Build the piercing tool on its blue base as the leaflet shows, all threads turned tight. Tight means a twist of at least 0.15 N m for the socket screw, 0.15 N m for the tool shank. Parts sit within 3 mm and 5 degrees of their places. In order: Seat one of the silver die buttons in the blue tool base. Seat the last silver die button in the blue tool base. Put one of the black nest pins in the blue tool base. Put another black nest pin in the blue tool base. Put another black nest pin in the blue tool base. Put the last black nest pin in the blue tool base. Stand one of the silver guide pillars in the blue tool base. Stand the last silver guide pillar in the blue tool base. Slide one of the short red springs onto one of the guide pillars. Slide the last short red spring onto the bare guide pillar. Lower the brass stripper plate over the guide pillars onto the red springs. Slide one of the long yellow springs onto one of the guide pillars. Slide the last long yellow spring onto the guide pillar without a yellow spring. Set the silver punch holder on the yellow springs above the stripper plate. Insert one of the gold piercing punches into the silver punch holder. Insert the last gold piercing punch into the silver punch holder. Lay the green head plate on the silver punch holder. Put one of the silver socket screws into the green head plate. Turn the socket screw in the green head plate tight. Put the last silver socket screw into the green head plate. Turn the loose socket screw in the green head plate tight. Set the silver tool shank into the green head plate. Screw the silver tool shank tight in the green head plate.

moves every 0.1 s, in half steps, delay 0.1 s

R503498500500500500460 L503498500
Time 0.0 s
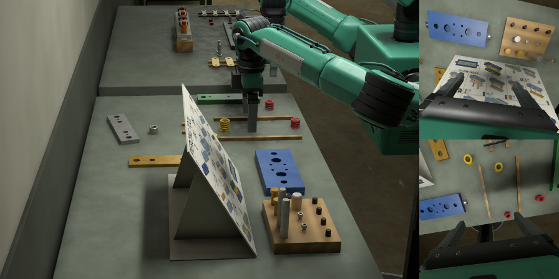C525 R544663741500600499493501600110e550622833 L524663639500600500506500400110e587622571

R494504502500502500460
R478512504500506500460
R449526505500514500461
R420540507500520500500
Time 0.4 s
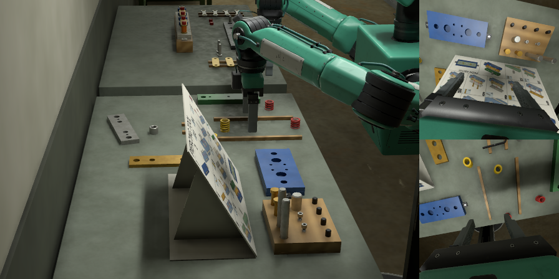C525 R541665741500600499496501600056e550623833 L524663639500600500506500400110e587622571

R402552509500526500500e484532495
R393556510500528500500e483530490
R390558510500528503500e479530486
R390558510500528503500e477534482
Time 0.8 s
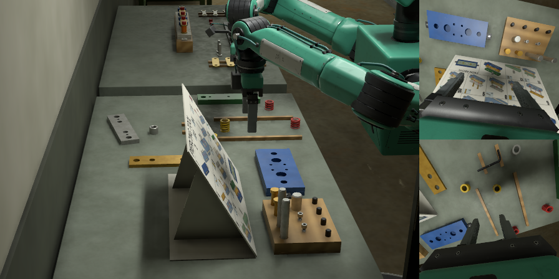C525 R519677743501600499516500599046e547629832 L524663639500600500506500400110e587622571

R390558510500528503500e474534475
R389558508501528502500e472534469
R389556508501528502500e469528458 L501498502
R389558508500528503500e469530456
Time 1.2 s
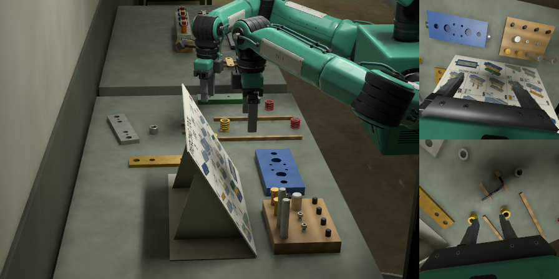C525 R495689745501600500536500593046e541636827 L524663639500600500506500400110e587622571

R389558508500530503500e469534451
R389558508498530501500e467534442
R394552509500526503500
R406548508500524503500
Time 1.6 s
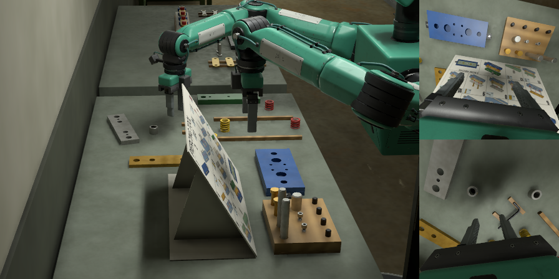C525 R471702747501600499555500584046e535643817 L524663639500600500506500400110e587622571

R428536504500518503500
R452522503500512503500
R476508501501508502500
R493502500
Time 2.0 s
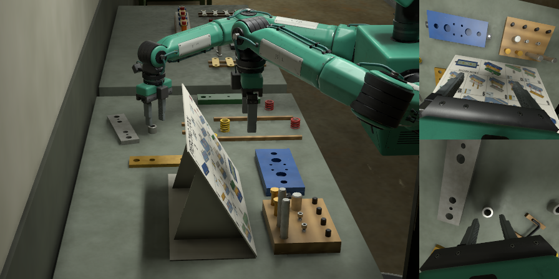C525 R457709748500600499565500576046e530648807 L524663639500600500506500400110e587622571

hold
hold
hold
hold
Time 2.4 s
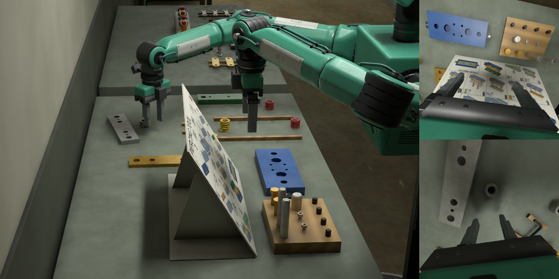C525 R456709748500600500565500576046e530648805 L524663639500600500506500400110e587622571

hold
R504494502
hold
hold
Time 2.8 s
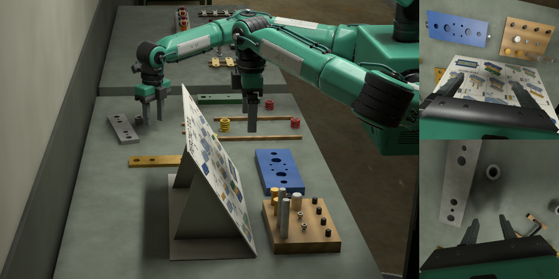C525 R456709748500600500565500576046e530648805 L524663639500600500506500400110e587622571

hold
R495498514498492501500
R485498526498480501500
R468498551500464500500
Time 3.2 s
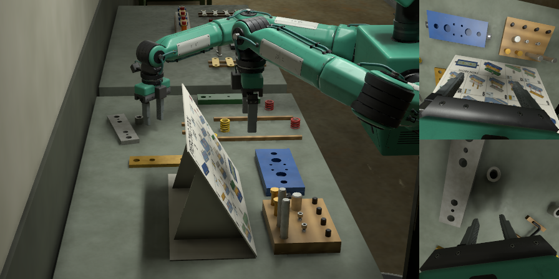C525 R455709750499600499562501578046e530648806 L524663639500600500506500400110e587622571

R456500568500450500500
R454500572498448501500
R459498565498452501500
R470496547500466503500
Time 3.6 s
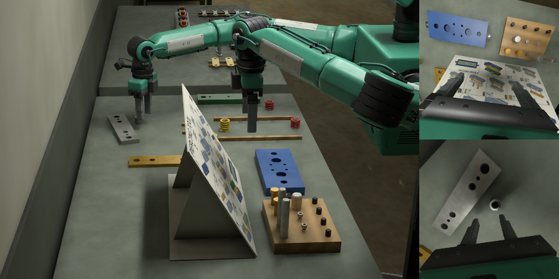C525 R446709763500600499532501595046e530650806 L524663639500600500506500400110e587622571

R483496528501478502500
R494498512
hold
R504498502500500500500
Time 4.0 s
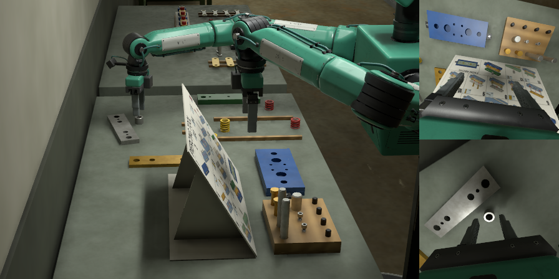C525 R442709768499600499518501598046e529651804 L524663639500600500506500400110e587622571

R504498502
R502500503
R501514502
R503528500
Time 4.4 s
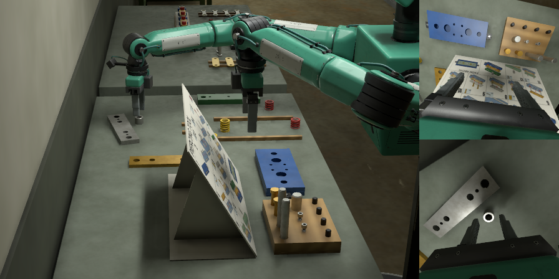C525 R442709769499600499518501598046e529651804 L524663639500600500506500400110e587622571

R503534500
R503528500
R503516500
hold
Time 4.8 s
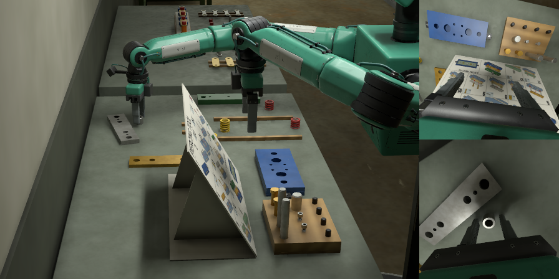C525 R442716768499600499518501598046e529655804 L524663639500600500506500400110e587622571

hold
R503498500500500500460
R503498500500500500460
R503498500500500500467
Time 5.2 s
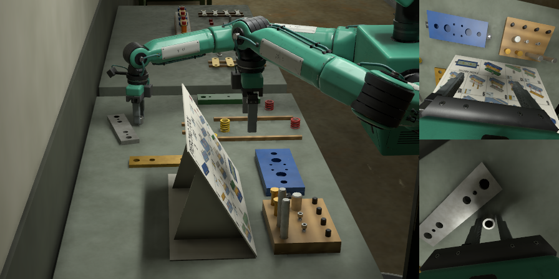C525 R442716768499600499518501598027e529655804 L524663639500600500506500400110e587622571

hold
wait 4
R503480500
R506462501
R518456491498504501500
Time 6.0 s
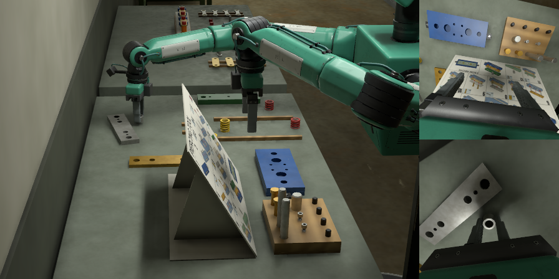C525 R442714768499600499518501598027e529654804 L524663639500600500506500400110e587622571

R535460476500508500500
R559468456500512500500
R576478441500512500500
R579486441500512500500
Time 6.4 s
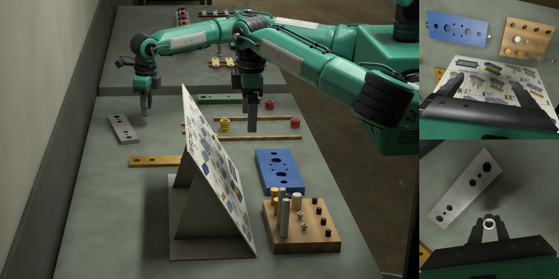C525 R451707761499600499525501597027e531650809 L524663639500600500506500400110e587622571

R569492449499510498500e508484514
R548496464499506498500e504488505
R529496478500504500500e499498498
R516498491
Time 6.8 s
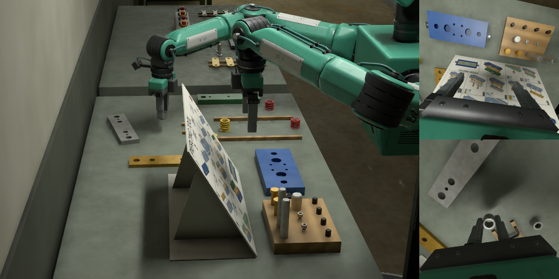C525 R463705751499600499531501595027e533646814 L524663639500600500506500400110e587622571

hold
hold
hold
B498504500
B493514500
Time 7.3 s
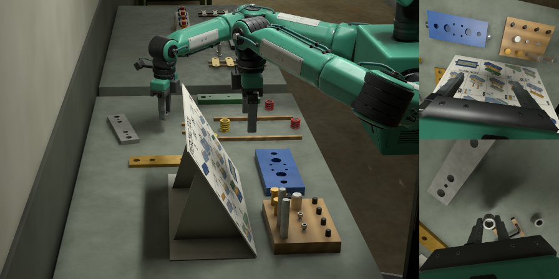C525 R464705751499600499531501595027e534646815 L524663639500600500506500400110e587622571

B487528500
B481540500
B477547501
B476548501
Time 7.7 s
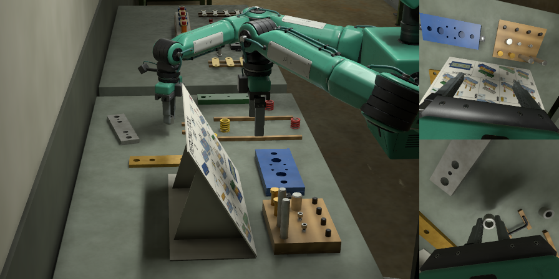C525 R470706741499600499531502595027e539646805 L529663630500600499506499400110e593622560

B479544501
B484534500
B490521500
hold
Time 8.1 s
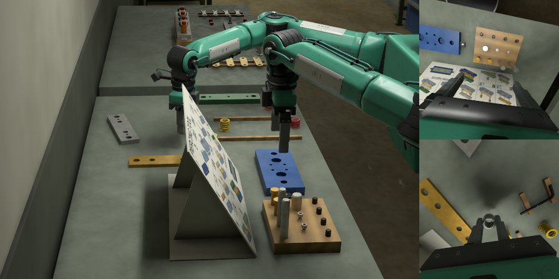C525 R481705721499600500531501595027e549646786 L541663609499600500507500400110e603622542

hold
hold
hold
R505494494500500500500
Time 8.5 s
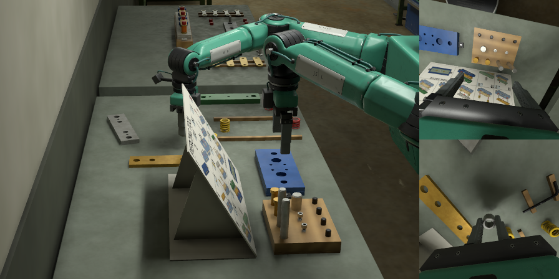C525 R481706721499600499531501595027e550646785 L541663610500600499507499400110e603622541

hold
hold
hold
hold
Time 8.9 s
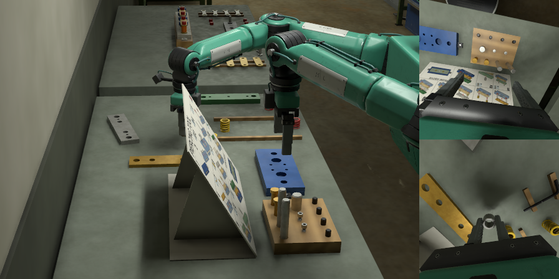C525 R481705720499600499531501595027e550646784 L541663608500600500507500400110e604622540

hold
R520496493500504500500
R540496483500508500500
R568496467500514500500
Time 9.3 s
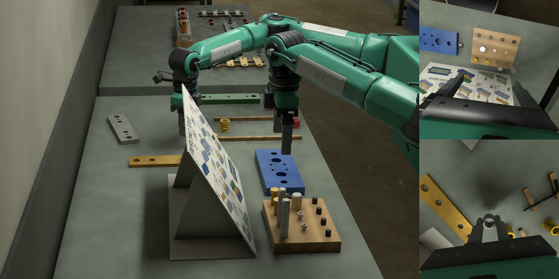C525 R482706720499600499532501595027e550646785 L541663609500600500507500400110e604622541

R593498451500522500500
R608496437500526500500
R610496430499526498500
R609494426499526498500e492484476
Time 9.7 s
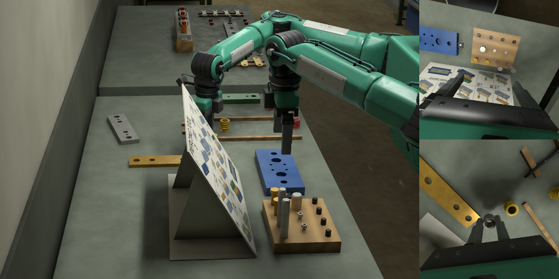C525 R500706710499600499545501589027e552645788 L541663609500600500507500400110e604622541

R606494421499526498500
R604494415499528498500
R600494413500528500500
R595494409500526500500
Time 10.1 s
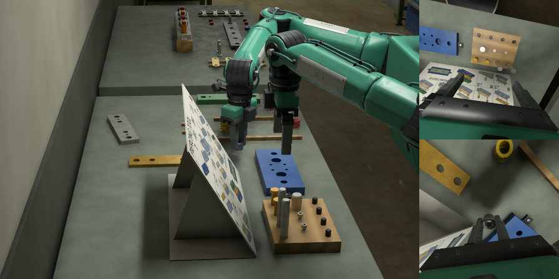C525 R523705693499600499562501578027e550641782 L541663609500600500507500400110e604622541

R591496407499526498500
R584504415499526498500e483490420
R571510427500524500500
R548516454500518500500
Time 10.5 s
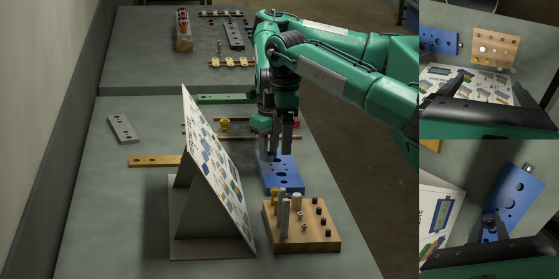C525 R542705673500600500576501565027e546639766 L541663608500600500507500400110e604622541

R526518478497512500500
R509512496497506500500
R503506500
hold
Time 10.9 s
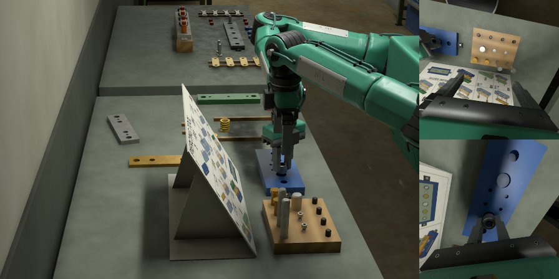C525 R548709666500600499582501557027e544639759 L541663609500600500507500400110e604622541

hold
hold
hold
hold
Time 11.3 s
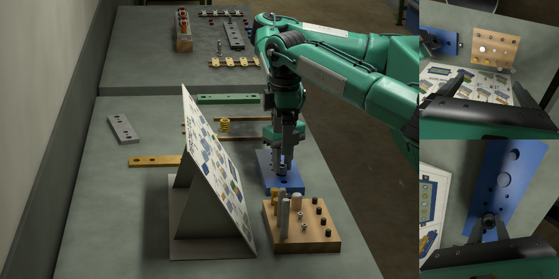C525 R548709666500600499582501557027e544640758 L541663608500600500507500400110e604622541

hold
R501502504500502500500
R500504507
R499506506500492500500
R501504502501482502500
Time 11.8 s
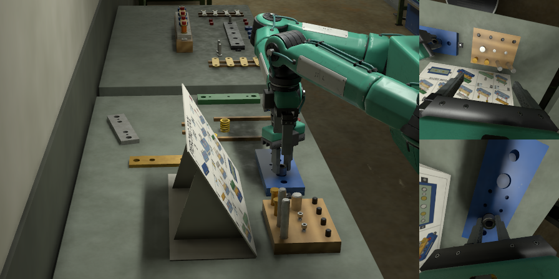C525 R548710667500600499582501557027e544640759 L541663608500600500507500400110e604622541

R503502500501480502500
R503500500498480501500
R502500503497478500500
R502500503500478500500
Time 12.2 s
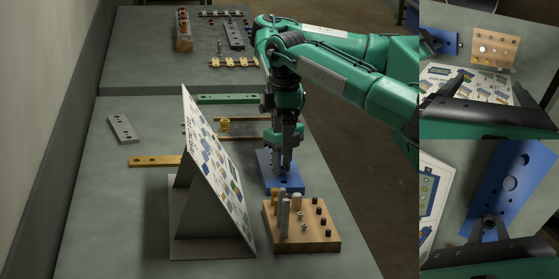C525 R548711666499600499573501569027e544641758 L541663608500600500507500400110e604622541

R502500503500478500500
R500500503500478500500
R500500503500478500500
R501500502500480500500
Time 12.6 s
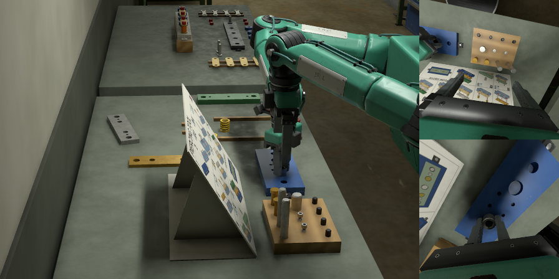C525 R548711667500600499560501580027e544642759 L541663608500600500507500400110e604622541

R501500502500480500500
R501500502500480500500
R502500503500486500500
hold
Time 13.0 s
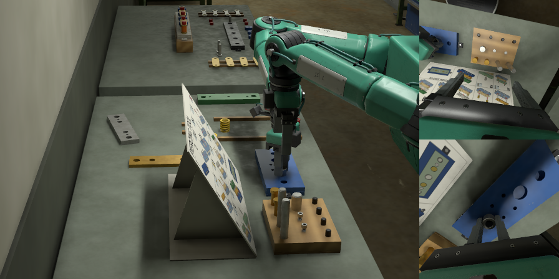C525 R548711667500600499548501588027e544643759 L541663608500600500507500400110e604622541

hold
R501502502
R501504502
R501506502
R502506503501500502510
R502508503500500500506
hold
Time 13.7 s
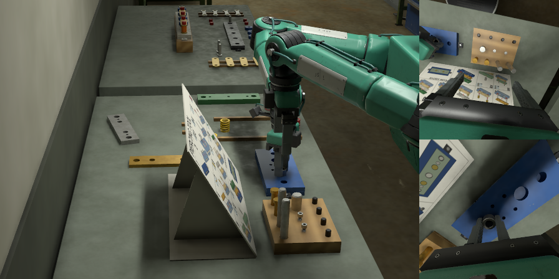C525 R548711667499600499547501588028e544643759 L541663609500600500507500400110e604622541

hold
R501498502
R501484502
R501470502
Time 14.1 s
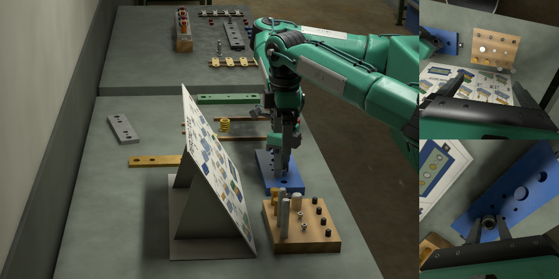C525 R548712667500600499547501588033e544643759 L541663608500600500507500400110e604622541

R501468502
R504474502
hold
R501494502
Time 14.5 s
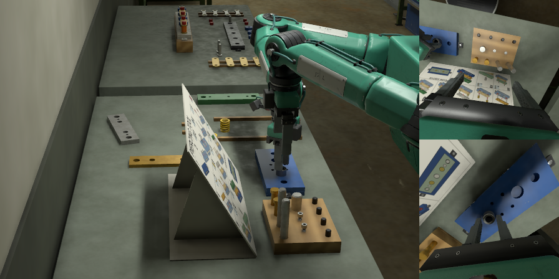C525 R548706667500600499547501588033e544641759 L541663609500600500507500400110e604622541

hold
R501498502501500502480
hold
hold
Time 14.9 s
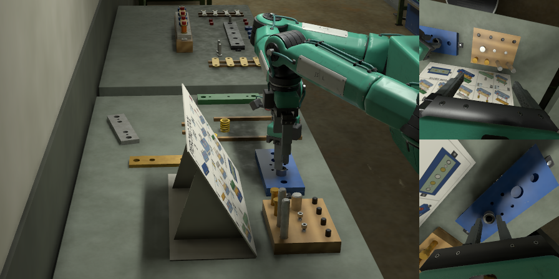C525 R548706667500600500547501588021e544640759 L541663609500600500507500400110e604622541

hold
R501502502
R501510502
R502516503e499506498
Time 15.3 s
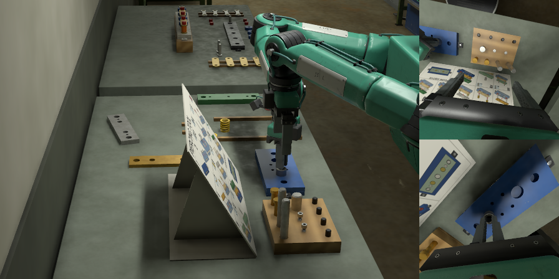C525 R548707667499600500547501588013e544640759 L541663609500600500507500400110e604622541

R502518503e499506498
R502520503
R502526503
R501526502
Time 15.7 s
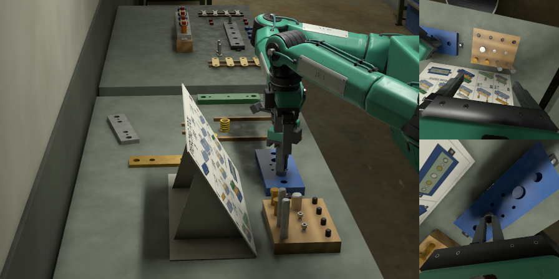C525 R548709667499600499547501588013e544641759 L541663609500600500507500400110e604622541

R501526502
R501528502
hold
hold
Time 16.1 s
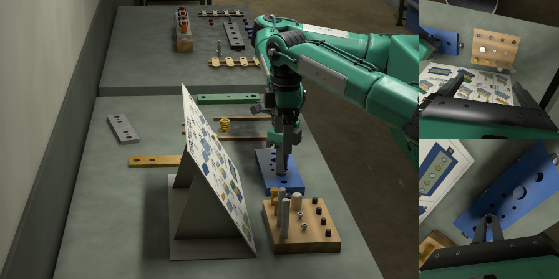C525 R548710667499600499547501588013e544641759 L542663609499600500507500400110e604622541

R502508503
R500490507500500500533
R490472523500502500500
R479460546498504501500
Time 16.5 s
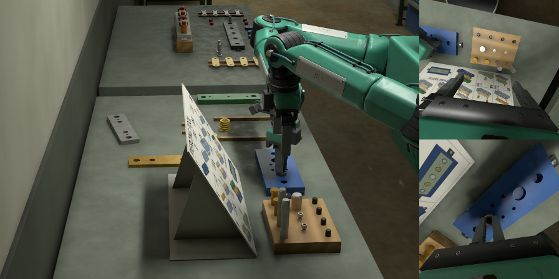C525 R547709667500600500547500588025e544641759 L541663608500600500507500400110e604622541

R465468576498506501500
R448484601500506500500
R441494611500506500500e529502598
R439498613500506500500e533504595
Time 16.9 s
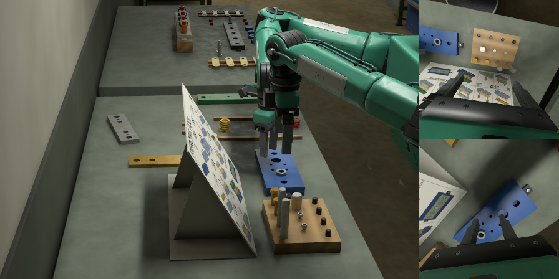C525 R538703685500600499551501586046e548639774 L541663609500600500507500400110e604622541

R441498611500506500500e536508588
R441498611500506500500e537510580
R441500614501506502500
R441500614501506502500
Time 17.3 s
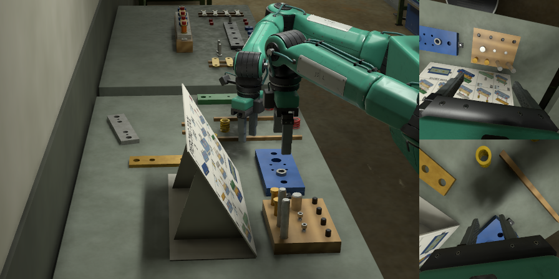C525 R525703708500600499555501584046e556641794 L541663609500600500507500400110e604622541

R439500613502506499500
R440498610502506499500
R441500611501506502500e532508543
R441500611501506502500e530504537
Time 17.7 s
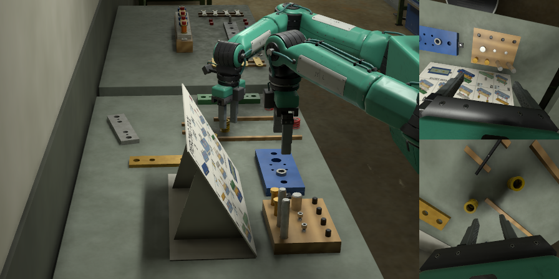C525 R512703733500600499558501581046e564644808 L541663609500600500507500400110e604622541

R441498611500506500500e523506528
R440498610500506500500e520510523
R440500610501506502500e515506516
R441502609501506502500
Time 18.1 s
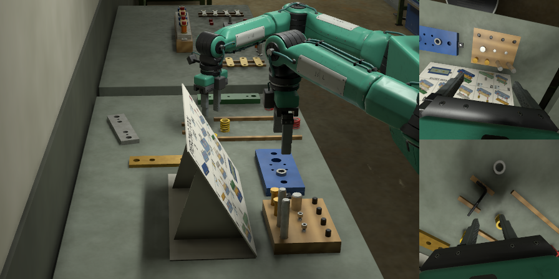C525 R498703757500600499562501579046e571645816 L541663609500600500507500400110e604622541

R447506597501506502500
R457514582
R471520554501504502500
R486520528
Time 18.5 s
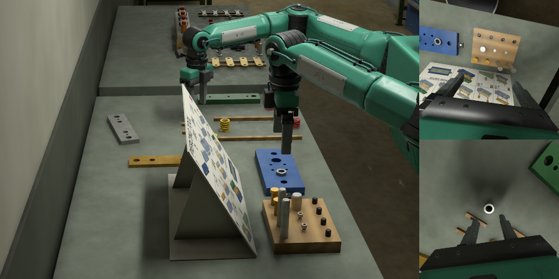C525 R488706777499600499565501576046e572647818 L541663609500600500507500400110e604622541

R496512508
hold
hold
hold
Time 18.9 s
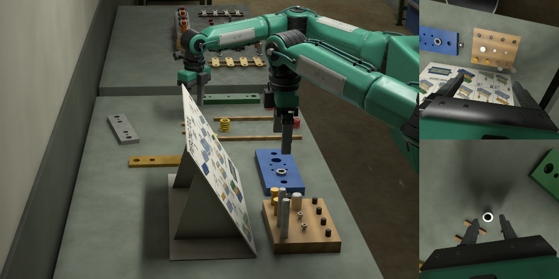C525 R486708779499600499565501576046e572648818 L541663609500600500507500400110e604622541

hold
hold
R502498499
R502498496
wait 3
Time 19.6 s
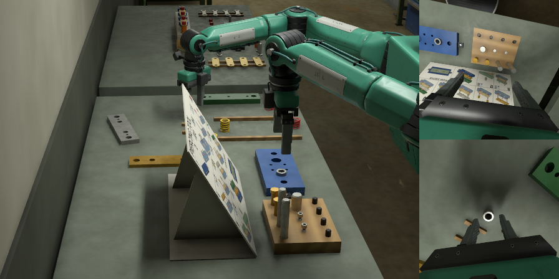C525 R486708778499600499565501576046e572648817 L541663609500600500507500400110e604622541

R500516500
R500532500
R502538499499500498500
R502532499
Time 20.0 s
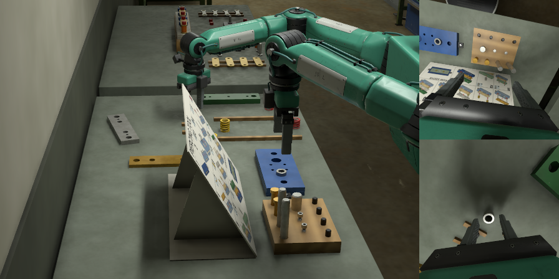C525 R486712778499600500565501576046e571650817 L541663609500600500507500400110e604622541

R502518499
hold
hold
R503496500501500502460
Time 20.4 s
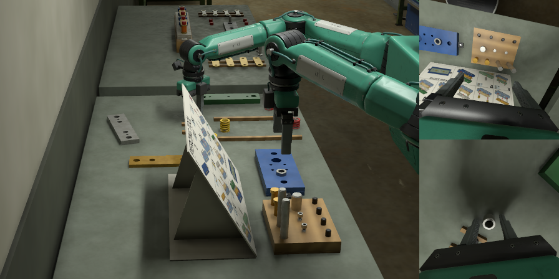C525 R486716778500600499565501576046e571652817 L541663609500600500507500400110e604622541

R503498500500500500460
R502498499500500500464
hold
hold
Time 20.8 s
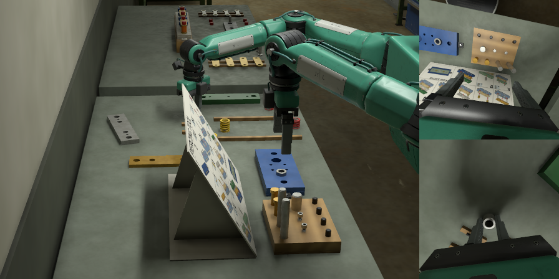C525 R486716778499600499565501576027e571652817 L541663609500600500507500400110e604622541

hold
R503482500 L513514508500508500460
R503462498 L529532518500520500460
R512444486 L550558533500536500460
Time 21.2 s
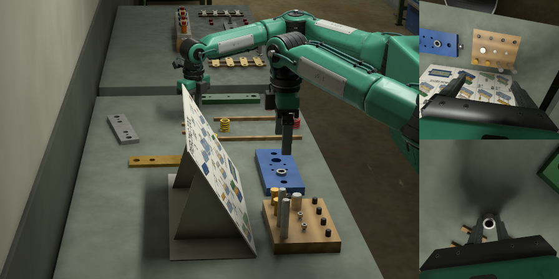C525 R486714778499600499565501576027e571651817 L543665610500600500502500400091e604623540

R526436468 L567580543500550500460
R545448439e503474500 L576596548500558500463e492530493
R560468413e500478497 L575600551502560499500e484528499
R567486400 L565600544502556499500e478532501
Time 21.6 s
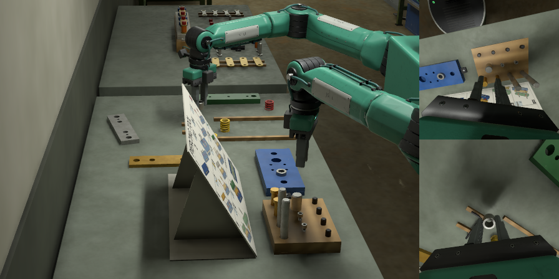C525 R493703769499600499565501576027e573646818 L556683619499600499466499406025e603628539

R571496397 L548596531500552500500e475536504
R571500397 L528574517500538500500
R571500397 L513546508502524499500
R572498396 L504520502
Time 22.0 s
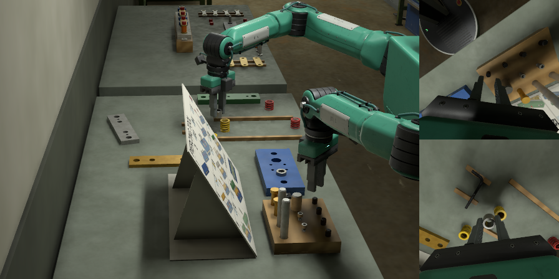C525 R507703747499600500565501576027e571644816 L565701625500600499437499423025e599635539

R572498396e469488461 L503506500
R569498396 L503498500501500502500
R571498397
R571500397 L502498499
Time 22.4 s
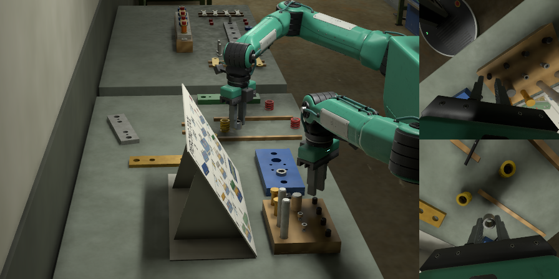C525 R522703724499600500565501576027e565642809 L565703625500600500434500425025e599637539

R569500399
R569500399e458488427
R570502400e460486423
R563508411e464492425
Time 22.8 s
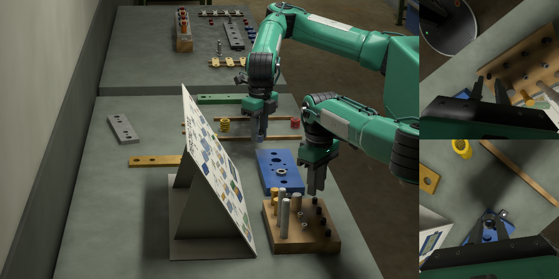C525 R536703702500600500565501576027e556640795 L565703625500600500434500424025e599637539

R552516426
R534520455
R517518480
R508512494
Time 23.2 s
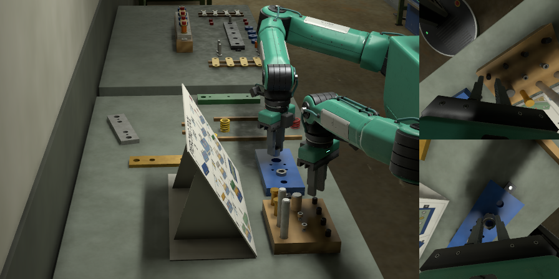C525 R546707689500600500565500576027e550639781 L565703625500600500435500424025e599637539

hold
R503500500
L501498502
hold
hold
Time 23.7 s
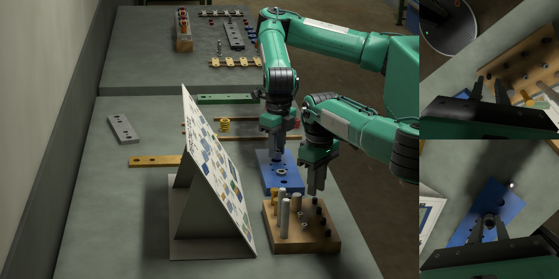C525 R546708688500600499565500576027e549641780 L565703625500600500435500424025e599637539

hold
hold
R502498503 L504498502
R501498504
L502496503
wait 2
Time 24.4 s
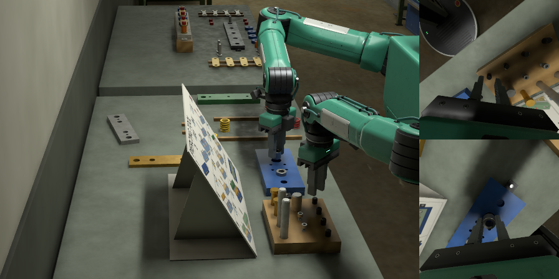C525 R546708688500600499565501576027e550641781 L565703625500600500435500424025e599637539

hold
R504504502
R506510501500498503500
R504510502500490503500
R503506500501482502500
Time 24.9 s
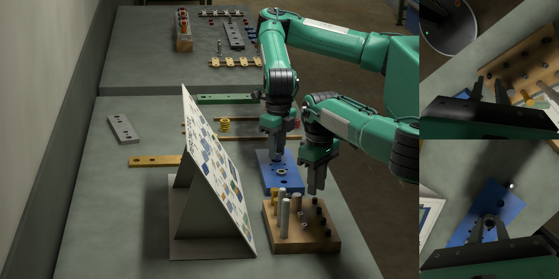C525 R546710688499600499565501576027e549641781 L565703625500600500435500424025e599637539

R501502502500480500500
R501502502500478500500
R501502502500478500500
R502502503500478500500
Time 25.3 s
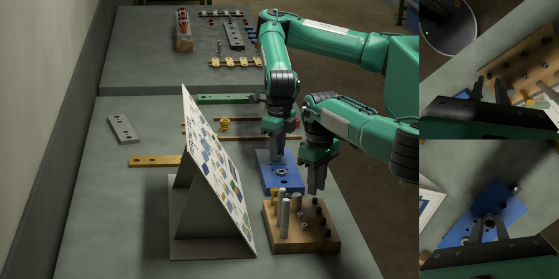C525 R547710688499600499554501584027e549642781 L565703625500600500435500424025e599636539

R501504504500478500500
R501504504500478500500
R500504503501478502500
R500504500501478502500
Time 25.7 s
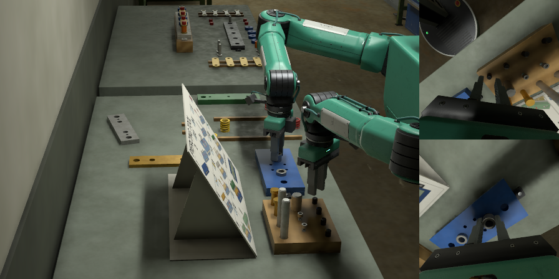C525 R547710688499600499539501592027e549643781 L565703625500600500435500424025e599637539

R501506502500478500500
R501506502498480501500
R502502503498488501500
R502500503500496500500
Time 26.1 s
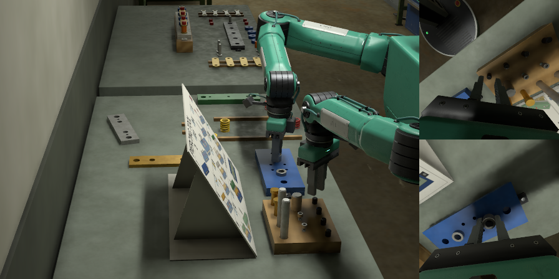C525 R546711688499600499525501597027e549644781 L565703625500600500435500424025e599637539

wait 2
R501502502
R501504502
R501506502
R501508502500500500510
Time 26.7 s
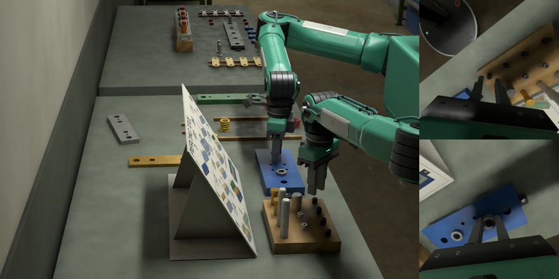C525 R546711688499600499523501597027e549644781 L565703625500600500435500424025e599636539

R502510503500500500507
hold
R502502499
R502500499
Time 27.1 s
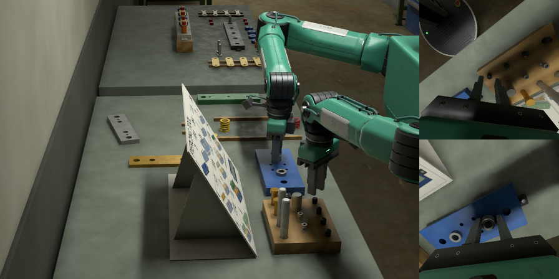C525 R546712689499600499523501597034e549644781 L565703625500600500435500424025e599637539

R502486499e502488499
R502472499
R503468500 L503498500
R502474503
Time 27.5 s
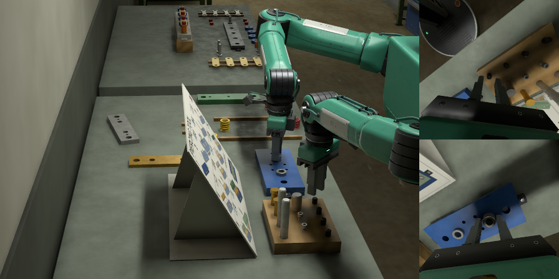C525 R546709688499600499523501597034e549642781 L565703625500600500435500424025e599637539

R501484502
R501494502
hold
R501500502500500500480
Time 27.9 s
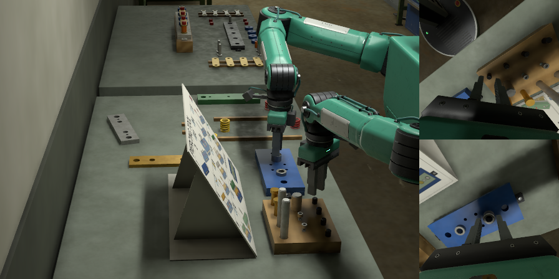C525 R546706688499600499523501597034e550640781 L565703625500600500435500424025e599637539

hold
hold
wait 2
R503506500
R503514500
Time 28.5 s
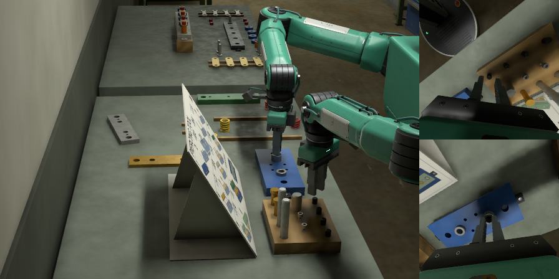C525 R546706688499600499523501597014e550640781 L565703625500600500435500424025e599637539

R501516502
R501520502
R501526502
R502528503
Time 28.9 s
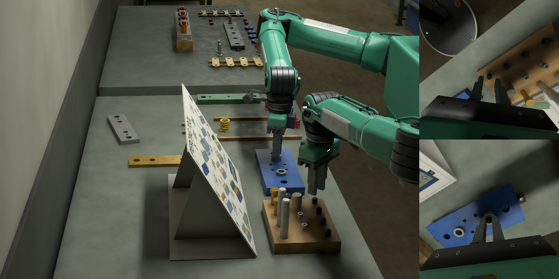C525 R546708688499600499523501597014e549642781 L565703625499600500435500424025e599637539

R502530503
R502530503
R502530503
hold
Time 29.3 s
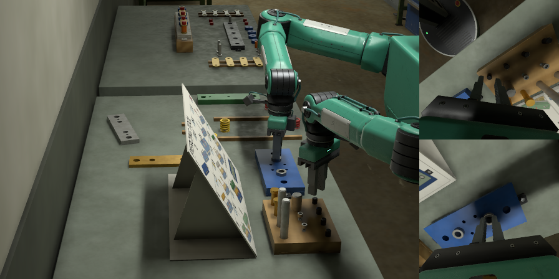C525 R547710688498600499523501597014e549643781 L565703625499600500435500424025e599637539

hold
L498514501
L497530502497500500500
L496534501
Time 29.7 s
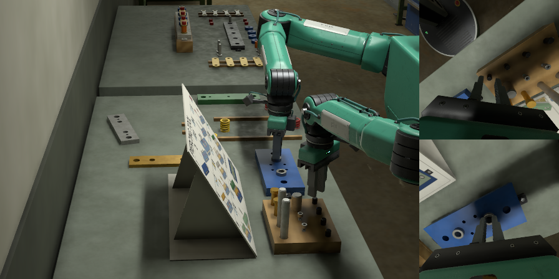C525 R547710688498600499523501597014e549643781 L565705625500600500435500424025e598637539

L497528502
L500516503
L501504502
hold
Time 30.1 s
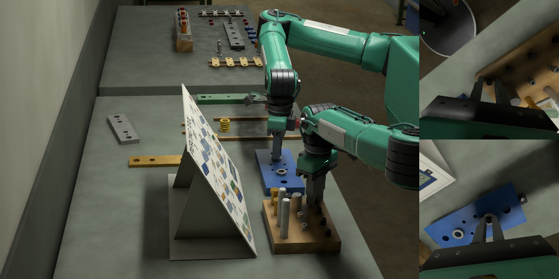C525 R546710688499600499523501597014e549643781 L565710625500600499435499424025e596640540

L500498500500500500475
hold
hold
hold
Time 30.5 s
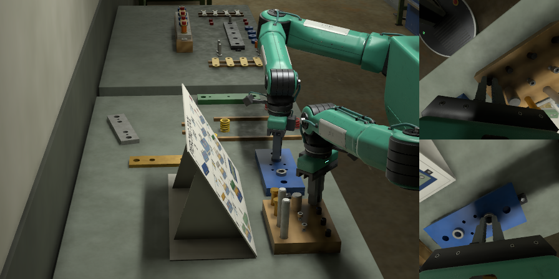C525 R546710688499600499523501597014e549643780 L565710625500600499435499424011e596640540

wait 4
L498500501
hold
L498500501
hold
hold
R502510503 L498484501
R503490508499500498534 L496466505500502500500e501482502
R505468526 L491456524501512502500e485472516
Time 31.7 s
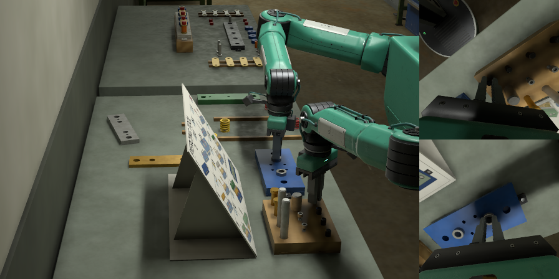C525 R546710688499600499523501597014e549643780 L565708625501600499434500425011e597640540

R508450551 L480458550500526503500e456470538
R511450584500498500500 L469472583498536501500e423472565
R513458608 L459488608500540500500e403482590
R514464619500498500500 L452496620500542500500e401488604
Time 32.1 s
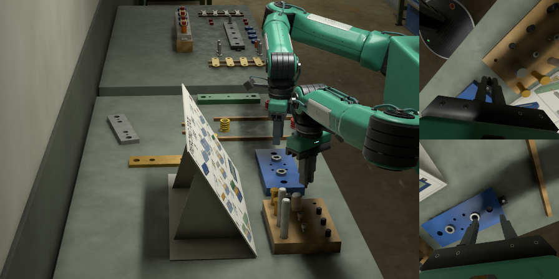C525 R548700701499600499522501598048e555639791 L559701638500600499420499439011e588634548

R515468621 L454500622500542500500e408494611
R516468618502498499500 L454502622501542502500e418504611
R516468618502498499500 L453504617501542502500e429508613
R514468619 L457510607503540500500e443510605
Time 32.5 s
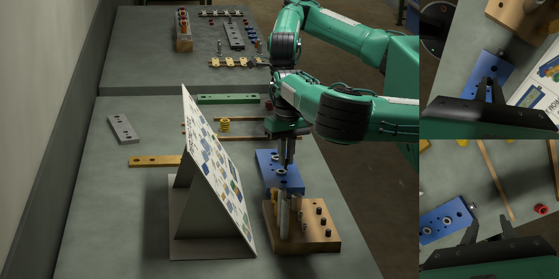C525 R551693727500600499520501598048e571639815 L549701664500600499406500467011e568632571

R516470618502498499500 L464518592503536500500e456520588
R514468616 L476522558501528502500
R515468614 L488524527501518502500
R515470604503498500500 L496514505501508502500
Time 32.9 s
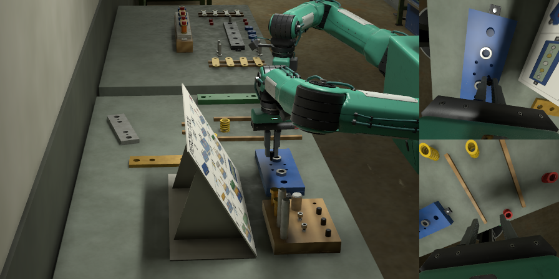C525 R554687753500600498519502598048e594643833 L542705681500600499400500491011e559635590

R513476588
R508482564
R504488539 L500500497500500500500
R502494516500500500500
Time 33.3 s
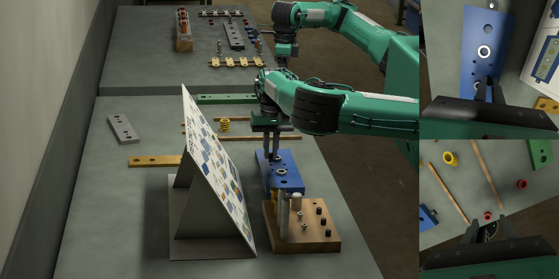C525 R556683770499600499519501598048e611648841 L542707682500600499400499493011e558636591

hold
hold
hold
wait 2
R501498494 L505498496
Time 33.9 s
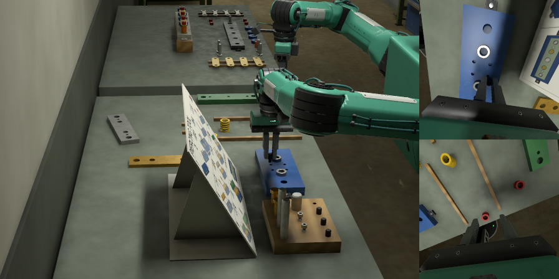C525 R556682771499600499519501598048e613649842 L541707682500600499400500493011e558636591

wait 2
R503498498
hold
L503500498
L504504499
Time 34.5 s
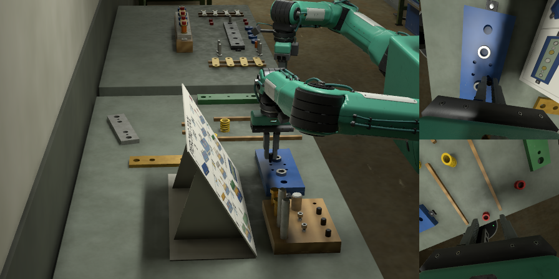C525 R556682771499600499518501598048e613648842 L542707682500600499400500493011e558636591

L506508501497502500500
L504510499497514500500
L502508499498526501500
L502506499500530500500
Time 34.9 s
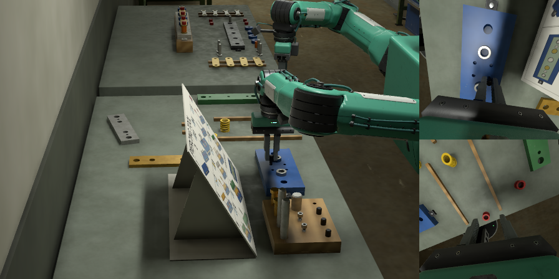C525 R556682771499600499518501598048e613648842 L542708682500600498400500497011e557637592

L503504498500530500500
L502506499500532500500
L502508499500536500500e498504501
L503510498500524500500
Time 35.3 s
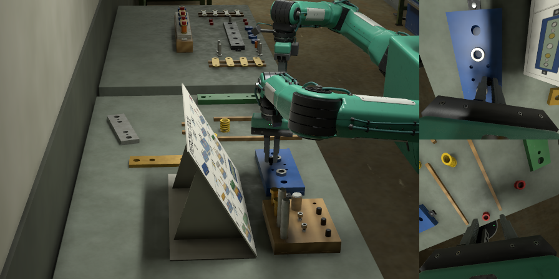C525 R556682771499600499519501598048e612648842 L542710682499600498402500520011e557639592

L503508498500510500500
hold
hold
L502502499500498500510
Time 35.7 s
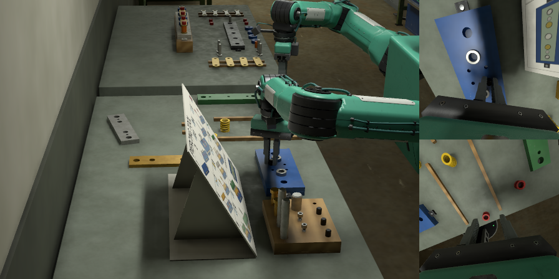C525 R556682771499600499519501598048e613648842 L542711682499600498405500531011e557639592

L502502499500498500508
hold
hold
L503496498
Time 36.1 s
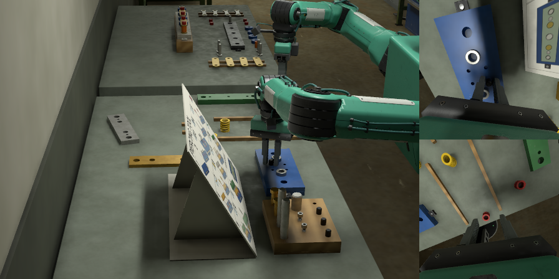C525 R556683771500600499519501598048e612648842 L542712682499600498405500530019e557640592

L503482498
L504466495500500500506
L510456477
L517454452500498500500
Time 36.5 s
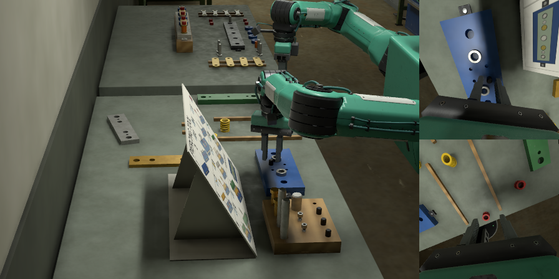C525 R556682771499600499519501598048e613648842 L543707681500600498405500531025e557638592

L529460418503494500500
L539472391503494500500e554488395
L544478378500494500500e567490385
L547482375e576496388
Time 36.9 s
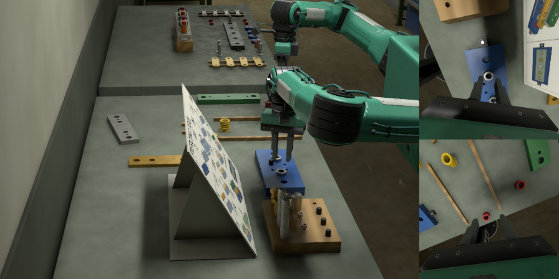C525 R556682770499600499518501598048e612648842 L549700663499600499404499527025e565634575

L547484375499496498500e588506387
L545484377502494499500e599514391
L544486375502494499500e611516395
L544490375500494500500e617522406
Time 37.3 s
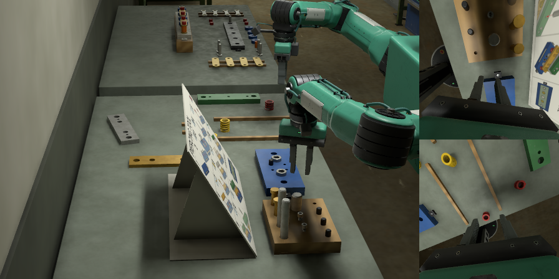C525 R556682771499600499519501598048e613649842 L558697636499600500403499524025e584635551

L540508390499494498500e609532419
L532526409499494498500e590534443
L521536442
L510532473500498500500
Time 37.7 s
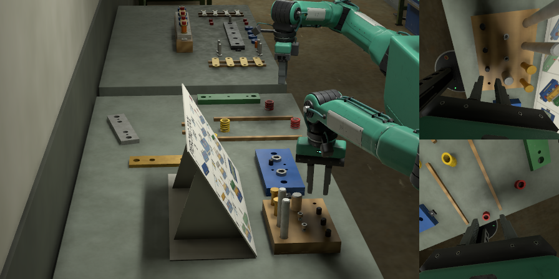C525 R556682770499600499519501598048e613648842 L565700614500600500402500519025e607641533

L504520495
L502506499
hold
hold
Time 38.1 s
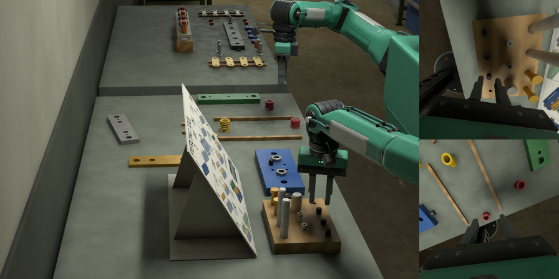C525 R556682770499600499519501598048e613648842 L565703613500600500402500519025e611644531

L503514500
L502528503498500501500
L501532502
L503526500
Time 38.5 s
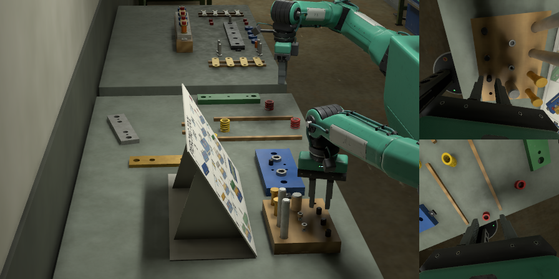C525 R556682770499600499518501598048e613648842 L566707613499600499402499519025e610645531

L502516499
hold
hold
L503498500500500500475
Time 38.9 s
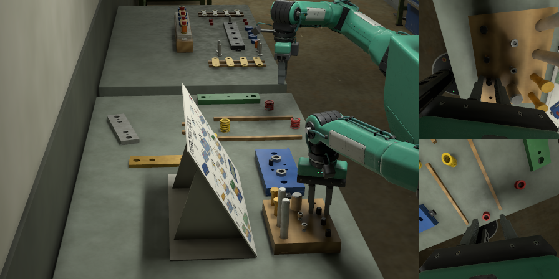C525 R556682770499600499519501598048e613648842 L565710613499600499402499519025e610646531

hold
hold
hold
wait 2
L502482499
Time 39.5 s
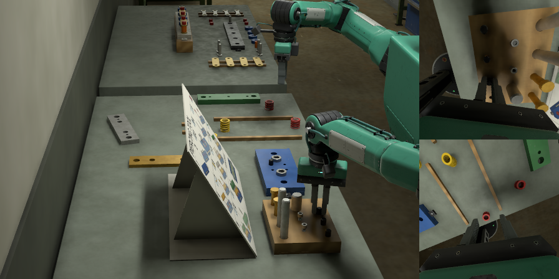C525 R556682770499600499519501598048e613648842 L566710613499600499402499519011e610646531

L500466503
L497460522500496500500
L493462548500492500500e450470530
L485474581500490500500e417464552
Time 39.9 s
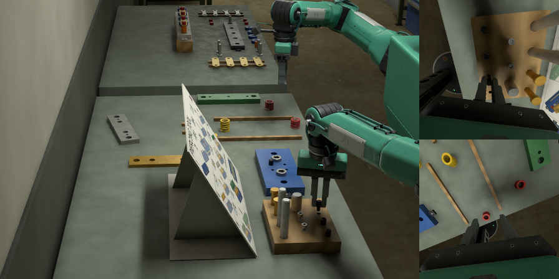C525 R556682770499600499519501598048e613648842 L565705615499600499402499518011e608644532

L480486607500488500500e392466576
Re499492498 L477494620500488500500e384472592
L476498622500490500500e390478600
L476500622501490502500e400482607
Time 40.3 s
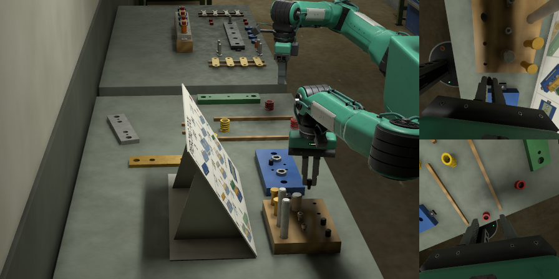C525 R556682770500600499519501598048e613648842 L561701636500600498400500510011e587637547

L476500622501488502500e411486611
L475500621501488502500e422490613
L476504618501488502500e432496613
L480510607501490502500e445504603
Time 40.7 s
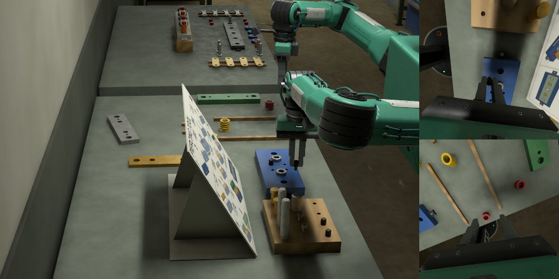C525 R556682771499600499518501598048e613648842 L556701662499600498400499501011e568633571

L484516589501490502500e459508588
L489520556501492502500
L495520526
L498514507503498500500
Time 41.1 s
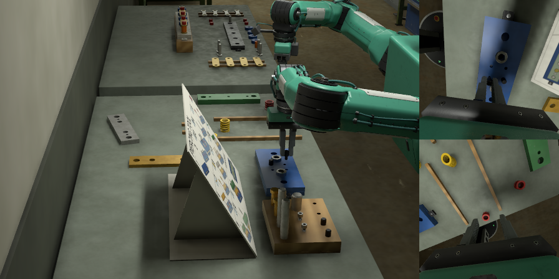C525 R556683771499600499519501598048e613648842 L552705682499600498400499494011e558634591

hold
hold
hold
L503504498498500501500
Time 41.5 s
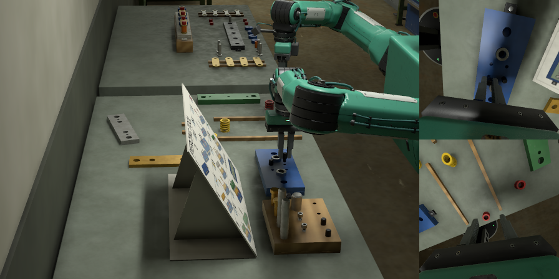C525 R556682770499600499518501598048e613648842 L552707683499600499400499493011e558635591

L503508498498496501500
L503510498498484501500
L503508498500472500500
L502506499501470502500
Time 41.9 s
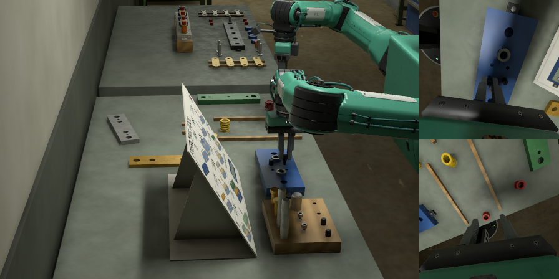C525 R556682771499600499519501598048e613648842 L552708683499600498401498488011e558636592

L502504499501470502500
L502506499500466500500
L502508499500466500500e500496503
L502508499500478500500
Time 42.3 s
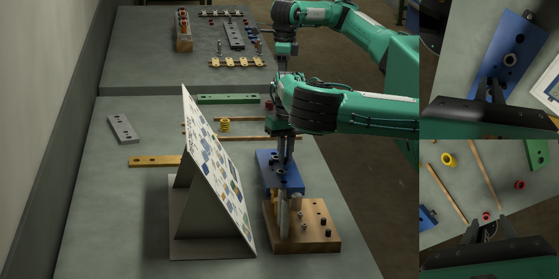C525 R556682770499600499519501598048e613648842 L552710683499600498406498465011e557636592

L503506498
L503504498
hold
hold
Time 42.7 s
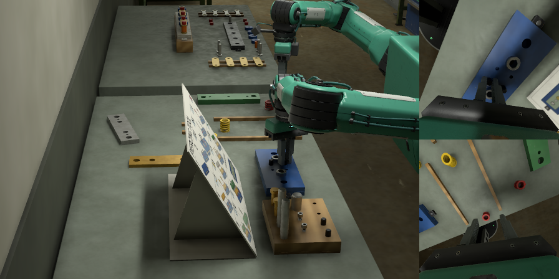C525 R556682771499600499519501598048e613648842 L552711683499600498410498456011e557636593

L502502499500500500510
L502502499500500500508
hold
hold
L503488498
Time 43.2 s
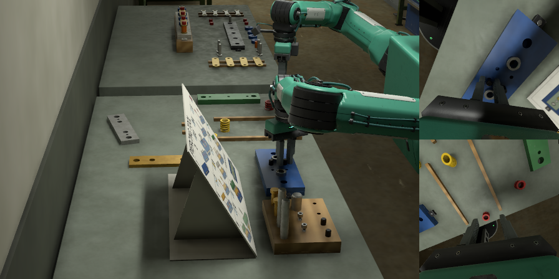C525 R556683771499600499519501598048e613648842 L552712683499600498410498456019e557636593

L503472498
L509460488501502502506
L520458470500506500500
L537466442500510500500
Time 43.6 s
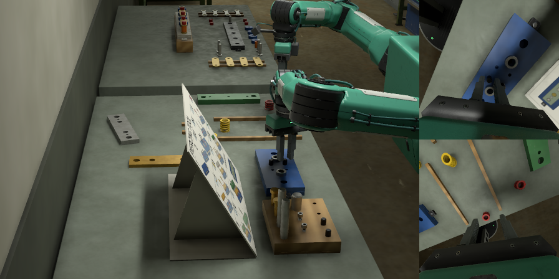C525 R556682771499600499518501598048e613648842 L552707682499600498410498456025e558634592

L554480415502514499500
L562492396502516499500e552496396
L561498387500516500500
L552500382499516498500
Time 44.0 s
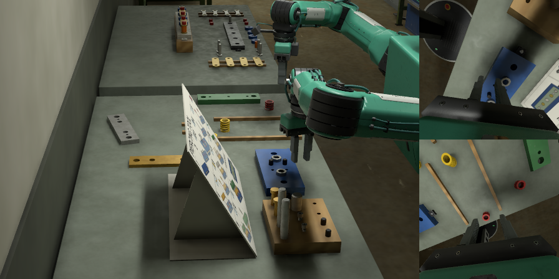C525 R556682770499600499518501598048e613648842 L562703666499600499406498465025e566632574

L541500377499516498500
L528500374499516498500e604522385
L517500372500516500500e619522392
L506500374500516500500
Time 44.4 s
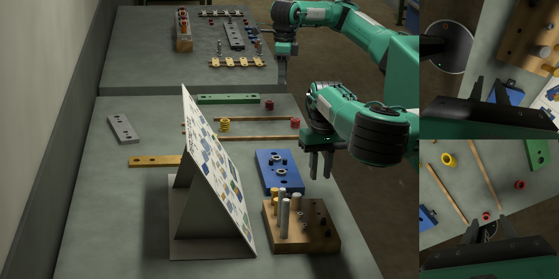C525 R556682770499600499519501598048e613648842 L570703640499600499403499476025e585635549

L496500374499514498500
L488500380499514498500
L483500390500514500500
L484500415498510501500
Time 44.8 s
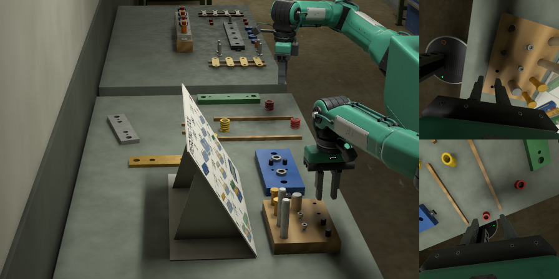C525 R556682770499600499519501598048e613648842 L569703614499600500401499487025e612643531

L490500443497506500500
L493500470
L496500488
L500498497
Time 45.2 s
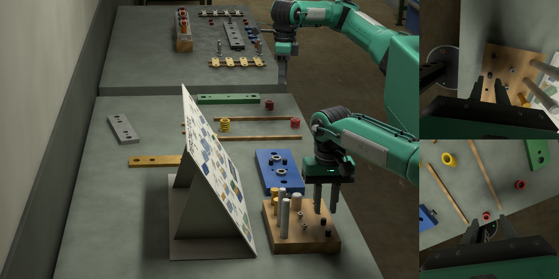C525 R556682770499600499519501598048e613648842 L567703601499600499400499493025e623647526

hold
hold
hold
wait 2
L501498502
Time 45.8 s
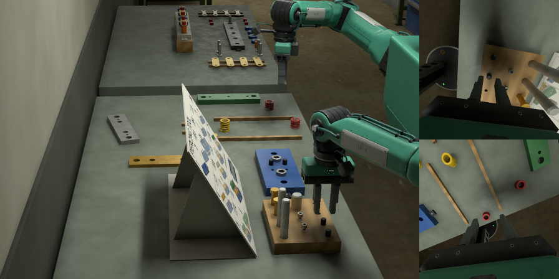C525 R556682770499600499518501598048e613648842 L567703600499600499400499492025e623647526

hold
hold
hold
L502516499501502502500
L502530499e502502499
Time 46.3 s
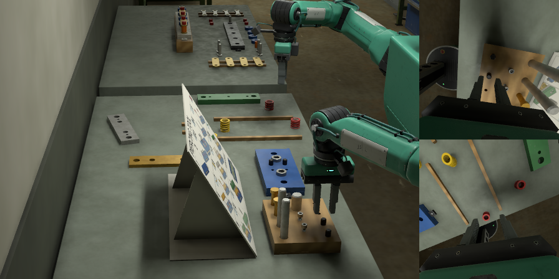C525 R556682770499600499519501598048e613648842 L566703600499600499400499492025e623647526

L503534500502500499500
L503526500
L503516500
L502504499
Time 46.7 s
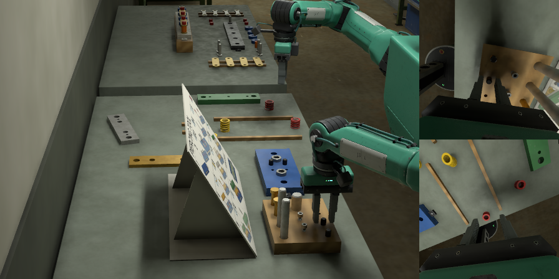C525 R556682770499600499519501598048e613648842 L566709600500600500400500493025e623648526

hold
L502498499500500500475
hold
hold
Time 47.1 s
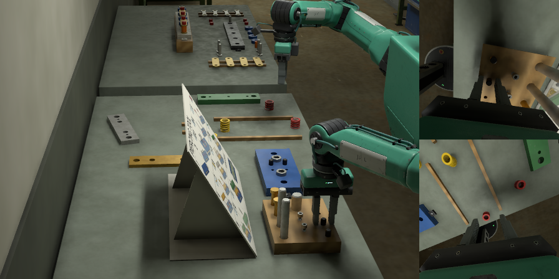C525 R556682770499600499519501598048e613648842 L566710600500600500400500493024e623648526

hold
hold
hold
L503482500
L501464504
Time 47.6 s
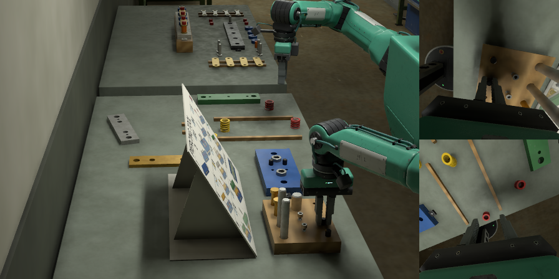C525 R556682770499600499519501598048e613648842 L566710600500600500400500493011e623648526

L496448518
L490442537
L479452568
L470470597e394454552
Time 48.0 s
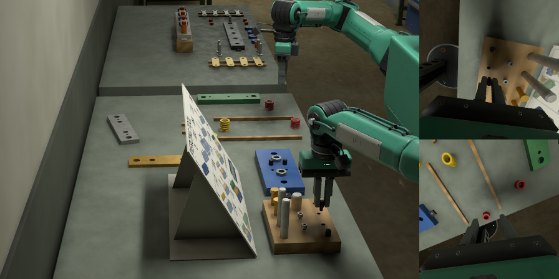C525 R556682770499600499519501598048e613648842 L565699606500600500400499493011e619645528

L467486612e381454568
L463494615e385464576
L465498614501502502500e389476585
L465500614e397478592
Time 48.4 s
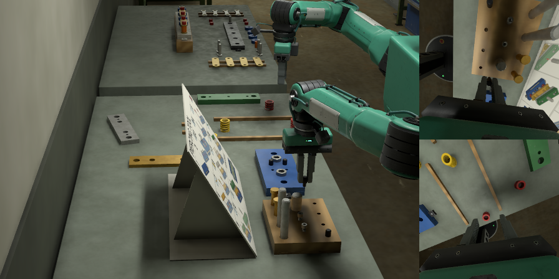C525 R556682770500600499518501598048e613648842 L557696630500600499400500493011e595635542

L466500615501500502500
L464500616
L463504615
L464510609501500502500e432498606
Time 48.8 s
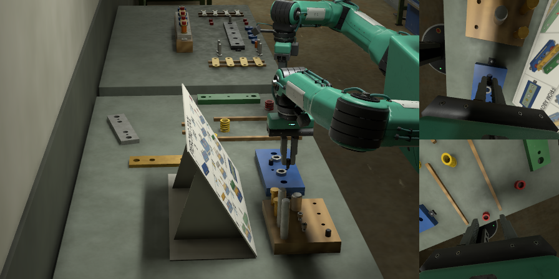C525 R556682771499600499519501598048e613648842 L549697655500600499400500493011e574631562

L471524592e447504592
L479538568
L488540537501500502500
L494532512
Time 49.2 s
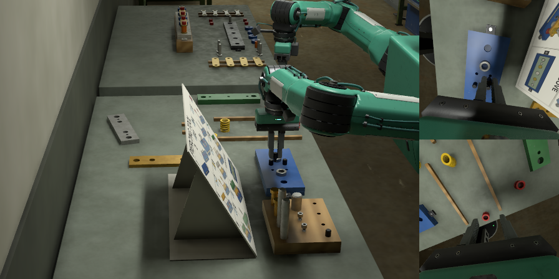C525 R556683771499600499519501598048e613648842 L544703674499600499400499494011e562633582

L500516500
hold
hold
hold
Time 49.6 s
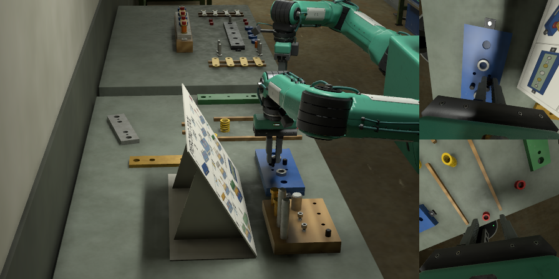C525 R556682770499600499518501598048e613648842 L543706674499600499400499493011e561635584

hold
hold
L502498496
hold
L503498498
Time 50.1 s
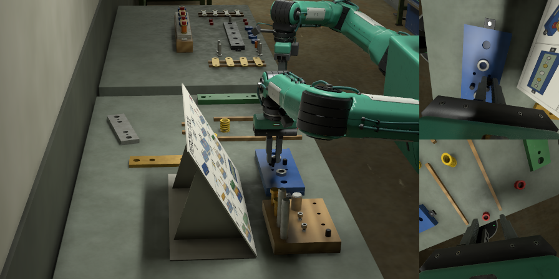C525 R556682771499600499519501598048e613648842 L543706674499600499400499493011e561635584

hold
hold
L503506498494500499500
L502512496492496499500
L500510497494484499500
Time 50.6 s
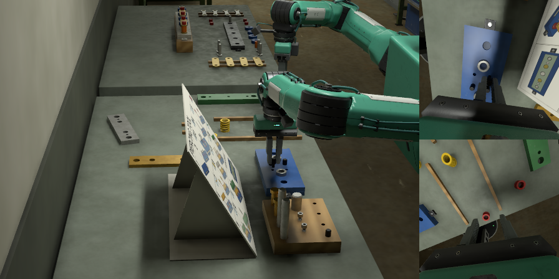C525 R556682770499600499519501598048e613648842 L543707674499600497400499493011e560635585

L502506499499474498500
L503506498500470500500
L503506498500470500500e500496503
L502506499500466500500
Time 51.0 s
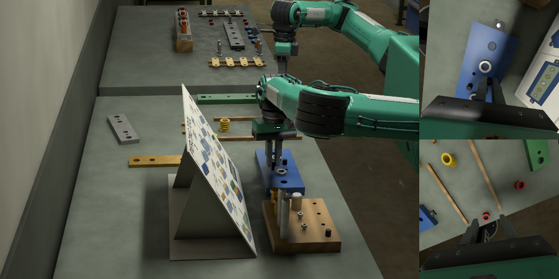C525 R556682770499600499519501598048e613648842 L543709674500600496403499475011e560636586

L503510498500464500500
L503512498500476500500
L503508498
L503504498
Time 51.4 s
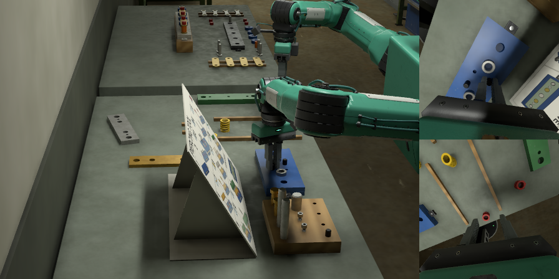C525 R556682771499600499519501598048e613648842 L543711674501600496410499456011e560635586

hold
hold
L503500498500500500510
L503500498500500500508
hold
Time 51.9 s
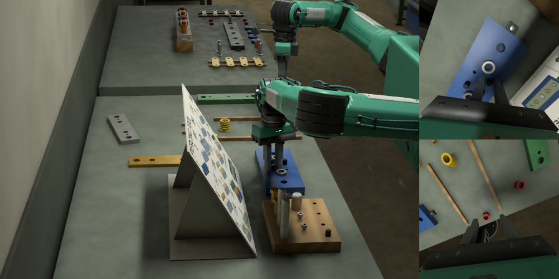C525 R556682771499600499519501598048e613648842 L543711674501600496410499456021e560636587

hold
L502490499
L502472499
L512460489500502500506
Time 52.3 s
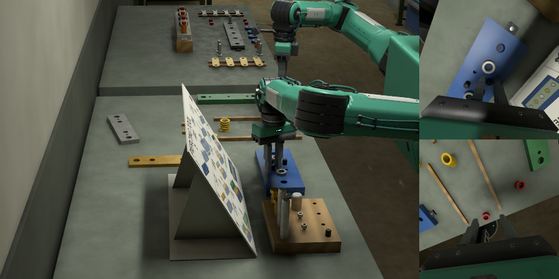C525 R556682771499600499519501598048e613648842 L543710674501600496410499456019e560635586

L524458469
L546468441503504500500e535480439
L565482414503504500500
L575492394503504500500
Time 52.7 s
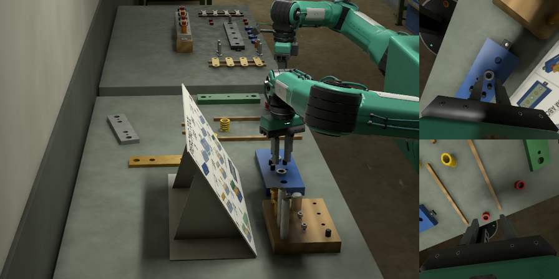C525 R556683771500600499518501598048e613648842 L550703665501600497409499458025e564631579

L572498386500506500500
L563500381500506500500e589512389
L554502378502504499500e605518389
L543502373502504499500e619530392
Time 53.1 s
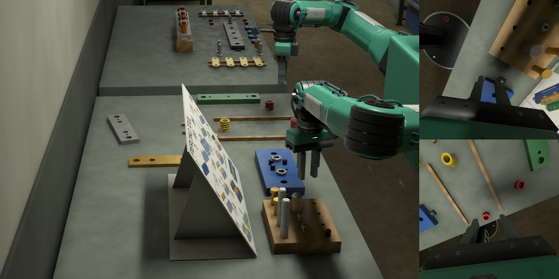C525 R556682770499600499519501598048e613648842 L563703641500600498408499461025e580632555

L532502369500506500500e631538398
L520500366500506500500e637538413
L510500366500504500500
L502500372501504502500
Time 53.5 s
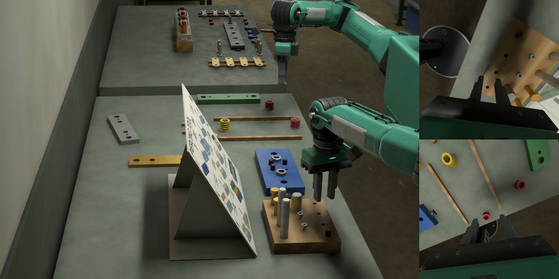C525 R556682770499600499519501598048e613648842 L569703613500600499406500465025e608639533

L496502381500504500500
L494500405
L494500435498502501500
L495500464
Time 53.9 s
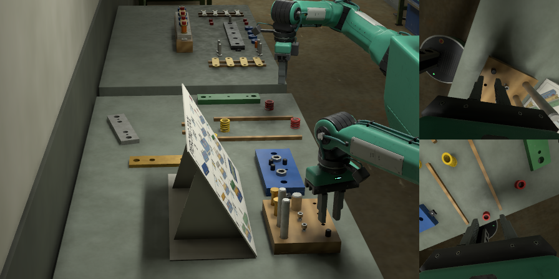C525 R556682770499600499519501598048e613648842 L568703591500600500406500467025e632648524

hold
L500498497
hold
hold
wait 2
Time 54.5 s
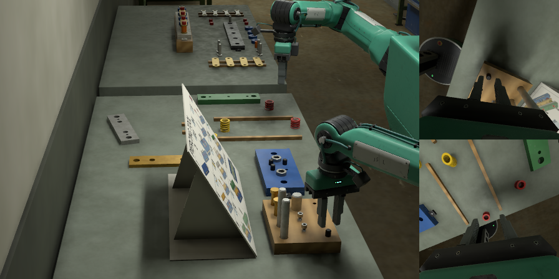C525 R556682770499600499518501598048e613648842 L567703587499600499406499467025e635650523

L501498502
hold
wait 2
L504514502
L502528503
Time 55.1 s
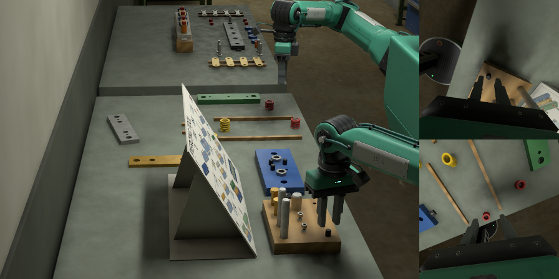C525 R556682770499600499519501598048e613648842 L567703588499600499406499467025e635650523

L501532502
L503526500
L503516500
hold
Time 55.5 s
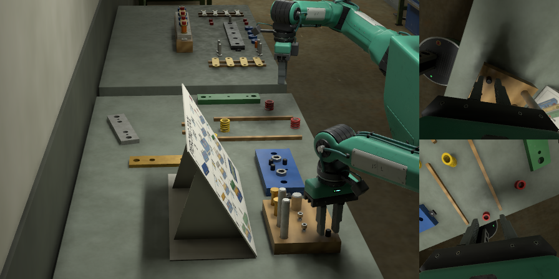C525 R556682770499600499519501598048e613648842 L567709588499600499406499467025e635651523

hold
L503498500500500500475
hold
hold
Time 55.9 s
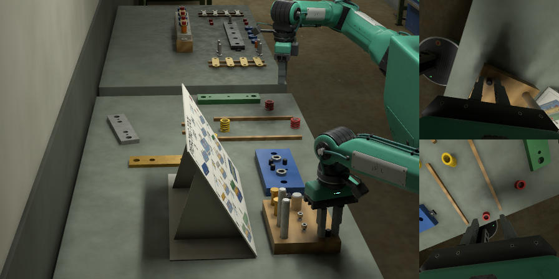C525 R556682770499600499519501598048e613648842 L567710588499600499406499467013e635651523

L502498499
hold
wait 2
L501482502
L501464504
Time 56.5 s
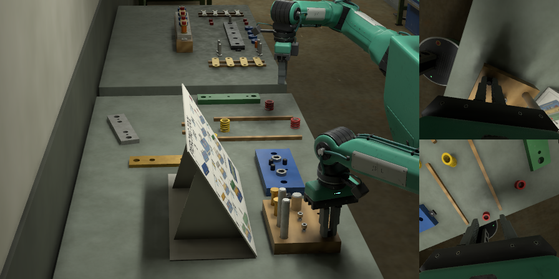C525 R556682770499600499519501598048e613648842 L567710588499600499406499467011e635651523

L498446521500504500500e478472507
L495438546500508500500e452464513
L485450584500510500500e415452526
L481472614500510500500
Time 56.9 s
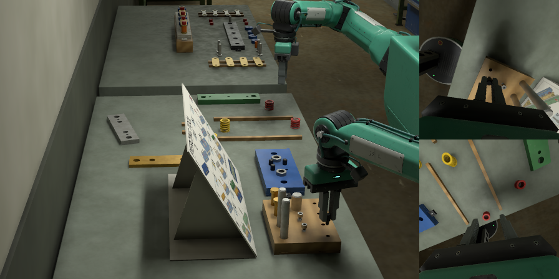C525 R556682770499600499519501598048e613648842 L567700593499600499405499470011e630647524

L477486630500510500500
L479496633502510499500
L479500633502508499500e369460582
L478500631501508502500e378460594
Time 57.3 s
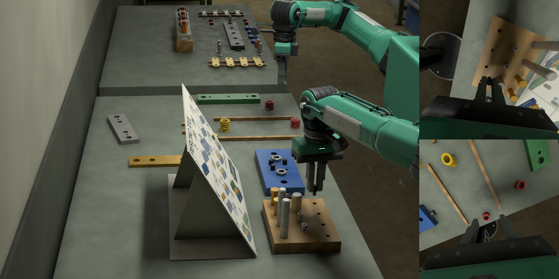C525 R556682770500600499519501598048e613648842 L562696619500600499403500477011e604636536

L478500631501510502500e385470603
L478502631503510500500e396480608
L478502631503510500500e404486616
L478506628501510502500e416490618
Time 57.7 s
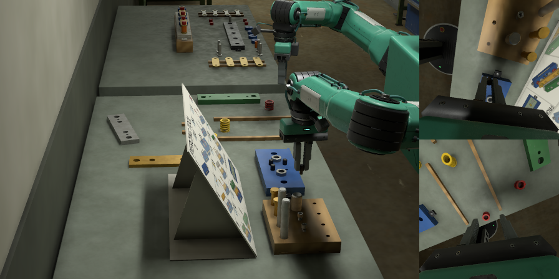C525 R556682770499600499519501598048e613648842 L557697647500600499401500484011e579629558

L481524614501510502500
L482540593501508502500
L489542556503506500500
L496534521503504500500
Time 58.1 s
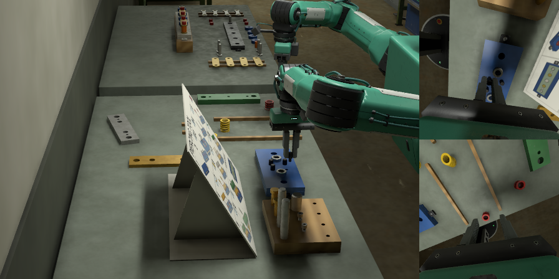C525 R556683771499600499519501598048e613648842 L553702672500600498400499491011e564629581

L498520501
hold
hold
L502498499
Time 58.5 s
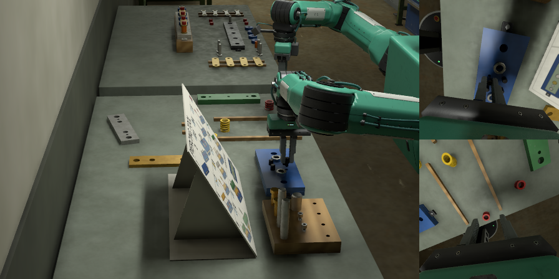C525 R556682770499600499518501598048e613648842 L552706675500600499400499493011e561633584

L502500499
L503506498
L502512499500502503500
L502510499500514503500
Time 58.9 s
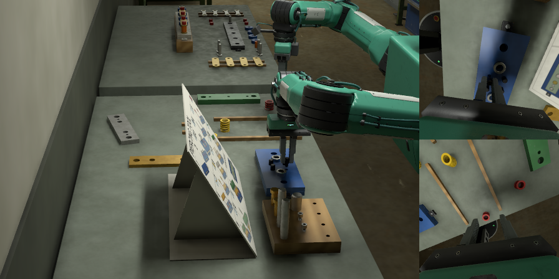C525 R556682771499600499519501598048e613648842 L552707675499600499400499493011e561633584

L503506500500528500500e498502501
L503504498500532500500
L502504499500530500500
L502508499500532500500
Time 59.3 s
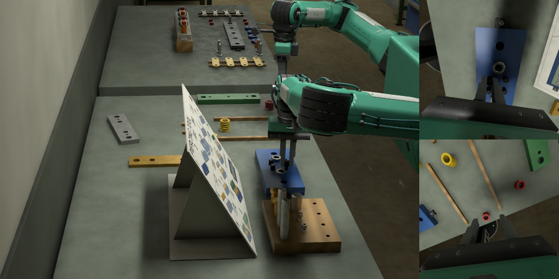C525 R556682771499600499519501598048e613648842 L552709675498600499400499509011e561633585

L502510499500534500500
L502510499500524500500
L502508499
hold
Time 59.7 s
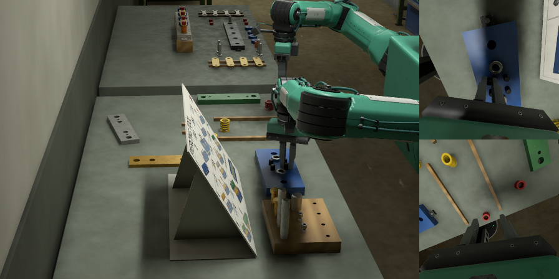C525 R556682770499600499518501598048e613648842 L552711675499600499405499530011e560636585

hold
L502502499502500499510
L502502499502500499508
hold
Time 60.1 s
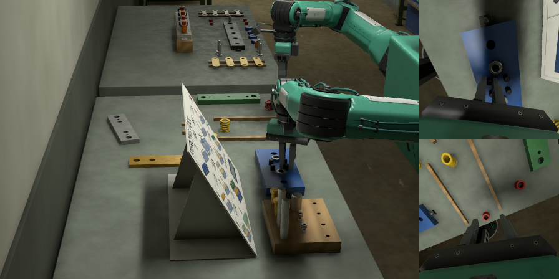C525 R556682771499600499519501598048e613648842 L552712675499600499405499531021e560636585

hold
L504488499
L504472499
L501456484501498502512
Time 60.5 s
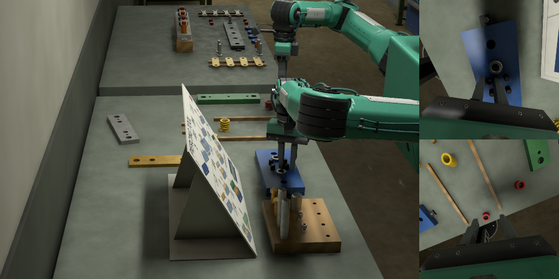C525 R556682771499600499519501598048e613648842 L552710675499600499405499531019e560636584

L496448458e526472461
L492448426500496500500e541474435
L488454394500494500500e558486407
L485460376500494500500e569498396
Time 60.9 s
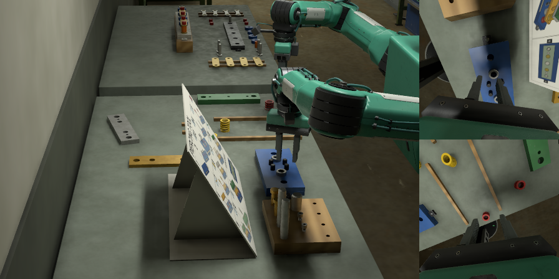C525 R556683771499600499518501598048e613648842 L551700664499600500404499529031e566631576

L483464370500494500500e578502397
L486466371499494498500e581506407
L486466371499494498500e582510416
L484466372497494500500e583514423
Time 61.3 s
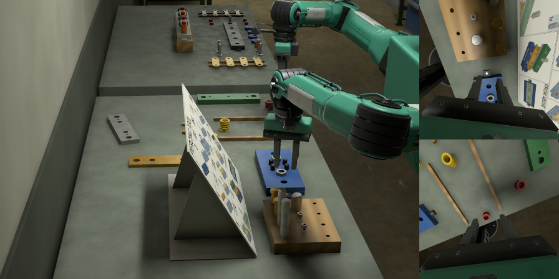C525 R556682770499600499519501598048e613648842 L547693637499600500403499525031e582631553

L483468370498494501500e581516435
L485468376500496500500e577514445
L485470386500496500500e566512458
L489476411497496500500
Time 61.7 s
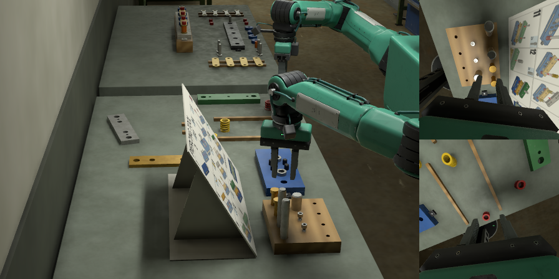C525 R556682770499600499519501598048e613648842 L543686610499600500402499521031e601634538

L493484440497496500500
L496490468
hold
L502498499
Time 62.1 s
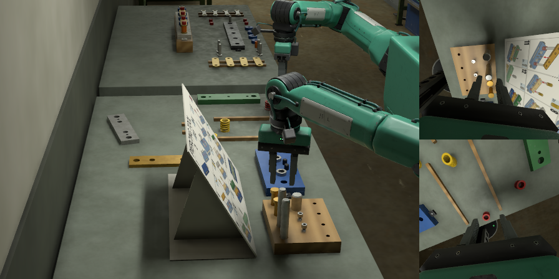C525 R556682770499600499519501598048e613648842 L541683598500600499402500519031e608636534

hold
hold
L503514500
L504532502
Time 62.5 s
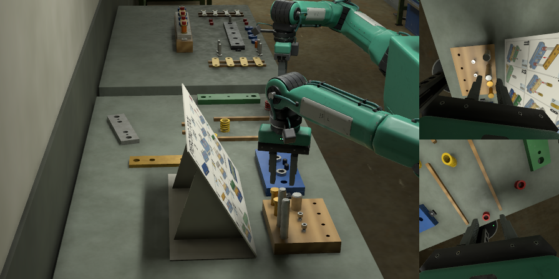C525 R556682770499600499518501598048e613648842 L541683598499600499402500519031e608636534

L504548502
L503556500
L502550499
L502534499e499506498
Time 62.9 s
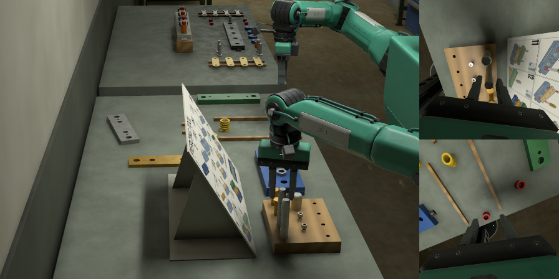C525 R556682770499600499519501598048e613648842 L542694599500600499402500519031e608640533

L503516500
hold
hold
L502498499501500502469
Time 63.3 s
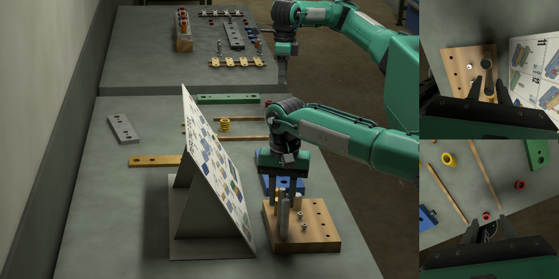C525 R556682770499600499519501598048e613648842 L542697599499600499402500519031e608641533

hold
hold
hold
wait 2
L503490500
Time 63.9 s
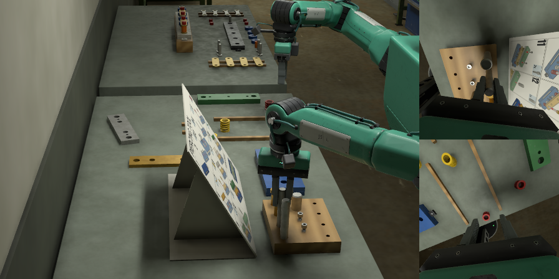C525 R556682770499600499519501598048e613648842 L542697599499600499402499519017e608641533

L503478500
L503464500
L503452500
L507432510
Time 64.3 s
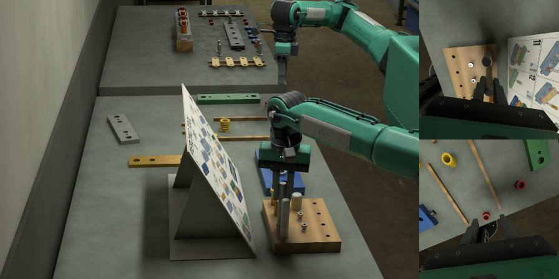C525 R556682770499600499519501598048e613648842 L542692599499600499402499519017e609640533

L518418521
L537430547e491466512
L558450571e483466518
L570476587e477470520
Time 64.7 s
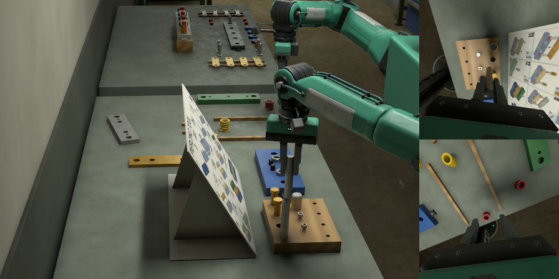C525 R556682770499600499519501598048e613648842 L547678606499600499402499519017e608635534

L575496594e468472527
L574508599e458468534
L569510603
L559510609
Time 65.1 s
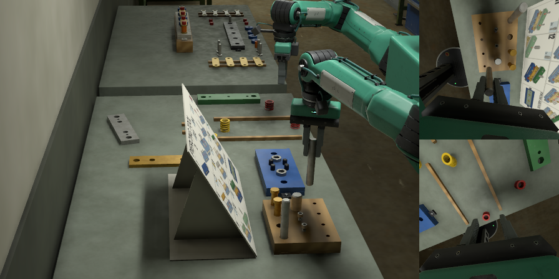C525 R556682770499600499519501598048e613648842 L563678626498600499402499519017e602628540

L546510615e419462578
L527512620e412460596
L508512621e411466609
L485512621502500499500e416476615
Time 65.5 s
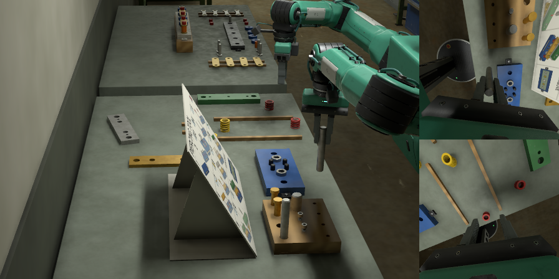C525 R556682770499600499519501598048e613648842 L570680650499600499402499519017e586619556

L468510618e424486616
L452510613e434498612
L440510607e443506610
L434512602e451512604
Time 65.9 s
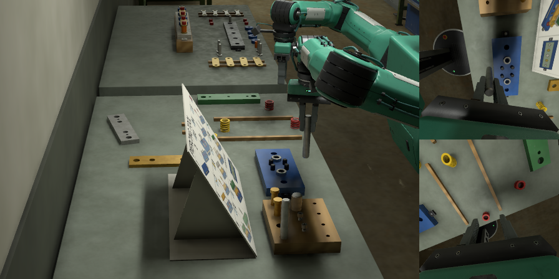C525 R556683771499600499519501598048e613648842 L563683675500600499402500519017e570615580

L431514599e457516602
L439518588e465520594
L448524574e473522580
L467526547
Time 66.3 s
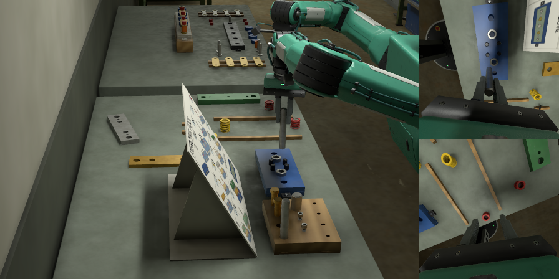C525 R556683771499600499519501598048e613647842 L550686696500600499402500519017e561618602

L482522523
L494514505
hold
L502498499
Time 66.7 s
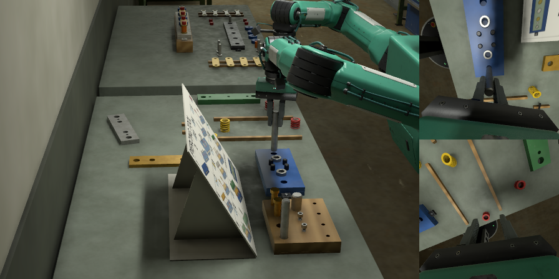C525 R556682770499600499518501598048e613647842 L546691700499600500402500519017e558621609

hold
hold
L500502497
L502506496
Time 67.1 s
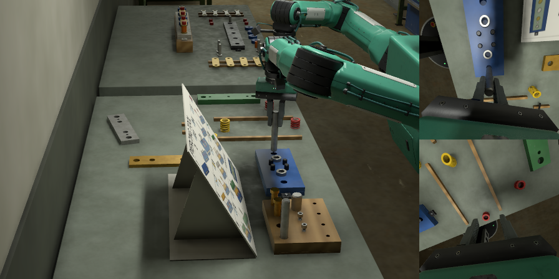C525 R556682771499600499519501598048e613647842 L546691701499600500402499519017e558621609

L502508496502500499500
L502506496
L502506499
L503506500
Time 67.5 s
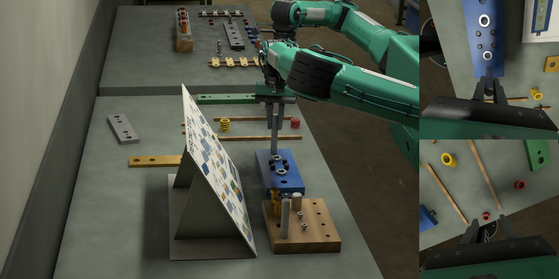C525 R556682771499600499519501598048e613647842 L546693700500600500402500519017e558623608

L503510500
L502514499
L502514499
L502512499
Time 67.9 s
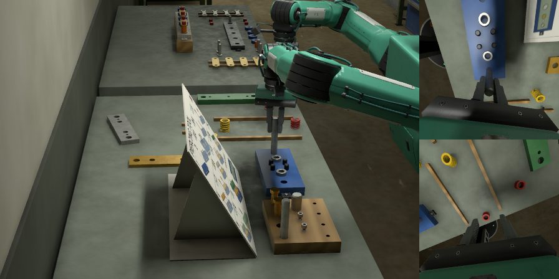C525 R556682771499600499519501598048e613647842 L546696700500600500402500519017e557624609

hold
hold
hold
L502500499501500502511
hold
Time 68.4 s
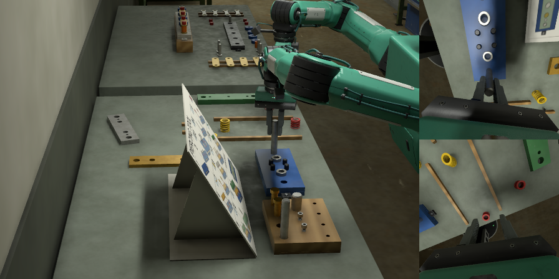C525 R556682771499600499519501598048e613647842 L546697700500600500402500519017e557625609

L500500497500500500500
L502498496
L503490498
L503476498
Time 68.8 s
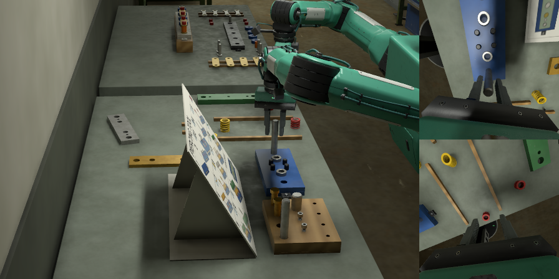C525 R556683771499600499519501598048e613647842 L546697700500600500402500519028e557625609

L502456499e507480500
L502438499e513468500
L503436488500500500503
L504448465
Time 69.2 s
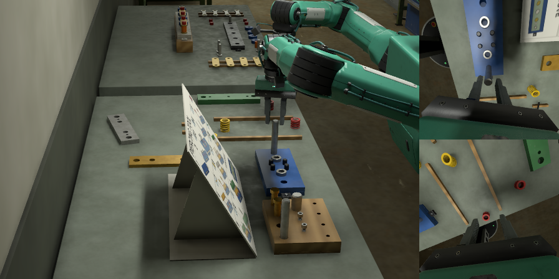C525 R556683771499600499518501598048e613648842 L546687700500600500402500519030e558621608

L501466432
L499480398e525496409
L499492378e534500392
L500498373e539510389
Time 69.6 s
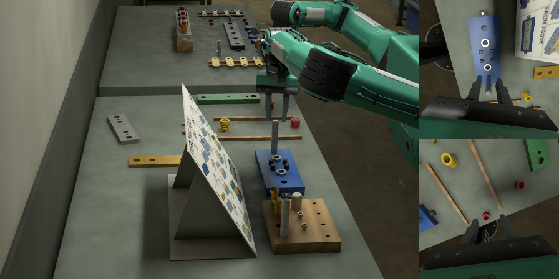C525 R556682770499600499518501598048e613648842 L545681684500600500402500519031e563618595

L501500374e544518392
L501502374e553520393
L500502373e559522399
L500502373e564526402
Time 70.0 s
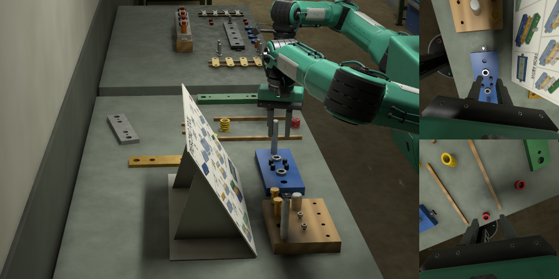C525 R556683771499600499519501598048e613648842 L544682657500600500402500519031e573621571

L500500373e569528409
L501500374e574526415
L501502374498500501500
L498502374
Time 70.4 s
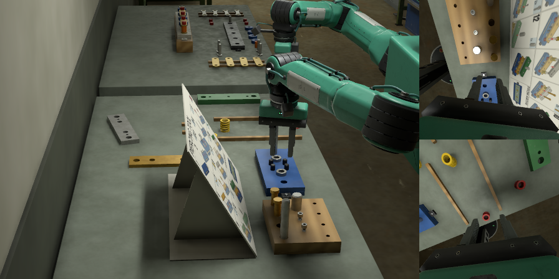C525 R556682770499600499519501598048e613648842 L544682630500600500402500519031e588626550

L498502374
L498500374e577532445
L499500381e572522456
L500500393
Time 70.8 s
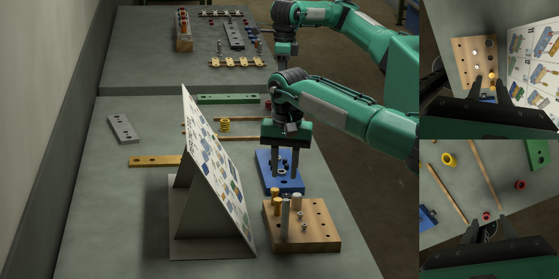C525 R556682770499600499519501598048e613648842 L543682602499600500402499519031e605634536

L501502417
L501500447
L501498472
L502498489
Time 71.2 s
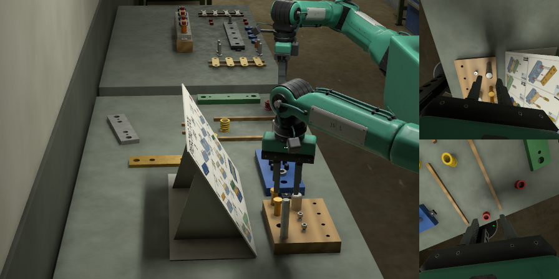C525 R556682770499600499519501598048e613648842 L543683587499600500402500519031e616638530

hold
hold
L501514502
L501532502
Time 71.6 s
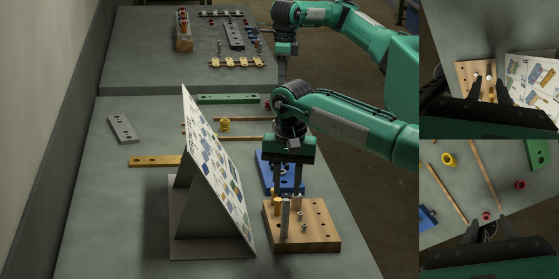C525 R556682770499600499519501598048e613648842 L543683586499600499402499519031e617639530

L501548502
L503554500
L503548500
L502534499e496506501
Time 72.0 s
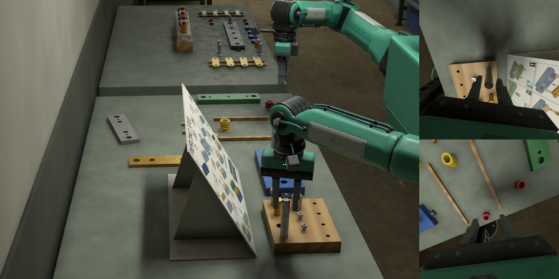C525 R556682770499600499518501598048e613648842 L543694586500600499402500519031e617642529

L503516500e498498501
L503504500
hold
L500498500500500500469
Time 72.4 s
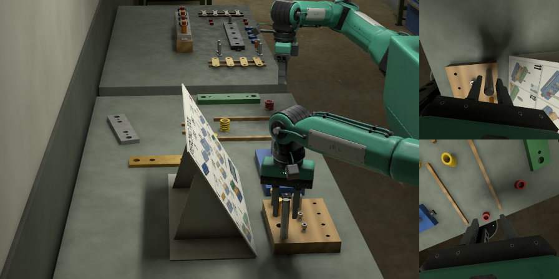C525 R556682770499600499519501598048e613648842 L543697586499600499402500519031e617643529

hold
hold
L503498500
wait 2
R511510494 L503490500
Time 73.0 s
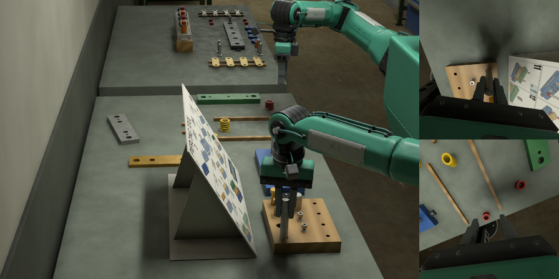C525 R556682770499600499519501598048e613648842 L542697586500600499402500519017e617643529

R522526486 L503478500
R539554476 L503464500
R550576467 L502450503
R547586470 L502430513
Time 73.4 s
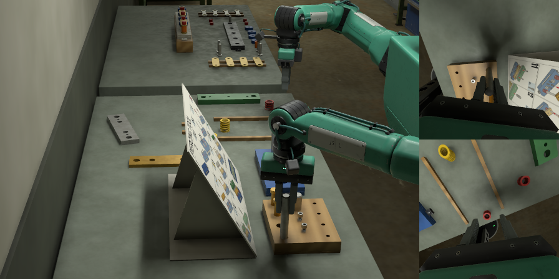C525 R560689767499600499519501598048e614649842 L543693586500600499402500519017e617642529

R536580478 L503418528
R522562489 L506426558e467458522
R509538496 L509444588e451454531
R503518500 L511468612e437460539
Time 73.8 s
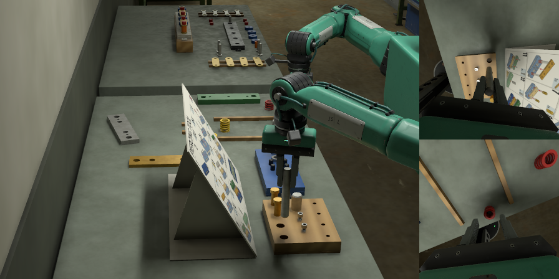C525 R568705762499600499519501598048e615653843 L543679593499600500402500519017e613636532

L512488620e432464546
L514498622501500502500e428466554
L511500622e425466561
L512500623e424468569
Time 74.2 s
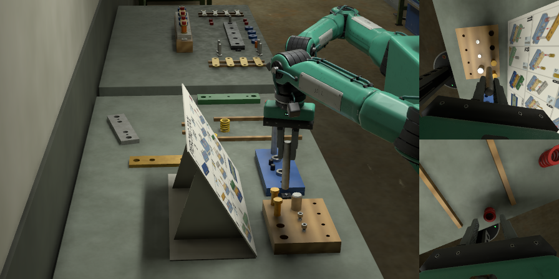C525 R568708762500600499519501598048e615653843 L545675617499600499402499519017e599627541

L512502623e425470576
L511514619e425478581
L511528609e430488580
L508550581e444506562
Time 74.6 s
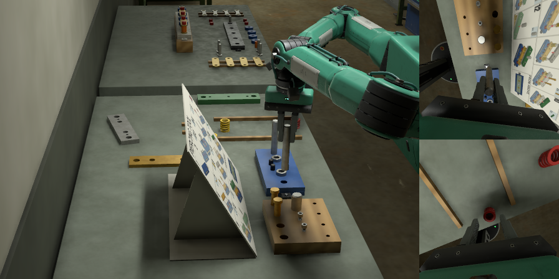C525 R568708762500600499519501598048e615653843 L548676644499600499402499519017e583621557

L505564551e458520541
L502556523e474522522
L502536506
L504516499
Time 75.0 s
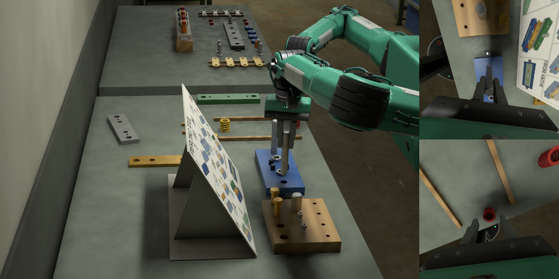C525 R567708762500600499519501598048e615653843 L549688657499600499402499519017e574623567

R503498498
hold
hold
hold
hold
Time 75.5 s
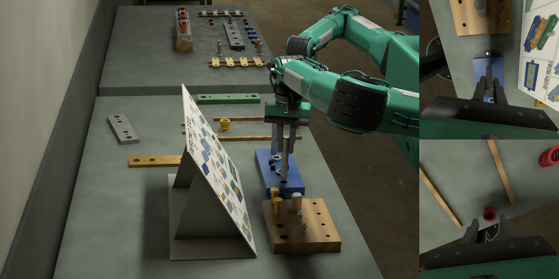C525 R568708762500600499519501598048e615653843 L549691657499600500402499519017e574624567

hold
hold
L502498496
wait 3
L504502499
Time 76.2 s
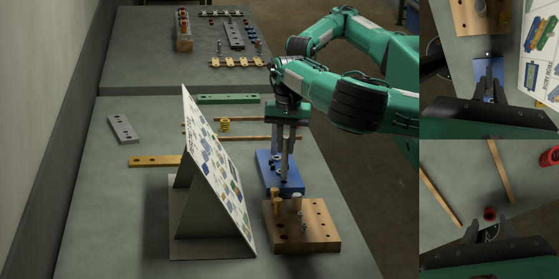C525 R568708762500600499519501598048e615653843 L549691656499600500402499519017e574624567

L504506499
L503508498
L503506498
L503506498
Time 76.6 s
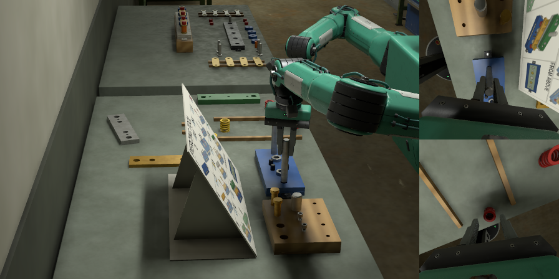C525 R568708762500600499519501598048e615653843 L549692656499600500402499519017e573625567

L502506499
L502510499
L502514499
L502514499500500500500
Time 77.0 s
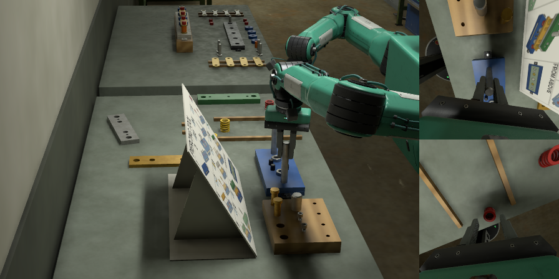C525 R568708762500600499519501598048e615653843 L549695656499600500402499519017e573626567

L502512499
hold
hold
R500510500 L503500498500500500511
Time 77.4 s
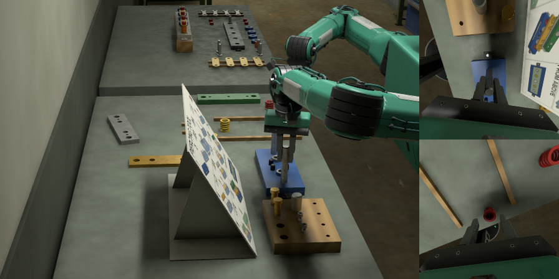C525 R568708762500600499519501598048e615653843 L549697656499600499402499519017e572627567

R498522501502498499500
R501526502
R502522499
R502512499
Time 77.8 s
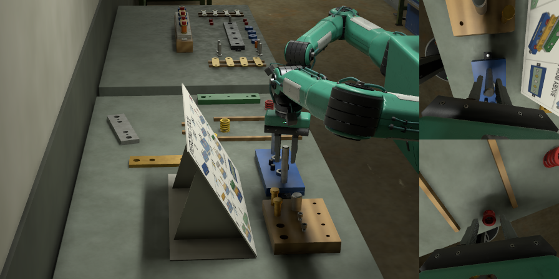C525 R567713763500600500518500598048e614654843 L549697656499600499402499519028e572628567

hold
hold
R502496499500500500460
R502496499500500500460
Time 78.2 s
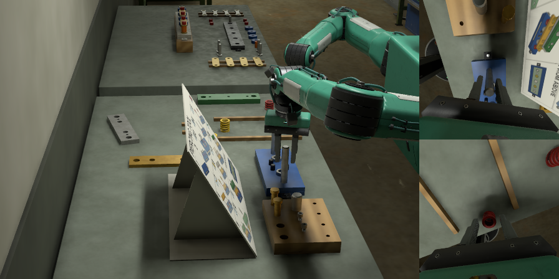C525 R567714763500600499518500598046e614655843 L549697656499600499402499519028e572628567

R502498499500500500465
hold
R503498498
hold
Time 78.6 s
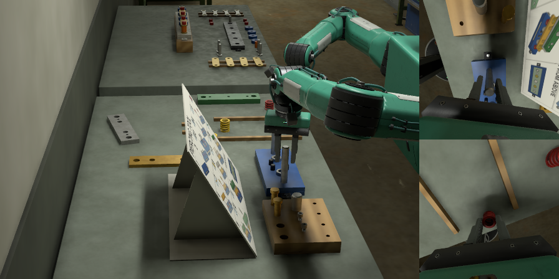C525 R567714763500600499518501598029e614655843 L549697656499600499402499519028e572628567

hold
hold
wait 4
R502480499 L502484499
R501462494 L502466499
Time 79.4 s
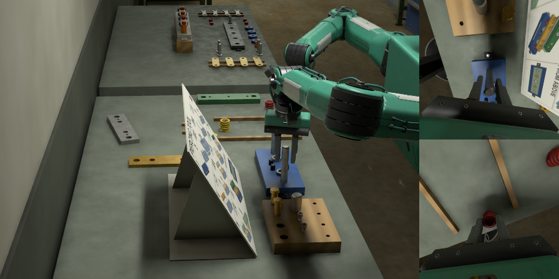C525 R567714763500600499518501598029e614655843 L549697656499600499402499519028e572628567

R504450475e473478490 L502446499e510472503
R508448447e442468479 L504436495500498500507
R508450414501500502500e405458459 L512440473500492500500
R511458387 L522456446500486500500
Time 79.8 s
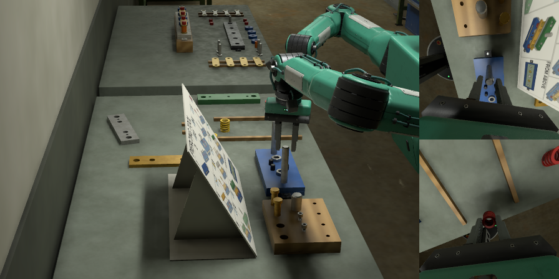C525 R568704757500600499518501598029e609650841 L549687656499600499402499518029e575622567

R511462374 L533476408500480500500
R510464373 L544490382500478500500e587516400
R506466374 L550498370500476500500e605524397
R500466376 L552502372500476500500e613536403
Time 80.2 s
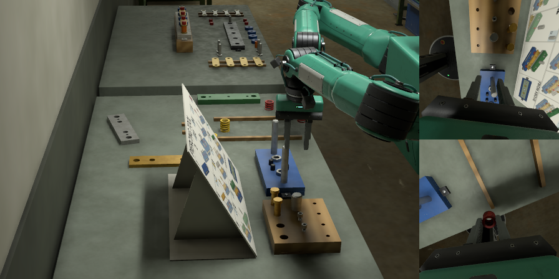C525 R569696733500600500518500598029e581640824 L555681639499600499400499505035e588623551

R491466377 L548502380500478500500e612546416
R481466377 L541502395499480498500e601544435
R473466380 L528502424499486498500
R464466385 L518502454499492498500
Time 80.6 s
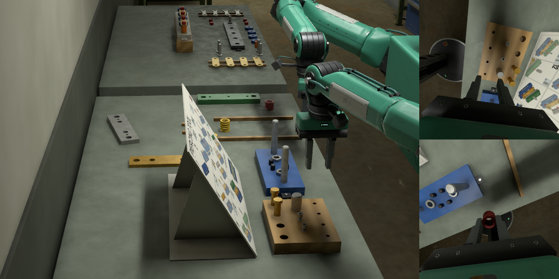C525 R567689706500600501518499598029e561630798 L565682613499600500401499488035e612631533

R456466388e460476390 L508498481
R450466393e471478394
R444466395e478482397 L501498502
R442470396
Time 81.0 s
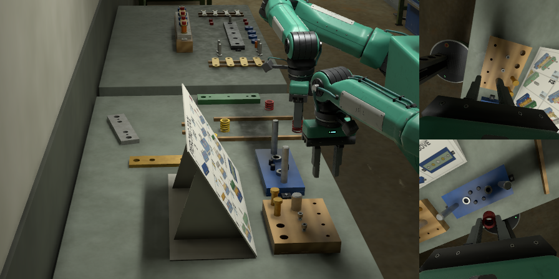C525 R558682681500600500518500598029e551624773 L567682606500600499401499485035e619635530

R444478405
R452488419 L502498503
R466502448
R481512474
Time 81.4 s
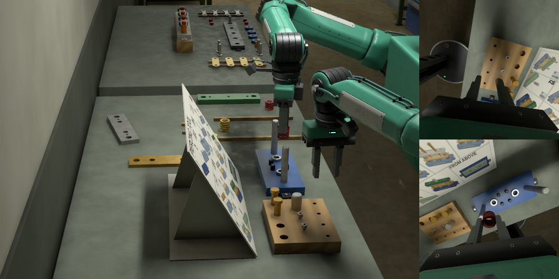C525 R546677659501600500518500598029e548623752 L567682606500600499401500485035e619635530

R491512494
hold
hold
hold
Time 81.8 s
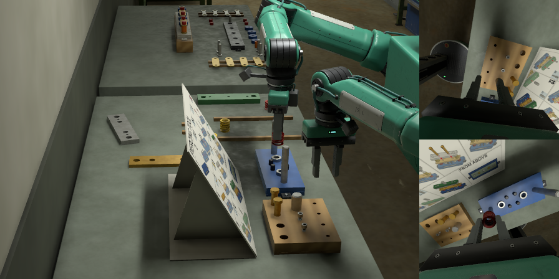C525 R544680656500600500518500598029e547625749 L567682607500600499401499485035e619635530

hold
hold
R502498506 L502498503
R502498509 L502498506
hold
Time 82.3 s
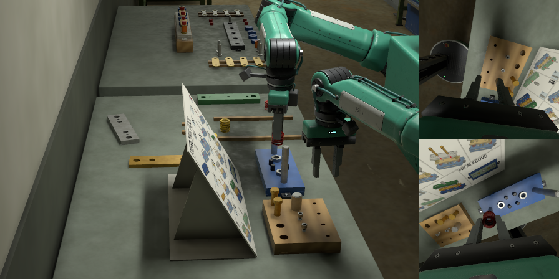C525 R544680656500600500518500598029e547625749 L567682606500600499401499485035e619635530

hold
hold
R516498498
R528498497
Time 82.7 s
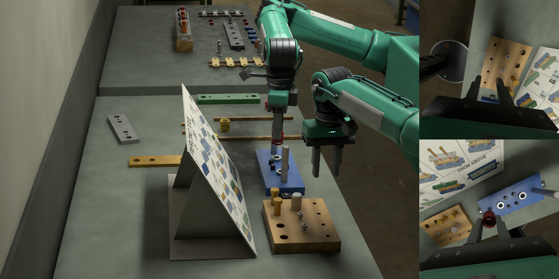C525 R544680657500600500518500598029e547625750 L567682607500600499401499485035e618634530

R529498498497502500500
R524502499
R513504500
R506506501
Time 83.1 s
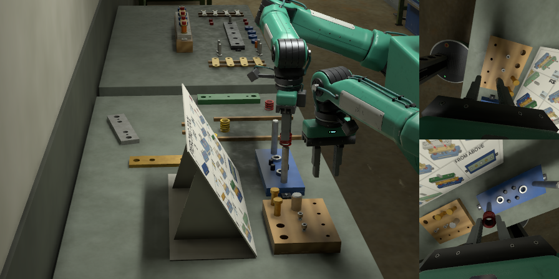C525 R549680656500600499519501598029e548625749 L567682607500600499401499485035e618634530

R501506502
R502506503
R502508503
R502514503
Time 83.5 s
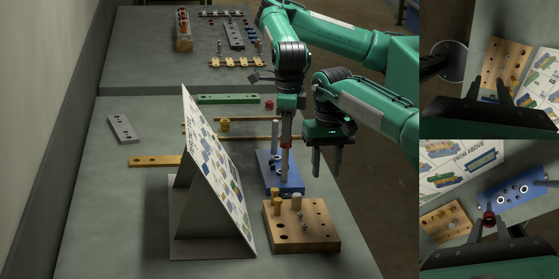C525 R549682656500600499519501598029e547625749 L567682607500600499401500485035e618634530

R503534500e496512495
R503556500
R501578502
R501588502
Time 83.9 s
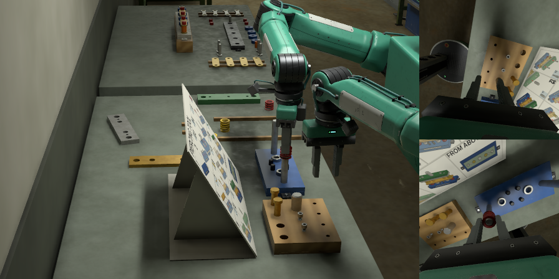C525 R549691655500600499519501598029e546628749 L567682607500600499401499485035e618635530

R504580502
R504560502
R504530502
R501508502
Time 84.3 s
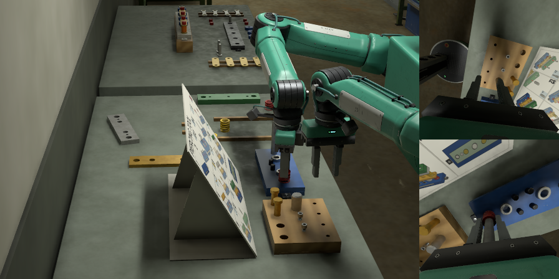C525 R549707655501600499519501598029e544637748 L567682607500600499401499485035e618635530

R501498502
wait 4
R503498500
hold
hold
R501498502500500500513
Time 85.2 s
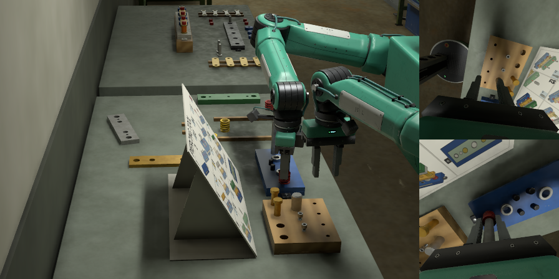C525 R549707655500600499519501598029e544638747 L567682607500600499401499485035e618635530

hold
hold
hold
R501492502
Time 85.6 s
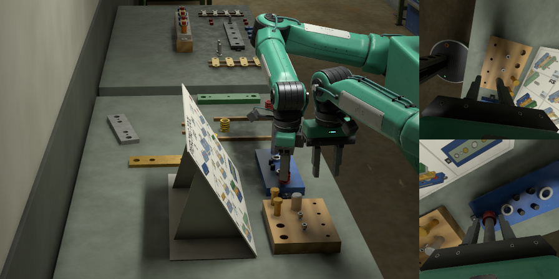C525 R549707655500600499519501598042e544638747 L567682607500600499401499485035e618635530

R501480502
R492466509500500500505
R468454521500504500500
R439452538500506500500
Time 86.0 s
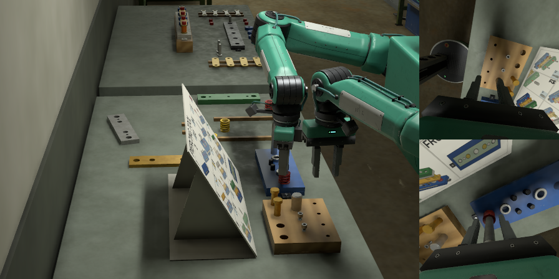C525 R547702656500600499519501598047e544636748 L567682607500600499401499485035e618635530

R411460554500506500500e506486548
R403466570498508501500
R407468587498508501500
R437466602501510502500
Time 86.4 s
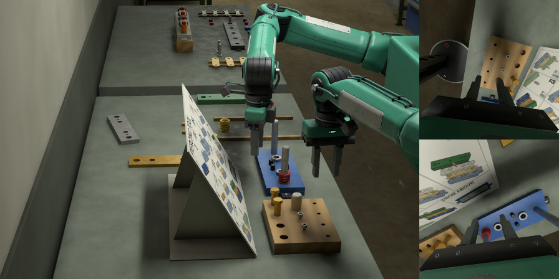C525 R529694668500600498524502597047e546633759 L567682607500600499401499485035e618634530

R477464612501510502500
R519464616501510502500
R554466612500510500500e544482609
R574472599500508500500e549482599
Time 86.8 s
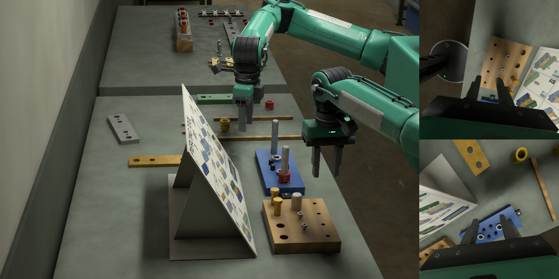C525 R526687692499600499531502595047e551631779 L567682607500600499401500485035e618635530

R581478585500506500500
R568484564502504499500 L501498502
R547488543502504499500
R527494522
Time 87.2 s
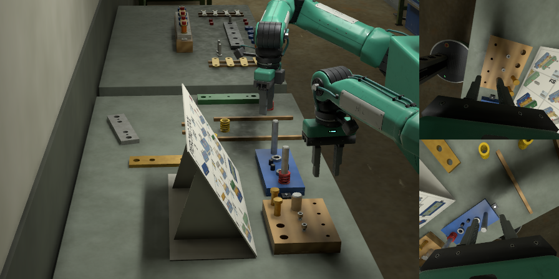C525 R541683708499600498535502594047e561629798 L567682607500600499401499485035e618635530

hold
hold
hold
hold
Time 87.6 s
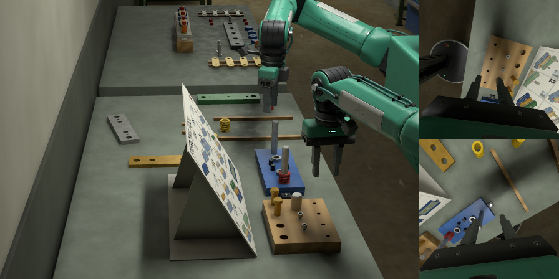C525 R542682710499600499536501593047e563629801 L567682607500600499401500485035e618635530

B501499501
B507495511
B518488529
B530481545
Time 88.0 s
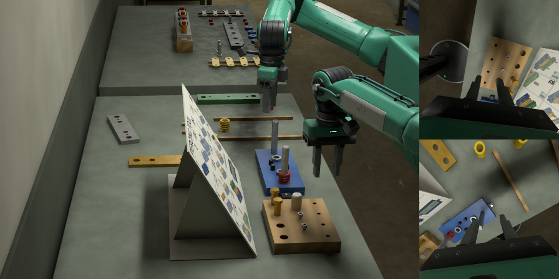C525 R541682708499600499534501594047e561629801 L567682606499600499402499483035e619634530

B535477552
B532478548
B523484535
B510493516
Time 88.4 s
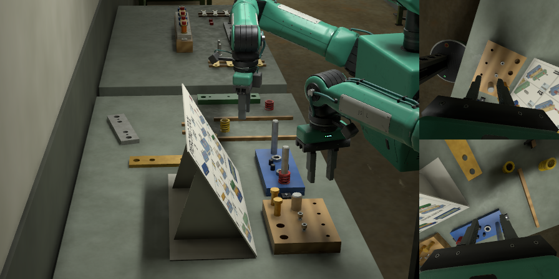C525 R522683699500600499520501598047e532629793 L563683601500600499405500469035e627634533

hold
hold
hold
hold
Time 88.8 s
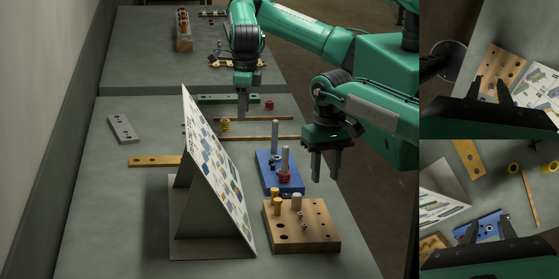C525 R523682697499600499519501598047e526628791 L565682600499600499405499468035e629635533

hold
hold
hold
hold
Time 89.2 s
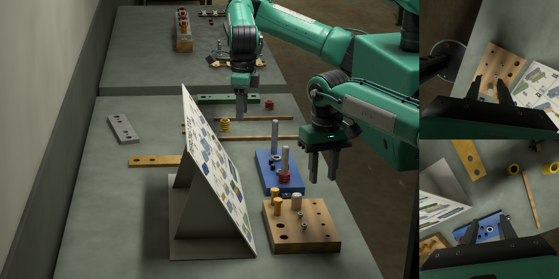C525 R522682697500600499519501598047e526629791 L564682600500600499405500468035e629634533

hold
R505502516
R510508537
R520514570
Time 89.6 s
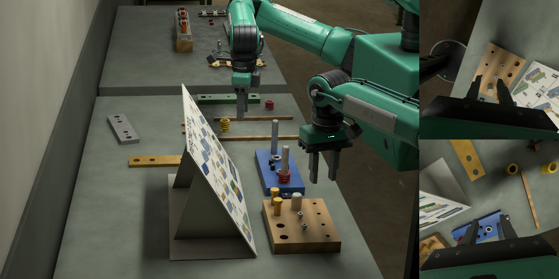C525 R523683699500600499519501598047e527629792 L564682600500600499405500468035e629635533

R526520598
R529526613e559532603
R531528619e574534609
R532526620
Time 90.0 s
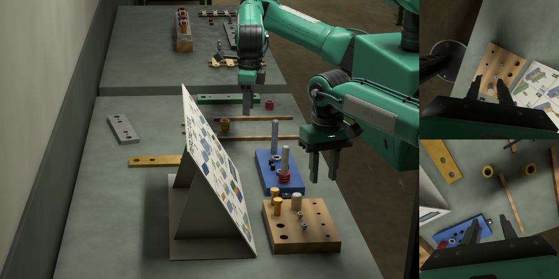C525 R528688720499600498519502598047e536634810 L564682600500600499405499468035e629635533

R532526620
R531528619
R531528619
R531528619502500499500
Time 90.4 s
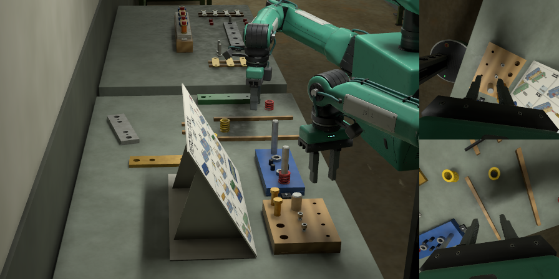C525 R534694745499600498519502598047e557645833 L564682600500600499405499468035e629634533

R532526620
R532526620
R531528619e644554535
R531526619e644554522
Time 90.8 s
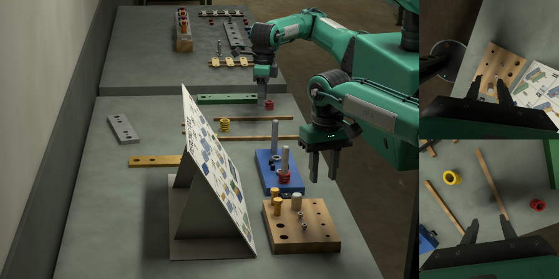C525 R541700771499600498519502598047e588657848 L564682600500600499405499468035e629634533

R530526617502500499500e637548510
R527524607e617538500
R524522592e595530494
R517514567
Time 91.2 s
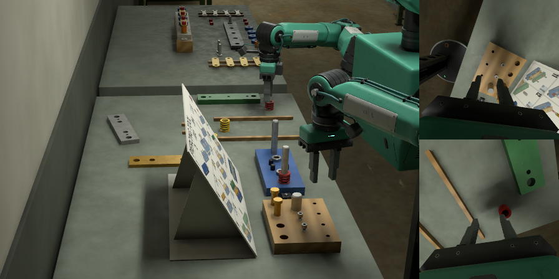C525 R547706794500600498519502598047e618668850 L564682600500600499405499468035e629634533

R511508542
R504502519e514490499
hold
hold
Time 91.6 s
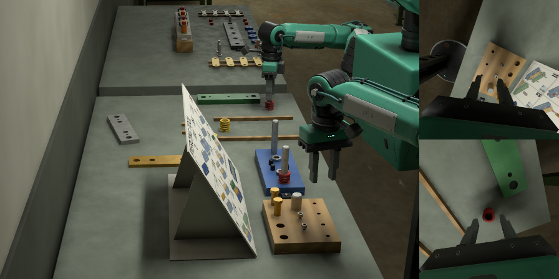C525 R549708802500600499519501598047e628670849 L564682600500600499405500468035e628635534

hold
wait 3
R503498498
hold
hold
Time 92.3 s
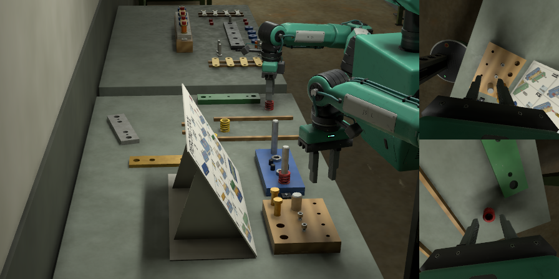C525 R549708802500600499519501598047e628669849 L564682600500600499405499468035e628635534

hold
R502512499
R500524500
R500526500500498500500
R501520502
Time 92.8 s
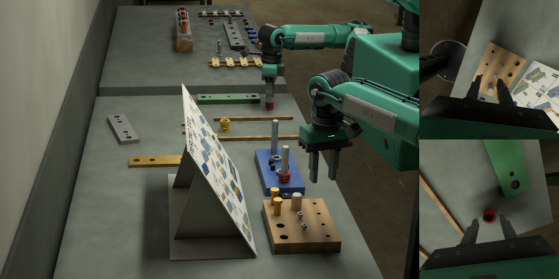C525 R549711802500600499519501598047e628668849 L564682600500600499405499468035e628635534

R503512500
hold
hold
R502498499501500502460
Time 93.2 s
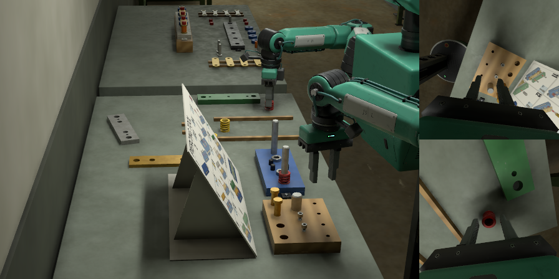C525 R549714802500600499518501598047e629668849 L564682600500600499405499468035e628635534

R502498499501500502460
R502498499500500500463
hold
hold
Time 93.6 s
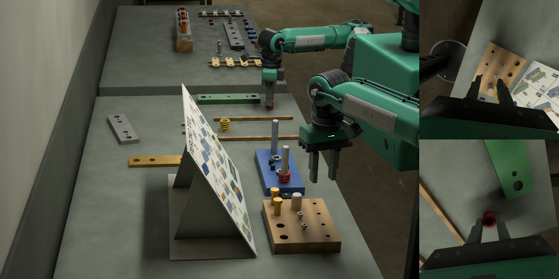C525 R549714802500600499518501598029e629668849 L564682600500600499405499468035e628635534

hold
R503480500
R499462496e486506501
R491452474e458502504
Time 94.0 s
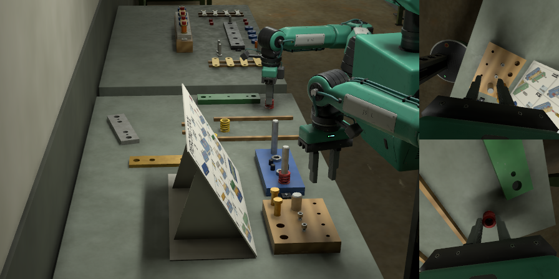C525 R549711802500600499518501598029e629668849 L564682600500600499405499468035e628635534

R480448450
R465452419
R453460393
R452466379
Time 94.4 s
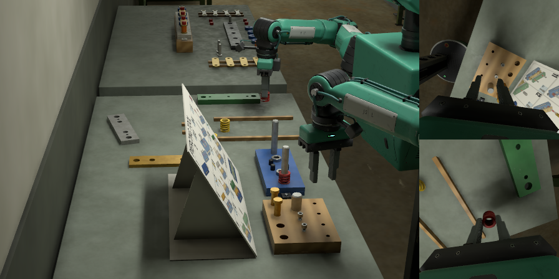C525 R543701789500600500518500598029e614665851 L564682600500600499405499468035e628634534

R458468377
R467468375
R476468374500500503500
R486468371e360442430
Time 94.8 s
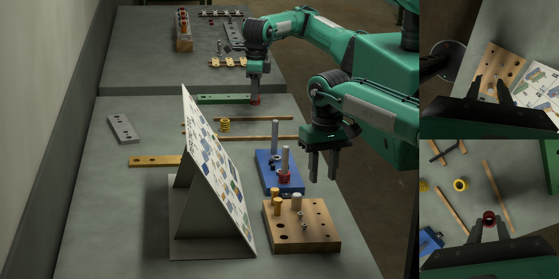C525 R534694762500600500518500598029e581655845 L564682600500600499405499468035e628634534

R492468369
R500466370
R510466370
R522466372e400448393
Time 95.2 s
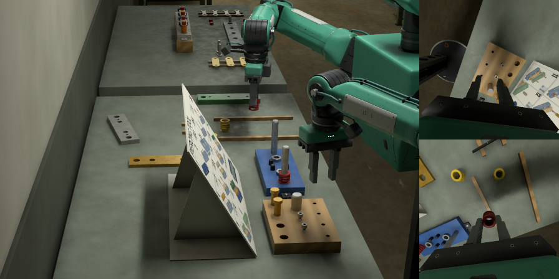C525 R533688735500600501518500598029e552642828 L564682600500600499405499468035e629635534

R528468374e413446387
R530470383e429450388
R526474398e446458398
R521482427e465472424
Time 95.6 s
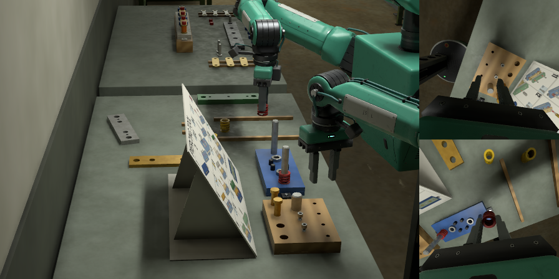C525 R538681709500600501518500598029e533631804 L564682600500600499405500468035e629634534

R513488458e481486454
R507494482e491496482
Re498500497
R500498503498500501500
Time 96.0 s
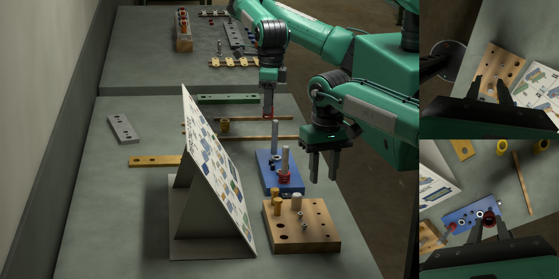C525 R541680700500600500518500598029e528626792 L564682600500600499405499468035e629634533

hold
R504498502
R516498501499502496500
R526496498498502491500
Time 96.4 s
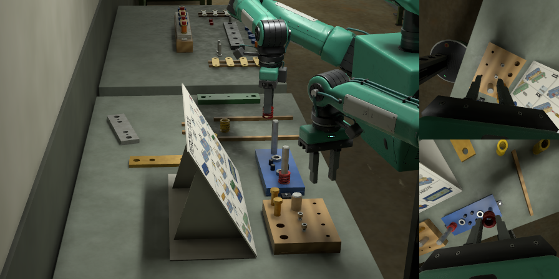C525 R541680700499600500518501598029e528626792 L564682600500600499405499468035e629635533

R528498497498500491500
R523502498500500493500
R514506499
R506508501
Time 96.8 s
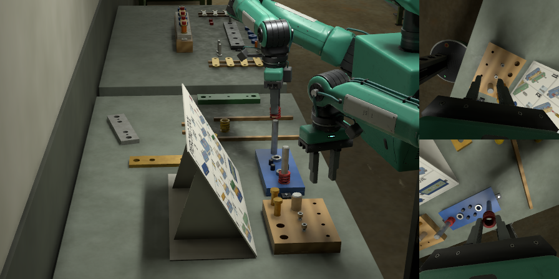C525 R546680699505600499519500598029e527627791 L564682600500600499405499468035e629635533

R502508503
R502506503
R501508502
R501514502
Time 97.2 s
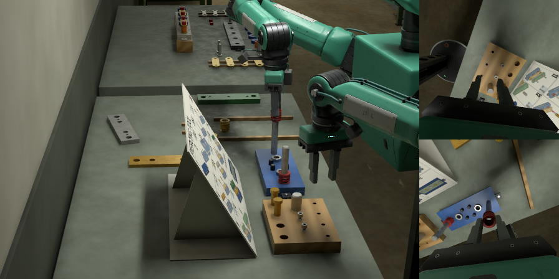C525 R546682699506600499519500598029e527628791 L564682600500600499405499468035e629635533

R501532502
R503554500e490524497
R503578500e486538498
R503590500e485546496
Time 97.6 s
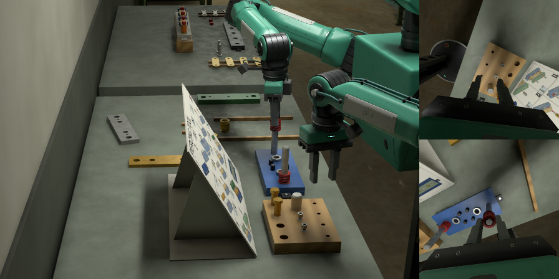C525 R546691699506600499519500598029e526631791 L564682600500600499405499468035e629635533

R503582500e486544495
R501560502e491534494
R501530502e496516498
R503508500
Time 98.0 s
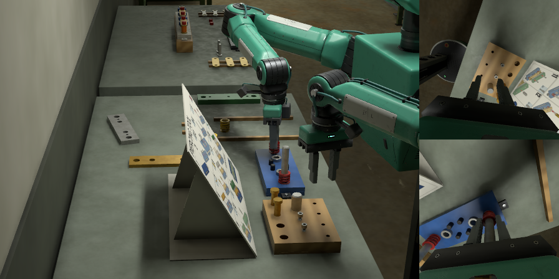C525 R546707699506600499519500598029e523640789 L564682600500600499405499468035e629634533

hold
hold
R503498500499500498513
hold
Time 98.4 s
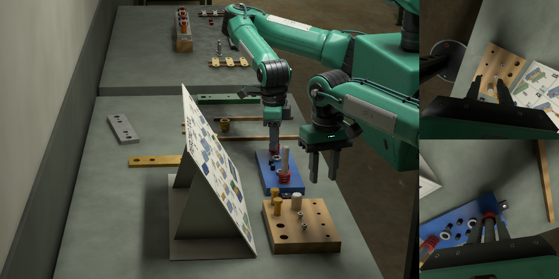C525 R546707699505600499519500598029e523640789 L564682600500600499405499468035e629635533

hold
hold
R501496502
R500486503
R497474502500500500532
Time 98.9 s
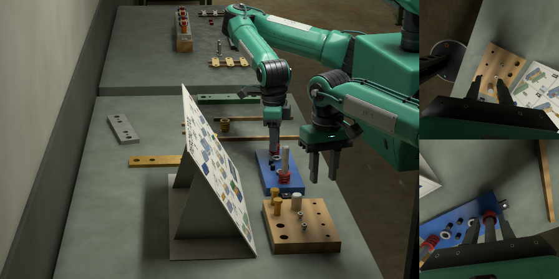C525 R546707699506600499519500598042e523640789 L564682600500600499405499468035e629635533

R479468506500496503500
R456470511500492503500
R419488518500490503500
R388508521500488503500e510516530
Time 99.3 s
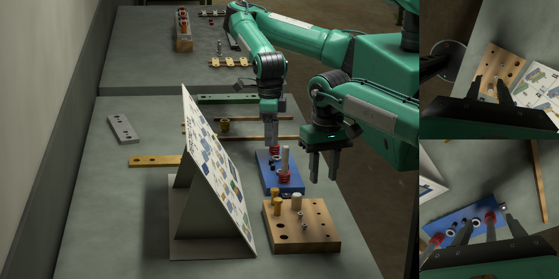C525 R541701700505600499516500599074e524638792 L564682600500600499405499468035e629635533

R373520517500488503500e504518515
R370522510500488503500e497518502
R371522501499488506500
R370522492499488506500
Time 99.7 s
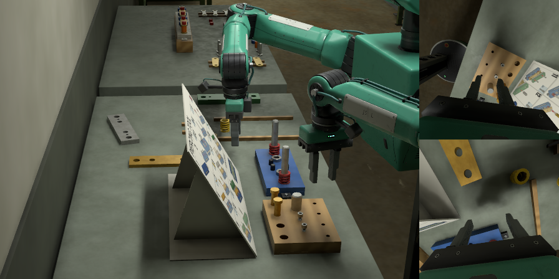C525 R515704703504600498507501600074e525642796 L564682600500600499405499468035e629634533

R371520484501486504500
R373520480501486504500e474514442
R383520477499488506500e475510436
R398516477499490506500
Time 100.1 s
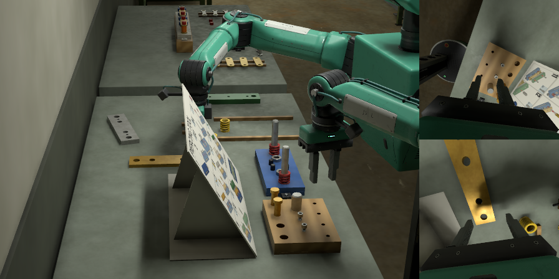C525 R487708701502600499498501600074e521646787 L564682600500600499405499468035e629634533

R427510482
R454506489500496503500
R481502494
R496498498
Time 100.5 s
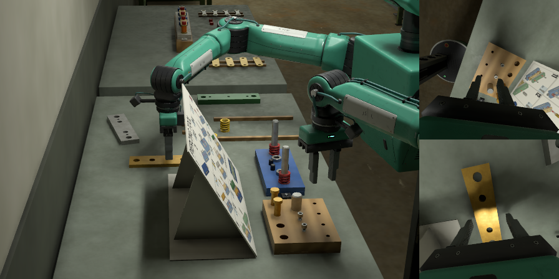C525 R470711697500600499493501600074e518648778 L564682600500600499405499468035e629635533

hold
hold
R503512500
R504524499
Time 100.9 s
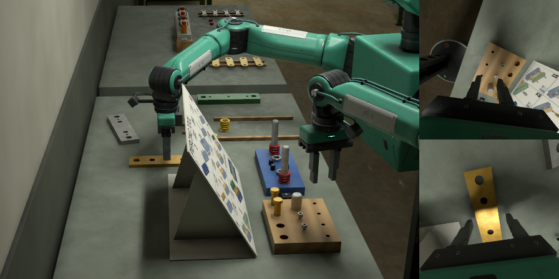C525 R469711697499600499492501600074e518648777 L564682600500600499405499468035e629635533

R506528501
R504524502
R502514503
hold
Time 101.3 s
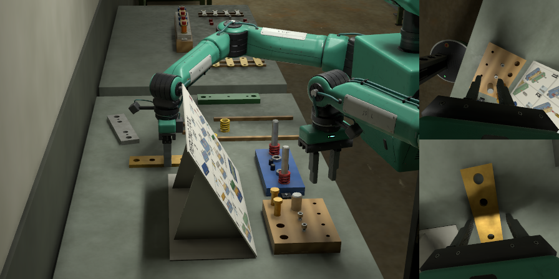C525 R470717696499600499492501600074e517651777 L564682600500600499405499468035e629635533

hold
R501498502500500500460
R501498502500500500460
R503498500500500500460
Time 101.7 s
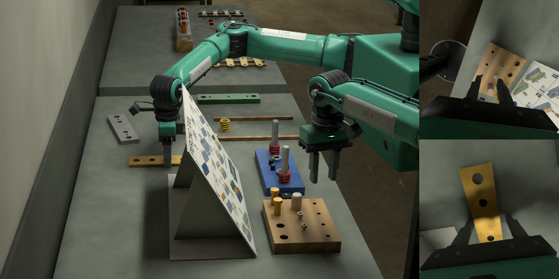C525 R470717696499600499492501600062e517651777 L564682600500600499405499468035e629635533

R501498502501500502460
R501498502501500502490
R501498502500500500490
R501498502500500500490
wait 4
R501480502
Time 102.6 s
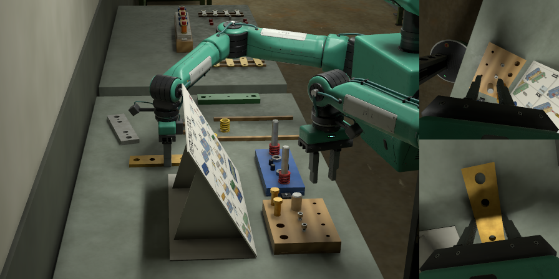C525 R470717696499600499492501600056e517651777 L564682600500600499405499468035e629635533

R502462503500502500500
R499438506500512500500
R504418509500524500500
R526410515500538503500
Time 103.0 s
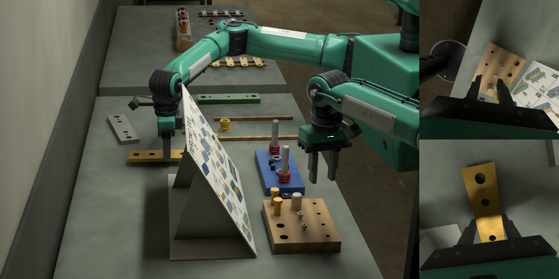C525 R470712697500600499496501600056e518648777 L564682600500600499405500468035e629635533

R557414520498546501500
R588434521500548500500e521460544
R610452520500548500500e523468548
R624466512500548500500e522476543
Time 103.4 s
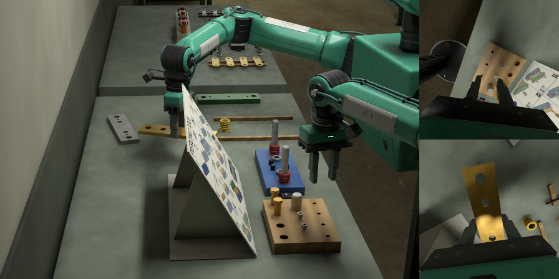C525 R480696700499600499528501596056e521640785 L564682600500600499405500468035e629635533

R627470503499548498500e518478531
R624470490499546498500e512472513
R623468478499546498500e506468495
R621468465499546498500e499466476
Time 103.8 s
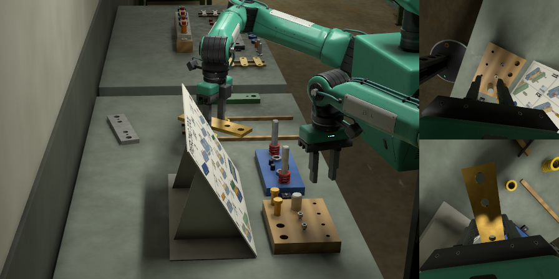C525 R506690701499600499560502580056e526634793 L564682600500600499405500468035e629635533

R617468456500546500500e493460458
R613468443500546500500e491454437
R609468436499546498500e491450424
R606470431499544498500e493448410
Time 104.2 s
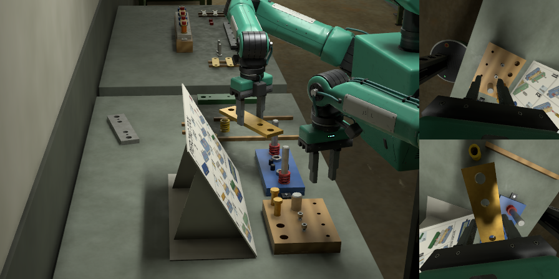C525 R531685692499600499584501554056e525625785 L564682600500600499405500468035e629634533

R602470429500544500500e497446402
R594480435500542500500e503452403
R581490445497538500500e508462414
R555504464497530500500e506476441
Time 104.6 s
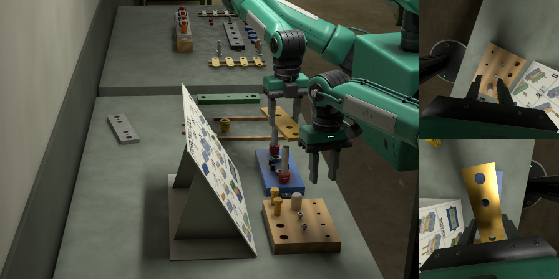C525 R552681677499600500597501524056e524614765 L564682600500600499405500468035e629634533

R528510481500520500500e501492464
R511508494499510498500e500502483
Re499502496
hold
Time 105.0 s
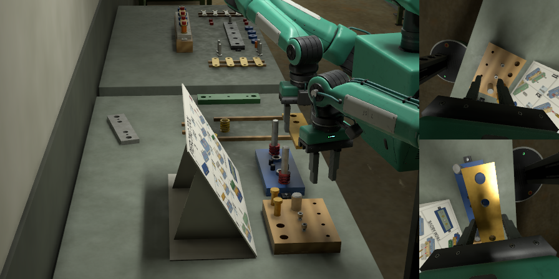C525 R559683672499600500600501508056e525611756 L564682600500600499405500468035e629634534

hold
hold
hold
hold
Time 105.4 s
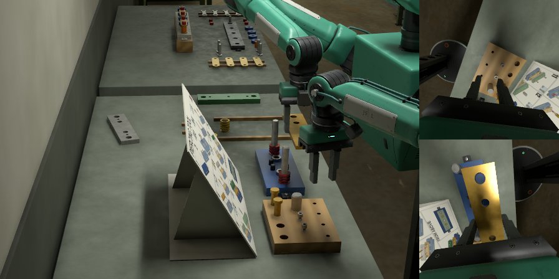C525 R559683671500600499600500508056e525611756 L564682600500600499405499468035e629634533

R502494506
hold
hold
hold
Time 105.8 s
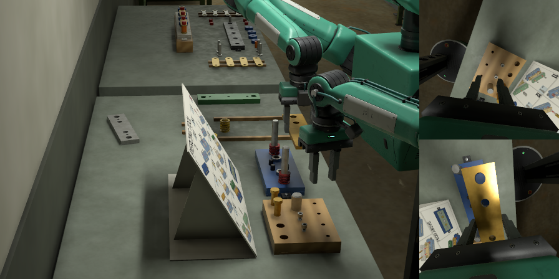C525 R559683672500600499600500508056e525611757 L564682600500600499405500468035e629634533

R489492508501500502500
R475494516
R458494524
R449496528
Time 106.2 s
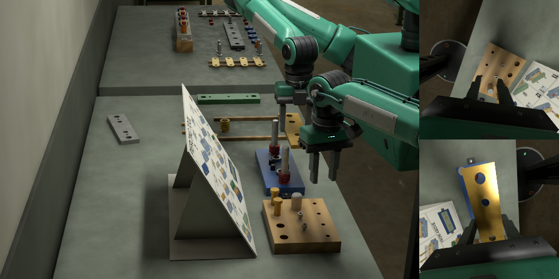C525 R555683674499600500600501508056e525612759 L564682600500600499405499468035e629634533

R460498523
R480504513501500502500
R494504505
R501502502
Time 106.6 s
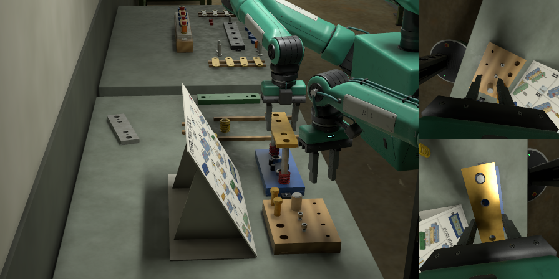C525 R547685677499600500600501508056e524615766 L564682600500600499405500468035e629634533

R502500503
R502500503
R502502503
R501502502
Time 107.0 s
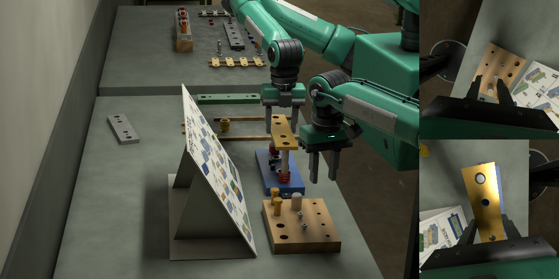C525 R547687677499600500600501508056e523616765 L564682600500600499405499468035e629634533

R501498502
hold
hold
R502510503e499504498
R502532503e494514492
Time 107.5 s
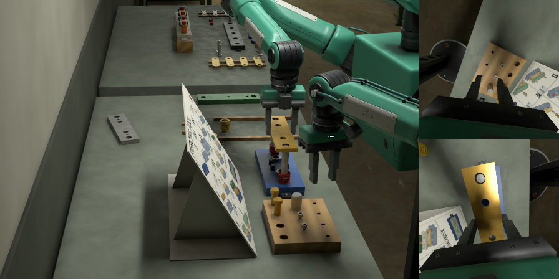C525 R547688677499600500600501508056e523617765 L564682600500600499405500468035e629634533

R501556502e488528487
R501566502e485534486
R502556503e487530490
R502534503e491522492
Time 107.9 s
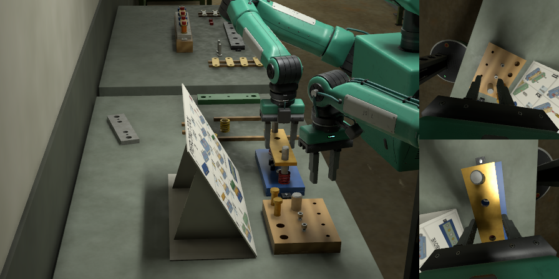C525 R547699677499600500600501508056e521622763 L564682600500600499405500468035e629635533

R503512500e495510496
Re499504498
R501496502
hold
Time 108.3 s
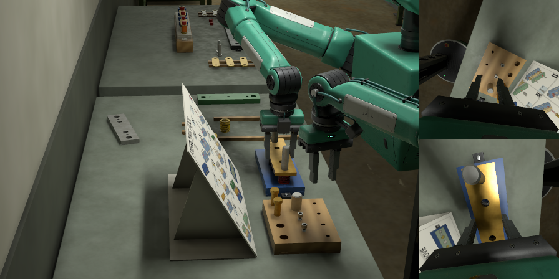C525 R547705677499600500600501508056e520624762 L564682600500600499405499468035e629634533

R501502502498500501514
hold
hold
hold
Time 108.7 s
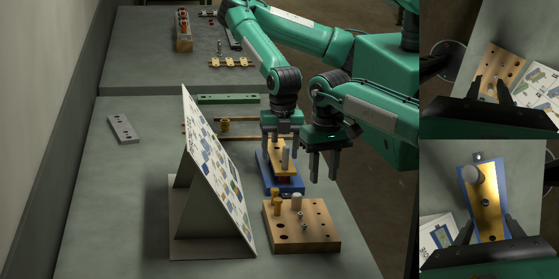C525 R547705677498600500600502508070e520625762 L564682600500600499405499468035e629635533

R501496504
R501484504
R498472504500500500477
R482464509
R458464517
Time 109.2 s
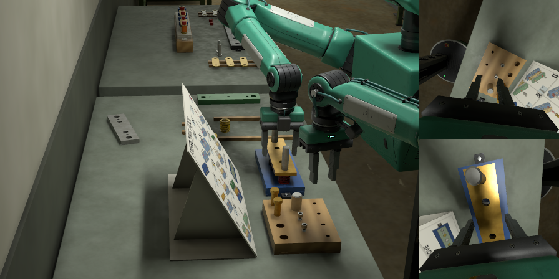C525 R547702677498600500600502508069e520624763 L564682600500600499405500468035e629635533

R424476529e508502551
R398490541e508512561
R391500554
R395504566
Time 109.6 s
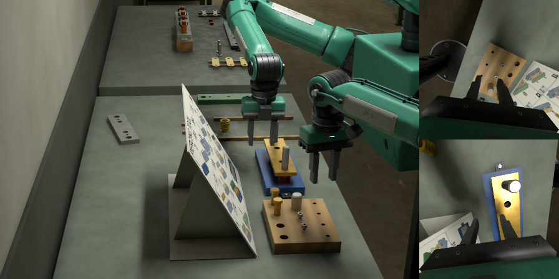C525 R532697683499600500600501508047e522624773 L564682600500600499405499468035e629634533

R407504582
R419504595
R436504608e535520591
R451506614500500500500e541518589
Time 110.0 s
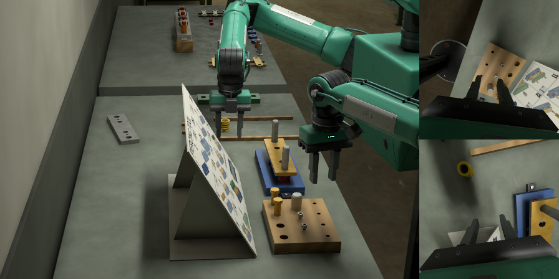C525 R511698699499600499600501508047e526630791 L564682600500600499405499468035e629635533

R463512605e540522577
R474522589e535526564
R485526556
R495524526
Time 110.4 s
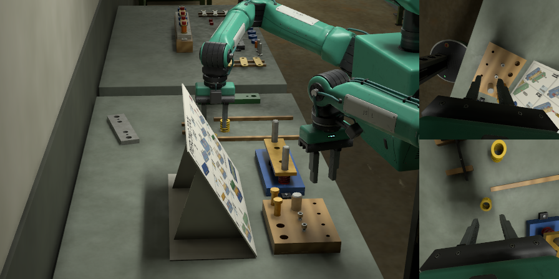C525 R502701721499600499600501508047e535634809 L564682600500600499405499468035e629635533

R499514508
hold
hold
hold
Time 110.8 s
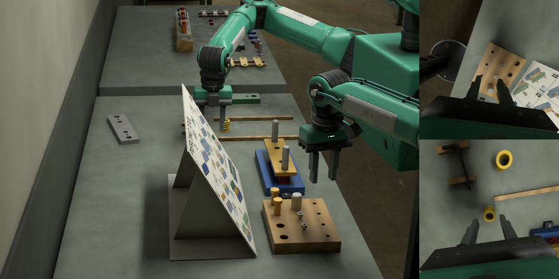C525 R501705725499600499600501508047e536637811 L564682600500600499405499468035e629635533

hold
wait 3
R503516500
R503536500
R503544500
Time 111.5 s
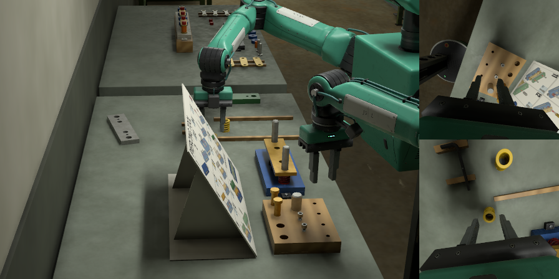C525 R501707725499600499600501508047e536637811 L564682600500600499405499468035e629635533

R503538500
R503522500
hold
hold
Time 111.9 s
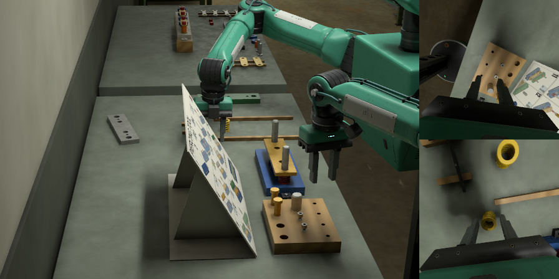C525 R501714725499600499600501508047e535640810 L564682600500600499405499468035e629635533

R501498502499500498460
R501498502499500498460
R501498502500500500460
R503498500500500500470
hold
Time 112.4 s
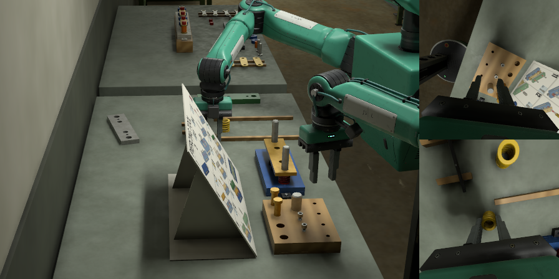C525 R501714725499600499600501508030e535641810 L564682600500600499405499468035e629635533

hold
R501498502
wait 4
R501482502
R503462498
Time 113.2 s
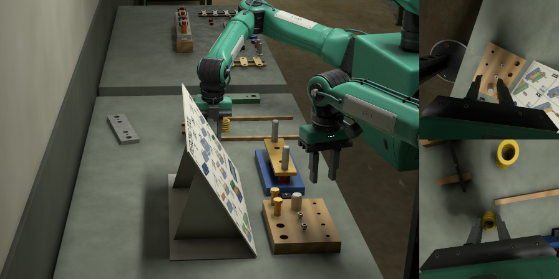C525 R501714725500600499600501508029e535641810 L564682600500600499405499468035e629635533

R514450482501498502500e497472490
R530446463501494502500e489468476
R546448438500490500500e479464456
R559452419500490500500
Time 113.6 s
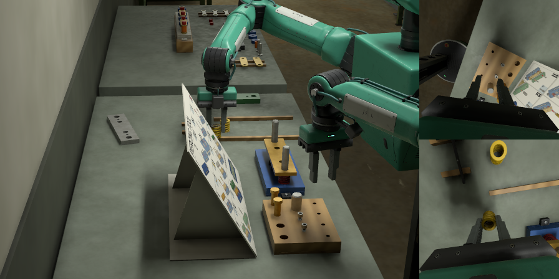C525 R505703719499600499599501511029e535636808 L564682600500600499405499468035e629634533

R566458408500490500500
R568462407500490500500
R568462407499490498500
R568462407499490498500e475462409
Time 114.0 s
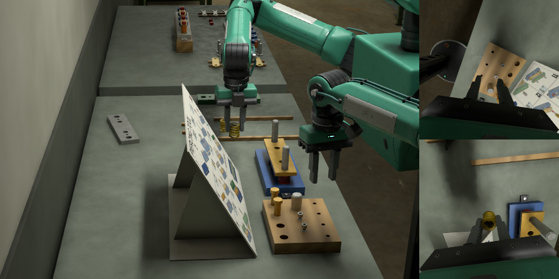C525 R519695700499600500598501518029e528628794 L564682600500600499405500468035e629634533

R568462407500490500500e480460403
R568462407500488500500e484464402
R569464409500488500500e489468398
R566464411499490498500e495470399
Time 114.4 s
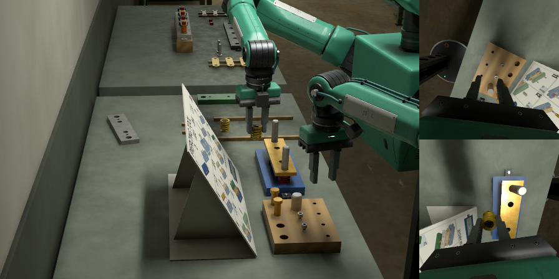C525 R533687679499600500597501526029e523620773 L564682600500600499405500468035e629635534

R560468420499492498500
R550472433498492501500
R535480454498494501500
R522486473
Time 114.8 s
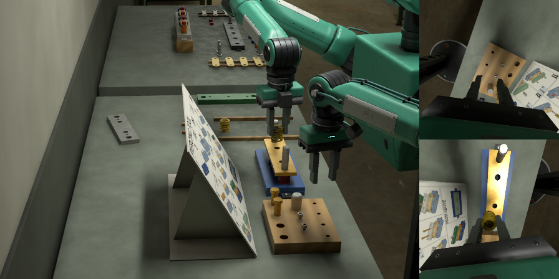C525 R545681663499600500595501532029e523614754 L564682600500600499405500468035e629634533

R510492490
R504496499
hold
hold
hold
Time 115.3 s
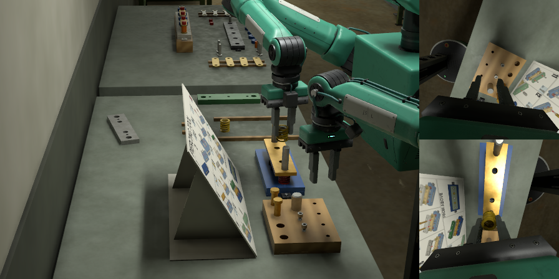C525 R547680660499600500595501533029e524613749 L564682600500600499405499468035e629634534

hold
R501500504
hold
R501498504
hold
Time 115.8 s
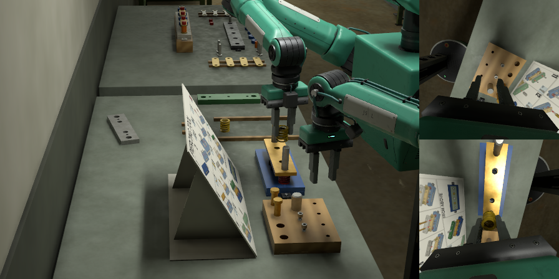C525 R547680660499600500594501533029e524613749 L564682600500600499405499468035e629634533

hold
hold
R508498491
R513500480497498500500
R514502475
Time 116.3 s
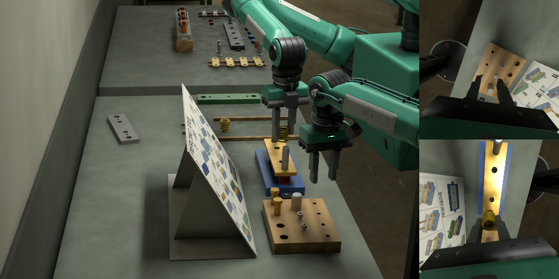C525 R548680659499600499594501533029e524613749 L564682600500600499405499468035e629634533

R511504482
R507506492
R503506500
R501506502
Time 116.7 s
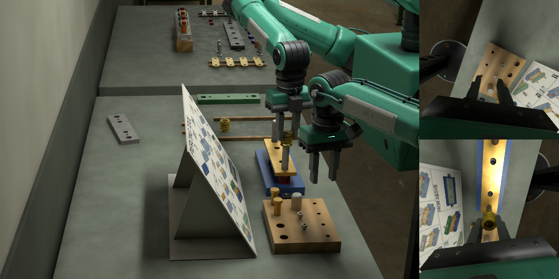C525 R549681655499600499594501534029e524614744 L564682600500600499405499468035e629634533

R501506502
R501508502
R502514503
R502536503
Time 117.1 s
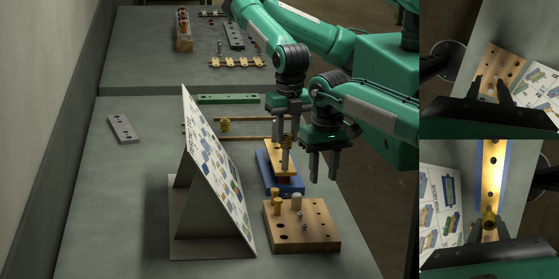C525 R549683655500600499594501534029e523615744 L564682600500600499405499468035e629634534

R502558503e490526490
R501566504e490528487
R501558502e490528490
R501534502e492520493
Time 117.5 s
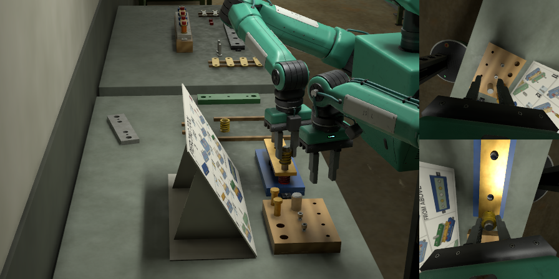C525 R549696655500600499594501533029e522619742 L564682600500600499405500468035e629634534

Re496508498
hold
hold
R502500503500500500513
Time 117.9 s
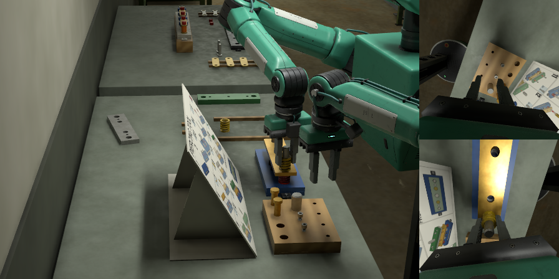C525 R549698655499600499594501533029e521621741 L564682600500600499405499468035e629634534

hold
hold
hold
R501494502
R501474502
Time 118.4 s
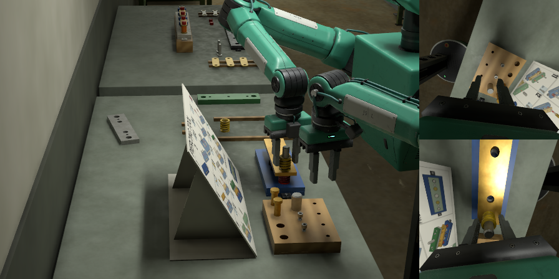C525 R549699655500600499594501533042e521621741 L564682600500600499405500468035e629634534

R499454506500500500505
R487452520
R473464538
R451484564
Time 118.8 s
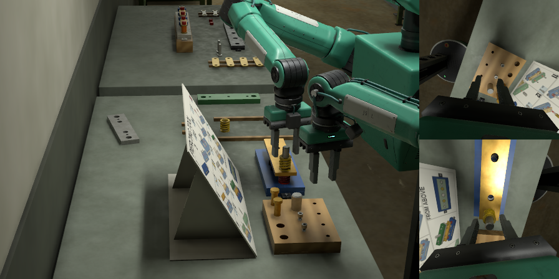C525 R548691656500600499594501534047e522618744 L564682600500600499405499468035e629634534

R435502583e497514597
R426512595e501520604
R427516597e505526604
R434518602e512526603
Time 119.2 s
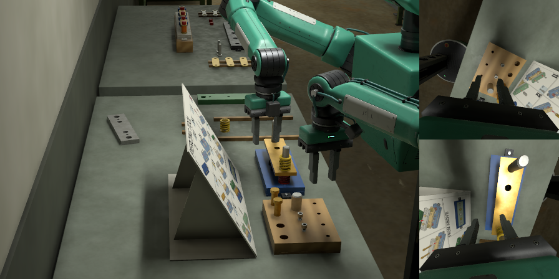C525 R535691672500600498594501534047e521620764 L564682600500600499405500468035e629634534

R439518605
R444518609
R451520611
R458520614
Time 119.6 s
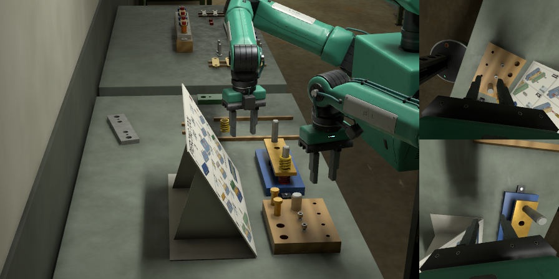C525 R522695695500600498594501534047e526627788 L564682600500600499405499468035e629635533

R467518617e549528599
R476518618e556526595
R481518619e562532593
R488520621e570536590
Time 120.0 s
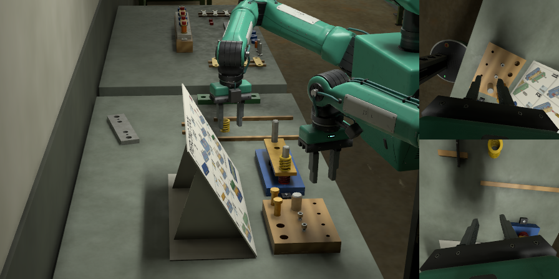C525 R514699719500600498594501534047e536634810 L564682600500600499405499468035e629634533

R492520620
R494516609
R497514592
R498510564503500500500
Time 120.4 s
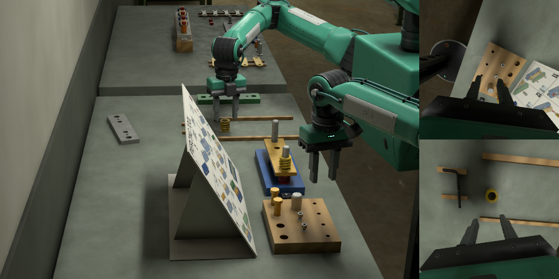C525 R511704744499600498594501534047e553642829 L564682600500600499405499468035e629635533

R499506538
R500500517
hold
hold
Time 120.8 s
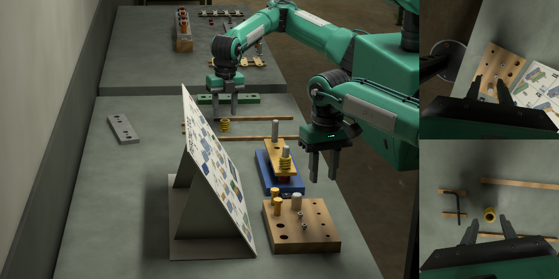C525 R511706754499600499594501534047e559646834 L564682600500600499405499468035e629635533

hold
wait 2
R503498498
hold
hold
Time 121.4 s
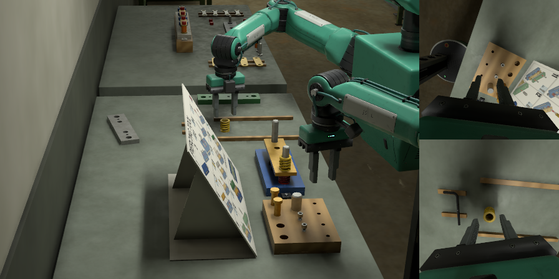C525 R511705754499600499594501534047e559646834 L564682600500600499405499468035e629635534

R502498499
hold
R502502499
R503518500
R503534500500502500500
R503540500e495500496
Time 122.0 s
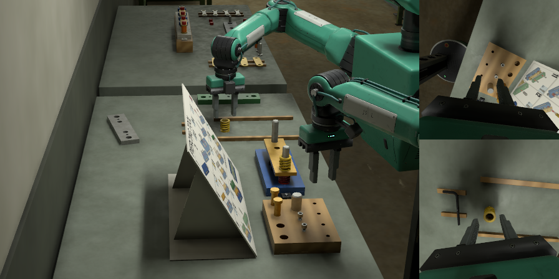C525 R511707754499600499594501534047e559646834 L564682600500600499405499468035e629635534

R503536500e495498496
R502518499e495502496
R503506500
hold
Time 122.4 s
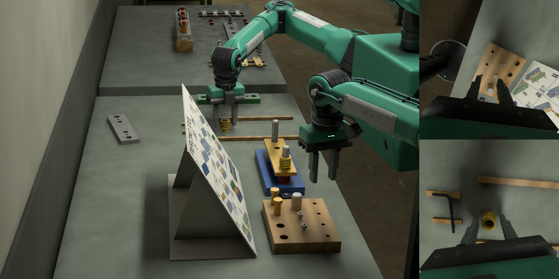C525 R511714754499600499594501533047e558647834 L564682600500600499405499468035e629635534

R501498502500500500460
R500498500500500500460
R502498499500500500460
R502498499500500500490
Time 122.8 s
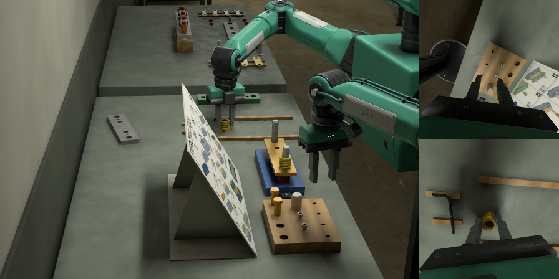C525 R511714754499600499594501533030e558647834 L564682600500600499405499468035e629635534

R503498500500500500490
R503498500500500500490
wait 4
R501480502
R503460498
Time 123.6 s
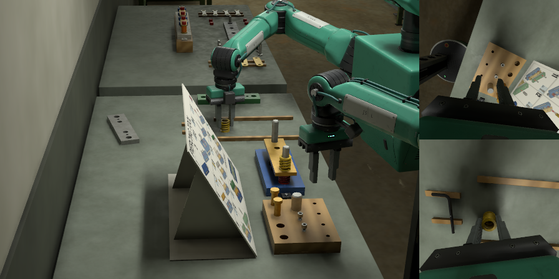C525 R511714754500600499594501533030e558647834 L564682600500600499405499468035e629635534

R516446478
R531438454
R547436430
R560440410e450454453
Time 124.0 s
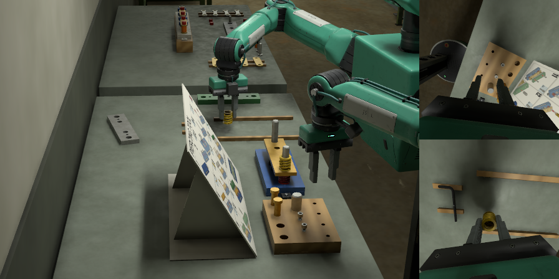C525 R514704749499600499594501533030e557644832 L564682600500600499405499468035e629635534

R567444400501500502500e442444439
R569446399e439440425
R569448399e442440419
R567448400499500498500e445438409
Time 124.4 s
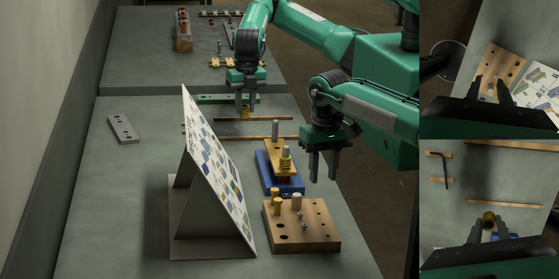C525 R527692729499600500594501533030e545633820 L564682600500600499405500468035e629635534

R563452408e455440409
R556458418
R541470442
R526480465
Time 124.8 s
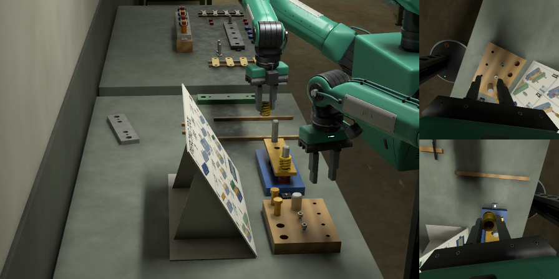C525 R541682709499600501594501533030e536620801 L564682600500600499405500468035e629634534

R512490486
R503496498500500500500
hold
hold
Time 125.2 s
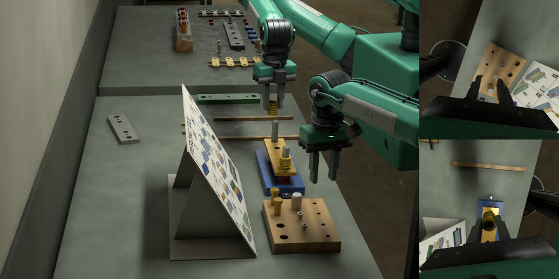C525 R544680704499600500594500533030e534617796 L564682600500600499405499468035e629634533

hold
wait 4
R506500491
R510502480499500498500
R512504476
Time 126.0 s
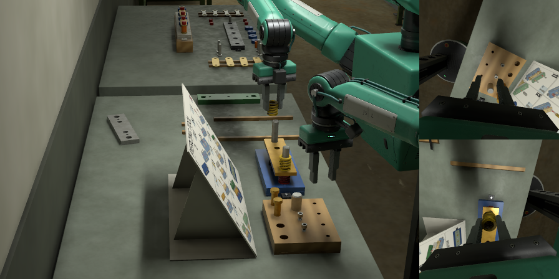C525 R544680704499600500594500533030e533617795 L564682600500600499405499468035e629634533

R510506480497500500500
R507508490
R504508499
R502506503
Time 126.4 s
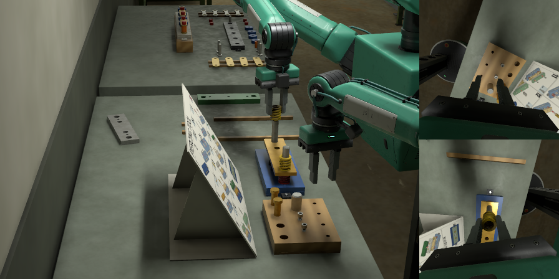C525 R546682699500600499594500533030e531616791 L564682600500600499405500468035e629634533

R501506502
R501508502
R501514502e498502497
R501536502e492510493
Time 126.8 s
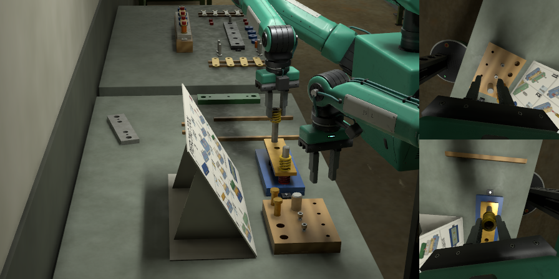C525 R546683699500600499594500533030e531617790 L564682600500600499405499468035e629634533

R502558503
R504566502
R501558502
R501534502
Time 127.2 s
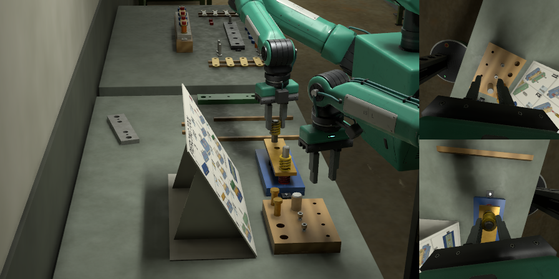C525 R546694699500600499594500533030e528622789 L564682600500600499405499468035e629634533

hold
R504500502
hold
R501500502500500500512
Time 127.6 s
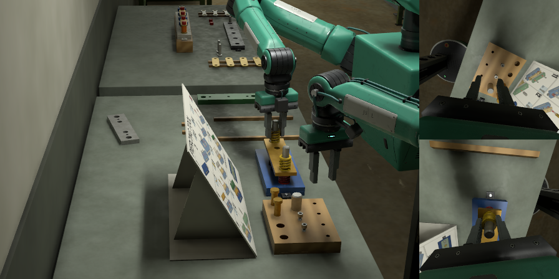C525 R546699699500600499594500533030e527624788 L564682600500600499405499468035e629634533

hold
hold
hold
R503494500
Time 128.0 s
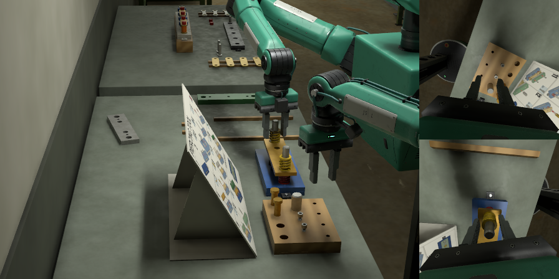C525 R546699699500600499595500533042e527624788 L564682600500600499405500468035e629634533

R501474502
R498454504500500500532
R485454516e519484526
R465468534e523496545
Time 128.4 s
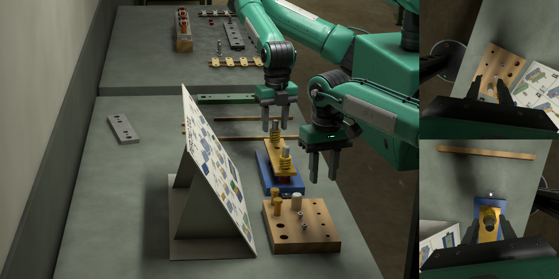C525 R545693700500600499594500533056e528622789 L564682600500600499405499468035e629634533

R437488557e527520567
R416504575e531538579
R406516585e534546579
R403520585e534542569
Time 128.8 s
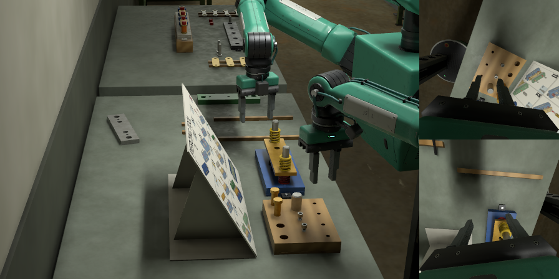C525 R530691712500600499594500533074e534625803 L564682600500600499405499468035e629635533

R403522580e529538556
R400522577e524534542
R397524572e516528528
R390524567e505522514
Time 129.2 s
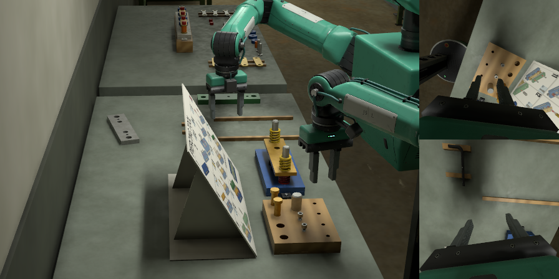C525 R509696729500600499594500533074e541633816 L564682600500600499405499468035e629634533

R386522558
R384522552
R382522543
R380522537
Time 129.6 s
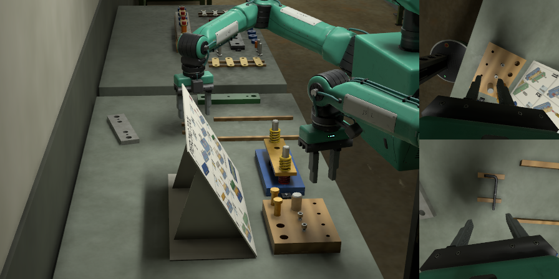C525 R484701742500600499595500533074e541638817 L564682600500600499405499468035e629634533

R377522529e460506450
R375522523
R374520519
R376520518500498503500
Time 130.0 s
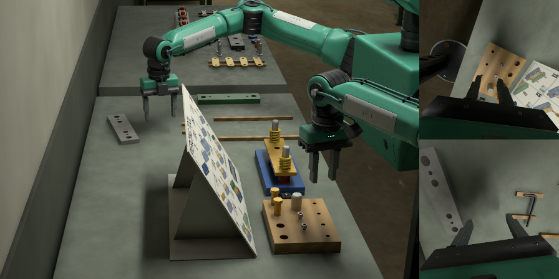C525 R458706749501600499595500533074e533640807 L564682600500600499405499468035e629635533

R385518516
R401516511
R429510505
R457506502
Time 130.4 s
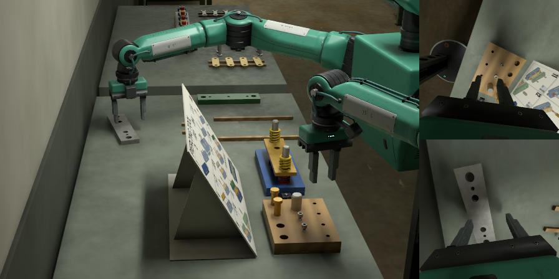C525 R435710753500600499594500533074e522646790 L564682600500600499405499468035e629635533

R480502500
hold
hold
hold
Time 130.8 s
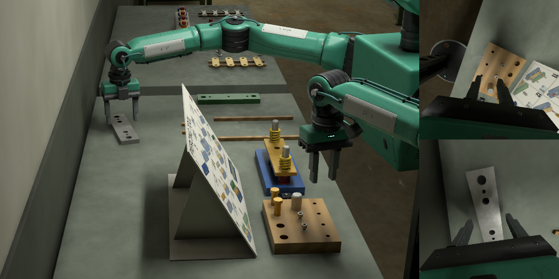C525 R431711753499600499594501533074e519648783 L564682600500600499405499468035e629635533

hold
hold
R503496498
hold
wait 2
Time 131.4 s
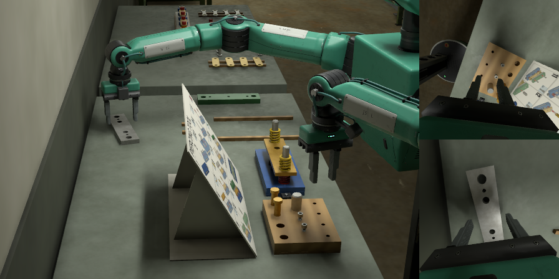C525 R431710752499600499594501533074e519648783 L564682600500600499405499468035e629635533

R503514500
R504528499
R503532500
R503524500
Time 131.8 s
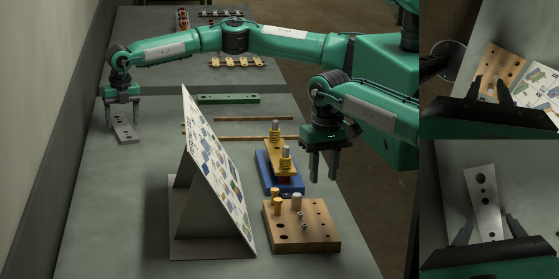C525 R431714752499600499594501534074e519649783 L564682600500600499405499468035e629635533

R503514500
R503504500
hold
R503498500500500500460
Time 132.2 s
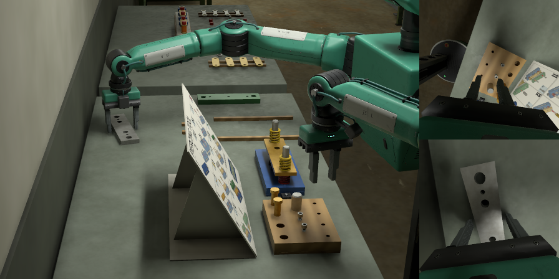C525 R431717752499600499594501533074e519651783 L564682600500600499405499468035e629635533

R503498500500500500460
R503498500500500500460
R503496500500500500490
R503496500500500500490
R503496500500500500490
hold
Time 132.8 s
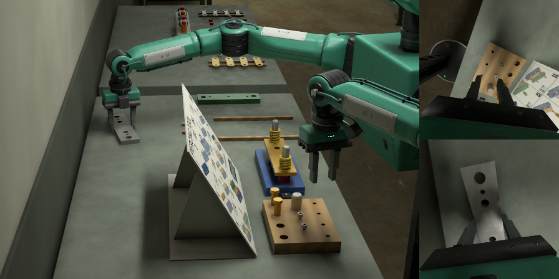C525 R431717752499600499594501533056e519651783 L564682600500600499405499468035e629635533

hold
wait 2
R503480500 L494504509500502500500
R504458499 L482510519500506500500
R514422495501502502500 L463520538500512500500
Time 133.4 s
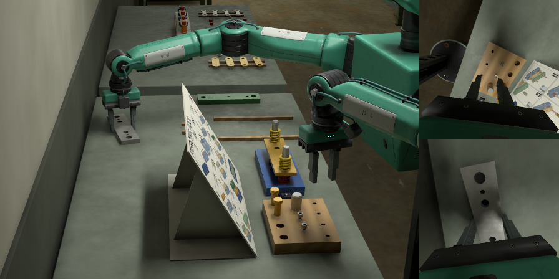C525 R431717752500600499594501533056e519651783 L564682601500600499405500468035e628634534

R533392490501506502500e514444522 L449530553500518500500
R564396479498506501500e527438547 L439538563501520502500
R594420469498506501500e535452564 L433540565501520502500
R616448461500506500500e540468567 L437538559501520502500
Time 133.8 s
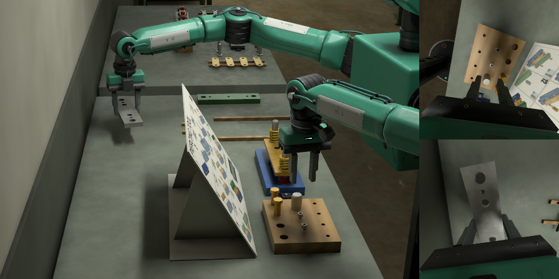C525 R437701750499600499595501530056e523641790 L552689611500600499402500479035e611631539

R623464458500506500500e536476558 L447532549501516502500
R627472456499506498500e535480551 L465522534501512502500
R628472454499504498500e531484542 L480512520
R627472453500504500500e526486531 L493504508501504502500
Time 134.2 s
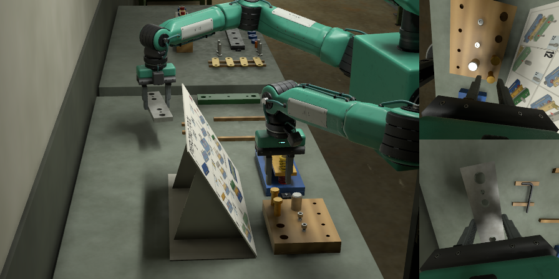C525 R462694741499600499597501526056e532635805 L541696622500600500400500491035e595631546

R625472450500506500500e521482522
R623472444e513482510 L504498499500500500500
R619474439500504500500e504482499
R615474434500506500500e498478487
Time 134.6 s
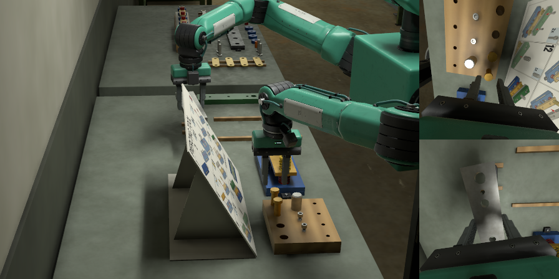C525 R489690731499600500598501522056e538632811 L540696624500600500400500493035e593631547

R613472428497506500500e491474474
R610472423499504498500e483468460 L502498499
R607472420500504500500e477462442
R603474413500506500500e473460430
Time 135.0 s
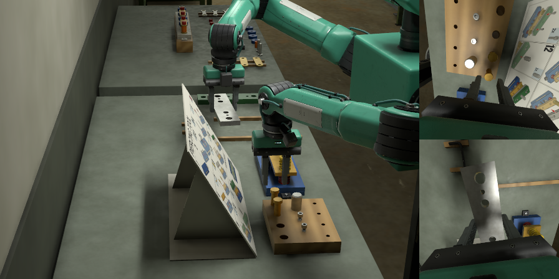C525 R512687717499600499598501518056e536626807 L540696624500600500400500493035e593631548

R599474409498506501500e472456419
R598474407500504500500e472454406
R597472405500504500500e477452395
R597474405499504498500e482454389
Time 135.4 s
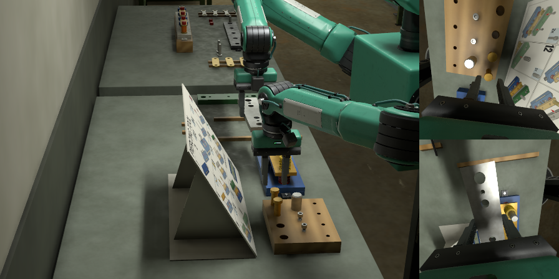C525 R533683698499600500599501513056e531617790 L539696623500600500400500493035e593631548

R595476407497504500500e489456386
R588484414498504501500e495462389
R577492425500506500500e499472398
R552504449499504498500e499488428
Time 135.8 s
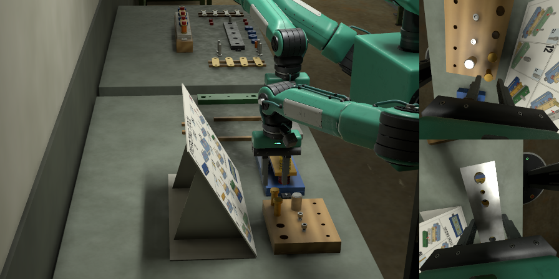C525 R552680679499600500600501510056e528607766 L540697623500600500400500493035e593631548

R528510474e497500460
R511506492e497504482
Re498504494
R503492500
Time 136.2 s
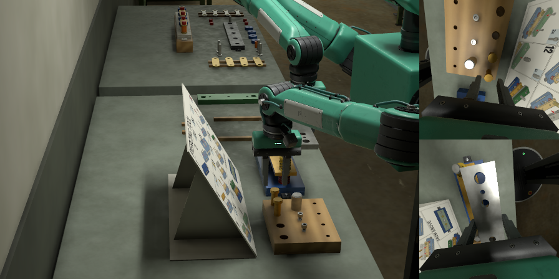C525 R559683671499600500600501508056e528606756 L540697623500600500400500493035e593631548

hold
R500490500
R489492508
R475492516
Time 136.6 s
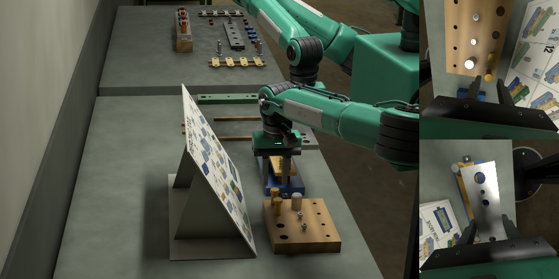C525 R559683671499600500600501508056e528606756 L540697623500600500400500493035e593631548

R458494524
R449494528497502500500
R460498523
R478500514
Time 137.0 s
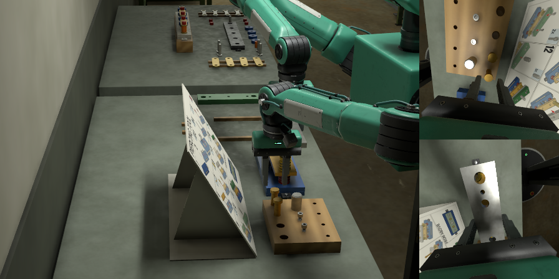C525 R551684675500600499600500508056e527609763 L540697623500600500400500493035e593632548

R495502506e501502502
R503500500e500500497
R504498499e499502496
R503498500e498504497
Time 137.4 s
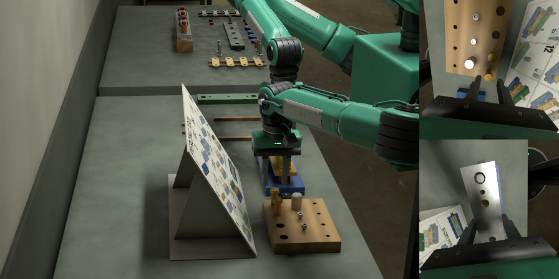C525 R548686677500600499600500507056e526611766 L540697623500600500400500493035e593632548

R502500503e499504498
R502500503e499504498
Re499504498
hold
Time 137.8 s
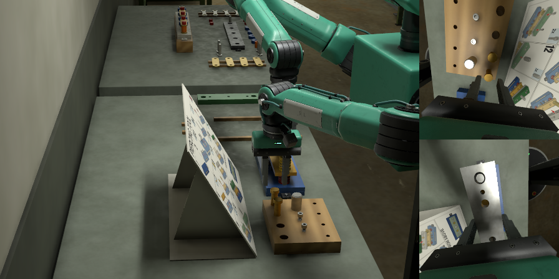C525 R548687677500600499600500507056e526611765 L540697623500600500400500493035e593632548

hold
hold
hold
R502492503
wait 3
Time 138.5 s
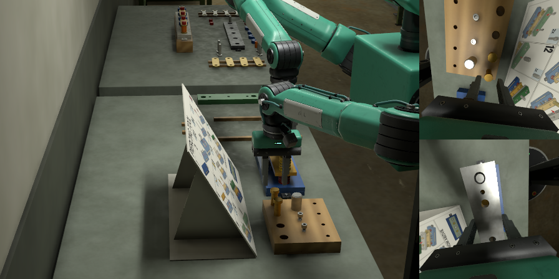C525 R548688677500600499600500507056e526612766 L540697623500600500400500493035e593631548

R502504503
R502516503
R502520503
R503516500
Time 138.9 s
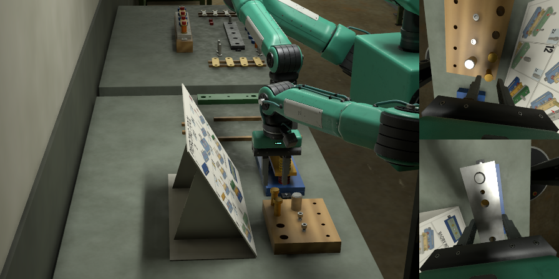C525 R548691677500600499600500507056e525613765 L540697623500600500400500493035e593631548

R503506500
hold
hold
R502502503500500500514 L504510502
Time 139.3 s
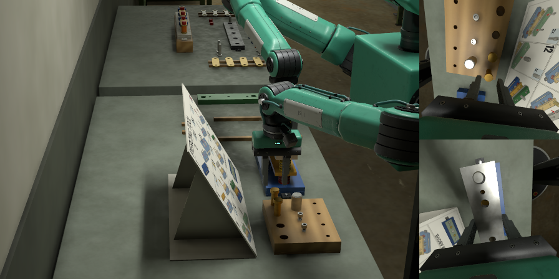C525 R548693677500600499600500507056e524614764 L540697623500600500400500493035e593631548

L504520502500500503500
L502524503
L502522503
L502512503
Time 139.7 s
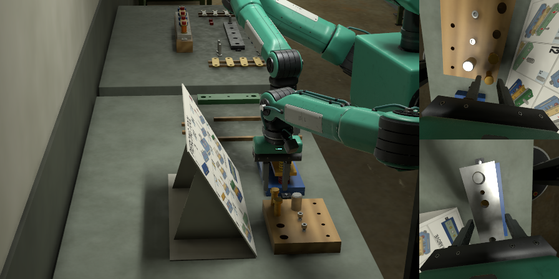C525 R548694677500600499600500507070e524615764 L540701623499600500400499493035e593633547

L501502502
hold
R503498500 L501498502500500500465
hold
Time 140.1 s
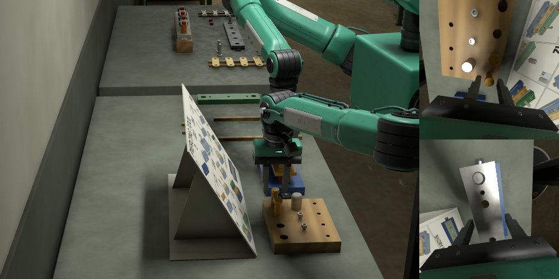C525 R548694677500600499600500507070e524615764 L540702624499600500400499493034e592634547

hold
hold
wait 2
R501482502e507488502 L501488502
R500462507500504500504 L501478502
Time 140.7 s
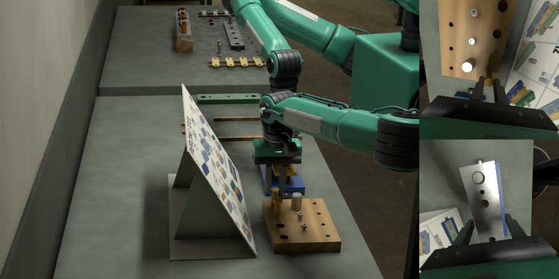C525 R548693677500600499600500507070e524615764 L540702624499600500400499493021e592634547

R497444522500520500500 L504464502e504480505
R490438547500538500500 L501454504
R479452583498550501500 L490448517500496500500
R469474613500556500500e542500626 L475452534500490500500
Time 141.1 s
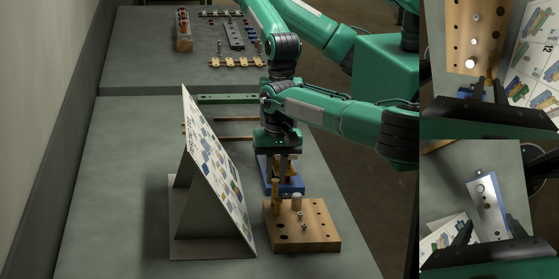C525 R546682684499600499599500488074e528609772 L540694624499600500400499493021e593631548

R464492629500556500500e549516636 L460468560497484500500
R465498631500552500500e555530634 L457484582498482501500
R465502631502552499500e561542629 L483492598500480500500
R467502630502552499500e568550621 L517494597500480500500
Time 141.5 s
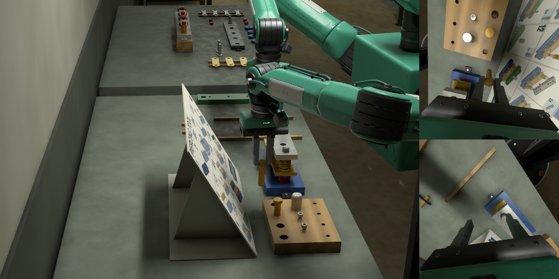C525 R538681711499600498587499450074e539612800 L532689638499600499402499481021e583625557

R468502628503552500500e573558615 L545494584501482502500
R468502628503552500500e577564603 L556494565501486502500
R467502627503552500500 L547496543500490500500
R464500626501552502500 L530498523502494499500
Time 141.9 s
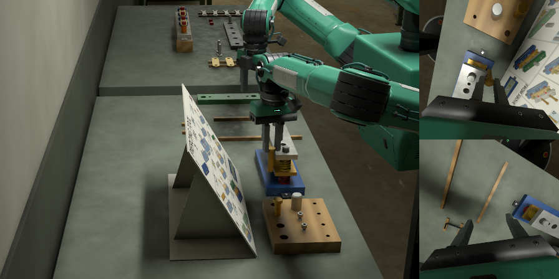C525 R531681738500600498561499421074e555624826 L541688655498600499405498469021e575620568

R464502626501552502500 L520500510
R467500627503550500500
R473500618503546500500
R476498605503542500500
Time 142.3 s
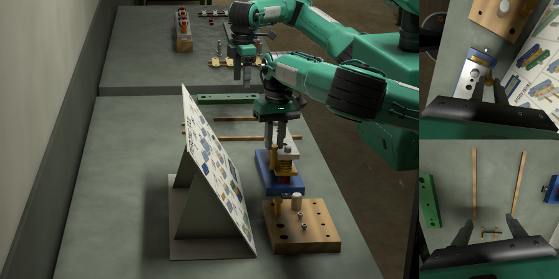C525 R523682765499600498528498404074e573643841 L541688656497600499406496467021e574619570

R482498576503532500500
R489498546503518500500
R496498521501508502500
R502496506
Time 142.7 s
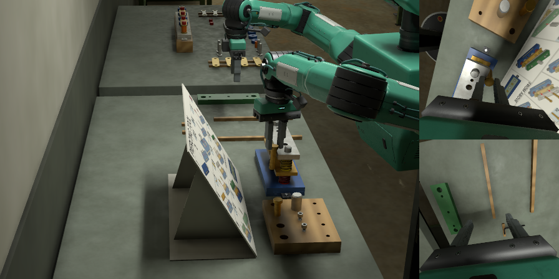C525 R519683779499600498508498400074e581652846 L542688656496600499406496467021e574619570

hold
R504496499
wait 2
R506496498
hold
R506496498
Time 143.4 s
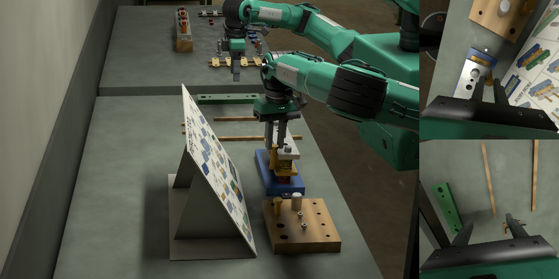C525 R519682779499600498508498400074e582652846 L542688656496600499406496467021e574619570

hold
hold
R504492499 L516498501
R504480499e493474498 L516486501e497486502
R506464498e496456498 L516466501e497468502
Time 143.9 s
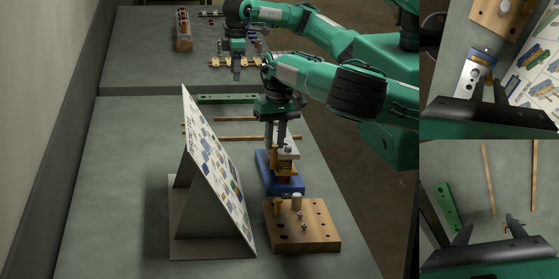C525 R519682779499600498508499400074e582652846 L542688656497600499406497467021e574619570

R506450498e493446498 L516450501e498458501
R506444498e492450496 L513444498e500460500
R502448499e492452496 L508448497e500462500
R500458497e493456498 L502460496e497466500
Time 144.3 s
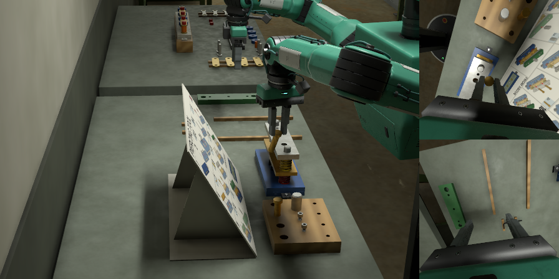C525 R520671779499600498508499400074e582643846 L544677657498600499406498467021e575610570

R500460497e496456498 L500462497e496464501
R502460499e497454500 L500462497e496460501
R503468500e500460500 L502468499e496464501
R504484499
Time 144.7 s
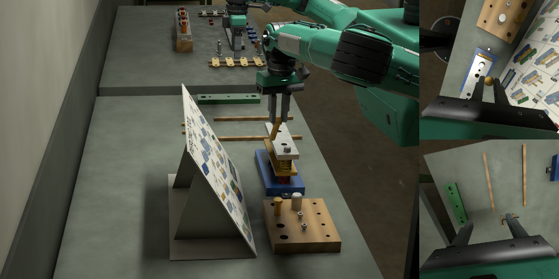C525 R520663779499600498508499400074e581634846 L543669657499600500406499467021e574601570

hold
hold
hold
hold
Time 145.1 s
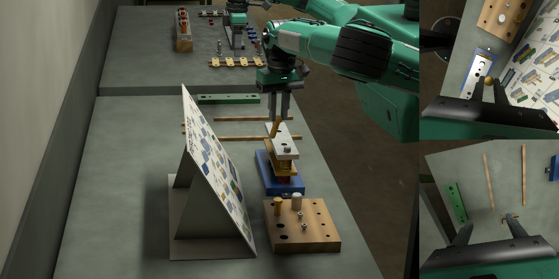C525 R520662779499600498508498400074e582632846 L543668657499600500405499467021e574599570

L506500515500496500500
L507504540500490500500
L508508574500482500500
L511512602500476500500e447484592
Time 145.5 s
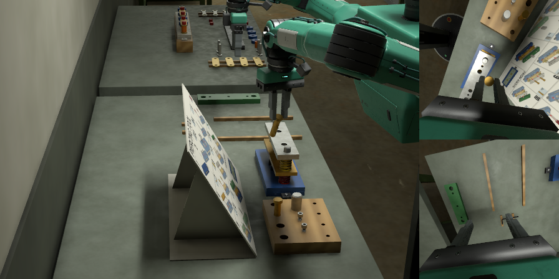C525 R520662779499600498508499400074e582632846 L544669662499600499407499462021e571598573

L513516610500474500500e447484602
L513514600500476500500e456490595
L511508572503482500500
L508504541503490500500
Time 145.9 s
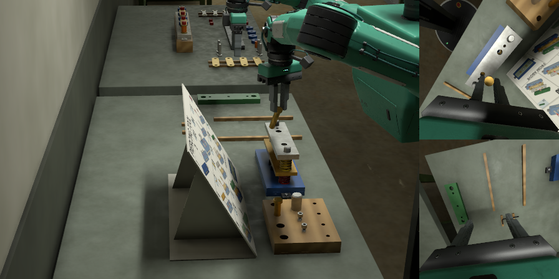C525 R520662780499600498508498400074e582632846 L546673685500600499415499447021e561595594

L505500516
L502498503500498500500
hold
hold
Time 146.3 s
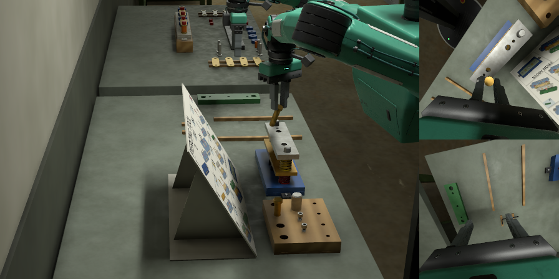C525 R520662779499600498508499400074e581632846 L547673689500600499417500444021e559595599

hold
L503498498
L504498495
L504498495
L504498495
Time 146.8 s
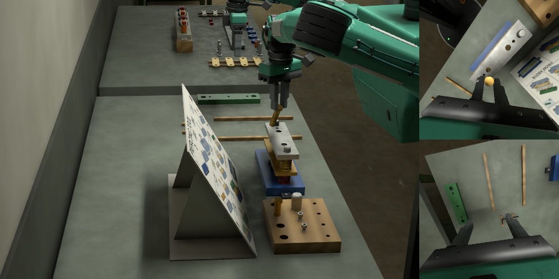C525 R520662779499600498508498400074e582632846 L547673689500600499417500444021e559595599

hold
hold
L504500502
L505504504500500503500
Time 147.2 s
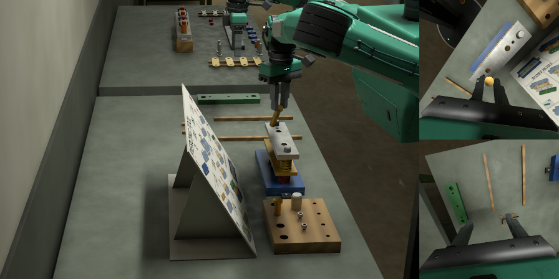C525 R520662779499600498508498400074e582632846 L547673688500600499417500444021e559595599

L505506504
L506504501
L504504499
L504506499
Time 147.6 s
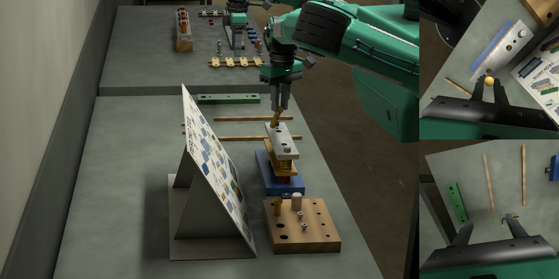C525 R520662779499600498508498400074e582632846 L547675689499600499417499444021e558595600

L504506499
L502506499
L502516499498502501500
L503528498500502503500
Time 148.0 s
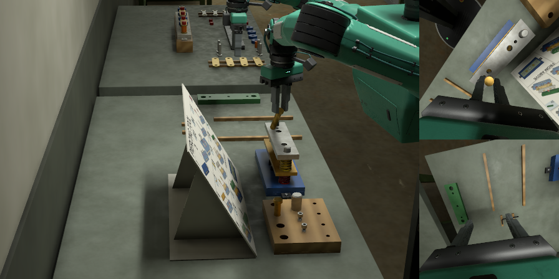C525 R520662779499600498508499400074e581632846 L547676689499600499417499444021e558596600

L503544500501500504500e490514510
L501550502e488518511
L502538499
L503528498
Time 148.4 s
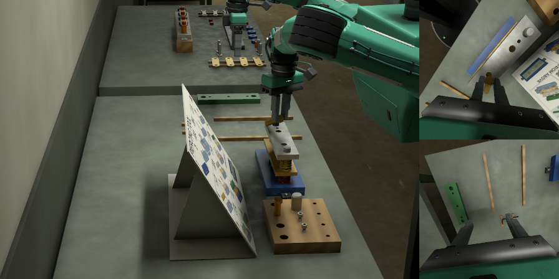C525 R519662779499600498508498400074e582631846 L547683689497600499417497444021e557598602

L503518498
L503512498
L502508499
L502508499
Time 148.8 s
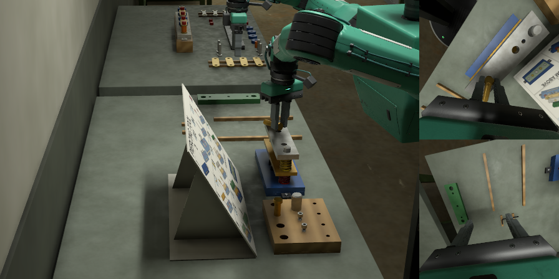C525 R520662779499600498508499400074e582631846 L547688689496600499417497444021e555600602

L502510499
L503510498
L503506498
hold
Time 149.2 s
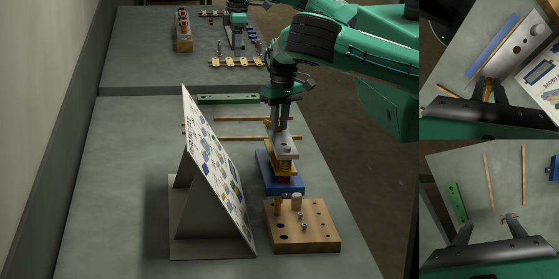C525 R520662779499600498508498400074e582631846 L547689689496600499417496444021e555601602

hold
L503508498500478500500
L503508498500466500500
L503510498498514501500e497506502
L503510498498562501500e495516496
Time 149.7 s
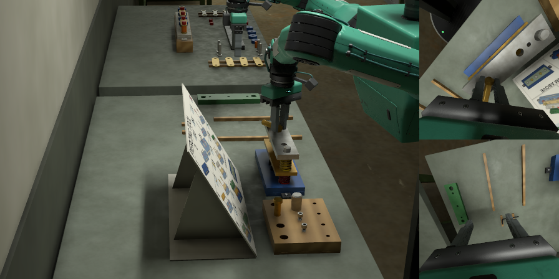C525 R520662779499600498508498400074e582631846 L547689689496600499425496434021e555601603

L505510496499536498500e494514499
L504512495500486497500e498502504
L504512495499474498500e498502507
hold
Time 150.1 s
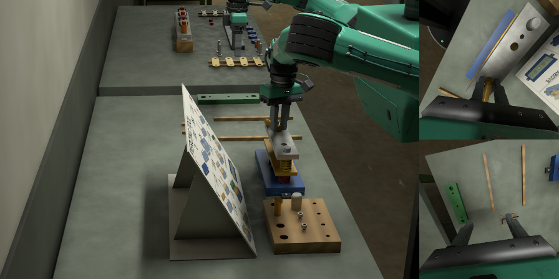C525 R520662779499600498508499400074e581631846 L547689689496600499414496449021e555601602

hold
hold
L505510496500478500500
L504508495500466500500
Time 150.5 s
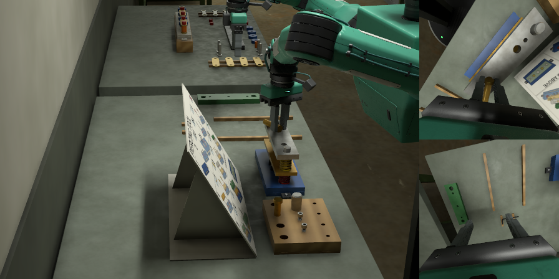C525 R520662779499600498508498400074e581632846 L547689689496600499417496444021e555601603

L505510496500512500500
L505510496499560498500e494520495
L505512496499536498500e494514502
L504514495500486500500e496504508
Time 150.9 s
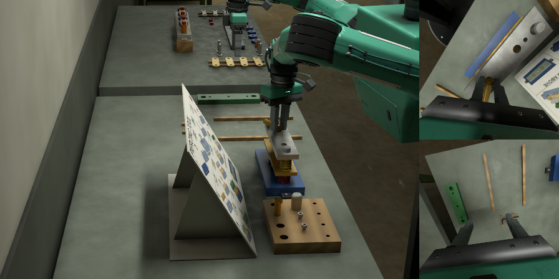C525 R520662779499600498508498400074e581632846 L547689689496600499413496451021e555602602

L504514495500476500500
L504514495499488498500
hold
hold
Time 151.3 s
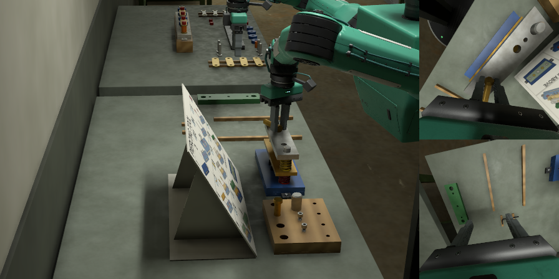C525 R520662779499600498508498400074e581631846 L547689689496600499417496444021e555601602

L505498496
L505482496
L503460498
L503442498
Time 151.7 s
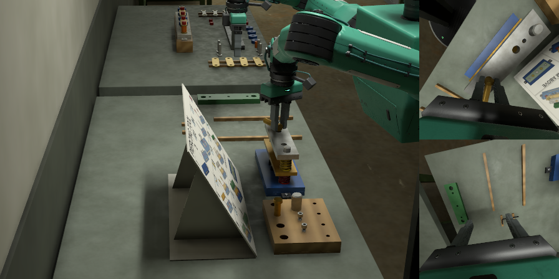C525 R519662779499600498508499400074e581631846 L547687689497600498417496444021e555601602

L504436499
L502438499e516470495
L500452500502500499500
L500468500502500496500
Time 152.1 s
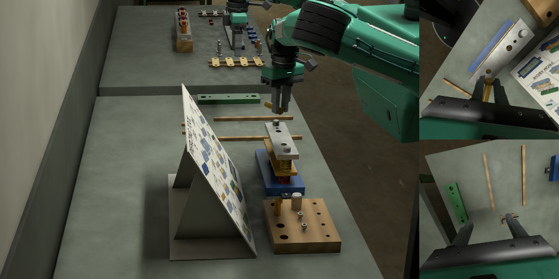C525 R520662779499600498508498400074e582632846 L547675689496600498417496444021e558595600

L499490498502500496500
L499506498502500496500
hold
hold
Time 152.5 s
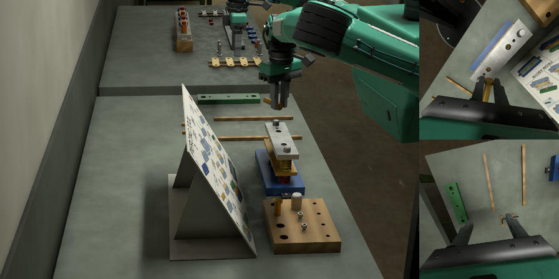C525 R520662779499600498508499400074e581632846 L547673689500600500417500444021e559595599

hold
L499498496496512498500
L497500492492526496500
L490500487482548493500
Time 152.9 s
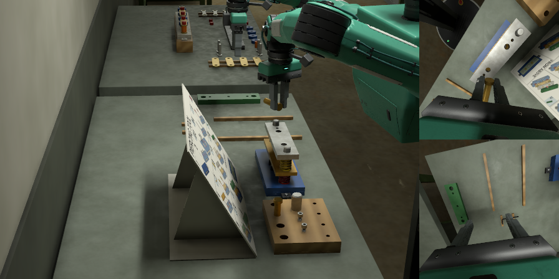C525 R520662779499600498508499400074e582632846 L546673689501600498414500449021e558596600

L485500484474568492500e484506542
L481498482468580494500e485498551
L478498481466584498500e489492553
L476498481465584504500e496488548
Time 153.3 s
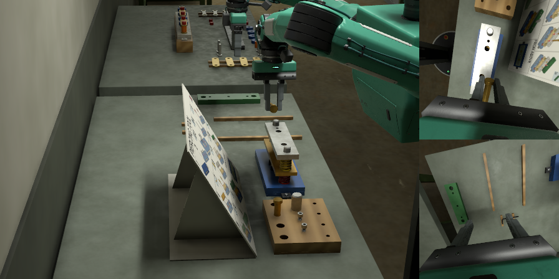C525 R520662779499600498508498400074e582631846 L542674685499597477400499498021e555597607

L471498482466584508500e500484540
L470496483468584514500e504478529
L469496486470584517500e509474518
L467496490474586522500e512474503
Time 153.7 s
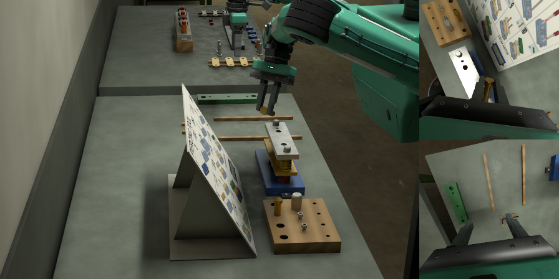C525 R520662779499600498508498400074e581631846 L535674682473588462418499557021e555593615

L468496494479584526500e516476488
L470496497483580528500e516478475
L476502498488576527500e515488466
L487520500492560523500
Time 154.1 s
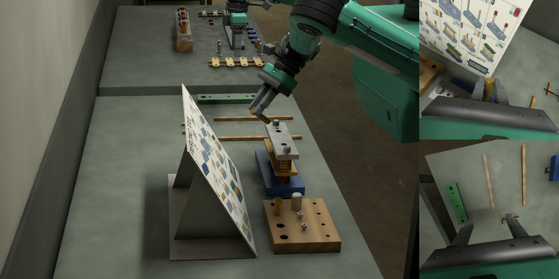C525 R520662779499600498508498400074e581632846 L528673681437574477466500594021e559588613

L498542501498542517500
L506546501499522508500
L508534501500508503500
L507518500
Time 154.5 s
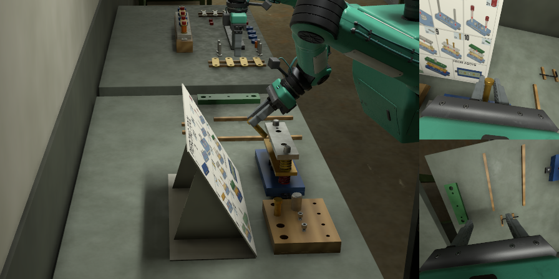C525 R520662779499600498508499400074e581632846 L527681682426567494492501600021e558591609

hold
L503498498
hold
L504498499
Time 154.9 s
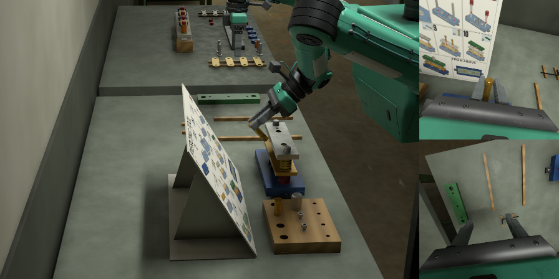C525 R520662779499600498508499400074e582632846 L528683682426567494492500600021e557592610

L510498500
L514498499500502500500
L513496500501502494500
L512494499500500487500
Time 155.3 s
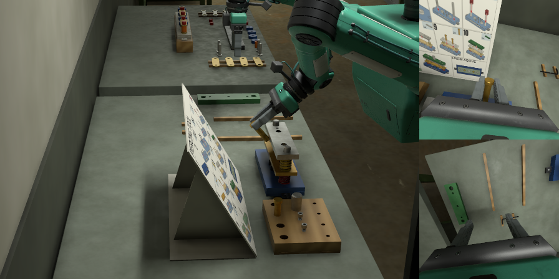C525 R520662779499600498508498400074e581632846 L529683682426567494493500600021e557592610

L512492499502500479500
L514490499502500473500
L516488501504500469500
L517488500504500465500
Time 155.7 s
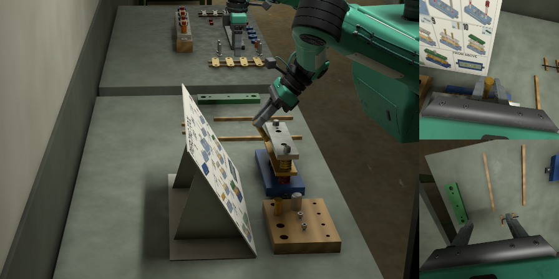C525 R520662779499600498508498400074e581632846 L531682682438578495493501600021e559591606

L517488500504500462500
L518490501504500462500
L518490501504500462500
L518490501503500460500
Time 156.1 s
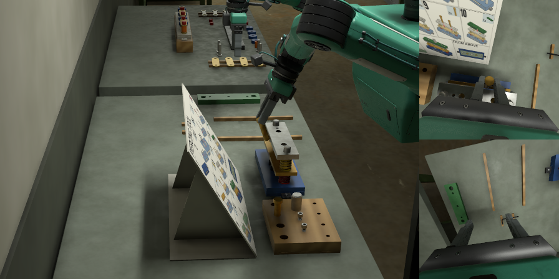C525 R520662779499600498508499400074e582632846 L534680682462592497493500600021e561592599

L519492498503500460500
L520494500502500463500
L520494500505500466500e492524493
L517494500503500470500e492522496
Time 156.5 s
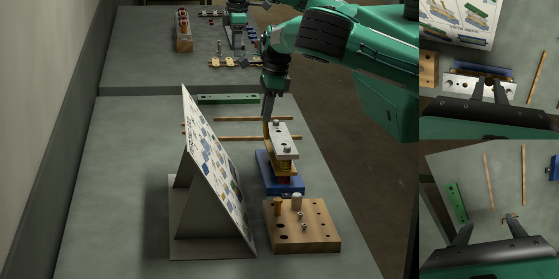C525 R520662779499600498508499400074e582632846 L538679683489599499493501600021e559597595

L514494499501500482500
L512496499
hold
hold
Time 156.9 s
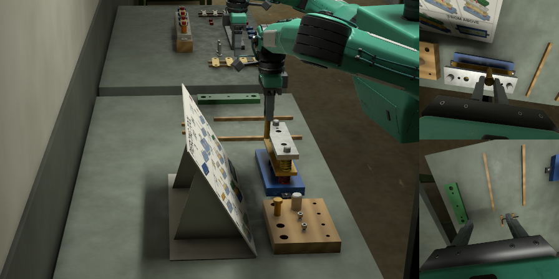C525 R520662779499600498508498400074e582632846 L540678683500600500493500600021e559600594

L500494500
L496492498
hold
hold
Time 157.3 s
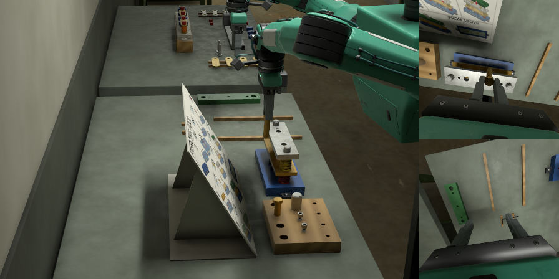C525 R520662779499600498508498400074e582632846 L539677683500600500493500600021e559600594

hold
L502484499
L506472501
L521470514
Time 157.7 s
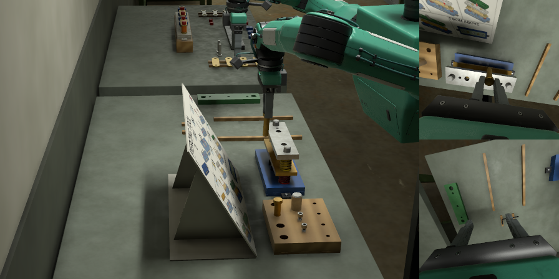C525 R520662779499600498508498400074e582632846 L539675683500600499493500600021e559599594

L536478528500498500500e498482524
L540494530e494486529
L534506525e494494525
L520508513
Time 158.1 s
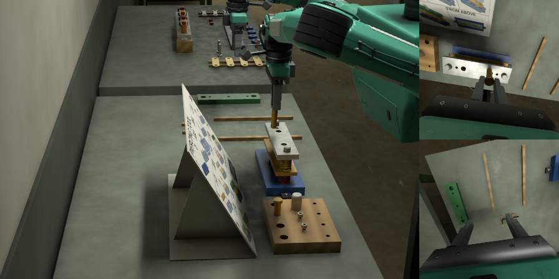C525 R520662779499600498508498400074e582632846 L545673688500600499492501600021e559596598

L508502501
L503498498
hold
hold
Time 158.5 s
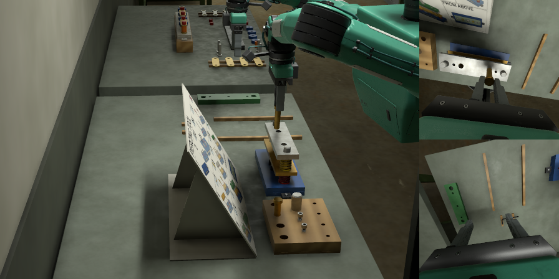C525 R520662779499600498508499400074e581632846 L547674689500600500492500600021e558596599

hold
hold
L503498500
hold
hold
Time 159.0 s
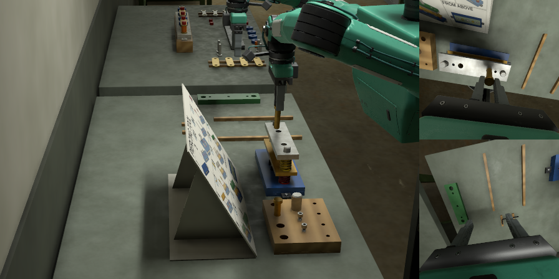C525 R520662779499600498508498400074e582632846 L547674689500600499492501600021e558596600

hold
L505502496500500497500
L506508495502502493500
L506508495
L505506496
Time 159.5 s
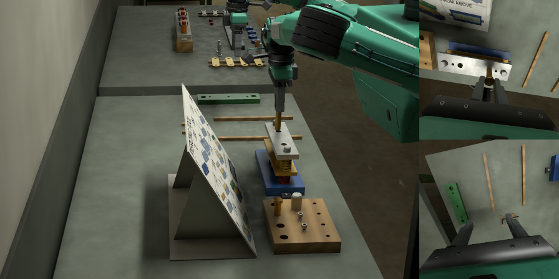C525 R520662779499600498508498400074e582632846 L547675689503600500493500600021e558597599

L504506499
L504508499
L503514498
L503522498500500503500
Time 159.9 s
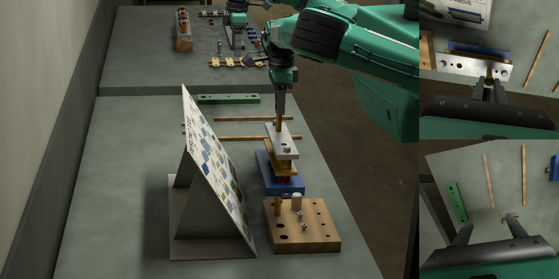C525 R520662779499600498508498400074e582632846 L548677689503600500493500600021e557598599

L503530500501500504500
L502536499499500506500e493510510
L503534498e493510510
L503526498e492514506
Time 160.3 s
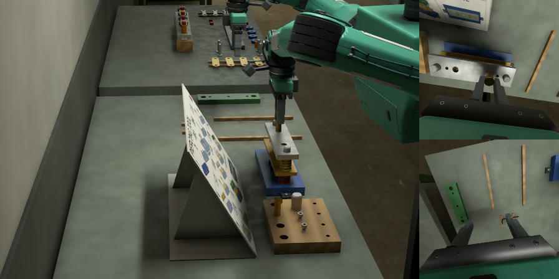C525 R520662779499600498508499400074e581632846 L547684689500600500493500600021e556601600

L502518499e494512505
L502512499
L502506499
L502506499
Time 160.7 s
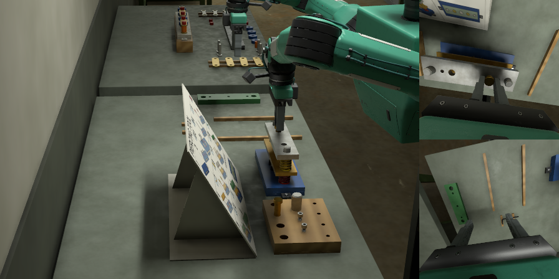C525 R520662779499600498508499400074e581632846 L547688689500600500493500600021e555603601

L502508499
L502508499
hold
hold
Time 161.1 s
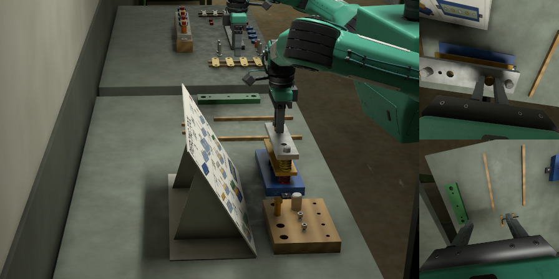C525 R520662779499600498508498400074e581632846 L547690689500600500493500600021e554604601

hold
L503500498500500500511
hold
hold
L502498499
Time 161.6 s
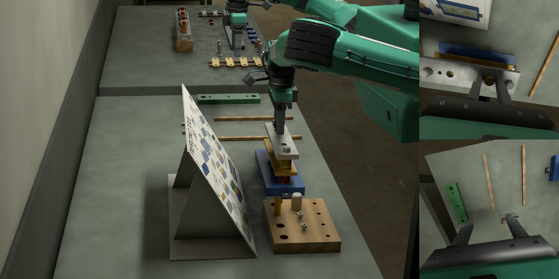C525 R520662779499600498508498400074e581632846 L547690689501600500493500600032e554604601

L502492499
L502482499
L499472488501498502503
L490468473501496502500
L475478446500492500500e521490454
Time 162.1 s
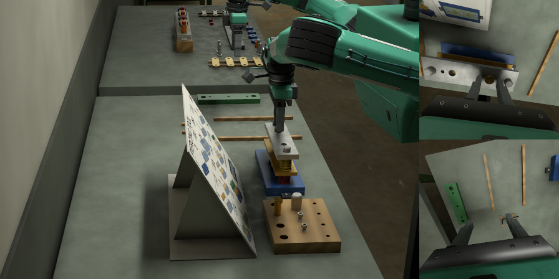C525 R520662779499600498508498400074e581632846 L547687688500600500492500600035e555603600

L459494418500490500500e527502435
L453510397500490500500e532514419
L458518387500490500500e537522415
L468520384498490501500e542524416
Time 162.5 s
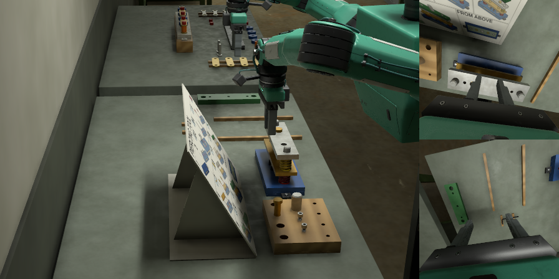C525 R520662779499600498508498400074e581631846 L539685673500600500486500599035e561603586

L480520383498490501500e551520417
L493520383498490501500e558518417
L503520380500488500500e565518419
L515522379500488500500e573520418
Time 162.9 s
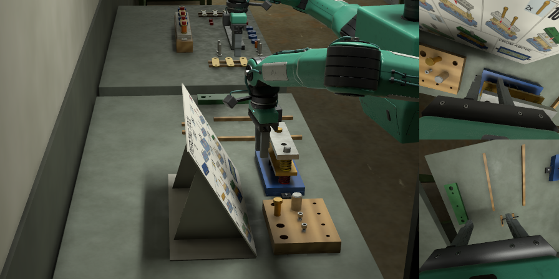C525 R520662779499600498508498400074e582632846 L533690648500600500479500598035e572607567

L524520382498490501500e578518424
L530518390498492501500e580522430
L531516404500492500500e576520441
L528512427500492500500
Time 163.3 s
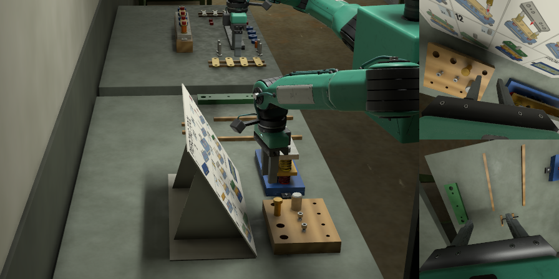C525 R520662779499600498508498400074e582632846 L537695623499600500471500596035e589611550

L520506453
L511504474498498501500
L504502489
hold
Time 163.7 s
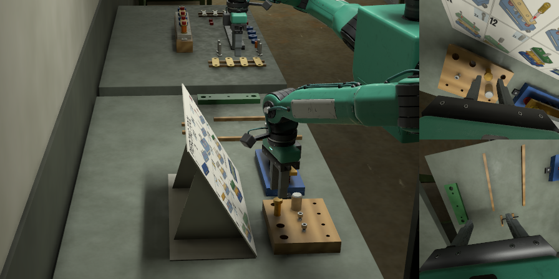C525 R520662779499600498508499400074e582632846 L541697611499600500467500595035e599614543

hold
L503508500
L503520500499500498500
L502524499
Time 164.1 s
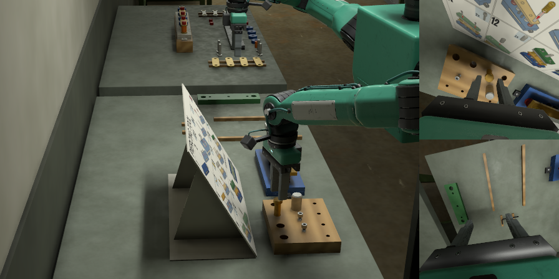C525 R520662779499600498508499400074e582632846 L541698611499600500467500595035e599615543

L500520500
L503512500
hold
L502498499
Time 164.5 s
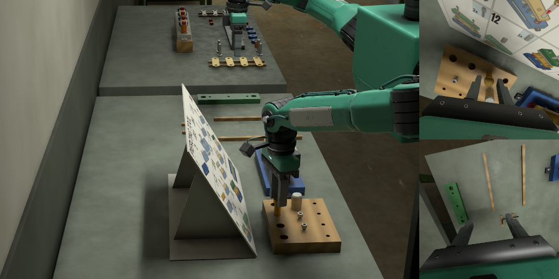C525 R520662779499600498508499400074e582632846 L541702611500600499467501595035e598617544

L502498499501500502465
hold
L502498499500500500500
hold
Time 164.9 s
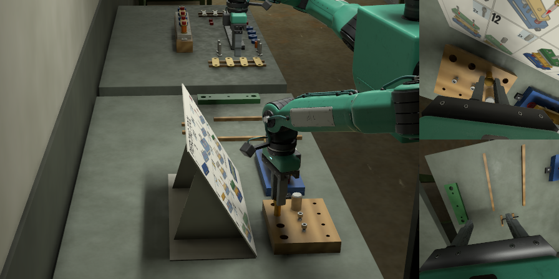C525 R520662779499600498508499400074e582632846 L541702611499600500467500595021e598617543

hold
hold
R502512513 L503490500
R498528531 L503478500
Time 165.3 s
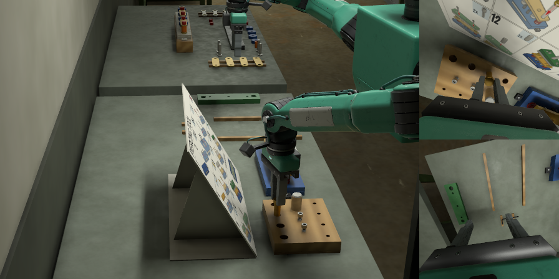C525 R520662779499600498508499400074e582632846 L541702611500600499467501595021e598617543

R496554558502500499500 L503464500e505478504
R494576579 L502452503500496500500
R492588593 L503432510500484500500
R493590598500500500500 L504414522500468500500
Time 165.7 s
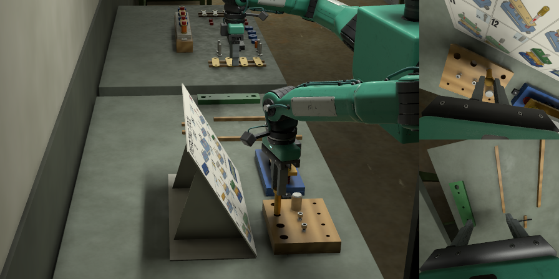C525 R518676793500600499508499400074e589640848 L541694612500600499465500594021e599613544

R493592598e552524509 L509412548500456500500e485452524
R491596592e542512506 L511422579500450500500e464442542
R493596578e527508502 L514440599500452500500e446442558
R494590559e516506501 L514458609499454498500e437446567
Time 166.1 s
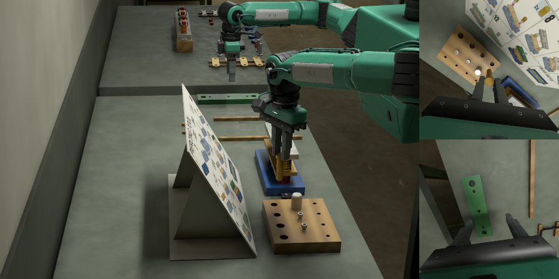C525 R516696813500600499507499400074e601647850 L542676624499600499437500577021e597603549

R497570532503500500500e503500500 L514466612500456500500e435448576
R501544512e496492501 L517468612502456499500e439450583
R502516499 L517470612503456500500e445452586
R503502498 L516478608501454502500e448456591
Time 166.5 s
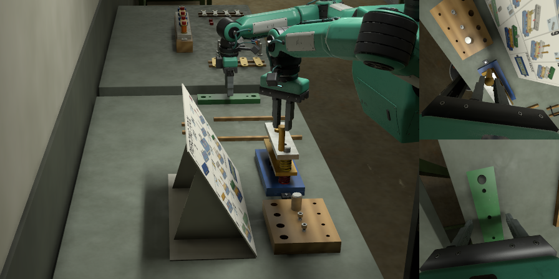C525 R515710820500600500507500400074e603648850 L545669649500600499415501553021e584591565

L513496590500456500500e455468583
L511518569502458499500e463482568
L508528537503470500500
L504526512501482502500
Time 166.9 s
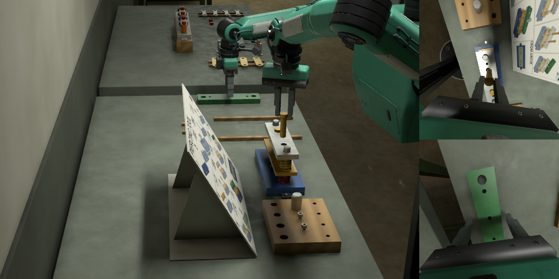C525 R515710820500600500507500400074e603648850 L548670667500600499403501524021e574584582

L503516500
L503504498500498500500
hold
hold
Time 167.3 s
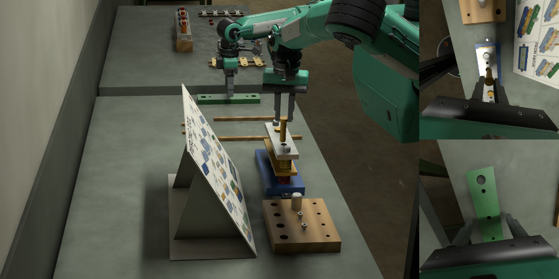C525 R515710820500600500507500400074e603647850 L548673668500600499402500519021e572584585

hold
hold
R502498499
R500498497
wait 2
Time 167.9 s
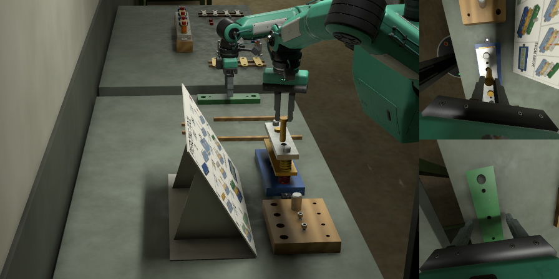C525 R515710820500600500507500400074e603647850 L548673668500600499402500519021e572584584

hold
L505504496
L509508496
L508508497
L505506496
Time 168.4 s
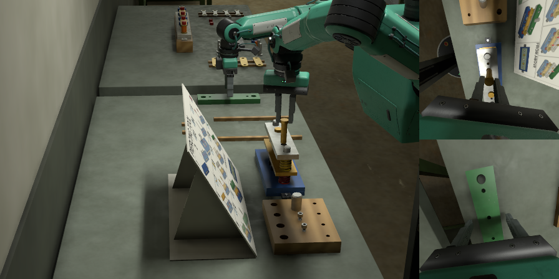C525 R515710819500600500507500400074e603647850 L549675667500600499402500519021e572584584

L503506498
L503508498
L504514499
L504522499500500503500
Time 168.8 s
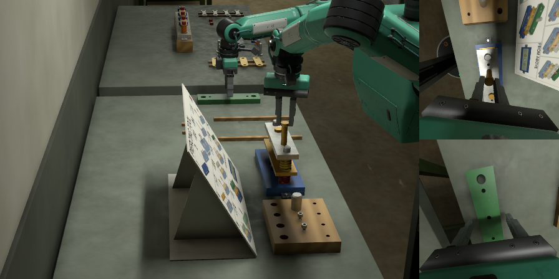C525 R515710820500600500507500400074e603647850 L549677667500600499402500519021e572585584

L504532499498500504500e488504517
L503536498498500504500
L503532498
L503528498
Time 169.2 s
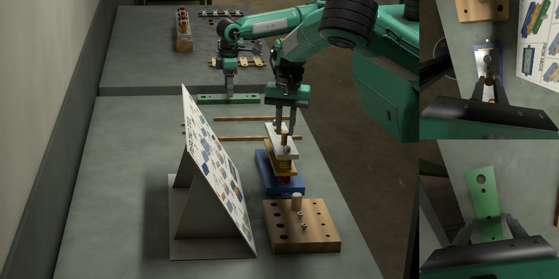C525 R515710820500600500507500400074e603647850 L549684667498600498402498519021e570587586

L502518499
L502510499
L503508498
L503508498
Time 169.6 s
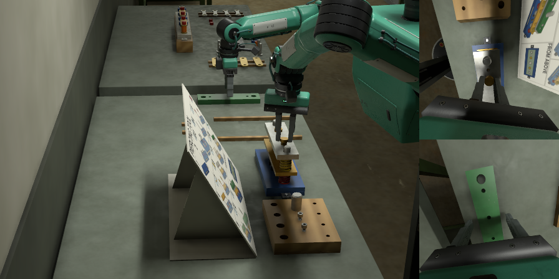C525 R515710819500600500507500400074e603647850 L549688667498600498402498519021e567589587

L503508498
L502508496
hold
hold
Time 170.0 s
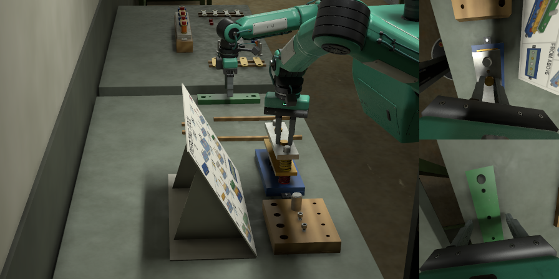C525 R515710820500600500507500400074e603647850 L549690667498600499402498519021e567590588

hold
R502514499498500501500 L503500498500500500511
R502530499498498501500
R502534499e494482502
R502528499 L502498499
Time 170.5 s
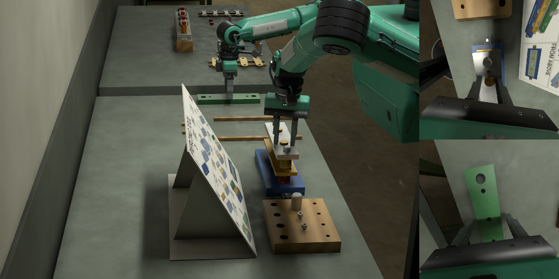C525 R515714820500600499508499400074e603647850 L549690667498600499402498519032e567590587

R502516499
hold
hold
R504496499498500501460
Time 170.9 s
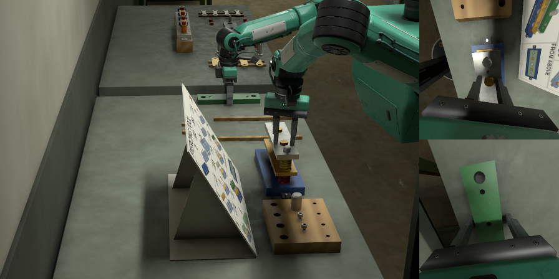C525 R515718820500600499508499400074e601645850 L549690667498600499402498519032e566590587

R504496499498500501460
R502498499501500502460
R502498499501500502490
R502498499500500500490
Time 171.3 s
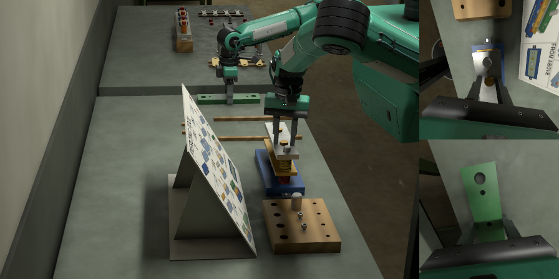C525 R515718820499600499508499400056e602645850 L549690667498600499402498519032e566590587

R502498499500500500490
hold
hold
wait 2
R502480499 L502488499
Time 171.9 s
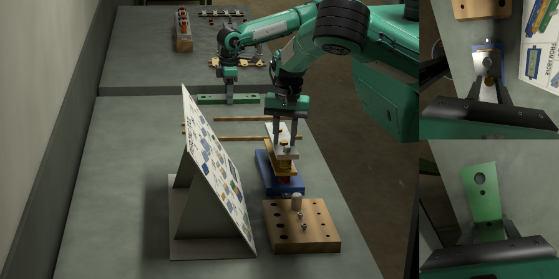C525 R515718820499600499508499400056e602645850 L549690667498600499402498519032e566590588

R502462493 L502474496500498500493e510484500
R504446472501490502500 L505458484500488500500
R508438444500478500500 L508454464500476500500
R511444407500470500500 L510474433500466500500
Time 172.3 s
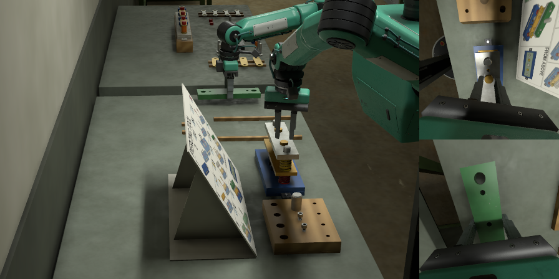C525 R515711816499600499513499401056e602645850 L549684665498600498401498513025e569587586

R510454380500466500500 L511500404502462499500e555500427
R509462368500466500500 L512522389502464499500e559512419
R511466367500466500500 L511532384500466500500e561522417
R512468369500466500500 L512536386500466500500e563540411
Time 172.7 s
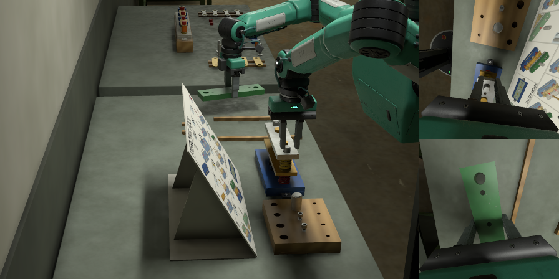C525 R517702791499600499537499407056e593641849 L551685645499600499401499486025e581587571

R515468369498466501500 L513536388500466500500e569568401
R516466368498466501500e400450460 L514538385500466500500e576592398
R519466368498466501500e395444449 L513540388500466500500e582602406
R523464370500464500500e393444437 L511542402500468500500e575586429
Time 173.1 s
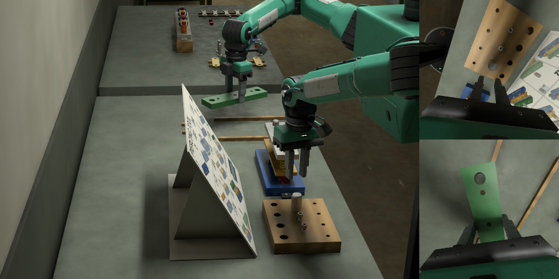C525 R520696763499600499559500419056e574632843 L552693621499600499408499462025e597600550

R530466370500464500500e395446426 L510542420500472500500e560572453
R536466374498466501500e398446417 L506536451500478500500e537552472
R542466376498466501500e406448411 L505528476500486500500
R549466379498464501500e411450401 L502514493
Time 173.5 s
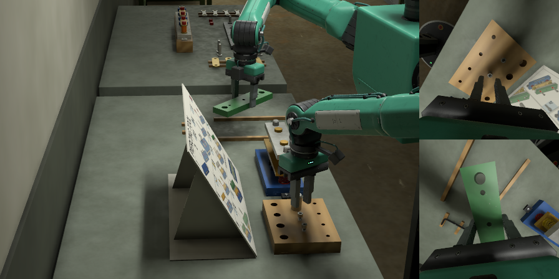C525 R526689736499600499578500437056e552621828 L554702606500600500417500445025e610616538

R555466379500466500500e416448391
R560464383500466500500e424452382
R564464382499466498500e434456375
R566466384497466500500e445458369
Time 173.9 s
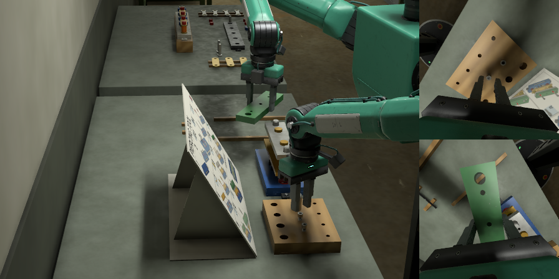C525 R538683711499600500591501460056e534610805 L553703605500600500417500444025e611618538

R567466385498466501500e454460362
R567466385498464501500e465466356
R565472387499464498500e475474359
R559490399499466498500e482490372
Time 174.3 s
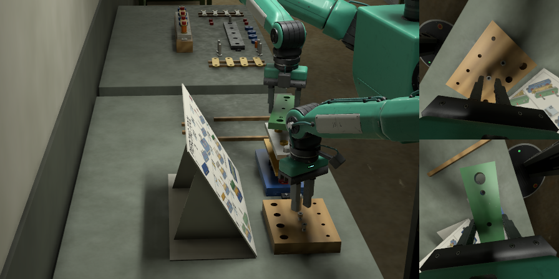C525 R552677686499600500599501485056e523601776 L554703605500600500417500444025e610618538

R548512417497468500500e486506391
R529524451498474501500
R513526480498484501500
R502516496497494500500
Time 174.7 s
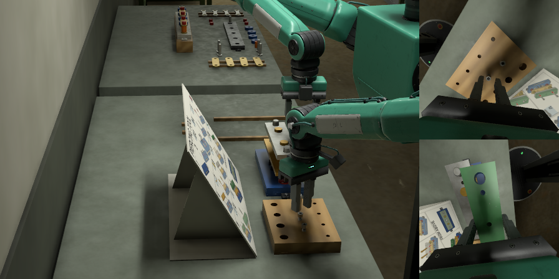C525 R560680672499600500600501506056e520601753 L554703605500600500417500444025e610617538

hold
R501496502500500500500
hold
hold
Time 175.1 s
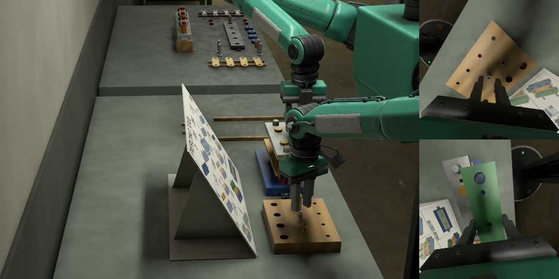C525 R560682671500600499600501508056e520603751 L554703605500600500417500444025e610617538

hold
R501496504 L501498504
R500496507 L500498507
hold
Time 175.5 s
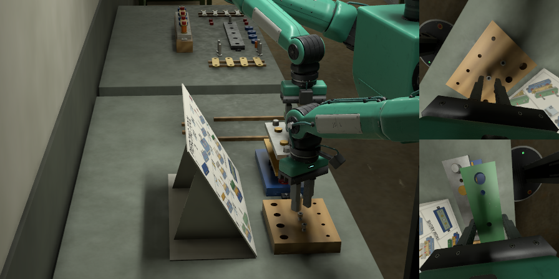C525 R560682671499600499600501508056e520603751 L554703605500600500417500444025e610617538

hold
R501496502
hold
R496496505
R486496511
R469498518500498500500
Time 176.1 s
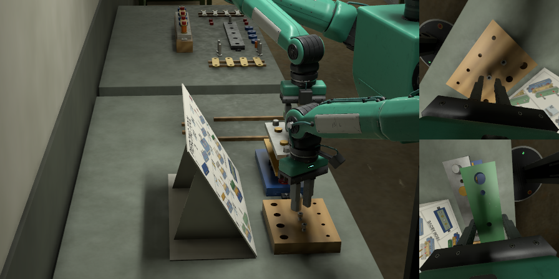C525 R559682672499600499600501508056e520603752 L553703606499600500417500444025e610617538

R453500527
R452502529
R466506521
R483506510
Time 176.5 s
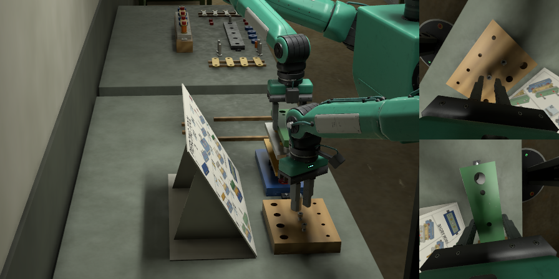C525 R550683676500600499600500509056e519605761 L553703606500600500417500444025e610617538

R495506504
R501504502
R502504503
R501502502
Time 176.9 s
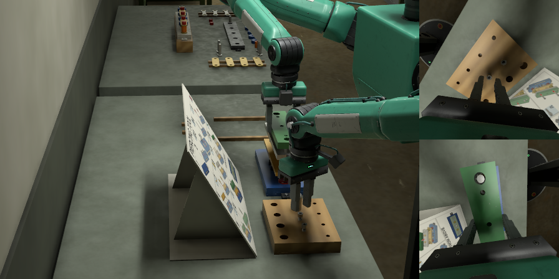C525 R548686677499600499600501509056e519607763 L553703606499600500417500444025e610617538

R501504502
R501506502
R501508502
R501508502
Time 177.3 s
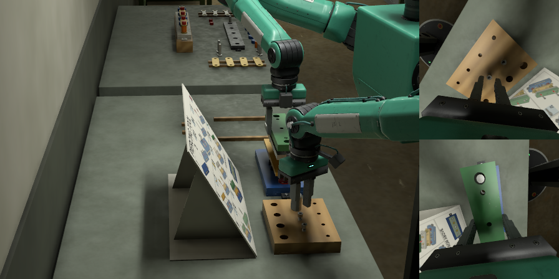C525 R548687677499600499600501509056e518608762 L553703606499600500417500444025e610617538

R500506503
R498504501500502500500
hold
hold
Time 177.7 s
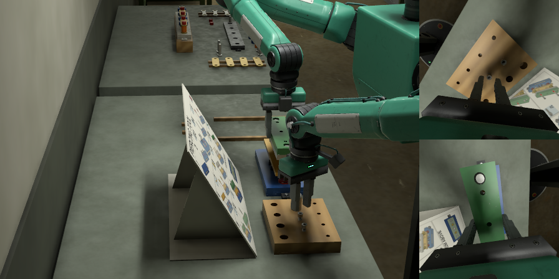C525 R548689677500600499600500509056e518610762 L553703606499600500417500444025e610617538

hold
R498498501
R497498502
R496498501500504503500
Re502494499
R498498501
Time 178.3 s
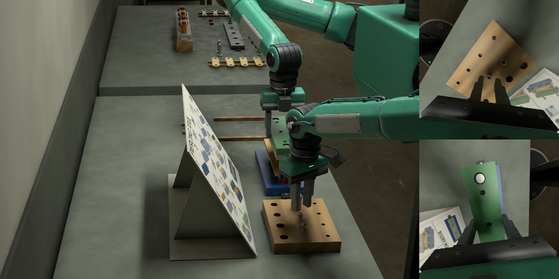C525 R547689677500600500600500508056e518610762 L554703606499600500417500444025e610617538

hold
R501498502
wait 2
R501502502500500500514 L501508502
L501520502498500501500
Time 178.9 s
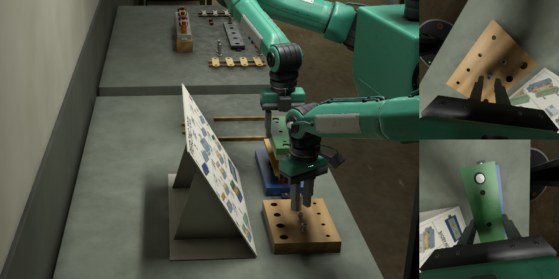C525 R547689677500600500600500508056e518609762 L553703606500600500417500444025e610617538

L501524502
L501520502
R502498503 L503510500
hold
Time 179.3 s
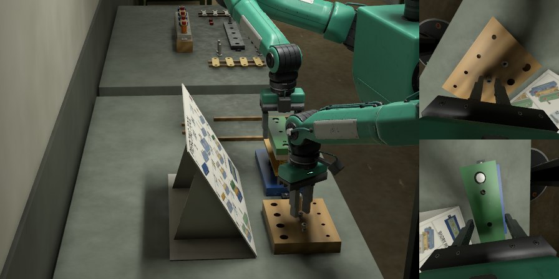C525 R547690677500600500600500508070e518609762 L553708606499600499417499444025e608619538

hold
L500498503500498500475
hold
hold
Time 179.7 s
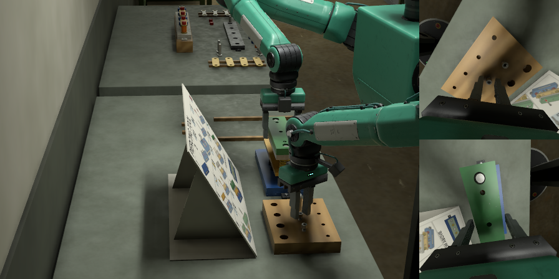C525 R547690677500600500600500508070e518609762 L553708606499600499417499444023e608620538

hold
hold
hold
R501478502 L502478503
R499460506 L504454505500496500500
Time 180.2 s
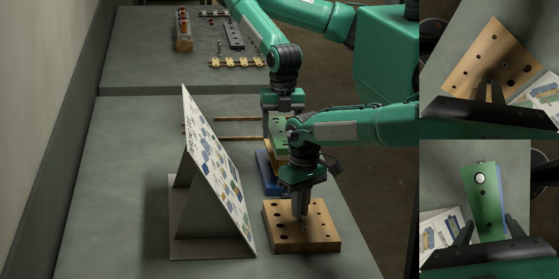C525 R547690677500600500600500508070e518609762 L553708606499600500418499443011e608620538

R486454521 L501426514500474500500e505466506
R467462540 L500406533500450500500e492452516
R441476564 L495406566499434498500e460442533
R422488586 L491420599499428498500e428438551
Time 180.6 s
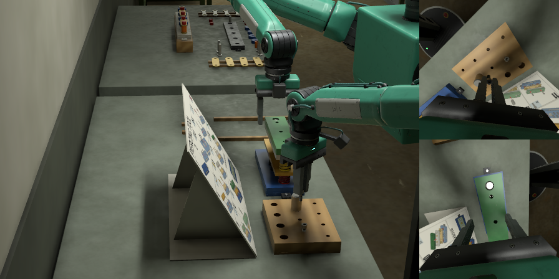C525 R542681683500600500600500508070e520606769 L553691610499600500434499425011e610613539

R412498596 L487440620500430500500e409440568
R412502596 L488454628500432500500e404442582
R414504592 L491462629502432499500e407444592
R414502592 L491462629503432500500e415444601
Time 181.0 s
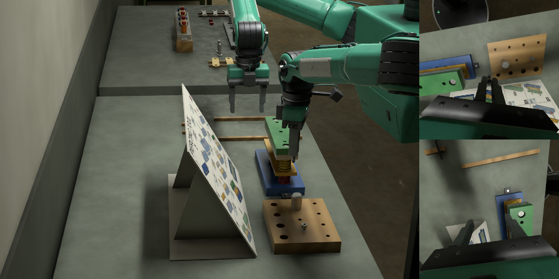C525 R523681702500600499600500508070e526610792 L551680636500600498480498402011e592599553

R414502592 L490460630501434502500e424444609
R415502591 L490462630501434502500e433448615
R421502584 L487462630501434502500e446452618
R431502571 L487462627501434502500e457454619
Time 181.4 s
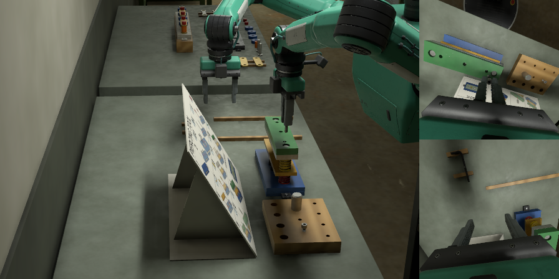C525 R504681722500600499600500508070e535615808 L549672664500600499529499404011e576587577

R451500549 L489470623501432502500e467460620
R472498529 L491484612504430502500e475468614
R488498511 L493520585503432500500e479482598
L495548556501436502500e480496580
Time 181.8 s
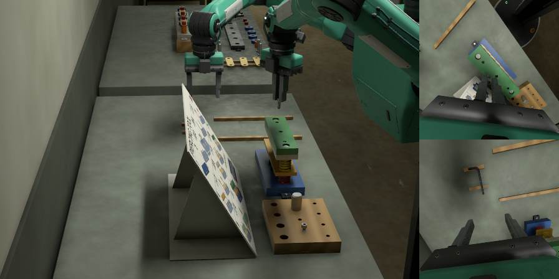C525 R495682732500600499600500508070e538618814 L546667689500600499572500430011e569577603

L498552527501452502500e483506550
L500540507501472502500
L503522498501488502500
hold
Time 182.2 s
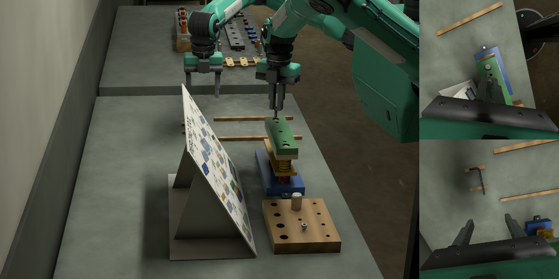C525 R494682732499600499600501508070e538617814 L546677695500600499589500455011e566577616

hold
L502498499500500500500
hold
hold
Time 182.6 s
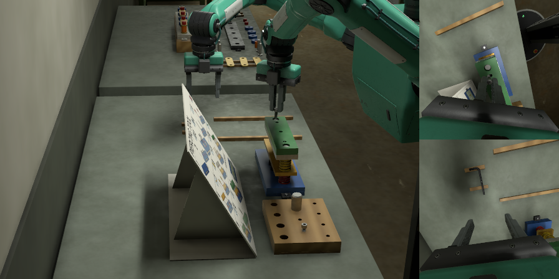C525 R495682732499600499600501508070e538618814 L546678695499600499589501455011e565577616

R503498498 L504498495
R504496495 L502498493
hold
hold
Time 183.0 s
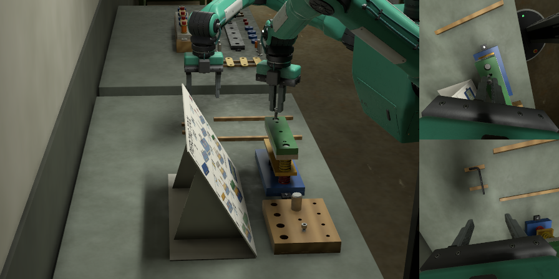C525 R495682732499600499600501508070e538617814 L546678695499600499589500455011e565577615

hold
L506502498
R504498499 L509504496
L509506496
R503498498 L506506498
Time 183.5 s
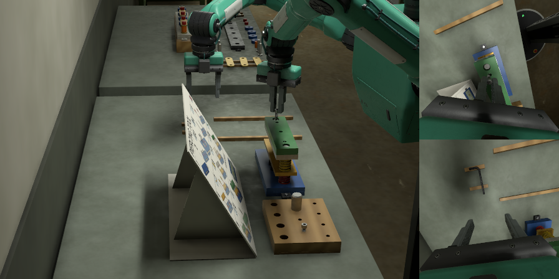C525 R495682732499600499600501508070e538617814 L546678694499600499589500455011e565577615

L504508499
L503508498
L503512498
L502516499
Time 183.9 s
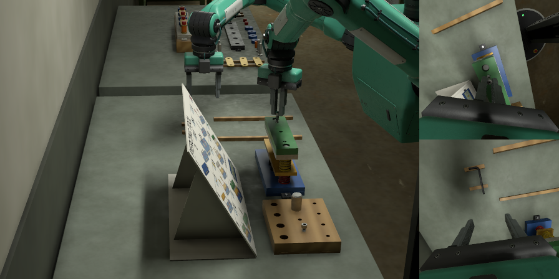C525 R495682732499600499600501508070e538617814 L547680694499600499589500455011e565578616

L502518499
L502520499
hold
L504504499502508499500
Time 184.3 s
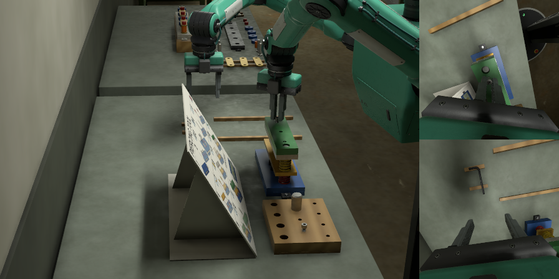C525 R495682732499600499600501508070e538617814 L546684694499600499589500455012e563579617

L504504499502550499500e486524488
L504504499500594500500
L504504499500614500500
L504504499499618498500e475552474
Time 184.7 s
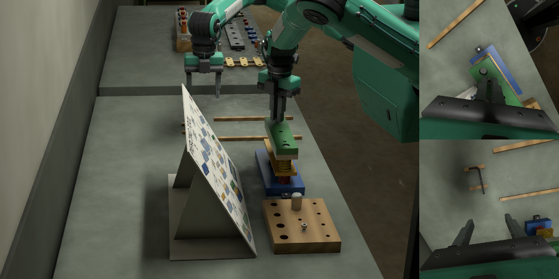C525 R495682732499600499600501508070e538617814 L546684694499600500569501427011e561583614

L506504498499620498500
L506504498500620500500e480548480
L505504496499620498500
L506504495499620498500e484544485
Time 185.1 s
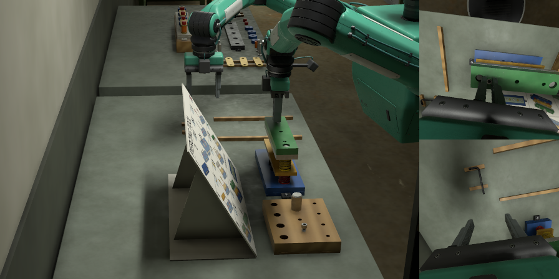C525 R495682732499600499600501508070e538618814 L546684694499600500489500401011e557593609

L506504495499620498500e485542486
L506504495499622498500e486540488
L505504494499622498500e487540490
L505504494499620498500e489538488
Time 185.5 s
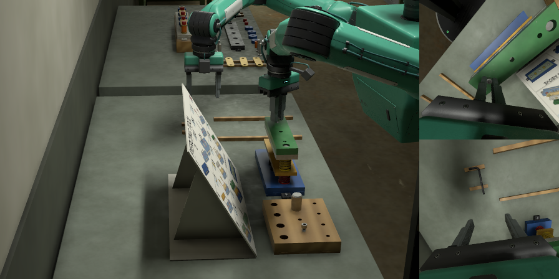C525 R495682732499600499600501508070e538617814 L546684695499600500416499445011e554600606

L505504494498620501500e490536493
L502504493498620501500e491532494
L502504493497620500500
L502504493497620500500
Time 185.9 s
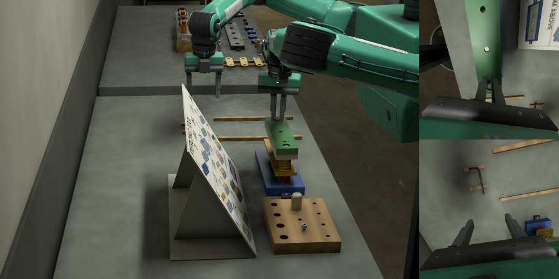C525 R495682732499600499600501508070e538617814 L547684695499600501405499530011e552607604

L501504494500620500500e494530495
L501504494500620500500
L501504494498618501500
L501504494498618501500e495524496
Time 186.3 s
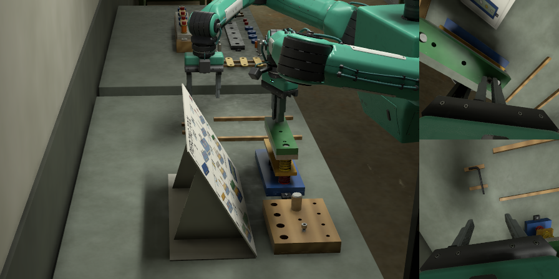C525 R495682732499600499600501508070e538617814 L547684695500600500462500593011e551613602

L499504496500620500500
L499504496500620500500e496524498
L500504497500620500500
L500504497500612500500e497518500
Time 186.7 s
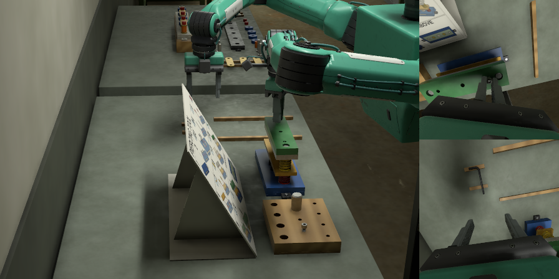C525 R495682732499600499600501508070e538617814 L547684694500600500547500589011e550618602

L500504497500572500500
hold
L502504499
hold
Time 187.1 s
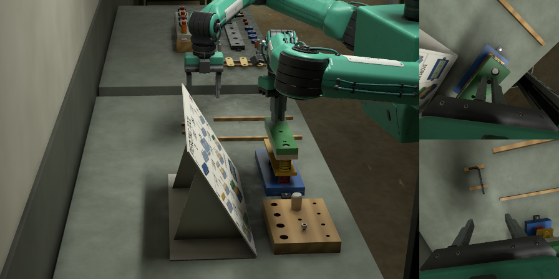C525 R495682732499600499600501508070e538617814 L547684694500600500585500553011e550620601

L502504499500502500510
L502504499500502500509
hold
hold
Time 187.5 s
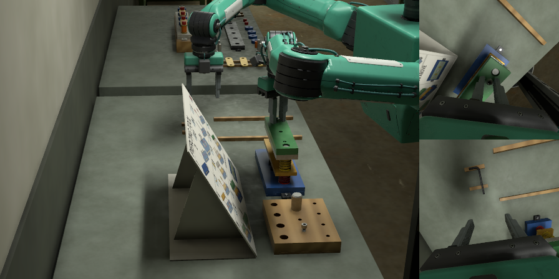C525 R495682732499600499600501508070e538618814 L546685694500600500586500552020e550620602

L503496498501492502500
L502496499501450502500
L502498499500406500500
L503498500500386500500e502482506
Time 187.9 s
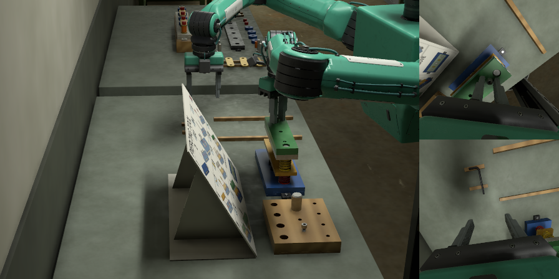C525 R495682732499600499600501508070e538617814 L546685694500600500570500571020e550620601

L503498500500382500500
L503496498500382500500e504480505
L503498498500382500500
L502498499498382501500e504478505
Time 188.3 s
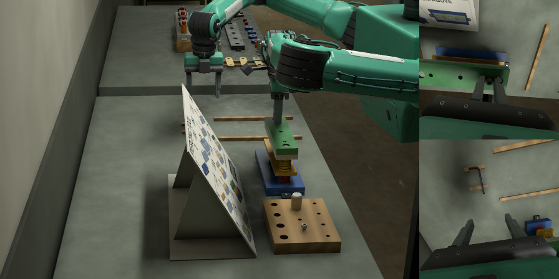C525 R495682732499600499600501508070e538617814 L546685694500600500491500600020e551616602

L502498499500380500500
L502496499500380500500e506472505
L503498498500382500500
L503498498500382500500
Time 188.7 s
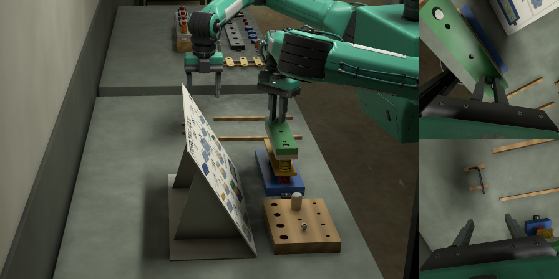C525 R495682732499600499600501508070e538618814 L546685694500600500417500556020e552610603

L504498499500382500500e506474508
L502496499500382500500
L502498499500382500500e508468511
L503498500500380500500
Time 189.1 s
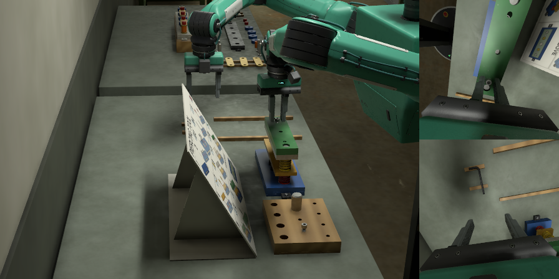C525 R495682732499600499600501508070e538617814 L546685694500600500404500473020e553604605

L503498500500380500500
L503496498500382500500e511466514
L502496496500382500500
L502496499500382500500e515462516
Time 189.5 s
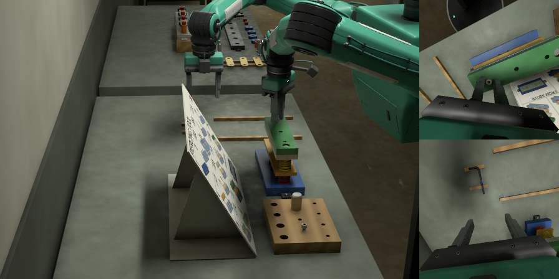C525 R495682732499600499600501508070e538617814 L546684694500600500460500409020e555597607

L503498500500382500500
L503498500500382500500
L502498499501382502500e518458524
L502498496501382502500
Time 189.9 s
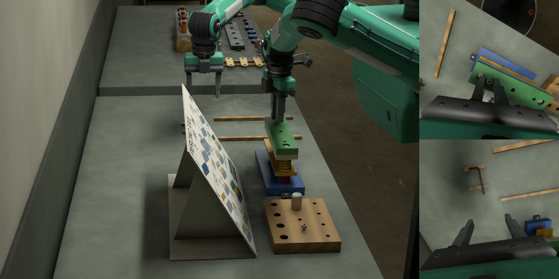C525 R495682732499600499600501508070e538618814 L546684695500600500545500410020e559589611

L503496498500390500480e522458529
L504498499500430500500
L502498499500474500500
L502498499
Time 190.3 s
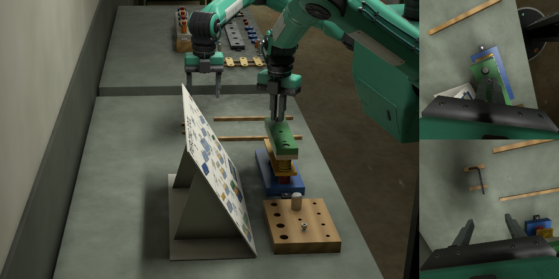C525 R495682732499600499600501508070e538617814 L547684694500600500589500455011e563580617

L502498499500508500500
L502498499501548502500
L502498499501594502500
L502498499500616500500e476548471
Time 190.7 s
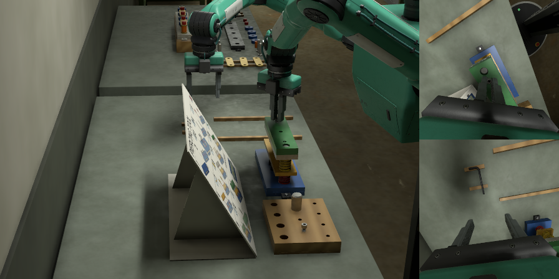C525 R495682732499600499600501508070e538617814 L546684694499600500576500435010e562581615

L502498499500618500500
L502498499500618500500e480544477
L502498499500618500500
L502498499500618500500e484542482
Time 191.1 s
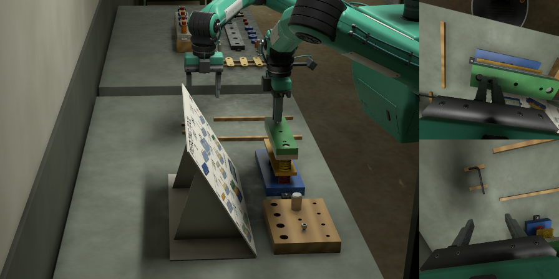C525 R495682732499600499600501508070e538617814 L546684694500600500499500400010e558591610

L502498499500618500500
L503498498500618500500e486538485
L503498498500618500500
L503498498500620500500e490534490
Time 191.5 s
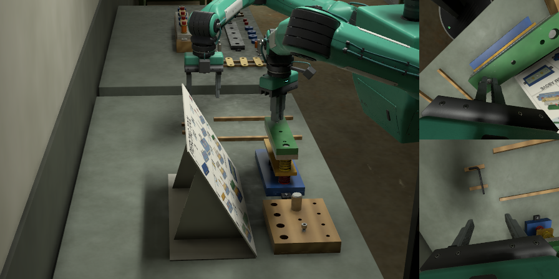C525 R495682732499600499600501508070e538618814 L546684694500600500423500437010e555599606

L503498498500620500500
L502498499500618500500e491532492
L500498497500618500500
L500498497500618500500e492528493
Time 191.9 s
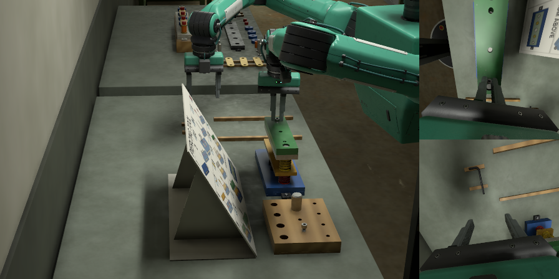C525 R495682732499600499600501508070e538618814 L546684694500600500402500519010e553606604

L500498497500618500500
L502498499500618500500e494524495
L502498499501618502500
L502498499501620502500e496522495
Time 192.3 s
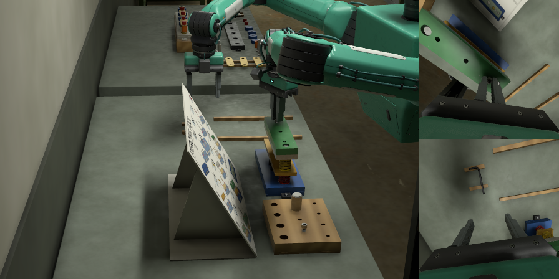C525 R495682732499600499600501508070e538617814 L546684694500600500452500588010e551612603

L502498499500620500500
L502498499500618500500
L502498499500618500500e496520495
L502498499501618502500
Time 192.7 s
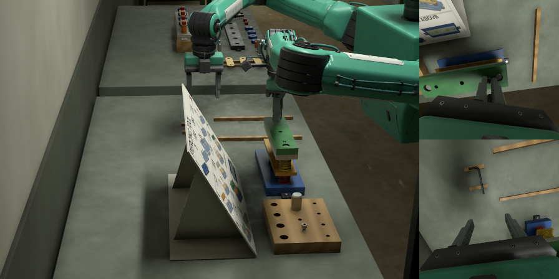C525 R495682732499600499600501508070e538618814 L546684694500600499537501593010e550618602

L502498499500610500500e498516497
L500498500500570500500
L502498499500526500500
hold
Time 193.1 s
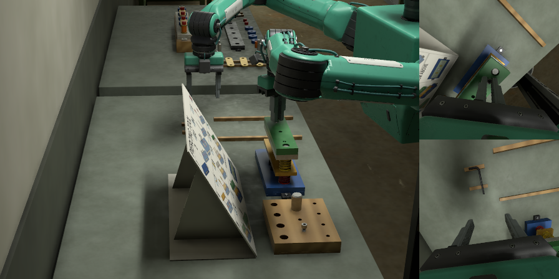C525 R495682732499600499600501508070e538618814 L546684694500600499585500553010e550620602

hold
L502498499500500500510
hold
hold
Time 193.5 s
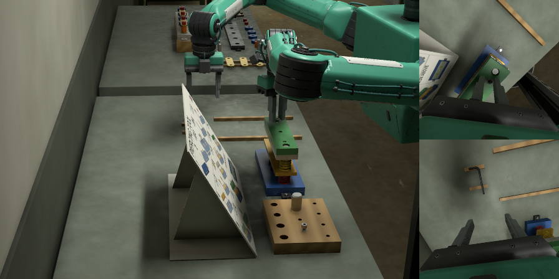C525 R495682732499600499600501508070e538618814 L546684694500600499585501552020e550620602

hold
L503498500501474502500
L503498500501426502500e501490502
L503500498500394500500
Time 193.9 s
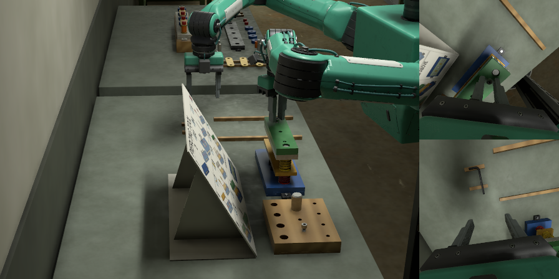C525 R495682732499600499600501508070e538618814 L546684694499600500577501564020e550620602

L503500498500384500500e502484503
L503498498500382500500
L504498499500380500500e504478505
L503498498500380500500
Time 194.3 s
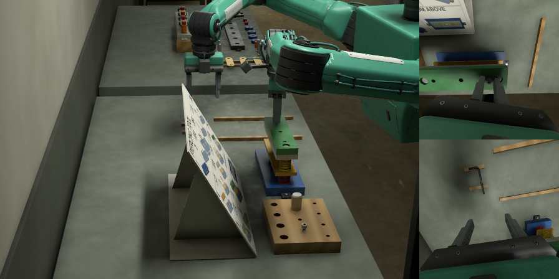C525 R495682732499600499600501508070e538618814 L546684694500600500502500600020e550617602

L502498499501382502500e505476504
L502498499500382500500
L504498499500382500500
L504498499500380500500e505476506
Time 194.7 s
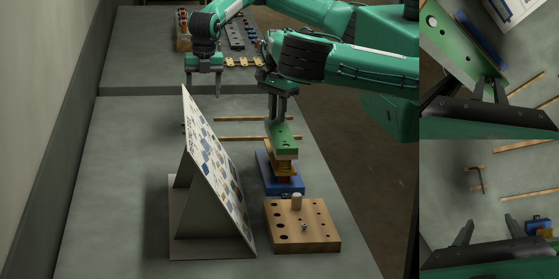C525 R495682732499600499600501508070e538618814 L546684694500600500424500565020e551611603

L502498499500380500500
L502498499500382500500e507472510
L503498498500382500500
L503498498500382500500e508470511
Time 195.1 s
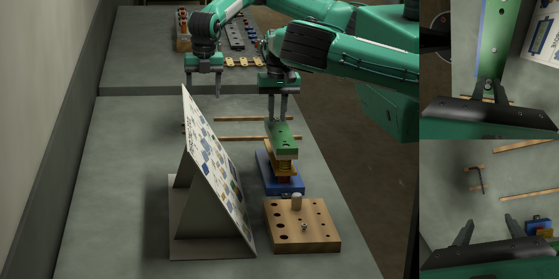C525 R495682732499600499600501508070e538618814 L546684694499600500401499483020e553606604

L504498499500382500500
L502498499500382500500e510468513
L503498498500382500500
L502498499500380500500e511466514
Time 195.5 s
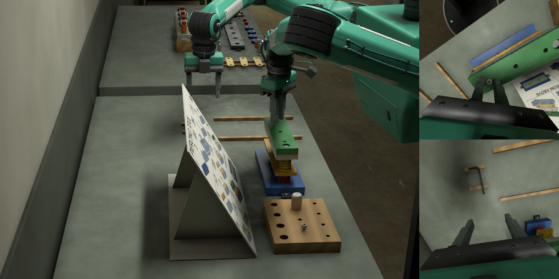C525 R495682732499600499600501508070e538618814 L546684694500600500450500414020e555598607

L504498499500380500500
L503498498500382500500e516462521
L503498498501382502500
L502498499501382502500
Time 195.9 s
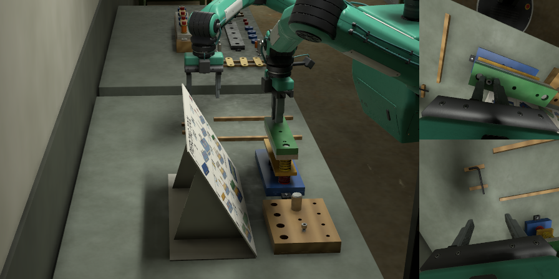C525 R495682732499600499600501508070e538617814 L546684694500600500535500406020e558590610

L502498499500382500500e519460528
L502498499500408500480
L503498500500454500500
hold
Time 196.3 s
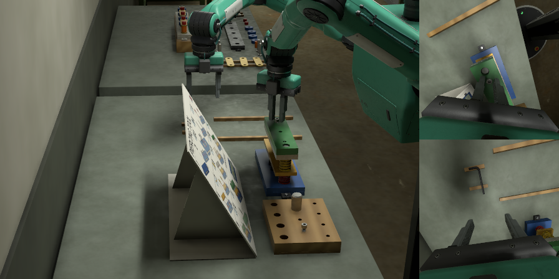C525 R495682732499600499600501508070e538617814 L546684694500600499589500454011e562581616

hold
L503498498500528500500
L503500498500574500500
L503500498500606500500e477544472
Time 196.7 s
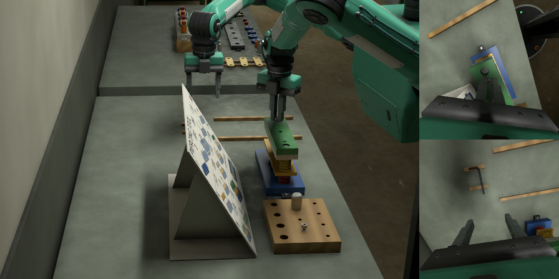C525 R495682732499600499600501508070e538618814 L546684694500600499582500442010e562582615

L502500499500616500500
L502500499500620500500e480546477
L502500499502620499500
L502500499500618500500e483544480
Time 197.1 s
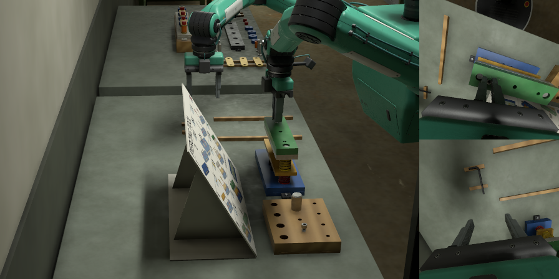C525 R495682732499600499600501508070e538618814 L546684694499600500510500400010e558591610

L502500499500618500500
L502500499500618500500e486538485
L502500499500618500500
L502500499500618500500e489536488
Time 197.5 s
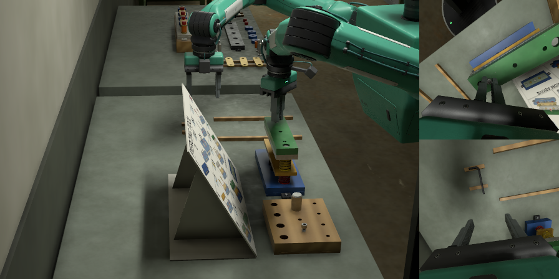C525 R495682732499600499600501508070e538618814 L546684694499600500430499429010e555599606

L502500499500618500500
L502500499500620500500e491532492
L502500499500620500500
L502500499500618500500e492530493
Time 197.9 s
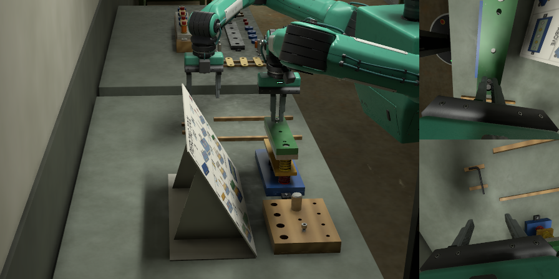C525 R495682732499600499600501508070e538618814 L546684694500600500400500509010e553606604

L502500499500618500500
L502500499500618500500e494526495
L502500499500618500500
L502500499500618500500e495524496
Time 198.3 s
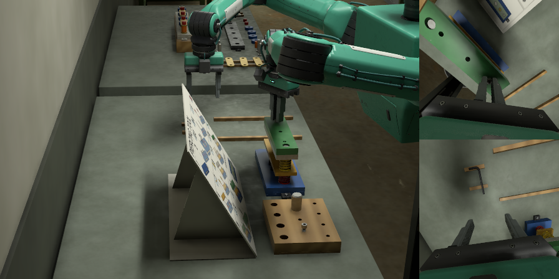C525 R495682732499600499600501508070e538617814 L546684694499600500443500582010e551612603

L502500499500620500500
L502500499500620500500
L502500499500618500500e496524495
L502500499500618500500
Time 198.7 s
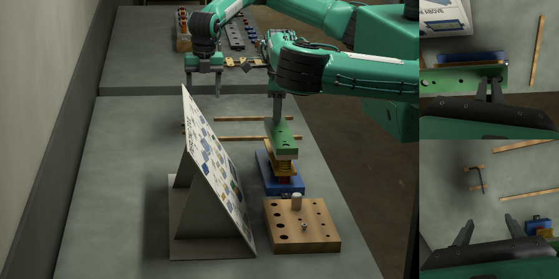C525 R495682732499600499600501508070e538617814 L546684694499600500527501596010e550617602

L502500499500618500500e498516497
L502498499500592500500
L502498499500546500500
hold
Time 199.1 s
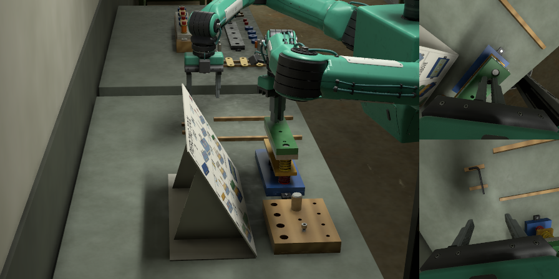C525 R495682732499600499600501508070e538617814 L546684694499600500584501554010e550620602

hold
L502498499500500500510
hold
hold
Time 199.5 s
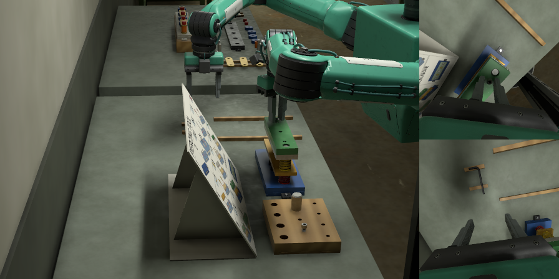C525 R495682732499600499600501508070e538617814 L546684694499600500586501552020e550621602

hold
L504500499500492500500
L503500498500450500500
L503498498500406500500e503486500
L503498498500386500500
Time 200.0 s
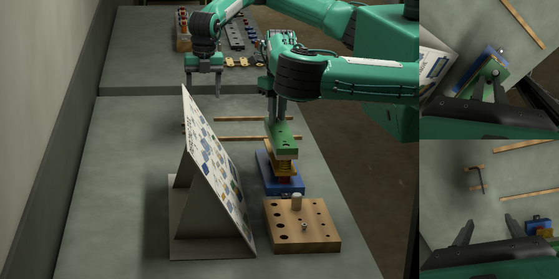C525 R495682732499600499600501508070e538617814 L546685694500600500577500564020e550621602

L503498498501382502500
L503498500501382502500e504478505
L502498499500382500500
L503498498500382500500
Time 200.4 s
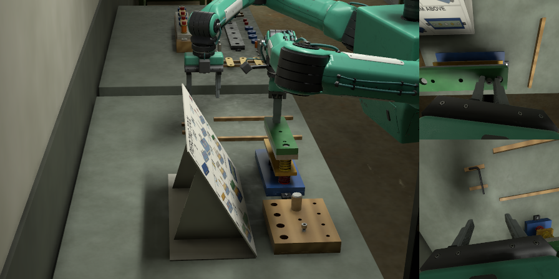C525 R495682732499600499600501508070e538618814 L546685694499600500502500600020e550616602

L503498498500380500500e504480505
L503498498500380500500
L503498500500382500500e505476506
L504500499500382500500
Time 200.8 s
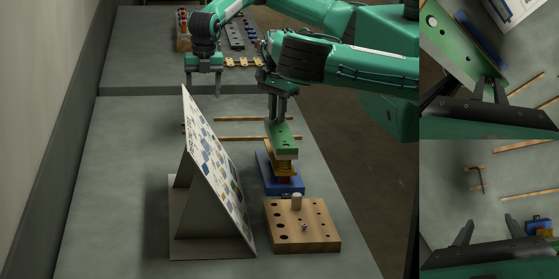C525 R495682732499600499600501508070e538617814 L546684694499600500424500565020e551611603

L502498499500382500500e506474508
L503498498500382500500
L502498499500380500500e507472510
L503500498500380500500
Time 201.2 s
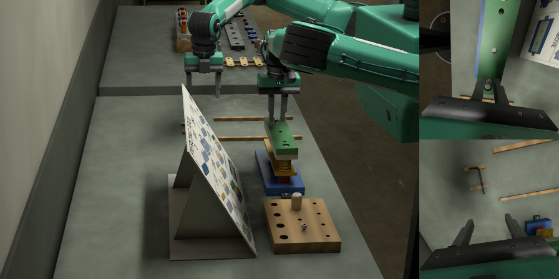C525 R495682732499600499600501508070e538617814 L546685694499600500401499484020e553606604

L503498498500382500500e508470511
L504498499500382500500
L503496500500382500500e511466514
L502498499501382502500
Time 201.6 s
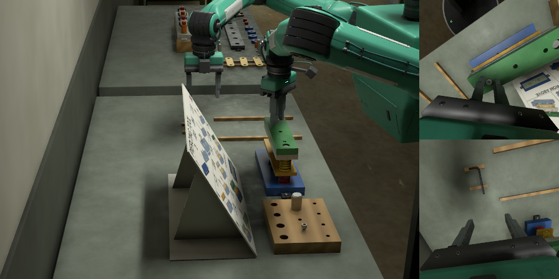C525 R495682732499600499600501508070e538617814 L546685694500600500450499413020e555599607

L502498499501382502500e514464515
L503498498500382500500
L503498498500380500500e517460522
L504498499500380500500
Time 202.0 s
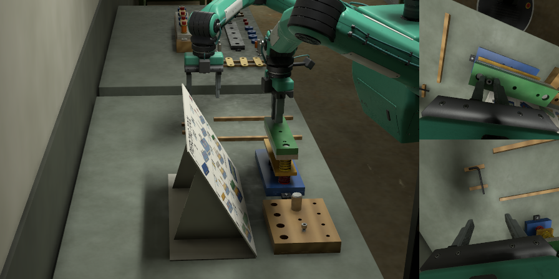C525 R495682732499600499600501508070e538617814 L546685694499600500534500406020e558591610

L503498500500390500480e518462524
L502498499501432502500
L502498499501474502500
hold
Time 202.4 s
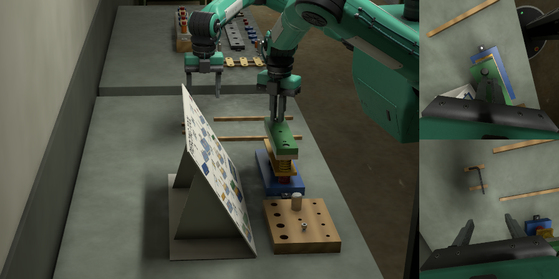C525 R495682732499600499600501508070e538618814 L546685695499600500588500453011e562582615

L503498498500508500500
L503498498500550500500
L503500498500594500500e479540476
L502500496500614500500
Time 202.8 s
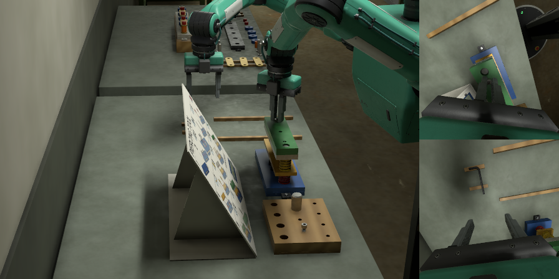C525 R495682732499600499600501508070e538618814 L546685695499600500582500443010e561584614

L502500499500618500500e479546476
L502500499500618500500
L502500499500618500500e483544480
L502500499500620500500
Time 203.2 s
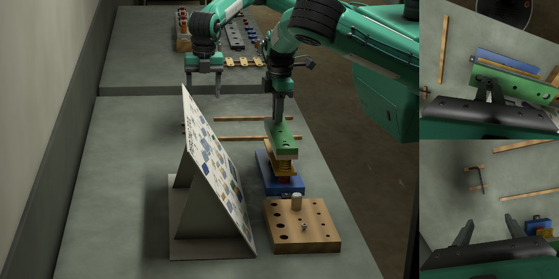C525 R495682732499600499600501508070e538618814 L546685694499600500510500401010e557593609

L502500499500620500500e486538485
L502500499500618500500
L502500499500618500500e488538491
L502500499500618500500
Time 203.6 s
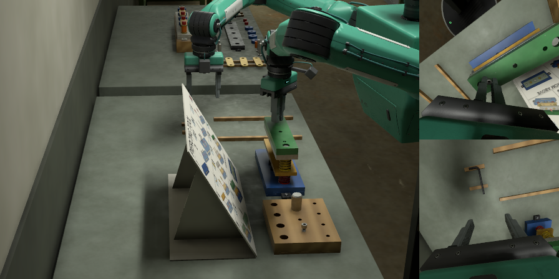C525 R495682732499600499600501508070e538617814 L546685694499600500430499429010e554601606

L502500499500618500500e491532492
L502500499500618500500
L503500500500618500500e492530496
L503500500500620500500
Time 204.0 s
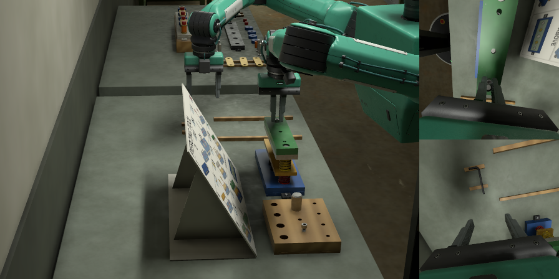C525 R495682732499600499600501508070e538617814 L546685694499600500400499508010e552608604

L503500500500620500500e494528495
L503500500500618500500
L503500500500618500500e495524496
L503500500500618500500
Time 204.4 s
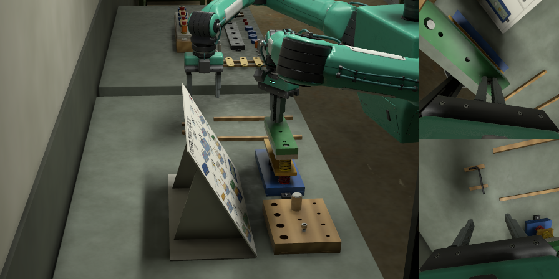C525 R495682732499600499600501508070e538618814 L546685694499600500443500582010e551613603

L504500499500620500500
L503500498500620500500e496524495
L503500498500618500500
L503500498500618500500e498520497
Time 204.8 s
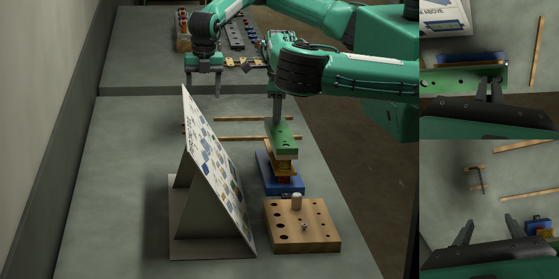C525 R495682732499600499600501508070e538617814 L546685694499600500527500596010e550618602

L503500498499610498500
L503498498499570498500
L503498498500526500500
hold
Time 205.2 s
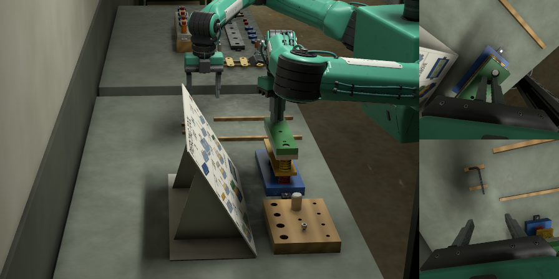C525 R495682732499600499600501508070e538618814 L546685694500600500584501554010e549622602

hold
L503498498500500500510
hold
L502500499
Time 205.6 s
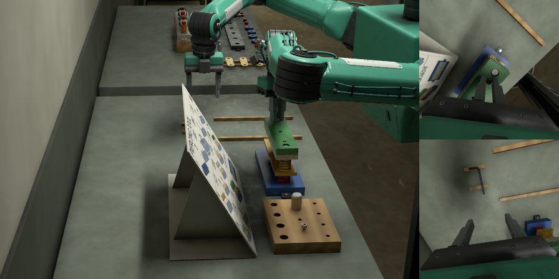C525 R495682732499600499600501508070e538617814 L546685694499600500586501552021e550622601

hold
L502498499500472500500e501492502
L503498498500426500500
L503498498500394500500
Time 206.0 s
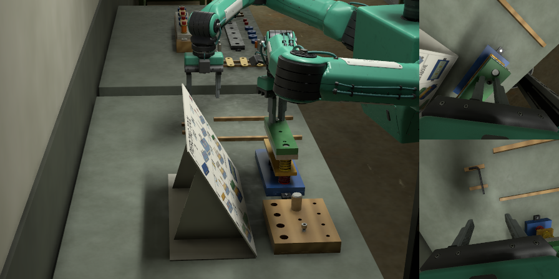C525 R495682732499600499600501508070e538618814 L546685694500600500581500558020e550621602

L503498498500384500500e502482503
L502498499500382500500
L503498500500382503500
L504500499498380501500e504478505
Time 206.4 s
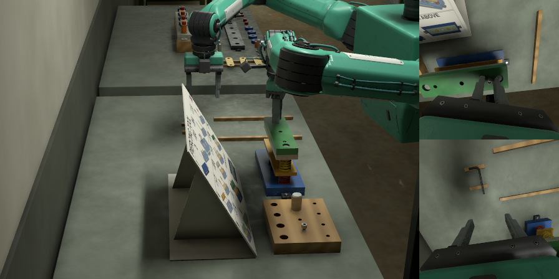C525 R495682732499600499600501508070e538617814 L546685694500600500513500599020e550617602

L503498498500380500500
L502498499500382500500
L503498498500382500500e504480502
L503498498500382500500
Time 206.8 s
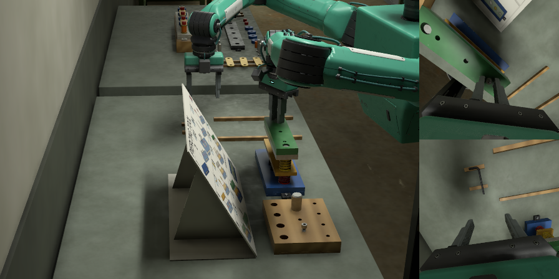C525 R495682732499600499600501508070e538618814 L546685694500600500432500573020e551613603

L502498499501382502500e506474508
L503498500501380502500
L504498499500380500500e507470510
L503498498500382500500
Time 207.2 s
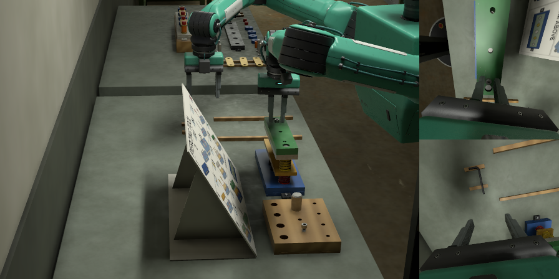C525 R495682732499600499600501508070e538618814 L546685694499600500400499494020e552607604

L502498499500382500500
L503498498500382500500e508472511
L503500498500382500500
L504498499500382500500e511466514
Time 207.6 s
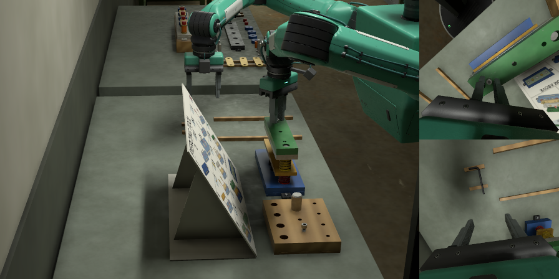C525 R495682732499600499600501508070e538618814 L546685694499600500441499420020e554601606

L503498500500382500500
L502498499501380502500e513464518
L502498499501380502500
L503498498500382500500e517460520
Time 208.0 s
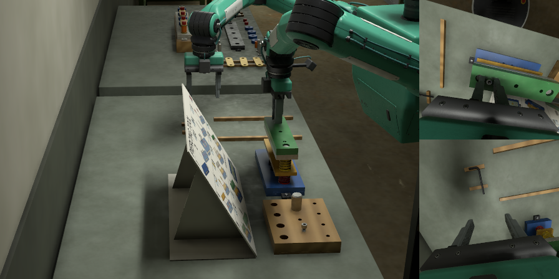C525 R495682732499600499600501508070e538618814 L546685694499600500524500403020e557593610

L503498498500382500500
L502498499501408502480
L502498499501454502500
L503498498
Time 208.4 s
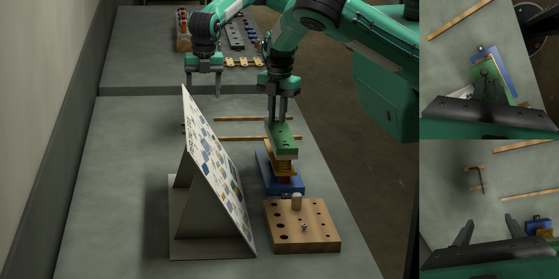C525 R495682732499600499600501508070e538618814 L546685694499600499587500450017e561584614

hold
L503498498500528500500e494510495
L503500498500574500500
L503500498500606500500e479544476
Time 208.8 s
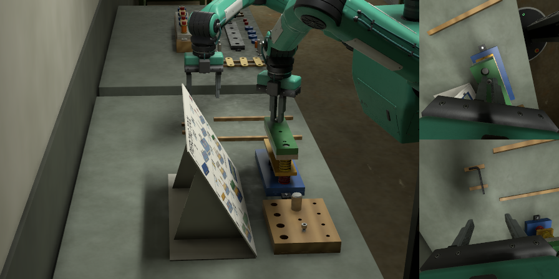C525 R495682732499600499600501508070e538618814 L546685694499600500586500449010e561584614

L503500498500618500500
L503500498500618500500e481546482
L502500499499618498500
L502500499499618498500e484542485
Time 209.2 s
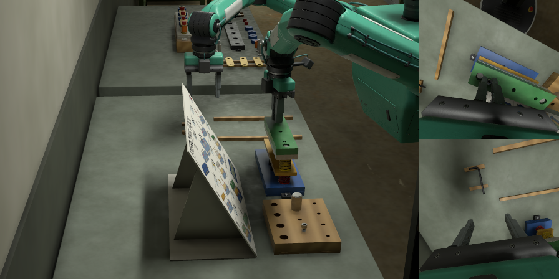C525 R495682732499600499600501508070e538618814 L546685694499600500521500402010e557593609

L502500499500620500500
L502500499500620500500e488538487
L502500499500618500500
L502500499500618500500e490534490
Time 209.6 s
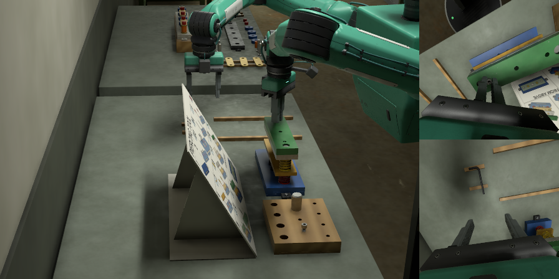C525 R495682732499600499600501508070e538618814 L546685694499600500438499422010e554601606

L502500499500618500500
L502500499500618500500e492528493
L502500499500618500500
L502500499500618500500
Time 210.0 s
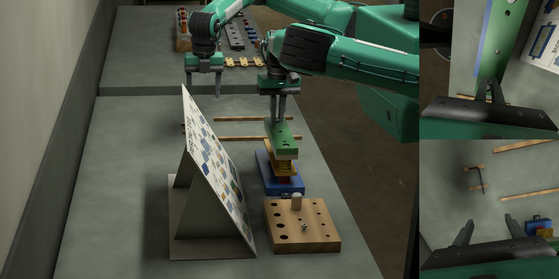C525 R495682732499600499600501508070e538617814 L546685694499600500400499497010e552608604

L502500499500620500500e494528495
L502500499500620500500
L502500499500618500500e495526494
L502500499500618500500
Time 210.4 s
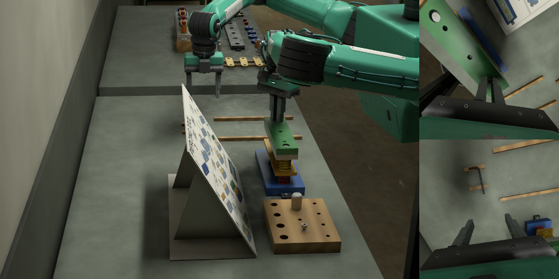C525 R495682732499600499600501508070e538617814 L546685694499600500435500576010e551613603

L502500499500618500500e496522495
L502500499500618500500
L502500499500620500500e496522498
L503500498500622500500
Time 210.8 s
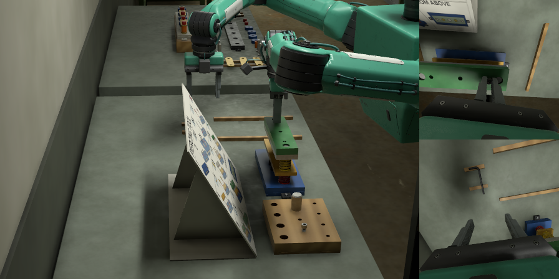C525 R495682732499600499600501508070e538618814 L546685694499600500515500599011e550618602

L503500498500622500500e498518497
L503500498500594500500
L503500498500546500500
hold
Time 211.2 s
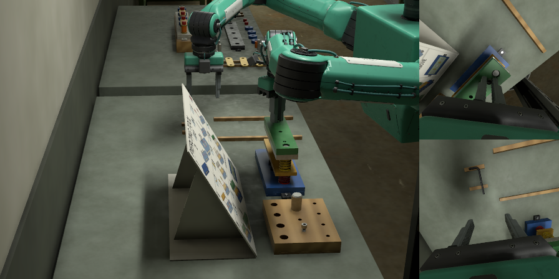C525 R495682732499600499600501508070e538617814 L546685695499600500582501557011e550621602

hold
L503500498500540500500
L503500498500574500500
L502500499500556500500e499508498
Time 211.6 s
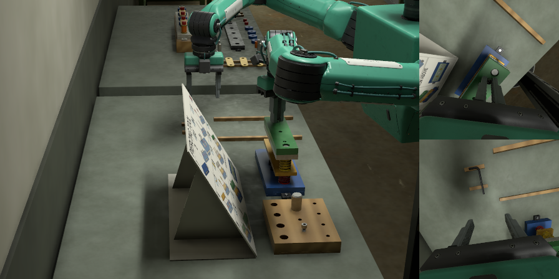C525 R495682732499600499600501508070e538617814 L546685694500600500591500542011e549622601

hold
hold
hold
L502500499500502500512
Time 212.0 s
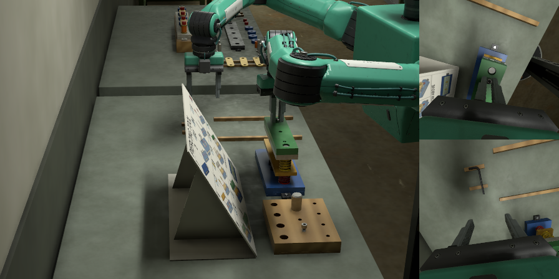C525 R495682732499600499600501508070e538617814 L546685694500600500598500520011e549623601

hold
hold
hold
L504492499
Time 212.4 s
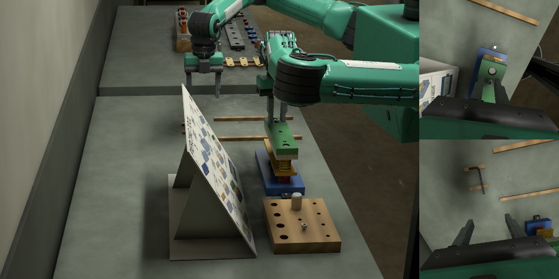C525 R495682732499600499600501508070e538617814 L546685694500600500598500519023e549623601

L504482499
L503468490500486500500
L504450475500462500500
L508452447501442502500e526462448
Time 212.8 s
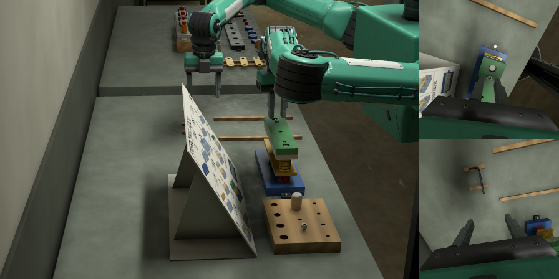C525 R495682732499600499600501508070e538617814 L546680693500600500597500526023e550621601

L511474412500430500500
L514496385500424500500
L516510374500424500500
L514516372500426500500e574504385
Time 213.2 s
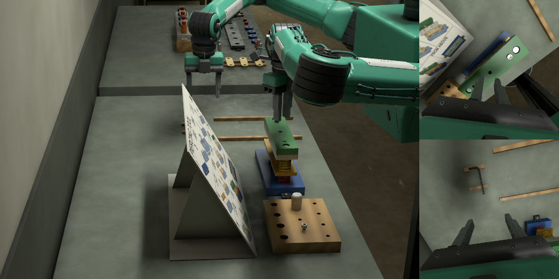C525 R495682732499600499600501508070e538617814 L548676674499600500571500571023e558616584

L516518374499428498500
L516516374499428498500
L516518374499428498500
L513518373498428501500e603516413
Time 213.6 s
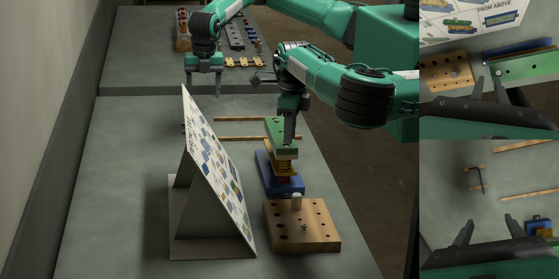C525 R495682732499600499600501508070e538618814 L550680646500600501523500597023e575618560

L514520372498428501500e612514419
L514518375500428500500
L514518375499428498500
L514524378497426500500
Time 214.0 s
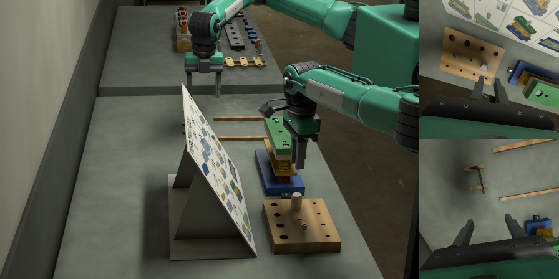C525 R495682732499600499600501508070e538617814 L553684619499600501470499595023e600622541

L512534382497422500500
L510550403499424498500e578528474
L508568434500430500500e548524487
L505566464498444501500
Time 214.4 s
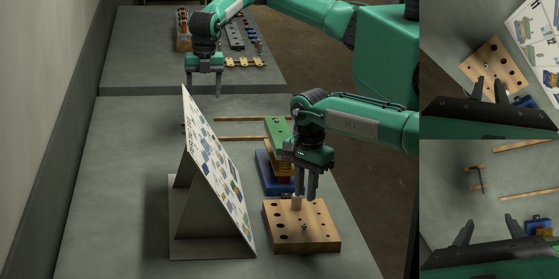C525 R495682731499600499600501508070e538618814 L555694596500600500423500564023e621629533

L502550486497462500500
L502528499497480500500
hold
L502500503
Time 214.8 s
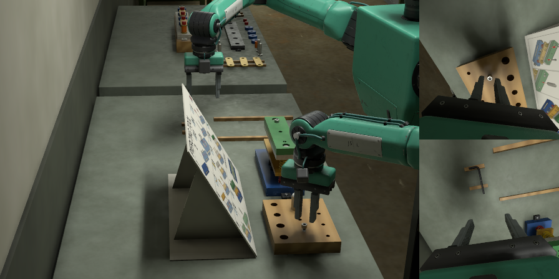C525 R495682731499600499600501508070e538617814 L555703593500600499410500543023e624633532

hold
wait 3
L501498502
L502498503
hold
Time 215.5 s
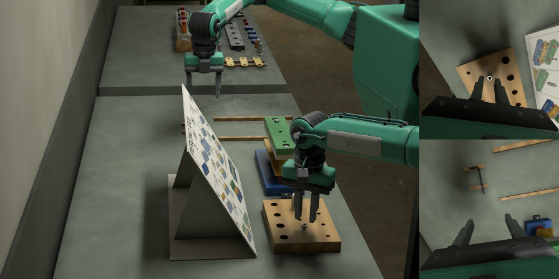C525 R495682731499600499600501508070e538617814 L555703593500600499410500544023e624633532

L501498502
hold
L501500502
L501510502501500502500
L500518500
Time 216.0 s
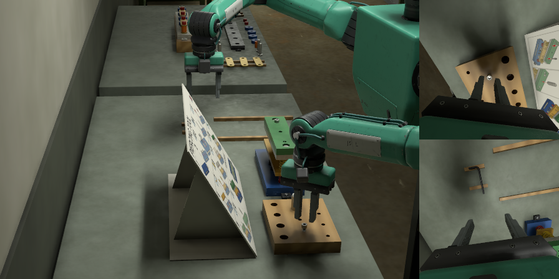C525 R495682731499600499600501508070e538617814 L554704593500600499410500544023e623633532

L500522500
L501520502
hold
hold
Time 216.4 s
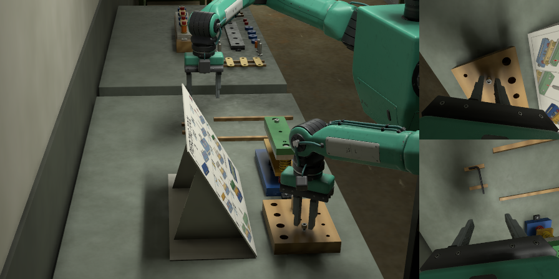C525 R495682731499600499600501508070e538617814 L554708593499600500410500544023e623634532

hold
L503500500500500500477
hold
L500498500
L500498500
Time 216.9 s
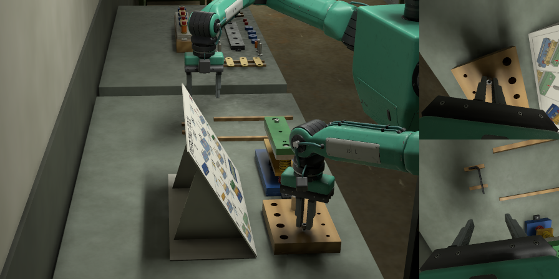C525 R495682731499600499600501508070e538617814 L554708593499600500410500544012e623635532

hold
hold
L503478500
L503460500500496500500
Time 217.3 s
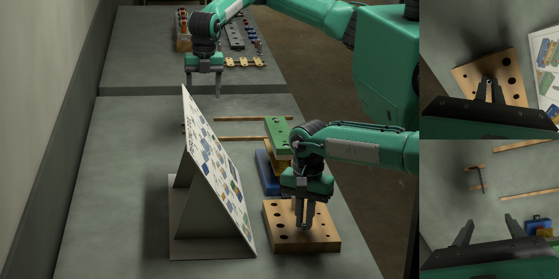C525 R495682731499600499600501508070e538617814 L554708593500600500410500544011e623635532

L501452502500480500500
L502450503500460500500
L500440510500436500500e494476502
L500436520500418500500e486470505
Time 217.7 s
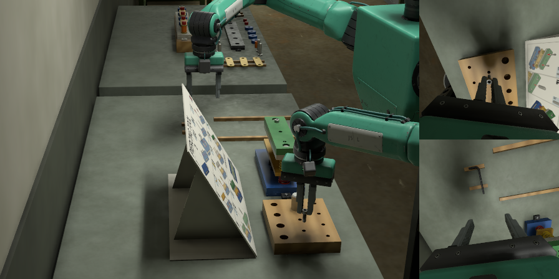C525 R495682731499600499600501508070e538617814 L554698593499600500403499524011e624632532

L499442538500412500500
L498454554502410499500
L494464569502410499500
L493474580500408497500e422470529
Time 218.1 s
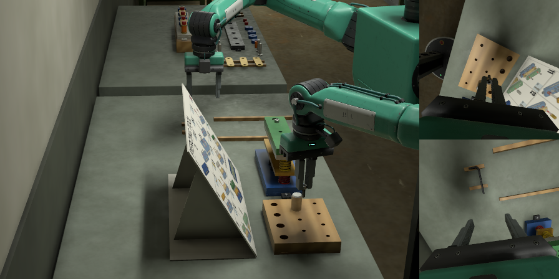C525 R495682731499600499600501508070e538618814 L554686602499600500408499460011e619627534

L493478588500408500500
L493480588500408500500
L495480586500408500500
L493478585502408499500e425466546
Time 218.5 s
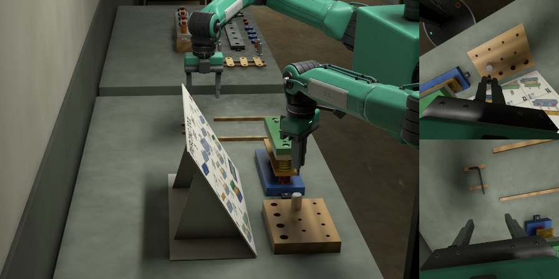C525 R495682732499600499600501508070e538618814 L552682621500600500454499411011e603621540

L493478585501410502500e428462551
L493478585501408502500e430464557
L495480586500408500500e431464561
L493480585500408500500e435462566
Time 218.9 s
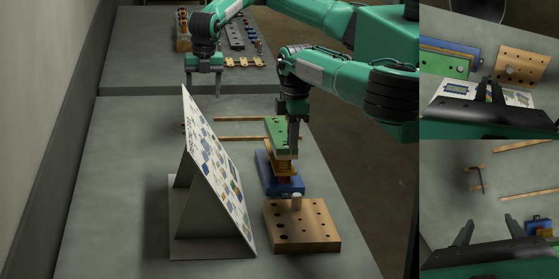C525 R495682732499600499600501508070e538618814 L550678639499600500520500402011e587613552

L494480582500408500500e441462569
L496484578501410502500e450464567
L496496565501416502500e460474557
L497506547500428500500e469484546
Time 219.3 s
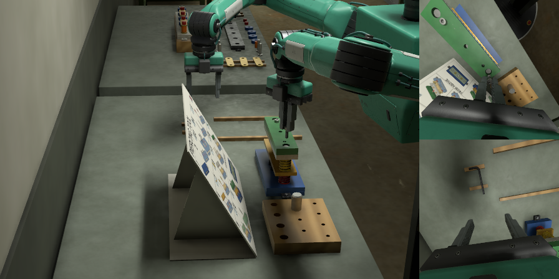C525 R495682732499600499600501508070e538618814 L549674657499600499576500435011e574604567

L499512526502448499500e480496527
L502514509501466502500e491500512
L503510500501484502500
hold
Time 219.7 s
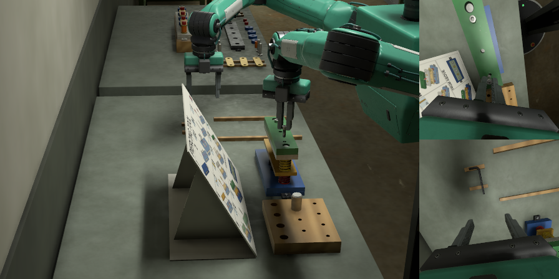C525 R495682732499600499600501508070e538618814 L548677662500600500594500465011e569602574

hold
hold
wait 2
L504498495
hold
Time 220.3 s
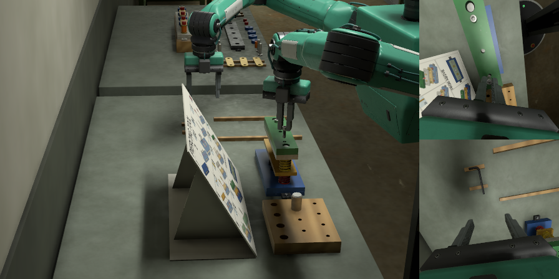C525 R495682732499600499600501508070e538618814 L548677662500600500594500465011e569602574

hold
hold
L504506499
L503512498500498500500
L503514498
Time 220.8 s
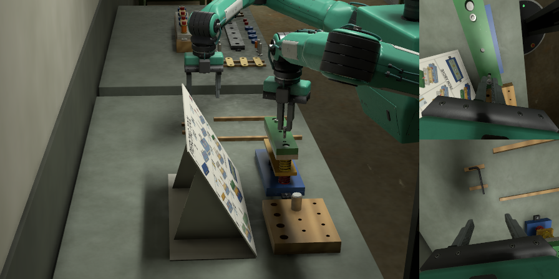C525 R495682732499600499600501508070e538618814 L548678662500600500594500465011e569602573

L503510498
L504512499
L503516500
L502520499
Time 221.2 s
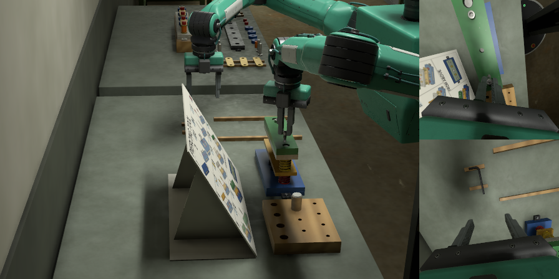C525 R495682732499600499600501508070e538618814 L549681662500600500594500466011e569603573

L502520499
L503512498
L503504498501508502500
L503504500500550500500
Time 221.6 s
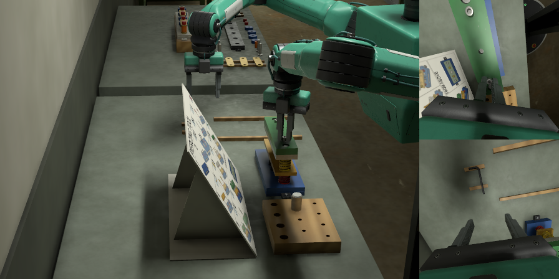C525 R495682732499600499600501508070e538618814 L548684662500600500594500466011e568605574

L503502500500594500500e495520496
L503502500500614500500
L504502499500618500500e495524494
L504502499502620499500
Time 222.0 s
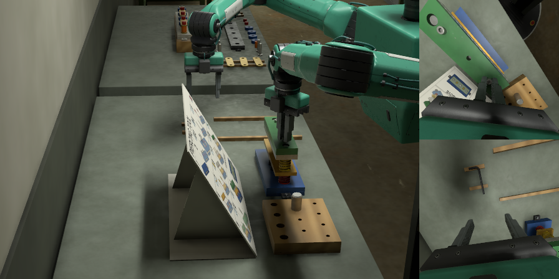C525 R495682732499600499600501508070e538618814 L548684662499600500561500421011e567608573

L504502499500620500500e496522495
L504502499500620500500
L504502499499620498500
L505502496499620498500e496520498
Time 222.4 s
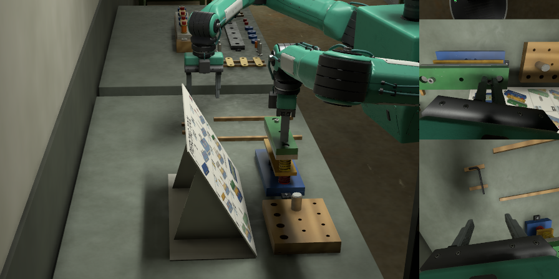C525 R495682732499600499600501508070e538618814 L548684662499600500478500402011e566613572

L505502496500620500500
L505502496500620500500
L505502496500620500500e497518500
L505502496500620500500
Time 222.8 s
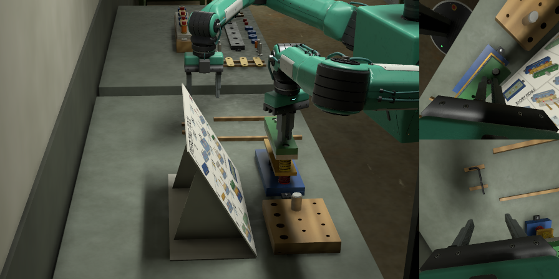C525 R495682732499600499600501508070e538618814 L548684662499600500411499454011e566617571

L505502496500620500500
L504502495498620501500e499514498
L504502495498620501500
L504502495498620501500
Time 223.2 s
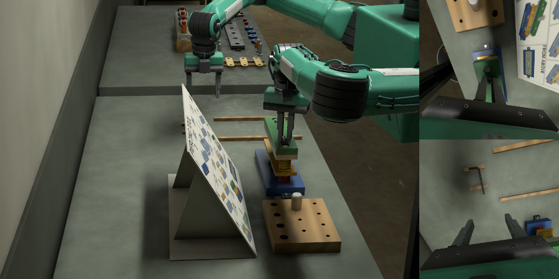C525 R495682732499600499600501508070e538618814 L549684662499600500408499539011e566620570

L502502496500620500500e497516502
L502502496500620500500
L502502496500620500500
L502502496500620500500e498514501
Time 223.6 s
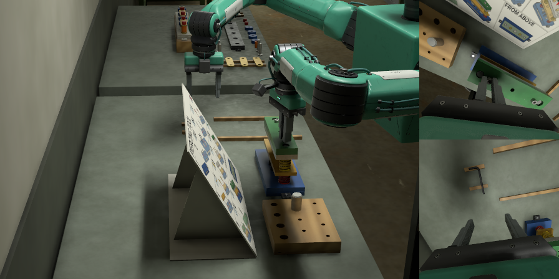C525 R495682732499600499600501508070e538617814 L549684662499600500472500596011e565622570

L502502496500620500500
L500502497500620500500
L500502497500612500500e499512498
L502502499500572500500
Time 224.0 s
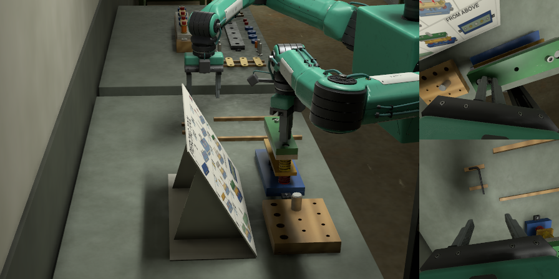C525 R495682732499600499600501508070e538618814 L549684662500600500556500583011e565625570

hold
hold
hold
L502502499501502502510
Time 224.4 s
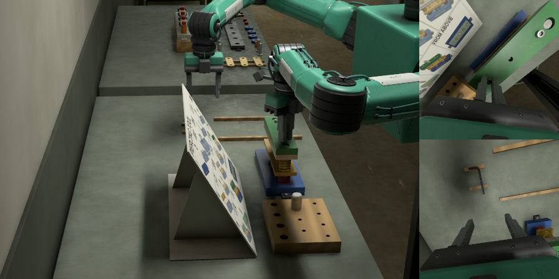C525 R495682732499600499600501508070e538617814 L549684662500600500579500562011e565626570

L502502499501502502509
L502502499500500500500
hold
L503496498500474500500
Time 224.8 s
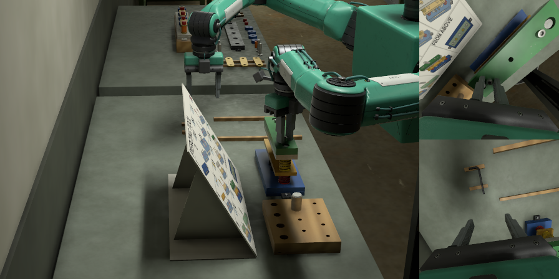C525 R495682732499600499600501508070e538618814 L548685662500600500579500561020e565626570

L503496498500428500500
L502498499500394500500e501490502
L503498500500382500500
L503498500498380501500
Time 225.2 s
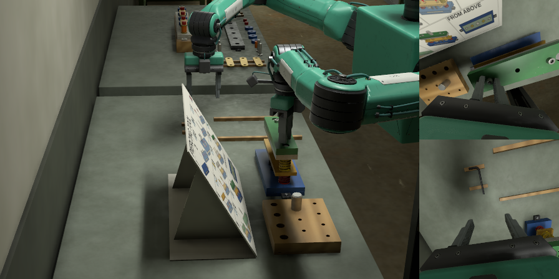C525 R495682732499600499600501508070e538618814 L548685661500600500534500594020e565625570

L502498499498382501500e500488503
L502498499500382500500
L502498499500382500500
L503498498500380500500e503484500
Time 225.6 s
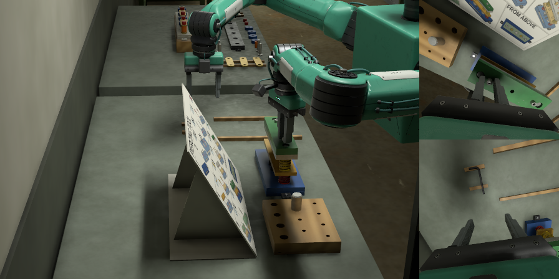C525 R495682732499600499600501508070e538618814 L548685662500600500449500586020e565622570

L503498500500380500500
L503496500500382500500
L503498500500382500500e501488502
L503498498500382500500
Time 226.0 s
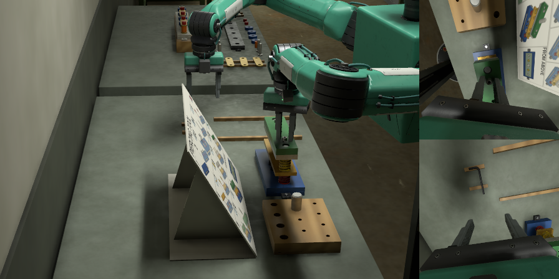C525 R495682732499600499600501508070e538618814 L548684662500600500401500516020e566619571

L503498498500382500500
L502498499498382501500e501482504
L502498499500382500500
L503498500500380500500
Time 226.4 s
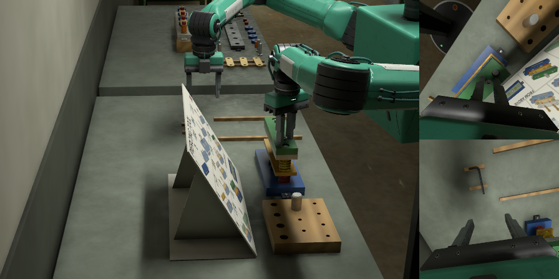C525 R495682732499600499600501508070e538618814 L548684662499600500425499434020e566616571

L503498498500380500500e504480502
L502498499500382500500
L502496499500382500500
L502498499500382500500e502484506
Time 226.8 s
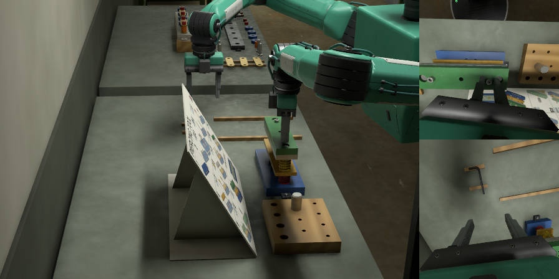C525 R495682732499600499600501508070e538618814 L548684662500600500503500400020e567611572

L502498499500382500500
L503498500501382502500e505478506
L504498499500380500500
L503496498500406500480
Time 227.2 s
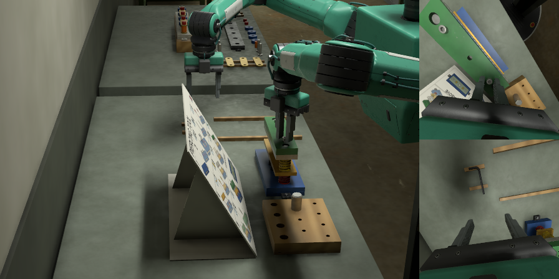C525 R495682732499600499600501508070e538618814 L548684662499600500579500438020e567607573

L502498499500454500500
hold
hold
L502500499500528500500
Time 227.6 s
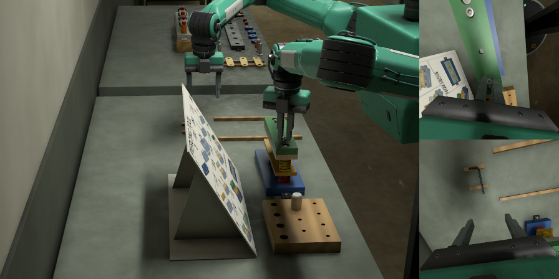C525 R495682732499600499600501508070e538618814 L548684662500600500594500466010e568605574

L503500500501574502500e498512497
L503500500501606502500
L503500500500616500500
L502500499500618500500e495526494
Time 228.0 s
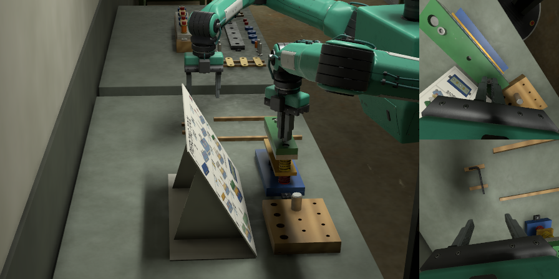C525 R495682732499600499600501508070e538618814 L548684662499600500561500421010e567607573

L502500499500620500500
L502500499500620500500
L502500499500618500500e496520495
L503500498500618500500
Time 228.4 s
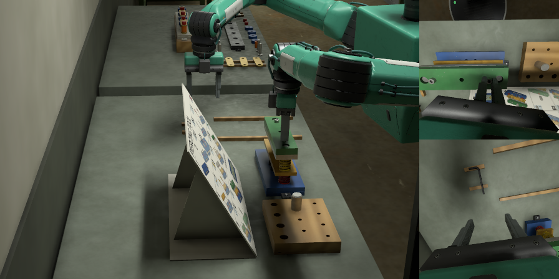C525 R495682732499600499600501508070e538618814 L548684662499600500477500403010e566612572

L503500498500618500500
L503500498500618500500e498518497
L503500498500618500500
L503500498500620500500
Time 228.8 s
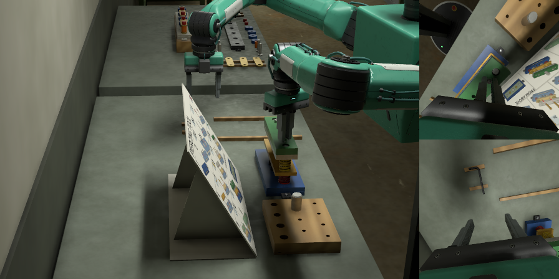C525 R495682732499600499600501508070e538617814 L548684662499600500411499455010e566616571

L503500498500620500500e497518500
L502500499500618500500
L502500499500618500500
L502500499500618500500e497516500
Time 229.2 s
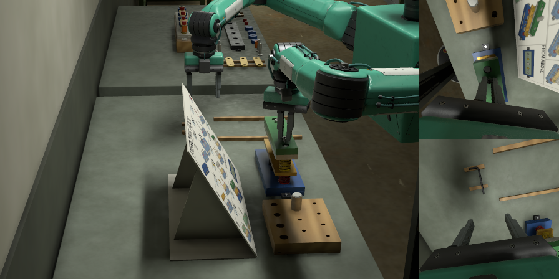C525 R495682732499600499600501508070e538618814 L548684662500600500408500540010e565619571

L502500499500618500500
L502500499500620500500e499512498
L502500499500620500500
L502500499500618500500
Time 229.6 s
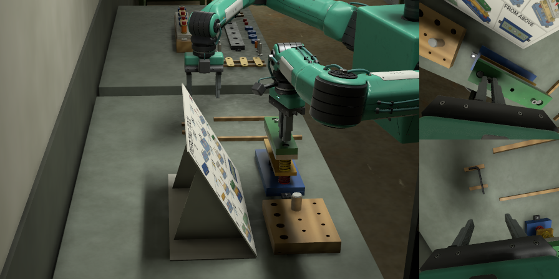C525 R495682732499600499600501508070e538618814 L549684662500600500473500596010e565622570

L502500499500618500500e499512496
L502500499501618502500
L502500499500618500500
L502500499500592500500e498510501
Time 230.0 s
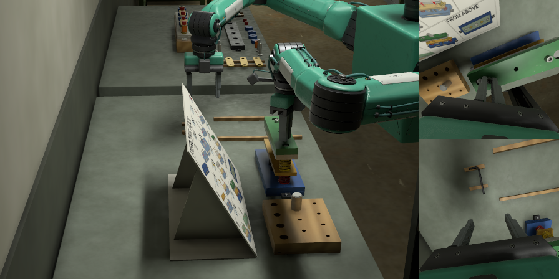C525 R495682732499600499600501508070e538617814 L549684662499600500556501583010e565625570

L502500499500546500500
hold
hold
L502500499500500500510
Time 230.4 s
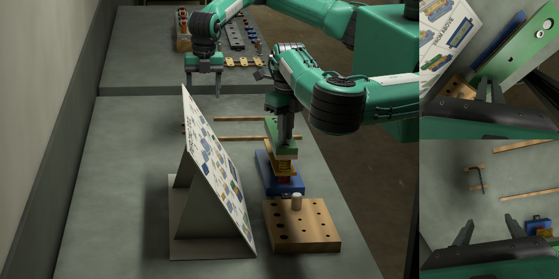C525 R495682732499600499600501508070e538617814 L549684662500600499579501562010e565626570

hold
hold
hold
L503498500501492502500
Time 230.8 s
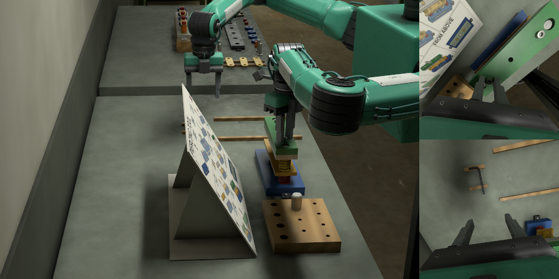C525 R495682732499600499600501508070e538617814 L548684662500600499579501561020e565626570

L503498500501452502500
L502498499500408500500e502492499
L503498498500386500500
L503498498500382500500
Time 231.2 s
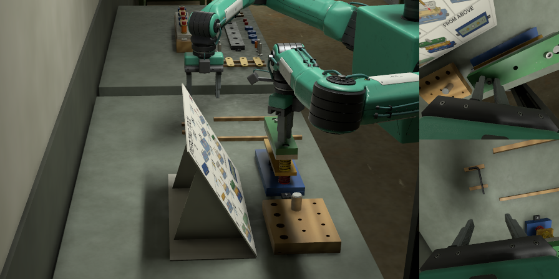C525 R495682732499600499600501508070e538618814 L548684662500600500544501590020e565625570

L502498499500382500500e502488499
L502500499500380500500
L503498500500380500500
L504500499500382500500e503484500
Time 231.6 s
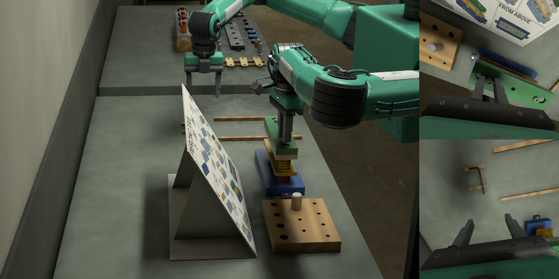C525 R495682732499600499600501508070e538617814 L548684662500600500459500591020e565623570

L503498498498382501500
L502498499498382501500
L502498499500382500500
L502500499500382500500e501488502
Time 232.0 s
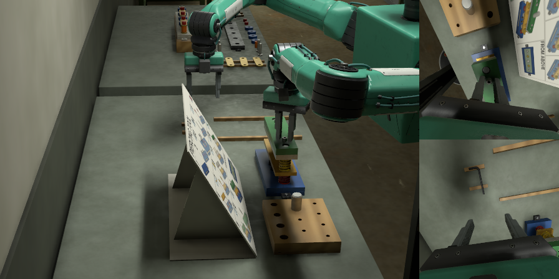C525 R495682732499600499600501508070e538618814 L548684662499600499404500527020e565619571

L503498498500380500500
L503498500501380502500
L504498499501382502500e504484502
L503498498500382500500
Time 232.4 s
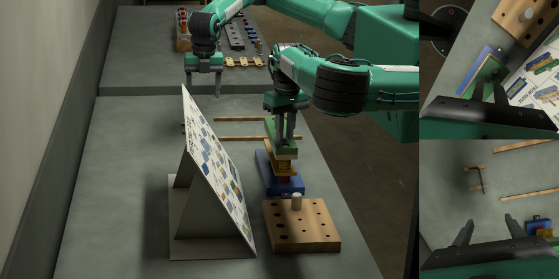C525 R495682732499600499600501508070e538618814 L548684662499600500418499443020e566617571

L502498499500382500500
L502500499500382500500e502480503
L502498499500382500500
L503498500500380500500
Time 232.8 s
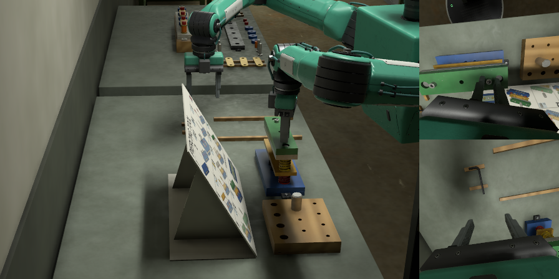C525 R495682732499600499600501508070e538618814 L548684662499600500491500400020e566612572

L504500499500380500500e502484503
L503498498501382502500
L502496499501382502500
L502498499500390500480e504480505
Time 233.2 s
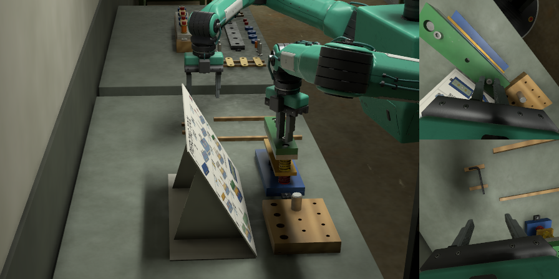C525 R495682732499600499600501508070e538618814 L548684662499600500571500430020e567608573

L502498499500430500500
L503498498500474500500
hold
L502500499500508500500
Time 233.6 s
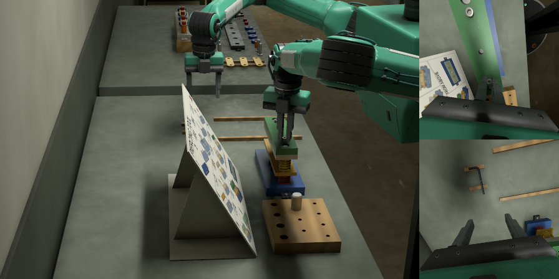C525 R495682732499600499600501508070e538618814 L548684662500600500594500466010e568605574

L503500500500550500500
L503500500500594500500
L503500500500614500500e495522494
L503500500502618499500
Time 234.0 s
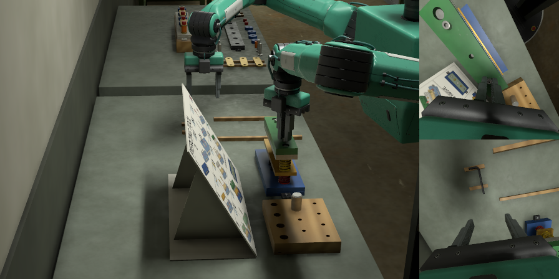C525 R495682732499600499600501508070e538618814 L548684662499600499569500428010e567608573

L503500500502620499500
L503500498500620500500e496524495
L503500498500618500500
L503500498500618500500e498518497
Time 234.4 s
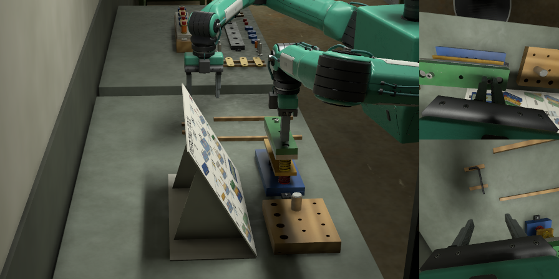C525 R495682732499600499600501508070e538618814 L548684662499600500488500401010e566612572

L503500498500618500500
L503500498500618500500
L503500498500620500500e498518497
L503500498500620500500
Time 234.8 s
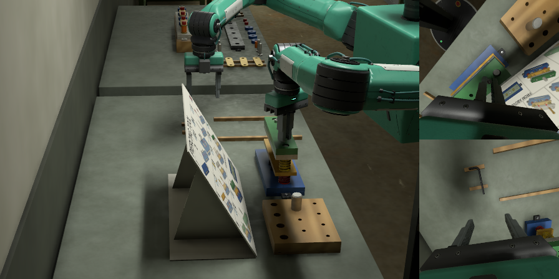C525 R495682732499600499600501508070e538618814 L548684662499600500416499445010e566616571

L503500498500618500500
L503500498500618500500e497518500
L503500498500618500500
L502500499500618500500e497516500
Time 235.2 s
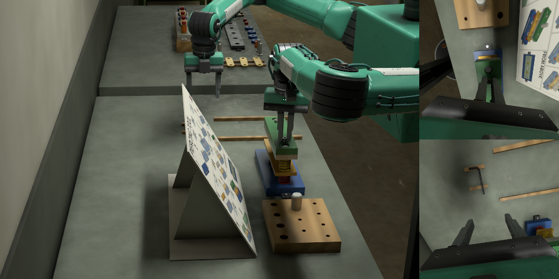C525 R495682732499600499600501508070e538617814 L548684662499600500405499530010e565619571

L502500499500620500500
L502500499500620500500e499512498
L502500499500618500500
L502500499500618500500
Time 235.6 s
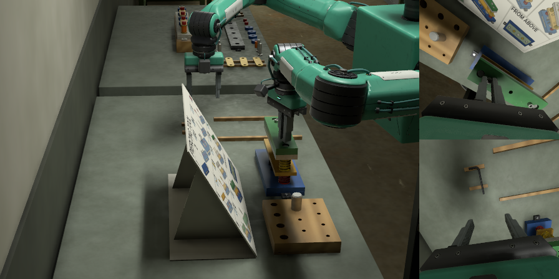C525 R495682732499600499600501508070e538618814 L548684662500600500462500593010e565622570

L502500499500618500500e499512498
L502500499500618500500
L502500499500620500500
L502500499500612500500e499512498
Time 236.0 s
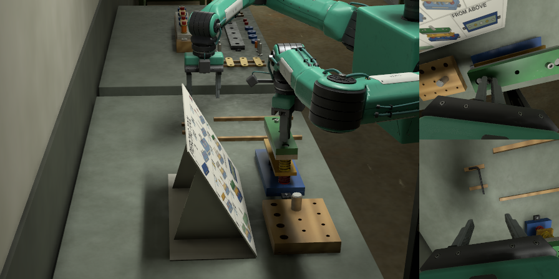C525 R495682732499600499600501508070e538618814 L548684662500600499547501588010e565625570

L502500499500570500500
hold
L502500499500504500500
hold
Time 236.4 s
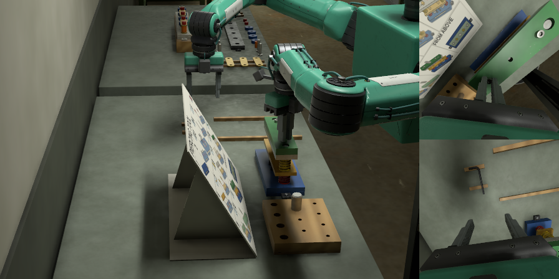C525 R495682732499600499600501508070e538618814 L548684662499600499579501561010e565626570

hold
L502500499500500500510
hold
L503500500500492500500
L503498500501450502500
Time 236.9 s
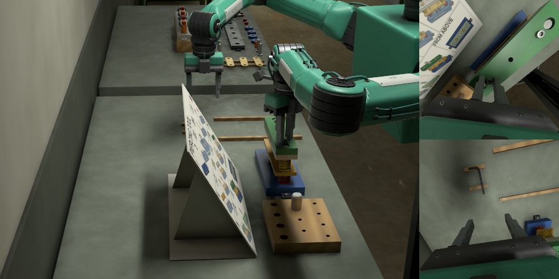C525 R495682732499600499600501508070e538618814 L548685662500600499579501561020e565626570

L504498499501406502500e501492502
L503498498500386500500
L503498498500382500500
L502498499500382500500e501488502
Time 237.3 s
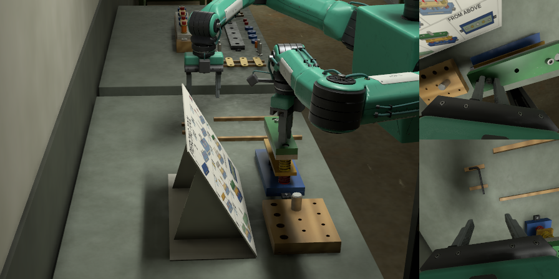C525 R495682732499600499600501508070e538617814 L548685662499600500534501594020e565625570

L502498499500382500500
L503498500500382500500
L503500498500382500500e503488500
L503500498500382500500
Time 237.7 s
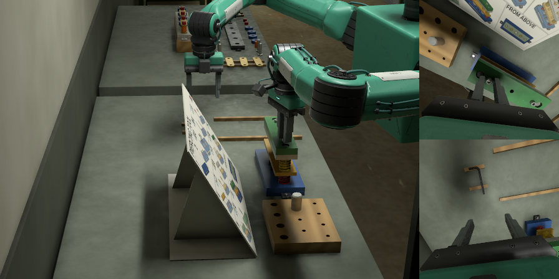C525 R495682732499600499600501508070e538617814 L548684662500600500449500586020e565623570

L502498499500380500500
L503498500500380500500e501484502
L503498500498382501500
L504498499498382501500
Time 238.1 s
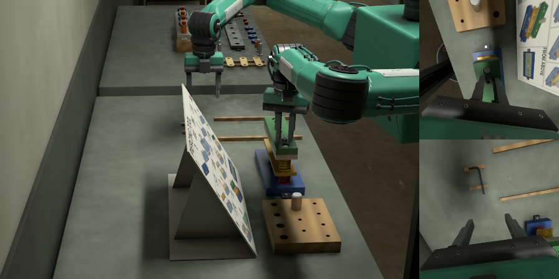C525 R495682732499600499600501508070e538618814 L548685662500600500401500516020e566619571

L503498498500382500500e503488500
L500498497500380500500
L502498499500380500500
L503498500501382502500e502486503
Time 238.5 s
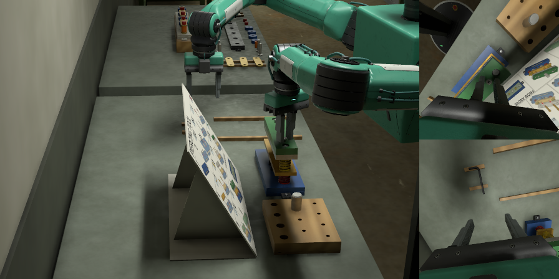C525 R495682732499600499600501508070e538617814 L548685662500600499425499434020e566616571

L503498498501382502500
L503498498500382500500e504480502
L502500499500382500500
L502498499500382500500
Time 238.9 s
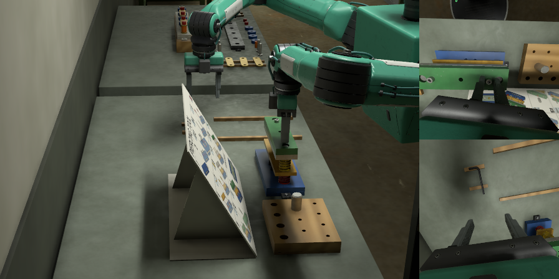C525 R495682732499600499600501508070e538618814 L548685662499600500503500400020e566612572

L502498499500380500500e504482502
L502498499501380502500
L504498499500390500480e504478505
L504498499500430500500
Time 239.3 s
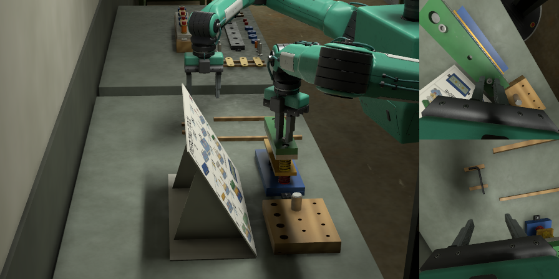C525 R495682732499600499600501508070e538618814 L548685662499600500579500439020e567608573

hold
hold
L502500499500508500500
L502500499500548500500
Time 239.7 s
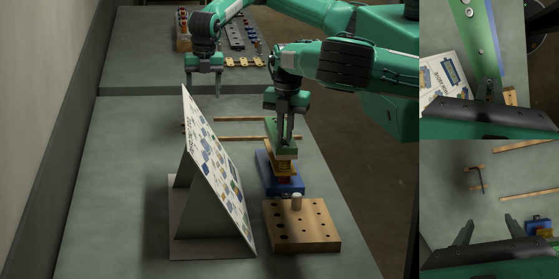C525 R495682732499600499600501508070e538617814 L548684662500600500594500466010e567606574

L502500499501594502500
L502500499501614502500e498522491
L502500499500618500500
L502500499500618500500
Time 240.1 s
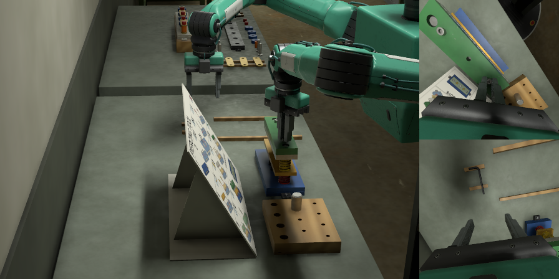C525 R495682732499600499600501508070e538618814 L548684662499600500561500421010e567609573

L502500499500620500500e496522495
L502500499500620500500
L503500498500618500500
L503500498500618500500e498518497
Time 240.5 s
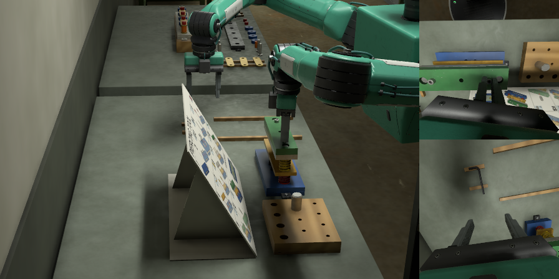C525 R495682732499600499600501508070e538618814 L548684662499600500477500403010e566613572

L503500498500618500500
L502500499500618500500
L502500499500618500500e498518497
L503500498500620500500
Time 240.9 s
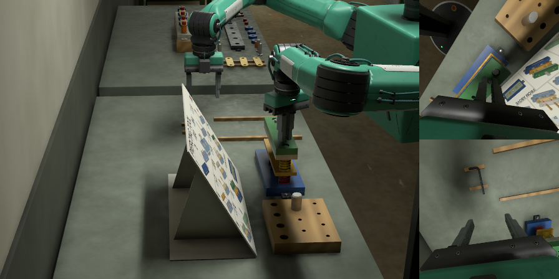C525 R495682732499600499600501508070e538617814 L548684662499600500411499455010e566617571

L503500498500620500500e499514498
L503500498500618500500
L503500498500618500500
L502500496500618500500e499514498
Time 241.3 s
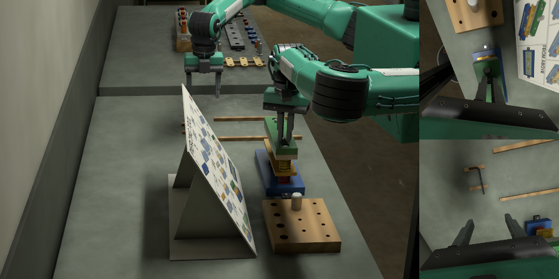C525 R495682732499600499600501508070e538618814 L548685662499600500408499540010e565620570

L500500497500618500500
L500500497500618500500
L502500496500620500500e499514498
L502500496500620500500
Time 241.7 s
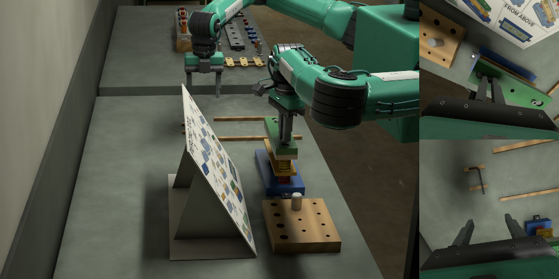C525 R495682732499600499600501508070e538618814 L548685662500600500472500596010e565624570

L502500496500618500500e500508497
L502500496501618502500
L502500496501610502500
L500500497500570500500
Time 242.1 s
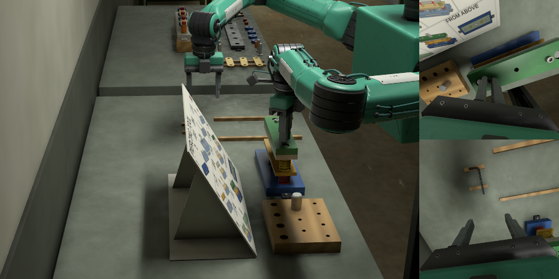C525 R495682732499600499600501508070e538618814 L548685662500600500556500583010e565626570

hold
L503500498498504501500
hold
hold
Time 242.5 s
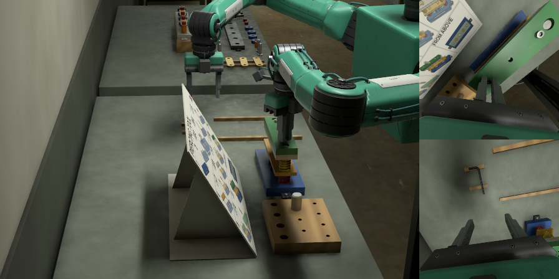C525 R495682732499600499600501508070e538618814 L548685662499600500579500561010e565627570

L502500496500500500510
hold
L502500499
hold
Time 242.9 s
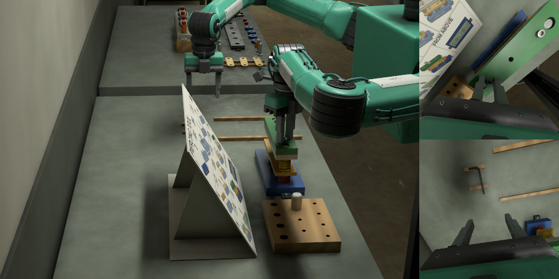C525 R495682732499600499600501508070e538618814 L548685661500600500579500561020e565627570

L503498500500490500500
L504498499500450500500e502490499
L503498498500408500500
L502498499500386500500
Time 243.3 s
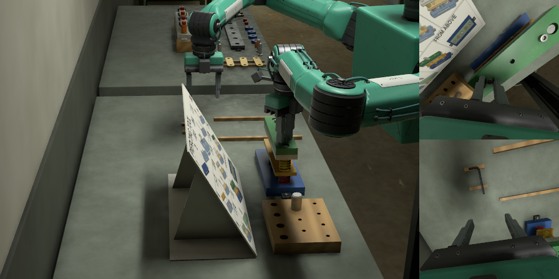C525 R495682732499600499600501508070e538618814 L548685662500600500569500572020e565626570

L502500499500382500500e502490499
L503500500500382500500
L503498500498382501500
L503498498498380501500e502488499
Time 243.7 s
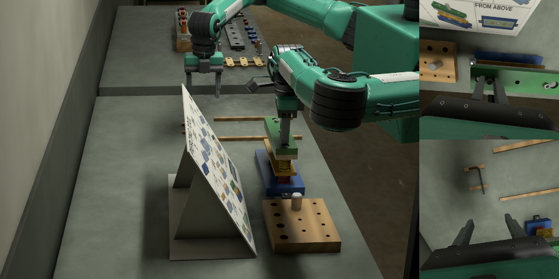C525 R495682732499600499600501508070e538618814 L548685662500600500491500600020e565624570

L503498498500380500500
L502498499500382500500
L502498499500382500500e501486502
L503498500500382500500
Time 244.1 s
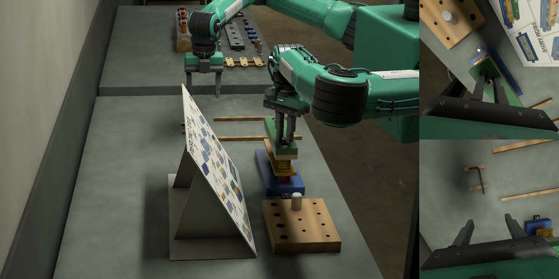C525 R495682732499600499600501508070e538618814 L548685662500600500417500556020e565622570

L504498499500382500500
L504500499500380500500e503486500
L502498499500380500500
L502498499500382500500
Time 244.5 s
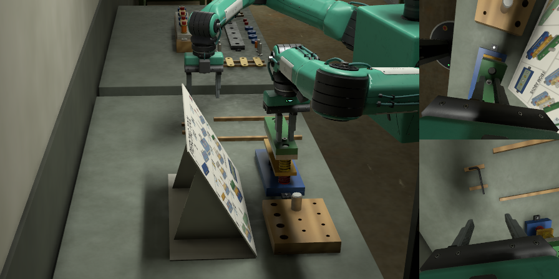C525 R495682732499600499600501508070e538618814 L548685662500600500404500472020e566618571

L502498499500382500500e501488504
L502498499500382500500
L502498499500382500500e502482503
L504500499500382500500
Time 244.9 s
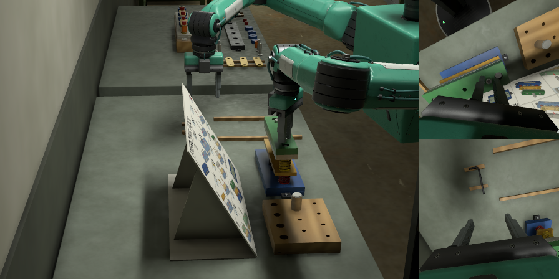C525 R495682732499600499600501508070e538617814 L548685662500600500460500408020e566615571

L504498499500380500500
L503498498500380500500e504482505
L502498499500382500500
L502498499500382500500
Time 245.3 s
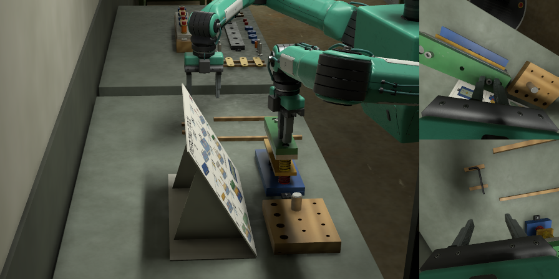C525 R495682732499600499600501508070e538618814 L548685662500600500545500411020e567611572

L502498499500390500480e504480505
L502498499500430500500
L503498500501474502500
hold
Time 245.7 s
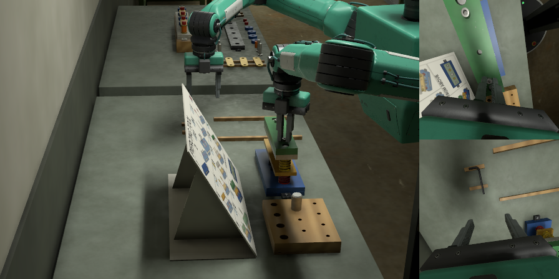C525 R495682732499600499600501508070e538618814 L548685662500600500593500464011e567607573

L503500500500508500500
L503500500500550500500
L503500500500594500500
L503500500500616500500e495522494
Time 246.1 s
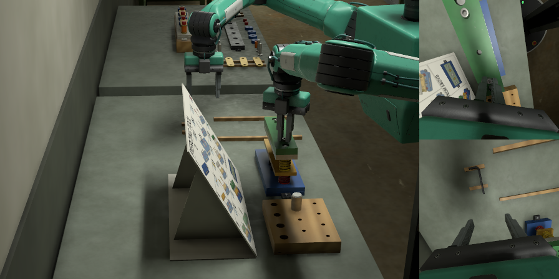C525 R495682732499600499600501508070e538618814 L548685662500600500588500453010e567607573

L503500500500620500500
L504500499500620500500
L504500499500618500500e496524495
L503500498500618500500
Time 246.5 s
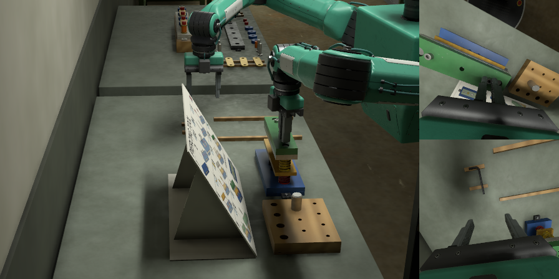C525 R495682732499600499600501508070e538618814 L548685662499600500521500402010e566612572

L503500498500618500500e498518497
L503500498500620500500
L503500498500620500500e498518497
L503500498500618500500
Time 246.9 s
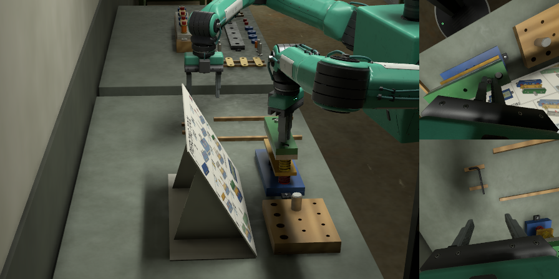C525 R495682732499600499600501508070e538617814 L548685662499600500438499421010e566616571

L503500498500618500500e499516496
L502500496500618500500
L502500496500618500500
L502500496500618500500e499514496
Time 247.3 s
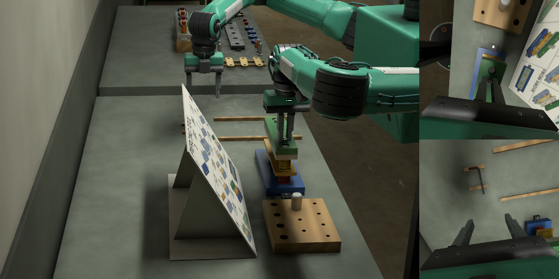C525 R495682732499600499600501508070e538618814 L548685662499600500400499497010e566619571

L502500496500618500500
L502500496500618500500
L502500496500620500500e499514498
L500500497500620500500
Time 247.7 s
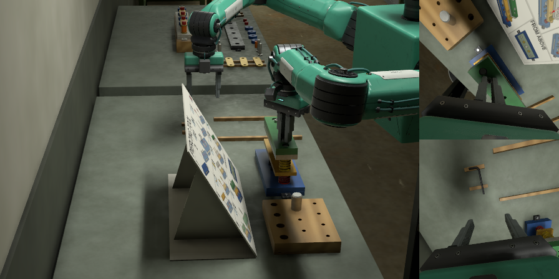C525 R495682732499600499600501508070e538618814 L549685662500600500434500575010e565623570

L500500497498618501500
L500500497500618503500e498510501
L500500497501620502500
L500500497500622500500
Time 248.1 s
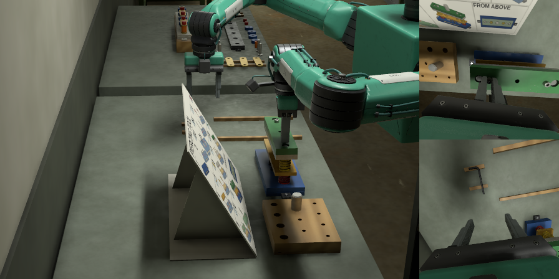C525 R495682732499600499600501508070e538617814 L548685662499600500515500599011e565625570

L502500496500612500500e500508500
L502500496500570500500
L502500496500526500500
hold
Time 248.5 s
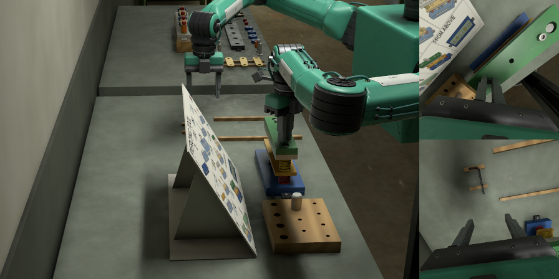C525 R495682732499600499600501508070e538618814 L548685662500600500578500563011e565626570

hold
L502502499500538500500
L502502499500572500500
L502502499500556500500
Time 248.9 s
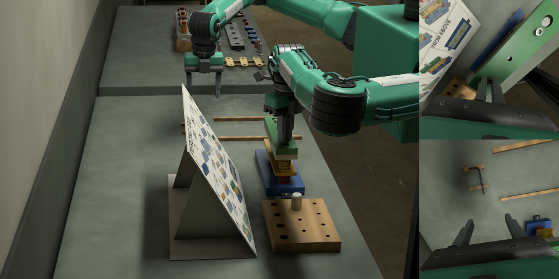C525 R495682732499600499600501508070e538618814 L548685662500600500585500552011e565627570

hold
L502502499
hold
L502500499501502502512
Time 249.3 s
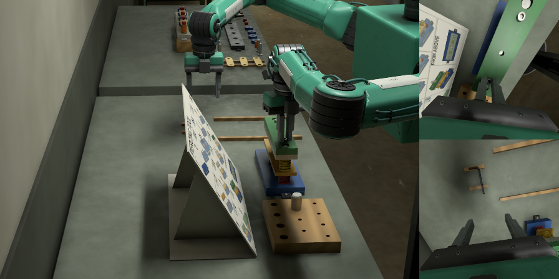C525 R495682732499600499600501508070e538618814 L548685662500600500595500530011e565628570

hold
L502500499500500500500
hold
hold
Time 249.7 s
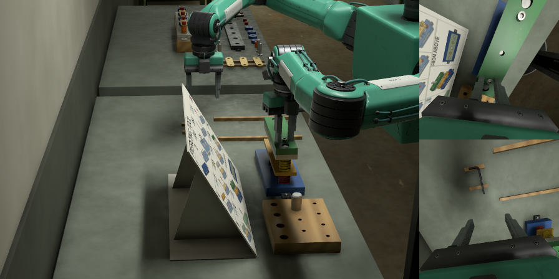C525 R495682732499600499600501508070e538618814 L548685661500600500596500529023e565628570

L504488499
L504478495500496500517
L505474474500478500500
L508476447500456500500e539484456
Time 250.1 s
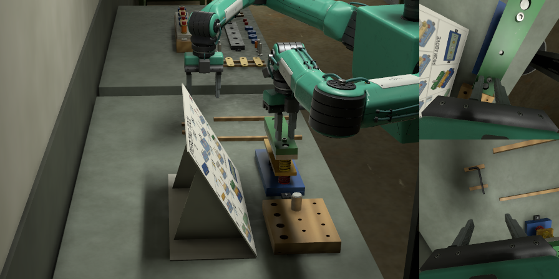C525 R495682732499600499600501508070e538618814 L548683661500600500595500531033e565627569

L513494410500440500500e568492427
L517514382500432500500
L516528368498428501500
L516534371498428501500
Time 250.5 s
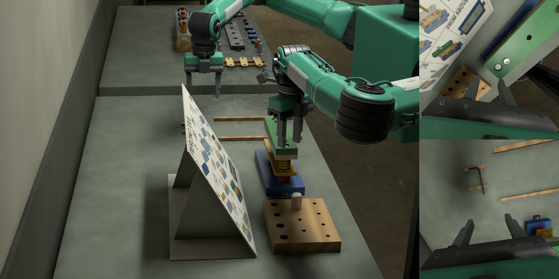C525 R495682732499600499600501508070e538618814 L550682644500600500575500566040e579626555

L516548391500428500500
L512558416500434500500e576528458
L509554451497452500500
L503540480497470500500
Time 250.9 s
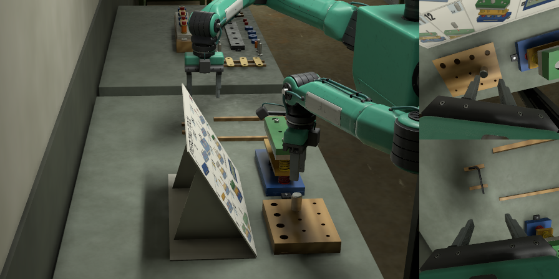C525 R495682731499600499600501508070e538618814 L553692620500600500532500595040e600632540

L500520497498486501500
hold
L503498500500500500500
hold
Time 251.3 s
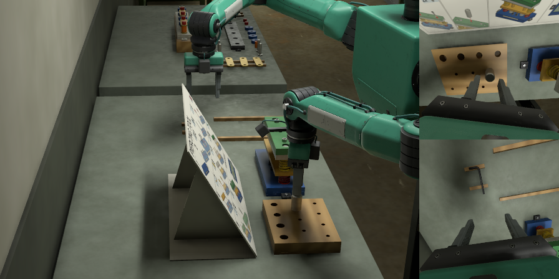C525 R495682732499600499600501508070e538618814 L553698618499600499518501598040e602634539

L503502500
L501518502
L502534503501502502500
L502540503
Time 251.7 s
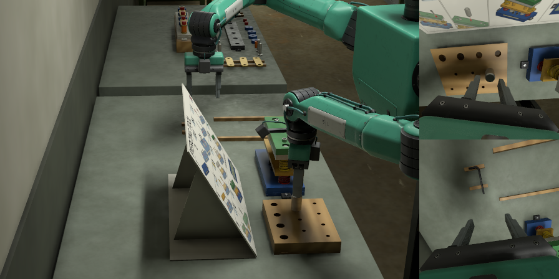C525 R495682731499600499600501508070e538617814 L553699618500600499518501598040e602635539

L501534502
L503520500
hold
hold
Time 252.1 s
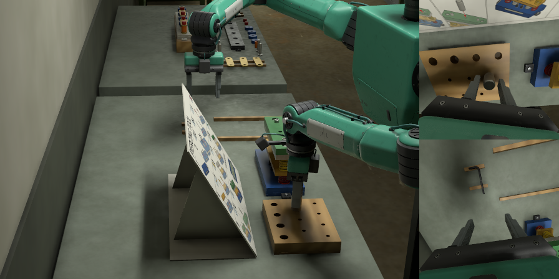C525 R495682731499600499600501508070e538618814 L553706618499600500519500598040e602639539

L503498500500500500460
hold
hold
hold
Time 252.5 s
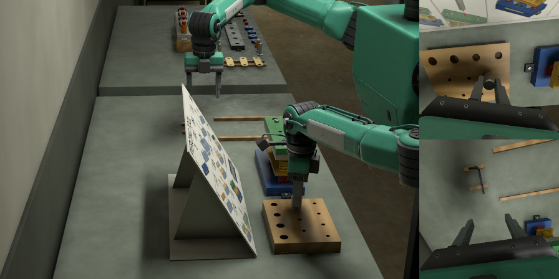C525 R495682731499600499600501508070e538618814 L553706618499600500519500598024e602639539

hold
hold
hold
L500500500
hold
L500498503
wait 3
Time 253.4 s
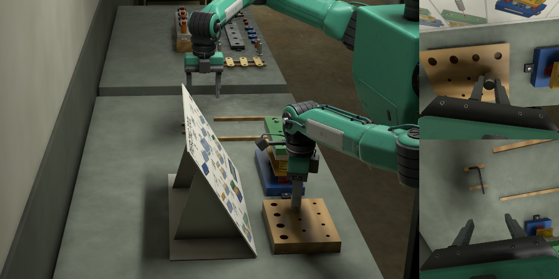C525 R495682731499600499600501508070e538618814 L553706618499600500519500598024e601639539

L503488500
L503476500500496500500
L501468502500482500500
L500464500500464500500
Re498500497 L502452499500440500500e500476500
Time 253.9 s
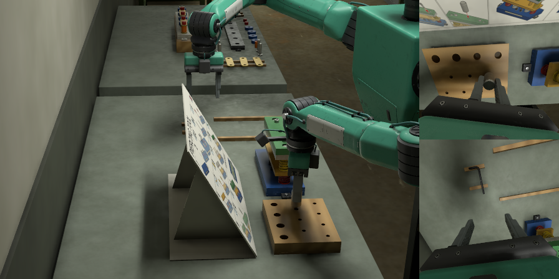C525 R495682731499600499600501508070e538618814 L553703618499600500514500599024e602638539

L503440500500422500500e500470503
Re499498498 L502434503500414500500e498470501
L502436503500412500500e496472505
L501442512500412500500e487472510
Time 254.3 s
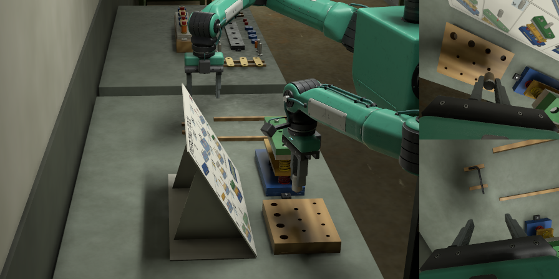C525 R495682732499600499600501508070e538618814 L553691618499600500462500592024e602632539

L501454522500412500500e478476514
L498462534499412498500e466474518
L496470545499410498500e455474526
L496478555499410498500e447478532
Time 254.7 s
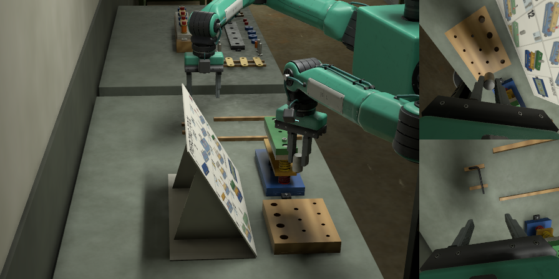C525 R495682731499600499600501508070e538617814 L552681623499600500413500550024e598626541

L495482561500410500500e446478535
L497484562500412500500e444478542
L497484562500412500500e447476542
L497484562500410500500e449474545
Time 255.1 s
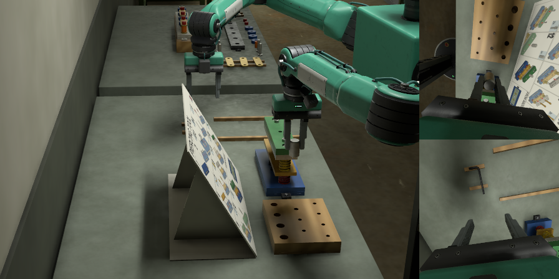C525 R495682732499600499600501508070e538617814 L551677635500600499401500486024e587621549

L497486562502410499500e453472547
L497486562502410499500
L497484562501410502500
L497484562501412502500
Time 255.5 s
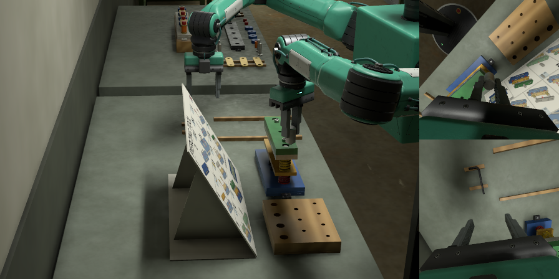C525 R495682732499600499600501508070e538617814 L550674649501600500430501428024e577614559

L495482561500412500500e463466555
L497484562500410500500e466462558
L495484561501410502500e472462556
L497486560501412502500e475466556
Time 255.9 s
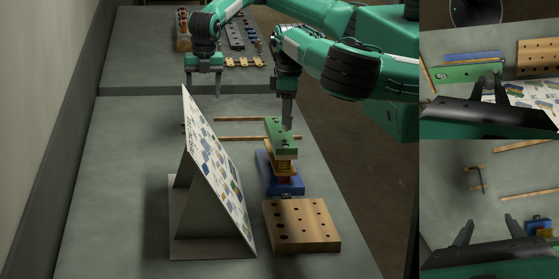C525 R495682732499600499600501508070e538617814 L549671663500600500489500401024e569607572

L496488555500412500500e476468558
L497500547500410500500e481472552
L498514537501412502500e485480541
L500526523501420502500e490488530
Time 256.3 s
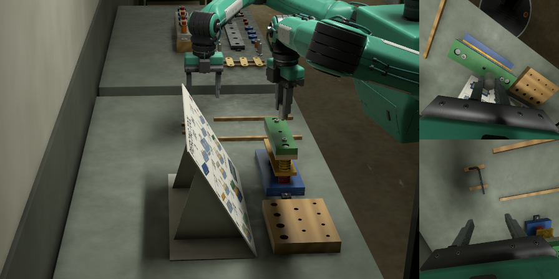C525 R495682732499600499600501508070e538617814 L548670675499600500552500415024e564599584

L501530512501430502500
L502524503500448500500
L503516500500468500500
L503508498
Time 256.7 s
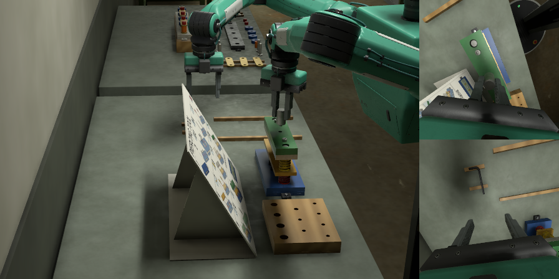C525 R495682732499600499600501508070e538617814 L547676678499600500587501451024e562597589

L503502498501496502500
hold
L503496498500500500500
L503498498
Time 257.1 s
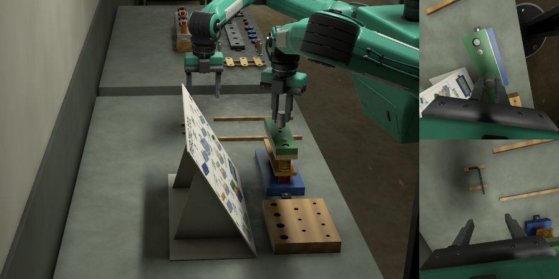C525 R495682732499600499600501508070e538617814 L547678678498600500590502457024e562597589

L502504496
L501508494
L501508494
L502506496502500499500
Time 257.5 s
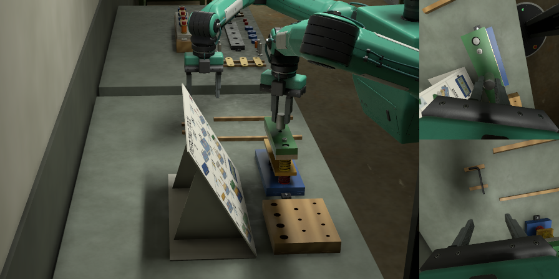C525 R495682732499600499600501508070e538617814 L547679678498600500590501457024e562598589

L503504498
L502502499
hold
L503502498501508502500
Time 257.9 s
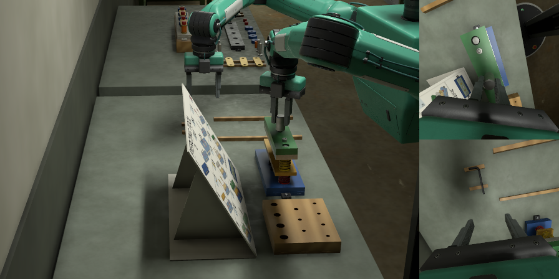C525 R495682732499600499600501508070e538617814 L547680678500600501590501457024e561599589

L502502499500548503500
L502502499500592503500e491526494
L502502499501614502500
L503502500501620502500e491532494
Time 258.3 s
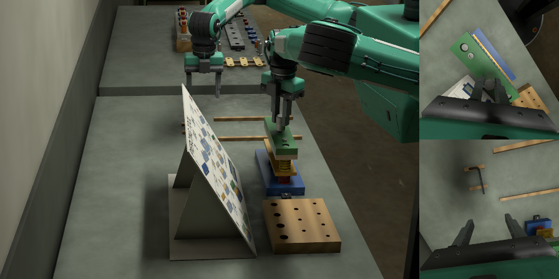C525 R495682732499600499600501508070e538617814 L547680678499600500563501422024e560602588

L503502500500620503500
L504502499500620503500
L504502499501620502500e494530495
L504502499500620500500
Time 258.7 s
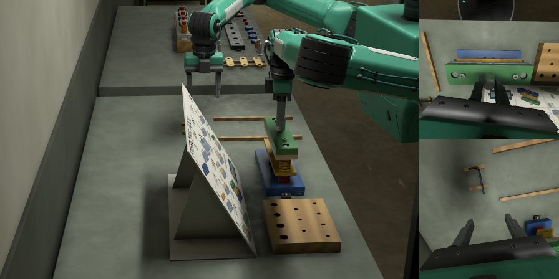C525 R495682732499600499600501508070e538617814 L547680678499600500480500402024e559608587

L504502499501620502500
L504502499501620502500e495528494
L506502498501620502500
L505502496498620501500
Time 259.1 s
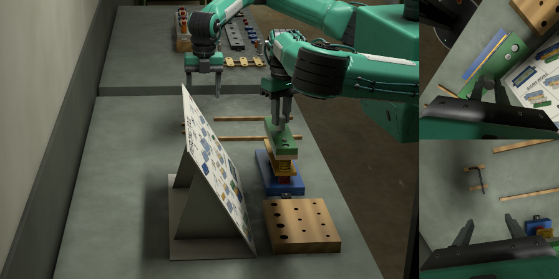C525 R495682732499600499600501508070e538617814 L547680678499600501412500453024e558613586

L505502496498620501500e496522498
L505502496498620501500
L505502496500620503500
L504502495500620503500e498520497
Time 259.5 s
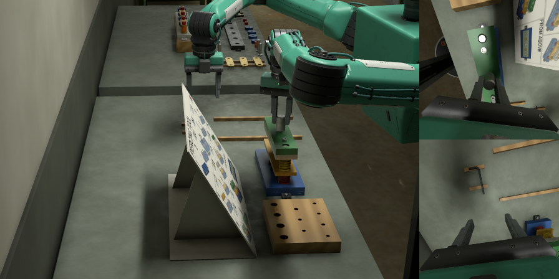C525 R495682732499600499600501508070e538617814 L547680678499600500407499538024e557618585

L502502496498620501500
L502502496501620502500
L502500496501620502500e499520496
L502500496500620503500
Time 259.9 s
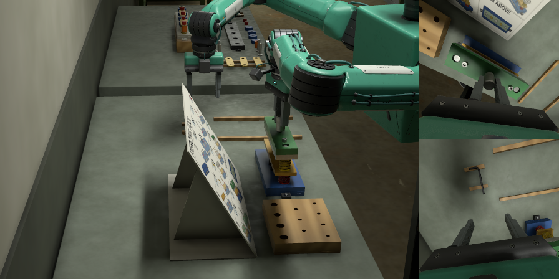C525 R495682732499600499600501508070e538617814 L547680678500600500470499595024e556622585

L502500496500620503500e499516498
L502500496501620502500
L502500496501620502500e500516497
L500500497500610503500
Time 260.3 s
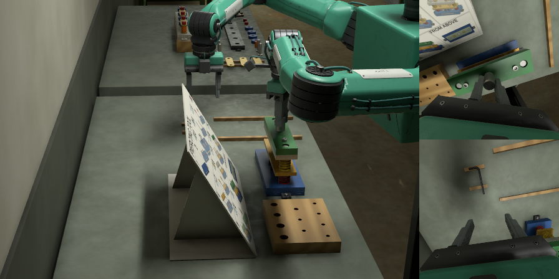C525 R495682732499600499600501508070e538617814 L547680678499600500555500584024e556625584

L502500499501570502500
L502500499501526502500
hold
hold
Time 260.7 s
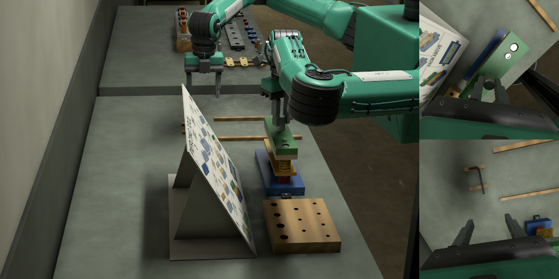C525 R495682732499600499600501508070e538617814 L547680678499600500584500554024e556627584

L503502498501500502510
hold
hold
L502498499
L503498500500474500500
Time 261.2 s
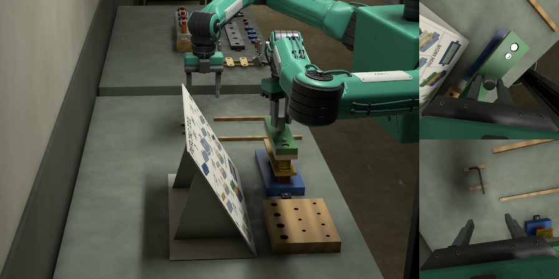C525 R495682732499600499600501508070e538617814 L547680677499600501584501554034e556627584

L503498500500428500500e500490503
L503498500500394500500
L503498498500382500500e503482498
L503498498502380499500
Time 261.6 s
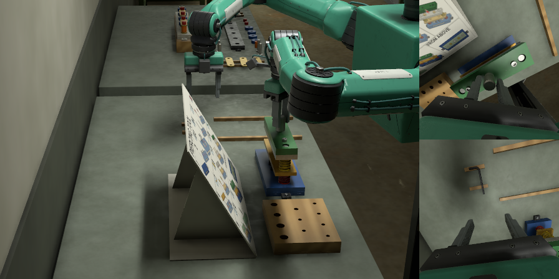C525 R495682732499600499600501508070e538617814 L547680678499600500552500585034e556625585

L503496498502382499500
L503498498500382500500
L502498499500382500500e503478500
L503498500500382500500
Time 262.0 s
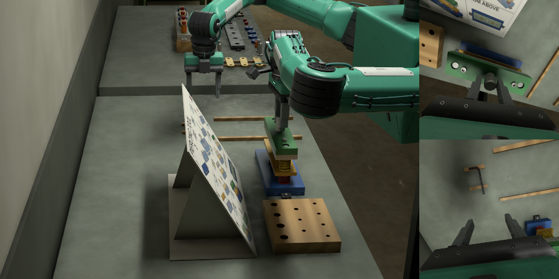C525 R495682732499600499600501508070e538617814 L547680677499600501467499595034e556623584

L503498500500380500500
L503498498502380499500
L503498498502382499500e504482499
L503498498500382500500
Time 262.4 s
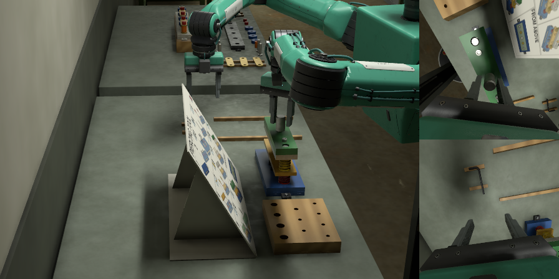C525 R495682732499600499600501508070e538617814 L547680678499600501406499535034e557618585

L504498499500382500500
L503498500502382499500e504482502
L502498499502382499500
L502498496500380500500
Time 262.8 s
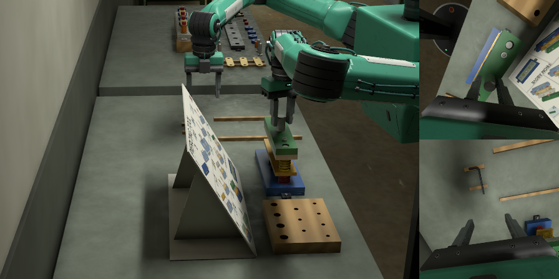C525 R495682732499600499600501508070e538617814 L548680678499600501413499451034e558614585

L503498498500380500500e505474504
L503498500502382499500
L503498500502382499500
L503498498500382500500e506474505
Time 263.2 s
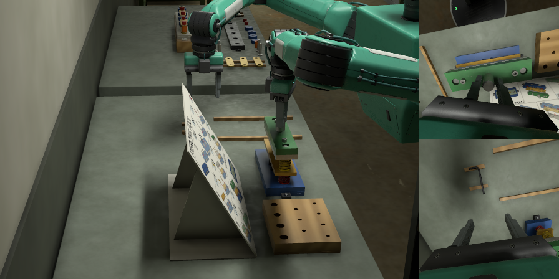C525 R495682732499600499600501508070e538617814 L547680678499600500483500401034e559608586

L503498498500382500500
L504498499503382500500
L504498499502380499500e508472507
L503498498500408500466
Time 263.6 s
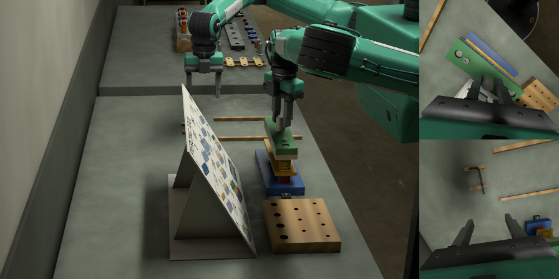C525 R495682732499600499600501508070e538617814 L548680678499600501565501424034e560603587

L502498499500454500500
hold
hold
L503500498500528500500
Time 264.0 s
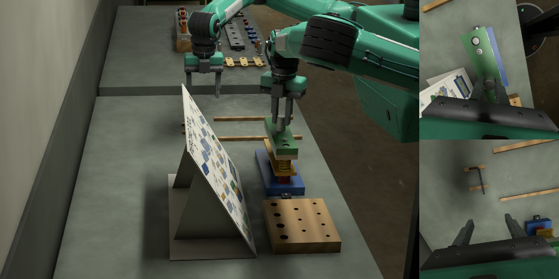C525 R495682732499600499600501508070e538617814 L547680678499600501591501458024e561599589

L503500498500574503500
L503500498500608503500e492528493
L503500498500618500500
L503500498500620500500
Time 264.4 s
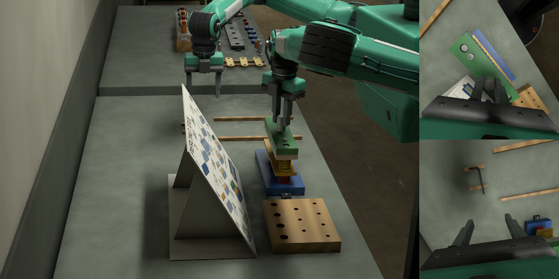C525 R495682732499600499600501508070e538617814 L547680678499600500562501422024e560602588

L503500498501620502500e493532490
L503500498501620502500
L503500498501620502500
L503500498501620502500e495530494
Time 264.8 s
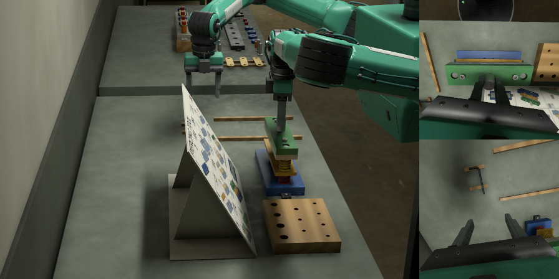C525 R495682732499600499600501508070e538617814 L547680678499600500480500402024e559609586

L503500498501620502500
L503500498500620500500
L503500498500620500500e496522495
L503500498501620502500
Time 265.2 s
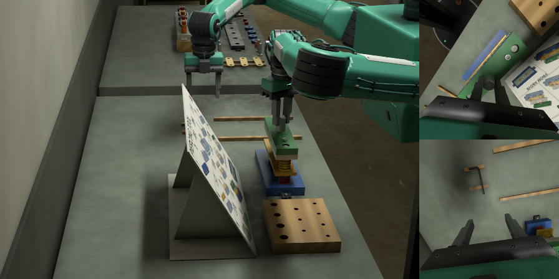C525 R495682732499600499600501508070e538617814 L547680678499600500412499453024e557614586

L503500498501620502500
L503500498501620502500e498522494
L503500498500618500500
L503500498500618503500
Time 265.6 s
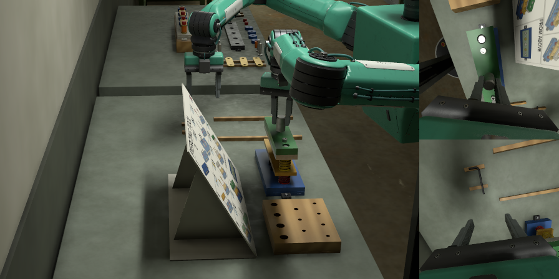C525 R495682732499600499600501508070e538617814 L547680678499600500408499539024e557618585

L503500498501620502500
L500500497501620502500e499516498
L500500497501618502500
L502500499501618502500
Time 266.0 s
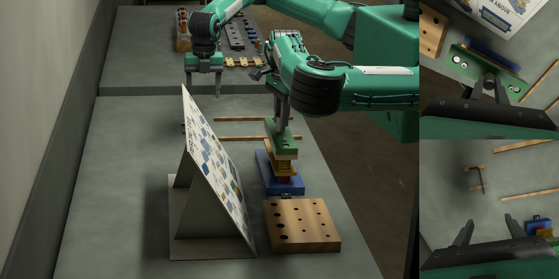C525 R495682732499600499600501508070e538617814 L547680678500600500471500596024e556622585

L502500499501618502500
L502500499501618502500e499516498
L502500499501620502500
L502500499501594502500
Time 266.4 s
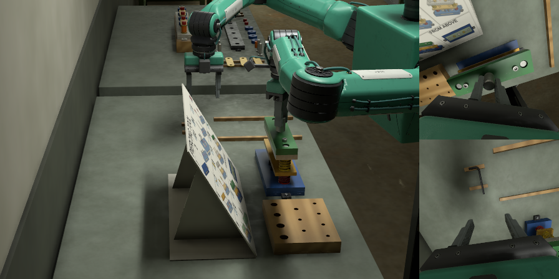C525 R495682732499600499600501508070e538617814 L547680678500600500555500584024e556626585

L502500499501546502500
hold
hold
L502500499501500502510
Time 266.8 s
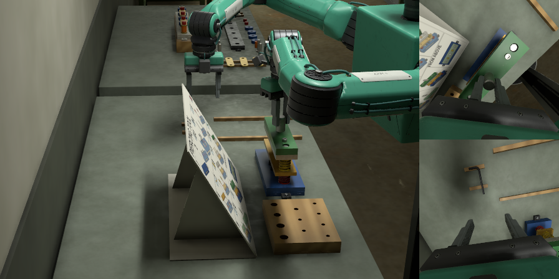C525 R495682732499600499600501508070e538617814 L547680678500600500585501553024e555627585

hold
hold
hold
L503498500501492502500
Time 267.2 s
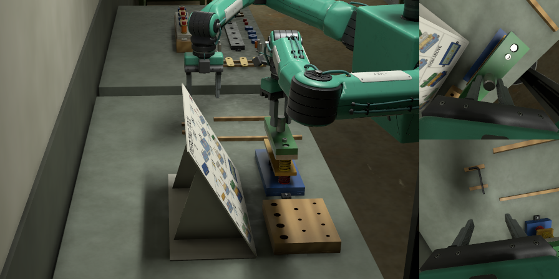C525 R495682732499600499600501508070e538617814 L547680678499600500585501553034e555628585

L503498500500450500500e500492500
L503498498502406499500
L503498498502386499500e503488498
L503500498500382500500
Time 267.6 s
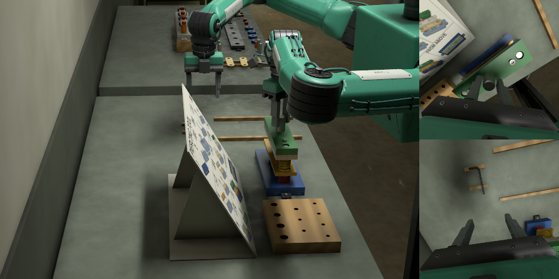C525 R495682732499600499600501508070e538617814 L547680678499600500561500579034e556626585

L502498499500382500500e503480500
L503496500500382500500
L503498498500380500500
L503498498500380500500
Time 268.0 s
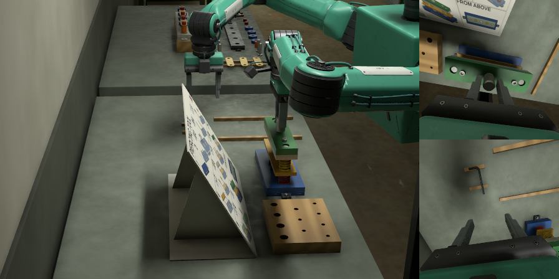C525 R495682732499600499600501508070e538617814 L547680678499600500479499598034e556622585

L503498498502382499500e505482496
L503498498502382499500
L503498498500382500500
L504498499500382500500
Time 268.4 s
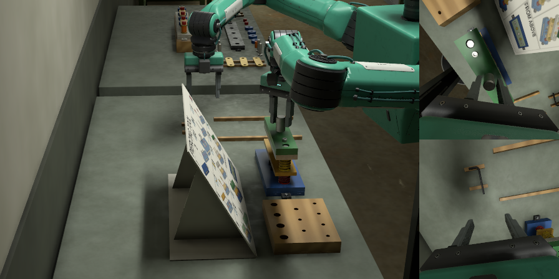C525 R495682732499600499600501508070e538617814 L547680678499600501411499546034e557619585

L503500500500380500500e502480503
L502500499500380500500
L503498498502382499500
L503498498502382499500e504484499
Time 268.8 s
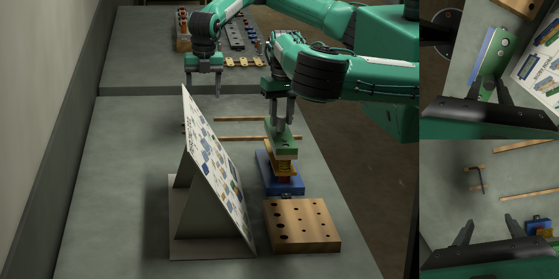C525 R495682732499600499600501508070e538617814 L547680678499600500408499460034e557614586

L503498498500382500500
L504498499500382500500e505474504
L504498499502380499500
L502498499502380499500
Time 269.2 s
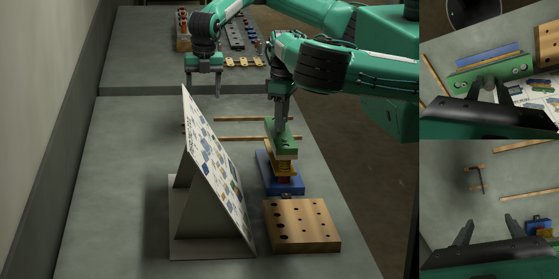C525 R495682732499600499600501508070e538617814 L547680678499600500472500404034e558610586

L502498499500382500500e505476504
L503498498500382500500
L504498499500382500500e508470507
L504498499502390499466
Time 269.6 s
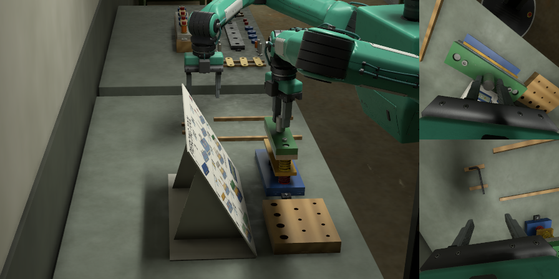C525 R495682732499600499600501508070e538617814 L547680678499600500556501417034e560604587

L502498499501430502500
L502498499501474502500
L503500498500496500500
L503500498500508500500
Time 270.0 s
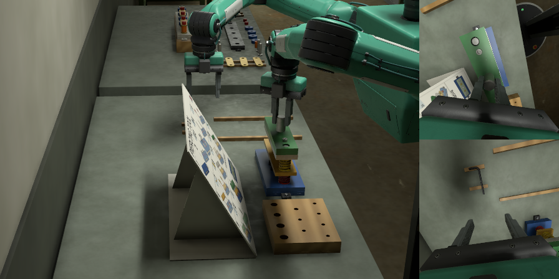C525 R495682732499600499600501508070e538617814 L547680678499600501590501457024e561600588

L503500498498548501500
L503500498500592503500e494522495
L503500498501616502500
L503500498500620500500
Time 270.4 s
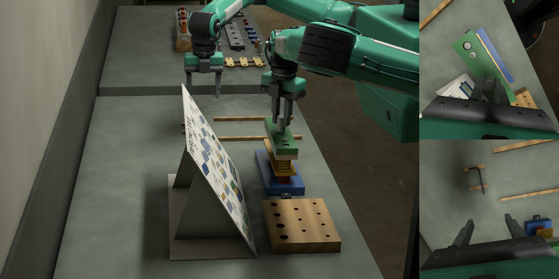C525 R495682732499600499600501508070e538617814 L547680678499600500571501429024e560603588

L503500498501620502500e494530492
L503500498501620502500
L503500498500620503500
L503500498501618502500e495528494
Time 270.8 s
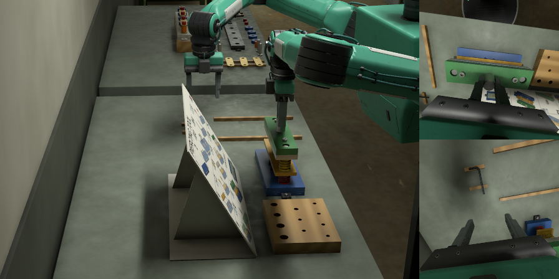C525 R495682732499600499600501508070e538617814 L547680678499600500490500401024e559609586

L502500499501618502500
L502500499501618502500
L502500499501618502500e496524495
L503500498501620502500
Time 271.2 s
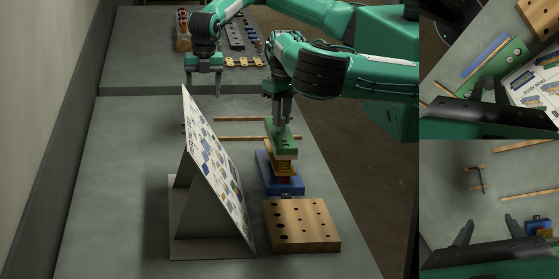C525 R495682732499600499600501508070e538617814 L547680678499600500417499444024e558614585

L503500498501620502500
L502500499500620503500e496522498
L502500499498618501500
L502500499501618502500
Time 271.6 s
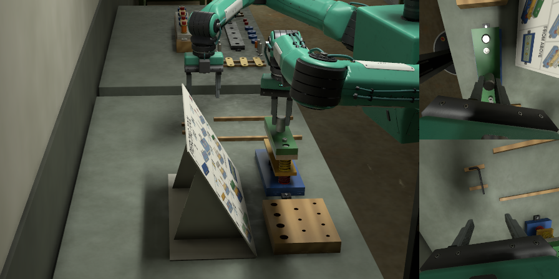C525 R495682732499600499600501508070e538617814 L547680678499600500404499529024e557619585

L502500499501618502500e499514498
L502500499500620503500
L502500499500620503500
L502500499501618502500
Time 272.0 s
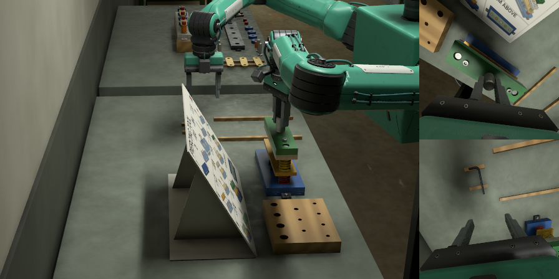C525 R495682732499600499600501508070e538617814 L547680678500600500461500592024e556622585

L502500499501618502500e499516498
L502500499501620502500
L502500499501620502500
L502500499501610502500e499516498
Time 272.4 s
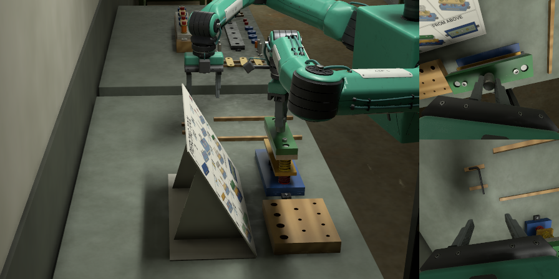C525 R495682732499600499600501508070e538617814 L547680678500600500546500589024e556625585

L502500499501570502500
L502500499501526502500
hold
hold
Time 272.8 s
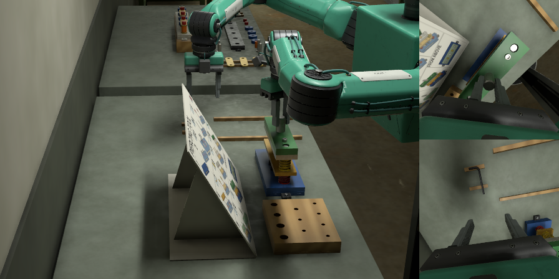C525 R495682732499600499600501508070e538617814 L547680678500600500585500553024e555627585

L502500499501500502510
hold
hold
hold
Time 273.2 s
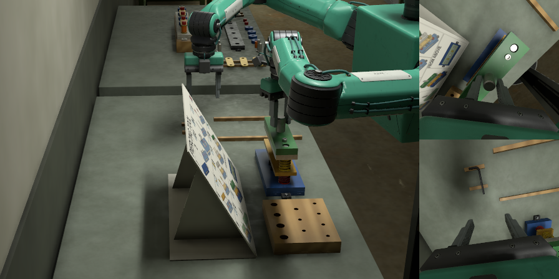C525 R495682732499600499600501508070e538617814 L547681678499600500585501553034e555627585

L503498498501472502500
L503498498500426500500
L504498499502394499500e503484498
L503498500502382499500
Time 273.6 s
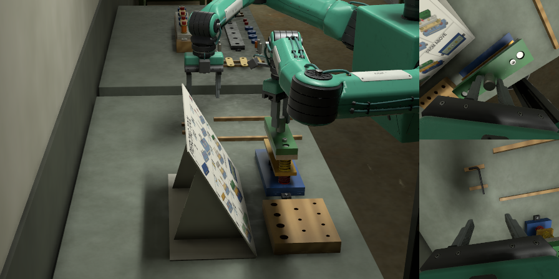C525 R495682732499600499600501508070e538617814 L547681678499600500561500579034e555627585

L502498499500380500500
L502498499500382500500
L503498498500382500500e501488502
L503498498500382500500
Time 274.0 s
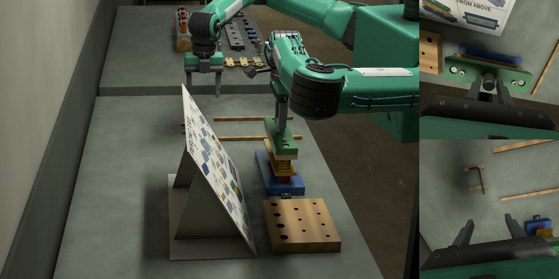C525 R495682732499600499600501508070e538617814 L547681678499600500479499598034e556624585

L504498499500382500500e503480500
L504498499502380499500
L503498498502380499500
L503500498500382500500e503482500
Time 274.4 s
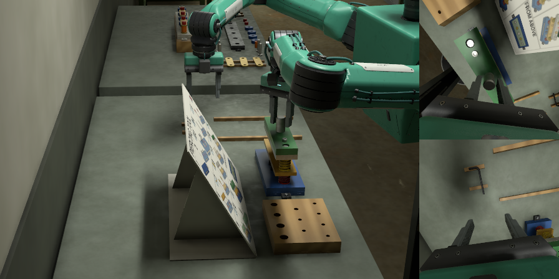C525 R495682732499600499600501508070e538617814 L547680678499600501411499545034e556620585

L503498498500382500500
L503498500500380500500
L503498498502380499500e504482502
L503498498502382499500
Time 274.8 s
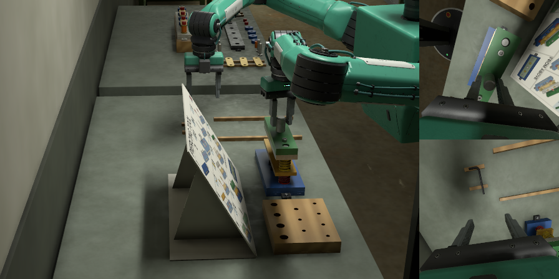C525 R495682732499600499600501508070e538617814 L547681678499600500408499460034e557616585

L503498498500382500500
L503500498500382500500e505478504
L503498500502382499500
L503498500502382499500
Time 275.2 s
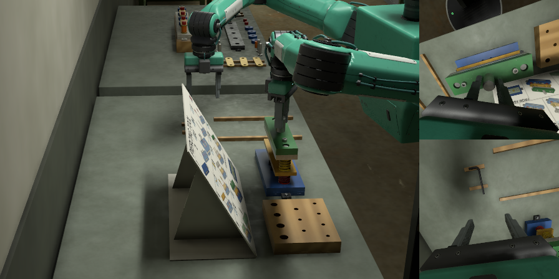C525 R495682732499600499600501508070e538617814 L547681678499600500472500404034e558611586

L502498499500380500500e505474504
L503498498500380500500
L503498498500382500500
L503498498500382500500e508472507
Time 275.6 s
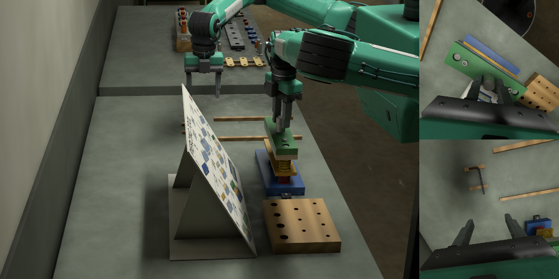C525 R495682732499600499600501508070e538617814 L547681678499600500556501417034e559605587

L503498498503408500466
L504498499501454502500
L503500498500488500500
hold
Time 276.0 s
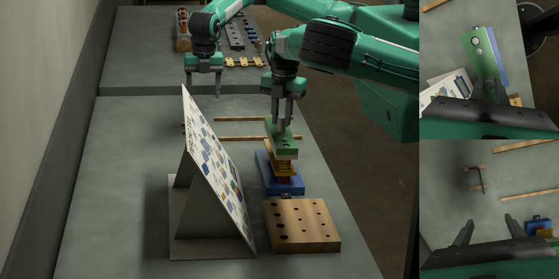C525 R495682732499600499600501508070e538617814 L547680678499600500590501457024e561601588

L504500499500526500500
L504500499500574500500
L504500499500608500500e492528493
L503500498500618500500
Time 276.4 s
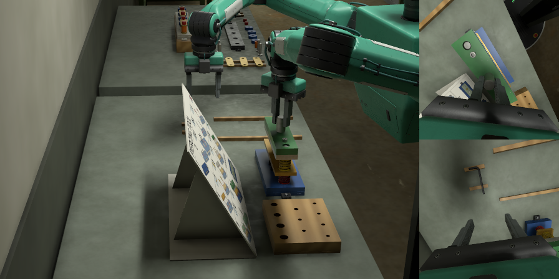C525 R495682732499600499600501508070e538617814 L547680678499600500571501429024e560603588

L503500498500620503500
L503500498501620502500e494528495
L503500498500620500500
L503500498501620502500
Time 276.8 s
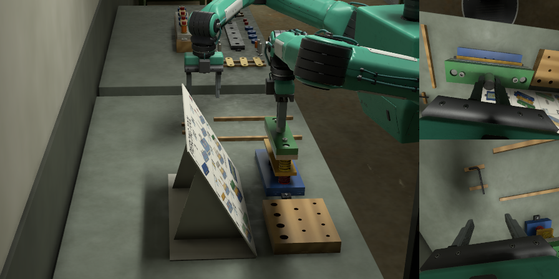C525 R495682732499600499600501508070e538617814 L547680678499600500490500400024e559608586

L503500498501618502500
L503500498501618502500e496524495
L503500498501620502500
L503500498500620500500
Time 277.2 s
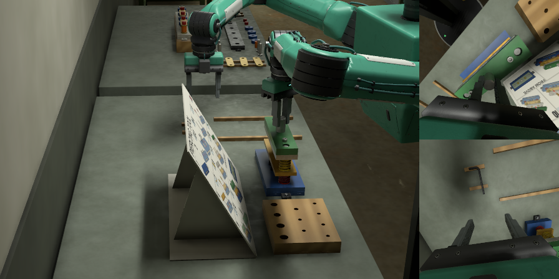C525 R495682732499600499600501508070e538617814 L547681678499600500417499444024e558614586

L503500498500618500500e496524495
L503500498501618502500
L503500498500620503500
L503500498500620503500e498520497
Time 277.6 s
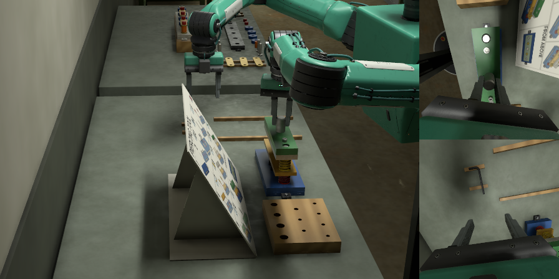C525 R495682732499600499600501508070e538617814 L547681678499600500404499528024e557618585

L502500499501618502500
L500500497500618500500e499514498
L502500499501618502500
L502500499500618503500
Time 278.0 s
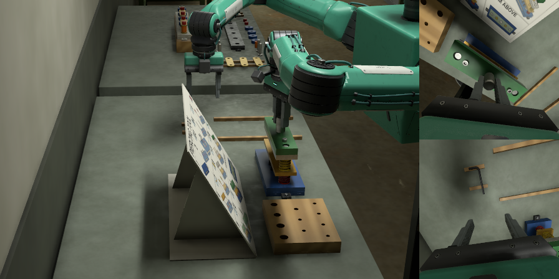C525 R495682732499600499600501508070e538617814 L547681678500600500461500592024e556622585

L502500499501620502500
L502500499501620502500e499516496
L500500500501618502500
L500500500501618502500
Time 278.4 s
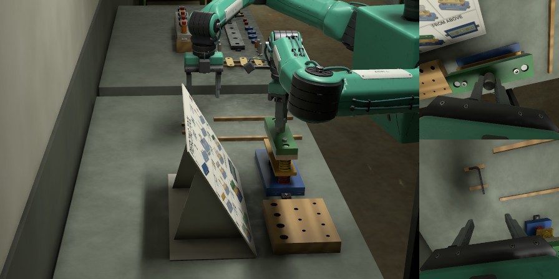C525 R495682732499600499600501508070e538617814 L547681678499600500546500589024e556625585

L500500500501594502500
L500500500501546502500e500504497
L500500500501512502500
hold
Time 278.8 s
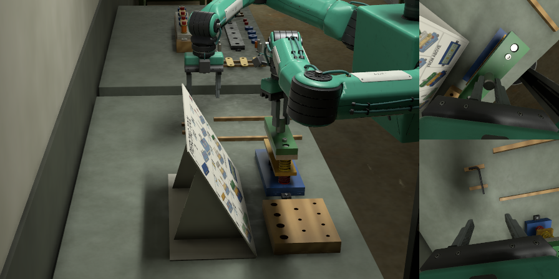C525 R495682732499600499600501508070e538617814 L547681678499600500585500553024e555628585

hold
L500500500501498502510
hold
hold
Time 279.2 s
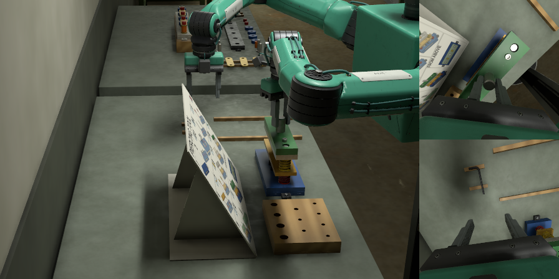C525 R495682732499600499600501508070e538617814 L547681678499600500585501553034e555627585

hold
L503498498500474500500
L503498498500428500500
L503498498500394500500e502490499
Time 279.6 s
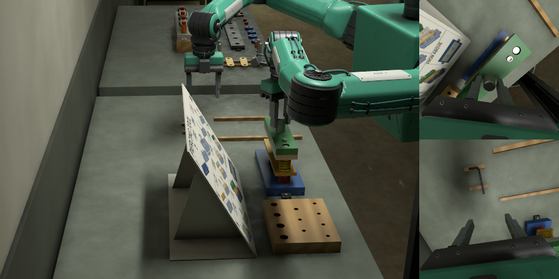C525 R495682732499600499600501508070e538617814 L547681678499600500576501565034e555627585

L504498499502382499500
L504498499503380500500e505484496
L503498498500382500500
L503498498500382500500
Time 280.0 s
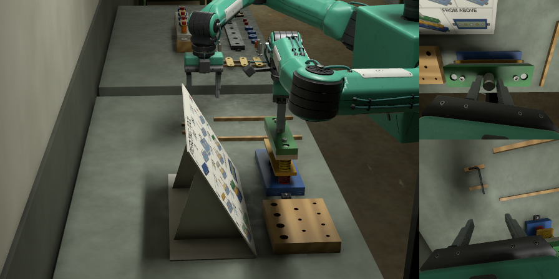C525 R495682732499600499600501508070e538617814 L547681678499600501500499600034e556625584

L503498500500382500500
L502498499500380500500e502486499
L503498498502380499500
L503498498502382499500e504480499
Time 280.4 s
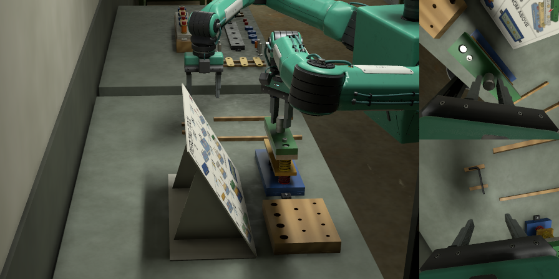C525 R495682732499600499600501508070e538617814 L547681678499600500423499564034e556622585

L503500498500382500500
L502498499500382500500
L504498499502382499500e503486500
L503498498502380499500
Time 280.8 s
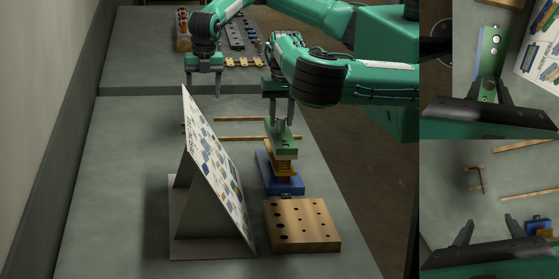C525 R495682732499600499600501508070e538617814 L547681678499600501402499482034e557618585

L503498498500380500500e504478502
L504498499500382500500
L504498499502382499500e505478504
L502498499502382499500
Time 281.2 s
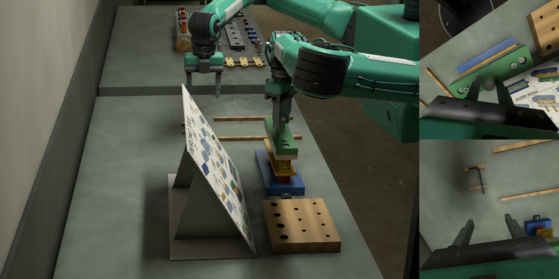C525 R495682732499600499600501508070e538617814 L547681678499600500451500413034e558613586

L503498498502380499500
L503498498500380500500e505478504
L503498498500382500500
L503498500500382500500e504474509
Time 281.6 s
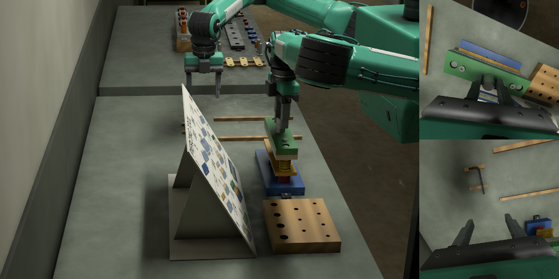C525 R495682732499600499600501508070e538617814 L547681678499600500537500407034e559608586

L503500500502382499500
L503498498503408500466
L503498498501454502500
hold
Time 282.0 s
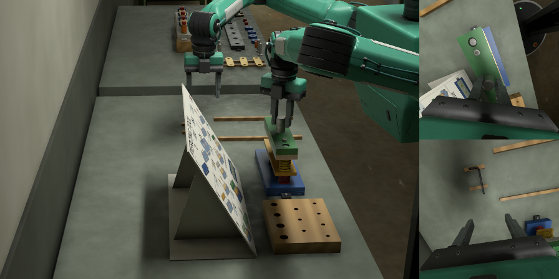C525 R495682732499600499600501508070e538617814 L547681678499600501590501456024e560603588

hold
L503498498500526500500e500500503
L503498498498574501500
L503498498498608501500
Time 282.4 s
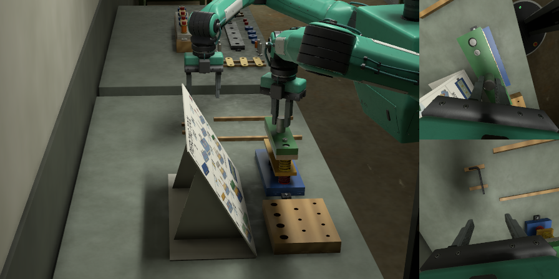C525 R495682732499600499600501508070e538617814 L547681678499600501583501445024e560602588

L503498498498618501500
L503498498498618501500e492530493
L503498498501618502500
L502498499501618502500e495526496
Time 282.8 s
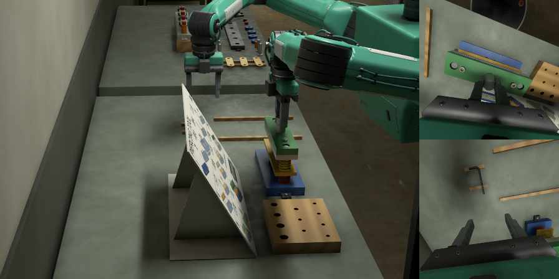C525 R495682732499600499600501508070e538617814 L547681678499600500512500401024e559608586

L502498499501618502500
L502498499501620502500e496522495
L502498499501620502500
L503498498501618502500
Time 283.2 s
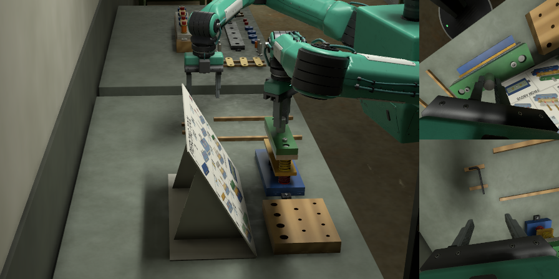C525 R495682732499600499600501508070e538617814 L547681678500600500431500428024e558613586

L503498498501618502500e498520494
L502498499501620502500
L502498499501620502500
L502498499501618502500e498520497
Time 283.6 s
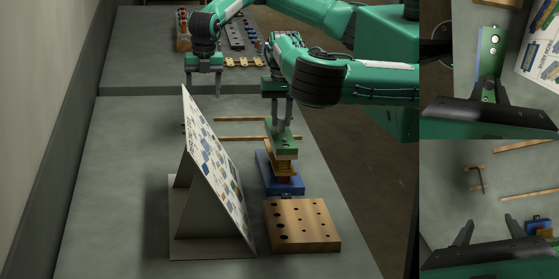C525 R495682732499600499600501508070e538617814 L547681678500600500400500507024e557618585

L502498499501618502500
L502498499501618502500
L502498499501618502500e499516496
L502498499501620502500
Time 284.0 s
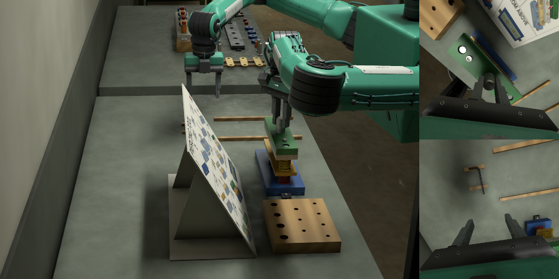C525 R495682732499600499600501508070e538617814 L547681678500600500441500581024e556622585

L502498499501620502500
L502498499501618502500e499518498
L502498499501618502500
L500498500501620502500e500510497
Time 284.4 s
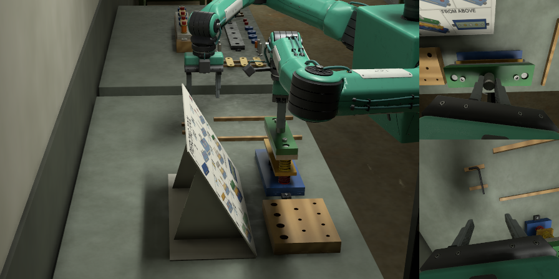C525 R495682732499600499600501508070e538617814 L547681678499600500524500597024e556625585

L502498499500622500500
L503498498500596500500
L503498498500548500500
hold
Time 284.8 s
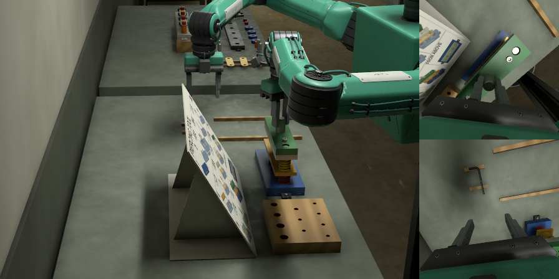C525 R495682732499600499600501508070e538617814 L547681678499600501583500556024e555628585

hold
hold
L502498499500502500513
hold
L503498498
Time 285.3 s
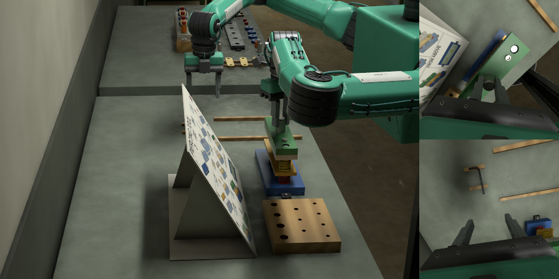C525 R495682732499600499600501508070e538617814 L547681678499600501584500554030e555628585

hold
L503494498
L502486499
L502474499
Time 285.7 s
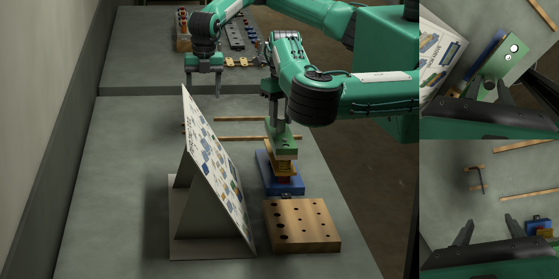C525 R495682732499600499600501508070e538617814 L547680678499600500585500553037e555628585

L504464499
L506460488500496500500
L510464467500486500500
L517480435500478500500e536490441
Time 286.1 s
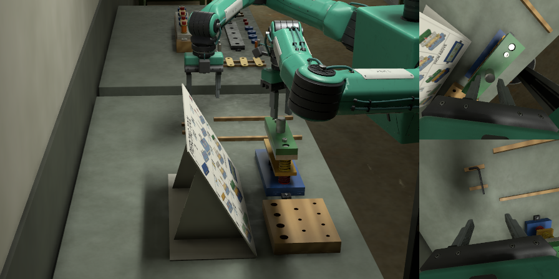C525 R495682732499600499600501508070e538617814 L547673676499600500583500555037e556624584

L523500403500474500500e557500410
L527516382500472500500e575512394
L530524376500470500500
L529526378500470500500
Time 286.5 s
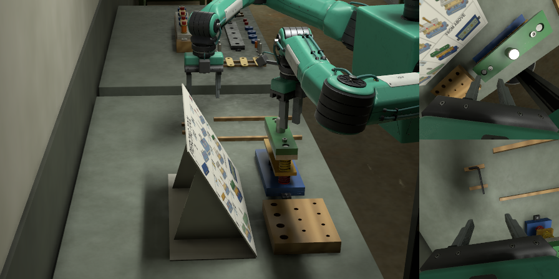C525 R495682731499600499600501508070e538617814 L552674655499600501571500571037e568624567

L529526378499470498500
L528524384499472498500
L524522395497476500500e604516432
L521518417497482500500e586508451
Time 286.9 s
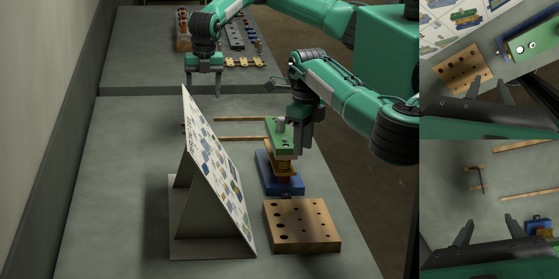C525 R495682732499600499600501508070e538617814 L557680630499600501554500584037e591630546

L514510445500486500500
L507504472500492500500
hold
L502500499
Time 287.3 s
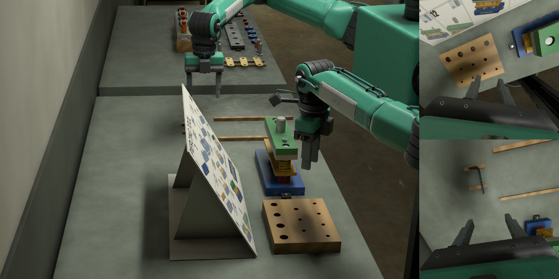C525 R495682731499600499600501508070e538617814 L559682619499600500546500589037e605632538

hold
hold
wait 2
L501498502
hold
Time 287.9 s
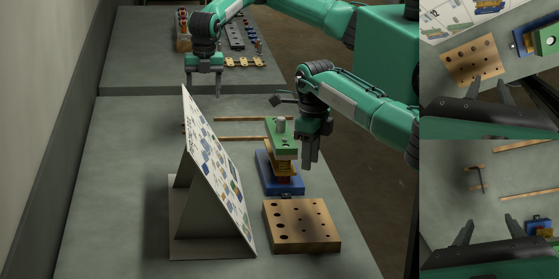C525 R495682731499600499600501508070e538617814 L559682619499600500547500588037e605632538

hold
hold
hold
hold
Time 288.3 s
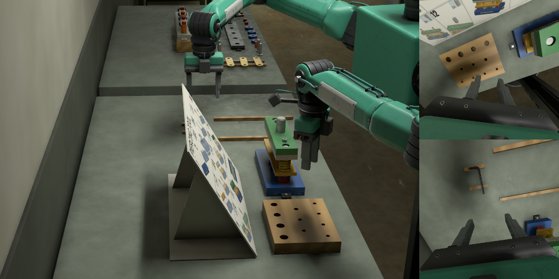C525 R495682731499600499600501508070e538617814 L559682619499600500547500588037e605632538

hold
hold
hold
hold
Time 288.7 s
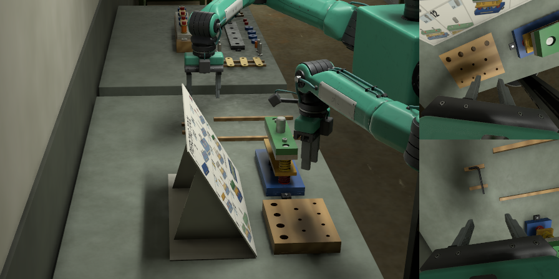C525 R495682731499600499600501508070e538617814 L559682619499600500547500588037e605632538

done
